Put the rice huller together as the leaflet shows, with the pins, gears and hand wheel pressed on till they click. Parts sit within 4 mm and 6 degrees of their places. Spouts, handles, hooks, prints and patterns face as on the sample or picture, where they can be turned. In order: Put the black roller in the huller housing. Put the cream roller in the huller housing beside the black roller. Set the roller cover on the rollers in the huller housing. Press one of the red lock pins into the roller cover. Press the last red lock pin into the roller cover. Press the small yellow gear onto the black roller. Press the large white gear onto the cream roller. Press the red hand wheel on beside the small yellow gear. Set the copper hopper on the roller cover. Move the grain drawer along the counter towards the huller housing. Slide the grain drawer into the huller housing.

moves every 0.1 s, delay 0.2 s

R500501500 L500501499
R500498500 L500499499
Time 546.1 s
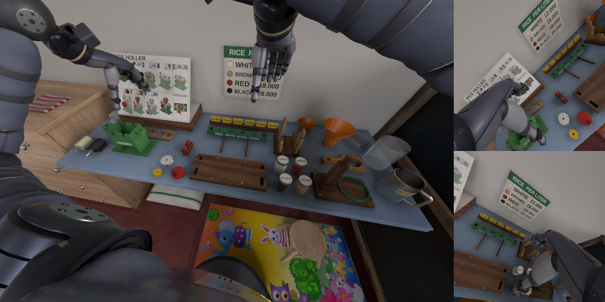C547 R527542346500600500537500593096t515488623i521606624m504606625r487607622l472604602e587518287 L435555358500600500463500407096t515512623i521394624m504394625r487393622l472396602e383562296

R500492499e499489499 L500492500e499486499
R500484499e500481499 L500484500e499478499
R501477499e499476499 L500477499e498471498
R501477499e498476499 L500477499e498470498
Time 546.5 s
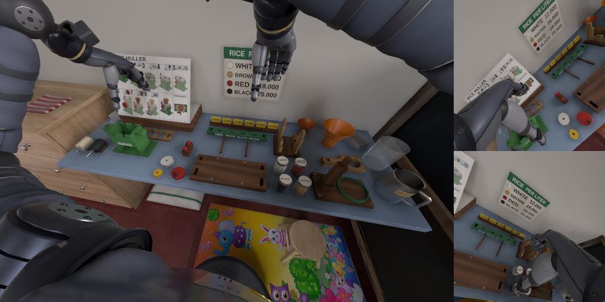C547 R527541346500600500537500593096t515488623i521606624m504606625r487607622l472604602e587518287 L435555358500600500463500407096t515512623i521394624m504394625r487393622l472396602e383562295

R500479500e498477499 L500479499e498472498
R500482501e499478500 L500482500e499475499
R500481500e499477500 L500481500e499474499
R500481500e500478500 L500481500e500477500
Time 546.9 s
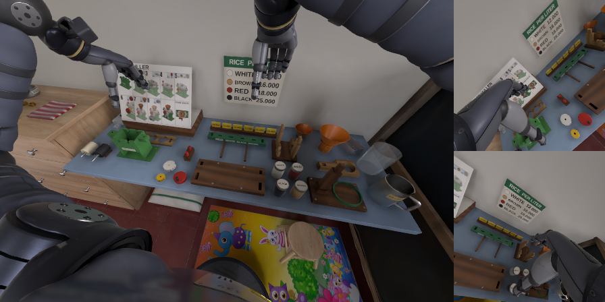C547 R527540346500600500537500593096t515488623i521606624m504606625r487607622l472604602e586517287 L435554358500600500463500407096t515512623i521394624m504394625r487393622l472396602e382560295

R501487499e501481500 L500487499e501485501
R500496499 Le501493501
L500501500
R500501501
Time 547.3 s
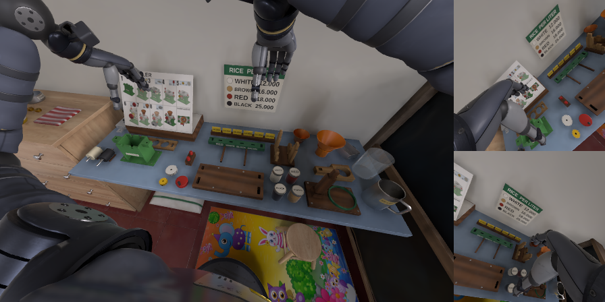C547 R527542346500600500537500593096t515488623i521606624m504606625r487607622l472604602e587518288 L435555359500600500463500407096t515512623i521394624m504394625r487393622l472396602e383563296

hold
hold
B500500499
B500500495
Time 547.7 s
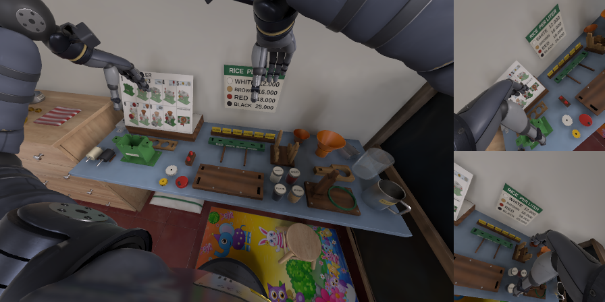C547 R527542346500600500537500593096t515488623i521606624m504606625r487607622l472604602e587518287 L435555359500600500463500407096t515512623i521394624m504394625r487393622l472396602e383562296

B500500486
B500500476
R502501500 L502501500 B500500466
R503501499 B500500458
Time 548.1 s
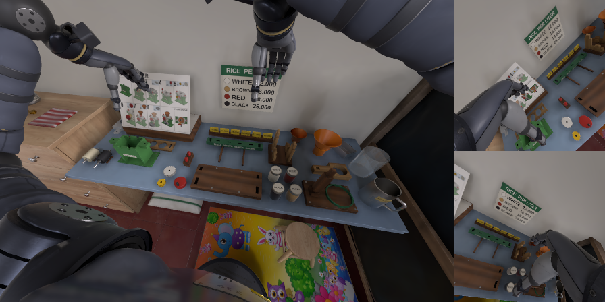C547 R527541346500600500537500593096t515488623i521606624m504606625r487607622l472604602e587518287 L435555359500600500463500407096t515512623i521394624m504394625r487393622l472396602e383562296

B500500450
B500500443
L501501500 B500500437
R501501500 B500500431
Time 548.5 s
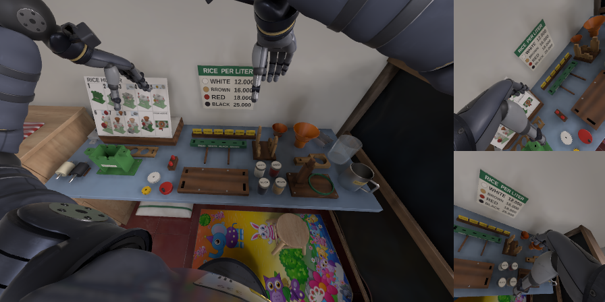C547 R527541346500600500537500593096t515488623i521606624m504606625r487607622l472604602e587518287 L435555359500600500463500407096t515512623i521394624m504394625r487393622l472396602e383562296

B500500426
R502501499 L501500499 B500500423
B500500421
B500500419
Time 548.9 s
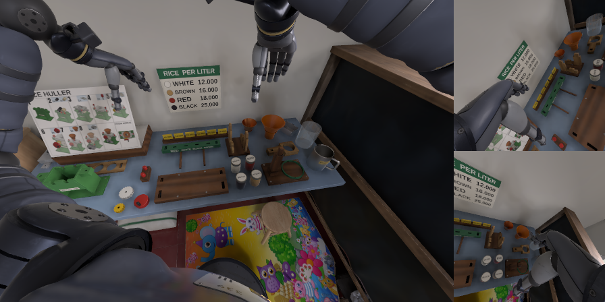C547 R527542346500600500537500593096t515488623i521606624m504606625r487607622l472604602e587518287 L435555359500600500463500407096t515512623i521394624m504394625r487393622l472396602e383561295

L500501499 B500500418
B500500419
B500500421
B500500424
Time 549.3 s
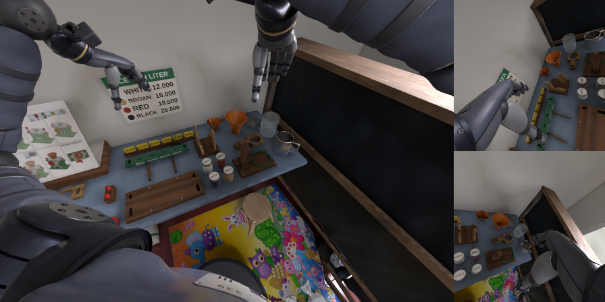C547 R527542346500600500537500593096t515488623i521606624m504606625r487607622l472604602e587518287 L435555359500600500463500407096t515512623i521394624m504394625r487393622l472396602e383561295

B500500429
B500500434
B500500440
B500500447
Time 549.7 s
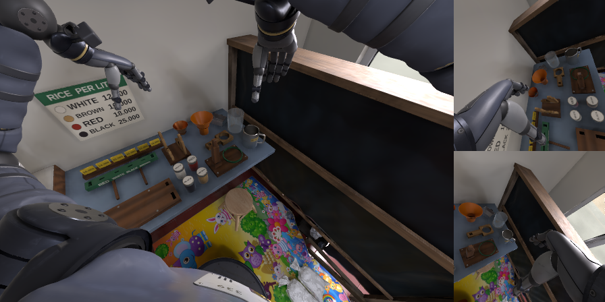C547 R527542346500600500537500593096t515488623i521606624m504606625r487607622l472604602e587518287 L435555359500600500463500407096t515512623i521394624m504394625r487393622l472396602e382561295

L499501499 B500500455
R499501500 B500500463
L498501499 B500500472
B500500481
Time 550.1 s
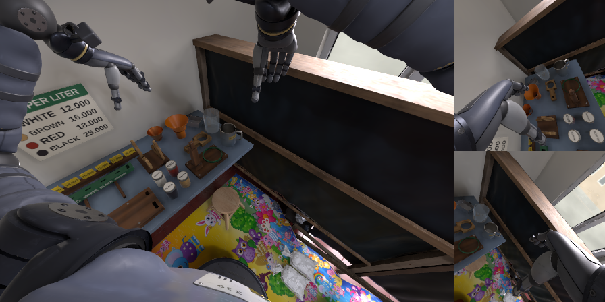C547 R527542346500600500537500593096t515488623i521606624m504606625r487607622l472604602e587518287 L435555359500600500463500407096t515512623i521394624m504394625r487393622l472396602e382561296

B500500490
R498500500 L498502499 B497500497
B489500501
B478500501
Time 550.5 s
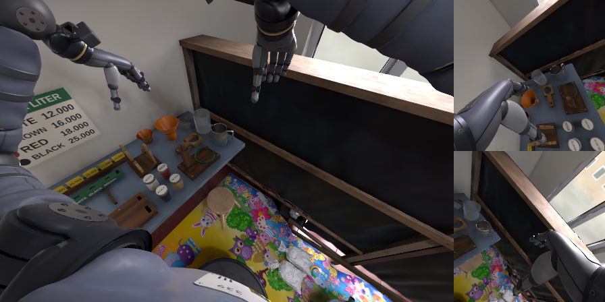C547 R527542346500600500537500593096t515488623i521606624m504606625r487607622l472604602e586518287 L435555359500600500463500407096t515512623i521394624m504394625r487393622l472396602e382562295

B468500501
B458500500
B449500500
B443500500
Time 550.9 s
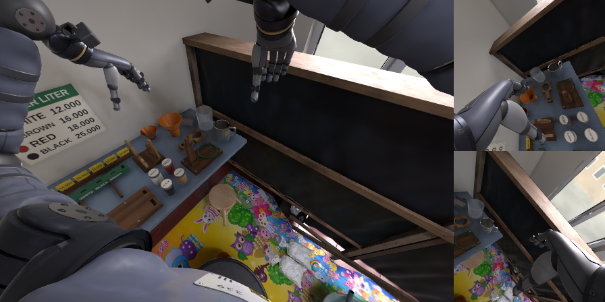C547 R527542346500600500537500593096t515488623i521606624m504606625r487607622l472604602e586518287 L435556358500600500463500407096t515512623i521394624m504394625r487393622l472396602e383562295

B438500500
B435500500
R501501499 B433500500
B433500500
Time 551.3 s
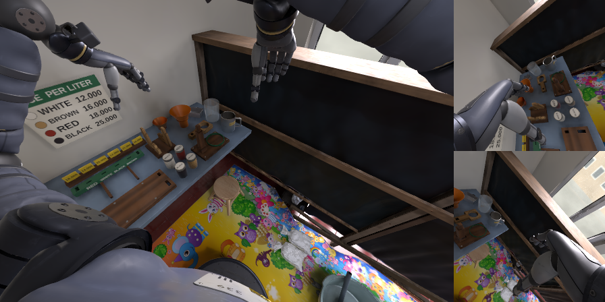C547 R527541346500600500537500593096t515488623i521606624m504606625r487607622l472604602e587518288 L435555359500600500463500407096t515512623i521394624m504394625r487393622l472396602e383562296

B436500500
B441500499
B447500500
B454500500
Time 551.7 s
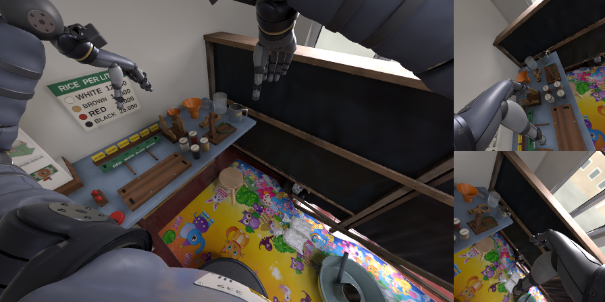C546 R529541350500600501537499593096t515488623i521606624m504606625r487607622l472604602e589519293 L436555362500600501463501407096t515512623i521394624m504394625r487393622l472396602e384558301

L503497500 B463500500
L504497501 B472500500
L506500507 B483500501
L507502511
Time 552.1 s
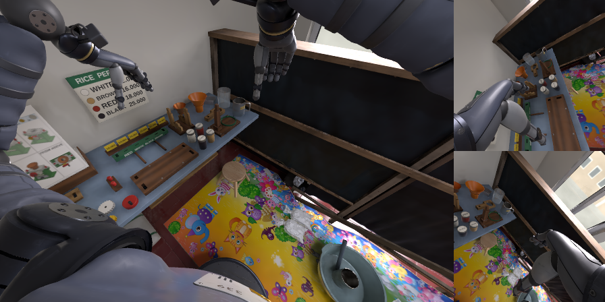C546 R529540350500600501537499593096t515488623i521606624m504606625r487607622l472604602e589519294 L436555363500600501463501407096t515512623i521394624m504394625r487393622l472396602e384557301

B499500505
B500500512
L503498502 B500500521
L501497499 B500500530
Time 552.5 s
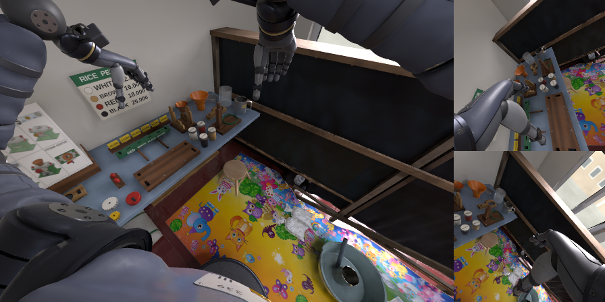C546 R529542350500600500537500593096t515488623i521606624m504606625r487607622l472604602e588519291 L436556362500600500463500407096t515512623i521394624m504394625r487393622l472396602e383556298

R498500500 B500500538
R499502503 B500500545
B500500551
B500500558
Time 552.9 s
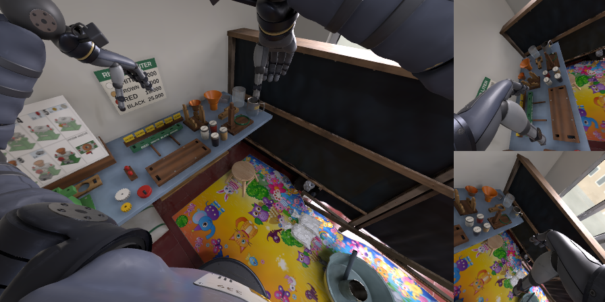C546 R528541350500600500537500593096t515488623i521606624m504606625r487607622l472604602e588519293 L436555363500600500463500407096t515512623i521394624m504394625r487393622l472396602e384556299

L502499502 B500500564
R498500500 B500500569
B500500572
L503499503 B500499576
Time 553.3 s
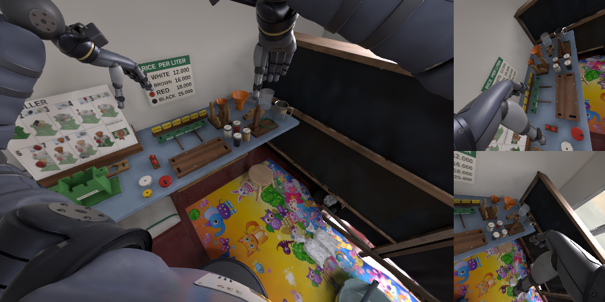C546 R528541350500600500537500593096t515488623i521606624m504606625r487607622l472604602e588519293 L436555363500600500463500407096t515512623i521394624m504394625r487393622l472396602e384557299

B500499579
L505498499 B500499582
R508497490 B500499583
B500499583
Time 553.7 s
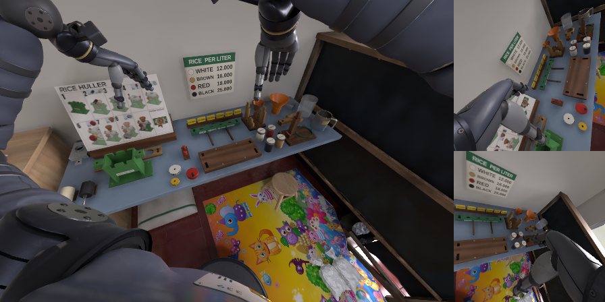C548 R531542345501600499537501593096t515488623i521606624m504606625r487607622l472604602e598518281 L439557357501600498463499407096t515512623i521394624m504394625r487393622l472396602e390555289

B500499582
L516490494502500502500 B499499581
L513494506 B500499578
L504498512 B501499575
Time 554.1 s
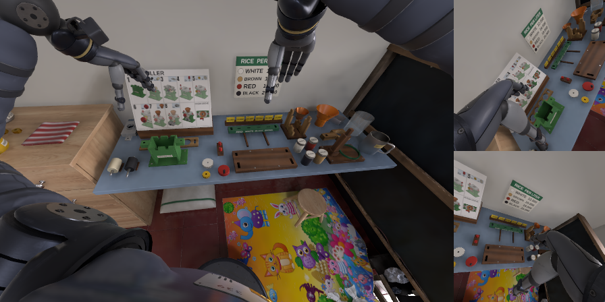C547 R535540342500600501537499593096t515488623i521606624m504606625r487607622l472604602e602518283 L442554354500600500463500407096t515512623i521394624m504394625r487393622l472396602e389553292

B501499572
B500499568
B500499562
B500499555
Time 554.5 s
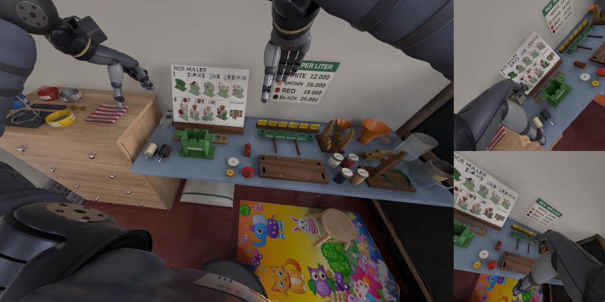C548 R533541343501600499537500593096t515488623i521606624m504606625r487607622l472604602e601518281 L441556355501600499464500407096t515512623i521394624m504394625r487393622l472396602e390553289

R511500495 L512492499 B501499548
B501499541
L504498506501501500500 B501499535
L502499505 B500499528
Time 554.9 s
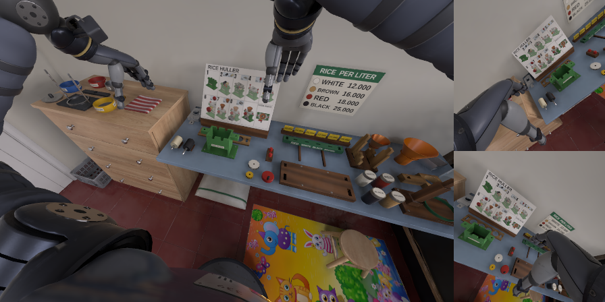C547 R533540343500600500537500593096t515488623i521606624m504606625r487607622l472604602e600518283 L441554355500600500464500407096t515512623i521394624m504394625r487393622l472396602e387552291

B500499519
R504500497 B500499510
L509495500
R506502500
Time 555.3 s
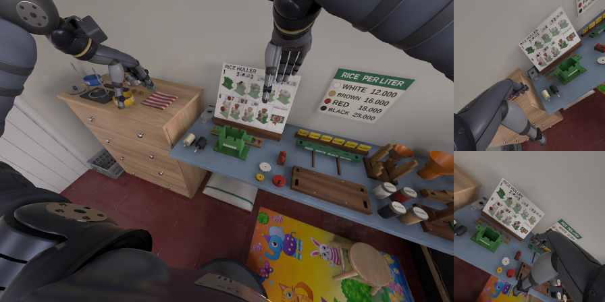C547 R534540343501600500537500593096t515488623i521606624m504606625r487607622l472604602e601518282 L442555355501600501463501407096t515512623i521394624m504394625r487393622l472396602e389552291

hold
hold
hold
hold
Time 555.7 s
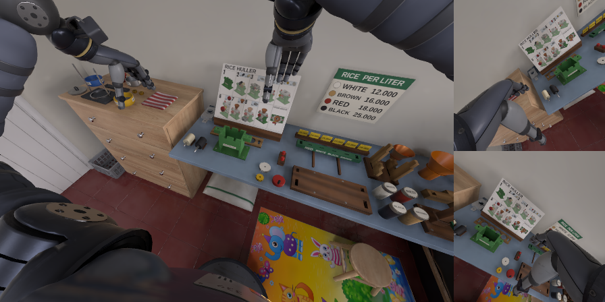C548 R534541343500600500537500593096t515488623i521606624m504606625r487607622l472604602e601518282 L442555355500600500463501407096t515512623i521394624m504394625r487393622l472396602e388552290

hold
hold
hold
hold
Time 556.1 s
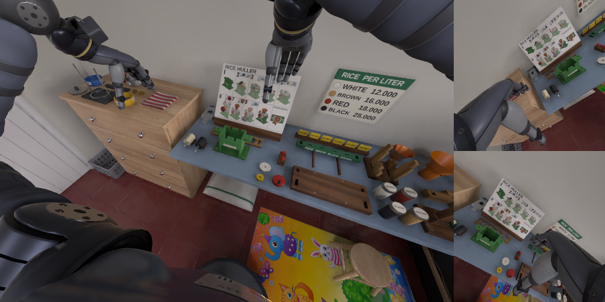C547 R534541343500600500537500593096t515488623i521606624m504606625r487607622l472604602e600518282 L442555355500600501463501407096t515512623i521394624m504394625r487393622l472396602e388552291

R501501498 B500500500
Li498500500m500512501r500507501l500501500
Li496500500m500543488r500533498l502518507
Li495500500m501558464r502561474l505549500
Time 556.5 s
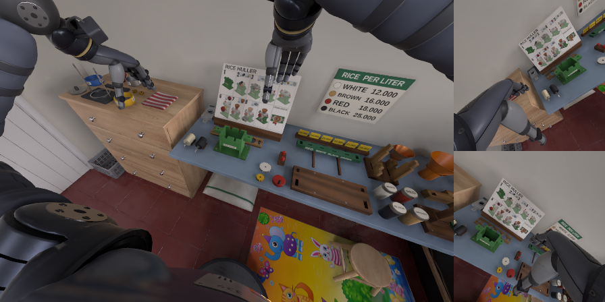C547 R533541343500600500537500593096t515488623i521606624m504606625r487607622l472604602e601518282 L442555355500600500463501407096t515512623i521394624m504397626r487395622l472396602e388552291

L504497502m502543455r502554453l507562474
Li498500500m502519466r504529453l505542454e504523505
Lm501504486r502506473
Lm500502493r500501491l501500481
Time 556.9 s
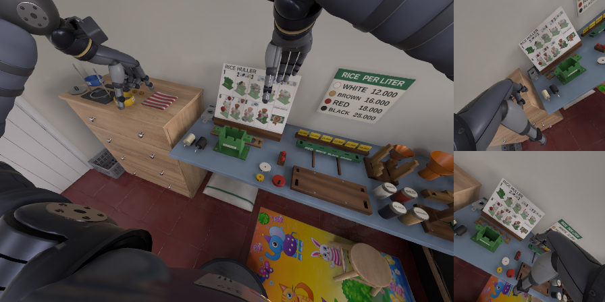C547 R533541343500600500537500593096t515488623i521606624m504606625r487607622l472604602e601518282 L442555355500600500463501407071t515512623i516396624m506455582r490459579l478461580e388552290

Lm500500496r500500495l501499493
L505500505500500499500t500493501i500507501m500500497r500500496
L507508511500499498500t500488501i500511501
L509518520499497496500t500487501i500509501
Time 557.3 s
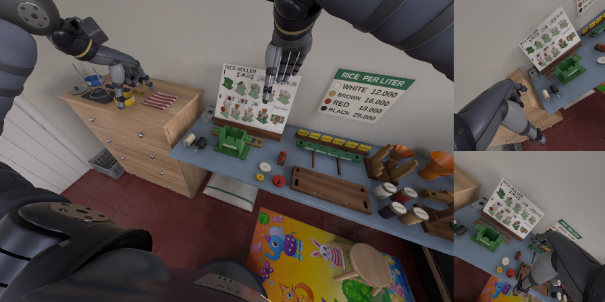C547 R533541343500600500537500593096t515488623i521606624m504606625r487607622l472604602e601518282 L442555356501600500463501407069t515511623i515397624m506456575r490460567l479461560e388552291

L512529529499496494500t500494500i500507500e508538509
L514535532499495493500i500503500e512547512
L515535531498496494500t500489501i500513501m500500498r500499499l500500499e515546515
L515535529498497496500t500498500i500502500m500500499r500499500l500501500
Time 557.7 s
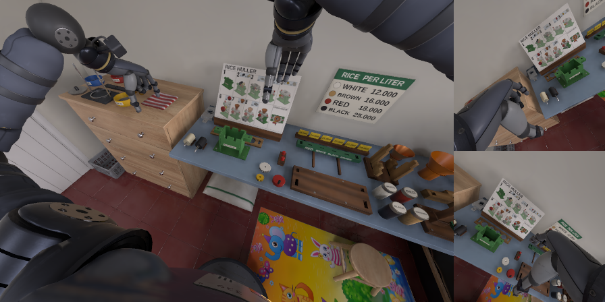C547 R533540343500600500537500593096t515488623i521606624m504606625r487607622l472604602e601518282 L445568366509600498469501405052t515499624i516408625m506456575r490460566l479460560e390560293

L516536527498497497500
L516539525499497498500m500500501
L517542525499498498500
L518546526499498499500
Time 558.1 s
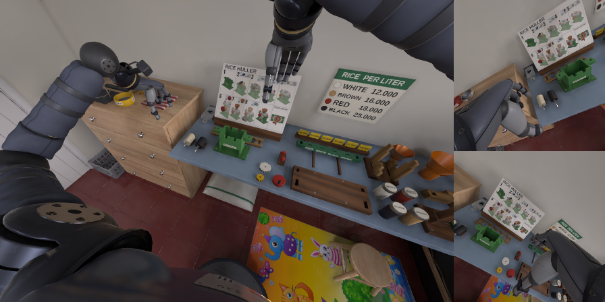C547 R533540343500600500537500593096t515488623i521606624m504606625r487607622l472604602e601518282 L450583377515599495473500404048t515496624i515411625m506456574r490459566l479461560e396572299

L519548526
L521550525500500502500
L524550524501502504500
L526548523502503505500
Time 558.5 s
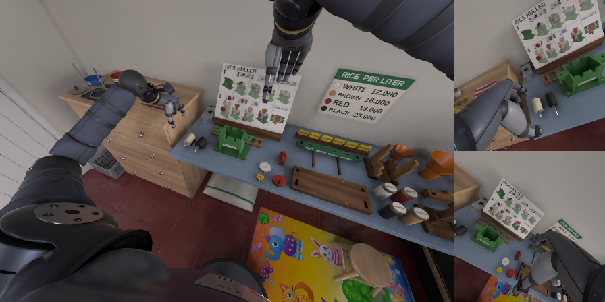C547 R533540343500600500537500593096t515488623i521606624m504606625r487607622l472604602e601518282 L457604388515599494474498403048t515497624i515410625m506456574r490459566l479461560e406584305

L528546523503504507500
L528544521504506508500
L525542517504506508500
L518537511503504506500
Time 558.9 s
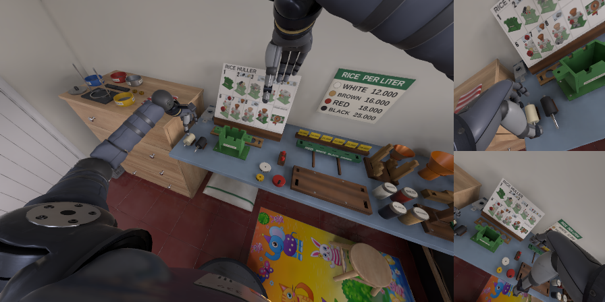C547 R533540343500600500537500593096t515488623i521606624m504606625r487607622l472604602e601518282 L468623399505600497468499405048t515497624i515410625m506456574r490459566l479461560e419593311

L508528505502502503500
L502519500
hold
hold
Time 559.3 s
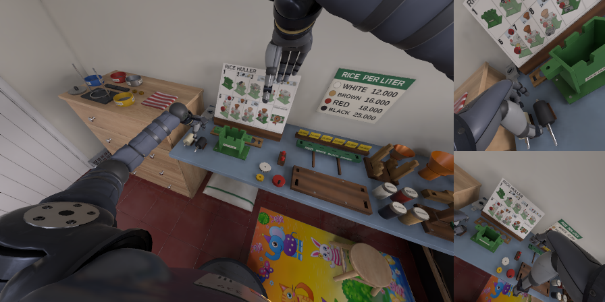C547 R533540343500600500537500593096t515488623i521606624m504606625r487607622l472604602e600518282 L472636402499600500464500407048t515497624i515410625m506456574r490459566l479461560e425597312

L501500499
L502501499
hold
hold
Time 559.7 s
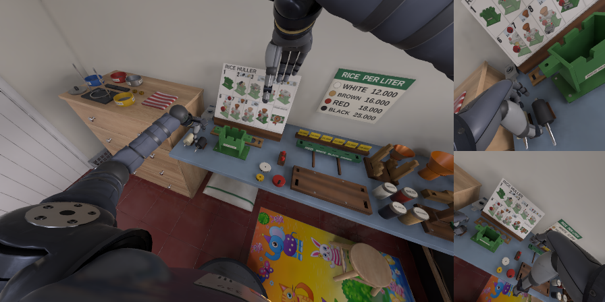C547 R533540343500600500537500593096t515488623i521606624m504606625r487607622l472604602e600518282 L472636402500600500465500406048t515497624i515410625m506456574r490459566l479461560e424597311

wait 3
L503501498
hold
L503501498
hold
hold
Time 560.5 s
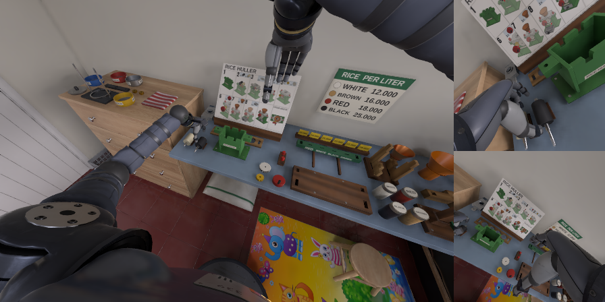C547 R533540343500600500537500593096t515488623i521606624m504606625r487607622l472604602e601518282 L472636402500600500465500406048t515497624i515410625m506456574r490459566l479461560e425598311

L501507499500501500500
L500515499
L500521499499501500500
L501522499
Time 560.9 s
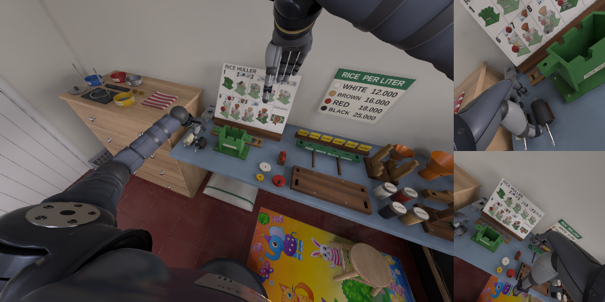C547 R533540343500600500537500593096t515488623i521606624m504606625r487607622l472604602e600518282 L472639402500600500464500407048t515497624i515410625m506456574r490459566l479461560e425598311

L502518499
L502512499t500495500i500505500
L502506498t500488500i500513500
L502503498t500488500
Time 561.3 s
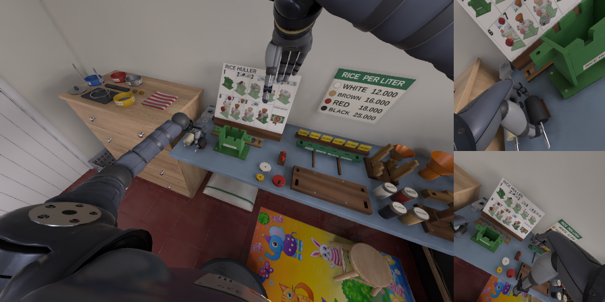C547 R533540343500600500537500593096t515488623i521606624m504606625r487607622l472604602e601518282 L472646402500600499463500407047t515496624i515411625m506456574r490459566l479461560e426600310

Lt500495500i500506500
Lt501487499i501514499m500500497r500500497l500499498
Lt501477497i502523497l501500497
Lt501475496i502526496m500500497l501500497
Lt501473495i502527495m500500497r500500497l501500497
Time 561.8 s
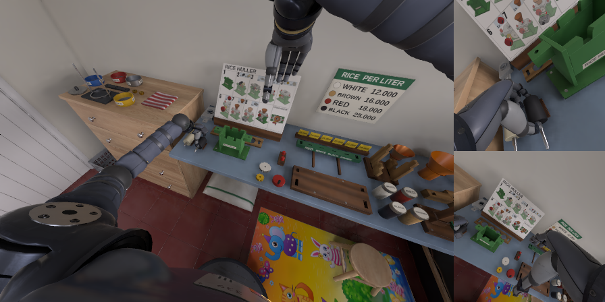C547 R533540343500600500537500593096t515488623i521606624m504606625r487607622l472604602e600518282 L472647402500600500463500407037t515489624i515418625m506456573r490459564l479461558e426601310

L501501498t502473495m500500497
L501491499i503527495m500500497r499500497l500500498
L501478499m500500497r499500497l500500498
L506460499
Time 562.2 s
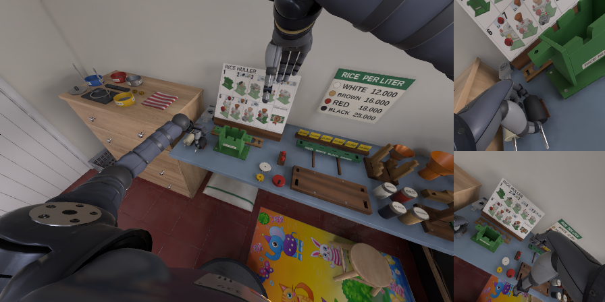C547 R533540343500600500537500593096t515488623i521606624m504606625r487607622l472604602e600518282 L472646402500600500463500407036t515488624i515419625m506456569r491459561l480461555e426600310

L511447498m500500497r500499497l500499498
L516440497
L521441497m500500497
L530447496m500499498r500499499l500499499e507481516
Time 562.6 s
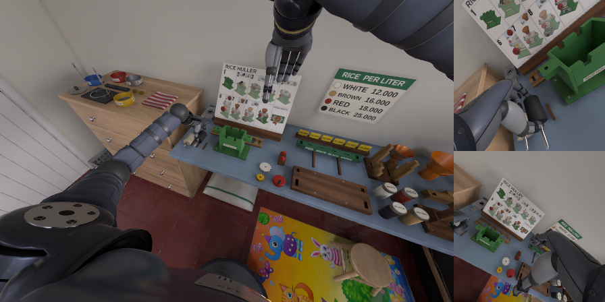C547 R533540343500600500537500593096t515488623i521606624m504606625r487607622l472604602e601518282 L475628402500600500464500407036t515488624i516418625m506456565r490459558l479460553e426594315

L538455495
L549472494
L558490493500500500500r500499499l500499499
L558504493
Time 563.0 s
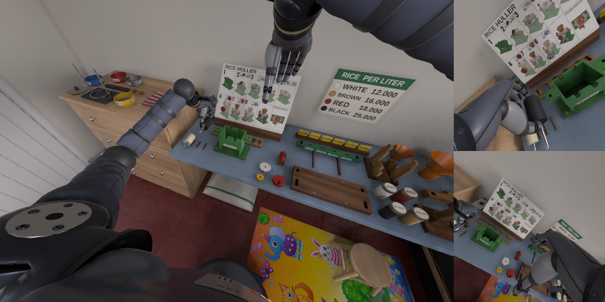C547 R533541343500600500537500593096t515488623i521606624m504606625r487607622l472604602e601518282 L488607400500600500464500407036t515488624i516418625m506455563r490458557l478459551e436589323

L550512494
L530518496
L511519498
L500513499
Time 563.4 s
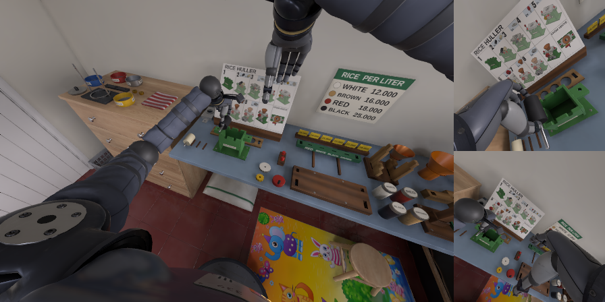C548 R533541343500600500537500593096t515488623i521606624m504606625r487607622l472604602e600518282 L510609398500600500463500407036t515488624i516418625m506455563r490457556l478458551e449591326

hold
hold
hold
hold
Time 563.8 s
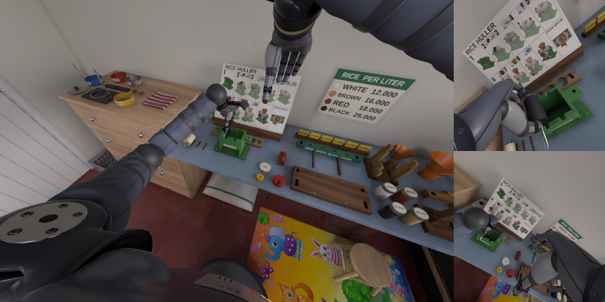C547 R533541343500600500537500593096t515488623i521606624m504606625r487607622l472604602e601518282 L511613398500600500464500407036t515488624i516418625m506455563r490457556l478458551e450592325

hold
hold
hold
L502501499
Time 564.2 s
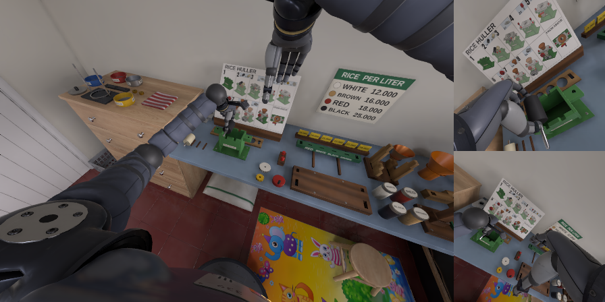C547 R533541343500600500537500593096t515488623i521606624m504606625r487607622l472604602e601518282 L511613398500600500464500407036t515488624i516418625m506455563r490457556l478458551e449592325

L502503499
L502505499
L501506500
L501506500
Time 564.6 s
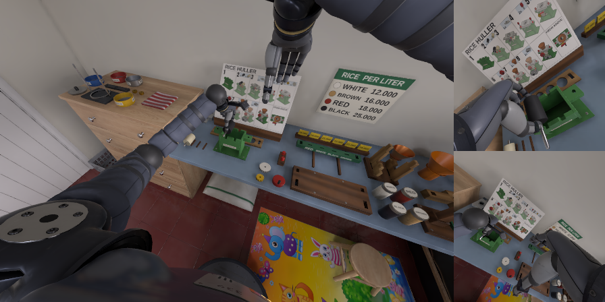C547 R533541343500600500537500593096t515488623i521606624m504606625r487607622l472604602e600518282 L511614398500600500464500407036t515488624i516418625m506455563r490457556l478458551e449593325

L501506499501500500500
L501506499
L501507499
L501507499500499500500
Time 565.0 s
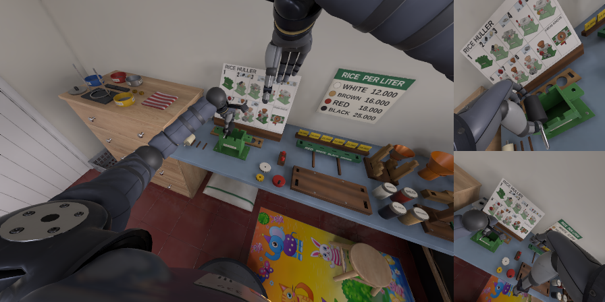C547 R533541343500600500537500593096t515488623i521606624m504606625r487607622l472604602e601518282 L511616398500600501464501407036t515488624i516418625m506455563r490457556l478458551e449594324

L501506499
L502506499
L502506499
L501506499
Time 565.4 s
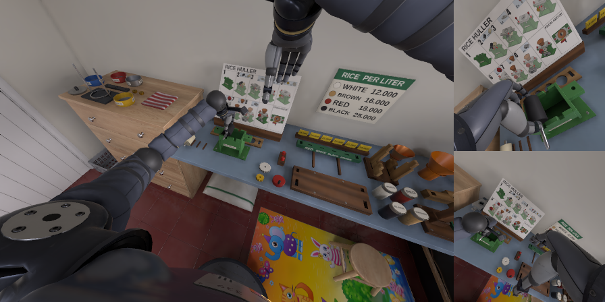C547 R533541343500600500537500593096t515488623i521606624m504606625r487607622l472604602e601518282 L510619398501600501465501407036t515488624i516418625m506455563r490457556l478458551e449595323

L501506499
L501507499
L502506499
L502506499
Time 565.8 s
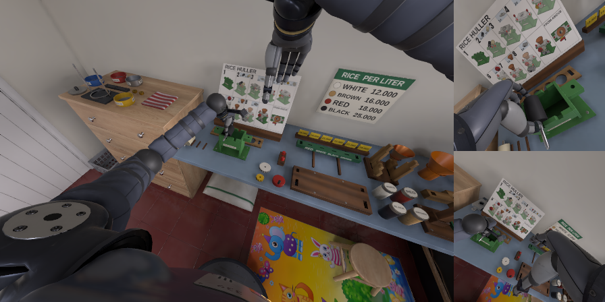C547 R533541343500600500537500593096t515488623i521606624m504606625r487607622l472604602e601518282 L510621398501600501464501407036t515488624i516418625m506455563r490457556l478458551e448596322

L501506499
L501504499
hold
hold
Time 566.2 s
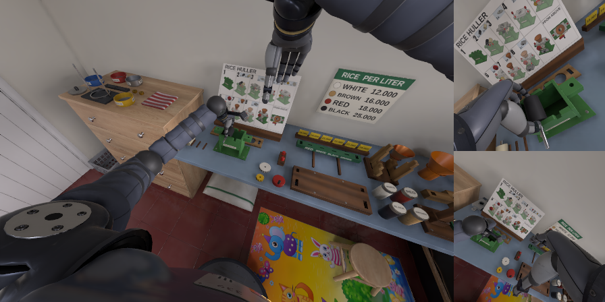C547 R533541343500600500537500593096t515488623i521606624m504606625r487607622l472604602e601518282 L510623398501600501465501407036t515488624i516418625m506455563r490457556l478458551e448597322

L501503500t502477497i502524496
Lt500490499i500510499
Lt500501500i500499500
L502503499t500502500i500498500
Lt500503500i500497500
Lt500504500i500497500
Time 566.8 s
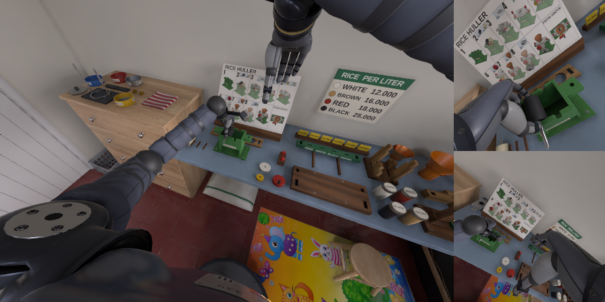C547 R533541343500600500537500593096t515488623i521606624m504606625r487607622l472604602e601518282 L510623398500600501465501407038t515490624i515417625m506455563r490457556l478458551e448597322

Lt500507500i500494500m500501504r500500503l500501503
Lt500507500i500496500m500502507r500501504
Lt500506500m500502507r500502507l501502506
Lt500502500m500500506l500501503
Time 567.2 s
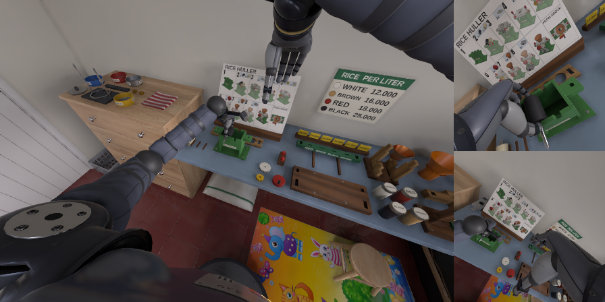C547 R533541343500600500537500593096t515488623i521606624m504606625r487607622l472604602e601518282 L510623398500600501465501407046t515495624i515412625m506456565r490458558l478459552e448597322

L501500499m500499504r500500503l500500503
L501493500t499499500m500499503r500500502l500500502
L500484500i500499500r500500502
L487485502t500499500
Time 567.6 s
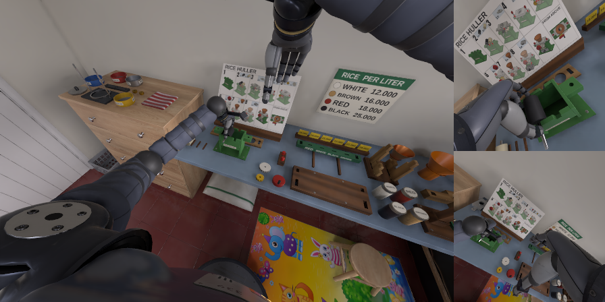C547 R533541343500600500537500593096t515488623i521606624m504606625r487607622l472604602e601518282 L510623398500600501465501407049t515498624i515411625m506457573r490459563l478460557e448597322

L470494505r500500502l501500501
L456504508t500499500
L448511510499500500500
L445515511l500501501
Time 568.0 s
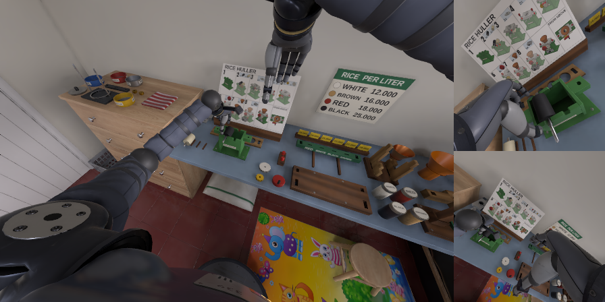C547 R533541343500600500537500593096t515488623i521606624m504606625r487607622l472604602e600518282 L501618400500600501465501407049t515497624i515410625m506456574r490459566l479460558e440595322

L445516510e458493484
L446515509
L446515509
L451518509
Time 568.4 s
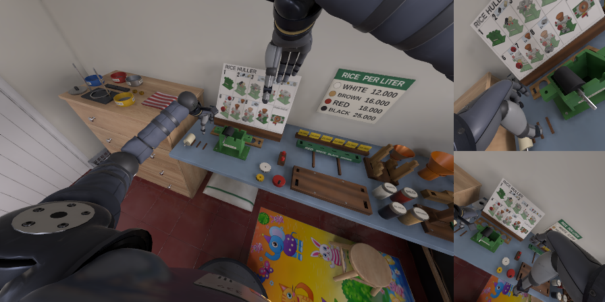C547 R533541343500600500537500593096t515488623i521606624m504606625r487607622l472604602e601518282 L477624404500600500465500406048t515497624i515410625m506456574r490459566l479461560e426593316

L457521508499500501500
L472521504
L489520500
L499513499
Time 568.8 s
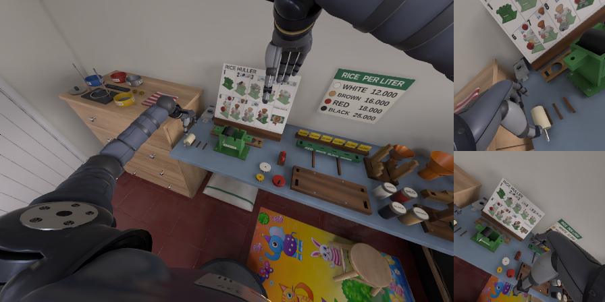C547 R533541343500600500537500593096t515488623i521606624m504606625r487607622l472604602e601518282 L456632408500600499465500406048t515497624i515410625m506456574r490459566l479461560e419592312

hold
hold
hold
hold
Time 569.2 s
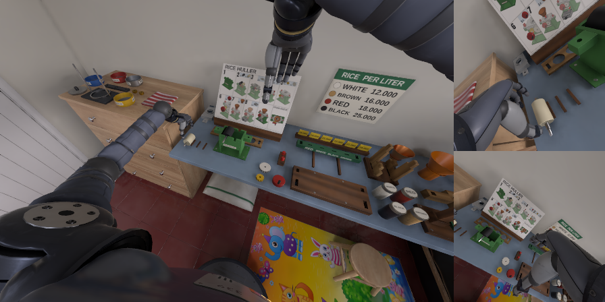C547 R533541343500600500537500593096t515488623i521606624m504606625r487607622l472604602e601518282 L454636409500600500465500406048t515497624i515410625m506456574r490459566l479461560e419593311

L503507499
L503514498500501500500
L502520498
L502521499
L502517498500501500500
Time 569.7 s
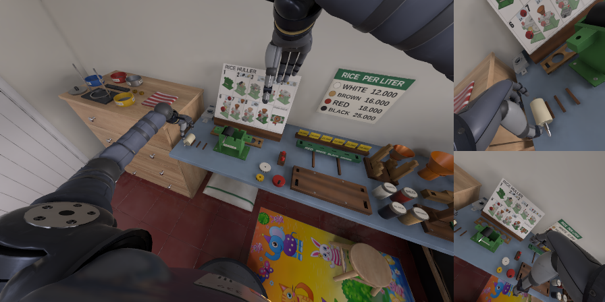C547 R533541343500600500537500593096t515488623i521606624m504606625r487607622l472604602e601518282 L455640408500600500464500407048t515497624i515410625m506456574r490459566l479461560e420594311

L502512498t500496500i499504500
L502506498t500488500i499512500
Lt500488500i500512500
Lt500497500i500503500r500500499
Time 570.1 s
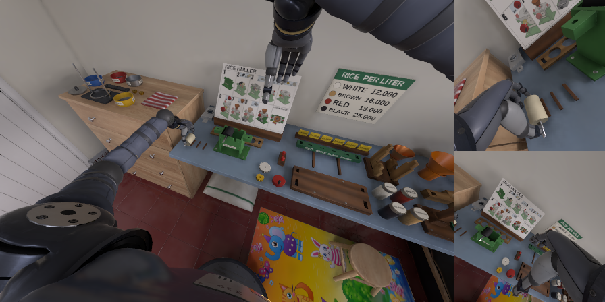C547 R533541343500600500537500593096t515488623i521606624m504606625r487607622l472604602e601518282 L455647409500600500463500407045t515495624i515412625m506456574r490459566l479461560e421596310

Lt501490499i502511499m500500498r500500498l500499498
Lt501481498i502521498m500500497r500500497l501500497
Lt502476496i503525496m500500497r500500497l501500497
Li502525496m500500497r500500497l501499497
L502499498t502473495i503528495m500500497r500500497l501500498
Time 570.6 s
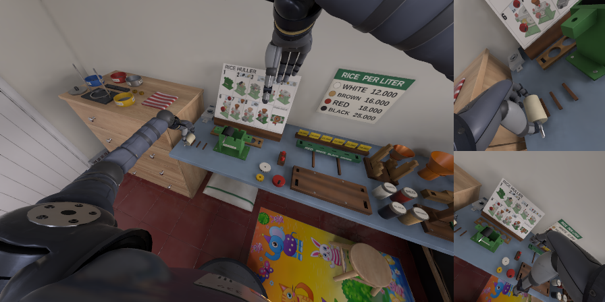C547 R533541343500600500537500593096t515488623i521606624m504606625r487607622l472604602e601518282 L455647409500600500463500407036t515488624i515418625m506456572r490459564l479461557e421596310

L502490498m500500497r500500497l500500498
L502478499m500500497r500500497l500500498
L507461498
L514450496m500500497r499499497l500499498
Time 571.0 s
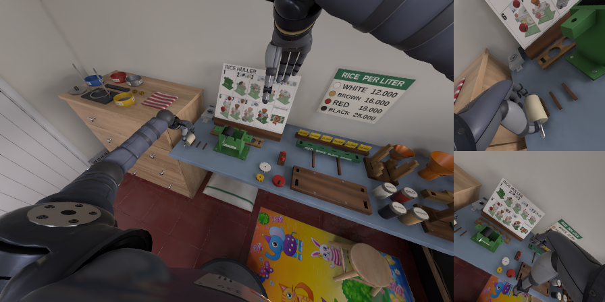C548 R533541343500600500537500593096t515488623i521606624m504606625r487607622l472604602e601518282 L455644408500600500463500407035t515488624i516418626m506456568r491460560l479461554e420595310

L523446494500499500500
L529447493
L536451492m500499498r500499498l500499499
L542457490
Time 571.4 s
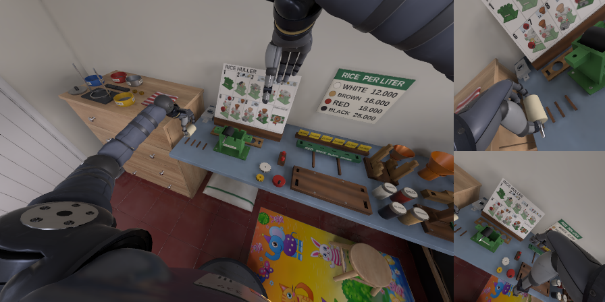C547 R533541343500600500537500593096t515488623i521606624m504606625r487607622l472604602e601518282 L461624407500600500464500407035t515488624i516418626m506456565r490459557l479459552e421589315

L550468488
L555479487
L559490486
L560497486
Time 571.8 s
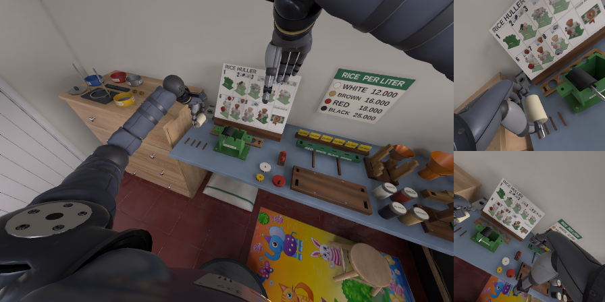C547 R533541343500600500537500593096t515488623i521606624m504606625r487607622l472604602e601518282 L480607403500600500464500407036t515488624i516418626m506455563r490458556l478459551e431587322

L561501486e523503507
L560502486
L554507487
R502501498 L546513489t503474495r500499500
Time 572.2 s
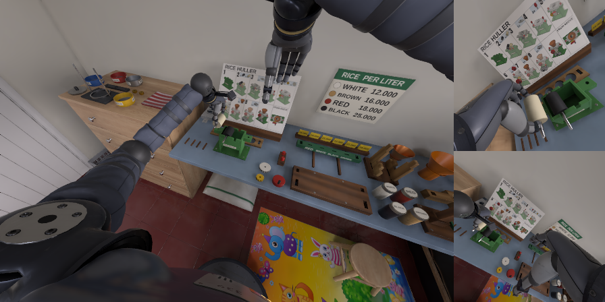C547 R533541343500600500537500593096t515488623i521606624m504606625r487607622l472604602e601518282 L505605397500600500464500407036t515488624i516418626m506455563r490458556l478459551e447588327

L529517493
L512518497
L502513499
hold
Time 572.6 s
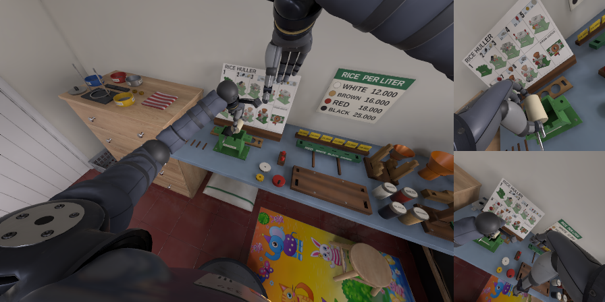C547 R533541343500600500537500593096t515488623i521606624m504606625r487607622l472604602e600518282 L521610394500600500464500407036t516488624i516418626m506455563r490457556l478459551e455591327

hold
hold
hold
hold
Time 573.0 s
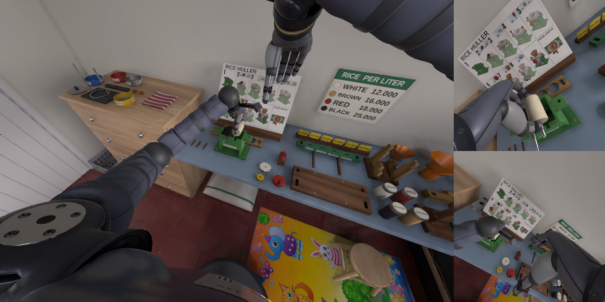C547 R533541343500600500537500593096t515488623i521606624m504606625r487607622l472604602e601518282 L521612394500600500464500407036t516488624i516418626m506455563r490457556l478459551e456592326

hold
hold
hold
L501501499
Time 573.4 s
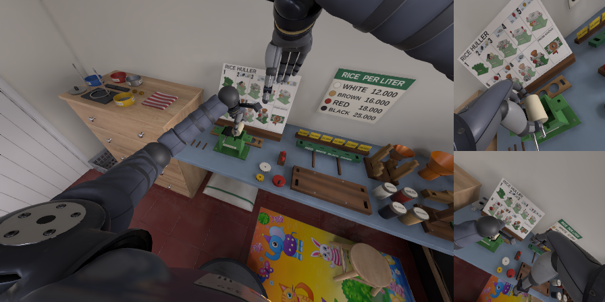C547 R533541343500600500537500593096t515488623i521606624m504606625r487607622l472604602e601518282 L521612394500600500464500407036t516488624i516418626m506455563r490457556l478459551e455592326

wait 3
L501502500
L501504500499500499500
L501506500499500498500
L500506500499500498500
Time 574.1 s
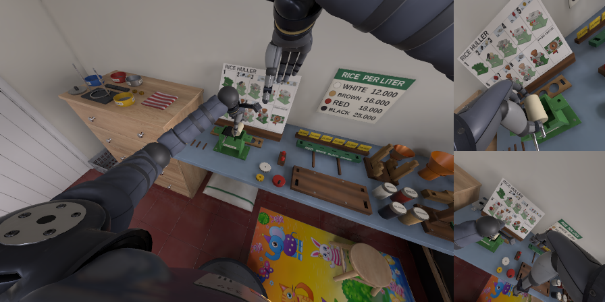C547 R533541343500600500537500593096t515488623i521606624m504606625r487607622l472604602e601518282 L521613394501600499464500407036t516488624i516418626m506455563r490457556l478459551e455592326

L500506499499500498500
L501506499
L501507499499500499500
L501507499
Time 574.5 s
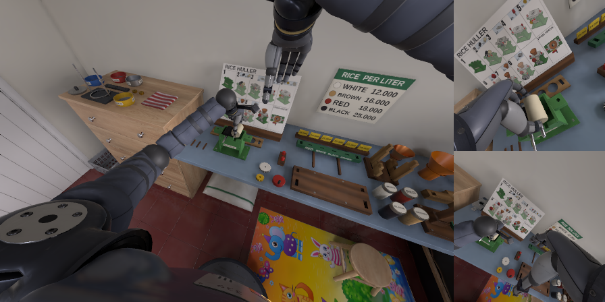C547 R533541343500600500537500593096t515488623i521606624m504606625r487607622l472604602e601518282 L521616394504600498464500407036t516488624i516418626m506455563r490457556l478459551e454594325

L501506500499500499500
L501506500
L501506499
L502506499
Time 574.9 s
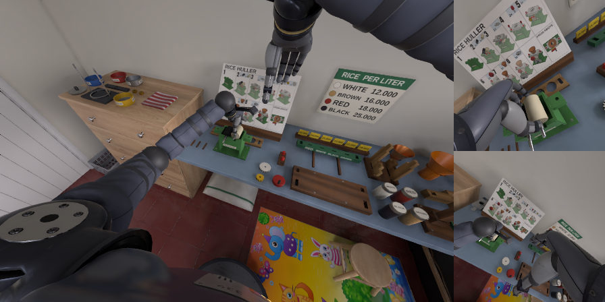C547 R533541343500600500537500593096t515488623i521606624m504606625r487607622l472604602e601518282 L520618394505600497464499407036t516488624i516418626m506455563r490457556l478459551e454595324

L502506499
L502507499
L501507499
L501506499
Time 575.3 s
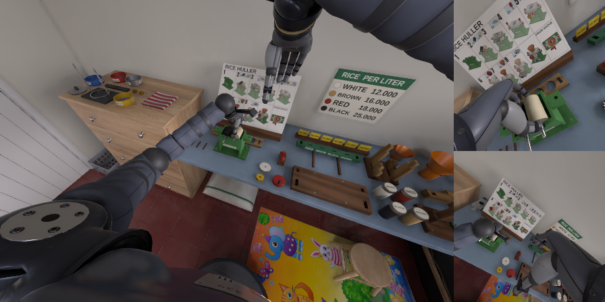C547 R533541343500600500537500593096t515488623i521606624m504606625r487607622l472604602e601518282 L521621394505600497464499407036t516488624i516418626m506455563r490457556l478459551e454596324

L501506499
L501505499
L502504499
hold
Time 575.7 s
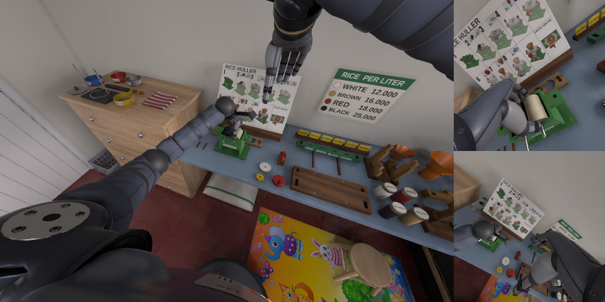C547 R533541343500600500537500593096t515488623i521606624m504606625r487607622l472604602e601518282 L520623394505600497464499407036t516488624i516418626m506455563r490457556l478459551e453597323

hold
L501502500
Lt502482498i501518498
Lt500496500i500504500
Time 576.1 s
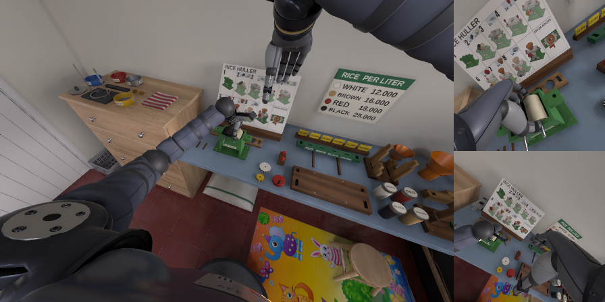C547 R533541343500600500537500593096t515488623i521606624m504606625r487607622l472604602e601518282 L521623394505600497464499407036t516488624i516418626m506455563r490457556l478459551e453597323

Lt500501500i500499500
Lt500502500i500498500
Lt500503500i500497500
Lt500506500i500495500m500500501r500500501l500500501
Lt500506500i500492500m500501505r500501502
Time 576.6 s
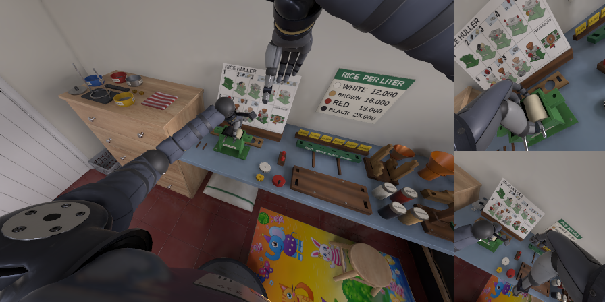C547 R533541343500600500537500593096t515488623i521606624m504606625r487607622l472604602e601518282 L520623394505600497464499407040t516491625i516415626m506455563r490457556l478459551e453597323

Lt499504500i499493500m500502507r500502506l500502505
L502498499t499501500i499495500m500501507r500501504l500501503
L502487499i499501500m500500506l501503504
L496475497500502500500i500503500r500500502l501502503
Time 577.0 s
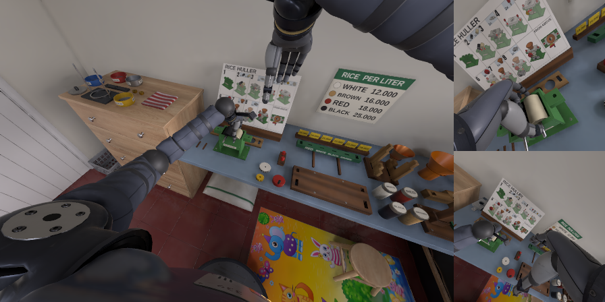C547 R533541343500600500537500593096t515488623i521606624m504606625r487607622l472604602e601518282 L520623394505600497464499407049t515496625i515407626m506457570r490459561l478460555e453597323

L477469490500506501500l501501503
L459469483500510501500i500502500m500500501r500500502
L449471479501513501500r500500502
L445472477501514501500r500500502l500499501e431484481
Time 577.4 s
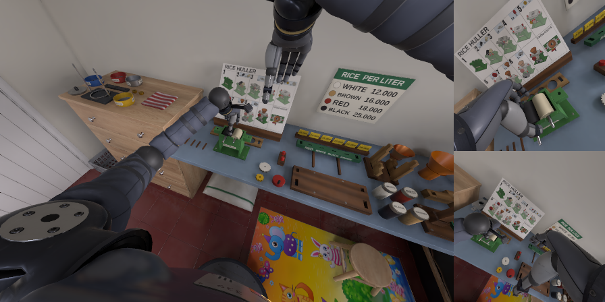C547 R533541343500600500537500593096t515488623i521606624m504606625r487607622l472604602e600518282 L511610390504600497457499410047t515496625i515410626m506457573r490459563l479462558e444593324

L445472476500514501500
L447471476500514501500r500501501
L447471476500514501500r500501501
L446471477500514501500
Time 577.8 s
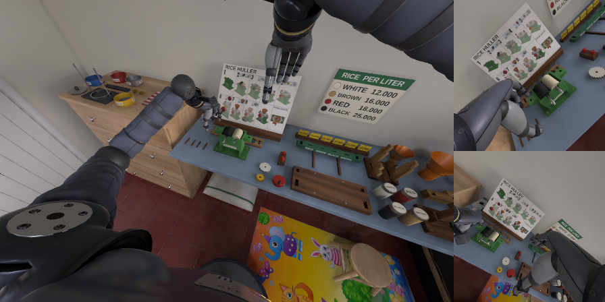C547 R533541343500600500537500593096t515488623i521606624m504606625r487607622l472604602e601518282 L487598380503600499440501420047t515496625i515411626m506457574r490459565l479461559e421586317

L446471477500514501500
L448471478500514501500
L451471479500513501500e459469462
L457472482500512501500e469475467
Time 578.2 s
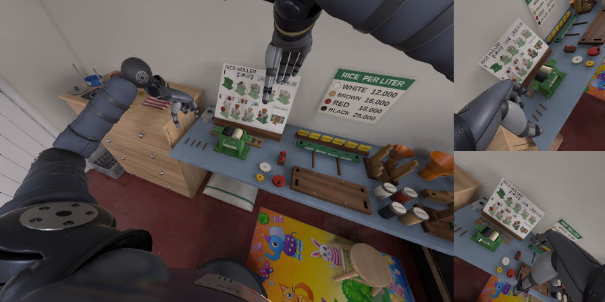C547 R533541343500600500537500593096t515488623i521606624m504606625r487607622l472604602e601518282 L463586371501600500425501434047t515496625i515411626m506457574r490460566l479461559e401574304

L469478487500509501500e479483474
L480487492500506501500e488493482
L491495498
hold
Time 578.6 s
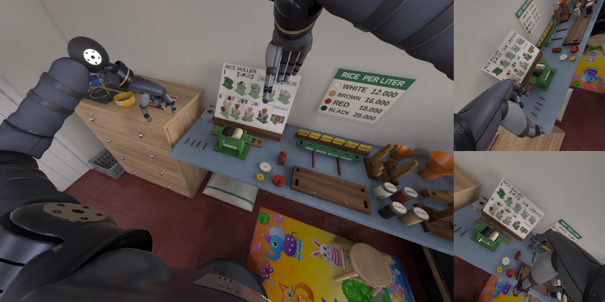C547 R533541343500600500537500593096t515488623i521606624m504606625r487607622l472604602e601518282 L447577364500600501417501445047t515496625i515411626m506457574r490460566l479461559e392565294

L503499502
hold
hold
hold
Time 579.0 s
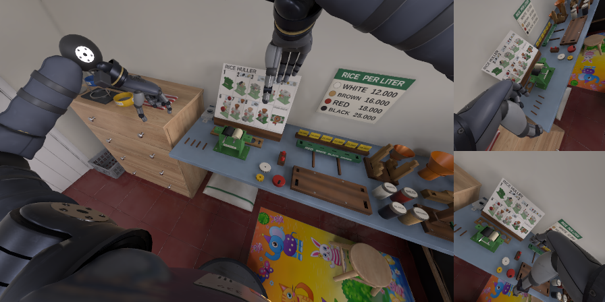C547 R533541343500600500537500593096t515488623i521606624m504606625r487607622l472604602e601518282 L446577364500600500416500445047t515496625i515411626m506457574r490460566l479461559e391564294

hold
L504498503
L505497504
hold
hold
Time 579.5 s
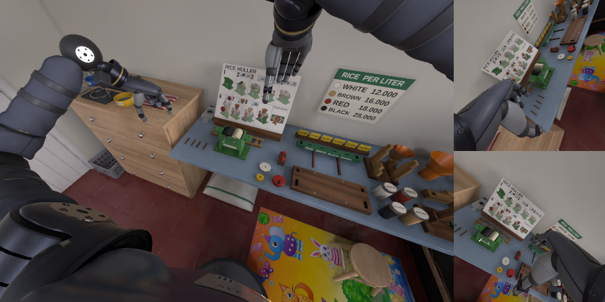C547 R533541343500600500537500593096t515488623i521606624m504606625r487607622l472604602e601518282 L446577364500600500416500445047t515496625i515411626m506457574r490460566l479461559e391563294

hold
B500500493
B500500477
L505499503 B500500459
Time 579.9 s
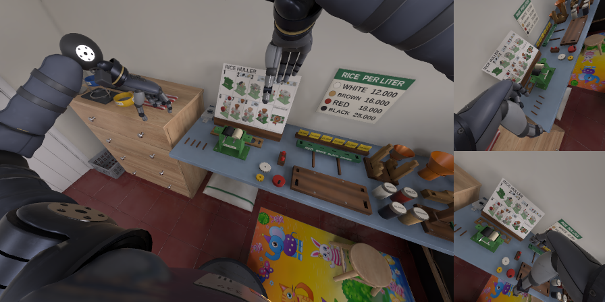C547 R533541343500600500537500593096t515488623i521606624m504606625r487607622l472604602e601518281 L446577364500600500416500445047t515496625i515411626m506457574r490460566l479461559e391563294

R506501500 L508498503 B500500449
B500500451
R504501499 B500500463
L502499501 B501500483
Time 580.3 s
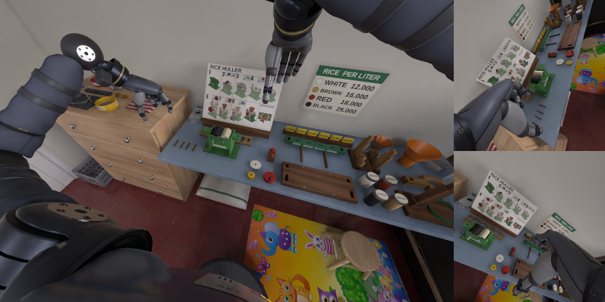C548 R534541343500600500537500593096t515488623i521606624m504606625r487607622l472604602e602518280 L447576364500600500416500445047t515496625i515411626m506457574r490460566l479461559e393563296

R496501498 L498499501 B506500500
R497501499 B518500510
L503501504 B532500515
B545501518
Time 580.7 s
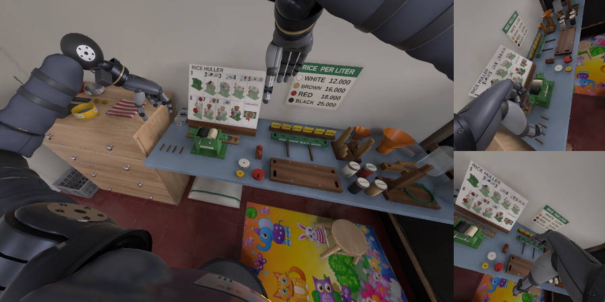C547 R533540343500600500537500593096t515488623i521606624m504606625r487607622l472604602e601518285 L446576364500600500416500445047t515496625i515411626m506457574r490460566l479461559e392563296

L508501508 B554501522
R503503504 B559501523
B561501524
B560501524
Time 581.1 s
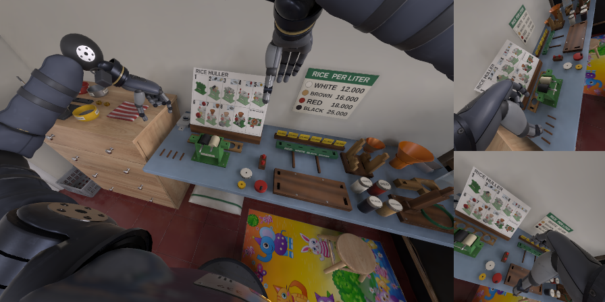C548 R534541343500600500537500593096t515488623i521606624m504606625r487607622l472604602e601518285 L446577364500600500416500445047t515496625i515411626m506457574r490460566l479461559e391563296

L502498501 B555501522
B546501518
R503501497 L505498501 B535501514
B522500508
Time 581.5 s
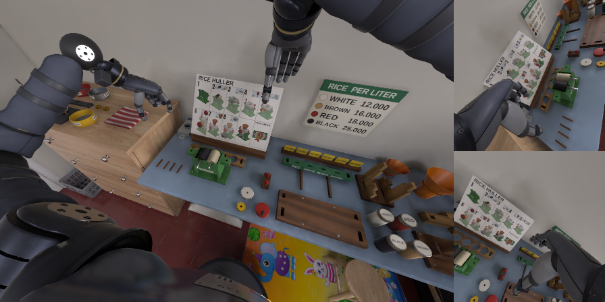C548 R533541343500600500537500593096t515488623i521606624m504606625r487607622l472604602e601518284 L446577364500600500416500445047t515496625i515411626m506457574r490460566l479461559e391563294

L502496497
hold
hold
R502500498
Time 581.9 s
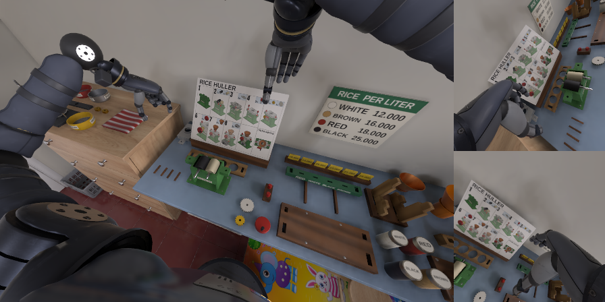C548 R533541342500600500537500593096t515488623i521606624m504606625r487607622l472604602e601518281 L446577364500600500416500445047t515496625i515411626m506457574r490460566l479461559e391563293

hold
hold
hold
hold
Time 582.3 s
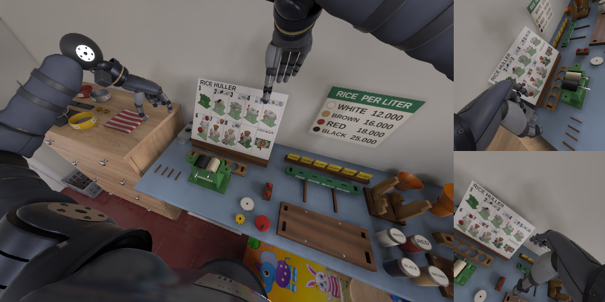C548 R533541343500600500537500593096t515488623i521606624m504606625r487607622l472604602e601518282 L446577364500600500416500445047t515496625i515411626m506457574r490460566l479461559e391563294

hold
hold
R502502499 L503507509500498500500t500496500i500504500
L503517517500495500500
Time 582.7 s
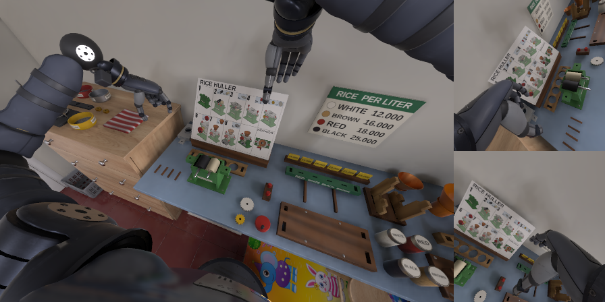C547 R533541343500600500537500593096t515488623i521606624m504606625r487607622l472604602e601518282 L446576364500600500416500445047t515496625i515411626m506457574r490460566l479461559e391563294

L503527526501491500500i500504500
L503534534502488499500t500497500i500504500
L502541539502487499500t500497500i500504500
L502544541502486499500t500497500i500503500
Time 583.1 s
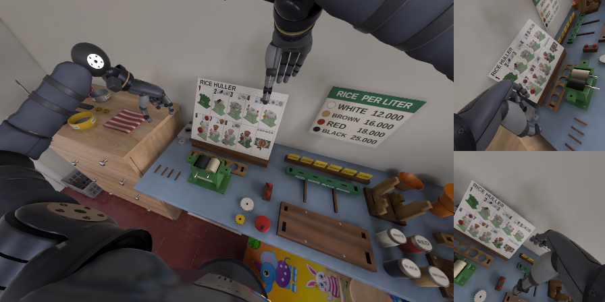C547 R533541342500600500537500593096t515488623i521606624m504606625r487607622l472604602e601518282 L446585372501600501422501437041t515492625i515415626m506457574r490460566l479461559e394569296

L502544541501486499500t500497500i500502500
L502544540502486500500t500497500i501504500
L503545539502486500500t500489499i501512499m500500498r500499498l500500499
L502545539502486499500t500497500i500503500m500500501r499500500l500500501
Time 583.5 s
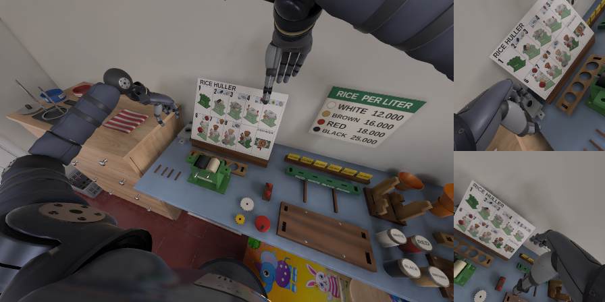C547 R533541342500600500537500593096t515488623i521606624m504606625r487607622l472604602e601518282 L446603390503600503436504423036t515489625i515419626m506457574r490460566l479461559e402580302

L502545539502485499500t500502500i500496500m500500501r500500501l500500501
L502544538502486500500t500505500
L502543533502488500500i500496500
L502541526502490500500
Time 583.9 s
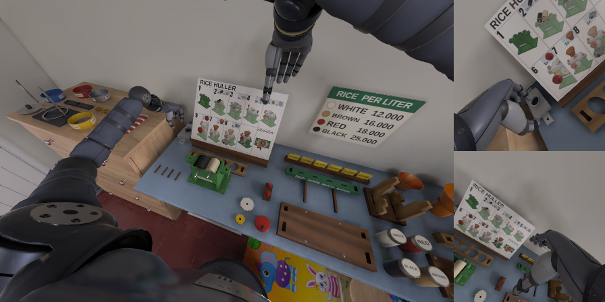C547 R533541342500600500537500593096t515488623i521606624m504606625r487607622l472604602e601518282 L446622407503600505454506411031t515486624i515422625m506457574r490460566l478461560e414589309

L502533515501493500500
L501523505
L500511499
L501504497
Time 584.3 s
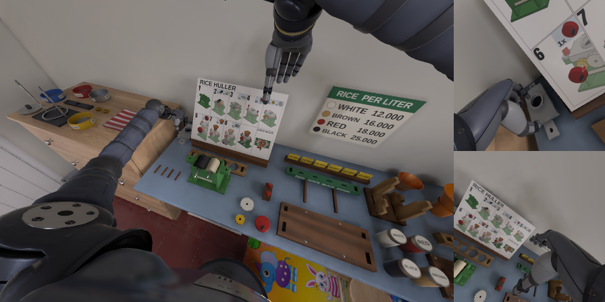C548 R533541342500600500537500593096t515488623i521606624m504606625r487607622l472604602e601518282 L446638417503600507466507406034t515487624i515420625m506457574r490460566l478461560e422594312

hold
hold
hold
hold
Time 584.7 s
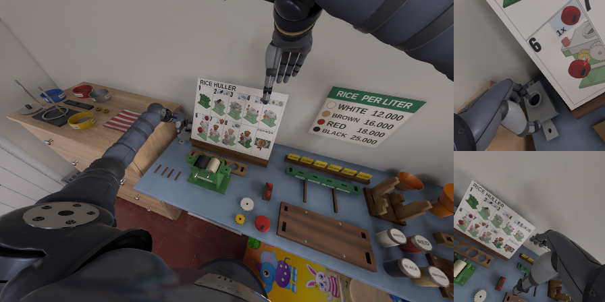C547 R533541342500600500537500593096t515488623i521606624m504606625r487607622l472604602e601518282 L446640417503600507466508406034t515487624i515420625m506457574r490460566l478461560e422594312

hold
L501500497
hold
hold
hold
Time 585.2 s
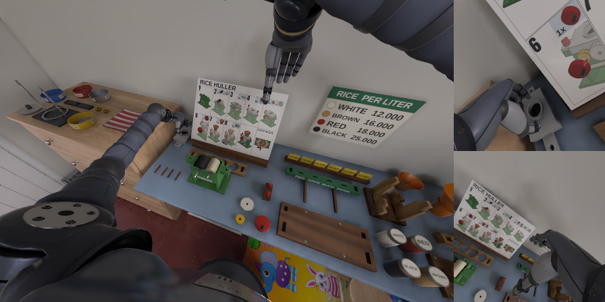C547 R533541342500600500537500593096t515488623i521606624m504606625r487607622l472604602e601518282 L446640417503600507466508406034t515487624i515420625m506457574r490460566l478461560e422594312

L497503492
L492507486501500501500
L490515484
L492521486
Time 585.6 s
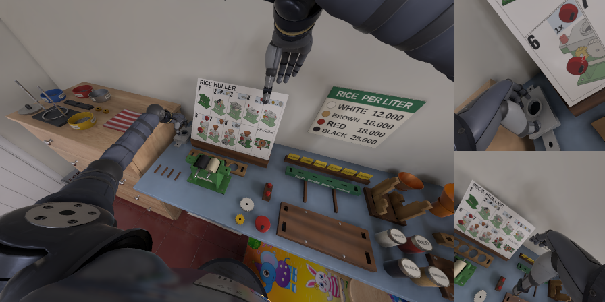C548 R533541342500600500537500593096t515488623i521606624m504606625r487607622l472604602e601518282 L444641414503600508466508406034t515487624i515419625m506457574r490460566l478461560e419595309

L497521491
L501516496
L503509498
hold
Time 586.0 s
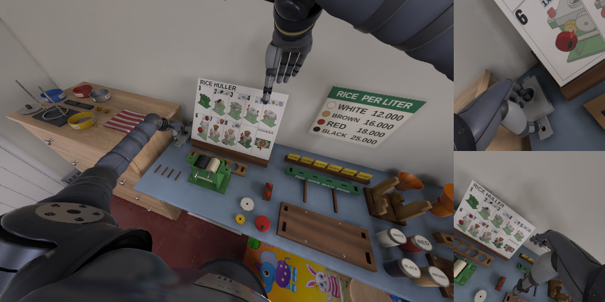C547 R533541342500600500537500593096t515488623i521606624m504606625r487607622l472604602e601518282 L442649411503600509466509406034t515487624i515419625m506457574r490460566l478461560e418598306

hold
hold
L502500498
L502502498
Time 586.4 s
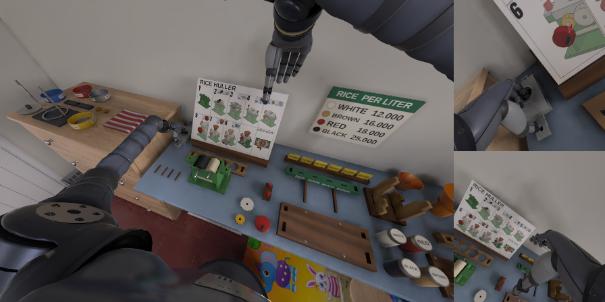C547 R533541342500600500537500593096t515488623i521606624m504606625r487607622l472604602e601518282 L442650411503600508466509406034t515487624i515419625m506457574r490460566l478461560e418598306

L502504497
L502504497
L502504497
L502506498
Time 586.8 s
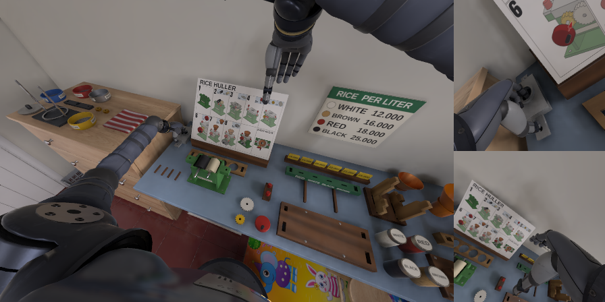C547 R533541342500600500537500593096t515488623i521606624m504606625r487607622l472604602e601518282 L441651412503600509466509406034t515487624i515419625m506457574r490460566l478461560e418598306

R501502499 L502500498
hold
hold
hold
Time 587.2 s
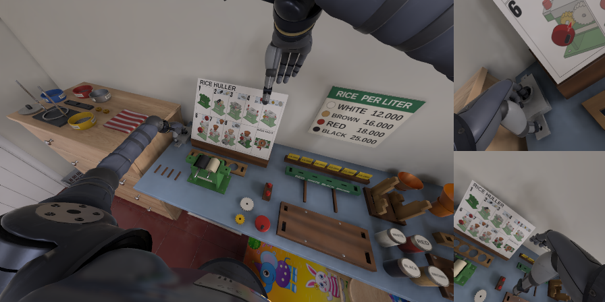C547 R533541342500600500537500593096t515488623i521606624m504606625r487607622l472604602e601518282 L441651411502600508466508406034t515487624i515419625m506457574r490460566l478461560e418598306

hold
hold
hold
L502499498500499499500t500495500i500504500
Lt500487500i500512500
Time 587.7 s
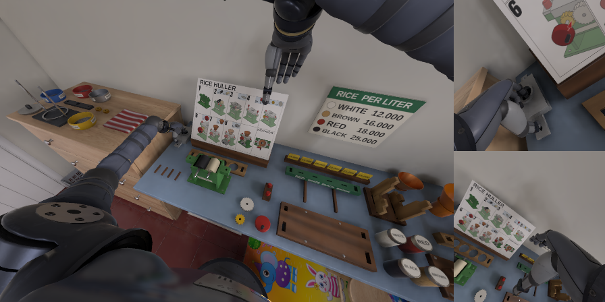C547 R533541342500600500537500593096t515488623i521606624m504606625r487607622l472604602e601518282 L442651411502600508466509406034t515488624i515419625m506457574r490460566l478461560e418598306

L502499498500500500500t500498500i500506500
Lt500493499i500506499m500500499r500500499l500500499
Lt501487497i501512497m500500497r500500497l500500497
L502500498t502477494i502521494l501500497
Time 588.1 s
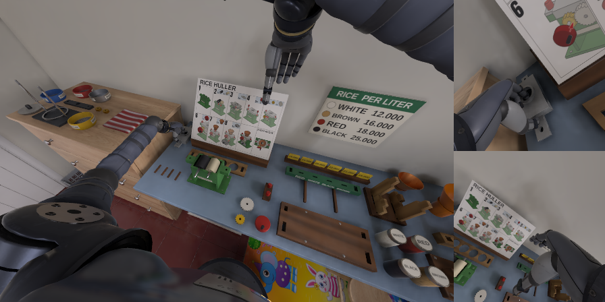C547 R533541342500600500537500593096t515488623i521606624m504606625r487607622l472604602e601518282 L442651411503600509467509406024t515481624i515427625m506457574r490460566l478461560e418598306

Lt502478494i503521494m500500497r500500497
Lt502476494i503524493m500500497r500500497l501499498
L502497498m500500497r500500497l501500498
L502489498m500500497r500500497l500500498
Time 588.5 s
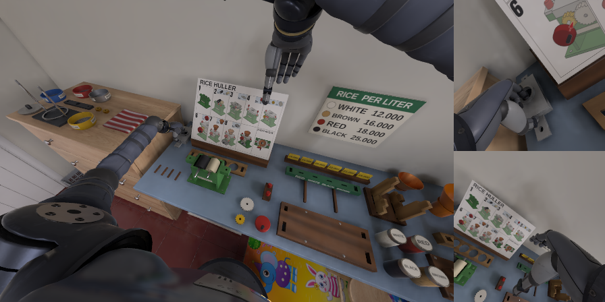C547 R533541342500600500537500593096t515488623i521606624m504606625r487607622l472604602e601518282 L442651411503600509467509406019t515477624i516429625m506457570r490460562l479460556e418598306

L502478498m500500497r500500497l500500498
L502464498
L502452496m500500497r500499497l500499498
L501446489
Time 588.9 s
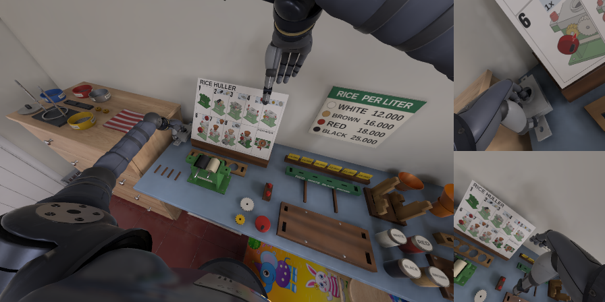C548 R533541342500600500537500593096t515488623i521606624m504606625r487607622l472604602e601518281 L442642411503600508467509406019t515478624i515429625m506457566r491460559l479460554e416596306

L501449479
L501459469m500499498r499499499l500499499
L500469463
L501481468
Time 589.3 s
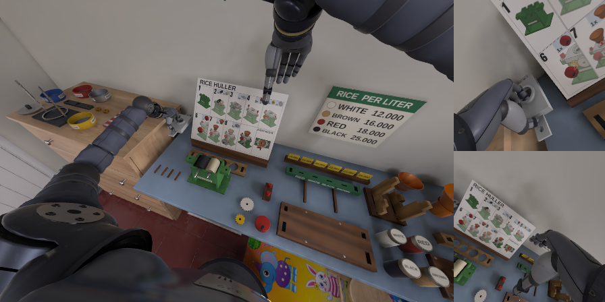C548 R533541342500600500537500593096t515488623i521606624m504606625r487607622l472604602e601518282 L441621404503600509467509406020t515477624i515429625m506456564r490459557l479459552e406588302

L502490478t501476493m500499500r500498499l500500499
L503497489
hold
hold
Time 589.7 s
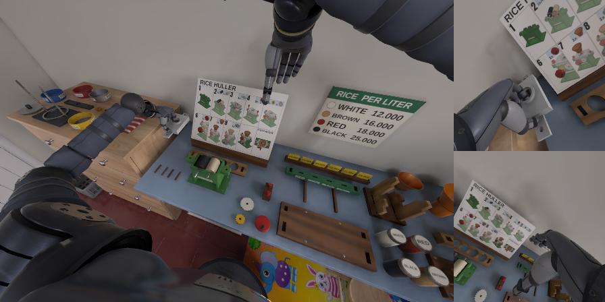C547 R533541342500600500537500593096t515488623i521606624m504606625r487607622l472604602e601518282 L441615394503600509467510406020t514477624i515429625m506455563r490457556l478458551e399584296

hold
hold
hold
hold
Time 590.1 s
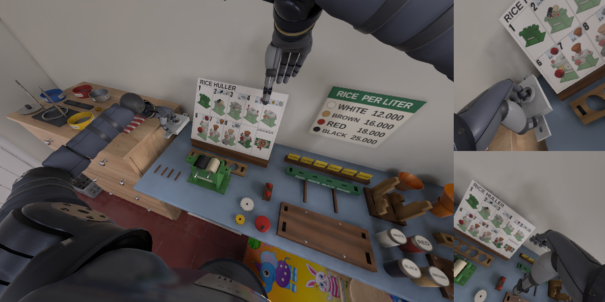C547 R533541342500600500537500593096t515488623i521606624m504606625r487607622l472604602e601518282 L441616394503600509467509406020t514477624i515429625m506455563r490457556l478459551e399584296

hold
L503501499
hold
hold
hold
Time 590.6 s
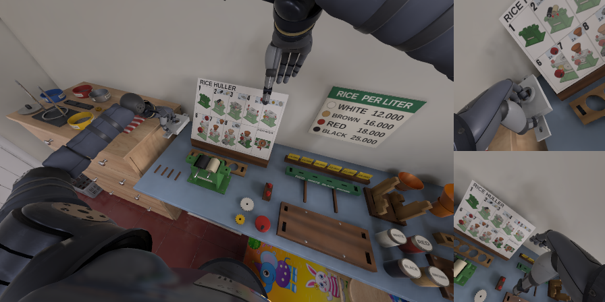C547 R533541342500600500537500593096t515488623i521606624m504606625r487607622l472604602e601518282 L441616394503600508467509406020t514477624i515429625m506455563r490457556l478459551e399584296

B496500500
B485500500
B469500499
B456500498
R499497490 B448500497
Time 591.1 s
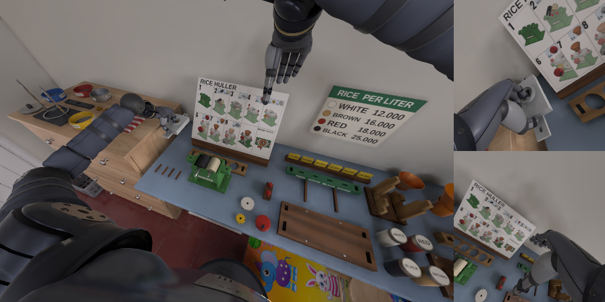C548 R533542342500600499537501593096t515488623i521606624m504606625r487607622l472604602e599518277 L441617393503600508467508406020t514477624i515429625m506455563r490457556l478459551e398584292

B446500497
B451500498
B461500499
B476500499
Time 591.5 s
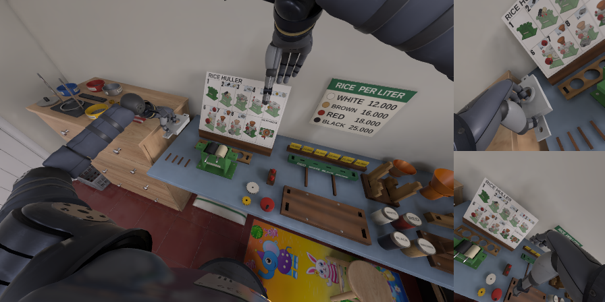C547 R533540342500600500537499593096t515488623i521606624m504606625r487607622l472604602e601518281 L441615394503600509467510406020t514477624i515429625m506455563r490457556l478459551e399584295

hold
hold
hold
hold
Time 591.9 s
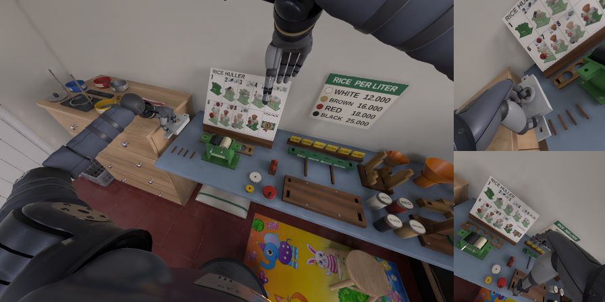C547 R533541342500600500537499593096t515488623i521606624m504606625r487607622l472604602e602518283 L441616394503600509467510406020t514477624i515429625m506455563r490457556l478459551e400584297

hold
hold
hold
hold
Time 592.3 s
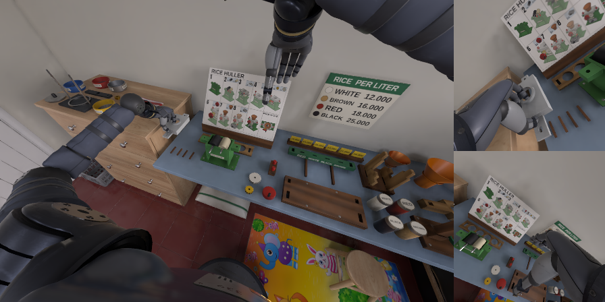C547 R533541342500600500537500593096t515488623i521606624m504606625r487607622l472604602e601518282 L441616394503600509467509406020t514477624i515429625m506455563r490457556l478459551e399584296

R503502499 L507498499500504500500
L512496496500510500500
L519494494501516500500
L525494494500521500500
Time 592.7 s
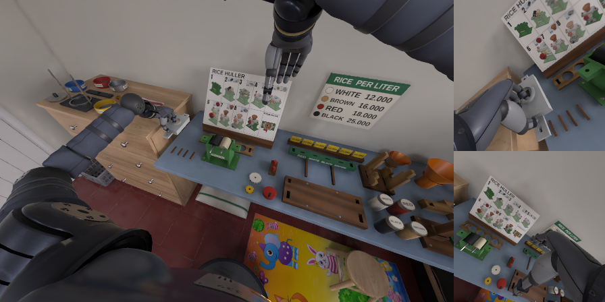C548 R533541341500600500537500593096t515488623i521606624m504606625r487607622l472604602e601518281 L442615393504600508463509408020t514477624i515429625m506455563r490457556l478459551e399583296

L529493494500524500500
L531493494500525500500
L531492493500525500500
L529492493499525500500
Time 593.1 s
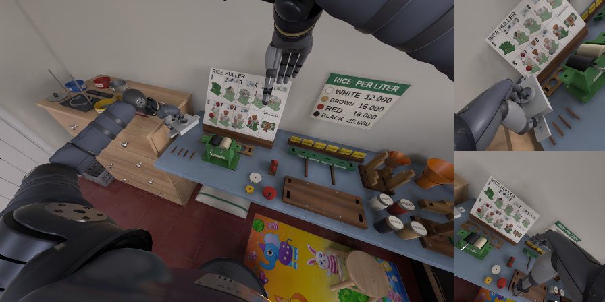C547 R533541341500600500537500593096t515488623i521606624m504606625r487607622l472604602e601518282 L452613391506600507436509424020t514477624i515429625m506455563r490457556l478459551e403585301

L529492493499526500500
L530492493500526499500
L530492493500525499500
L529493493500525500500
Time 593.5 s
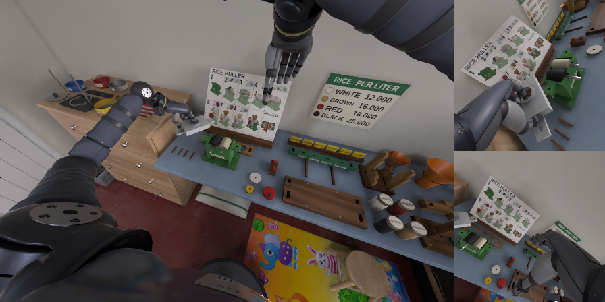C547 R533541342500600500537500593096t515488623i521606624m504606625r487607622l472604602e601518282 L464609389508600504412509454020t514477624i515429625m506455563r490457556l478459551e412586310

L529493493500525500500
L529492493499525500500
L530492493499525500500
L530494493500525500500
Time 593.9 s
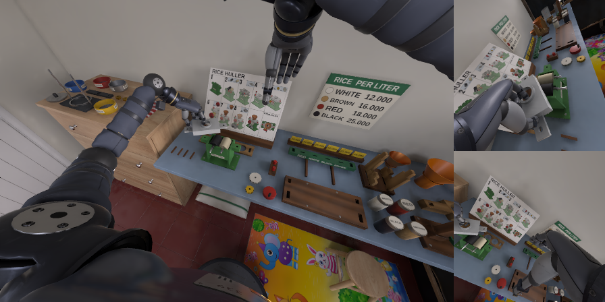C547 R533541342500600500537500593096t515488623i521606624m504606625r487607622l472604602e601518282 L477606386509600500401509490020t514477624i515429625m506455563r490457556l478459551e424585319

L527499493500524500500
L523505494500521500500
L515513496500513500500
L507517498
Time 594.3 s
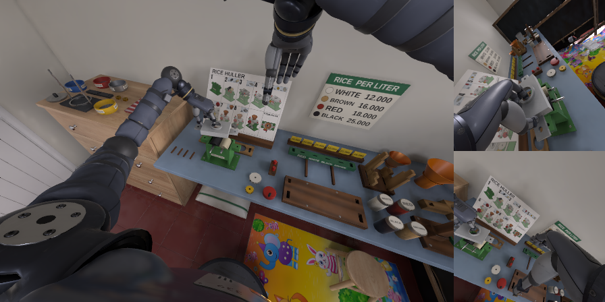C547 R533541342500600500537500593096t515488623i521606624m504606625r487607622l472604602e601518282 L488605383509600497404509526020t514477624i515429625m506455563r490457556l478459551e437583327

L502512499
hold
hold
hold
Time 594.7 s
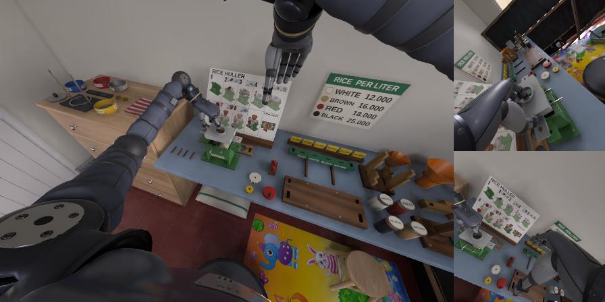C547 R533541342500600500537500593096t515488623i521606624m504606625r487607622l472604602e601518281 L491610383509600496406510533020t514477624i515429625m506455563r490457556l478459551e439584327

hold
hold
hold
hold
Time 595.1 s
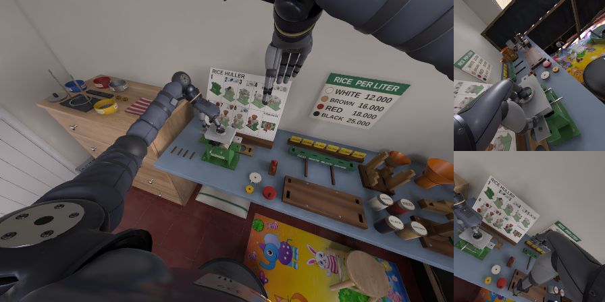C547 R533541342500600500537500593096t515488623i521606624m504606625r487607622l472604602e601518281 L491610383509600496406509533020t514477624i515429625m506455563r490457556l478459551e439584327

hold
R502501499 L500500498
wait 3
L502507499499501501500
L503513498
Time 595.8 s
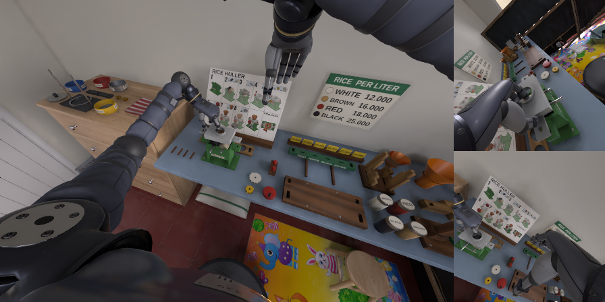C547 R533541342500600500537500593096t515488623i521606624m504606625r487607622l472604602e601518282 L491610383509600496406509533020t514477624i515429625m506455563r490457556l478459551e439585326

L503515498
L501514499
L501513499
L501511498
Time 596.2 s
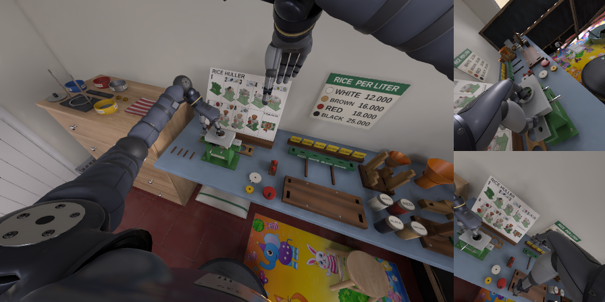C547 R533541342500600500537500593096t515488623i521606624m504606625r487607622l472604602e601518282 L491615382508600495406509534020t514477624i515429625m506455563r490457556l478459551e439586326

L501508498
L501505499
L501503499
hold
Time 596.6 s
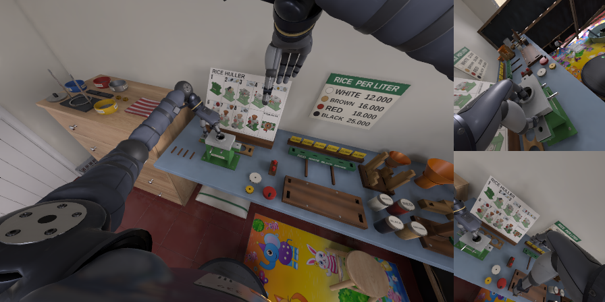C547 R533541342500600500537500593096t515488623i521606624m504606625r487607622l472604602e601518282 L491619382508600495406509534020t514477624i515429625m506455563r490457556l478459551e439588325

hold
Lt502482496i503518496
Lt501494499i501506499
Lt500501500i500499500
Lt500502500i500498500
Lt500503500i500497500
L502501499t500504500i500497500
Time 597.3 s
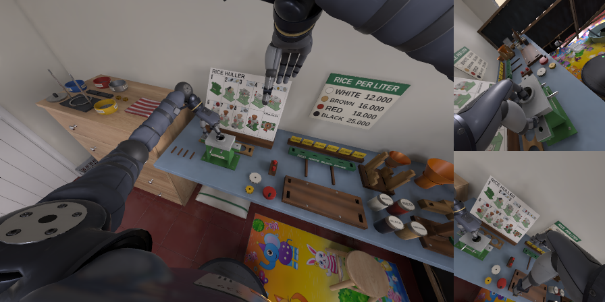C547 R533541342500600500537500593096t515488623i521606624m504606625r487607622l472604602e601518282 L491619382508600495406509534024t514479624i515427625m506455563r490457556l478459551e439588325

Lt501507500i500494500m500501505r500502504l500501504
Lm500500506r500501503l500501503
Lm500500506r500502507l501502506
Lm500500505r500501504l500500503
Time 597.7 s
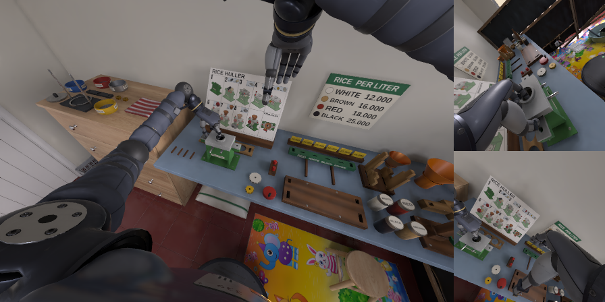C547 R533541342500600500537500593096t515488623i521606624m504606625r487607622l472604602e601518282 L491620383508600495406509534032t515486624i515421625m506456567r490458559l478459554e439588325

L501499499m500501505r500500504l500500503
L501490499r500500502l500500502
L501480499r500500502
L501477499
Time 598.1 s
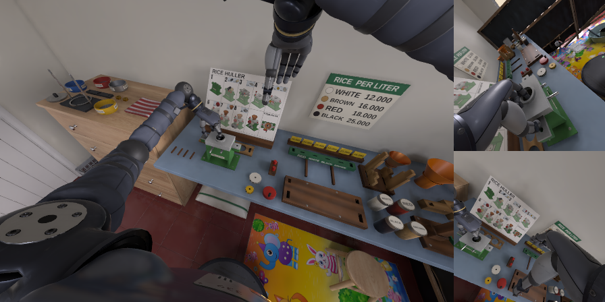C547 R533541342500600500537500593096t515488623i521606624m504606625r487607622l472604602e601518282 L491618383508600495406509534034t515487624i515420625m506456573r490459564l478460558e439587325

L501481498r500500502l501500501
L501489498r500501501
Lr500501501
hold
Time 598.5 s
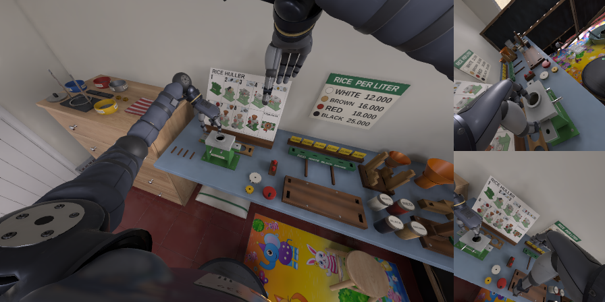C547 R533541342500600500537500593096t515488623i521606624m504606625r487607622l472604602e601518282 L491610382508600495406509534034t515487624i515420625m506456574r490459566l479460559e439585327

Lm500500501
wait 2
R502492499e471485505 L511497496500496501500t500495500i500505500
R502481499e469473499 L522493492500492501500
R502470498e465465495 L535489487500488501500i500505500
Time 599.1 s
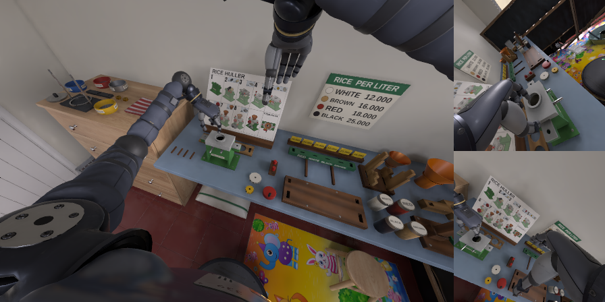C548 R533540342500600500537500593096t515488623i521606624m504606625r487607622l472604602e601516281 L492609382508600495405509531032t515486624i515421625m506456575r490460566l479460559e439585326

R503465498e462463492 L546486483500485502500t500496500i500505500
R503470498e462468494 L553488481500482502500i500505500
R503479499e464479500 L556492480500481502500t500497500
R502491500 L558496480500481502500t500497500
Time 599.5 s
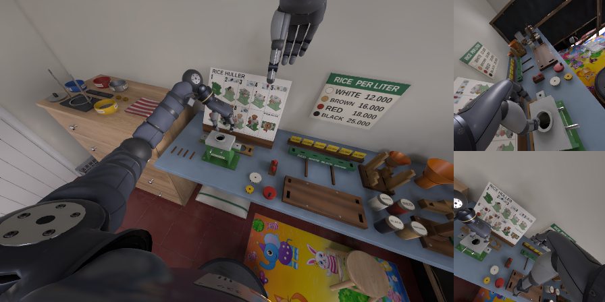C547 R533526342500600500537500593096t515488623i521606624m504606625r487607622l472604602e597503274 L510603376506600497401506510024t515481624i515428625m506456575r490460566l479460559e444588327

R502499500 L558500481500481502500t500501500
L557505481500480501500t501494500i501507499m500500499r500500499
L556512480500480501500t500498500i500501500m500500499r499500500
L553522481500479502500t500493499i500506499r500500499
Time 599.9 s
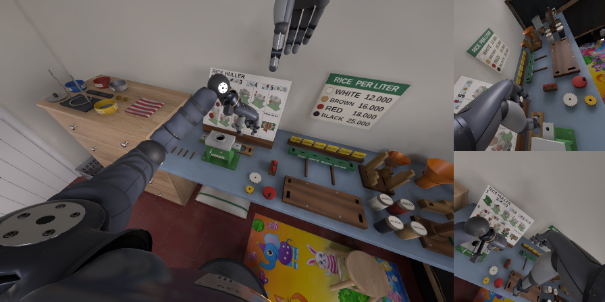C547 R533524341500600500537500593096t515488623i521606624m504606625r487607622l472604602e596501273 L534603368504600499402504481020t515479624i515431625m506456574r490460566l479460559e455591327

L548532483500479502500t499500500i499497500m500500501r500500501
L541541485500480501500
L536547488501481501500i500496501
L530549490501483502500
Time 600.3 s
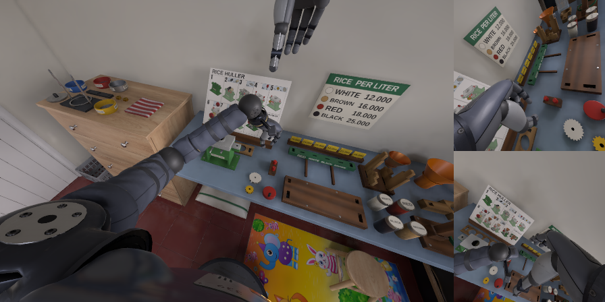C547 R533524342500600500537500593096t515488623i521606624m504606625r487607622l472604602e596501273 L555615360502600500412501453016t515475624i515431625m506456574r490460566l479460559e469598323

L523546492500486501500
L514536495500492500500
L506525498500497500500
L502514500
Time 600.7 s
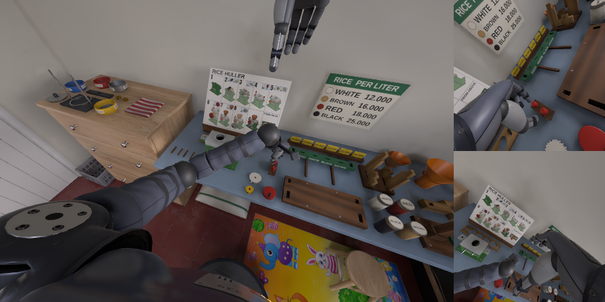C547 R533524342500600500537500593096t515488623i521606624m504606625r487607622l472604602e596501273 L565633357500600500423500436018t515476624i515429626m506456575r490460566l479460559e477605316

hold
hold
hold
hold
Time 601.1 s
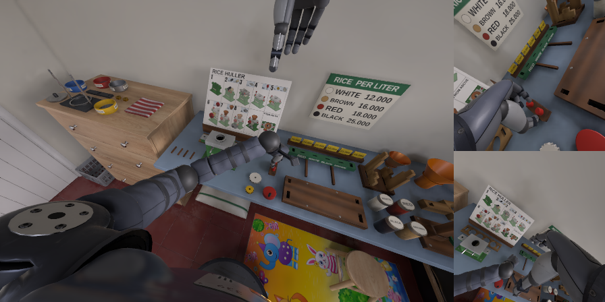C547 R533524342500600500537500593096t515488623i521606624m504606625r487607622l472604602e596501273 L565636357500600500423500436018t515476624i515429626m506456575r490460566l479460559e477606315

hold
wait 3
R504501498 L502502501
R504502498
hold
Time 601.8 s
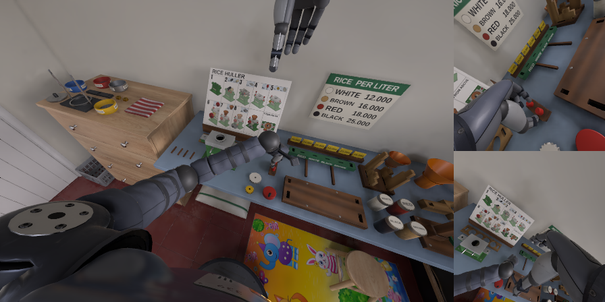C547 R533524341500600500537500593096t515488623i521606624m504606625r487607622l472604602e597501273 L565636357500600500423500436018t515476624i515429626m506456575r490460566l479460559e477606315

L501502500
hold
L501503500
L502511499
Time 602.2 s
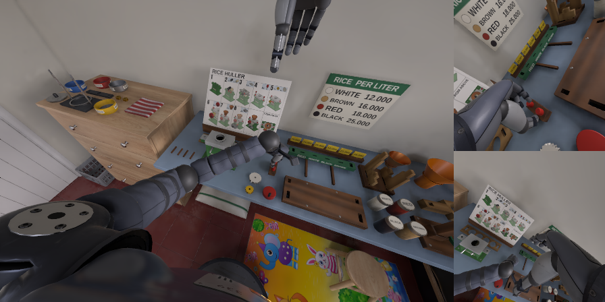C547 R534524341500600500537500593096t515488623i521606624m504606625r487607622l472604602e597502273 L565636357500600500423500436018t515476624i515429626m506456575r490460566l479460559e477606315

L502520499
L501522499
L501519500500499500500t500497501i499504500
L501512500t500496501i499506500
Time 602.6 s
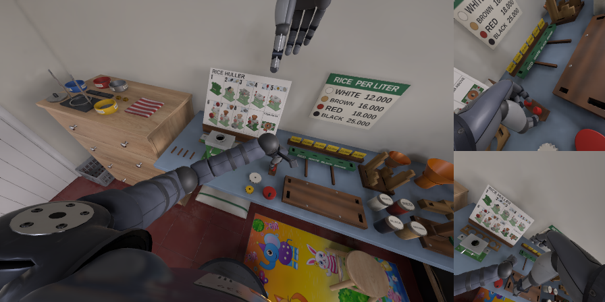C547 R534524341500600500537500593096t515488623i521606624m504606625r487607622l472604602e597502273 L565642357500600500423500436018t515476624i515429626m506456575r490460566l479460559e477608313

L501505500t500495500i500506500
Lt500494500i501507500
Lt500494500i501507500
Lt500495500i501507500
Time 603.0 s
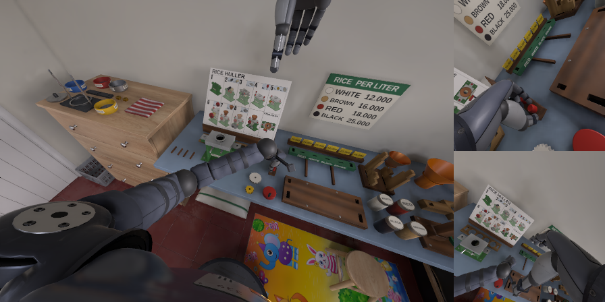C547 R534524341500600500537500593096t515488623i521606624m504606625r487607622l472604602e597502273 L565645357500600500424500435011t515472625i515435626m506456575r490460566l479460559e477609312

Lt500498499i500503499
Lt501492497i501509497m500500499r500500499
Lt502484495i503516494m500500497r500500497l500500497
Lt502479493i504520492
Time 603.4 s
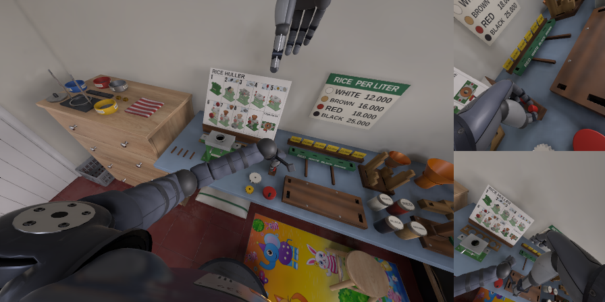C547 R534524341500600500537500593096t515488623i521606624m504606625r487607622l472604602e597502273 L565645357500600500424500435006t515469625i515439626m506456575r490460566l479460559e477609312

Lm500500497r500500497
Li502520492m500500497r500500497l501499498
L502500499t503480493m500500497r500500497l501499498
L502491499t504480493m500500497r500500497l501499498
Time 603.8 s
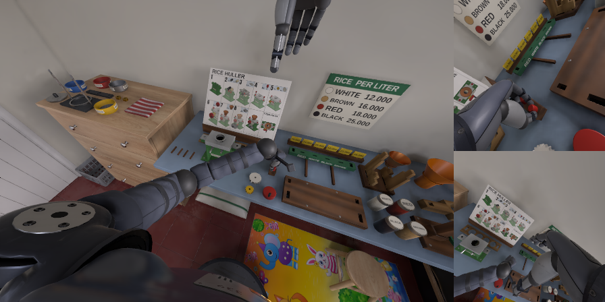C547 R534524341500600500537500593096t515488623i521606624m504606625r487607622l472604602e597502273 L565645357500600500424500435004t514467624i518440626m506456571r490460563l479460556e477609312

L501479500m500500497r500500497l500500498e482493510
L496463502
R502501499 L489452504500499500500m500500497r500499497l500500498
L479448508500497500500
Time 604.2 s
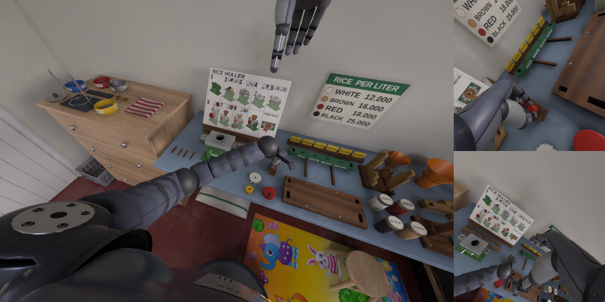C547 R534524341500600500537500593096t515488623i521606624m504606625r487607622l472604602e597502273 L564639357500600500424500435004t515467624i516441625m507456567r490460559l479459553e476606315

L470449511500496501500m500500497l500499498
L464452514499495501500
L459457515499495501500m500499498r499499499
L453466517500495500500
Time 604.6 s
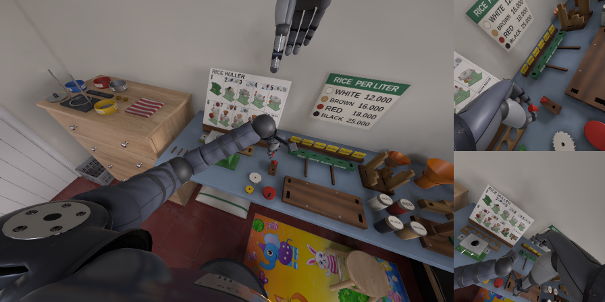C547 R534524341500600500537500593096t515488623i521606624m504606625r487607622l472604602e597502273 L554616361500600501427501432004t515467624i516441625m507456564r490459557l478459551e470599322

L448476519500495500500
L443488520499495501500r500498499
L441496520499496501500
L441500521500496500500
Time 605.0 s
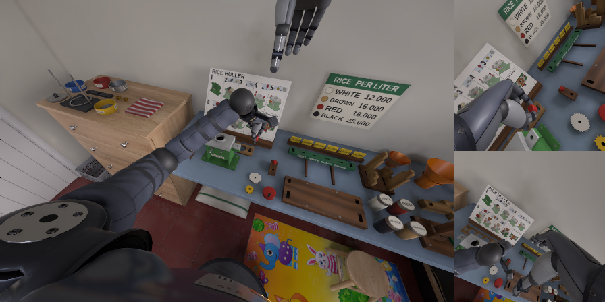C547 R534524341500600500537500593096t515488623i521606624m504606625r487607622l472604602e597502273 L532602369500600501433501426004t515467624i516441625m507455563r490458556l478458551e454595325

L442501521500495500500
L442501521499495501500
L442501520499496501500
L445506519500496501500
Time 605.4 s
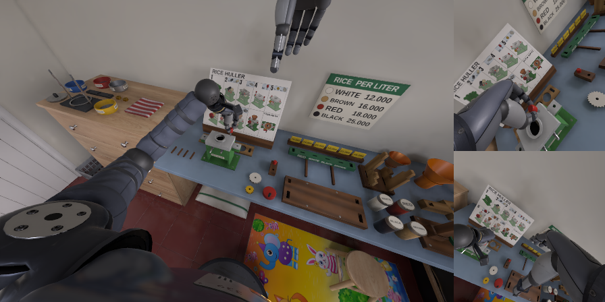C547 R534524341500600500537500593096t515488623i521606624m504606625r487607622l472604602e597502273 L506602378500600500438500422004t515467624i516441625m507455563r490457556l478458551e435593321

L452512517500496500500
L469517511500497500500
L488520505
L500515500
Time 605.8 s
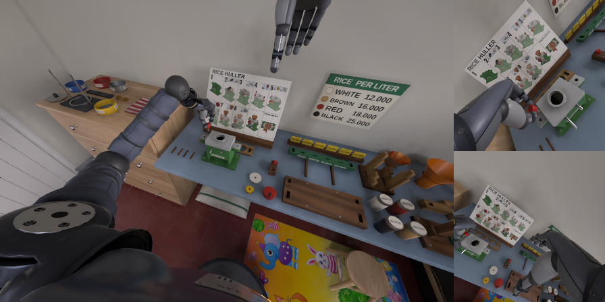C547 R534524341500600500537500593096t515488623i521606624m504606625r487607622l472604602e597502273 L483604386500600500443500418004t515467624i516441625m507455563r490457556l478458551e422592314

hold
L502502499
hold
hold
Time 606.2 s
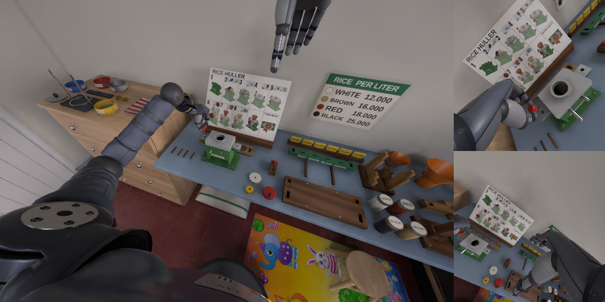C547 R534524341500600500537500593096t515488623i521606624m504606625r487607622l472604602e597502273 L481609386500600500443500418004t515467624i516441625m507455563r490457556l478458551e421593313

hold
hold
hold
hold
L503500499
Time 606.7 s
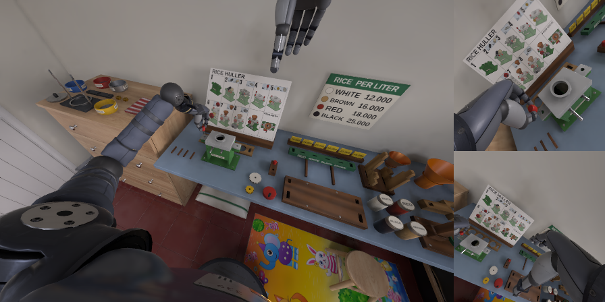C547 R534524341500600500537500593096t515488623i521606624m504606625r487607622l472604602e597502273 L481609386500600500443500418004t515467624i516441625m507455563r490457556l478458551e421593313

hold
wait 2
L502505499
L502509499
L503510500499500500500
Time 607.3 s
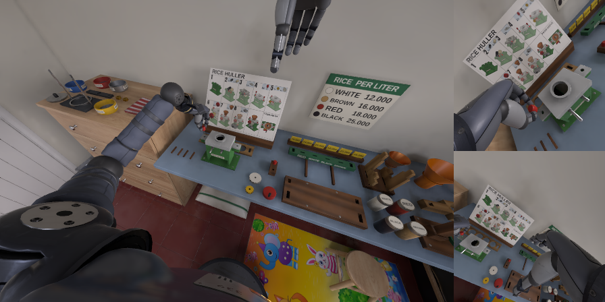C547 R534524341500600500537500593096t515488623i521606624m504606625r487607622l472604602e597502273 L481609386500600500443500418004t515467624i516441625m507455563r490457556l478458551e421593313

L503508500
hold
L502502499500500500500
hold
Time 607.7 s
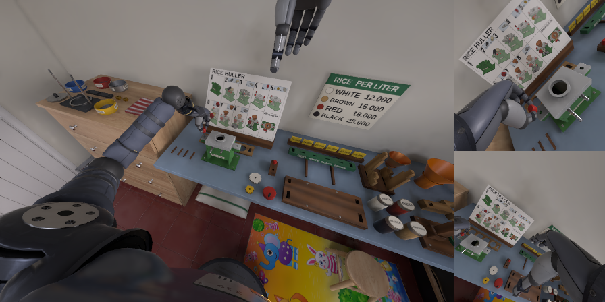C547 R534524341500600500537500593096t515488623i521606624m504606625r487607622l472604602e597502273 L481612386500600500443500418004t515467624i516441625m507455563r490457556l478458551e422594312

hold
hold
Lt505472488i505527487
L502502500t505470487i506529486
L501504500t505470487
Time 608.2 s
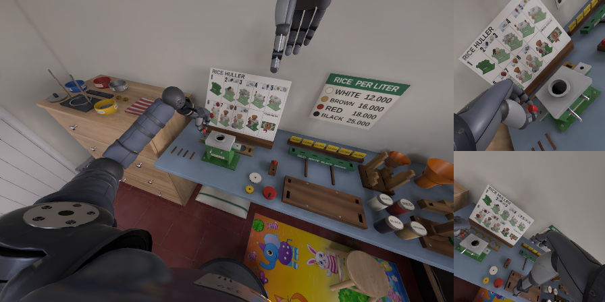C547 R534524341500600500537500593096t515488623i521606624m504606625r487607622l472604602e597502273 L481612386500600500443500418004t515467624i516441625m507455563r490457556l478458551e422594312

L502505499
L502506499
L502506500
L502505500
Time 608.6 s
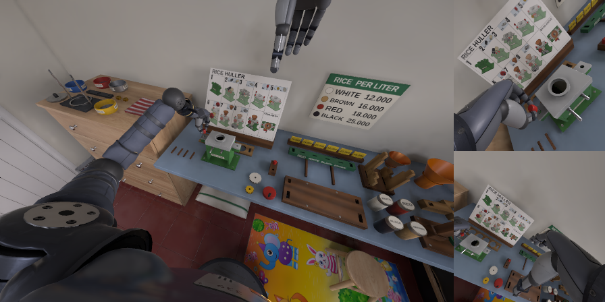C547 R534524341500600500537500593096t515488623i521606624m504606625r487607622l472604602e597502273 L481614386500600500443500418004t515467624i516441625m507455563r490457556l478458551e421595312

hold
hold
hold
L502505499
L501509498500500500500
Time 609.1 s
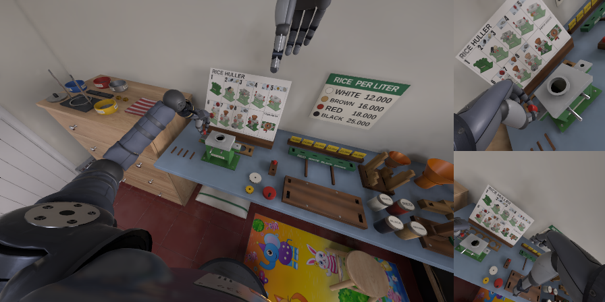C547 R534524341500600500537500593096t515488623i521606624m504606625r487607622l472604602e597502273 L481615387500600500443500418004t515467624i516441625m507455563r490457556l478458551e421595311

L501512497
L501515497500500500500
L501517498
L500517497
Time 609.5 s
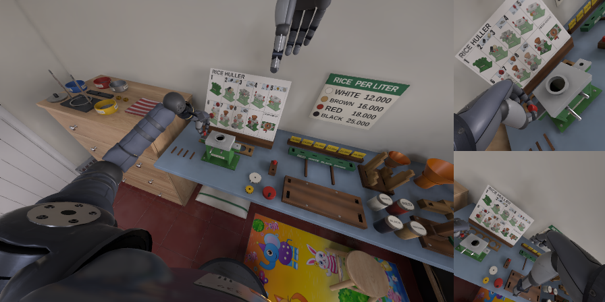C547 R534524341500600500537500593096t515488623i521606624m504606625r487607622l472604602e597502273 L481618386501600501443502418004t515466624i516440625m507455563r490457556l478458551e420596310

L500520497499500501500
L500523497
hold
L500517498498501501500t504472487i506531485
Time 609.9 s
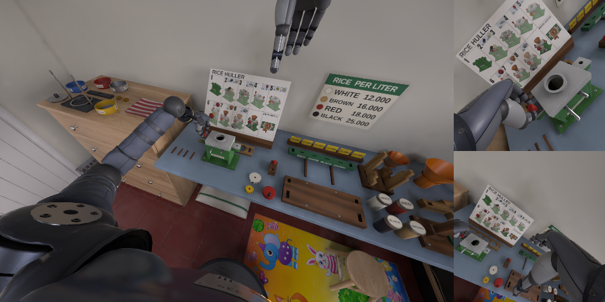C547 R534524341500600500537500593096t515488623i521606624m504606625r487607622l472604602e597502274 L481620387502600503444504417003t515466624i515440626m507455563r490457556l478458551e420597309

hold
hold
L501508499
L502502501t503479492i504525490
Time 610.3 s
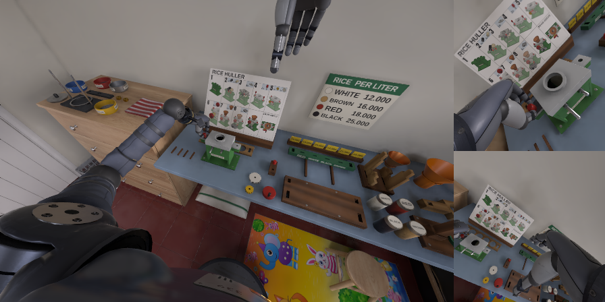C547 R534524341500600500537500593096t515488623i521606624m504606625r487607622l472604602e597502274 L481620387502600504443504418003t515465623i516439626m507455563r490457556l478458551e419598308

L502501501t501493498i501509498
Lt499500500i498499500
Lt499501500i497497500
Lt500502499i499497499
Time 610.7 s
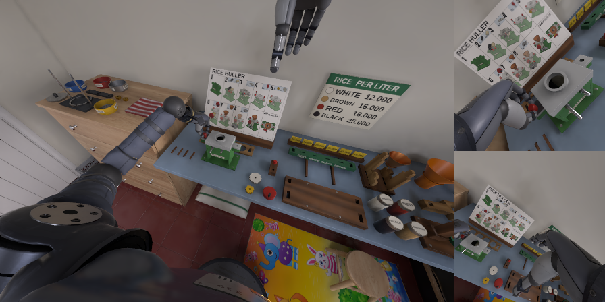C547 R534524341500600500537500593096t515488623i521606624m504606625r487607622l472604602e597502273 L481620386502600502443502418005t515467624i517438626m507455563r490457556l478458551e420597309

Lt500503499i499496499
Lt500508500i499493499m500502503r500502504l500501504
Lt500507501i499495500m500501503l500501503
Li500498500m500501509r500502507l501502506
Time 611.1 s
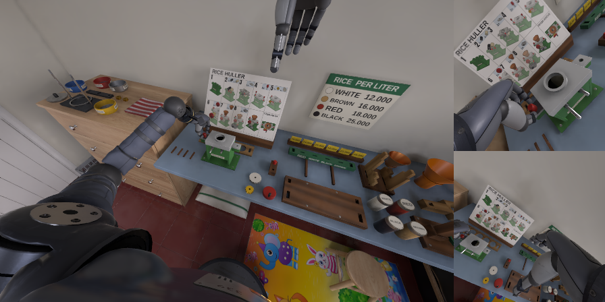C547 R534524341500600500537500593096t515488623i521606624m504606625r487607622l472604602e597502273 L481620386501600501443502418011t515471623i515433625m507455563r490458556l478459552e420597309

Lm500501507l500501503
L502499499t500502500i500499500m500500506r500500504l500500503
L502491499r500500502l500500502
L505481499m500500502r500500502
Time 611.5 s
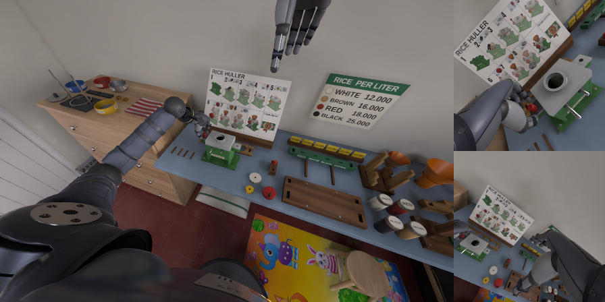C547 R534524341500600500537500593096t515488623i521606624m504606625r487607622l472604602e597502273 L481620386501600501443502418017t515476624i515430625m507457572r490460563l478460557e420597309

L522477495500501501500m499500502r500500502
L542479490499503501500i500501500l501500501
L555483488499505500500
L559487487500505500500
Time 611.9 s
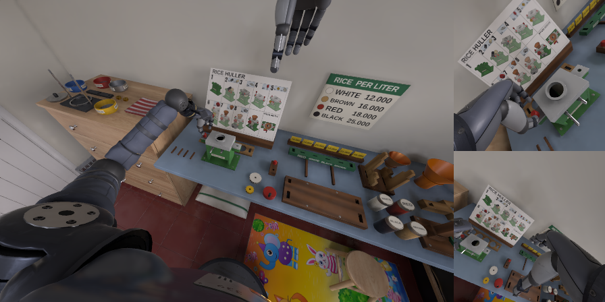C547 R534524341500600500537500593096t515488623i521606624m504606625r487607622l472604602e597502273 L489611384501600501442501419018t514477624i515429625m506457574r490460566l478461559e426595314

L559492486500505500500
L559496486499504500500
L560499487499504500500
L561501487500505500500
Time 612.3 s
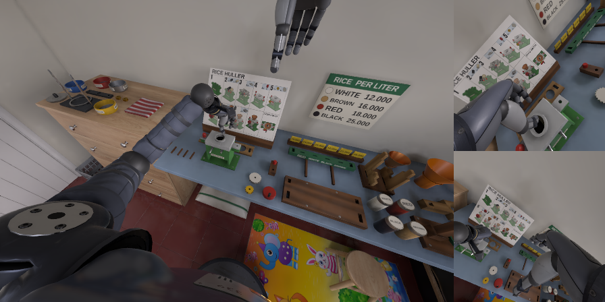C547 R534524341500600500537500593096t515488623i521606624m504606625r487607622l472604602e597502273 L514606379501600501436501423018t514477624i515429625m506457574r490459566l479461559e444596322

L560505486500505500500
L559510486500505500500
L556519487500505500500
L553527488500505500500
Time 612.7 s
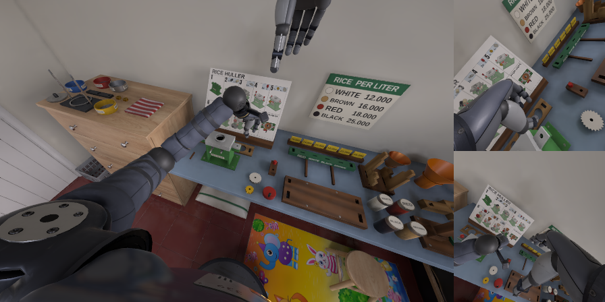C547 R534524341500600500537500593096t515488623i521606624m504606625r487607622l472604602e597502273 L539608373500600500430500428018t514477624i515429625m506457574r490459566l479461559e463596324

L548536489500504500500
L543541490500504500500
L536544492500504500500
L529543494500503499500
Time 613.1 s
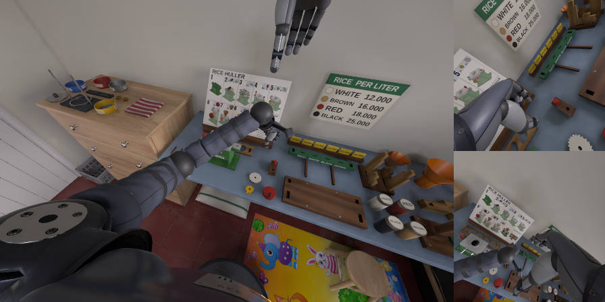C547 R534524341500600500537500593096t515488623i521606624m504606625r487607622l472604602e597502273 L560621368499600500426500433018t514477624i515429625m506457574r490459566l479461559e478599321

L517536496500502499500
L507526498
L502513500
L501505500
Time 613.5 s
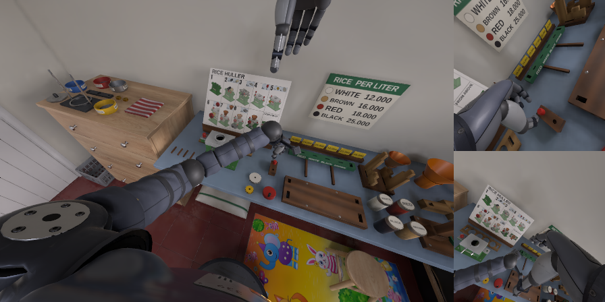C547 R534524341500600500537500593096t515488623i521606624m504606625r487607622l472604602e597502273 L568636367500600500423500436018t514477624i515429625m506457574r490459566l479461559e483602317

hold
hold
hold
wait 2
L500502501
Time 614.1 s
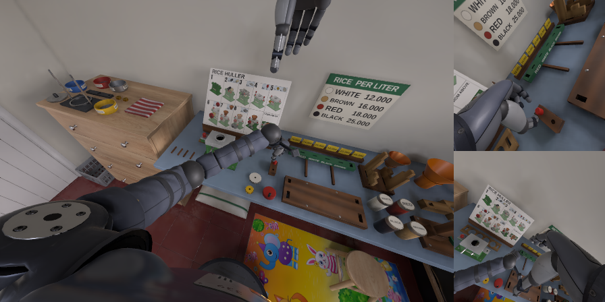C547 R534524341500600500537500593096t515488623i521606624m504606625r487607622l472604602e597502273 L568637367500600500423500436018t514477624i515429625m506457574r490459566l479461559e483603316

hold
hold
hold
L502512499
L501521499
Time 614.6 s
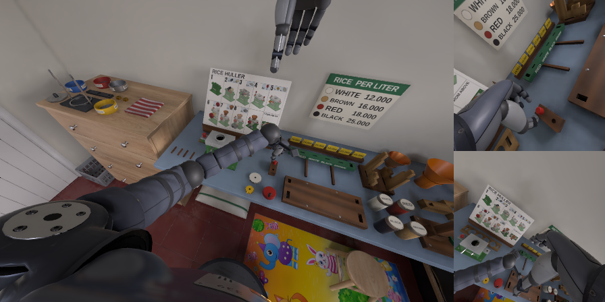C547 R534524341500600500537500593096t515488623i521606624m504606625r487607622l472604602e597502273 L568637367500600500423500436018t514477624i515429625m506457574r490459566l479461559e483603316

L501523499
L501517500t501497500i500504500e482506501
L501511500i500505500
Lt500497501i500505500
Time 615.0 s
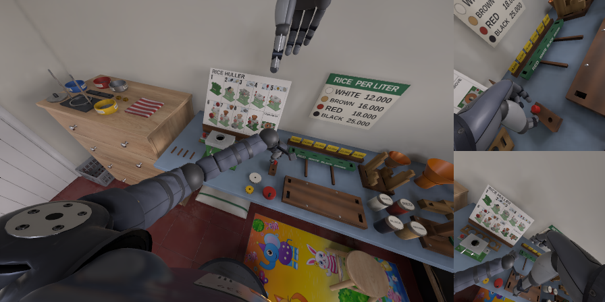C547 R534524341500600500537500593096t515488623i521606624m504606625r487607622l472604602e597502273 L568644367500600500423500436018t514477624i515429625m506457574r490459566l479461559e482605315

L502502499t500497501i500505500
Lt500497500i500505500
Lt500495500i500505500
Lt500495500i500506500
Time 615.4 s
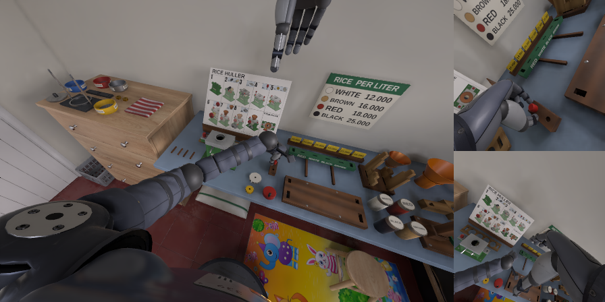C547 R534524341500600500537500593096t515488623i521606624m504606625r487607622l472604602e597502273 L568645367500600500423500436011t515473625i515435626m506457574r490459566l479461559e482605315

Lt500495500i500501500
Lt500495500
Lt500495499i501508498m500500499
Lt501489496i503516495m500500497r500500498l500500498
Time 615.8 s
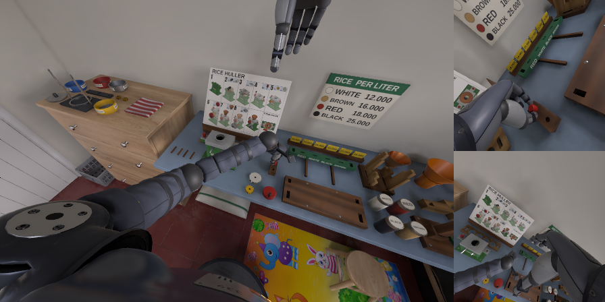C547 R534524341500600500537500593096t515488623i521606624m504606625r487607622l472604602e597502273 L568645367500600500423500436006t515468625i515438626m506457575r490459566l479461559e482605315

Lt502482493i504522492r500500497
Lt502481492i504522491m500500497l501500497
Lt502481493i503522491m500500497r500500497
L501500499m501500497r500500497l501499498
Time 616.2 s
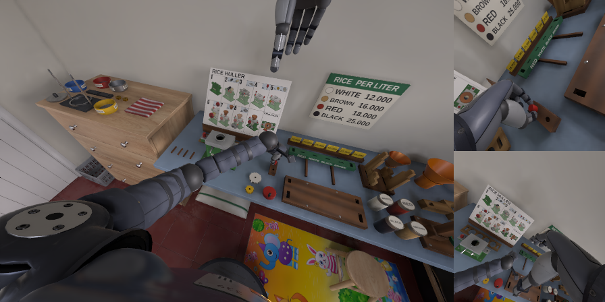C547 R534524341500600500537500593096t515488623i521606624m504606625r487607622l472604602e597502273 L568645367500600500423500436003t515467624i517440626m506457572r490459564l479460557e482605315

L501493499t503481494m501500497l500500498
L501484500m500500497r500500497l500500498
L501475500
L501470500t504481493m500500497r500499497l500499498
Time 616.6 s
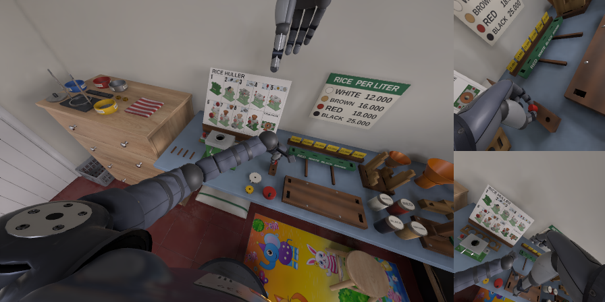C547 R534524341500600500537500593096t515488623i521606624m504606625r487607622l472604602e597502273 L568643366500600500423500436003t514467624i517440626m507456568r490460561l479460555e482604315

L501475500
L502484500t504480493i502521492m500500497r500499498l500499498
L502493500
L502498500
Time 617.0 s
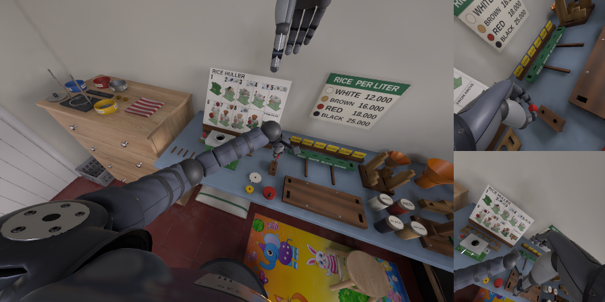C547 R534524341500600500537500593096t515488623i521606624m504606625r487607622l472604602e597502273 L568632367500600500423500436003t515467624i517440626m507456565r490459558l479459552e483601318

Lm500499499r499499499l500499499
hold
hold
B496500497
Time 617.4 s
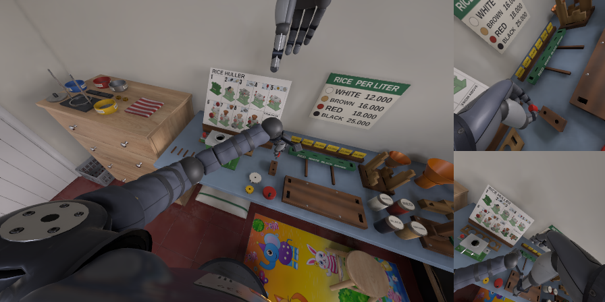C547 R534524341500600500537500593096t515488623i521606624m504606625r487607622l472604602e597502273 L568630367500600500423500436004t516467624i515440626m506456563r490458556l478458551e483600318

B486500487
B472501473
L502499495 B458502459
R503497490 L503498493 B448502451
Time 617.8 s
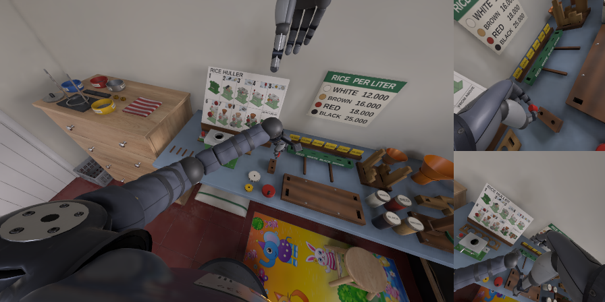C548 R534524341500600499537501593096t515488623i521606624m504606625r487607622l472604602e597501271 L568631366500600499423500436004t516467624i515440626m507455563r490458556l478458551e483600316

B443503448
R500499495 B442503446
B446502450
B454502459
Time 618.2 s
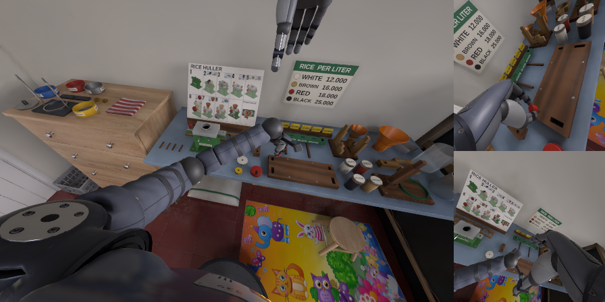C547 R534523341500600500537500593096t515488623i521606624m504606625r487607622l472604602e597502274 L568630367500600500423500436004t516467624i515440626m507455563r490458556l478458551e483600319

B466501469
B481501483
R501503504 L500504504
L500505506
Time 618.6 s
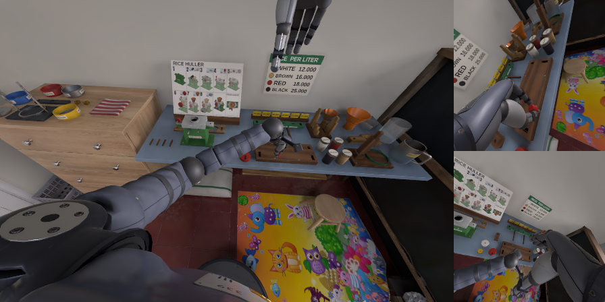C547 R534523342500600501537499593096t515488623i521606624m504606625r487607622l472604602e597502275 L568629367500600501423500436004t516467624i515440626m507455563r490458556l478458551e483600320

R501504507
hold
hold
hold
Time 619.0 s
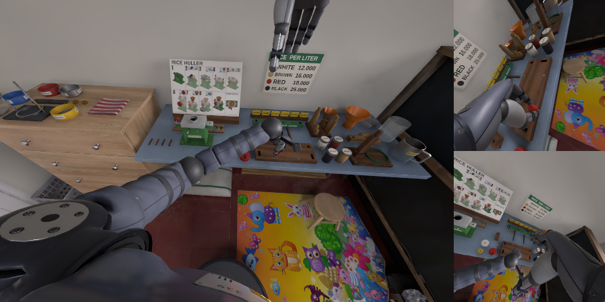C548 R533524341500600500537500593096t515488623i521606624m504606625r487607622l472604602e597501272 L568631366500600500423500436004t516467624i515440626m507455563r490458556l478458551e483600317

hold
hold
hold
hold
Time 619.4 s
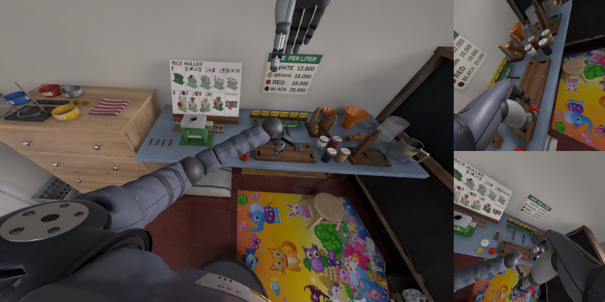C547 R534523341500600500537500593096t515488623i521606624m504606625r487607622l472604602e596502274 L568630367500600500423500436004t516467624i515440626m507455563r490458556l478458551e482600319

R502501496 L492496504500497500500
R503501496 L482492510500494500500
L468490519500491500500
L457488525500488500500
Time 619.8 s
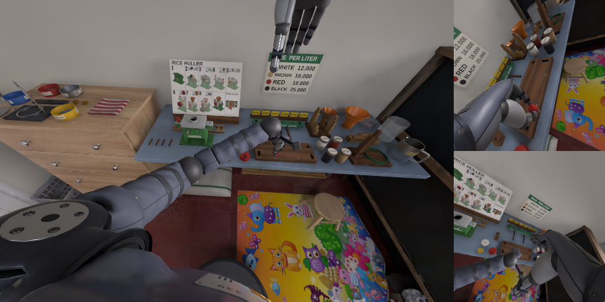C547 R534524341500600500537500593096t515488623i521606624m504606625r487607622l472604602e596502273 L563628369500600500426500432004t516467624i515440626m507455563r490458556l478458551e480600320

L450485529500486500500
L449483529500485500500
L450482528500485500500
L450483528500485500500
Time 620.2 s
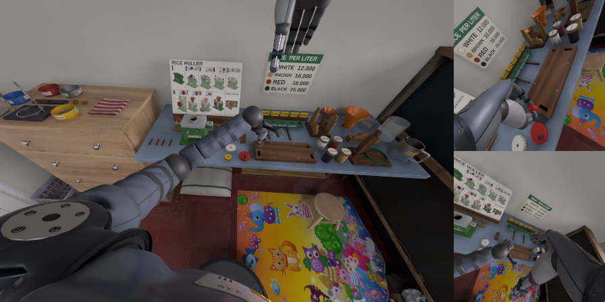C548 R534524341500600500537500593096t515488623i521606624m504606625r487607622l472604602e597501273 L543621380501600500441501419004t516467624i516440626m507455563r490458556l478458551e467600322

L450483529499485500500
L449484530499485500500
L449484530500485500500e462488503
L449484529500486500500
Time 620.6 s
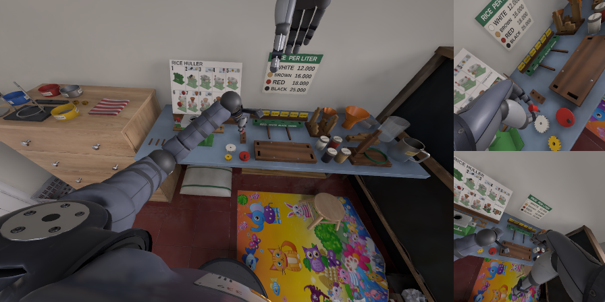C547 R534524341500600500537500593096t515488623i521606624m504606625r487607622l472604602e597502273 L520613393502600500461501408004t516467624i516440626m507455563r490458556l478458551e456596324

L449483528500486500500
L450483528500485500500
L453489527500486500500
L459497523500488500500
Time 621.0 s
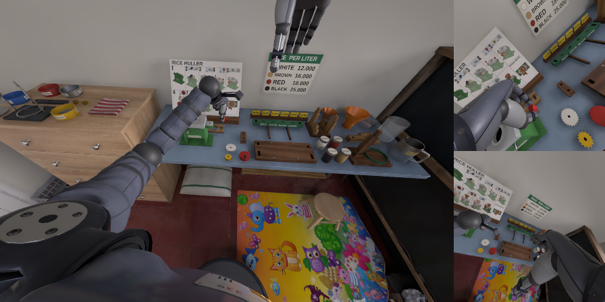C547 R534524341500600500537500593096t515488623i521606624m504606625r487607622l472604602e597501273 L497606406502600501482501402004t516467624i516440626m507455563r490458556l478458551e447590326

L474508515500492500500
L490516506
L499514500
hold
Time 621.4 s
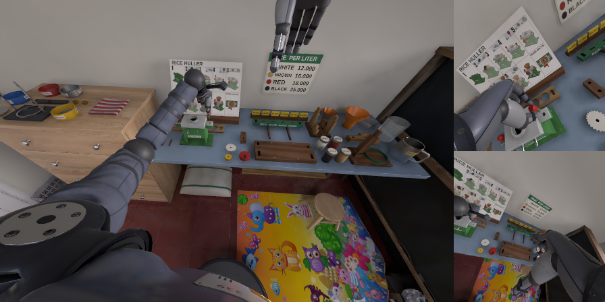C547 R534524341500600500537500593096t515488623i521606624m504606625r487607622l472604602e597501273 L485608413503600501494501400004t516467624i516440626m507455563r490458556l478458551e444589326

hold
hold
hold
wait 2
L503501499
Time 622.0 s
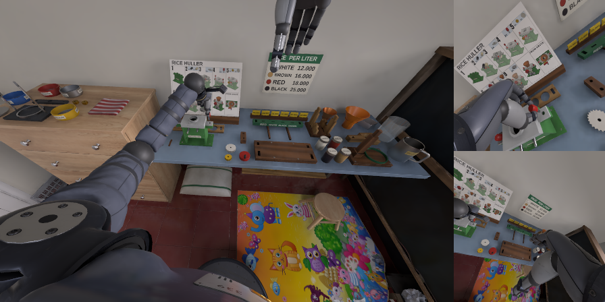C547 R534524341500600500537500593096t515488623i521606624m504606625r487607622l472604602e597501273 L484609413503600501494501400004t516467624i516440626m507455563r490458556l478458551e443590325

hold
L502500499
hold
hold
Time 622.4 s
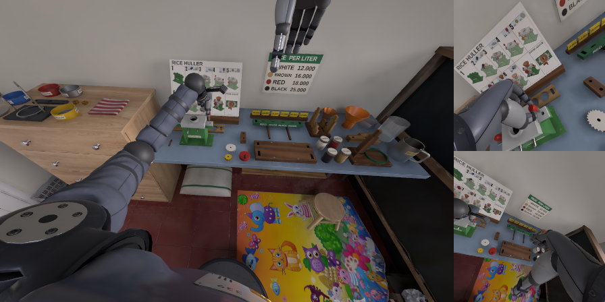C547 R534524341500600500537500593096t515488623i521606624m504606625r487607622l472604602e597501273 L485609413503600501494501400004t516467624i516440626m507455563r490458556l478458551e443590325

hold
L502505499
L502508498
L502509498499500501500
L502507498
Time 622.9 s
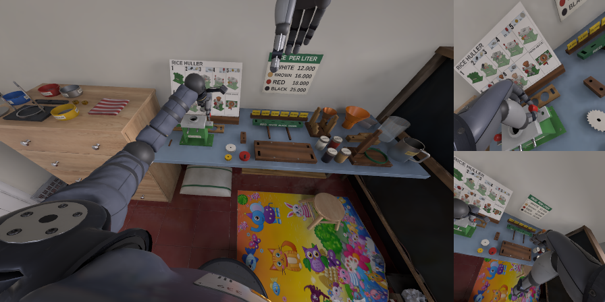C547 R534524341500600500537500593096t515488623i521606624m504606625r487607622l472604602e597501273 L485610413503600501494501400004t516467624i516440626m507455563r490458556l478458551e443590325

L502505499
hold
hold
hold
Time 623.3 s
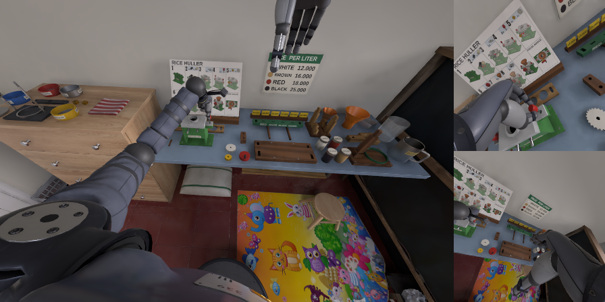C547 R534524341500600500537500593096t515488623i521606624m504606625r487607622l472604602e597501273 L485612412502600500494500400004t516467624i516440626m507455563r490458556l478458551e443591325

hold
Lt504472488i506529486r500499500
Lt504471487i506531485
L502503499501500500500t504470487
L502505499
L501507500
L501506501
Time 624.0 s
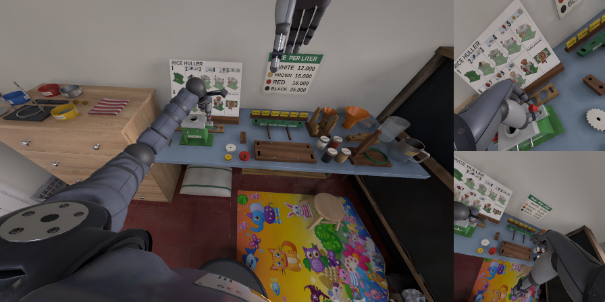C547 R534524341500600500537500593096t515488623i521606624m504606625r487607622l472604602e597501273 L485613412502600501494501400004t516467624i516441626m507455563r490457556l478458551e443592324

L502504501
L502503500
hold
L501502499
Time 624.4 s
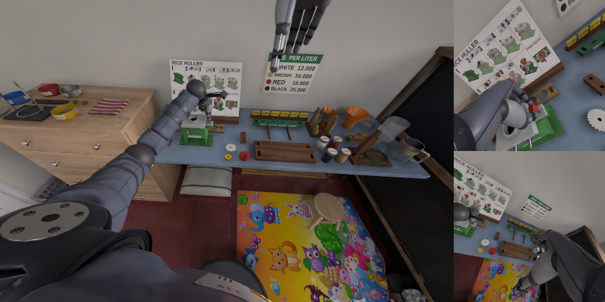C547 R534524341500600500537500593096t515488623i521606624m504606625r487607622l472604602e597501273 L485614413502600501494501400004t516467624i516441626m507455563r490457556l478458551e443592324

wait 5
L501501499
hold
hold
hold
L501505498
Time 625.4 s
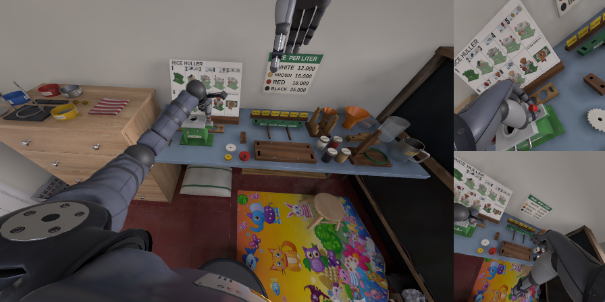C547 R534524341500600500537500593096t515488623i521606624m504606625r487607622l472604602e597501273 L485615413502600501494501400004t516467624i516441626m507455563r490457556l478458551e443592324

L501509498
L501512497
L501515497
L501517498499500501500
L501517497
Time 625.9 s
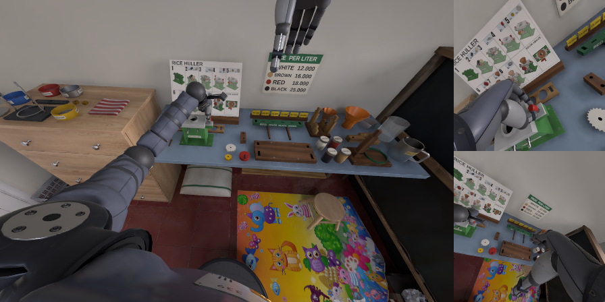C547 R534524341500600500537500593096t515488623i521606624m504606625r487607622l472604602e597502274 L484617413502600502494502400003t516467624i516440626m507455563r490457556l478458551e442594323

L501521496
L501523496t503470487
L501523497t503471487
L501519497i506532484
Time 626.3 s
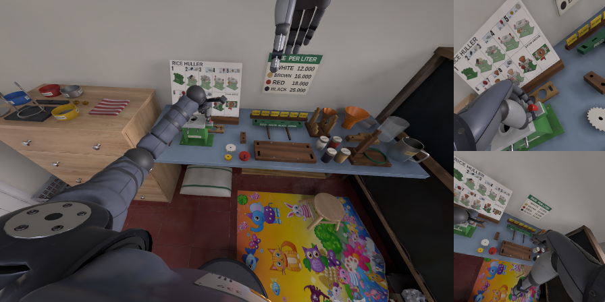C547 R534524341500600500537500593096t515488623i521606624m504606625r487607622l472604602e597502274 L484619413503600504495504400003t516466624i516440626m507455563r490457556l478458551e442595323

hold
hold
L500508499
L500502501t502479492i504526490
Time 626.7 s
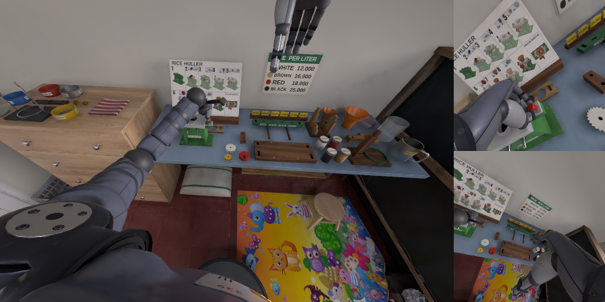C547 R534524341500600500537500593096t515488623i521606624m504606625r487607622l472604602e597502274 L484620413503600504495504400002t516465623i516439626m507455563r490457556l478458551e442595322

L501501501t500492498i501509498
Lt499500500i499499500
Lt499501499i498497499
Lt500502499i499497499
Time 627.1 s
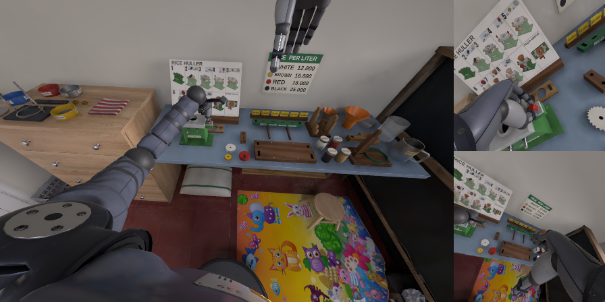C547 R534524341500600500537500593096t515488623i521606624m504606625r487607622l472604602e597501273 L484619412502600502494502400004t517467624i517439626m506455563r490457556l478458551e443594322

Lt500503500i499496500
Lt499508501i499493500m500501505r500501502l500502504
Li499495500m500501504r500502506l500501503
Lm500501508r500501505l501502506
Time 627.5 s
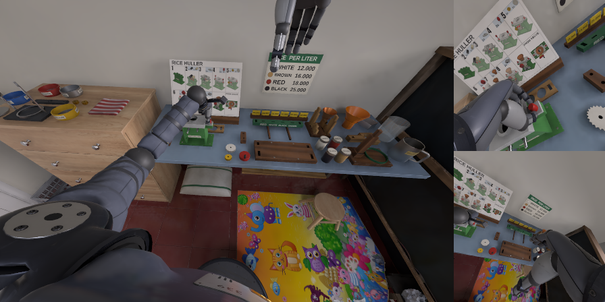C547 R534524341500600500537500593096t515488623i521606624m504606625r487607622l472604602e597501273 L484620412502600501494501400009t516469624i515434626m507455563r490457556l478458551e443594322

Ll501500503
L502499499t500503500i500498500m500499504r500500502l500500503
L501490499t500508500i500493500m500500502r500500502l500500502
L503481497500502500500m500500502r500500502
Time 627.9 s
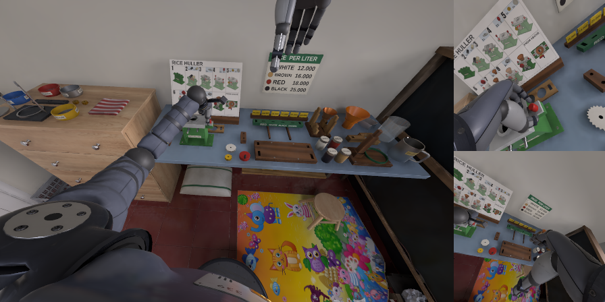C547 R534524341500600500537500593096t515488623i521606624m504606625r487607622l472604602e597501273 L484620412502600501494501400017t515476624i515430626m507457571r490458562l478460556e443594323

L511484487500510500500m500500502r500500502e483494498
L520493476500518501500l501500501
L524499470500523501500t500501500
L525501469500525501500r500501501
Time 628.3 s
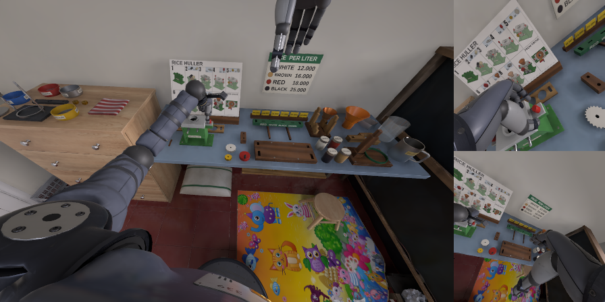C547 R534524341500600500537500593096t515488623i521606624m504606625r487607622l472604602e597502273 L487613409502600501485502401028t515483624i515423626m507457573r490459564l478460558e440593323

L526502469499526500500l500501501
L526504469499526500500r500501501
L523508472499526500500
L520514475499526501500
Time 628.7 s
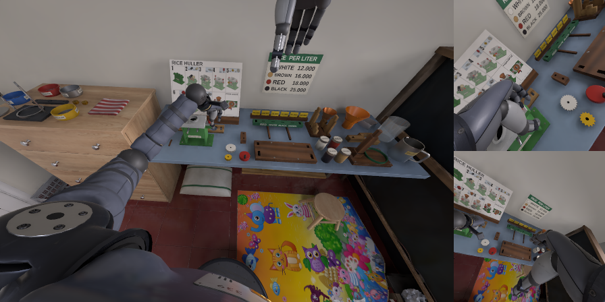C547 R534524341500600500537500593096t515488623i521606624m504606625r487607622l472604602e597502273 L497613396501600501450501414029t515483624i515423626m507456574r490460566l479461559e437595320

L517522479499525501500
L515529483500525500500
L513534485499526500500
L512537486499525500500
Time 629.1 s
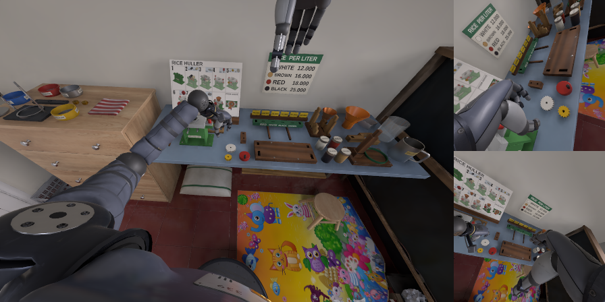C547 R534524341500600500537500593096t515488623i521606624m504606625r487607622l472604602e597502273 L505620386500600501421500439029t515483624i515423626m507456574r490460566l478461560e436597318

L510539488500523500500
L509539490500520500500
L506532493500513500500
L503524496
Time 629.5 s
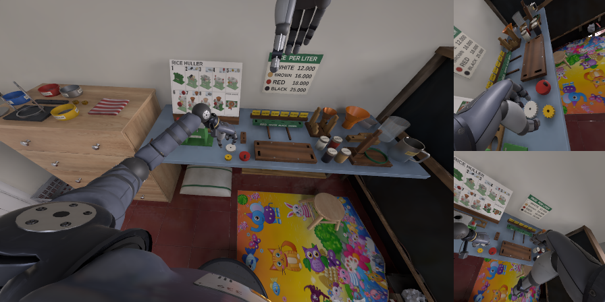C547 R534524341500600500537500593096t515488623i521606624m504606625r487607622l472604602e597501273 L509636380500600500404500471029t515483624i515423626m507456574r490460566l478461560e439601316

L501513498500501501500
L501505499
hold
hold
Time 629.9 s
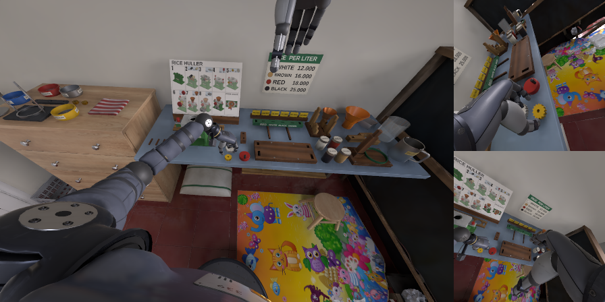C547 R534524341500600500537500593096t515488623i521606624m504606625r487607622l472604602e597501273 L510644379500600500402500479029t515483624i515423626m507456574r490460566l478461560e440603315

hold
L501506499
L501513499
L502518499
L502519499500501500500
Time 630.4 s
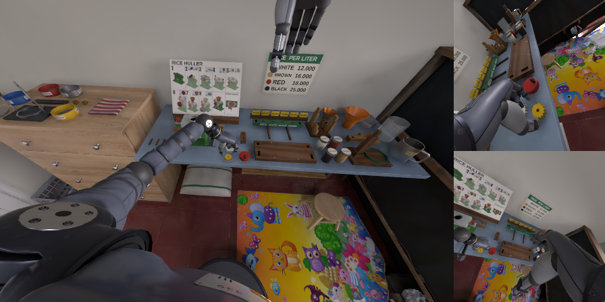C547 R534524341500600500537500593096t515488623i521606624m504606625r487607622l472604602e597502273 L510647379500600500402500478029t515483624i515423626m507456574r490460566l478461560e441603315

L501516498
L501511499t500496500i500506500
L501506499t500488500i500514500
Lt500488500
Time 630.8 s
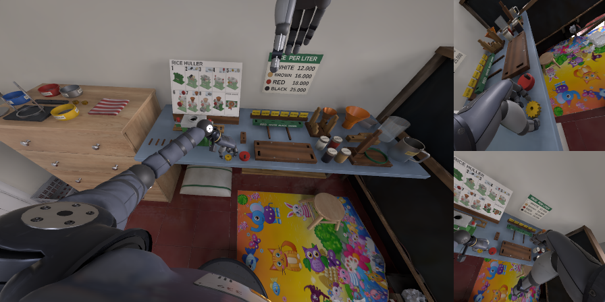C547 R534524341500600500537500593096t515488623i521606624m504606625r487607622l472604602e597502273 L510653379500600500402500479027t515483624i515424626m507456574r490460566l478461560e442605314

Lt500491500
Lt500497499i501508498
Lt501488497i503517495m500500498r500500497l501499498
Lt502479493i504524491m500500497
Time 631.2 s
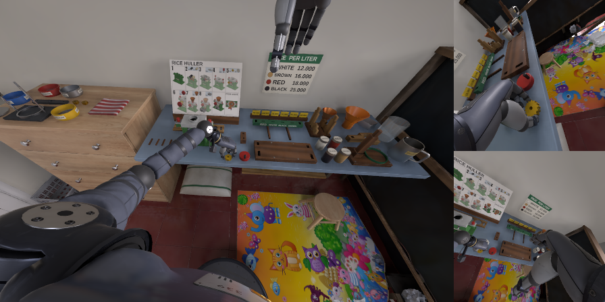C547 R534524341500600500537500593096t515488623i521606624m504606625r487607622l472604602e597502273 L510653379500600500402500479017t515476625i514431627m507456574r490460566l478461560e442605314

Lt502476493i504523492m500500497r500500497l501500497
Lt502474492i504524492m500500497r500500497l500500498
Lm500500497l500500498
L502499499t502476493m500500497r500500497l500500498
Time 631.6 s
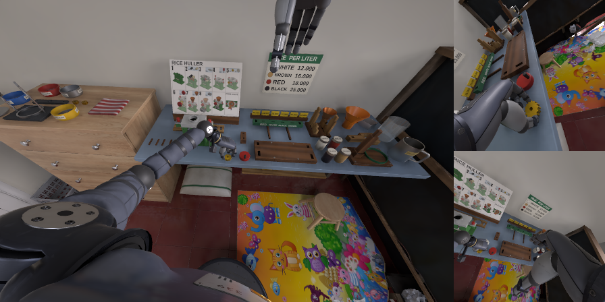C547 R534524341500600500537500593096t515488623i521606624m504606625r487607622l472604602e597502273 L510653379500600500402500479016t515477625i515434625m507456570r490460562l479461557e442605314

L502489499m500500497r500500497l501499498
L500478500501500500500
L494473499506502502500t502476493m500500497r500499497l500499498
L487474497512505505500
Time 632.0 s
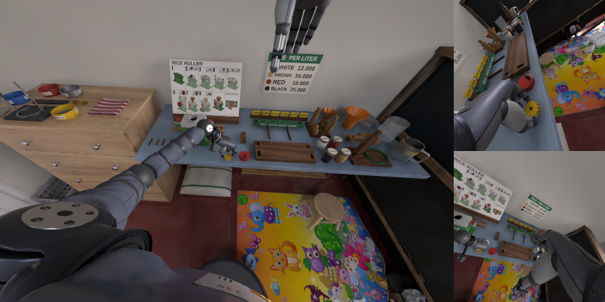C547 R534524341500600500537500593096t515488623i521606624m504606625r487607622l472604602e597502273 L510648379500600501402500479016t515476624i515433626m507456567r490460559l479460554e441604314

L479481496518508507500
L475490496521509508500m500499498r500499499l500499498
L474495495523509508500
L474495495523510508500
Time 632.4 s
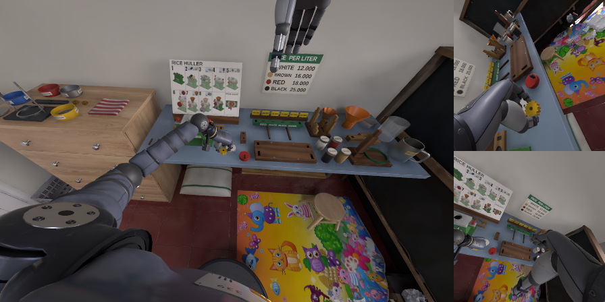C547 R534524341500600500537500593096t515488623i521606624m504606625r487607622l472604602e597502273 L501640379492596526401495488016t515476624i515433626m507456564r490459557l478459552e429601311

L473495496523510509500r499499499
L473496496523510509500
L474497496523510508500
L474497496522510508500
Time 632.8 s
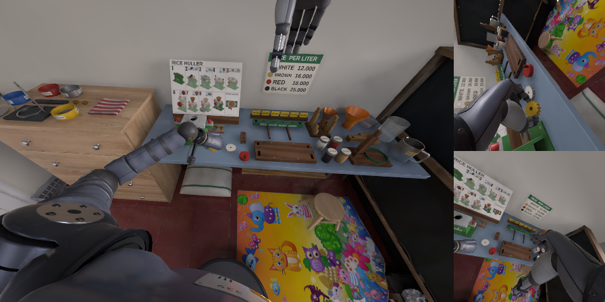C547 R534524341500600500537500593096t515488623i521606624m504606625r487607622l472604602e597502273 L488636379487580559401485499017t515476624i515433626m507455563r490458556l478458551e414598303

L473497496523510509500
L474498496523510509500
L474498497523510508500
L474497497523509508500
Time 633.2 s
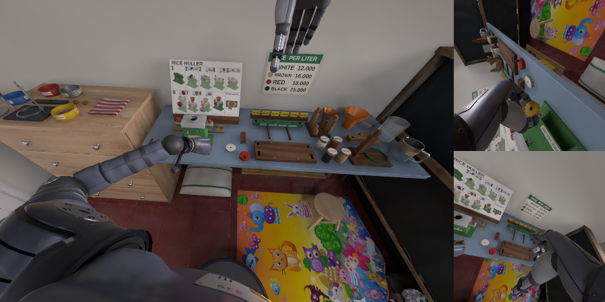C547 R534524341500600500537500593096t515488623i521606624m504606625r487607622l472604602e597502273 L477633379489556582404473505017t515476624i515433626m507455563r490458556l478458551e404593295

L473497497523509508500
L474498499523510508500
L475499504522509508500
L477499510520508508500
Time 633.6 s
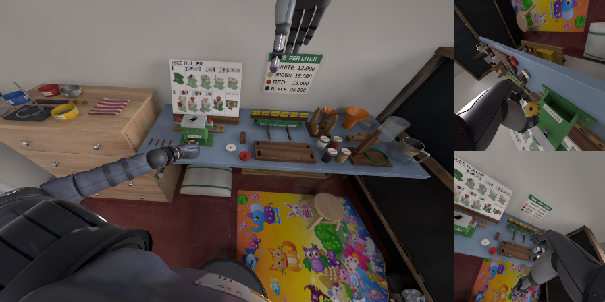C547 R534524341500600500537500593096t515488623i521606624m504606625r487607622l472604602e597502273 L464630379499520598409458507017t515476624i515433626m507455563r490458556l478458551e393586280

L486500516512505505500
L496501519505501502500
L501500513
L502501504
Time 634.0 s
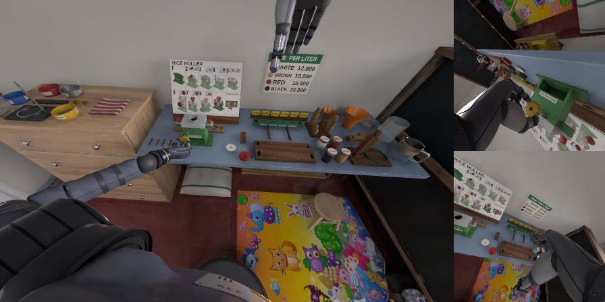C547 R534524341500600500537500593096t515488623i521606624m504606625r487607622l472604602e597502273 L457628385506500600414450505017t515476624i515433626m507455563r490458556l478458551e393588277

hold
L502501499500500500500
hold
hold
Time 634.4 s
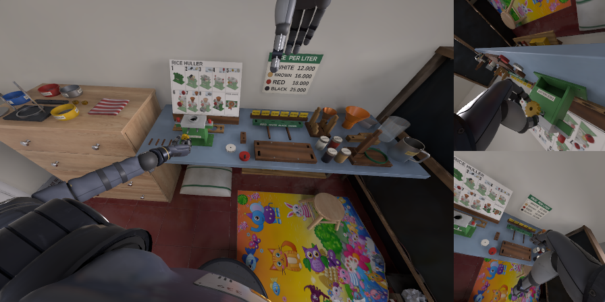C547 R534524341500600500537500593096t515488623i521606624m504606625r487607622l472604602e597502273 L457628386505500600413450504017t515476624i515433626m507455563r490458556l478458551e393589278

hold
hold
L503501500
L504501500
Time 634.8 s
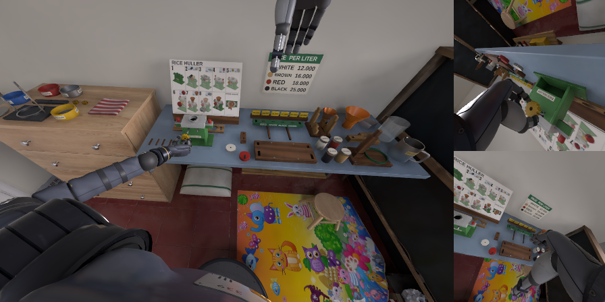C547 R534524341500600500537500593096t515488623i521606624m504606625r487607622l472604602e597502273 L457628386505500600413450505017t515476624i515433626m507455563r490458556l478458551e393589278

hold
hold
hold
hold
L502501500t504464486i506534485r500499500
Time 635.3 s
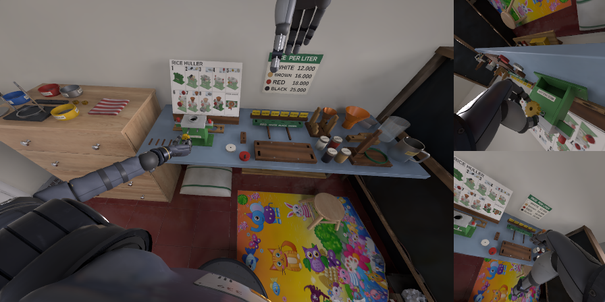C547 R534524341500600500537500593096t515488623i521606624m504606625r487607622l472604602e597502273 L457628386505500600413450505017t515476624i515433626m507455563r490458556l478458551e393589278

L502501503t505457480i508542478
L503500505500501500500t505456480
L503500506i509543477
L503500505
L503500505t505459482i509542479
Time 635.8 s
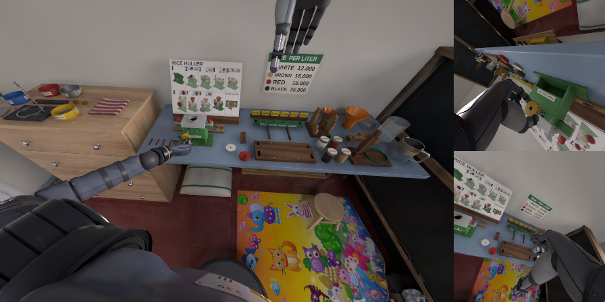C547 R534524341500600500537500593096t515488623i521606624m504606625r487607622l472604602e597502273 L458628388506500600413450505015t516475624i515433626m507455563r490457556l478458551e393588280

L503501505t504463484i508539481
L502500505t504466486i507536484
L502500505t503468488i506533486
L503501505t502470489i506532487
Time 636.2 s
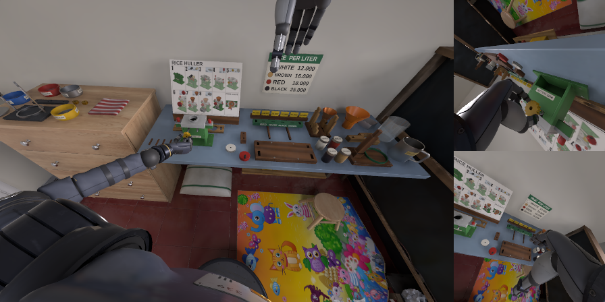C547 R534524341500600500537500593096t515488623i521606624m504606625r487607622l472604602e597502273 L458628390506500600413450505016t516475624i515433626m507455563r490457556l478458551e394588282

L503501505t501471490i505531488
L502501505
L502501504
Lt505465486i502536483
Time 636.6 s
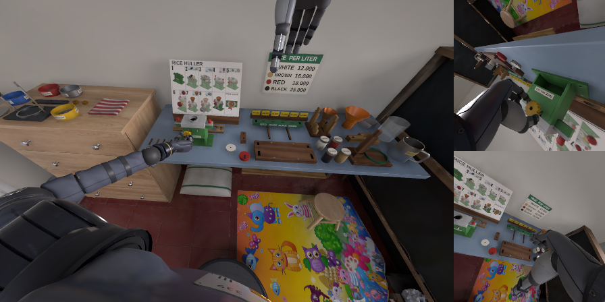C547 R534524341500600500537500593096t515488623i521606624m504606625r487607622l472604602e597502273 L458628393506500600413450505016t516475624i518433626m507455563r490457556l478458551e395587284

Lt508459482i502542478
L502501500t510457480i504543476
Lt509458481i507542478
L502500502t506461483i507539481
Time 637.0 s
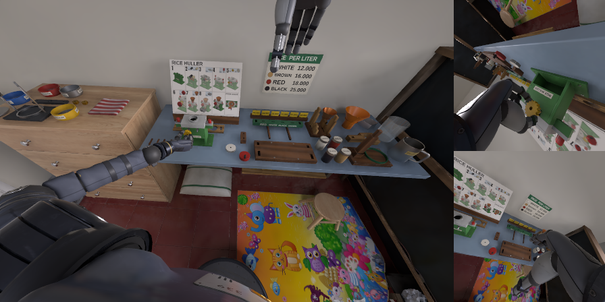C547 R534524341500600500537500593096t515488623i521606624m504606625r487607622l472604602e597502273 L458628394506500600413450505016t514475624i516433626m507455563r490457556l478458551e395587285

L502500506t503463484i507538482
L501501509t501465486i507536484
L501500510t501467488i507534486
L501500510t500468488i506533486
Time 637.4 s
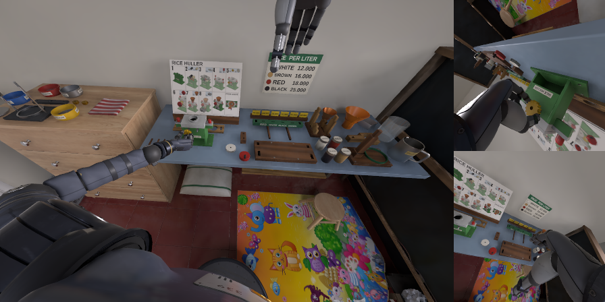C547 R534524341500600500537500593096t515488623i521606624m504606625r487607622l472604602e597502273 L458628396506500600413450505015t519475624i515433626m507455563r490457556l478458551e396587287

L500500510t500469489i506532487
L500499510t500471490i506531488
L500499511
L499499514500500501500i506532487
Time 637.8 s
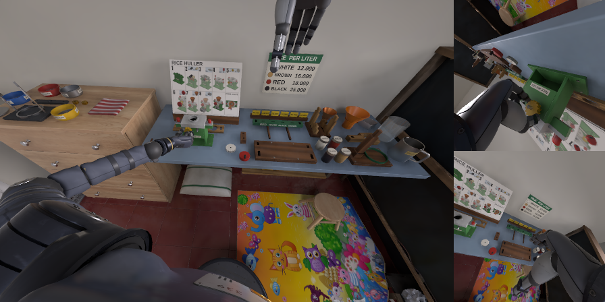C547 R534524341500600500537500593096t515488623i521606624m504606625r487607622l472604602e597502273 L458628400506500600413450506016t518475624i515433626m507455563r490457556l478458551e396585290

L498499518t500468488i507536485
L498499518t502462483i509542479
Lt502459481i509544477
R503504506 L499499518
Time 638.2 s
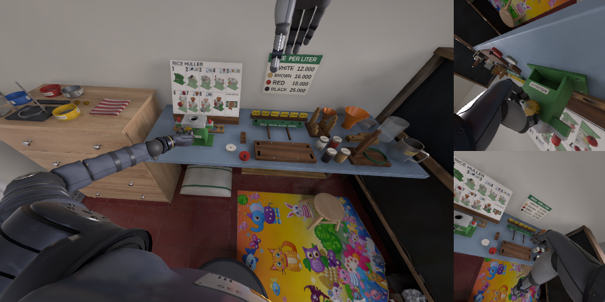C547 R533523341500600501537499593096t515488623i521606624m504606625r487607622l472604602e597502275 L458628403508501600414450507015t518474624i515432626m507455563r490457556l478458551e397584295

Lt503460481
hold
L501500515501499500500
R504504507 L501501509
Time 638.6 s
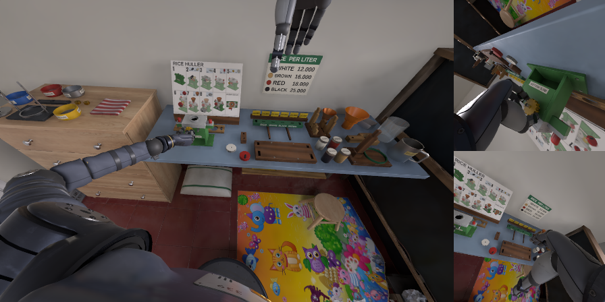C547 R534523341500600501537499593096t515488623i521606624m504606625r487607622l472604602e597502275 L458627403508501600414450508014t518472623i514430625m507455563r490457556l478458551e397583296

L502501504
L503501500
R502502502 L503501499
L502500499
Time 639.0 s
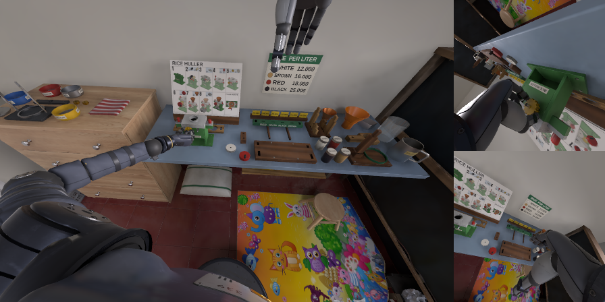C547 R534524341500600500537500593096t515488623i521606624m504606625r487607622l472604602e597502273 L458627401508501600414450507014t518472623i514430625m507455563r490457556l478458551e397584292

hold
R501502500 L502500500500499500500
hold
hold
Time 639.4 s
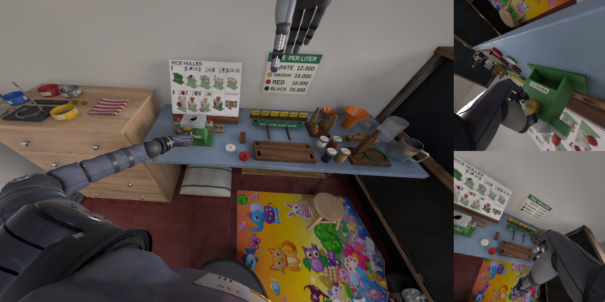C547 R534524341500600500537500593096t515488623i521606624m504606625r487607622l472604602e597501273 L457627400507500600414450506014t518472623i514430625m507455563r490457556l478458551e396584291

hold
R503501499 L502501499
hold
R503501499 L503501500
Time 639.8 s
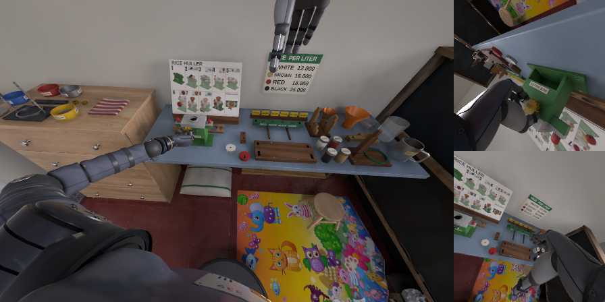C547 R533524341500600500537500593096t515488623i521606624m504606625r487607622l472604602e597502273 L457627400506501600414450506014t518472623i514430625m507455563r490457556l478458551e396584291

hold
hold
L502501498
Lt501470488i507537485
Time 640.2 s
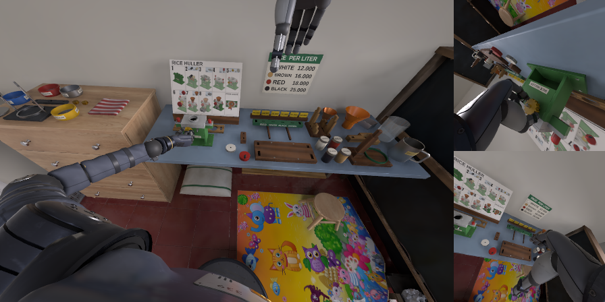C547 R534524341500600500537500593096t515488623i521606624m504606625r487607622l472604602e597502273 L458627400506500600414450506014t518471623i514430625m507455563r490457556l478458551e396584291

Lt500489497i502514497
Lt500501500i500499500
Lt500501500i500497500
Lt500502500i500496500
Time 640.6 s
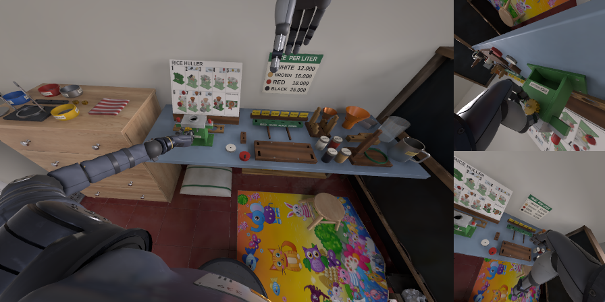C547 R534524341500600500537500593096t515488623i521606624m504606625r487607622l472604602e597502273 L458627400506501600414450506015t518473624i514430626m507455563r490457556l478458551e396585291

Lt500503500i500496500
Lt498512500i500492500m500501505r500502503l500502504
Lt498510501i501495500m500502507r500502506l500501503
Li501498500m500502507r500500505l501502506
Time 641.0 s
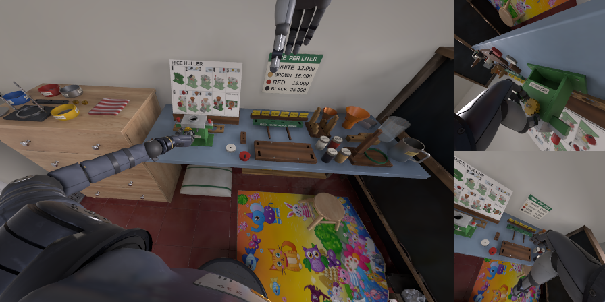C547 R534524341500600500537500593096t515488623i521606624m504606625r487607622l472604602e597502273 L458627400506500600414450506021t518476624i514425626m507455563r490457556l478458551e396585291

Lt499502500m499500506r500500502l501500503
L502501498t499500500i500501500m499499504r500500502l500500503
L501501492r500500502l500500502
L502502487m500500502r500500502
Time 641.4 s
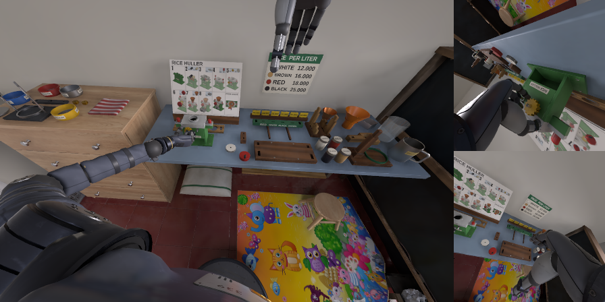C547 R534524341500600500537500593096t515488623i521606624m504606625r487607622l472604602e597502273 L458627400506500600414450506031t516485624i515421626m506457572r490459562l479460557e396585290

L502503485m500500501r500500502
L502502487501499500500l501500501
L502502492
Lr500501501
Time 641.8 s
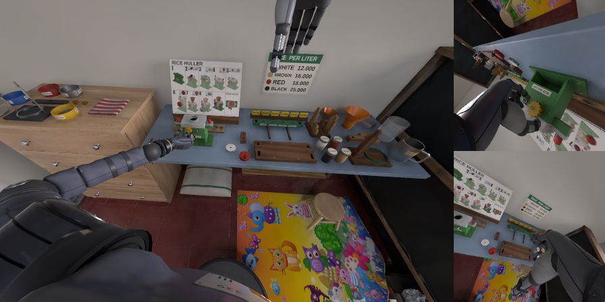C547 R534524341500600500537500593096t515488623i521606624m504606625r487607622l472604602e597502273 L458628395506500600414450506031t516485624i515421626m506457574r490459564l478460558e395587285

Ll500501501
Lt499496500i500504500r500501501
Lt499488500i500512500
Lt500488500i500513500
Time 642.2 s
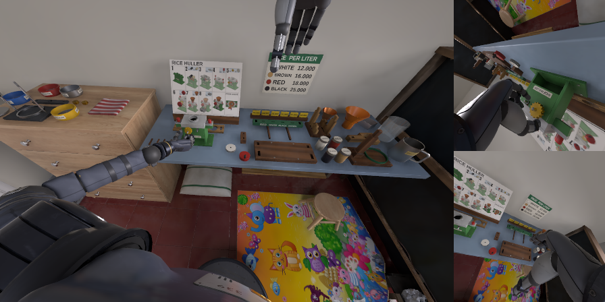C547 R534524341500600500537500593096t515488623i521606624m504606625r487607622l472604602e597502273 L457628394505500600414450505031t516485624i515421626m506457574r490460565l479461560e395587284

Lt500489500i500513500
Lt500490500i500507500
Lt500496500i501506500
Lt500496500
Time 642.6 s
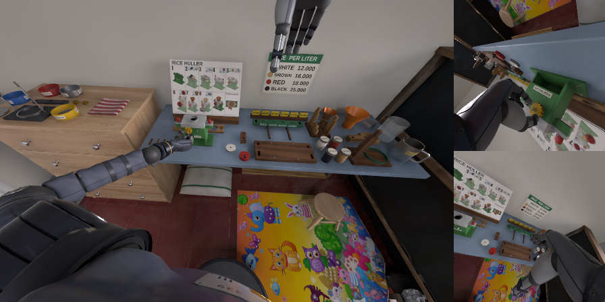C547 R534524341500600500537500593096t515488623i521606624m504606625r487607622l472604602e597502273 L457628394505500600414450505010t515472625i515436626m506457574r490460566l479461560e395587285

Lt501497499i501506499l500500499
L502500500t500498500i500501500
L502500504
L502501508i499498500l501500500
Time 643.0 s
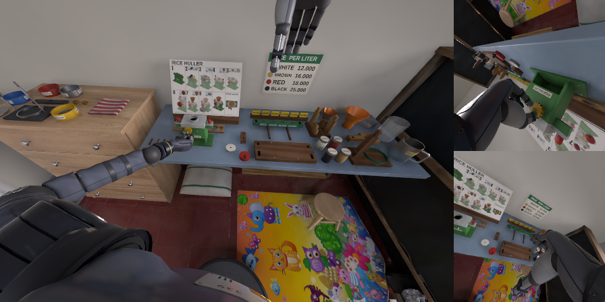C547 R534524341500600500537500593096t515488623i521606624m504606625r487607622l472604602e597502273 L458628394505500600414450505001t515466624i516442625m506457574r490460566l478461559e395587285

L502501506
hold
hold
L501500503i500499500
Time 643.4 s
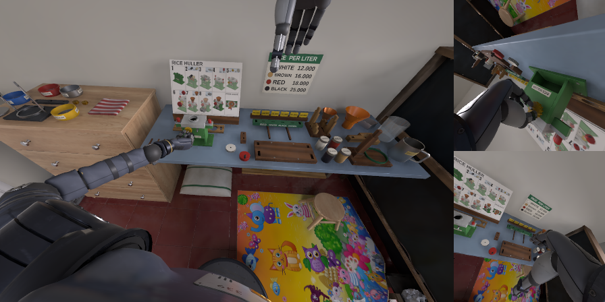C547 R534524341500600500537500593096t515488623i521606624m504606625r487607622l472604602e597502273 L458628396505500600414450505002t515466625i516441625m506456574r490460566l479461559e396587287

L500499507
L499498510
L498498513i500499501
L498498513
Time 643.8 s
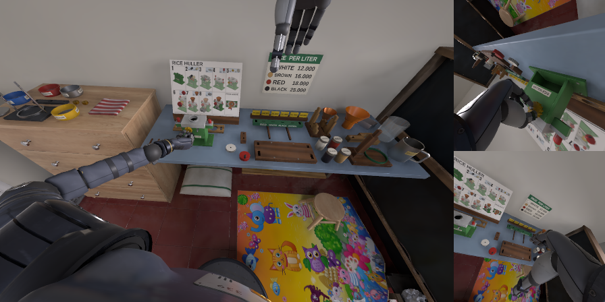C547 R534524341500600500537500593096t515488623i521606624m504606625r487607622l472604602e597502274 L458628397506500600413450505002t515466625i516440625m506456574r490460566l479461559e396586289

hold
R503503503 L499499512
hold
L500499511i499500500
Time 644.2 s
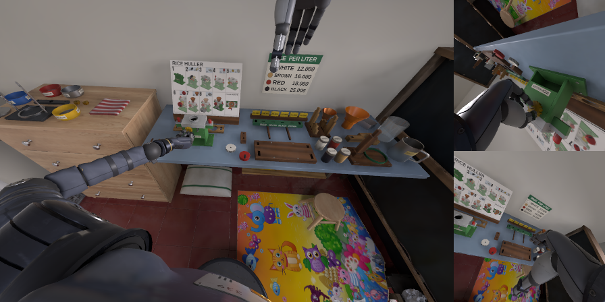C547 R534523341500600500537500593096t515488623i521606624m504606625r487607622l472604602e597502274 L457628398507501600414450506002t515466625i516440626m506456574r490460566l479461559e395585290

R502503504 L501501507
L502503502t500503500i499497500
L502503501
R502502501 Lt500503500i499496500
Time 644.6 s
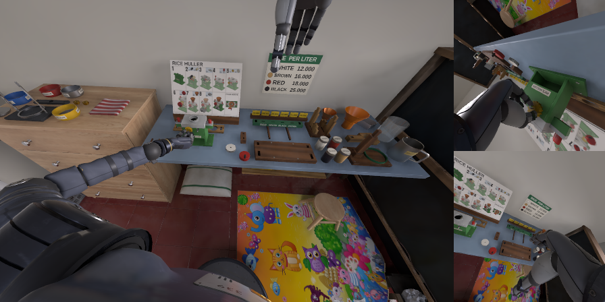C547 R534524341500600500537500593096t515488623i521606624m504606625r487607622l472604602e597502274 L457628397506500600414450506002t515466625i516441626m506456574r490460566l479461559e395586288

Li499495501
L501502499i499494501
L501502490t501500500
L502502479499500500500t501503500i499491500
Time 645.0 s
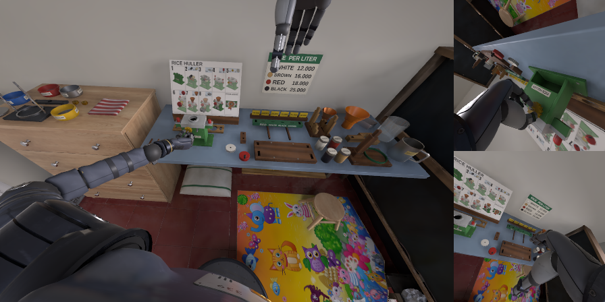C547 R534524341500600500537500593096t515488623i521606624m504606625r487607622l472604602e597502273 L457628397506500600414450505005t515469625i516441625m506456574r490460566l479461559e396587287

L509501475494497498500t500511500i500488500
L518500478488494495500t500519500i500482500
L528501490482492493500t500521500i500482500e501487517
L533503502478491492500e507486530
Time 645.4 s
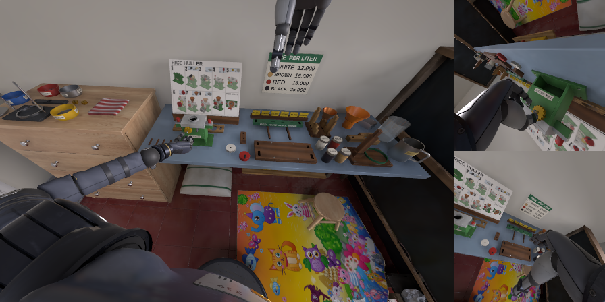C547 R534524341500600500537500593096t515488623i521606624m504606625r487607622l472604602e597502273 L459629388503506600412452505019t515476625i515428626m506456574r490460566l479461559e394586283

L534504507477490492500e512490533
L533505506476490492500e515495530
L533505505476490491500
L534504505476491491500
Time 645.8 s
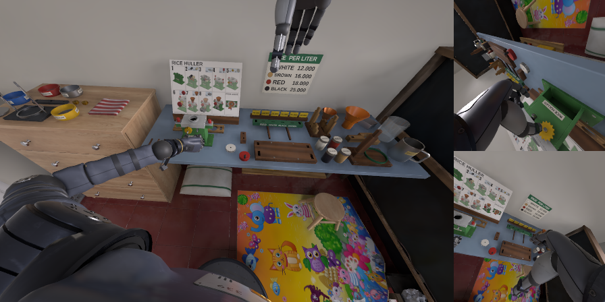C548 R534524341500600500537500593096t515488623i521606624m504606625r487607622l472604602e597501273 L471630388491537593406465505043t515493625i515413625m506456574r490460566l479461559e401587296

L534504505476491492500
L534503506476491492500
L534504507477490491500
L533505507477490491500
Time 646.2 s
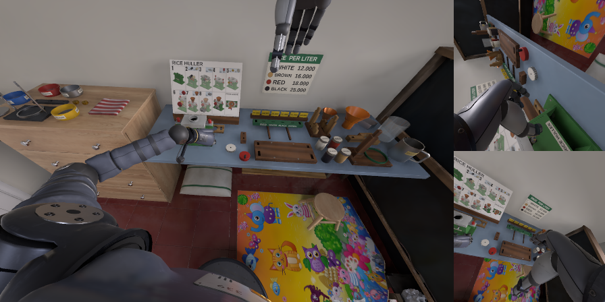C547 R534524341500600500537500593096t515488623i521606624m504606625r487607622l472604602e597502273 L485633391486568572402479501044t515494625i515413625m506456574r490460566l479461559e414591309

L532505507477490491500
L532504508477490491500
L532504508477490492500
L531506508477491492500
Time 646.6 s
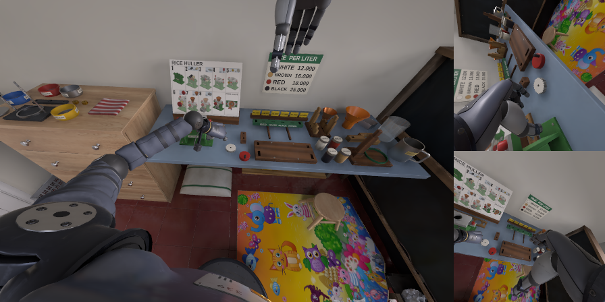C547 R534524341500600500537500593096t515488623i521606624m504606625r487607622l472604602e597502273 L498635394488590542401492490044t515494625i515413625m506456574r490460566l479461559e431594318

L530509507478491492500
L526512507480491492500
L517516504487494495500
L508519500495498498500
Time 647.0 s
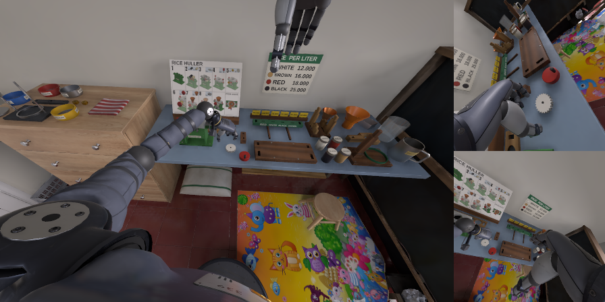C547 R534524341500600500537500593096t515488623i521606624m504606625r487607622l472604602e597502273 L511638396497600508402499478044t515494625i515413625m506456574r490460566l479461559e449592325

L502514498
hold
hold
hold
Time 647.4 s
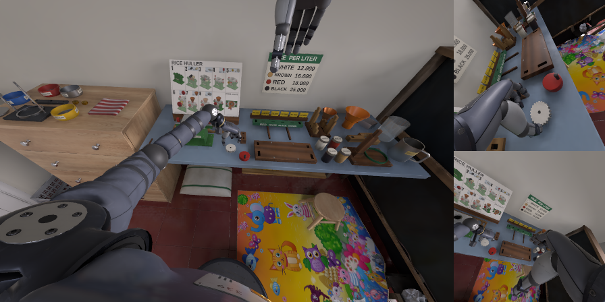C547 R534524341500600500537500593096t515488623i521606624m504606625r487607622l472604602e597502273 L515644397500600499403500475044t515494625i515413625m506456574r490460566l479461559e453593325

hold
hold
hold
L500500499
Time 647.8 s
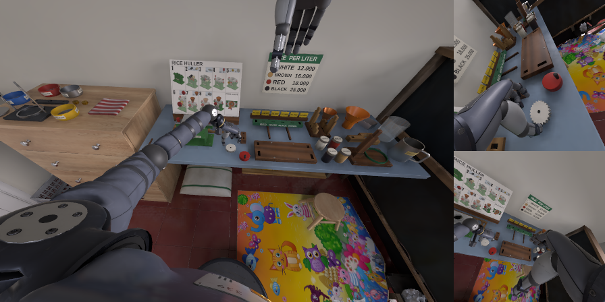C547 R534524341500600500537500593096t515488623i521606624m504606625r487607622l472604602e597502273 L514644397500600500403500475044t515494625i515413625m506456574r490460566l479461559e453593325

L499500499
hold
hold
hold
L501506498
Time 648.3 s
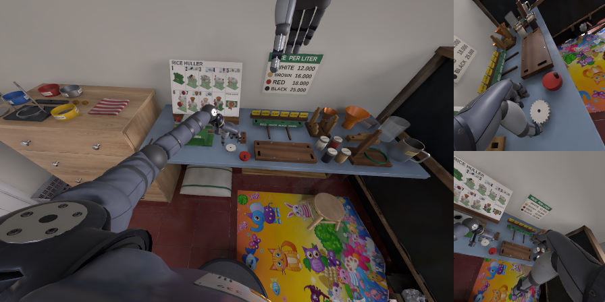C547 R534524341500600500537500593096t515488623i521606624m504606625r487607622l472604602e597502273 L514644397500600500403500475044t515494625i515413625m506456574r490460566l479461559e453593325

L500512497500499501500
L500517496
L501518497
L501516498
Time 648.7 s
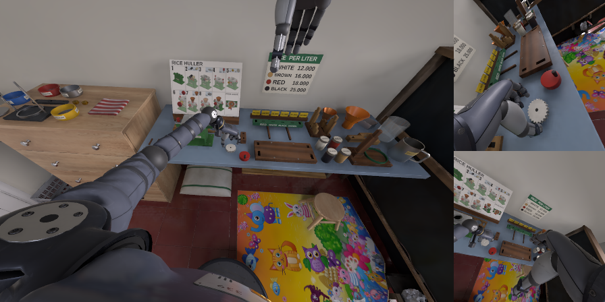C547 R534524341500600500537500593096t515488623i521606624m504606625r487607622l472604602e597502273 L514648396500600500403500474044t515494625i515413625m506456574r490460566l479461559e453595324

L501511499t500497500i500504500
L501505499t500489500i500512500
Li500512500
Lt500490500i500505500
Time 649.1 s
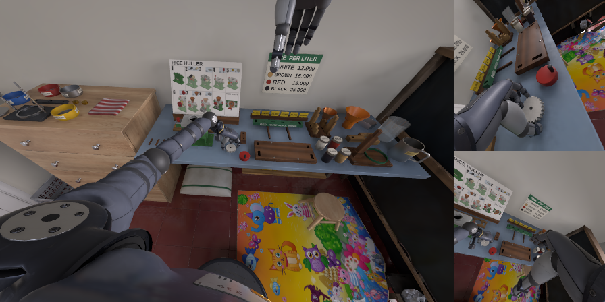C547 R534524341500600500537500593096t515488623i521606624m504606625r487607622l472604602e597502273 L514653396500600500403499474038t515490625i515418625m506456574r490460566l479461559e455596324

Lt500499500i501504500
Lt501489499i502514498m500500498r500499498l500499498
Lt501480496i502524495m500500497r500500497l500500497
Lt501475495i502525494m500500497r500500497l501500497
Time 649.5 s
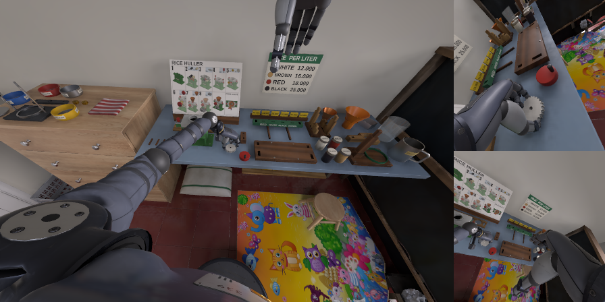C547 R534524341500600500537500593096t515488623i521606624m504606625r487607622l472604602e597502273 L514653396500600500403500474032t515487625i515422626m506456574r490460565l479461559e455596324

Lt502473494i503527493m500500497r500500497l501499497
Lm500500497r500500497l501499498
L501499498t501473494m500500497r500500497l500500498
L501489499i503528493m500500497r500500497l500500498
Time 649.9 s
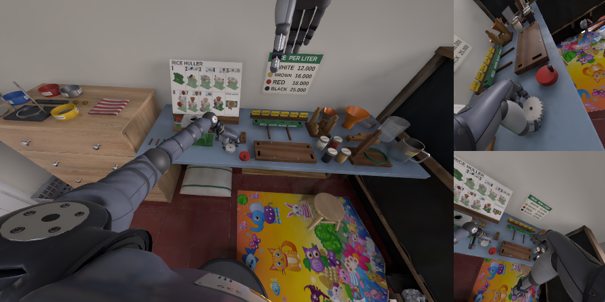C547 R534524341500600500537500593096t515488623i521606624m504606625r487607622l472604602e597502273 L514653396500600500403500474030t516485624i515423625m506456570r490460561l479460555e455596324

L500477498501501501500
L495471496505504504500m500500497r500499497l500499498
L490474493510508507500
L485482491514512511500m501500497
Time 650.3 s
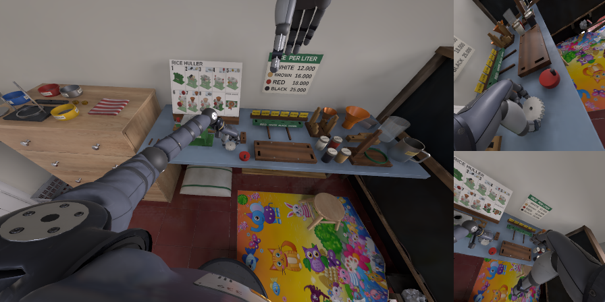C547 R534524341500600500537500593096t515488623i521606624m504606625r487607622l472604602e597502273 L513645396497600503403498476030t515485624i515423625m506456566r490460558l479460553e451594324

L482491490517514513500m500499498r500499499l500499499
L482495489518514513500
L482496489518514513500
L481496489518515514500m500499499r499499499e462492489
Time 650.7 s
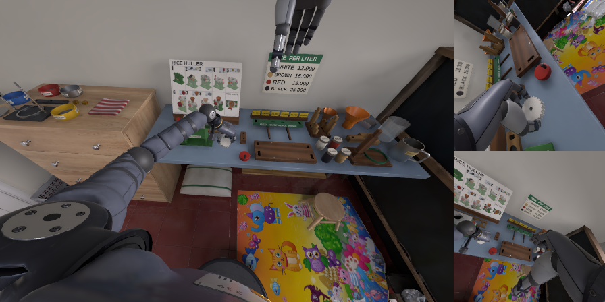C547 R534524341500600500537500593096t515488623i521606624m504606625r487607622l472604602e597502273 L504639393483594530401485493031t515485624i515423625m506456563r490458557l478459551e439593322

L481496490518515514500
L481496490518515514500
L480497489518514514500
L480497490518514513500
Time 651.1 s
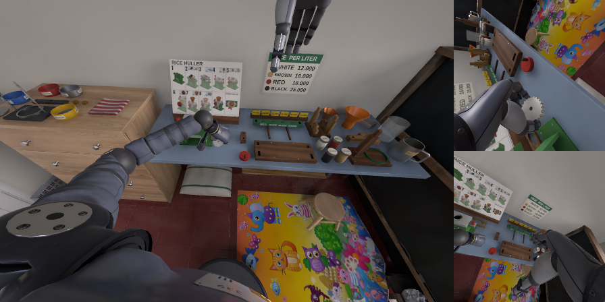C547 R534524341500600500537500593096t515488623i521606624m504606625r487607622l472604602e597502273 L495636390475577559407464507031t515485624i515423625m506455562r490458556l478458551e427591318

L480498490518515513500
L479498490518515514500
L479498491518514514500
L480497491518514514500
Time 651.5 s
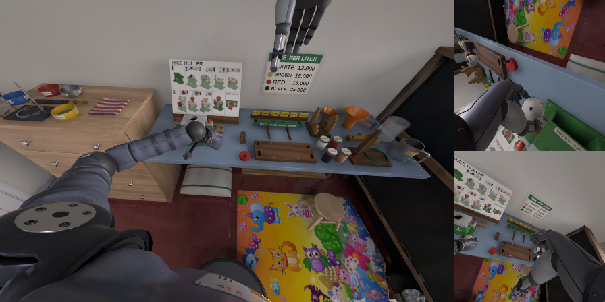C547 R534524341500600500537500593096t515488623i521606624m504606625r487607622l472604602e597501273 L485633387477552582419443513031t515485624i515423625m506455562r490458556l478458551e415588312

L480498491518515514500
L479498492518515514500
L479498493518514513500
L480498497517514513500
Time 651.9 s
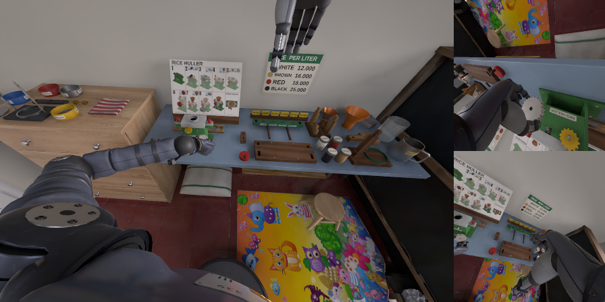C547 R534524341500600500537500593096t515488623i521606624m504606625r487607622l472604602e597502273 L476630384489523597435425511031t515485624i515423625m506455562r490458556l478458551e404583304

L482498503516513512500
L490499512510508507500
L498500518504503503500
L502500514
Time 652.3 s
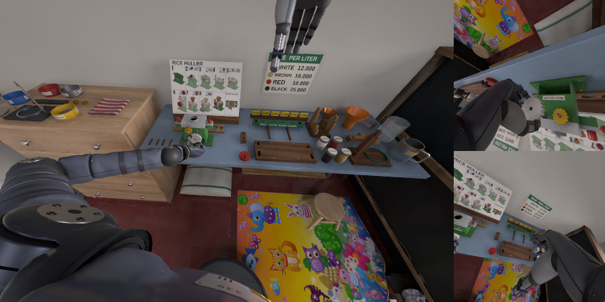C547 R534524341500600500537500593096t515488623i521606624m504606625r487607622l472604602e597502273 L469628386505501600450414504031t515485624i515423625m506455562r490458556l478458551e398577299

hold
hold
hold
hold
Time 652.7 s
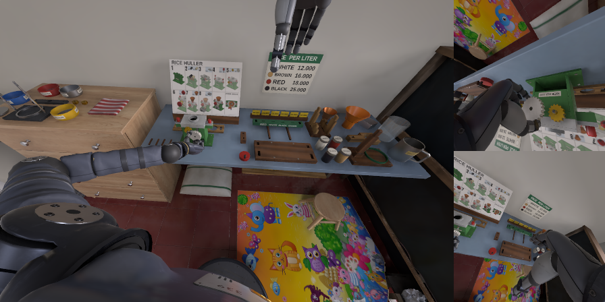C547 R534524341500600500537500593096t515488623i521606624m504606625r487607622l472604602e597501273 L469628389505500600450413503031t515485624i515423625m506455562r490458556l478458551e399578300

hold
hold
hold
hold
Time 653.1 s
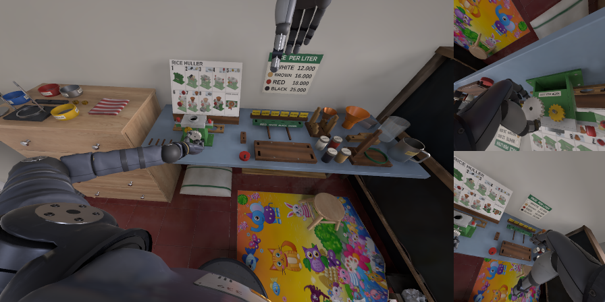C547 R534524341500600500537500593096t515488623i521606624m504606625r487607622l472604602e597501273 L469628389505501600450413503031t515485624i515423625m506455562r490458556l478458551e399578300

L503501500
hold
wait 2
L502500502t502462489i505539487m500500501r500499500
L503500504t503456485i506544483
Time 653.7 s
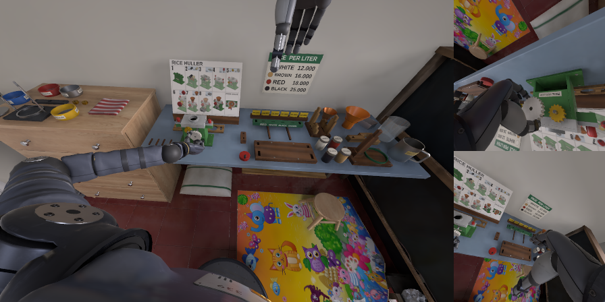C547 R534524341500600500537500593096t515488623i521606624m504606625r487607622l472604602e597501273 L469628389505501600450413503031t515485624i515423625m506455562r490458556l478458551e399578300

L503501505t504455484i504545481
L503501505t507455484
L503500505t508456484m500500499
L504500505t508459486i505544483
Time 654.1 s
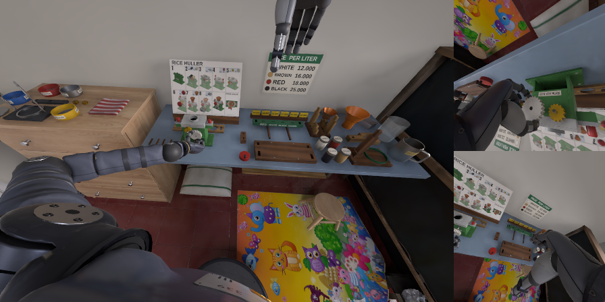C547 R534524341500600500537500593096t515488623i521606624m504606625r487607622l472604602e597501273 L469628391505501600450413503030t512484624i517423626m506455563r490457556l478458551e400579301

L503501505500499500500t506462488i504542485
L503501505t504465489i505539487
L503501506t501471493i506533491
L502501506t500473493i501532491
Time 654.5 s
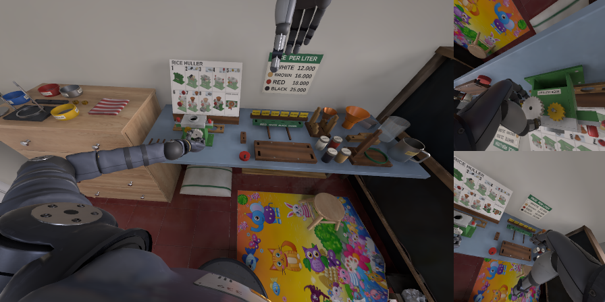C547 R534524341500600500537500593096t515488623i521606624m504606625r487607622l472604602e597501273 L470628393504501600450413503030t518484624i514422625m506455562r490457556l478458551e401580302

L502501505t504463489i498541485
L502501505t505460487i502542484
L503501504t505462488i505539486
Lt502465490i505536488
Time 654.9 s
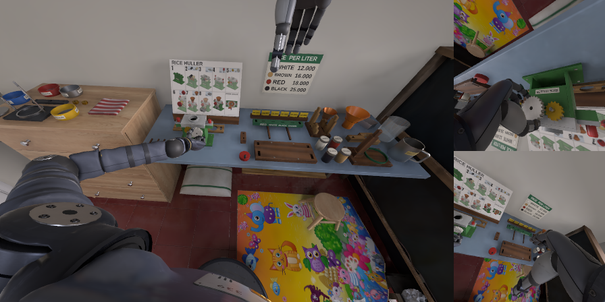C547 R534524341500600500537500593096t515488623i521606624m504606625r487607622l472604602e597501273 L470628396504500600450413502030t517485624i514423625m506455562r490457556l478458551e402580303

Lt501467491i505534489
Lt499469492i505532491
Lt499471493i505530492
hold
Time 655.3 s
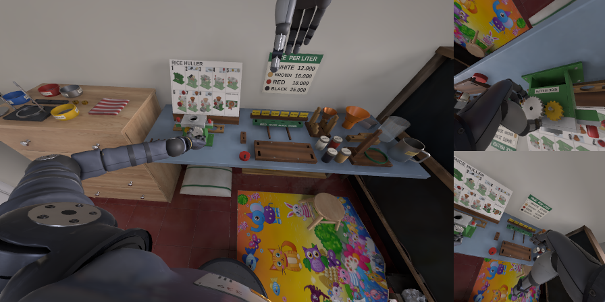C547 R534524341500600500537500593096t515488623i521606624m504606625r487607622l472604602e597502273 L470628397504500600450413503031t519485624i514423625m506455562r490457556l478458551e403580303

L502500501t499472494i505529493
L501499506t499471493i505530492
L500499510t499469492i505533491
L500498512t500465490i504536488
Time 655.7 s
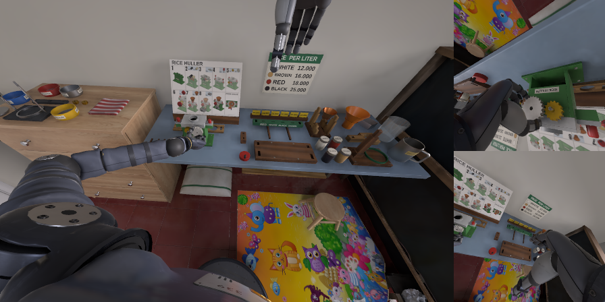C547 R534524341500600500537500593096t515488623i521606624m504606625r487607622l472604602e597501273 L470628397504501600450413503031t517485624i515423625m506455562r490457556l478458551e403580304

L500497513t502460488i505541485
L500496517t503457486i507544483
L499497520t503458486i508543484
L499497519t503460486
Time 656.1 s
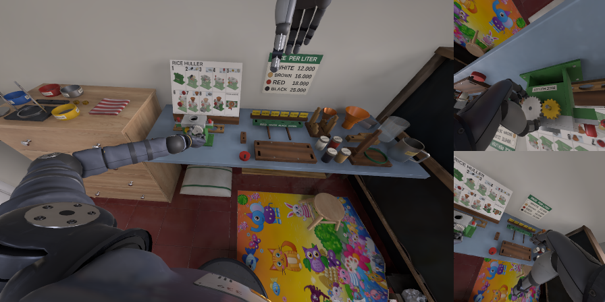C547 R534523341500600500537500593096t515488623i521606624m504606625r487607622l472604602e597502274 L470627401505501600450414503030t516484624i513423625m506455562r490457556l478458551e404580306

R503503505 L500498518t503458485i507547483
hold
hold
L501500512
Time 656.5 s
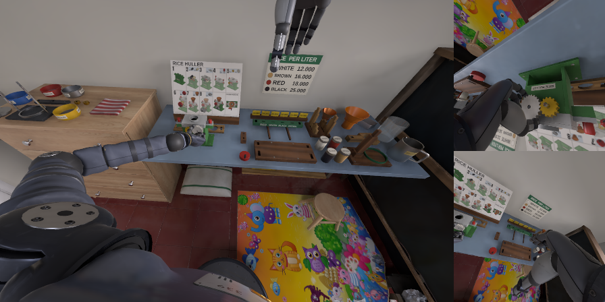C547 R534523341500600501537499593096t515488623i521606624m504606625r487607622l472604602e597502275 L470627402505502600450414504028t516481624i514419624m506455562r490457556l478458551e404580307

L501500507
R503504505 L502501503t503460485i506550482
L502500499
R502502500 L502499499
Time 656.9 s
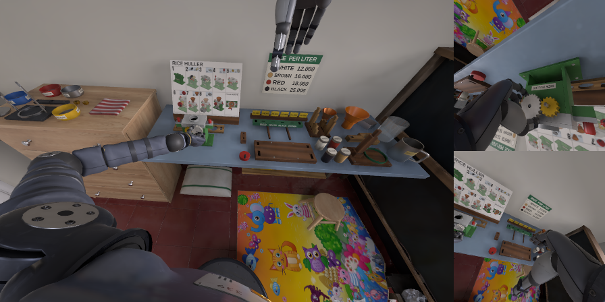C547 R534523341500600500537500593096t515488623i521606624m504606625r487607622l472604602e597501274 L469627401505502600450414504028t516480623i515419625m506455562r490457556l478458551e403579306

hold
hold
L501500500
R501501500
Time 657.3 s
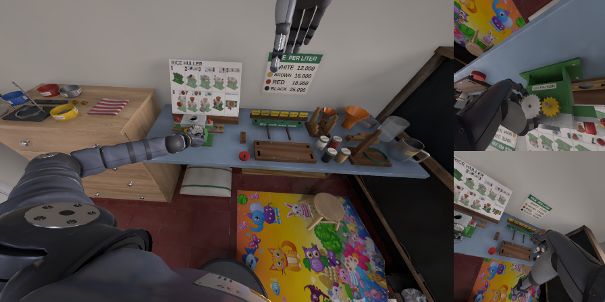C547 R534524341500600500537500593096t515488623i521606624m504606625r487607622l472604602e597501273 L469627400504501600450413503028t516480624i516419625m506455562r490457556l478458551e403579304

hold
R502501499 Lt503469490i503539489
Lt501489498i500514499
R504501498 L503500500t500501500i500499500
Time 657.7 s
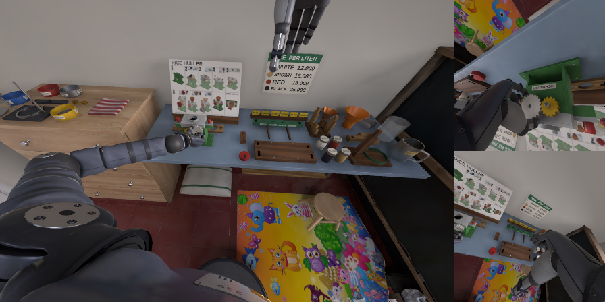C547 R533524341500600500537500593096t515488623i521606624m504606625r487607622l472604602e597501273 L469627400504501600450413503028t515480624i516419625m506455562r490457556l478458551e403579304

Lt500502500i502498500
Lt499503500i501497500
Lt500504500i501497500
Lt500512500i500492500m500501505r500502503l500500503
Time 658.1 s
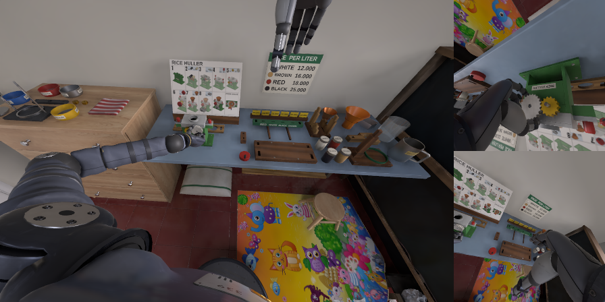C547 R534524341500600500537500593096t515488623i521606624m504606625r487607622l472604602e597501273 L469626400504501600450413503032t516482624i516415625m506455562r490457556l478458551e403579304

Li499492500m500501506r500503504l500501503
Li499496500m500500506r500502507l501502506
Lt500502500i499503500m500500506
L502501498i499506500m500501505r500500504l500500503
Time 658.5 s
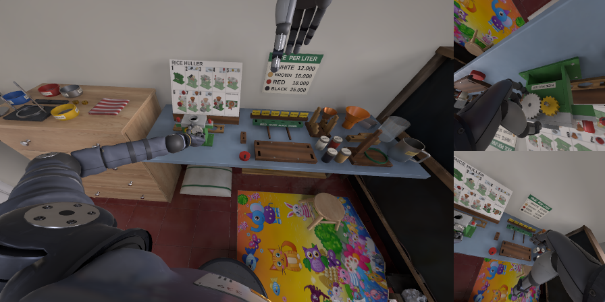C547 R534524341500600500537500593096t515488623i521606624m504606625r487607622l472604602e597501273 L469626400504500600450413502046t516493624i516407625m506456567r490460560l478459554e403579304

L501501490m500501504l500500502
L500499482r500500502
L501488478m500500501
L501474480m500500501l501500501
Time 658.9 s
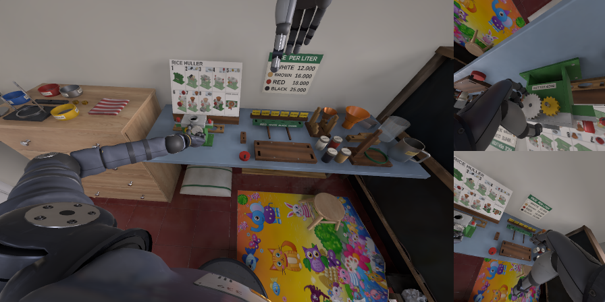C547 R534524341500600500537500593096t515488623i521606624m504606625r487607622l472604602e597501273 L469626397504501600450413503044t516494624i515412625m506456573r490460565l478460558e401578303

R502501499 L502460488
L503450497
L503450501
L503456500
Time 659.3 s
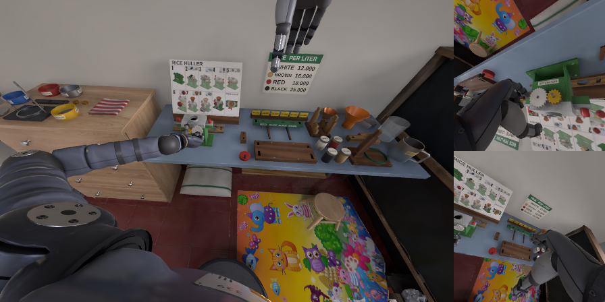C547 R534524341500600500537500593096t515488623i521606624m504606625r487607622l472604602e597501273 L468613391504500600450413503044t516494624i515412625m506457574r490460566l479460559e397570301

L503468500
L503480500
L503491500
hold
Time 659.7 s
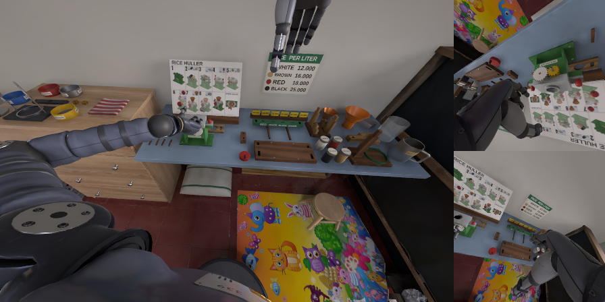C547 R534524341500600500537500593096t515488623i521606624m504606625r487607622l472604602e597502273 L469595391504500600450413503044t516494624i515412625m506457574r490460566l479460559e396565301

hold
hold
hold
hold
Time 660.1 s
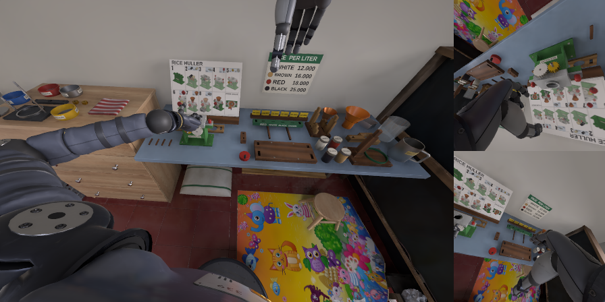C547 R534524341500600500537500593096t515488623i521606624m504606625r487607622l472604602e597501273 L469594391504500600450413502044t516494624i515412625m506457574r490460566l479460559e396565301

hold
hold
L503503499
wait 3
B500500495
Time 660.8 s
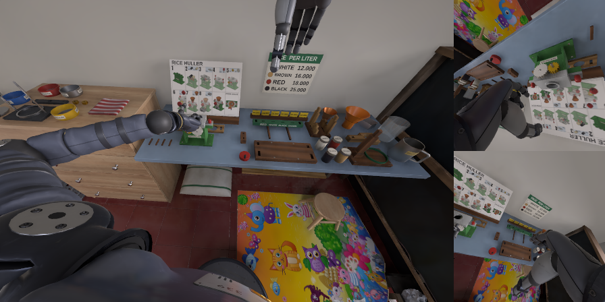C547 R534524341500600500537500593096t515488623i521606624m504606625r487607622l472604602e597501273 L469594391504500600450413502044t516494624i515412625m506457574r490460566l479460559e396565301

B500500483
R503501499 L504501500 B500500465
R505501499 B500500449
L507501500 B500500439
R506501499 B500500436
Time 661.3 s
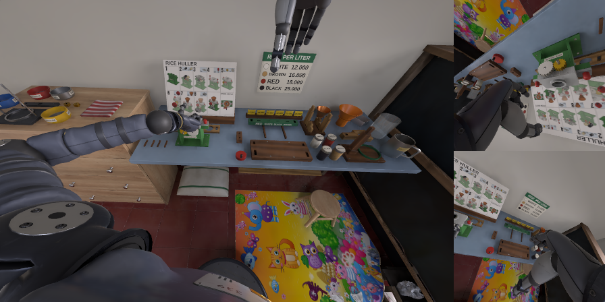C547 R534524341501600500537500593096t515488623i521606624m504606625r487607622l472604602e599501271 L469594391504500600450414502044t516494624i515412625m506457574r490460566l479460559e399565304

B500500440
B501500450
B501500465
R499501499 L500502500 B501500482
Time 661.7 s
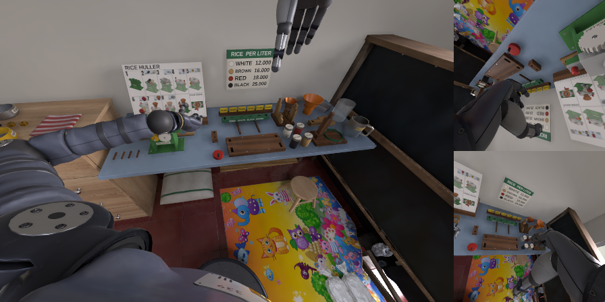C547 R534524341500600500537500593096t515488623i521606624m504606625r487607622l472604602e598502271 L469594391504500600450413502044t516494624i515412625m506457574r490460566l479460559e397565303

hold
R499501499 L500502499
hold
hold
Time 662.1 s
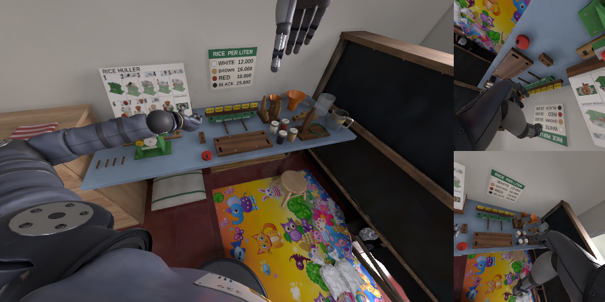C547 R534524341500600500537500593096t515488623i521606624m504606625r487607622l472604602e597501273 L469594391504500600450413502044t516494624i515412625m506457574r490460566l479460559e396565301

hold
hold
hold
hold
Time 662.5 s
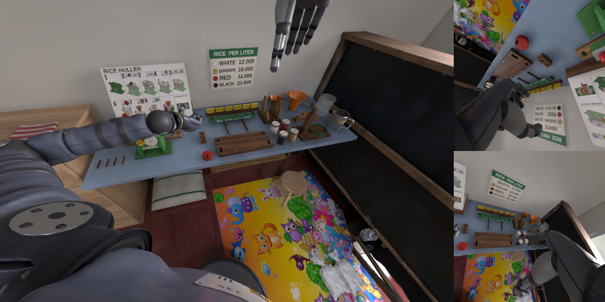C547 R534524341500600500537500593096t515488623i521606624m504606625r487607622l472604602e597501273 L469594391504500600450413502044t516494624i515412625m506457574r490460566l479460559e396565301

R501502498 L503503498496498498500t499502500i500498500
L505507497491496497500
L508512496484493495500
L511517496479491493500
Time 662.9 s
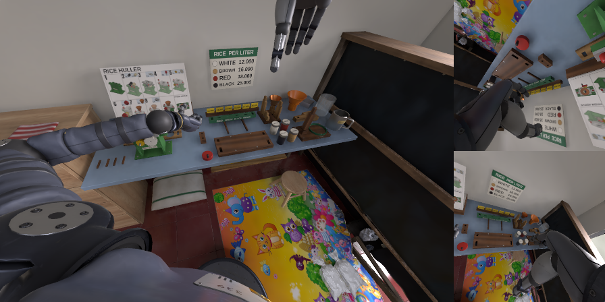C547 R533524341500600500537500593096t515488623i521606624m504606625r487607622l472604602e597501273 L469595390502504600448415505045t515495624i515412625m506457574r490460566l479460559e397565302

L512519496477491491500
L512520496476491491500
L511520495476490491500
L511520495476490491500
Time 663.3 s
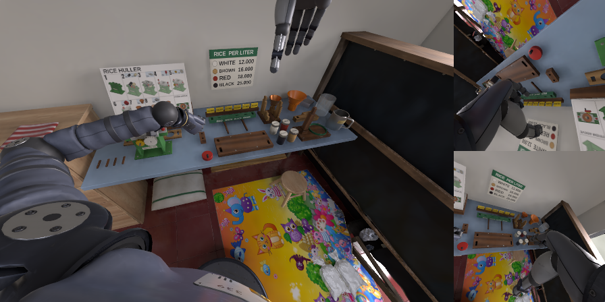C547 R533524341500600500537500593096t515488623i521606624m504606625r487607622l472604602e597501273 L471603389492534594437425522047t515496624i515411625m506457574r490460566l479460559e402569308

L511520496476490491500
L510520496476491492500
L510520496476491491500
L510520497476490491500
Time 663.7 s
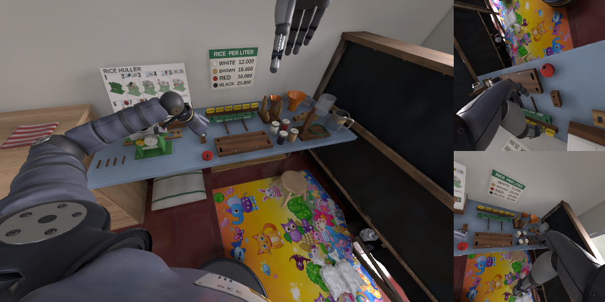C547 R533524341500600500537500593096t515488623i521606624m504606625r487607622l472604602e597501273 L475612386486566574424445535047t515496624i515411625m506457574r490460566l479460559e409572314

L509521497476490492500
L509521497476490491500
L509521498476490491500
L508522498477490492500
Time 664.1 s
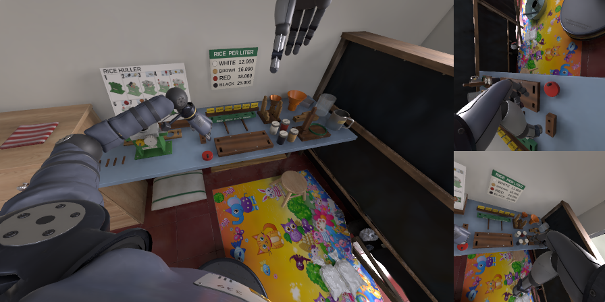C547 R533524341500600500537500593096t515488623i521606624m504606625r487607622l472604602e597501273 L478622384488589543413470538047t515496624i515411625m506457574r490460566l479460559e417577318

L507524497478491492500
L506526497480492492500
L505526498487495495500
L503523499494498499500
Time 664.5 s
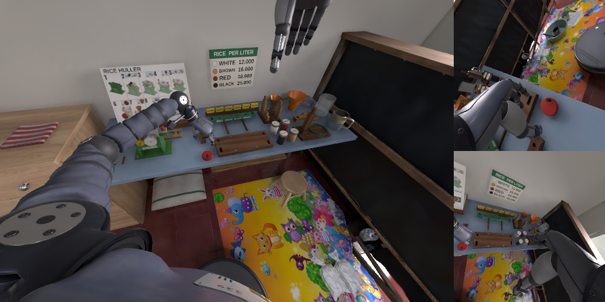C547 R533524341500600500537500593096t515488623i521606624m504606625r487607622l472604602e597501273 L481632382497600509405495531047t515496624i515411625m506457574r490460566l479460559e425582321

L502514498
L501505498
L501500499501500500500
hold
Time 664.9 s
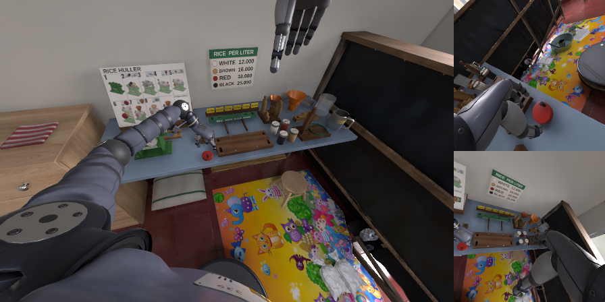C547 R533524341500600500537500593096t515488623i521606624m504606625r487607622l472604602e597501273 L483639381500600500404500528047t515496624i515411625m506457574r490460566l479460559e428585322

hold
hold
hold
L501500499
L500499499
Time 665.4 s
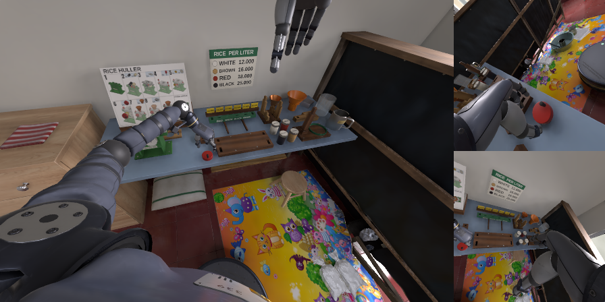C547 R533524341500600500537500593096t515488623i521606624m504606625r487607622l472604602e597501273 L482639382500600500404500528047t515496624i515411625m506457574r490460566l479460559e427585322

hold
hold
hold
L502509498
L502518498500501501500
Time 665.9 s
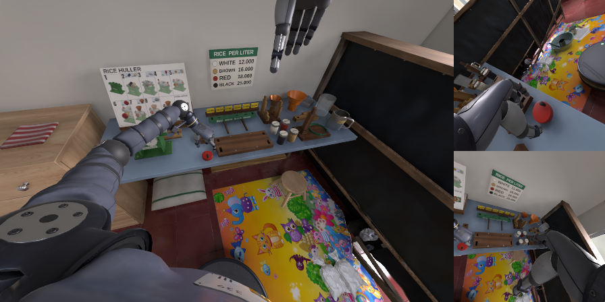C547 R533524341500600500537500593096t515488623i521606624m504606625r487607622l472604602e597501273 L482639382500600500404500528047t515496624i515411625m506457574r490460566l479460559e427585322

L502525498
L501527498
L501524498
L501516499t500495500i500506500
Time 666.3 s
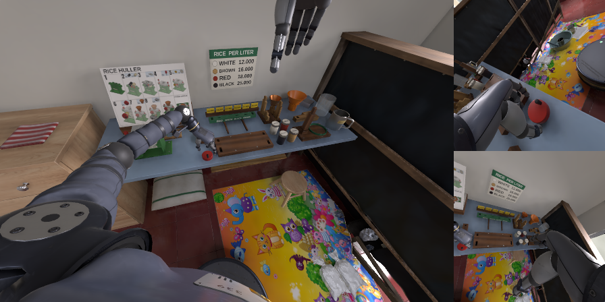C547 R533524341500600500537500593096t515488623i521606624m504606625r487607622l472604602e597501273 L482648381500600500404500529047t515496624i515411625m506457574r490460566l479460559e430588321

L501507498t500487500i500514500
L501502498t500487500
Lt501492500i501507500m500500499
Lt501484498i502516498m500500497r500500497l500500498
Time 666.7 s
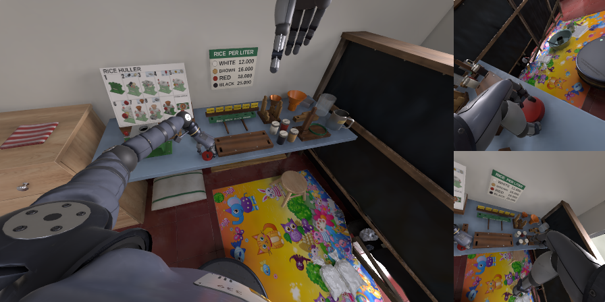C547 R533524341500600500537500593096t515488623i521606624m504606625r487607622l472604602e597501273 L482653381500600500404500529035t515488624i515419625m506457574r490460566l479460559e431590321

Lt502473495i503527495
Lt502472495i503528494m500500497r500500497l501500497
Lt502471494i503530493m500500497r500500497
L502498499m500500497l501500498
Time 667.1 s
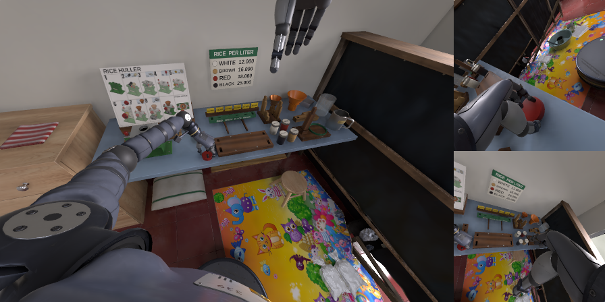C547 R533524341500600500537500593096t515488623i521606624m504606625r487607622l472604602e597501273 L482653381500600500404500529033t515487624i515420625m506456571r490460563l479460557e431590321

L501489499m500500497r500500497l500500498e496493502
L502478498500500499500m500500497l500500498e491489502
L505470497502501494500t503470494m500500497r500499497l500500498
L509468496504502488500
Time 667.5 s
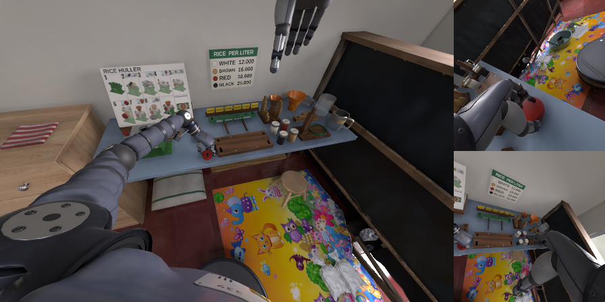C547 R533524341500600500537500593096t515488623i521606624m504606625r487607622l472604602e597502273 L482650381500600500404500529033t515486624i515420625m506456568r490460560l479460555e430589321

L513474495506502481500m500500497r500499498l500499498
L516481494507502477500
L515483494508502476500
L513481494509501476500m500499499r500499499l500499499
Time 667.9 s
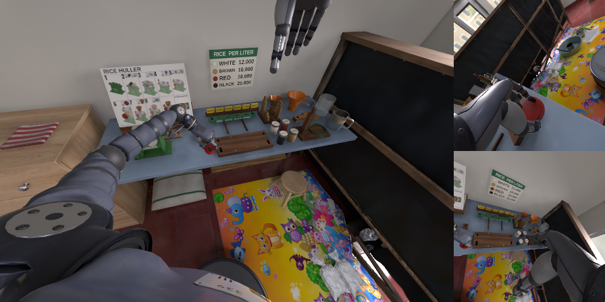C547 R533524341500600500537500593096t515488623i521606624m504606625r487607622l472604602e597502273 L488636380526596509408522532033t515486624i515420625m506456564r490459557l478459552e423589317

L508477495510499476500
L503474496510498476500
L499471496510496476500r499499499
L495469496510494476500e485511477
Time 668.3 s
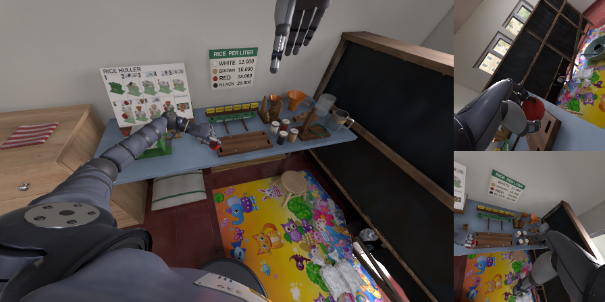C547 R533524341500600500537500593096t515488623i521606624m504606625r487607622l472604602e597502273 L493625379558578522421548537033t515486624i515420625m506455563r490458557l478459551e417594309

L490470497510492477500
L486473499510490479500e494520473
L481478499510488480500e504530469
L476483500509486480500e513536466
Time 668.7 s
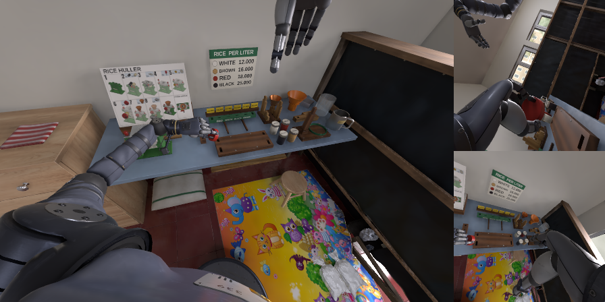C547 R533524341500600500537500593096t515488623i521606624m504606625r487607622l472604602e597501273 L489610379576550540436567538033t515486624i515420625m506455563r490457556l478458551e412600297

L471489500509484482500e521537466
L467495499509482483500e524534468
L463501498508481485500e528531469
L460506497507479487500
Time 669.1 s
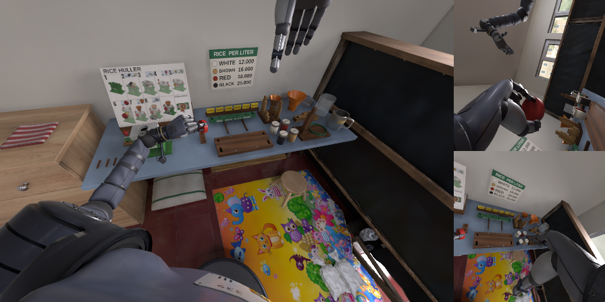C547 R533524341500600500537500593096t515488623i521606624m504606625r487607622l472604602e597501273 L475603380574521564447578535033t515486624i515420625m506455563r490457556l478458551e419616281

L458512496506478489500e530522475
L456517494505477490500e532519479
L456520490504476491500e533516481
L456522485503475493500e534514483
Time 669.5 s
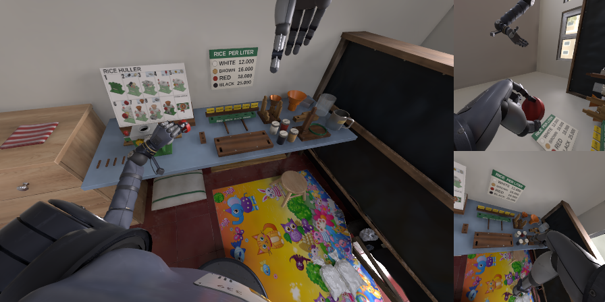C547 R533524341500600500537500593096t515488623i521606624m504606625r487607622l472604602e597501273 L454607379551503586452584526033t515486624i515420625m506455563r490457556l478458551e433627267

L457523479502475496500
L458525474500475498500
L459525470499475499500
L460525468499475500500
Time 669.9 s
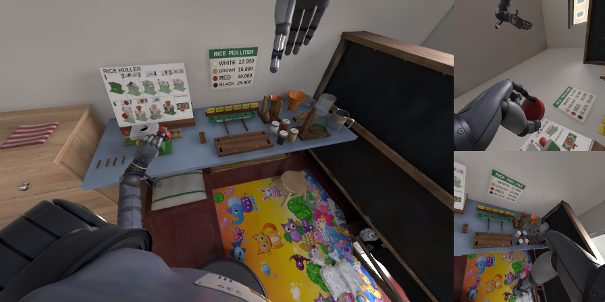C547 R533524341500600500537500593096t515488623i521606624m504606625r487607622l472604602e597501273 L432616371515498599451586509033t515486624i515420625m506455563r490457556l478458551e448632254

L462523473499477500500e513501493
L465521482499479500500e509501507
L475514499499487500500e503502523
L488507512499495500500e493501530
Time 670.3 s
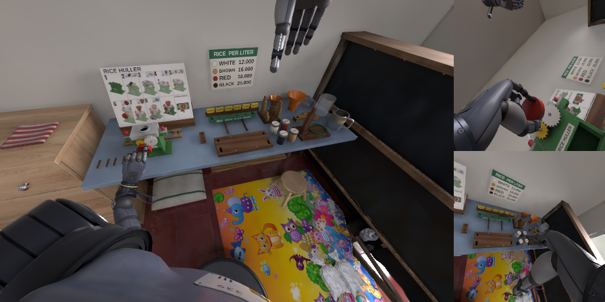C547 R533524341500600500537500593096t515488623i521606624m504606625r487607622l472604602e597501273 L413626359480499598451586491033t515486624i515420625m506455563r490457556l478458551e459633247

L497501512e487500523
L501500504500499500500e486499514
Lt501470493e487500510
hold
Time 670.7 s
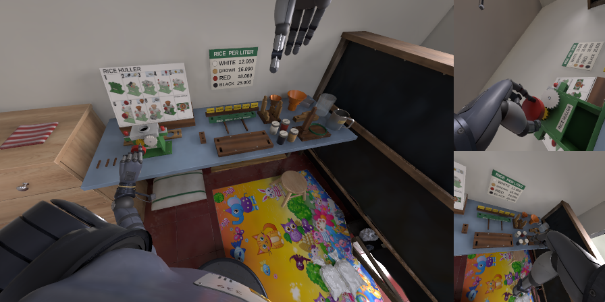C548 R533524341500600500537500593096t515488623i521606624m504606625r487607622l472604602e597501273 L409628362475500597451587488033t515486624i515420625m506455563r490457556l478458551e460633251

hold
hold
hold
hold
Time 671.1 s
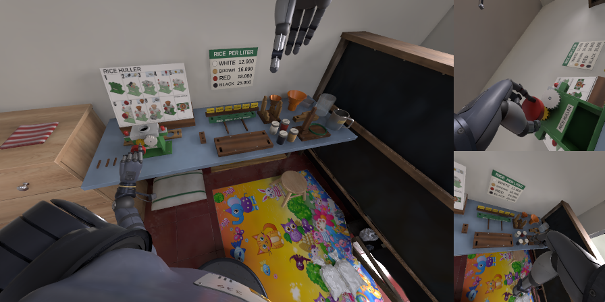C547 R533524341500600500537500593096t515488623i521606624m504606625r487607622l472604602e597501273 L409628363475500597452587488033t515486624i515420625m506455563r490457556l478458551e460633252

L502500500t503466491i504535490
L501500502499500501500t504457486i505543485
L501500504t504456485i505544484
L501501505t505454484i505546483
L501501505499500501500
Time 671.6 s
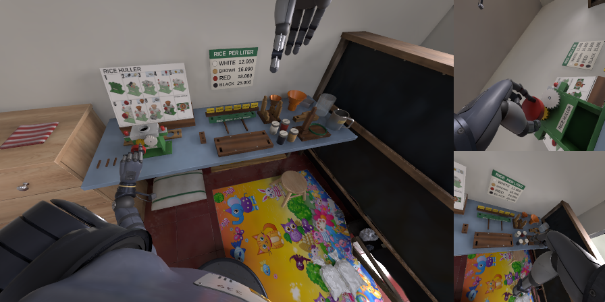C547 R533524341500600500537500593096t515488623i521606624m504606625r487607622l472604602e597501273 L409628363475500597451586487032t514485624i518420625m506455563r490457556l478458551e460633252

L500501505t506458486i503544484
L500500505499501501500t505462489i506540488
L501500505t502468492i505534492
L501500505498500500500t502472494i504529494
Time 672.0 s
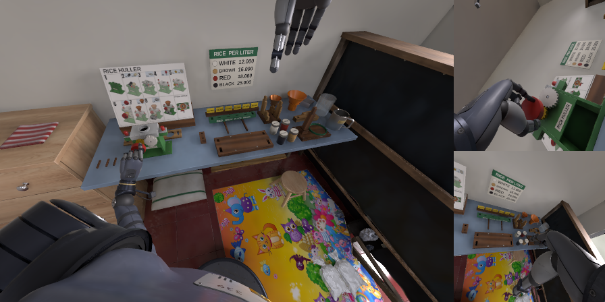C547 R533524341500600500537500593096t515488623i521606624m504606625r487607622l472604602e597501273 L409628366475501597450586486032t516485624i515420625m506455563r490457556l478458551e458633254

L501501505t500476495i504526495
L501501504t500478496i503524496
L501500505t500475495i503527495
L500500505t501466491i504535490
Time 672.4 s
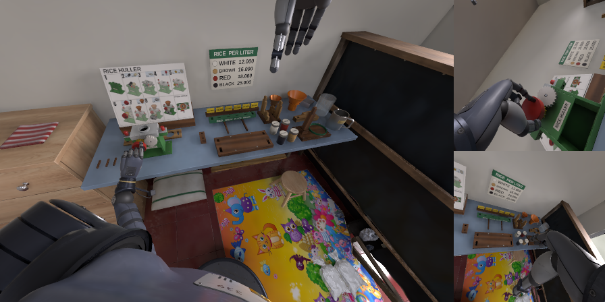C547 R533524341500600500537500593096t515488623i521606624m504606625r487607622l472604602e597501273 L408628368475503597450585485033t516486624i515420625m506455563r490457556l478458551e457633255

L500500504t503457486i506543485
L501500502t503454484i506545483
Lt503455485i508544484
Lt502458486i507543485
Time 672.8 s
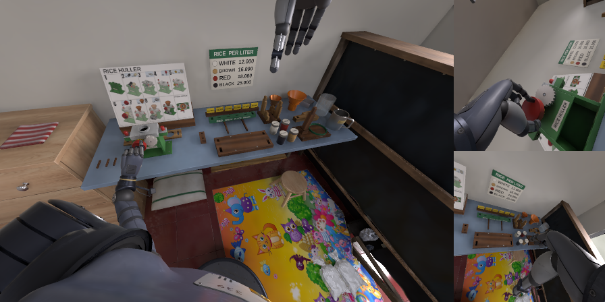C547 R533524341500600500537500593096t515488623i521606624m504606625r487607622l472604602e597501273 L408628370475503597450585485032t516486624i513421625m506455563r490457556l478458551e457633257

Lt502461488i505540487
Lt501466491i504536490
Lt501469493i502532492
Lt501471493i502530493
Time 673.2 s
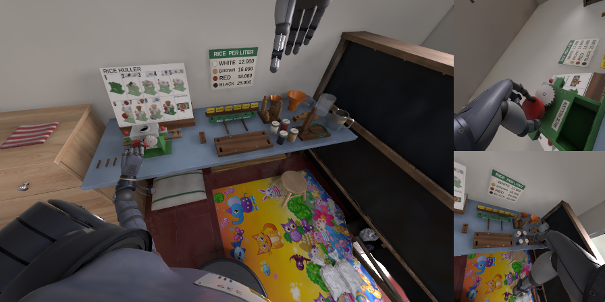C547 R533524341500600500537500593096t515488623i521606624m504606625r487607622l472604602e597501273 L408628370475503597450585485032t515485624i516420625m506455563r490457556l478458551e457633257

L501500501t501474495i503527495
L500500504t501474495i502526495
L499501507t501471494i503530493
L498501509t502465491i503535490
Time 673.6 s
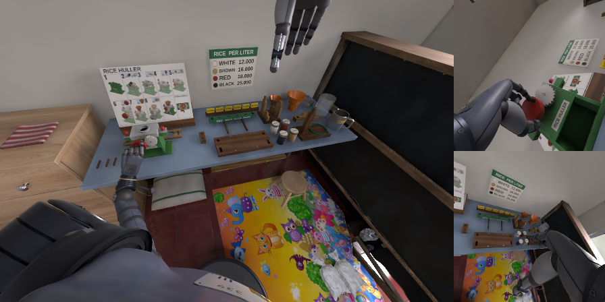C547 R533524341500600500537500593096t515488623i521606624m504606625r487607622l472604602e597501273 L407628371475503597450585485033t515486624i516420626m506455563r490457556l478458551e456633258

L497501511t503460488i505540487
L496502515t503456485i506544484
L495502517t504456486i507543485
L495502515i505542485
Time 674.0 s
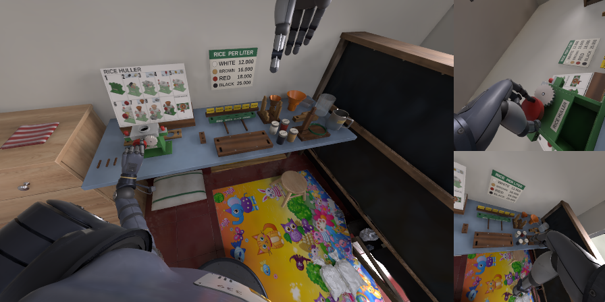C547 R533523341500600500537500593096t515488623i521606624m504606625r487607622l472604602e596502274 L407628374476502597450585485033t516486624i514421625m506455563r490457556l478458551e455633262

Lt502459487i505542486
Lt501461488i504539488
Lt500464490i503536490
Lt499468492i505533492
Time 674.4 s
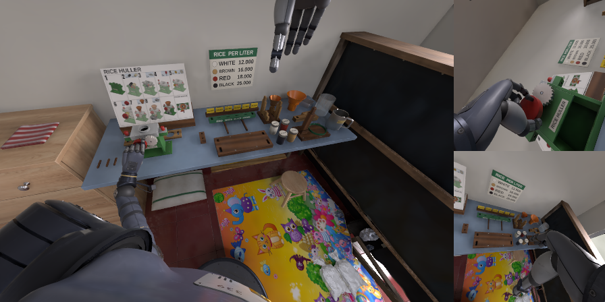C547 R533523341500600500537500593096t515488623i521606624m504606625r487607622l472604602e596501274 L406628375476502597450585485031t519485624i516421625m506455563r490457556l478458551e454633262

L496502510i501532492
hold
L497502508i502533492
L500502504
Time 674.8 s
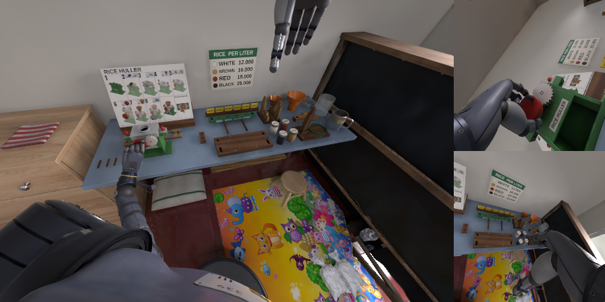C547 R533523341500600500537500593096t515488623i521606624m504606625r487607622l472604602e596501274 L406628375476502597450585485032t519485624i516421625m506455563r490457556l478458551e454633263

L501502500t499478496i502522496
L501502500t500495500i500505500
Lt501501500i500499500
Lt501502500i500498500
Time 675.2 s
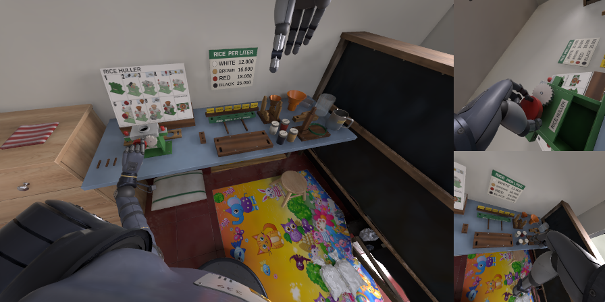C547 R533524341500600500537500593096t515488623i521606624m504606625r487607622l472604602e597501273 L407628374476503597450585485032t518485624i516421625m506455563r490457556l478458551e456633261

Lt501503500i500497500
Lt500506500i500496500m500500501r500500501l500500501
Lt498510500i500490500m500501505r500500503
Lt497507500i500493500m500502507r500501503l501502505
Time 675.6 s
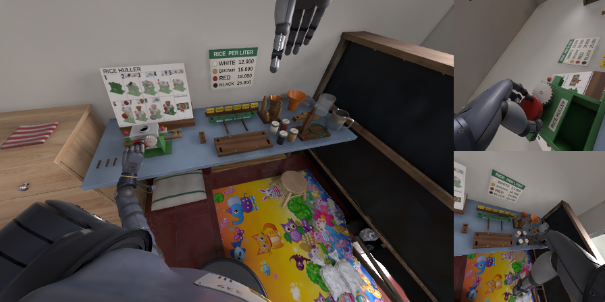C547 R533524341500600500537500593096t515488623i521606624m504606625r487607622l472604602e597501273 L407628374475503597450585485037t520489624i516417625m506455563r490457556l478458551e456633261

Lt497503500i500497500m500501507r500502507l501501503
Lt497500500m500500506l501503504
L503501497r500500504l501502503
L504501492i499501500m500499503r500500502
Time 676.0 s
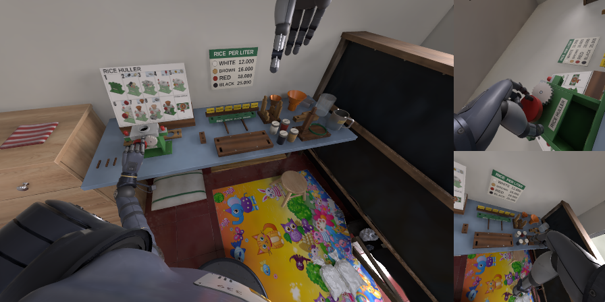C547 R533524341500600500537500593096t515488623i521606624m504606625r487607622l472604602e597501273 L407628374475503597450585485048t517496624i516410625m506457571r490459562l478460555e456633261

L505501485r500500502l500500502
L507500477m500500501e493499490
L509500475e494499488
L507500480l501499501
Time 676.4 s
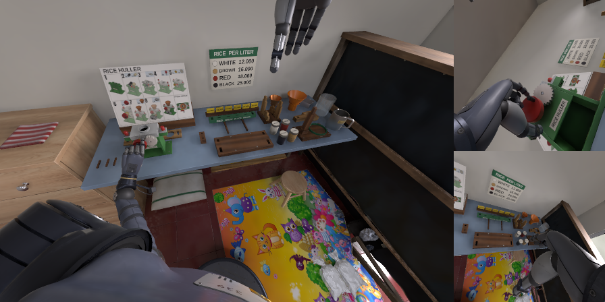C547 R533524341500600500537500593096t515488623i521606624m504606625r487607622l472604602e597501273 L408629369475503597450585485047t515496624i515411625m506456574r490460565l479462558e458633255

L505500487
L503501494
hold
hold
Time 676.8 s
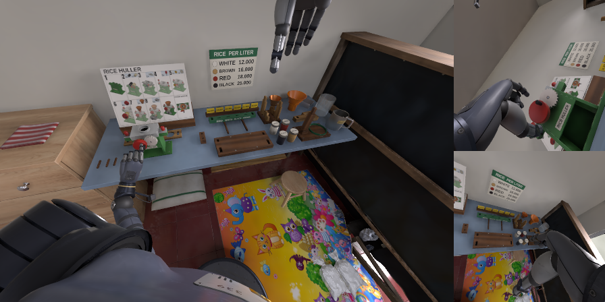C547 R533524341500600500537500593096t515488623i521606624m504606625r487607622l472604602e597502273 L410629362475503597450585485047t515496624i515411625m506457574r490460566l479461559e460633250

hold
L502500499
hold
hold
L502490500
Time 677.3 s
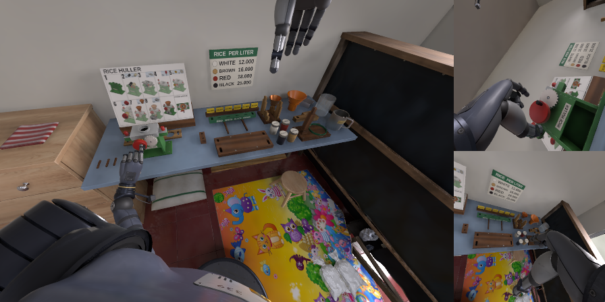C547 R533524341500600500537500593096t515488623i521606624m504606625r487607622l472604602e597501273 L410629362475503597450585485047t515496624i515411625m506457574r490460566l479461560e460633250

L502477500
L502461499
L503449499e477499499
L503442499e470498499
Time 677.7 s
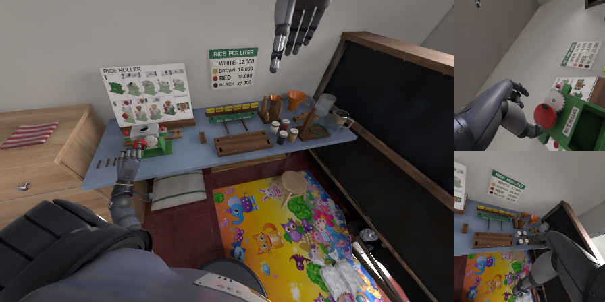C547 R533524341500600500537500593096t515488623i521606624m504606625r487607622l472604602e597501273 L410619362475503597450585485047t515496624i515411625m506457574r490460566l479461560e460633248

L502441499e465496501
L502443500e461494503
L502448500e459493505
L502461500e465493507
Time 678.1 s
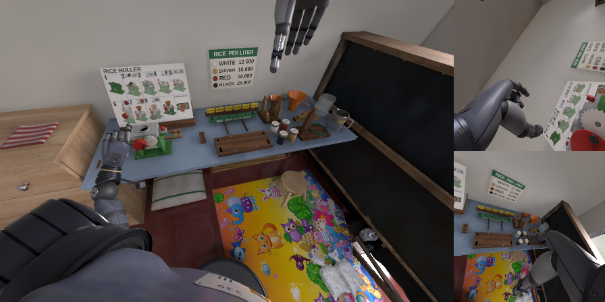C547 R533524341500600500537500593096t515488623i521606624m504606625r487607622l472604602e597501273 L410594362475503597450585484047t515496624i515411625m506457574r490460566l479461560e449631244

L503475500e474494509
L503488500
hold
hold
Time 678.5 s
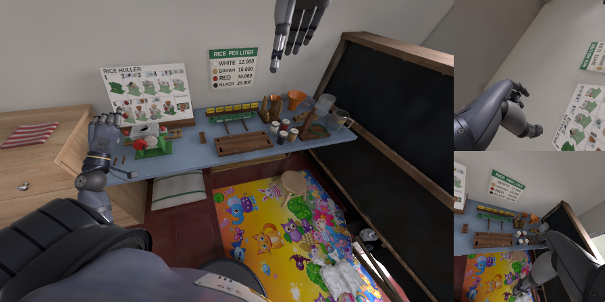C547 R533524341500600500537500593096t515488623i521606624m504606625r487607622l472604602e597501273 L410581362475503597450585485047t515496624i515411625m506457574r490460566l479461560e439629242

hold
hold
hold
B500500499
B500500491
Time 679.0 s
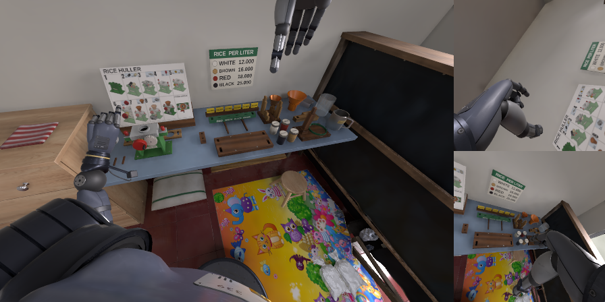C547 R533524341500600500537500593096t515488623i521606624m504606625r487607622l472604602e597501273 L410581362475503597450585485047t515496624i515411625m506457574r490460566l479461560e439629242

B500500475
R504501499 B500500458
L505500501500500501500 B500500444
R506501499 B500500436
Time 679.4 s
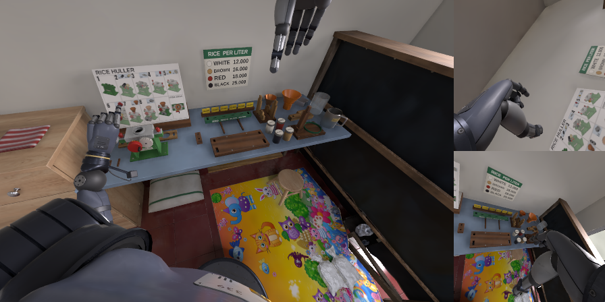C547 R534524341500600500537500593096t515488623i521606624m504606625r487607622l472604602e598501273 L410581362475503597450585485047t515496624i515411625m506457574r490460566l479461560e440629242

L504500500 B500500433
B500500437
B500500445
B501500454
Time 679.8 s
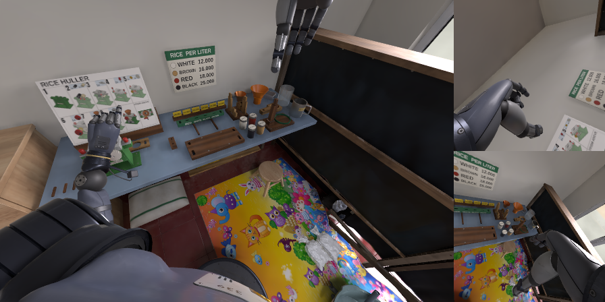C547 R534524341500600500537500593096t515488623i521606624m504606625r487607622l472604602e597502273 L410581362475502597450585485047t515496624i515411625m506457574r490460566l479461560e439629243

B501500467
R488508522 L491512517 B501500487
L486515518 B505500501
R489503510 B512500504
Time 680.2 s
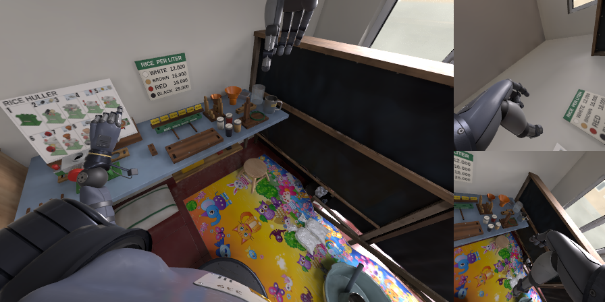C546 R529524347499600501537500593096t515488623i521606624m504606625r487607622l472604602e583503286 L405580369475502597449585486047t515496624i515411625m506457574r490460566l479461560e431630256

B520500502
B527500500
B535500499
B542500499
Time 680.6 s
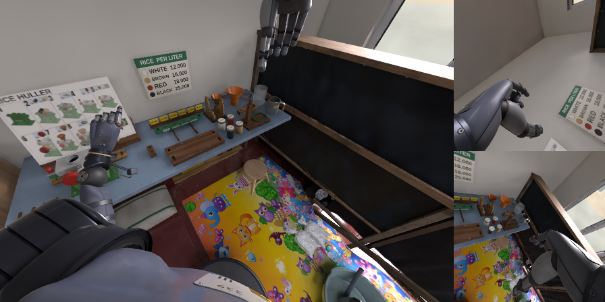C546 R529524347501600501537499593096t515488623i521606624m504606625r487607622l472604602e586503285 L406581369475502597450585485047t515496624i515411625m506457574r490460566l479461560e434630256

B549500500
L495505504 B554500500
B559500500
B564500500
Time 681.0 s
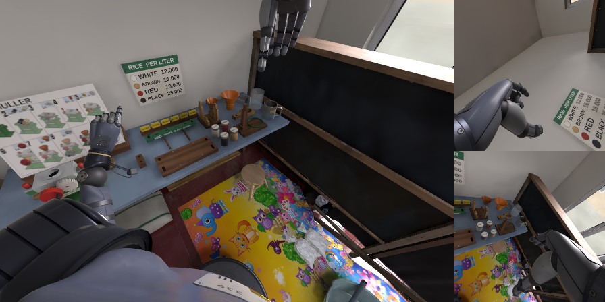C546 R528524348501600500537500593096t515488623i521606624m504606625r487607622l472604602e585503284 L405582369475503597450585485047t515496624i515411625m506457574r490460566l479461560e434630255

B567500500
B569500500
R499504499 B572501503
B573500499
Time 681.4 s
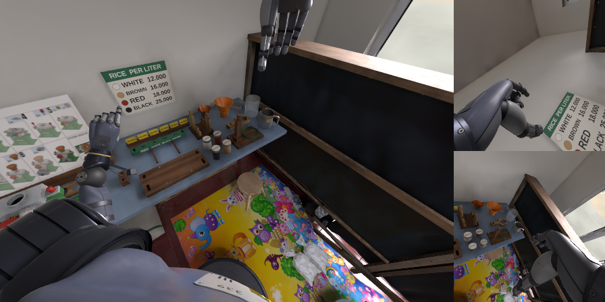C547 R529525345500600499537501593096t515488623i521606624m504606625r487607622l472604602e586503278 L405583366475504597450585484047t515496624i515411625m506457574r490460566l479461560e434630248

B571500497
B569500499
B566500501
B564500500
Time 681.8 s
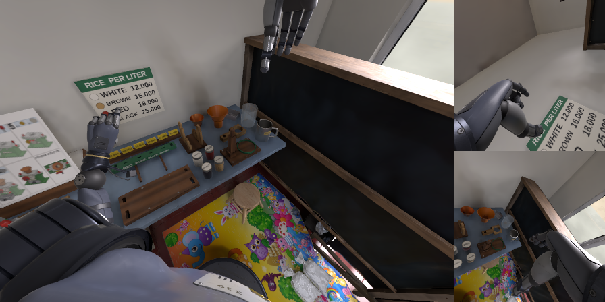C547 R530524344500600501537499593096t515488623i521606624m504606625r487607622l472604602e588503280 L406582365475502597450585485047t515496624i515411625m506457574r490460566l479461560e435630249

B560500500
B555500501
B548500501
B542500501
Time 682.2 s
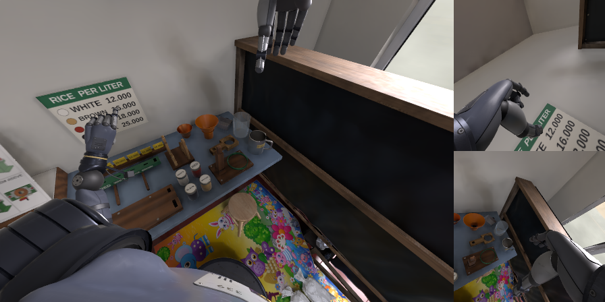C547 R526525343500600500537500593096t515488623i521606624m504606625r487607622l472604602e583502278 L403582365475503597450585485047t515496624i515411625m506457574r490460566l479461560e432630248

B536500500
B529500500
B521500500
B513500500
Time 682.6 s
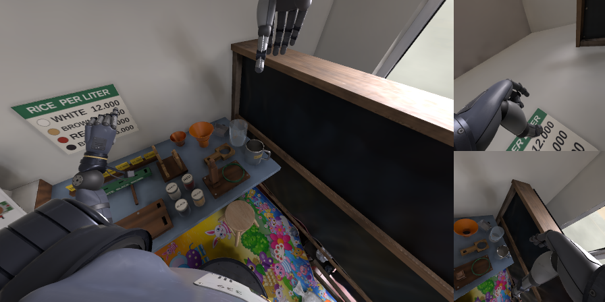C547 R527525343500600500537500593096t515488623i521606624m504606625r487607622l472604602e582502278 L403582364475503597449585485047t515496624i515411625m506457574r490460566l479461560e430630247

B505500501
B501500511
B500500529
L498501499 B500500546
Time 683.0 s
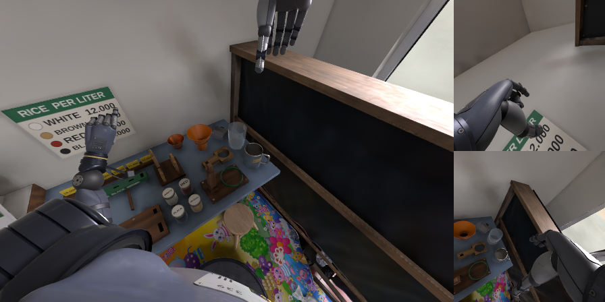C547 R527525343500600500537500593096t515488623i521606624m504606625r487607622l472604602e582502278 L403582365475503597450585485047t515496624i515411625m506457574r490460566l479461560e431630248

R496502502 L496503500 B500500554
B500500551
B500500538
R503500498 B500500518
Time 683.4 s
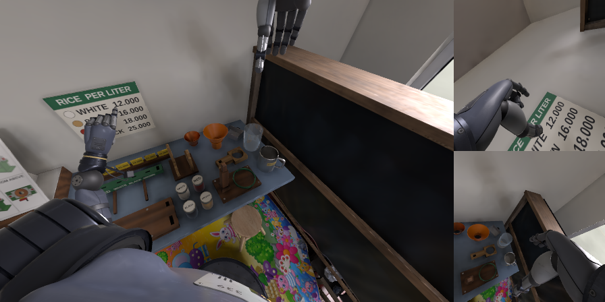C547 R526525344500600500537500593096t515488623i521606624m504606625r487607622l472604602e583502278 L403582364475503597450585485047t515496624i515411625m506457574r490460566l479461560e432630248

L504499499
R504501499 L504500501
hold
hold
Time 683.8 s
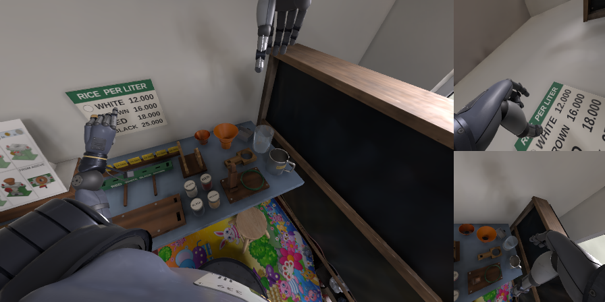C547 R527525344500600500537500593096t515488623i521606624m504606625r487607622l472604602e582502279 L403582365475503597449585485047t515496624i515411625m506457574r490460566l479461560e431630248

hold
hold
hold
hold
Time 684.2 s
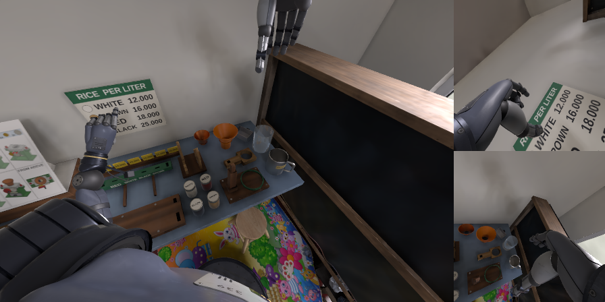C547 R527525343500600500537500593096t515488623i521606624m504606625r487607622l472604602e583502279 L403582365475503597450585485047t515496624i515411625m506457574r490460566l479461560e432630248

hold
L508504505498504498500t500502500i500497500
L518506512497510497500t500511500i500489500
L530509520495516495500t500515499i501485499
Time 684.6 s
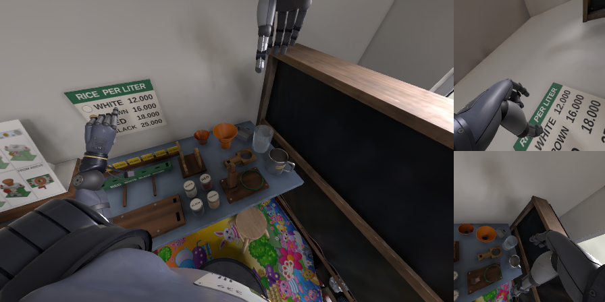C547 R527525343500600500537500593096t515488623i521606624m504606625r487607622l472604602e583502279 L405582366478504597450585485048t515496624i515410625m506457574r490460566l479461560e431630248

L540512526493520493500e473491514
L545515528491523493500e469488519
L546516528489524493500e469487525
L547515527488523494500e469484529
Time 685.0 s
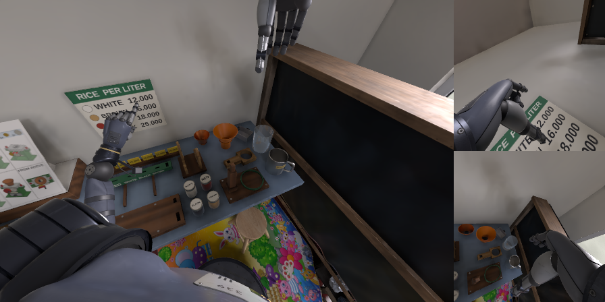C547 R527525343500600500537500593096t515488623i521606624m504606625r487607622l472604602e583502278 L422587376506514599455589490070t515511623i516395624m506457574r490460566l479461560e422627254

L549516525486523497500
L549516523485522499500
L549517521483521500500
L547519520481519503500
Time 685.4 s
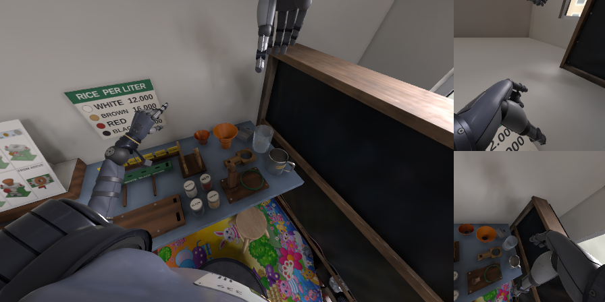C547 R527525343500600500537500593096t515488623i521606624m504606625r487607622l472604602e583502278 L444594387540532586456589487070t515511623i516395624m506457574r490460566l479461560e410620268

L545521518480517505500e473462545
L541522516479515508500
L537522515478512510500
L532519514477508512500
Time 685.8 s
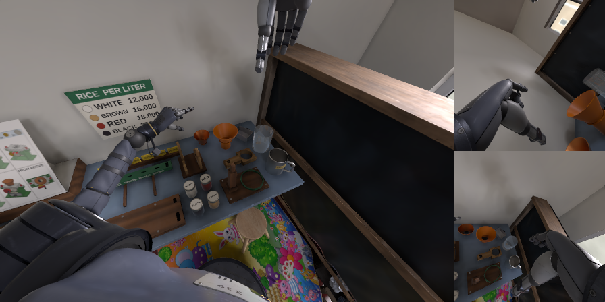C547 R527525343500600500537500593096t515488623i521606624m504606625r487607622l472604602e583502278 L464604394556557560446580475070t515511623i516395624m506457574r490460566l479461560e400606286

L527517513477504514500
L519514512479499516500
L513512511480496517500
L506510513481493517500
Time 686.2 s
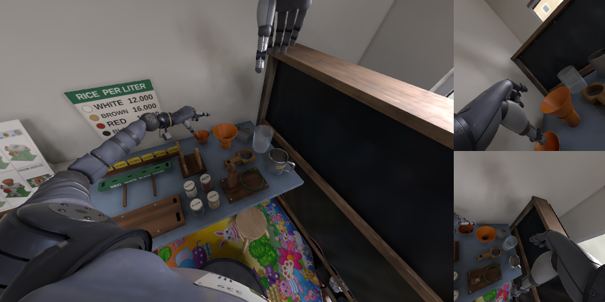C547 R527525343500600500537500593096t515488623i521606624m504606625r487607622l472604602e583502278 L476613399546583532430556456070t515511623i516395624m506457574r490460566l479461560e398588305

L501510516482489517500
L495511519484486517500
L490513520486484517500
L489522518489485515500
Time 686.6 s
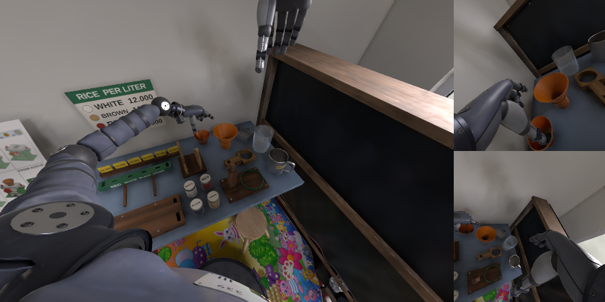C547 R527525343500600500537500593096t515488623i521606624m504606625r487607622l472604602e583502278 L475618405520597512428523434070t515511623i516395624m506457574r490460566l479461560e405580317

L490531515491488512500
L494532509495493508500
L499526503
L500515500500499501500
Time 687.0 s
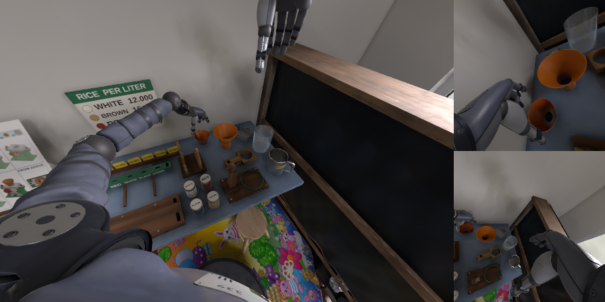C547 R527525343500600500537500593096t515488623i521606624m504606625r487607622l472604602e583502278 L470629411501600500439501421070t515511623i516395624m506457574r490460566l479461560e414580324

L500505499
hold
hold
hold
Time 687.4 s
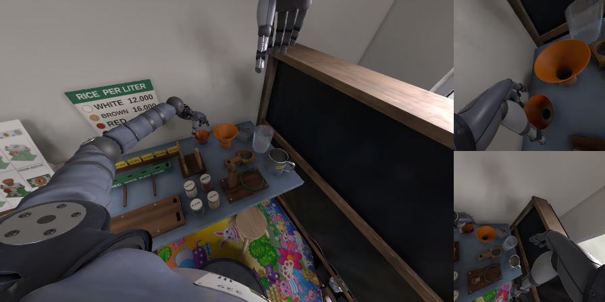C547 R527525343500600500537500593096t515488623i521606624m504606625r487607622l472604602e583502279 L470633411500600500440500420070t515511623i516395624m506457574r490460566l479461560e415582324

hold
hold
L499501500
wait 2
L500501501
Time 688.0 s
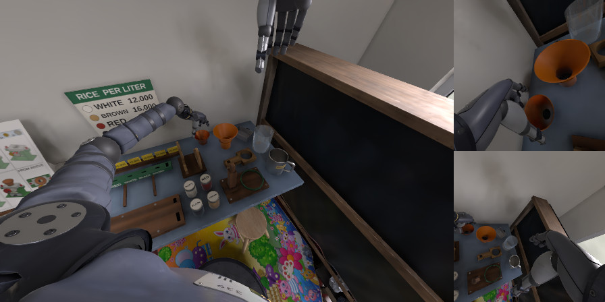C547 R527525343500600500537500593096t515488623i521606624m504606625r487607622l472604602e583502279 L470633411500600500440500420070t515511623i516395624m506457574r490460566l479461560e415582323

hold
hold
L501507500
L501513500
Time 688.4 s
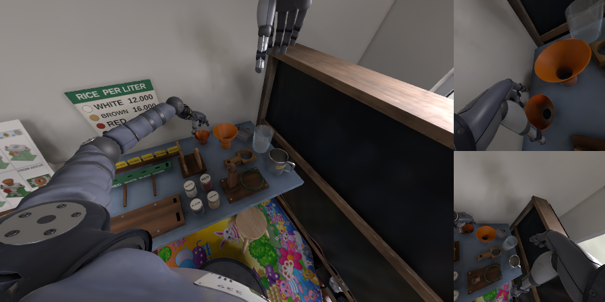C547 R527525343500600500537500593096t515488623i521606624m504606625r487607622l472604602e583502278 L470633411500600500440500420070t515511623i516395624m506457574r490460566l479461560e415582324

L501518500
L501518500
L500516500
L500511500t500493501i499504501
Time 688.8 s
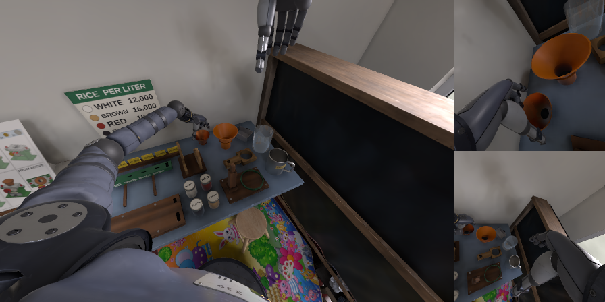C547 R527525343500600500537500593096t515488623i521606624m504606625r487607622l472604602e583502278 L470639411500600500440500420070t515511623i516395624m506457574r490460566l479461560e417584323

L500506500t500492501i499511501
Lt500493501i500507501
Lt500495500i500505500
Lt500497501i500502501
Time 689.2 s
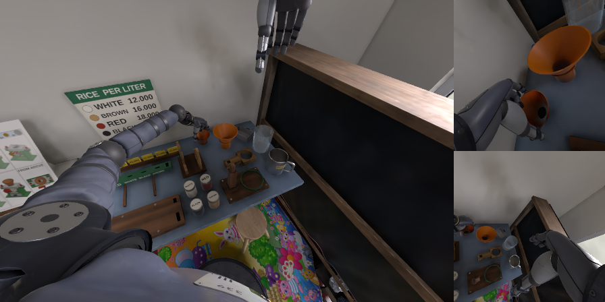C547 R527525343500600500537500593096t515488623i521606624m504606625r487607622l472604602e583502278 L470642411500600500440500420059t515504624i515404625m506457574r490460566l479461560e417585323

Lt500493501i500508501m500500498r500500498l500500499
Lt500488502i500513502m500500497r500500497l500500497
Lt500487501i500514501m500500497
Lt500486501m500500497r500500497l501500497
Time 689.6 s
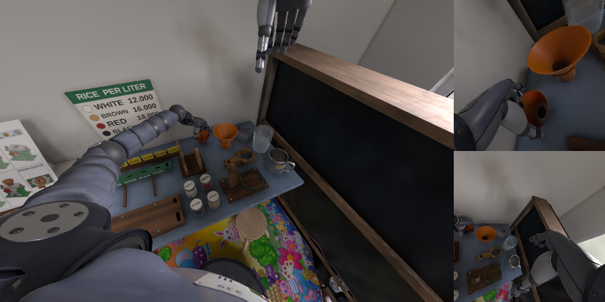C547 R527525343500600500537500593096t515488623i521606624m504606625r487607622l472604602e583502278 L470642411500600500440500420057t515503625i515405626m506456573r490460564l479461558e417585323

Lm500500497r500500497
L500499500i501512501m500500497l501499498
L501490500m500500497r500500497l500499498
L501478500
L500462500m500500497r500499497l500500498e491482503
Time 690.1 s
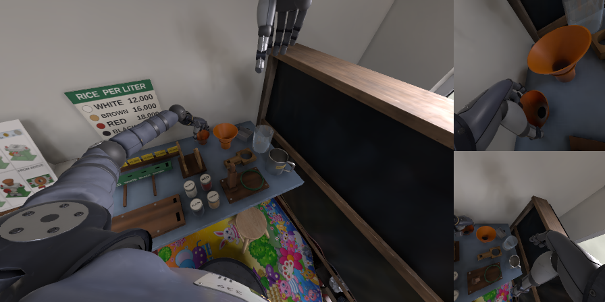C547 R527525343500600500537500593096t515488623i521606624m504606625r487607622l472604602e583502278 L470641411500600500440500420056t515502625i515406626m506456568r490460561l479460555e417585323

L500450500e490477504
L500444498t501487501m500500497r500499498l500499498e491476504
L501443494
L504445483
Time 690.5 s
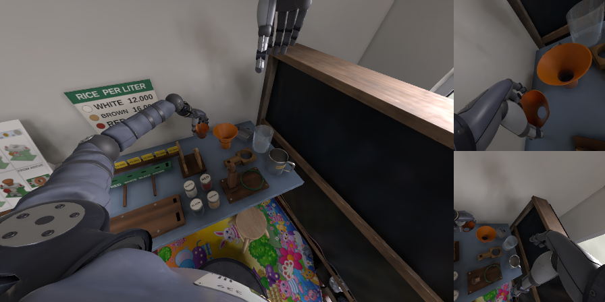C547 R527525343500600500537500593096t515488623i521606624m504606625r487607622l472604602e583502278 L470623411500600500440500420056t515502625i515406626m506456565r490459558l479460553e413577325

L506452471m500499499r500499499l500499499
L507463462
L508474458
L507485466
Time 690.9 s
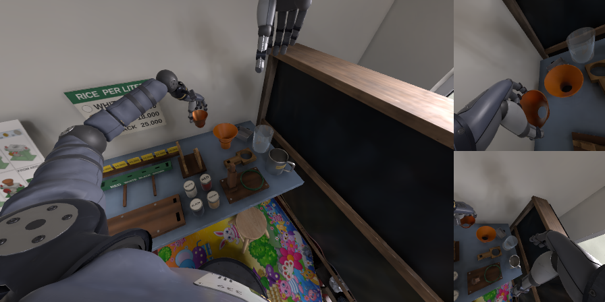C547 R527525343500600500537500593096t515488623i521606624m504606625r487607622l472604602e583502278 L472601402500600501440500420056t515502624i515406626m506456563r490458556l478458551e406570322

L505492477
L503497489
hold
hold
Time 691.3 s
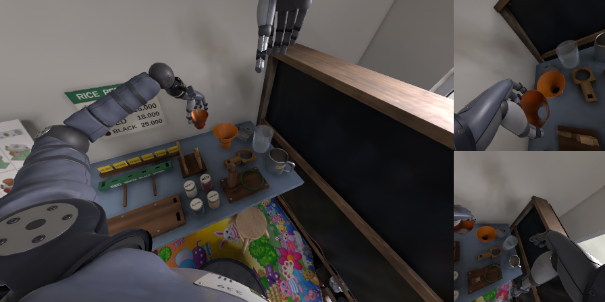C547 R527525343500600500537500593096t515488623i521606624m504606625r487607622l472604602e583502279 L475594389500600501440500420056t515502624i515406626m506455563r490458556l478458551e402568319

hold
hold
B500500502
B500500507
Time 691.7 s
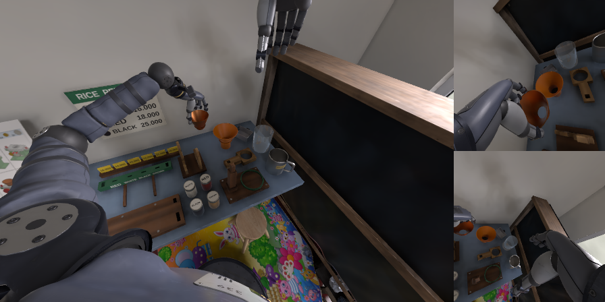C547 R527525343500600500537500593096t515488623i521606624m504606625r487607622l472604602e583502278 L475594389500600500440500420056t515502624i515406626m506455563r490458556l478458551e402568319

B500500515
B500500524
L498501500 B500500532
R498501500 B500500539
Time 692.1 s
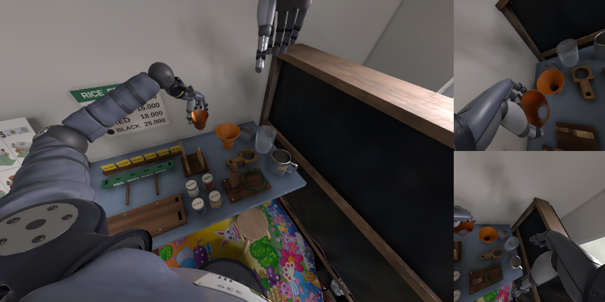C547 R527525343500600500537500593096t515488623i521606624m504606625r487607622l472604602e582502278 L475594389500600500440500420056t515502624i515406626m506455563r490458556l478458551e402568319

L498501499 B500500545
R499501499 B500500552
B500500558
R499501499 B500500563
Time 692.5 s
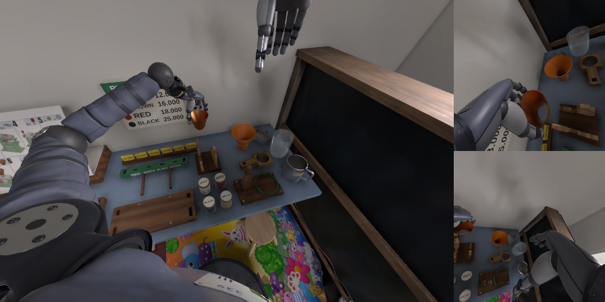C547 R526525344500600500537500593096t515488623i521606624m504606625r487607622l472604602e582502278 L474594389500600500440500420056t515502624i515406626m506455563r490458556l478458551e402568319

B500500568
B500500573
B500500577
L499500499 B500500579
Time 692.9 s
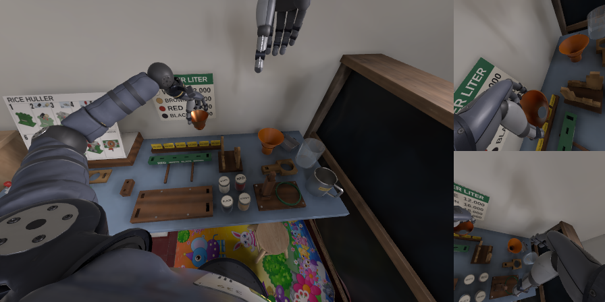C547 R526525343500600500537500593096t515488623i521606624m504606625r487607622l472604602e582502278 L474594389500600500440500420056t515502624i515406626m506455563r490458556l478458551e402568318

B500500582
R499500499 B500500583
B500500584
R500501499 B500500583
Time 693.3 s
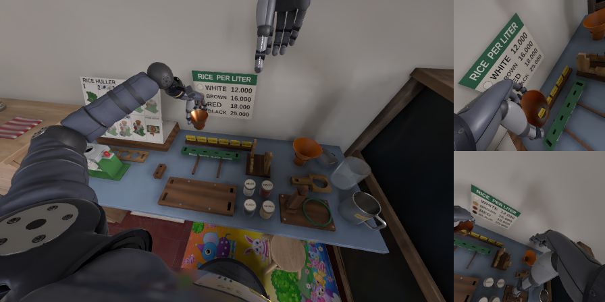C547 R526525344500600500537500593096t515488623i521606624m504606625r487607622l472604602e582502278 L474594389500600500440500420056t515502624i515406626m506455563r490458556l478458551e402567318

B500500583
B500500581
B500500578
B500500575
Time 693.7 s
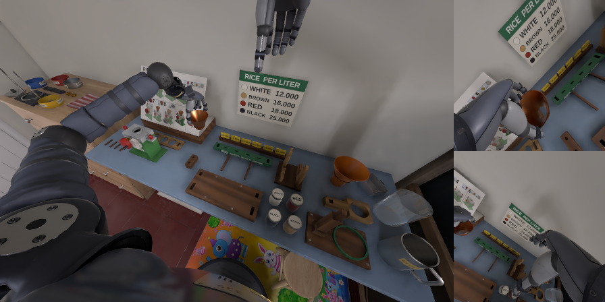C547 R526525344500600500537500593096t515488623i521606624m504606625r487607622l472604602e582502278 L474594389500600500440500420056t515502624i515406626m506455563r490458556l478458551e402568318

B500500571
B500500567
B500500561
B500500556
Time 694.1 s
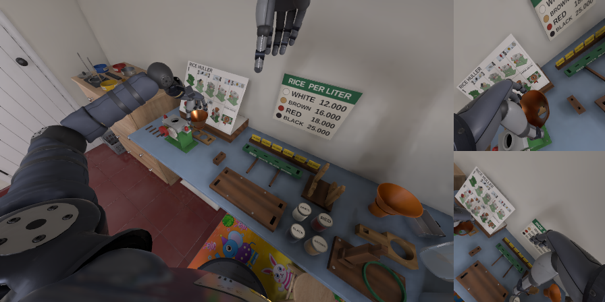C547 R526525344500600500537500593096t515488623i521606624m504606625r487607622l472604602e582502278 L474594389500600500440500420056t515502624i515406626m506455563r490458556l478458551e402568318

L501501500t502487501i500512501r499499499 B500500549
B500500542
R502501499 B500500535
L502500499 B500500528
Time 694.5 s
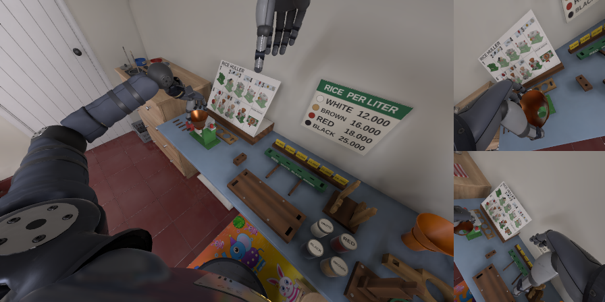C547 R526525344500600500537500593096t515488623i521606624m504606625r487607622l472604602e582502279 L474594389500600500440500420056t516502624i515406626m506455563r490457556l478458551e402568318

B500500520
L502500500t499487501 B500500512
R502501499 L502501500
hold
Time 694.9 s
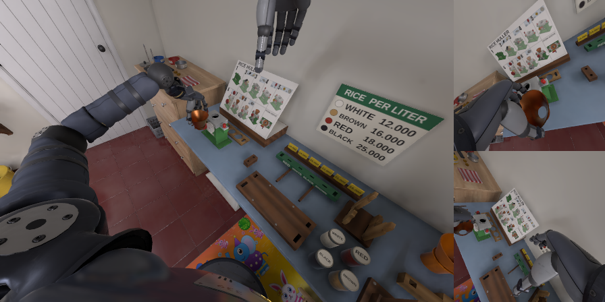C547 R526525343500600500537500593096t515488623i521606624m504606625r487607622l472604602e583502279 L475594389500600500440500420056t517502624i515406626m506455563r489457556l478458551e402568319

hold
hold
hold
L500501501
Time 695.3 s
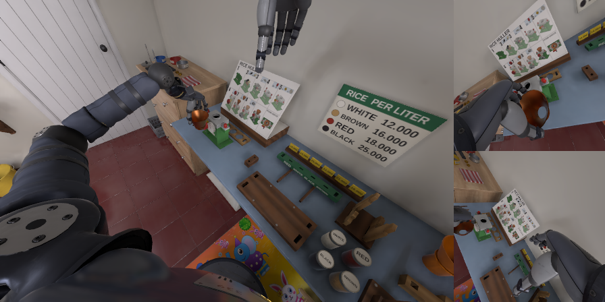C547 R527525343500600500537500593096t515488623i521606624m504606625r487607622l472604602e583502278 L475594389500600500440500420056t516502624i515406625m506455563r489457556l478458551e402568319

L504500509500496500500
L509499519500492500500
L516498531500486500500
L521498542500482501500
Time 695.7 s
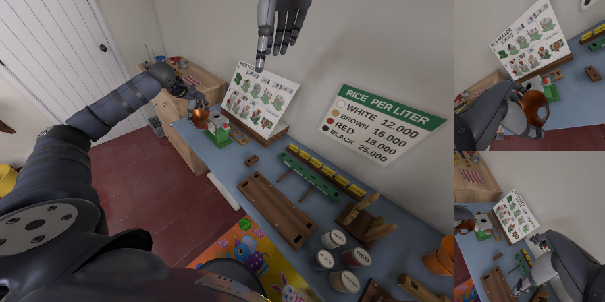C547 R527525343500600500537500593096t515488623i521606624m504606625r487607622l472604602e583502279 L477594393500600500445500417056t516502624i515406625m506455563r489457556l478458551e406568322

L524497549500479501500
L525498551501478501500
L522503546501480501500
L518510538501483501500
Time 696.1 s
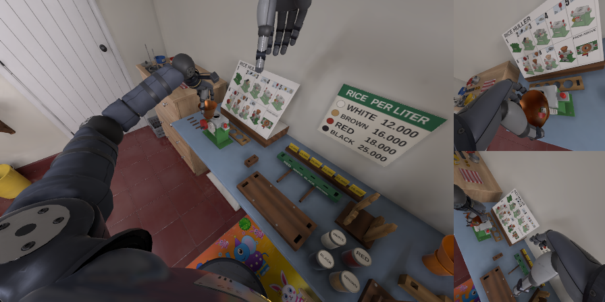C547 R527525343500600500537500593096t515488623i521606624m504606625r487607622l472604602e583502278 L486593413499600499471499404056t516502624i515406625m506455563r489457556l478458551e426568333

L511515523501489501500
L504517509
L499511502
L499505500
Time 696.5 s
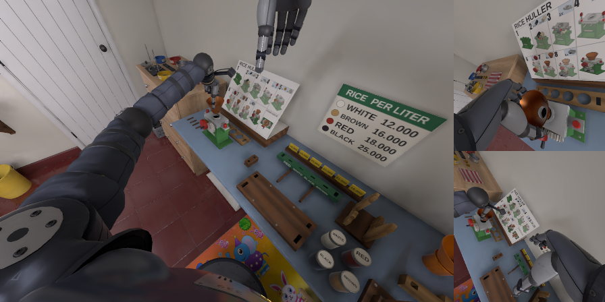C547 R527525343500600500537500593096t515488623i521606624m504606625r487607622l472604602e582502278 L491598424498600499487499401056t516502624i515406625m506455563r489457556l478458551e440568337

L500501500501499500500
hold
hold
hold
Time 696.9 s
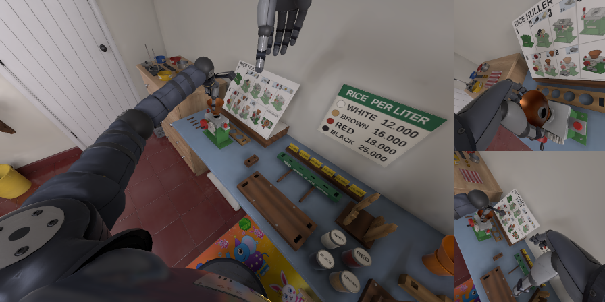C547 R527525343500600500537500593096t515488623i521606624m504606625r487607622l472604602e583502278 L491599424498600500488500401056t516502624i515406625m506455563r489457556l478458551e440568337

hold
hold
hold
L500502499
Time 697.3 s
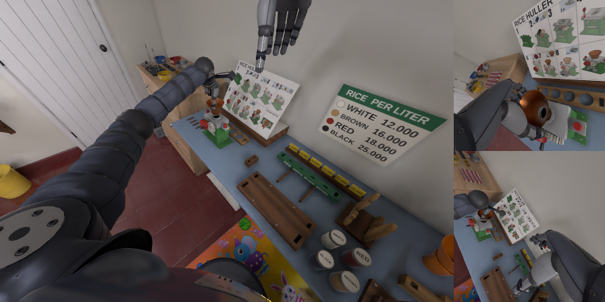C547 R527525343500600500537500593096t515488623i521606624m504606625r487607622l472604602e583502278 L491599424498600500488500401056t516502624i515406625m506455563r489457556l478458551e440568337

L500504500
L499506500
L499506500
L499506500t499487501
L500506500e498497500
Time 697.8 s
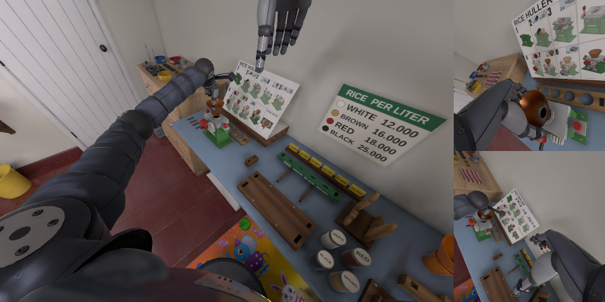C547 R527525343500600500537500593096t515488623i521606624m504606625r487607622l472604602e583502278 L491601424498600500488500401056t516502624i515406625m506455563r489457556l478458551e440569337

L500507500
L500506500
L500506499
L500506500
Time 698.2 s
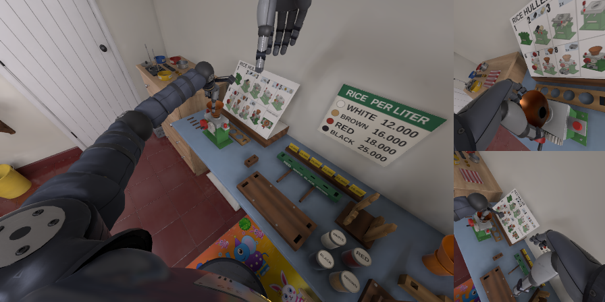C547 R527525343500600500537500593096t515488623i521606624m504606625r487607622l472604602e583502278 L490603424498600500488500401056t515502624i515406625m506455563r489457556l478458551e439570337

L500507500
L500507499
L500505499
hold
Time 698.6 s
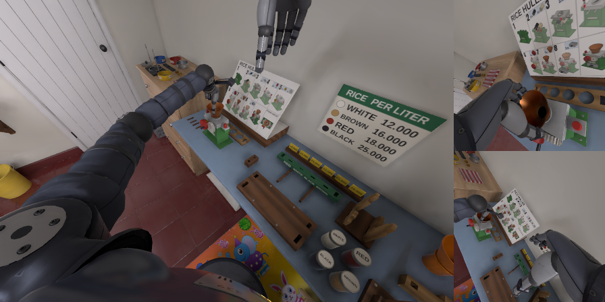C547 R527525343500600500537500593096t515488623i521606624m504606625r487607622l472604602e583502278 L490606424498600500488500401056t515502624i515406625m506455563r489457556l478458551e439571337

hold
Rm500499500
Ri498500500m500488501r500494501l500499500
Ri496500500m500457488r500467498l502482507
Ri495500500m501442464r502439474l505451500
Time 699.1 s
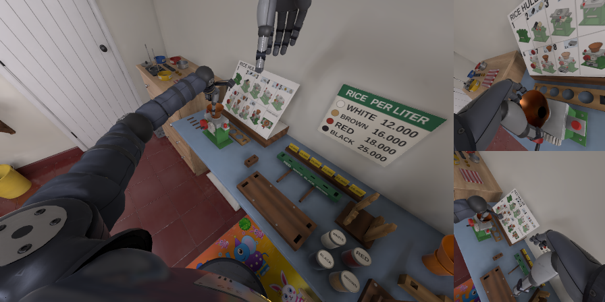C547 R527525343500600500537500593096t515488623i521606624m504603626r487605622l472604602e583502279 L490606424498600500488500401056t514502624i515406625m506455563r489457556l478458551e439571337

Rm502457455r502446453l507438474
Ri498500500m502481466r504471452l505458454
Rm501496486r502495473
Rm500498493r500499489l501500481 Lt502487502
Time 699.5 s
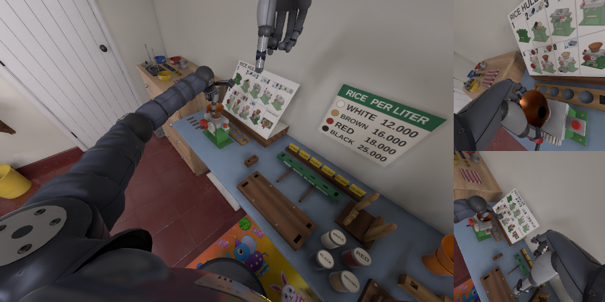C547 R527525343500600500537500593072t515488623i516604624m506545582r490541578l478539580e583502279 L490606424498600500488500401056t514502624i515406625m506455563r489457556l478458551e439571337

Rm500500496r500500495l501501493
R505504500500501502500t500507501i500493501m500500497 L500503500t501493501i501507501
R516510501500503505500t500512501i500489501 Lt499499500i500501500
R531518503499505510500t500513501i500487501 Lt499501500i500499500
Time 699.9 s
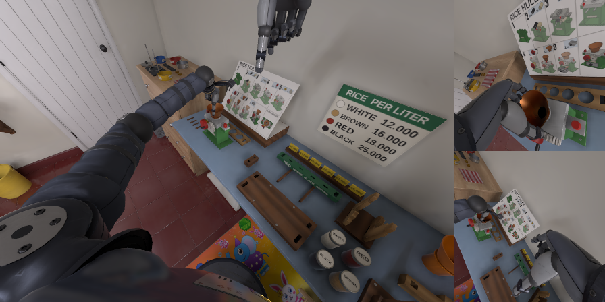C547 R527525343499600500537500593069t515489623i515603624m506543575r490540567l479539560e584502279 L491606424498600500488500401057t515502625i515406625m506455563r489457556l478458551e440571337

R546526505499507515500t500513500i500486500 Lt499502500i499498500
R556532504499509518500t500513500i500486500 L501501501t500503500i500497500
R559535502499511518500t500513500i500487500 Lt500506499i500494499m500501502r500501502l500501501
R558536500499511517500t500512500i500488500 Lt500508498i500492498m500501506r500501504l500502504
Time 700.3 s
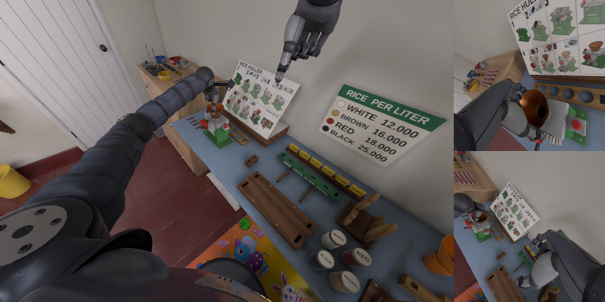C547 R544535345479598500546510588042t515507624i515585625m506543575r490540566l479540560e604513275 L490607424498600500488500401061t515506624i514403625m506455563r489457556l478458551e439571337

R556537499499511515500t500510500i500495500 Lt500505499i500494499m500502507r500502507l501503504
R556538498498512514500t500508500i500495500 L499496500m500500506l501501505
R556539496498513512500t500502500i500496500 L500487500i501499500m500500505r500500502
R555539493498513510500t500502500 L493480494m500499504r500500502l500500503
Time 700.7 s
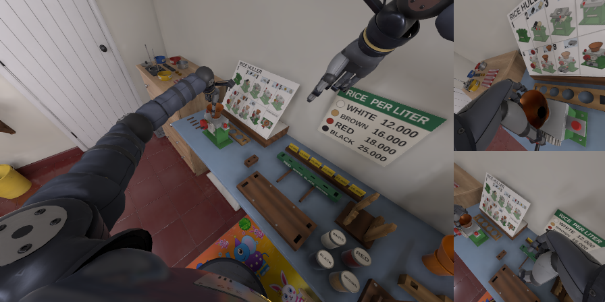C547 R568550345457590504556524579024t515520624i516575625m506543575r490540566l479540560e624529264 L490606424498600500488500401072t515513623i515394624m506457570r490459562l478461555e439571337

R553539491498513509500t501510498i501489498m500500499r500500499l500500499 L479480482r500500502
R552539489497513508500t500502500i499500500r500500499l500499500 L465483474
R550539486497513506500r500500501 L460488470r500500502l501500501
R549540484497514505500t499496501m500500501r500500501e514515467 L464492473l501500501
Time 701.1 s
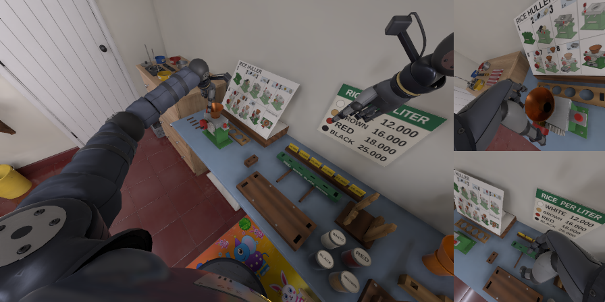C547 R591567342445583511566535566014t516526624i516567624m506543574r490540565l479539559e635542250 L482597418498600500488500401072t515512623i515394624m506456574r490459564l478461558e428569334

R550540482497514504500e512514466 L475496480l501500501
R551540480497513503500e509512469 L487498488
R550540478497513502500 L495500495e492494497
R548539476496513502500 Le498495500
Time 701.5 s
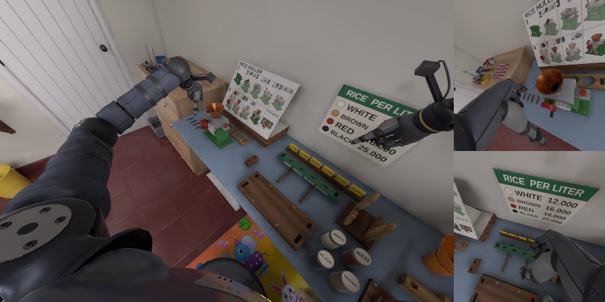C547 R613584335443580518576542550020t515523625i515572625m506543575r490540566l479539560e641549235 L471594409498600501488500401072t515512623i515394624m506456574r490459566l479461559e416569328

R547537474496513501500
R546535471496513500500
R546531467495513499500
R546526463494513498500
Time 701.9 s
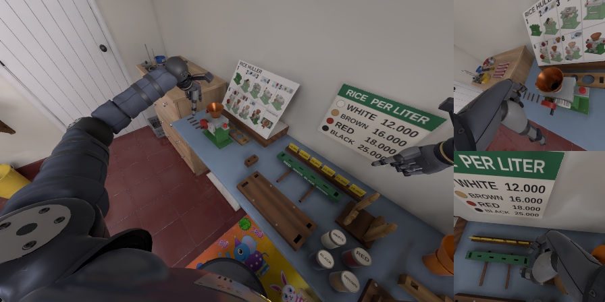C547 R634599324446580525583546532020t515523625i515572625m506543575r490540566l479539560e643553222 L471594409498600500488500401072t515512623i515394624m506456574r490459566l479461559e415568328

R546521459494513497500
R544516456494513496500
R542512453493512495500
R541509451492512494500
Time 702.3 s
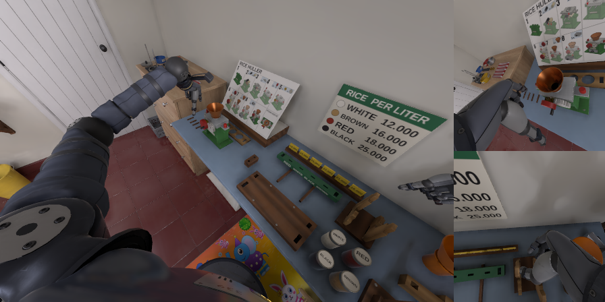C547 R654609306454584528589545511020t515523625i515572625m506543575r490540566l479539560e642554210 L471594409498600500488500401072t515512623i515394624m506456574r490459566l479461559e415568328

R540507451492511494500
R540508452493510493500
R542511453492510493500
R542513454492509492500
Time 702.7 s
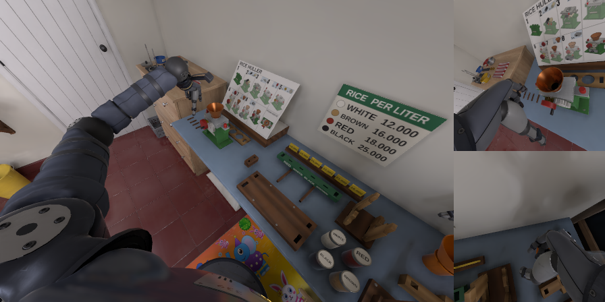C547 R673612285466591525593537491020t515523625i515572625m506543575r490540566l479539560e641553198 L471594409498600500488500401072t515512623i515394624m506456574r490459566l479461559e415568328

R543515456492508491500
R543518457491508491500
R544520458491507491500
R544522460491506491500
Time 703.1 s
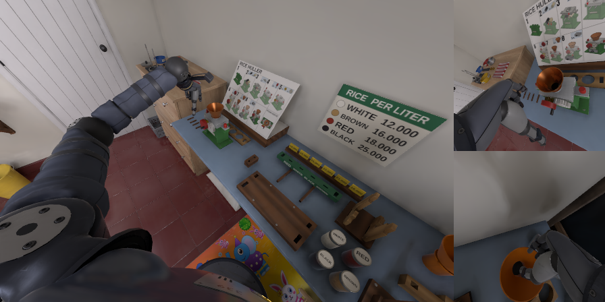C547 R692619265480597517594523475020t515523625i515572625m506543575r490540566l479539560e639553193 L471594409498600500488500401072t515512623i515394624m506456574r490459566l479461559e415568328

R544522461491506490500
R541526464491506490500
R534535470492505492500
R524538479495503494500e505508518
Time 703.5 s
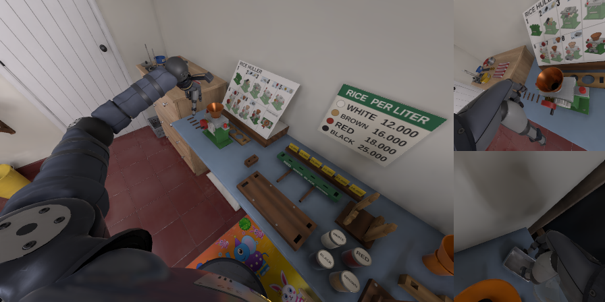C547 R711628248495600505593507465020t515523625i515572625m506543575r490540566l479539560e640555195 L471594409498600500488500401072t515512623i515394624m506456574r490459566l479461559e415568328

R512533490e504505516
R503522498e502505509
Re501501503
R499503501
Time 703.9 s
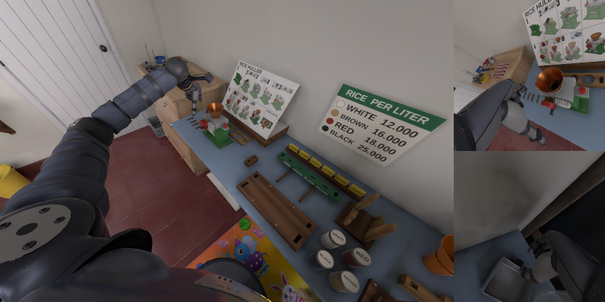C547 R718642241499600500592501462020t515523625i515572625m506543575r490540566l479539560e641559202 L471595409498600500488500401072t515512623i515394624m506456574r490459566l479461559e415568328

hold
hold
hold
hold
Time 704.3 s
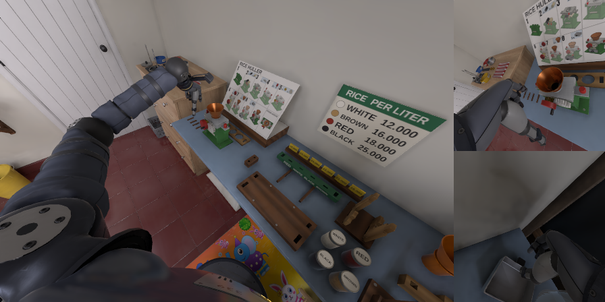C547 R718643242500600500592500462020t515523625i515572625m506543575r490540566l479539560e641559203 L471595409498600500488500401072t515512623i515394624m506456574r490459566l479461559e415568328

hold
R499500501 L499501500
L499501500
R499501501
hold
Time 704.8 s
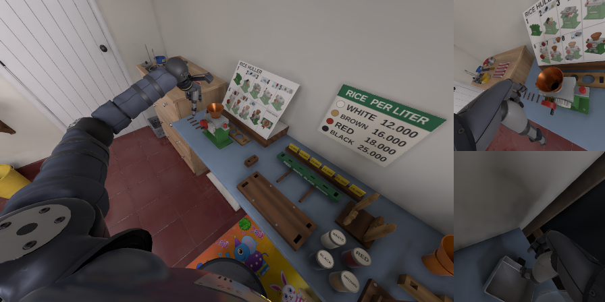C547 R718642242500600500592500462020t515523625i515572625m506543575r490540566l479539560e641559202 L471595409498600500488500401072t515512623i515394624m506456574r490459566l479461559e415568328

hold
R500507498499501500500
R499513498
R499517499499501500500
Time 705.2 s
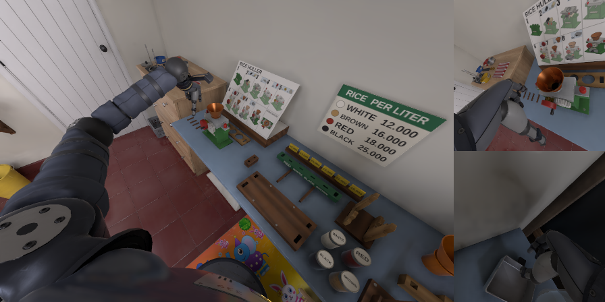C547 R718643242500600500592500461020t515523625i515572625m506543575r490540566l479539560e641559203 L471595409498600500488500401072t515512623i515394624m506456574r490459566l479461559e415568328

R500518498
R500516499
R500511499t500506500i500496500
R500506500i500495500
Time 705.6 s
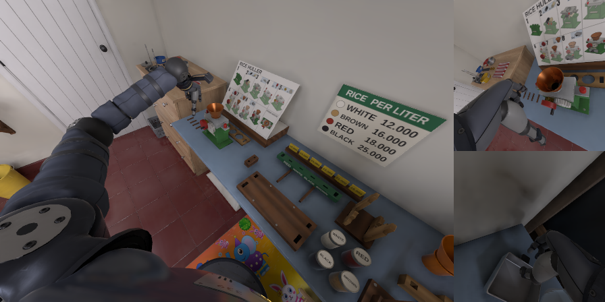C547 R717650241500600499592500461020t515523625i515572625m506543575r490540566l479539560e641562206 L471595409498600500488500401072t515512623i515394624m506456574r490459566l479461559e415568328

Rt500506500i500495500
R500501500t500505500i500495500
Rt500505500i500495500
R500501500t501506498i501493498m500500499r500500499
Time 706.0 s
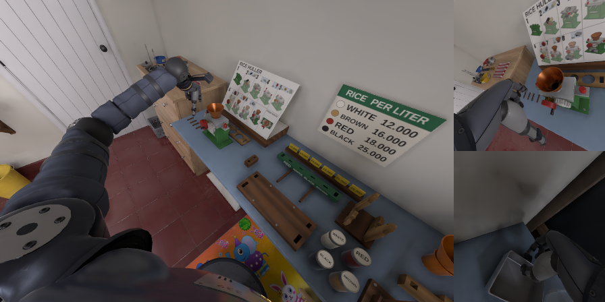C547 R717651241500600499592500461011t515529625i515567626m506543575r490540566l479539560e642562207 L471595409498600500488500401072t515512623i515394624m506456574r490459566l479461559e415568328

Rt502521492i503478492m500500497r500500497l500501498
Rt504535484i506466484l501500497
Rt505540480i508463481m500500497r500500497l501500497
Ri508462480m500500497r500500497l501501497
R500499500m500500497r500500497l501500497
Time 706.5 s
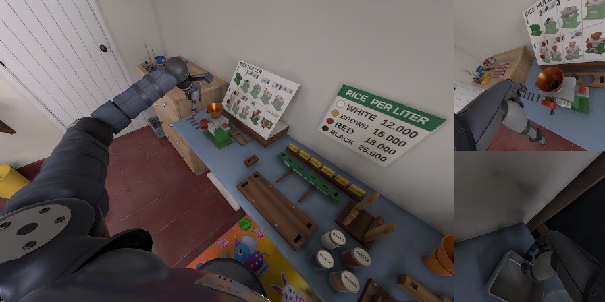C547 R717651241500600499592500461008t515531624i515564625m506543572r490540564l479539558e641562207 L471595409498600500488500401072t515512623i515394624m506456574r490459566l479461559e415568328

R500489500m500500497r500500497l500500498
R500477500m500500497r500500497l500500498
R500461500
R499448500m500500497r500501498l500501498
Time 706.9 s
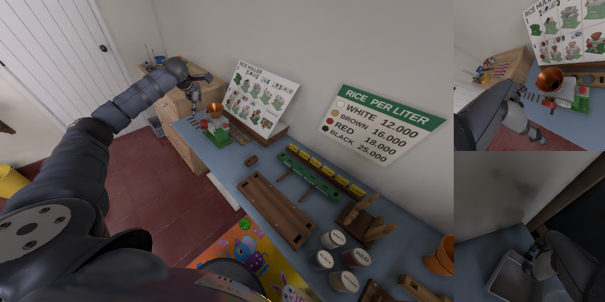C547 R717648241500600499592500461007t515532624i515565625m506543568r490540560l479539554e641560204 L471595409498600500488500401072t515512623i515394624m506456574r490459566l479461559e414568328

R496441499
R491442498m500500497r500501498
R477450494
R461461489m500501498r499501499l500501499
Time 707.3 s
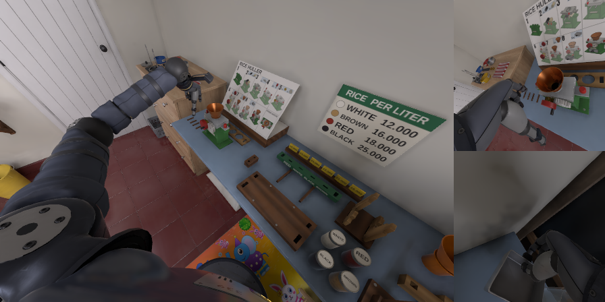C547 R716625241500600499592499460007t515532624i515565625m506544565r491541558l479540552e639554193 L471595409498600500488500401072t515512623i515394624m506456574r490459566l479461559e415568328

R449474485
R443485484e480496459
R440490484t504538481m500501500r500502499e478499462
R440492484e477499465
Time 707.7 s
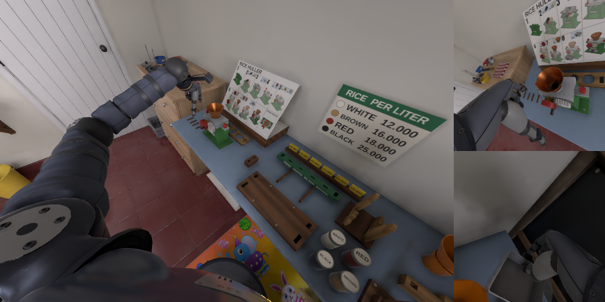C547 R699610236501600499592499461008t515532624i515565625m506544563r490541557l478541551e632551176 L471595409498600500488500401072t515512623i515394624m506456574r490459566l479461559e415568328

R443493485
R448494486
R460496489
R474498493
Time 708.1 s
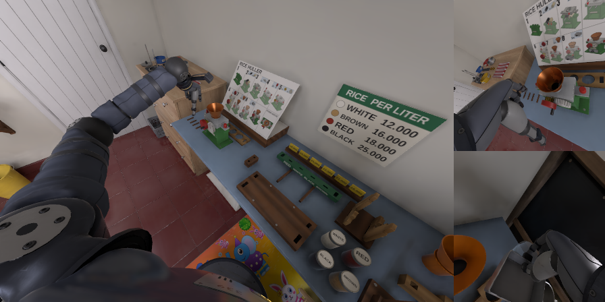C547 R674605229501600499592499461008t515532624i515565625m506545563r490543556l478541551e622549162 L471595409498600500488500401072t515512623i515394624m506456574r490459566l479461559e415568328

R487501497
hold
L500501500
hold
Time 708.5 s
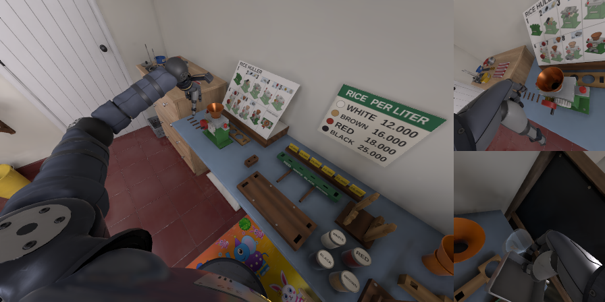C547 R664604227500600499592499461008t515532624i515565625m506545563r490543556l478541551e620549159 L471595409498600500488500401072t515512623i515394624m506456574r490459566l479461559e415568328

hold
B500500501
B502500509
B505500523
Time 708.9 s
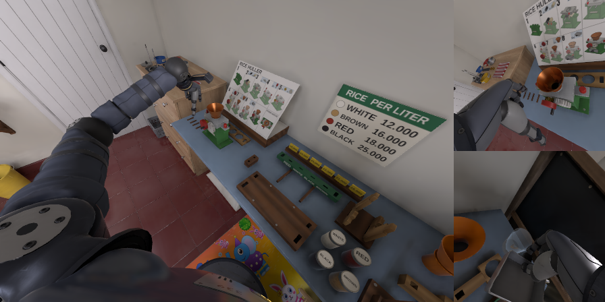C547 R664604227500600499592500461008t515532624i515565625m506545563r490543556l478541551e620549159 L471595409498600500488500401072t515512623i515394624m506456574r490459566l479461559e415568328

R500501502 L499502501 B509500539
L497503502 B512501552
R499500503 B515501562
R499500502 L498502500 B516501568
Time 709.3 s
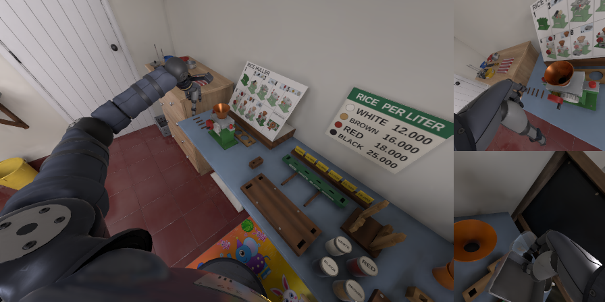C547 R664604227500600499592500461008t515532624i515565625m506545563r490543556l478541551e621549163 L470594409498600500488500401072t515512623i515394624m506456574r490459566l479461559e412568327

B516501570
R500501500 B516501569
B515501563
B513501554
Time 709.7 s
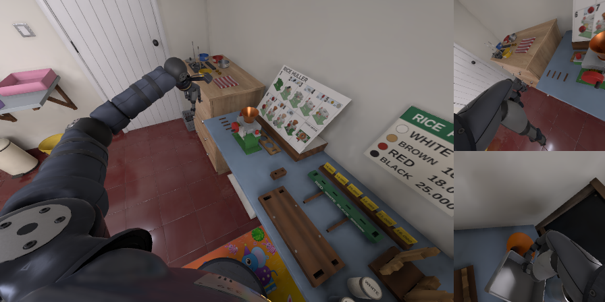C547 R664604227500600499592500461008t515532624i515565625m506545563r490543556l478541551e622549163 L470595409498600500488500401072t515512623i515394624m506456574r490459566l479461559e411568326

B510501541
L501500499 B506500526
R500501497 B502500510
R500501496 L502499499
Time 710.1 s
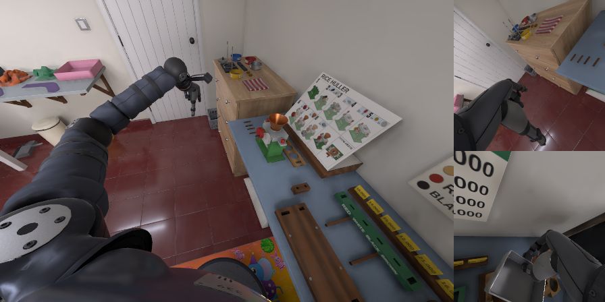C547 R665604227500600499592500461008t515532624i515565625m506545563r490543556l478541551e621549160 L470595409499600500488500401072t515512623i515394624m506456574r490459566l479461559e414568327

hold
hold
hold
hold
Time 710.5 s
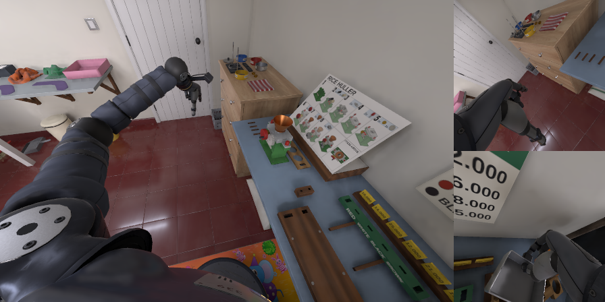C547 R664604227500600499592500461008t515532624i515565625m506545563r490543556l478541551e620549160 L470594409498600500488500401072t515512623i515394624m506456574r490459566l479461559e414568328

L500501499
hold
hold
hold
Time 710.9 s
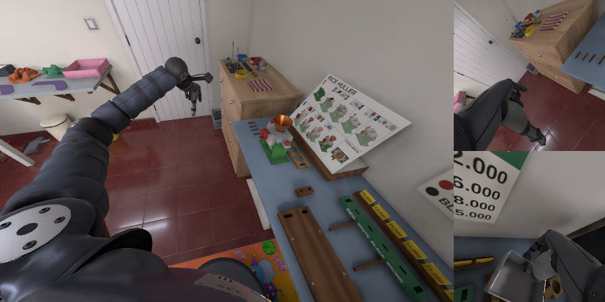C547 R664604227500600499592500461008t515532624i515565625m506545563r490543556l478541551e620549159 L471595409498600500488500401072t515512623i515394624m506456574r490459566l479461559e415568328

R496504509503503501500
R492507518507507502500
R487512530512512504500
R483516539515516505500
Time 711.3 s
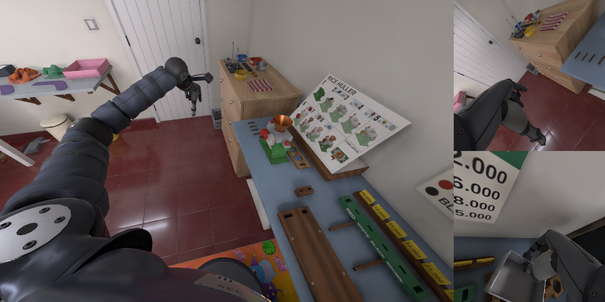C547 R663605229499600502591502458008t515532624i515565625m506545563r490543556l478541551e622549162 L471595409498600500488500401072t515512623i515394624m506456574r490459566l479461559e415568328

R480517545516518506500
R478518546516519507500
R476518545515521507500
R475518543514522507500
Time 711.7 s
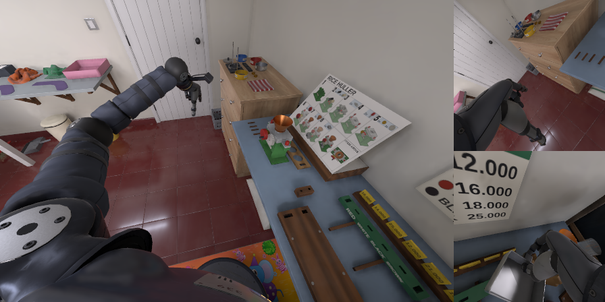C547 R655611247495597525577520440008t515532624i515565625m506545563r490543556l478541551e630551173 L471595409498600500488500401072t515512623i515394624m506456574r490459566l479461559e414568328

R473518542513522508500
R471519542511522509500
R469519540509523510500
R468518539508523510500
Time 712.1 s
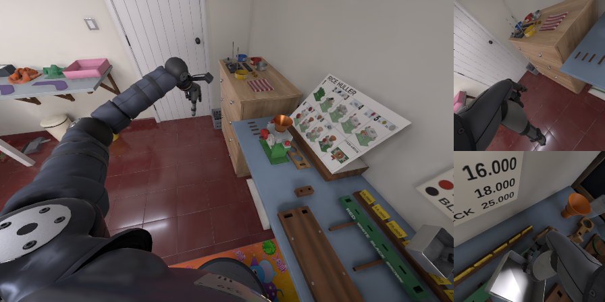C547 R644618267496589545552540424008t515532624i515565625m506545563r490543556l478541551e638553189 L471595409498600500488500401072t515512623i515394624m506456574r490459566l479461559e414568328

R466517538506523510500e510504542
R464517536505524511500e507502543
R463517534503524511500
R461516533502524511500
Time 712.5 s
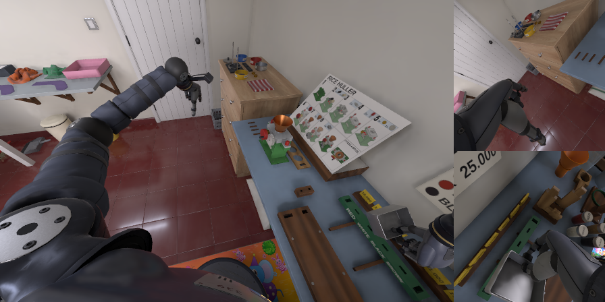C547 R630626284500584554516554417008t515532624i515565625m506545563r490543556l478541551e642555209 L471595409498600500488500401072t515512623i515394624m506456574r490459566l479461559e414568328

R459514532500524511500
R458511530498524511500
R456509528497524510500
R454507526496524510500
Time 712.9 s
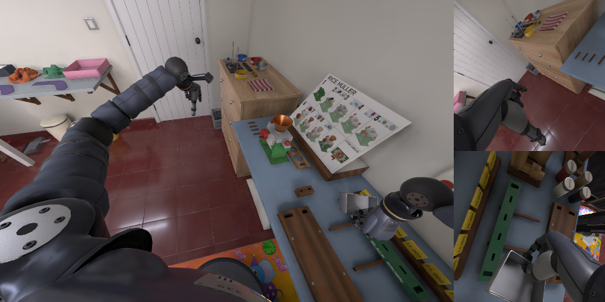C547 R613632299507584554477554419008t515532624i515565625m506545563r490543556l478541551e642559228 L471594409498600500488500401072t515512623i515394624m506456574r490459566l479461559e414568328

R453504525494523511500
R452503523493523511500e487508537
R452504522492523510500e485506537
R453505521491522509500
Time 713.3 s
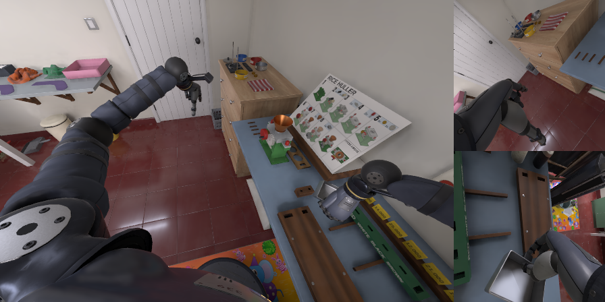C547 R593634310511589543442541429008t515532624i515565625m506545563r490543556l478541551e637564246 L471595409498600500488500401072t515512623i515394624m506456574r490459566l479461559e415568328

R454506520489521509500
R454506519488521509500
R455507518487521508500
R456508517487520508500
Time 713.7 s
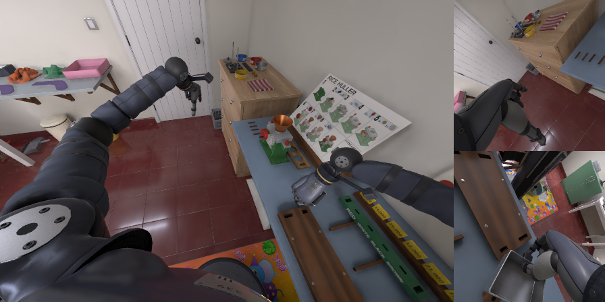C547 R572637318510596525417522448008t515532624i515565625m506545563r490543556l478541551e628569261 L471595409498600500488500401072t515512623i515394624m506456574r490459566l479461559e415568328

R459513516487519508500
R465518514489517507500
R478521508493510504500
R492520503498504501500
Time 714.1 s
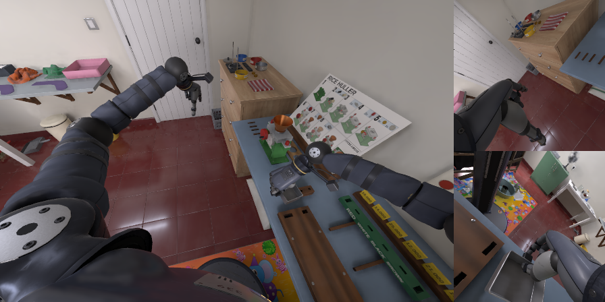C547 R553641324503600502404503473008t515532624i515565625m506545563r490543556l478541551e617576272 L471595409498600500488500401072t515512623i515394624m506456574r490459566l479461559e415568328

R499513500
hold
hold
R500501500
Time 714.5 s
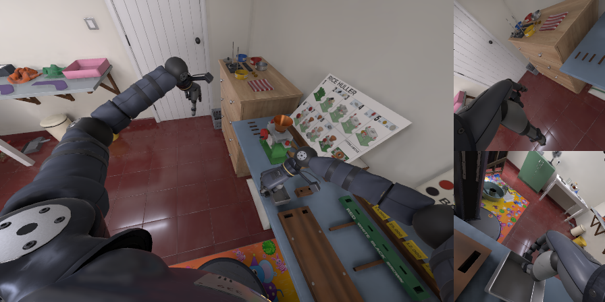C547 R549648326501600498402500479008t515532624i515565625m506545563r490543556l478541551e614580273 L471594409498600500488500401072t515512623i515394624m506456574r490459566l479461559e415568328

R500501500
hold
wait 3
R500503499
R500505498
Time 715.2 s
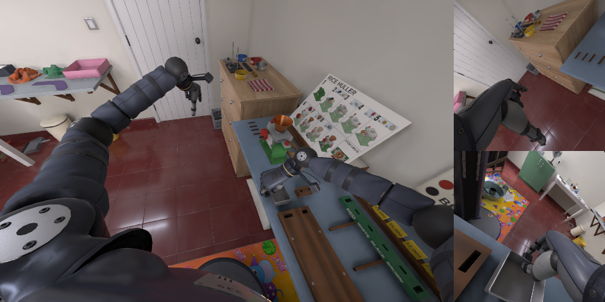C547 R549648326501600499402500479008t515532624i515565625m506545563r490543556l478541551e614580273 L471595409498600500488500401072t515512623i515394624m506456574r490459566l479461559e415568328

R500507498
R500507499500500501500
R499506499
R499506500
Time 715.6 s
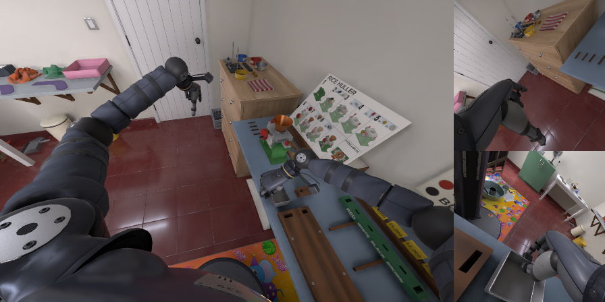C547 R549650325500600499402500479008t515532624i515565625m506545563r490543556l478541551e614581272 L471594409498600500488500401072t515512623i515394624m506456574r490459566l479461559e415568328

R500506500
R500505500
hold
R500501500
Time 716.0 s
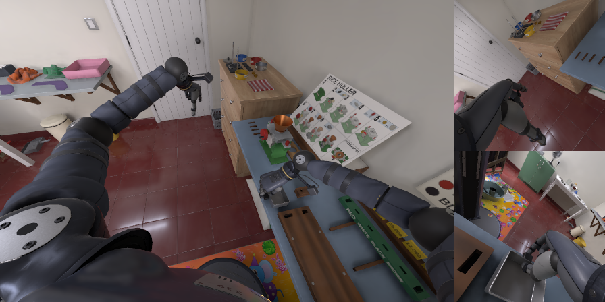C547 R549652325500600499402499479008t515532624i515565625m506545563r490543556l478541551e614582272 L471594409498600500488500401072t515512623i515394624m506456574r490459566l479461559e415568328

hold
hold
hold
hold
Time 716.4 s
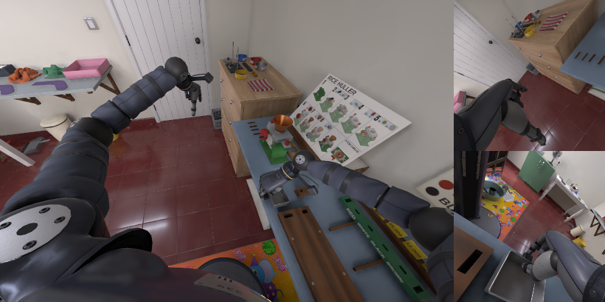C547 R549651325500600499402500479008t515532624i515565625m506545563r490543556l478541551e614582272 L471594409498600500488500401072t515512623i515394624m506456574r490459566l479461559e415568328

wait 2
Lm500500501
Li503500500m499499514
Li506500500m498485536
Li507499500m499453547
Li505497499m501448535
Lm502457513
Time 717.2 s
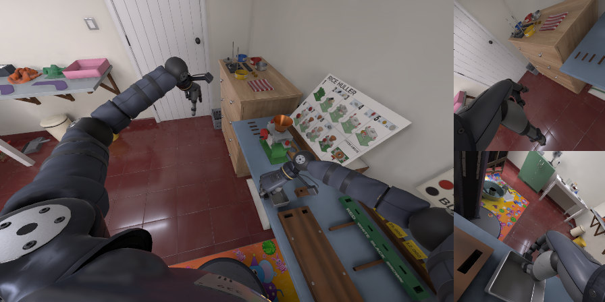C547 R549651325500600499402500479008t515532624i515565625m506545563r490543556l478541551e614582272 L471594409498600500488500401078t515512623i521398625m504440612r490459566l479461559e415568328

Rt506537481i508461479 Lm502477501
hold
Rt505536483i507463481 Lt500499500i501498499m500499499
R501502500t502518494i503481494 L504503495500499499500t500491502i501507500m500511500
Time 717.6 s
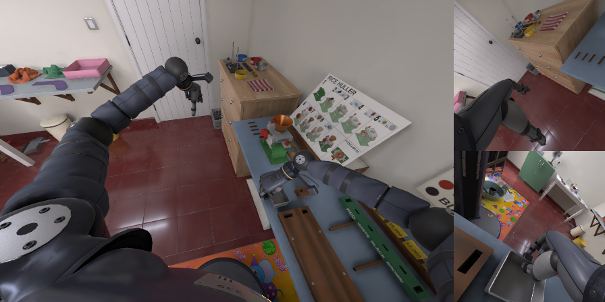C547 R549651325500600499402500479008t515532624i515565625m506545563r490543556l478541551e614582272 L471594409498600500488500401096t515512623i523398626m507395626r490459566l479461559e415568328

Rt499500500i499500500 L510507488500499497500t500485502i500509500m500512500
Rt500498500i500501500 L519512477500498494500t500485501i500508499m500512500
Rt500497500i500502500 L528517468501496491500t500489500i500508499m500512500
Rt500497500i500503500 L534521461501496489500t500491500i500510500m500512500
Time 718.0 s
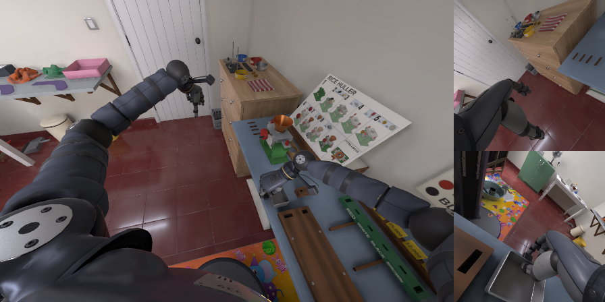C547 R549651325500600499402499479011t515530624i515567625m506545563r490543556l478541551e614582272 L475597404503600500490500400075t515498625i523408626m506407625r490459566l479461559e413570326

R500501500t500492500i500506500m500499503r500498502l500499502 L536522458500496489500t500490500i500512500m500512500
Rm500498507r500499504l500499503 L536522457500495489500t500490500i500512500m500512500
Rt500496500i500501500m500498507r500497505l501497504 L536522457500495488500t500492500i500511500m500505500e500515494
R500494500m500500507r500499506l501499505 L536523458500496488500t500491500i500505500m500505500e503516495
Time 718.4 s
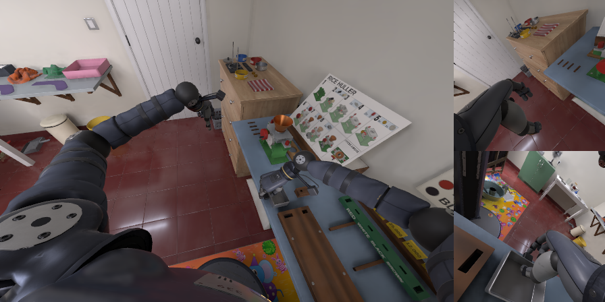C547 R549652325500600499402500479020t515523624i515572625m506544566r490542558l478540553e614582272 L491606386519598502497503400049t515486625i524421626m506423625r490459566l479461559e411578323

R500484500m500500505r500500504 L537523458500496488500t500497500i500504500m500503500
R507474496500503500500m500500502r500501503l500500503 L537523457500495488500t500496500m500503500
R517467489500507500500m500500502r500500502 L536523457500495488500t500496499i500503499m500502499
R529466481500512500500r500500502l500500502 L537523457500496489500t500498500i500501500m500501500
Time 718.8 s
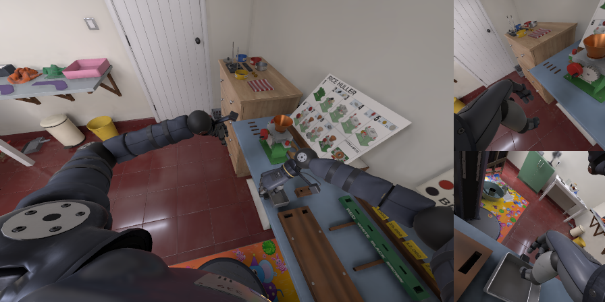C547 R550645324500600499402500480020t515522624i515572625m507543573r490541564l479539558e617578271 L508615368536593505505504400036t515480625i524428626m506428625r490459566l479461559e414587320

R539469475500516500500 L538523457501496489500e522531492
R544472472500518500500r500500501 L537523457501495488500t500501500i500499500e525532489
R545473471500518500500 L537523457500495488500e527534485
R545474471500518500500 L536523457500495489500e530535481
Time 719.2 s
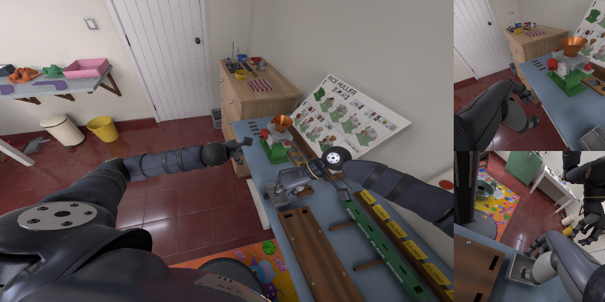C547 R565631315500600500400500502020t515522624i515572625m507543574r490541566l478539560e632569253 L524624350551585509512503401033t515478625i524429625m506429625r490459566l479461559e423601316

R544474472500518500500 L536523457501495489500e531534477
R544474471499518500500 L534525460501496489500e528531475
R545473472499518500500 L531527464501496490500e524527474
R545473472500518500500 L522526474500497493500
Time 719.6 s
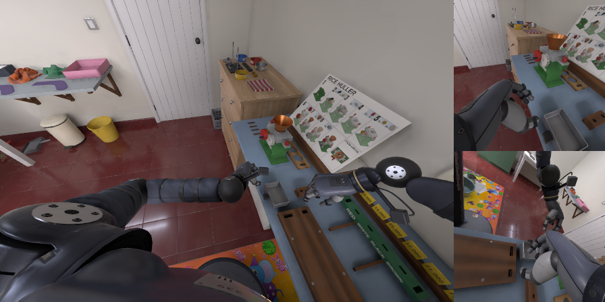C547 R585619302500600500404500530020t515522624i515572625m507543574r490541566l478539560e641561228 L540634332564576514519501402034t515478625i524429625m506429625r490459566l479461559e435616306

R544474472500518500500 L511523487500499496500
R542475473499518499500 L502517497
R540476475499517499500 L499508500
R533480480500513500500 L499502501
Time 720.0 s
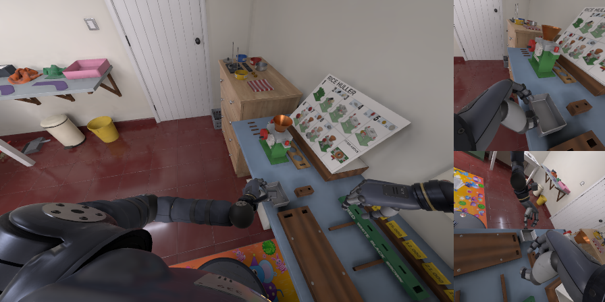C547 R604607290500600500416500555020t515522624i515572625m507543574r490541566l478539560e641554203 L547643325569571516522500402034t515478625i524429625m506429625r490459566l479461559e440622299

R522487486500509500500
R512494492499505500500
hold
R501501501
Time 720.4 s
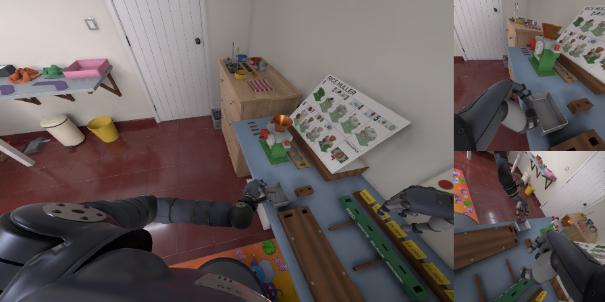C547 R614600284500600500425500566020t515522624i515572625m507543574r490541566l478539560e639552192 L547643325569571516522500402034t515478625i524429625m506429625r490459566l479461559e439622299

hold
hold
L500502500
L500507500
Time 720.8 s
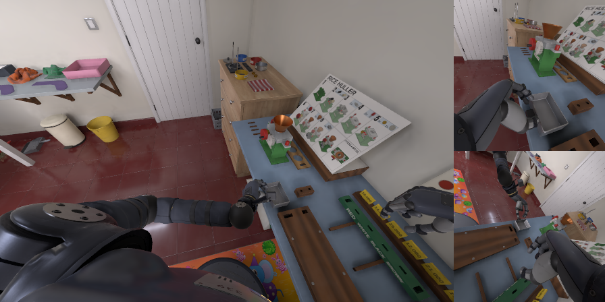C547 R615600283500600500425500567020t515522624i515572625m507543574r490541566l478539560e639552191 L547643325569571515522500402034t515478625i524429625m506429625r490459566l479461559e439622298

L499513500
L499517500
L499519500e499501499
L500516500
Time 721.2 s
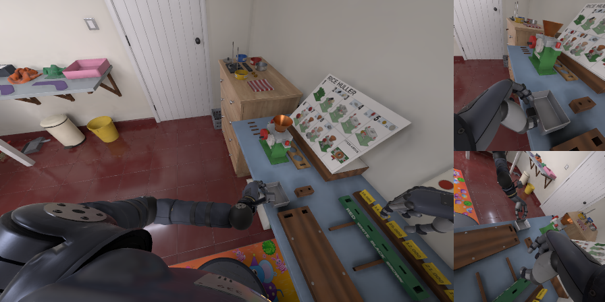C547 R615600283500600500425500566020t515522624i515572625m507543574r490541566l478539560e639552191 L546648325569571515522500402034t515478625i524429625m506429625r490459566l479461559e439623297

L500511501t500495500i500503500m500504500
L500506500t500494500i500504500m500505500
Li500504500m500505500
Lt500495500i500504500m500505500
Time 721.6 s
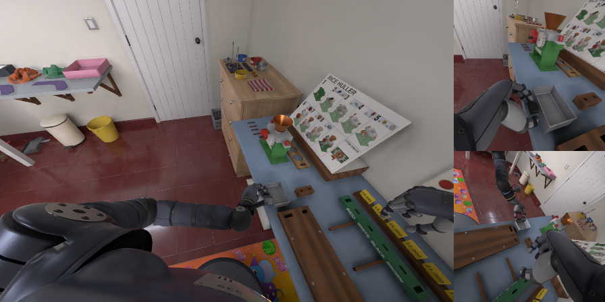C547 R615600283500600500425500566020t515522624i515572625m507543574r490541566l478539560e639552191 L546652325569571515522500402028t515474625i524431625m506432625r490459566l479461559e439623297

Lt500495500i500504500m500505500
L500501500t500500499i500504500m500501500
Lt500501499i500504500
Lt501487497i499504499m500506498r500500499l500500499
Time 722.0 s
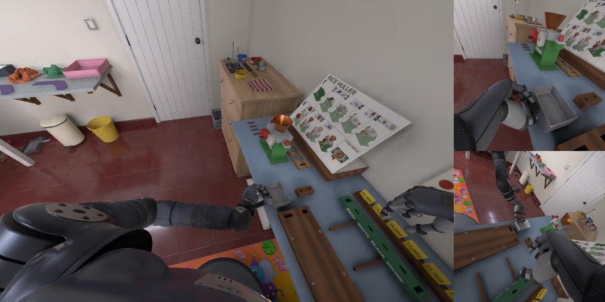C547 R615600284500600500425500566020t515522624i515572625m507543574r490541566l478539560e639552192 L546652325569571515522500402021t515472625i524435625m506435626r490459566l479461559e439623297

Lt502474492i499508497m499512495r500500497l500500497
Lt504466487i498513495m499516493l501500497
Lt504469488r500500497
Li498514495r500500497l501499498
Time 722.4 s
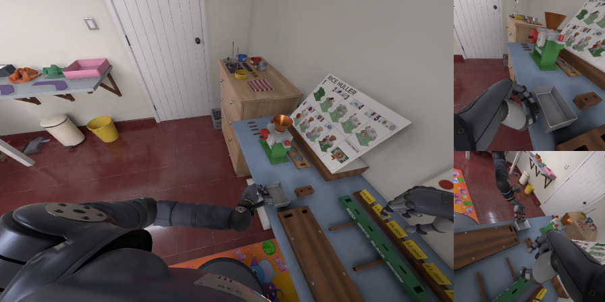C547 R615600284500600500425500566020t515522624i515572625m507543574r490541566l478539560e639552192 L546652325569571515522500402018t515469624i523436625m506436626r490459563l479461557e439623297

L500499500l501500498
L500489500r500500497l500500498
L500478503l500500498
L496475518r500499497l500500498e498490516
L490478535e491483523
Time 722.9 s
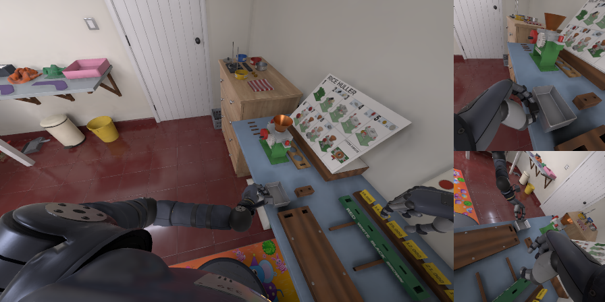C547 R615600283500600500425500566020t515522624i515572625m507543574r490541566l478539560e639552191 L546650325569571516522500402018t515469624i523436625m506436626r490459560l479461554e439623297

L485487551r500499498l500499498e484479525
L482497560e482477523
L481501564e483477521
L481501564r500499499l500499499e486477519
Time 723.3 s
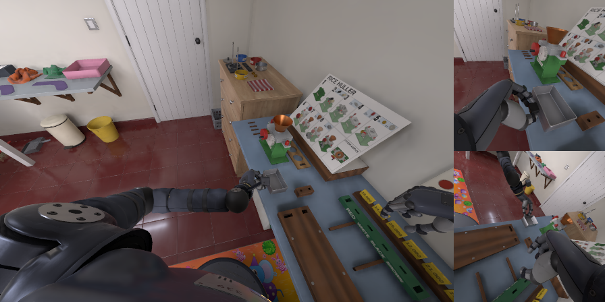C547 R615600283500600500425500566020t515522624i515572625m507543574r490541566l478539560e639552191 L542641342569571516522500402018t515469624i523436625m506436626r490459557l478460552e433614307

R500501499 L481504563e490479518
L483508562e496482516
L487515559e505488514
L495518552e513492513
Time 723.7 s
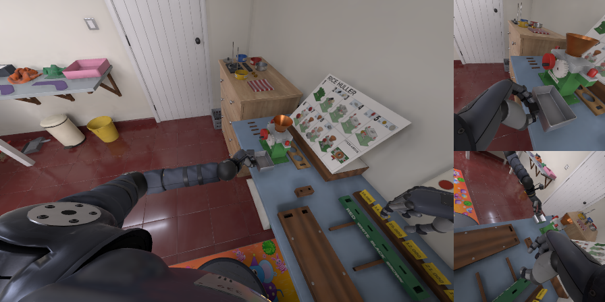C547 R615600283500600500425500566020t515522624i515572625m507543574r490541566l478539560e639552191 L534642369569571515522500402018t515469624i523436625m506436626r490458556l478459551e429606315

L507514534
L516507516
L513503504
hold
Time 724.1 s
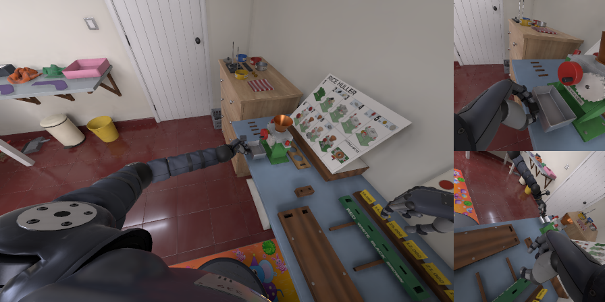C547 R615600283500600500425500566020t515522624i515572625m507543574r490541566l478539560e639552191 L533648388569571515522500402018t515469624i523436625m506436626r490458556l478459551e436604319

hold
L500502499
hold
hold
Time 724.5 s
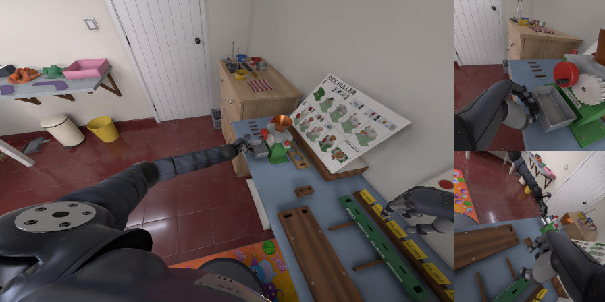C547 R615600283500600500425500566020t515522624i515572625m507543574r490541566l478539560e639552191 L536648389569571515522500402018t515469624i523436625m506436626r490458556l478459551e438605319

hold
hold
L499501499500499500500
L499501497500495499500
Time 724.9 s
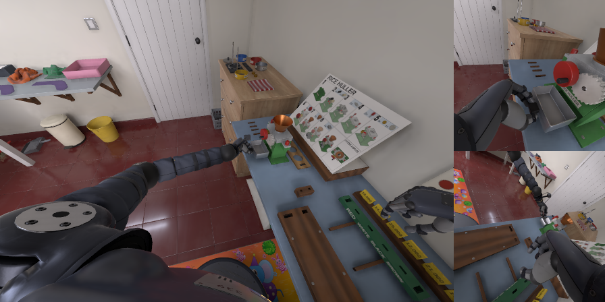C547 R615600283500600500425500566020t515522624i515572625m507543574r490541566l478539560e639552191 L536648389569571515522500402018t515469624i523436625m506436626r490458556l478459551e438605319

L499501495501490499500
L501501495501491499500
L503502498
L505502500
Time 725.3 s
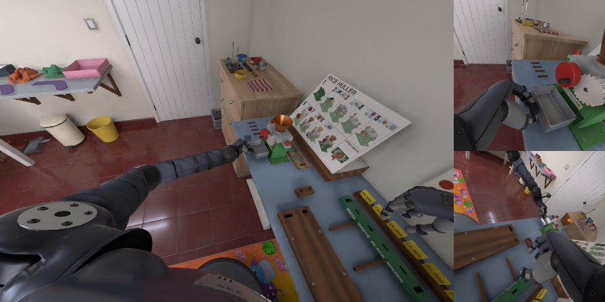C547 R615600283500600500425500566020t515522624i515572625m507543574r490541566l478539560e639552191 L535648387568570522531500405018t515469624i523436625m506436626r490458556l478459551e440608316

L504504501
L503505501
L502506500
L503505500
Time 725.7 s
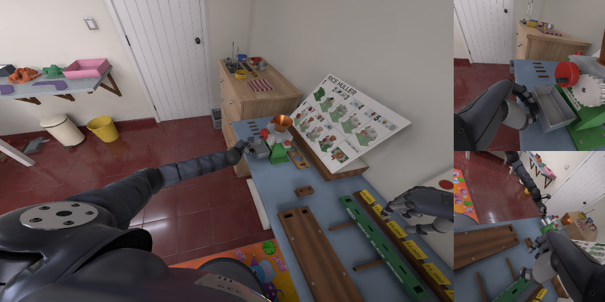C547 R615600283500600500425500566020t515522624i515572625m507543574r490541566l478539560e639552191 L537649388567570524533500406018t515469624i523436625m506436626r490458556l478459551e442609316

L504503501
L506501501
L505501500
L503501497
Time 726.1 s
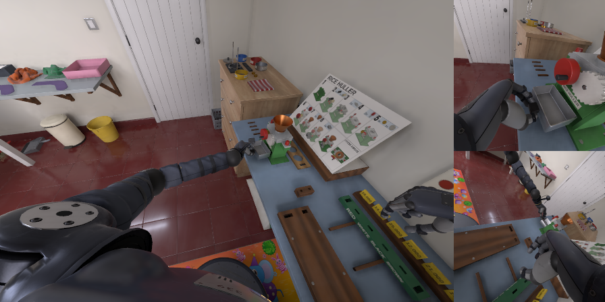C547 R615600283500600500425500566020t515522624i515572625m507543574r490541566l478539560e639552191 L539650388568570523533500405018t515469624i523436625m506436626r490458556l478459551e444610316

L502501495
L503501496
L504500500
L505500502e504496505
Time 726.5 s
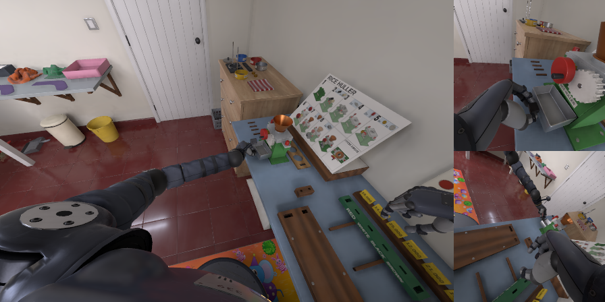C547 R615600283500600500425500566020t515522624i515572625m507543574r490541566l478539560e639552191 L540650387567570524533500406018t515469624i523436625m506436626r490458556l478459551e444610315

L506501502
L505501503500501500500
L504501504500503499500t502470488m499516492r499499500
L503501505500503499500
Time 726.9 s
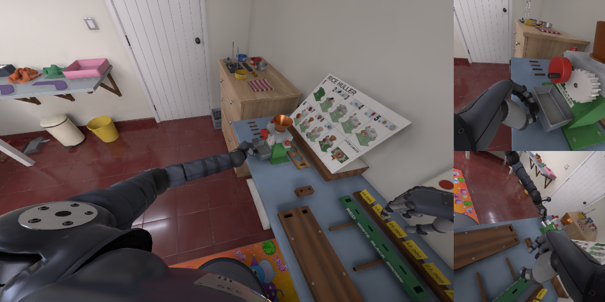C547 R615600283500600500425500566020t515522624i515572625m507543574r490541566l478539560e639552191 L542650387567570523533500405018t515469624i523436625m506436625r490458556l478459551e447610316

L502502505500503499500
L502501503
hold
hold
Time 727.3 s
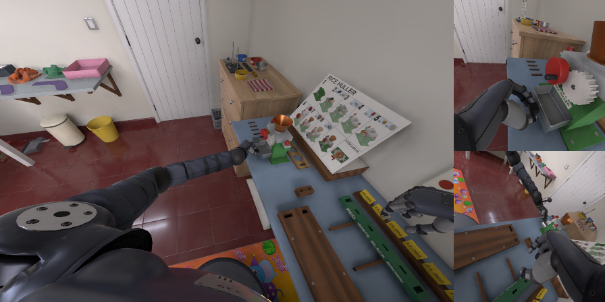C547 R615600283500600500425500566020t515522624i515572625m507543574r490541566l478539560e639552191 L544650389569569520528500404018t515470624i523436625m506437625r489457556l478459551e447609317

L502501502501502499500
L504501505501504499500
L506501506500504499500
L509502506500504499500
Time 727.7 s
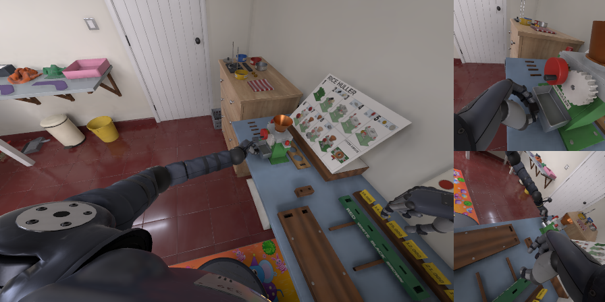C547 R615600283500600500425500566020t515522624i515572625m507543574r490541566l478539560e639552191 L545650390570568520526501404018t515470624i523436625m506437625r489457556l478459551e448608318

L514502505500503499500
L518501505
L519501505
L517502504
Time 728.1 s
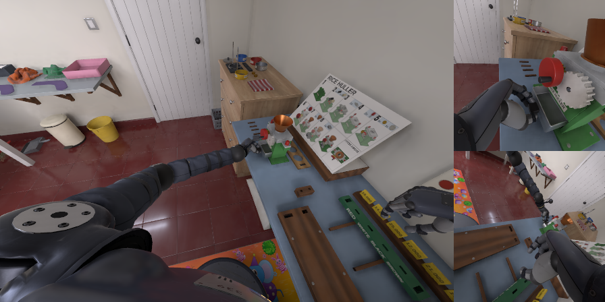C547 R615600283500600500425500566020t515522624i515572625m507543574r490541566l478539560e639552191 L549650392572567516521500402018t515470624i523436625m506437625r489457556l478459551e453607320

L513502503
L509502502
hold
hold
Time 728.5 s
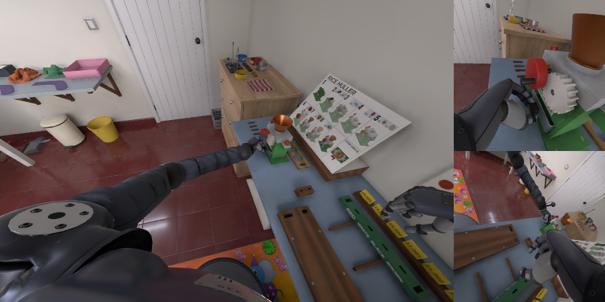C547 R615600283500600500425500566020t515522624i515572625m507543574r490541566l478539560e639552191 L556650394572567516521500402018t515470624i523436625m506437625r489457556l478459551e460606320

hold
Lt501484495i499507498m500508497
Lt499500500i500501500m500501500
Lt500502500i500499500m500499500
Lt500502500i500497500m500497500
Lt500503500i500496500m500496500
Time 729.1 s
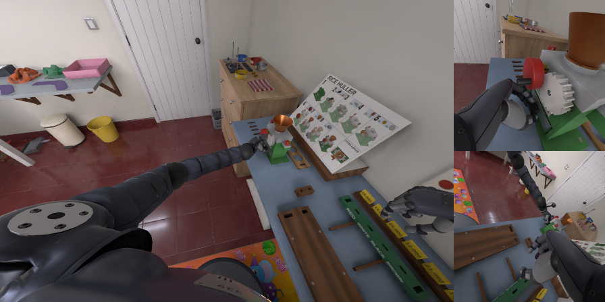C547 R615600283500600500425500566020t515522624i515572625m507543574r490541566l478539560e639552191 L556650394572568516522500402021t515472625i523435625m506436626r489457556l478459551e460606320

Lt500507500i500493500m500494500r500501502l500501501
Lt500505500i500495500r500500504l501502505
Li500498500r500501504l501501504
Lr501503504
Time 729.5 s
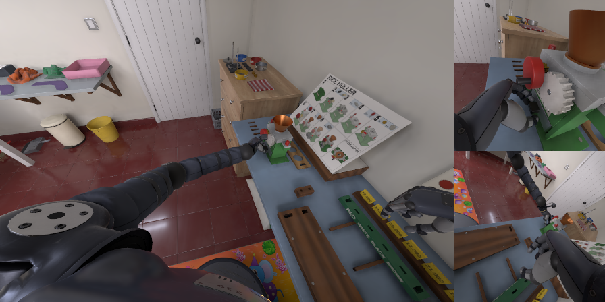C547 R615600283500600500425500566020t515522624i515572625m507543574r490541566l478539560e639552191 L557651394572568516522500402033t515477625i523429625m506430625r490458558l478460552e460606320

Lr501503504l500501504
L494501499r500501504e491497503
L483500496r500499503l501500504e479498502
L470495494r500500502l501500502e464499500
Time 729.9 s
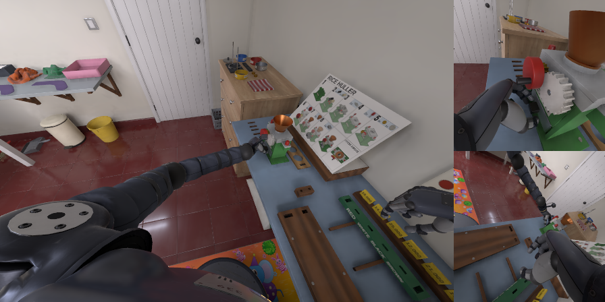C547 R615600283500600500425500566020t515522624i515572625m507543574r490541566l478539560e639552191 L556651394572568516522500402034t515478625i523429625m506429625r490460564l478461557e459606320

L459489491e452496499
L459486491r500500501
L469489493
L483494496
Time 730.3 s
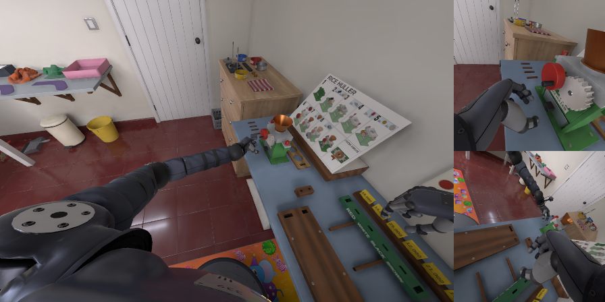C547 R615600283500600500425500566020t515522624i515572625m507543574r490541566l478539560e639552191 L541646390572568516522500402034t515478625i523429625m506429625r490460566l479461559e442605319

L494499499
L499501500
hold
hold
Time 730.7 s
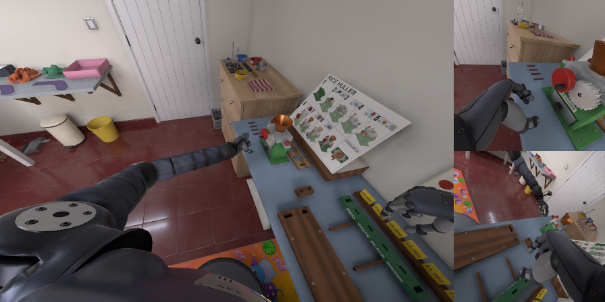C547 R615600283500600500425500566020t515522624i515572625m507543574r490541566l478539560e639552191 L536644389572568516522500402034t515478625i523429625m506429625r490460566l479461560e436605319

hold
hold
hold
hold
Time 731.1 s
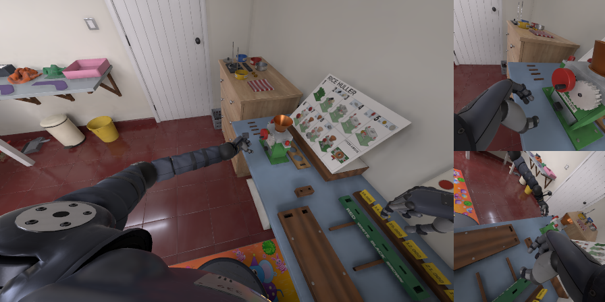C547 R615600283500600500425500566020t515522624i515572625m507543574r490541566l478539560e639552191 L536644389572568516522500402034t515478625i523429625m506429625r490460566l479461560e436604319

hold
hold
hold
hold
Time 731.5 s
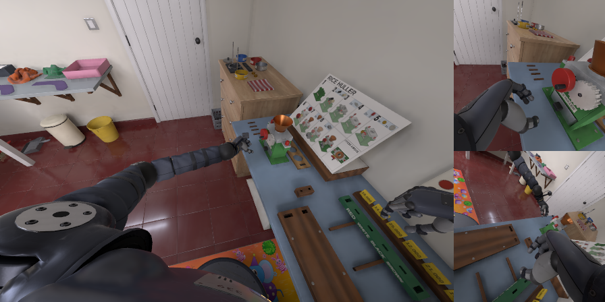C547 R615600283500600500425500566020t515522624i515572625m507543574r490541566l478539560e639552191 L536644389572568516522500402034t515478625i523429625m506429625r490460566l479461560e436604319

hold
hold
hold
hold
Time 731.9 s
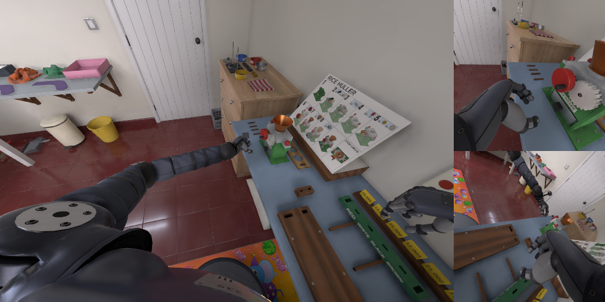C547 R615600283500600500425500566020t515522624i515572625m507543574r490541566l478539560e639552191 L536644389572568516522500402034t515478625i523429625m506429625r490460566l479461560e436604319

done
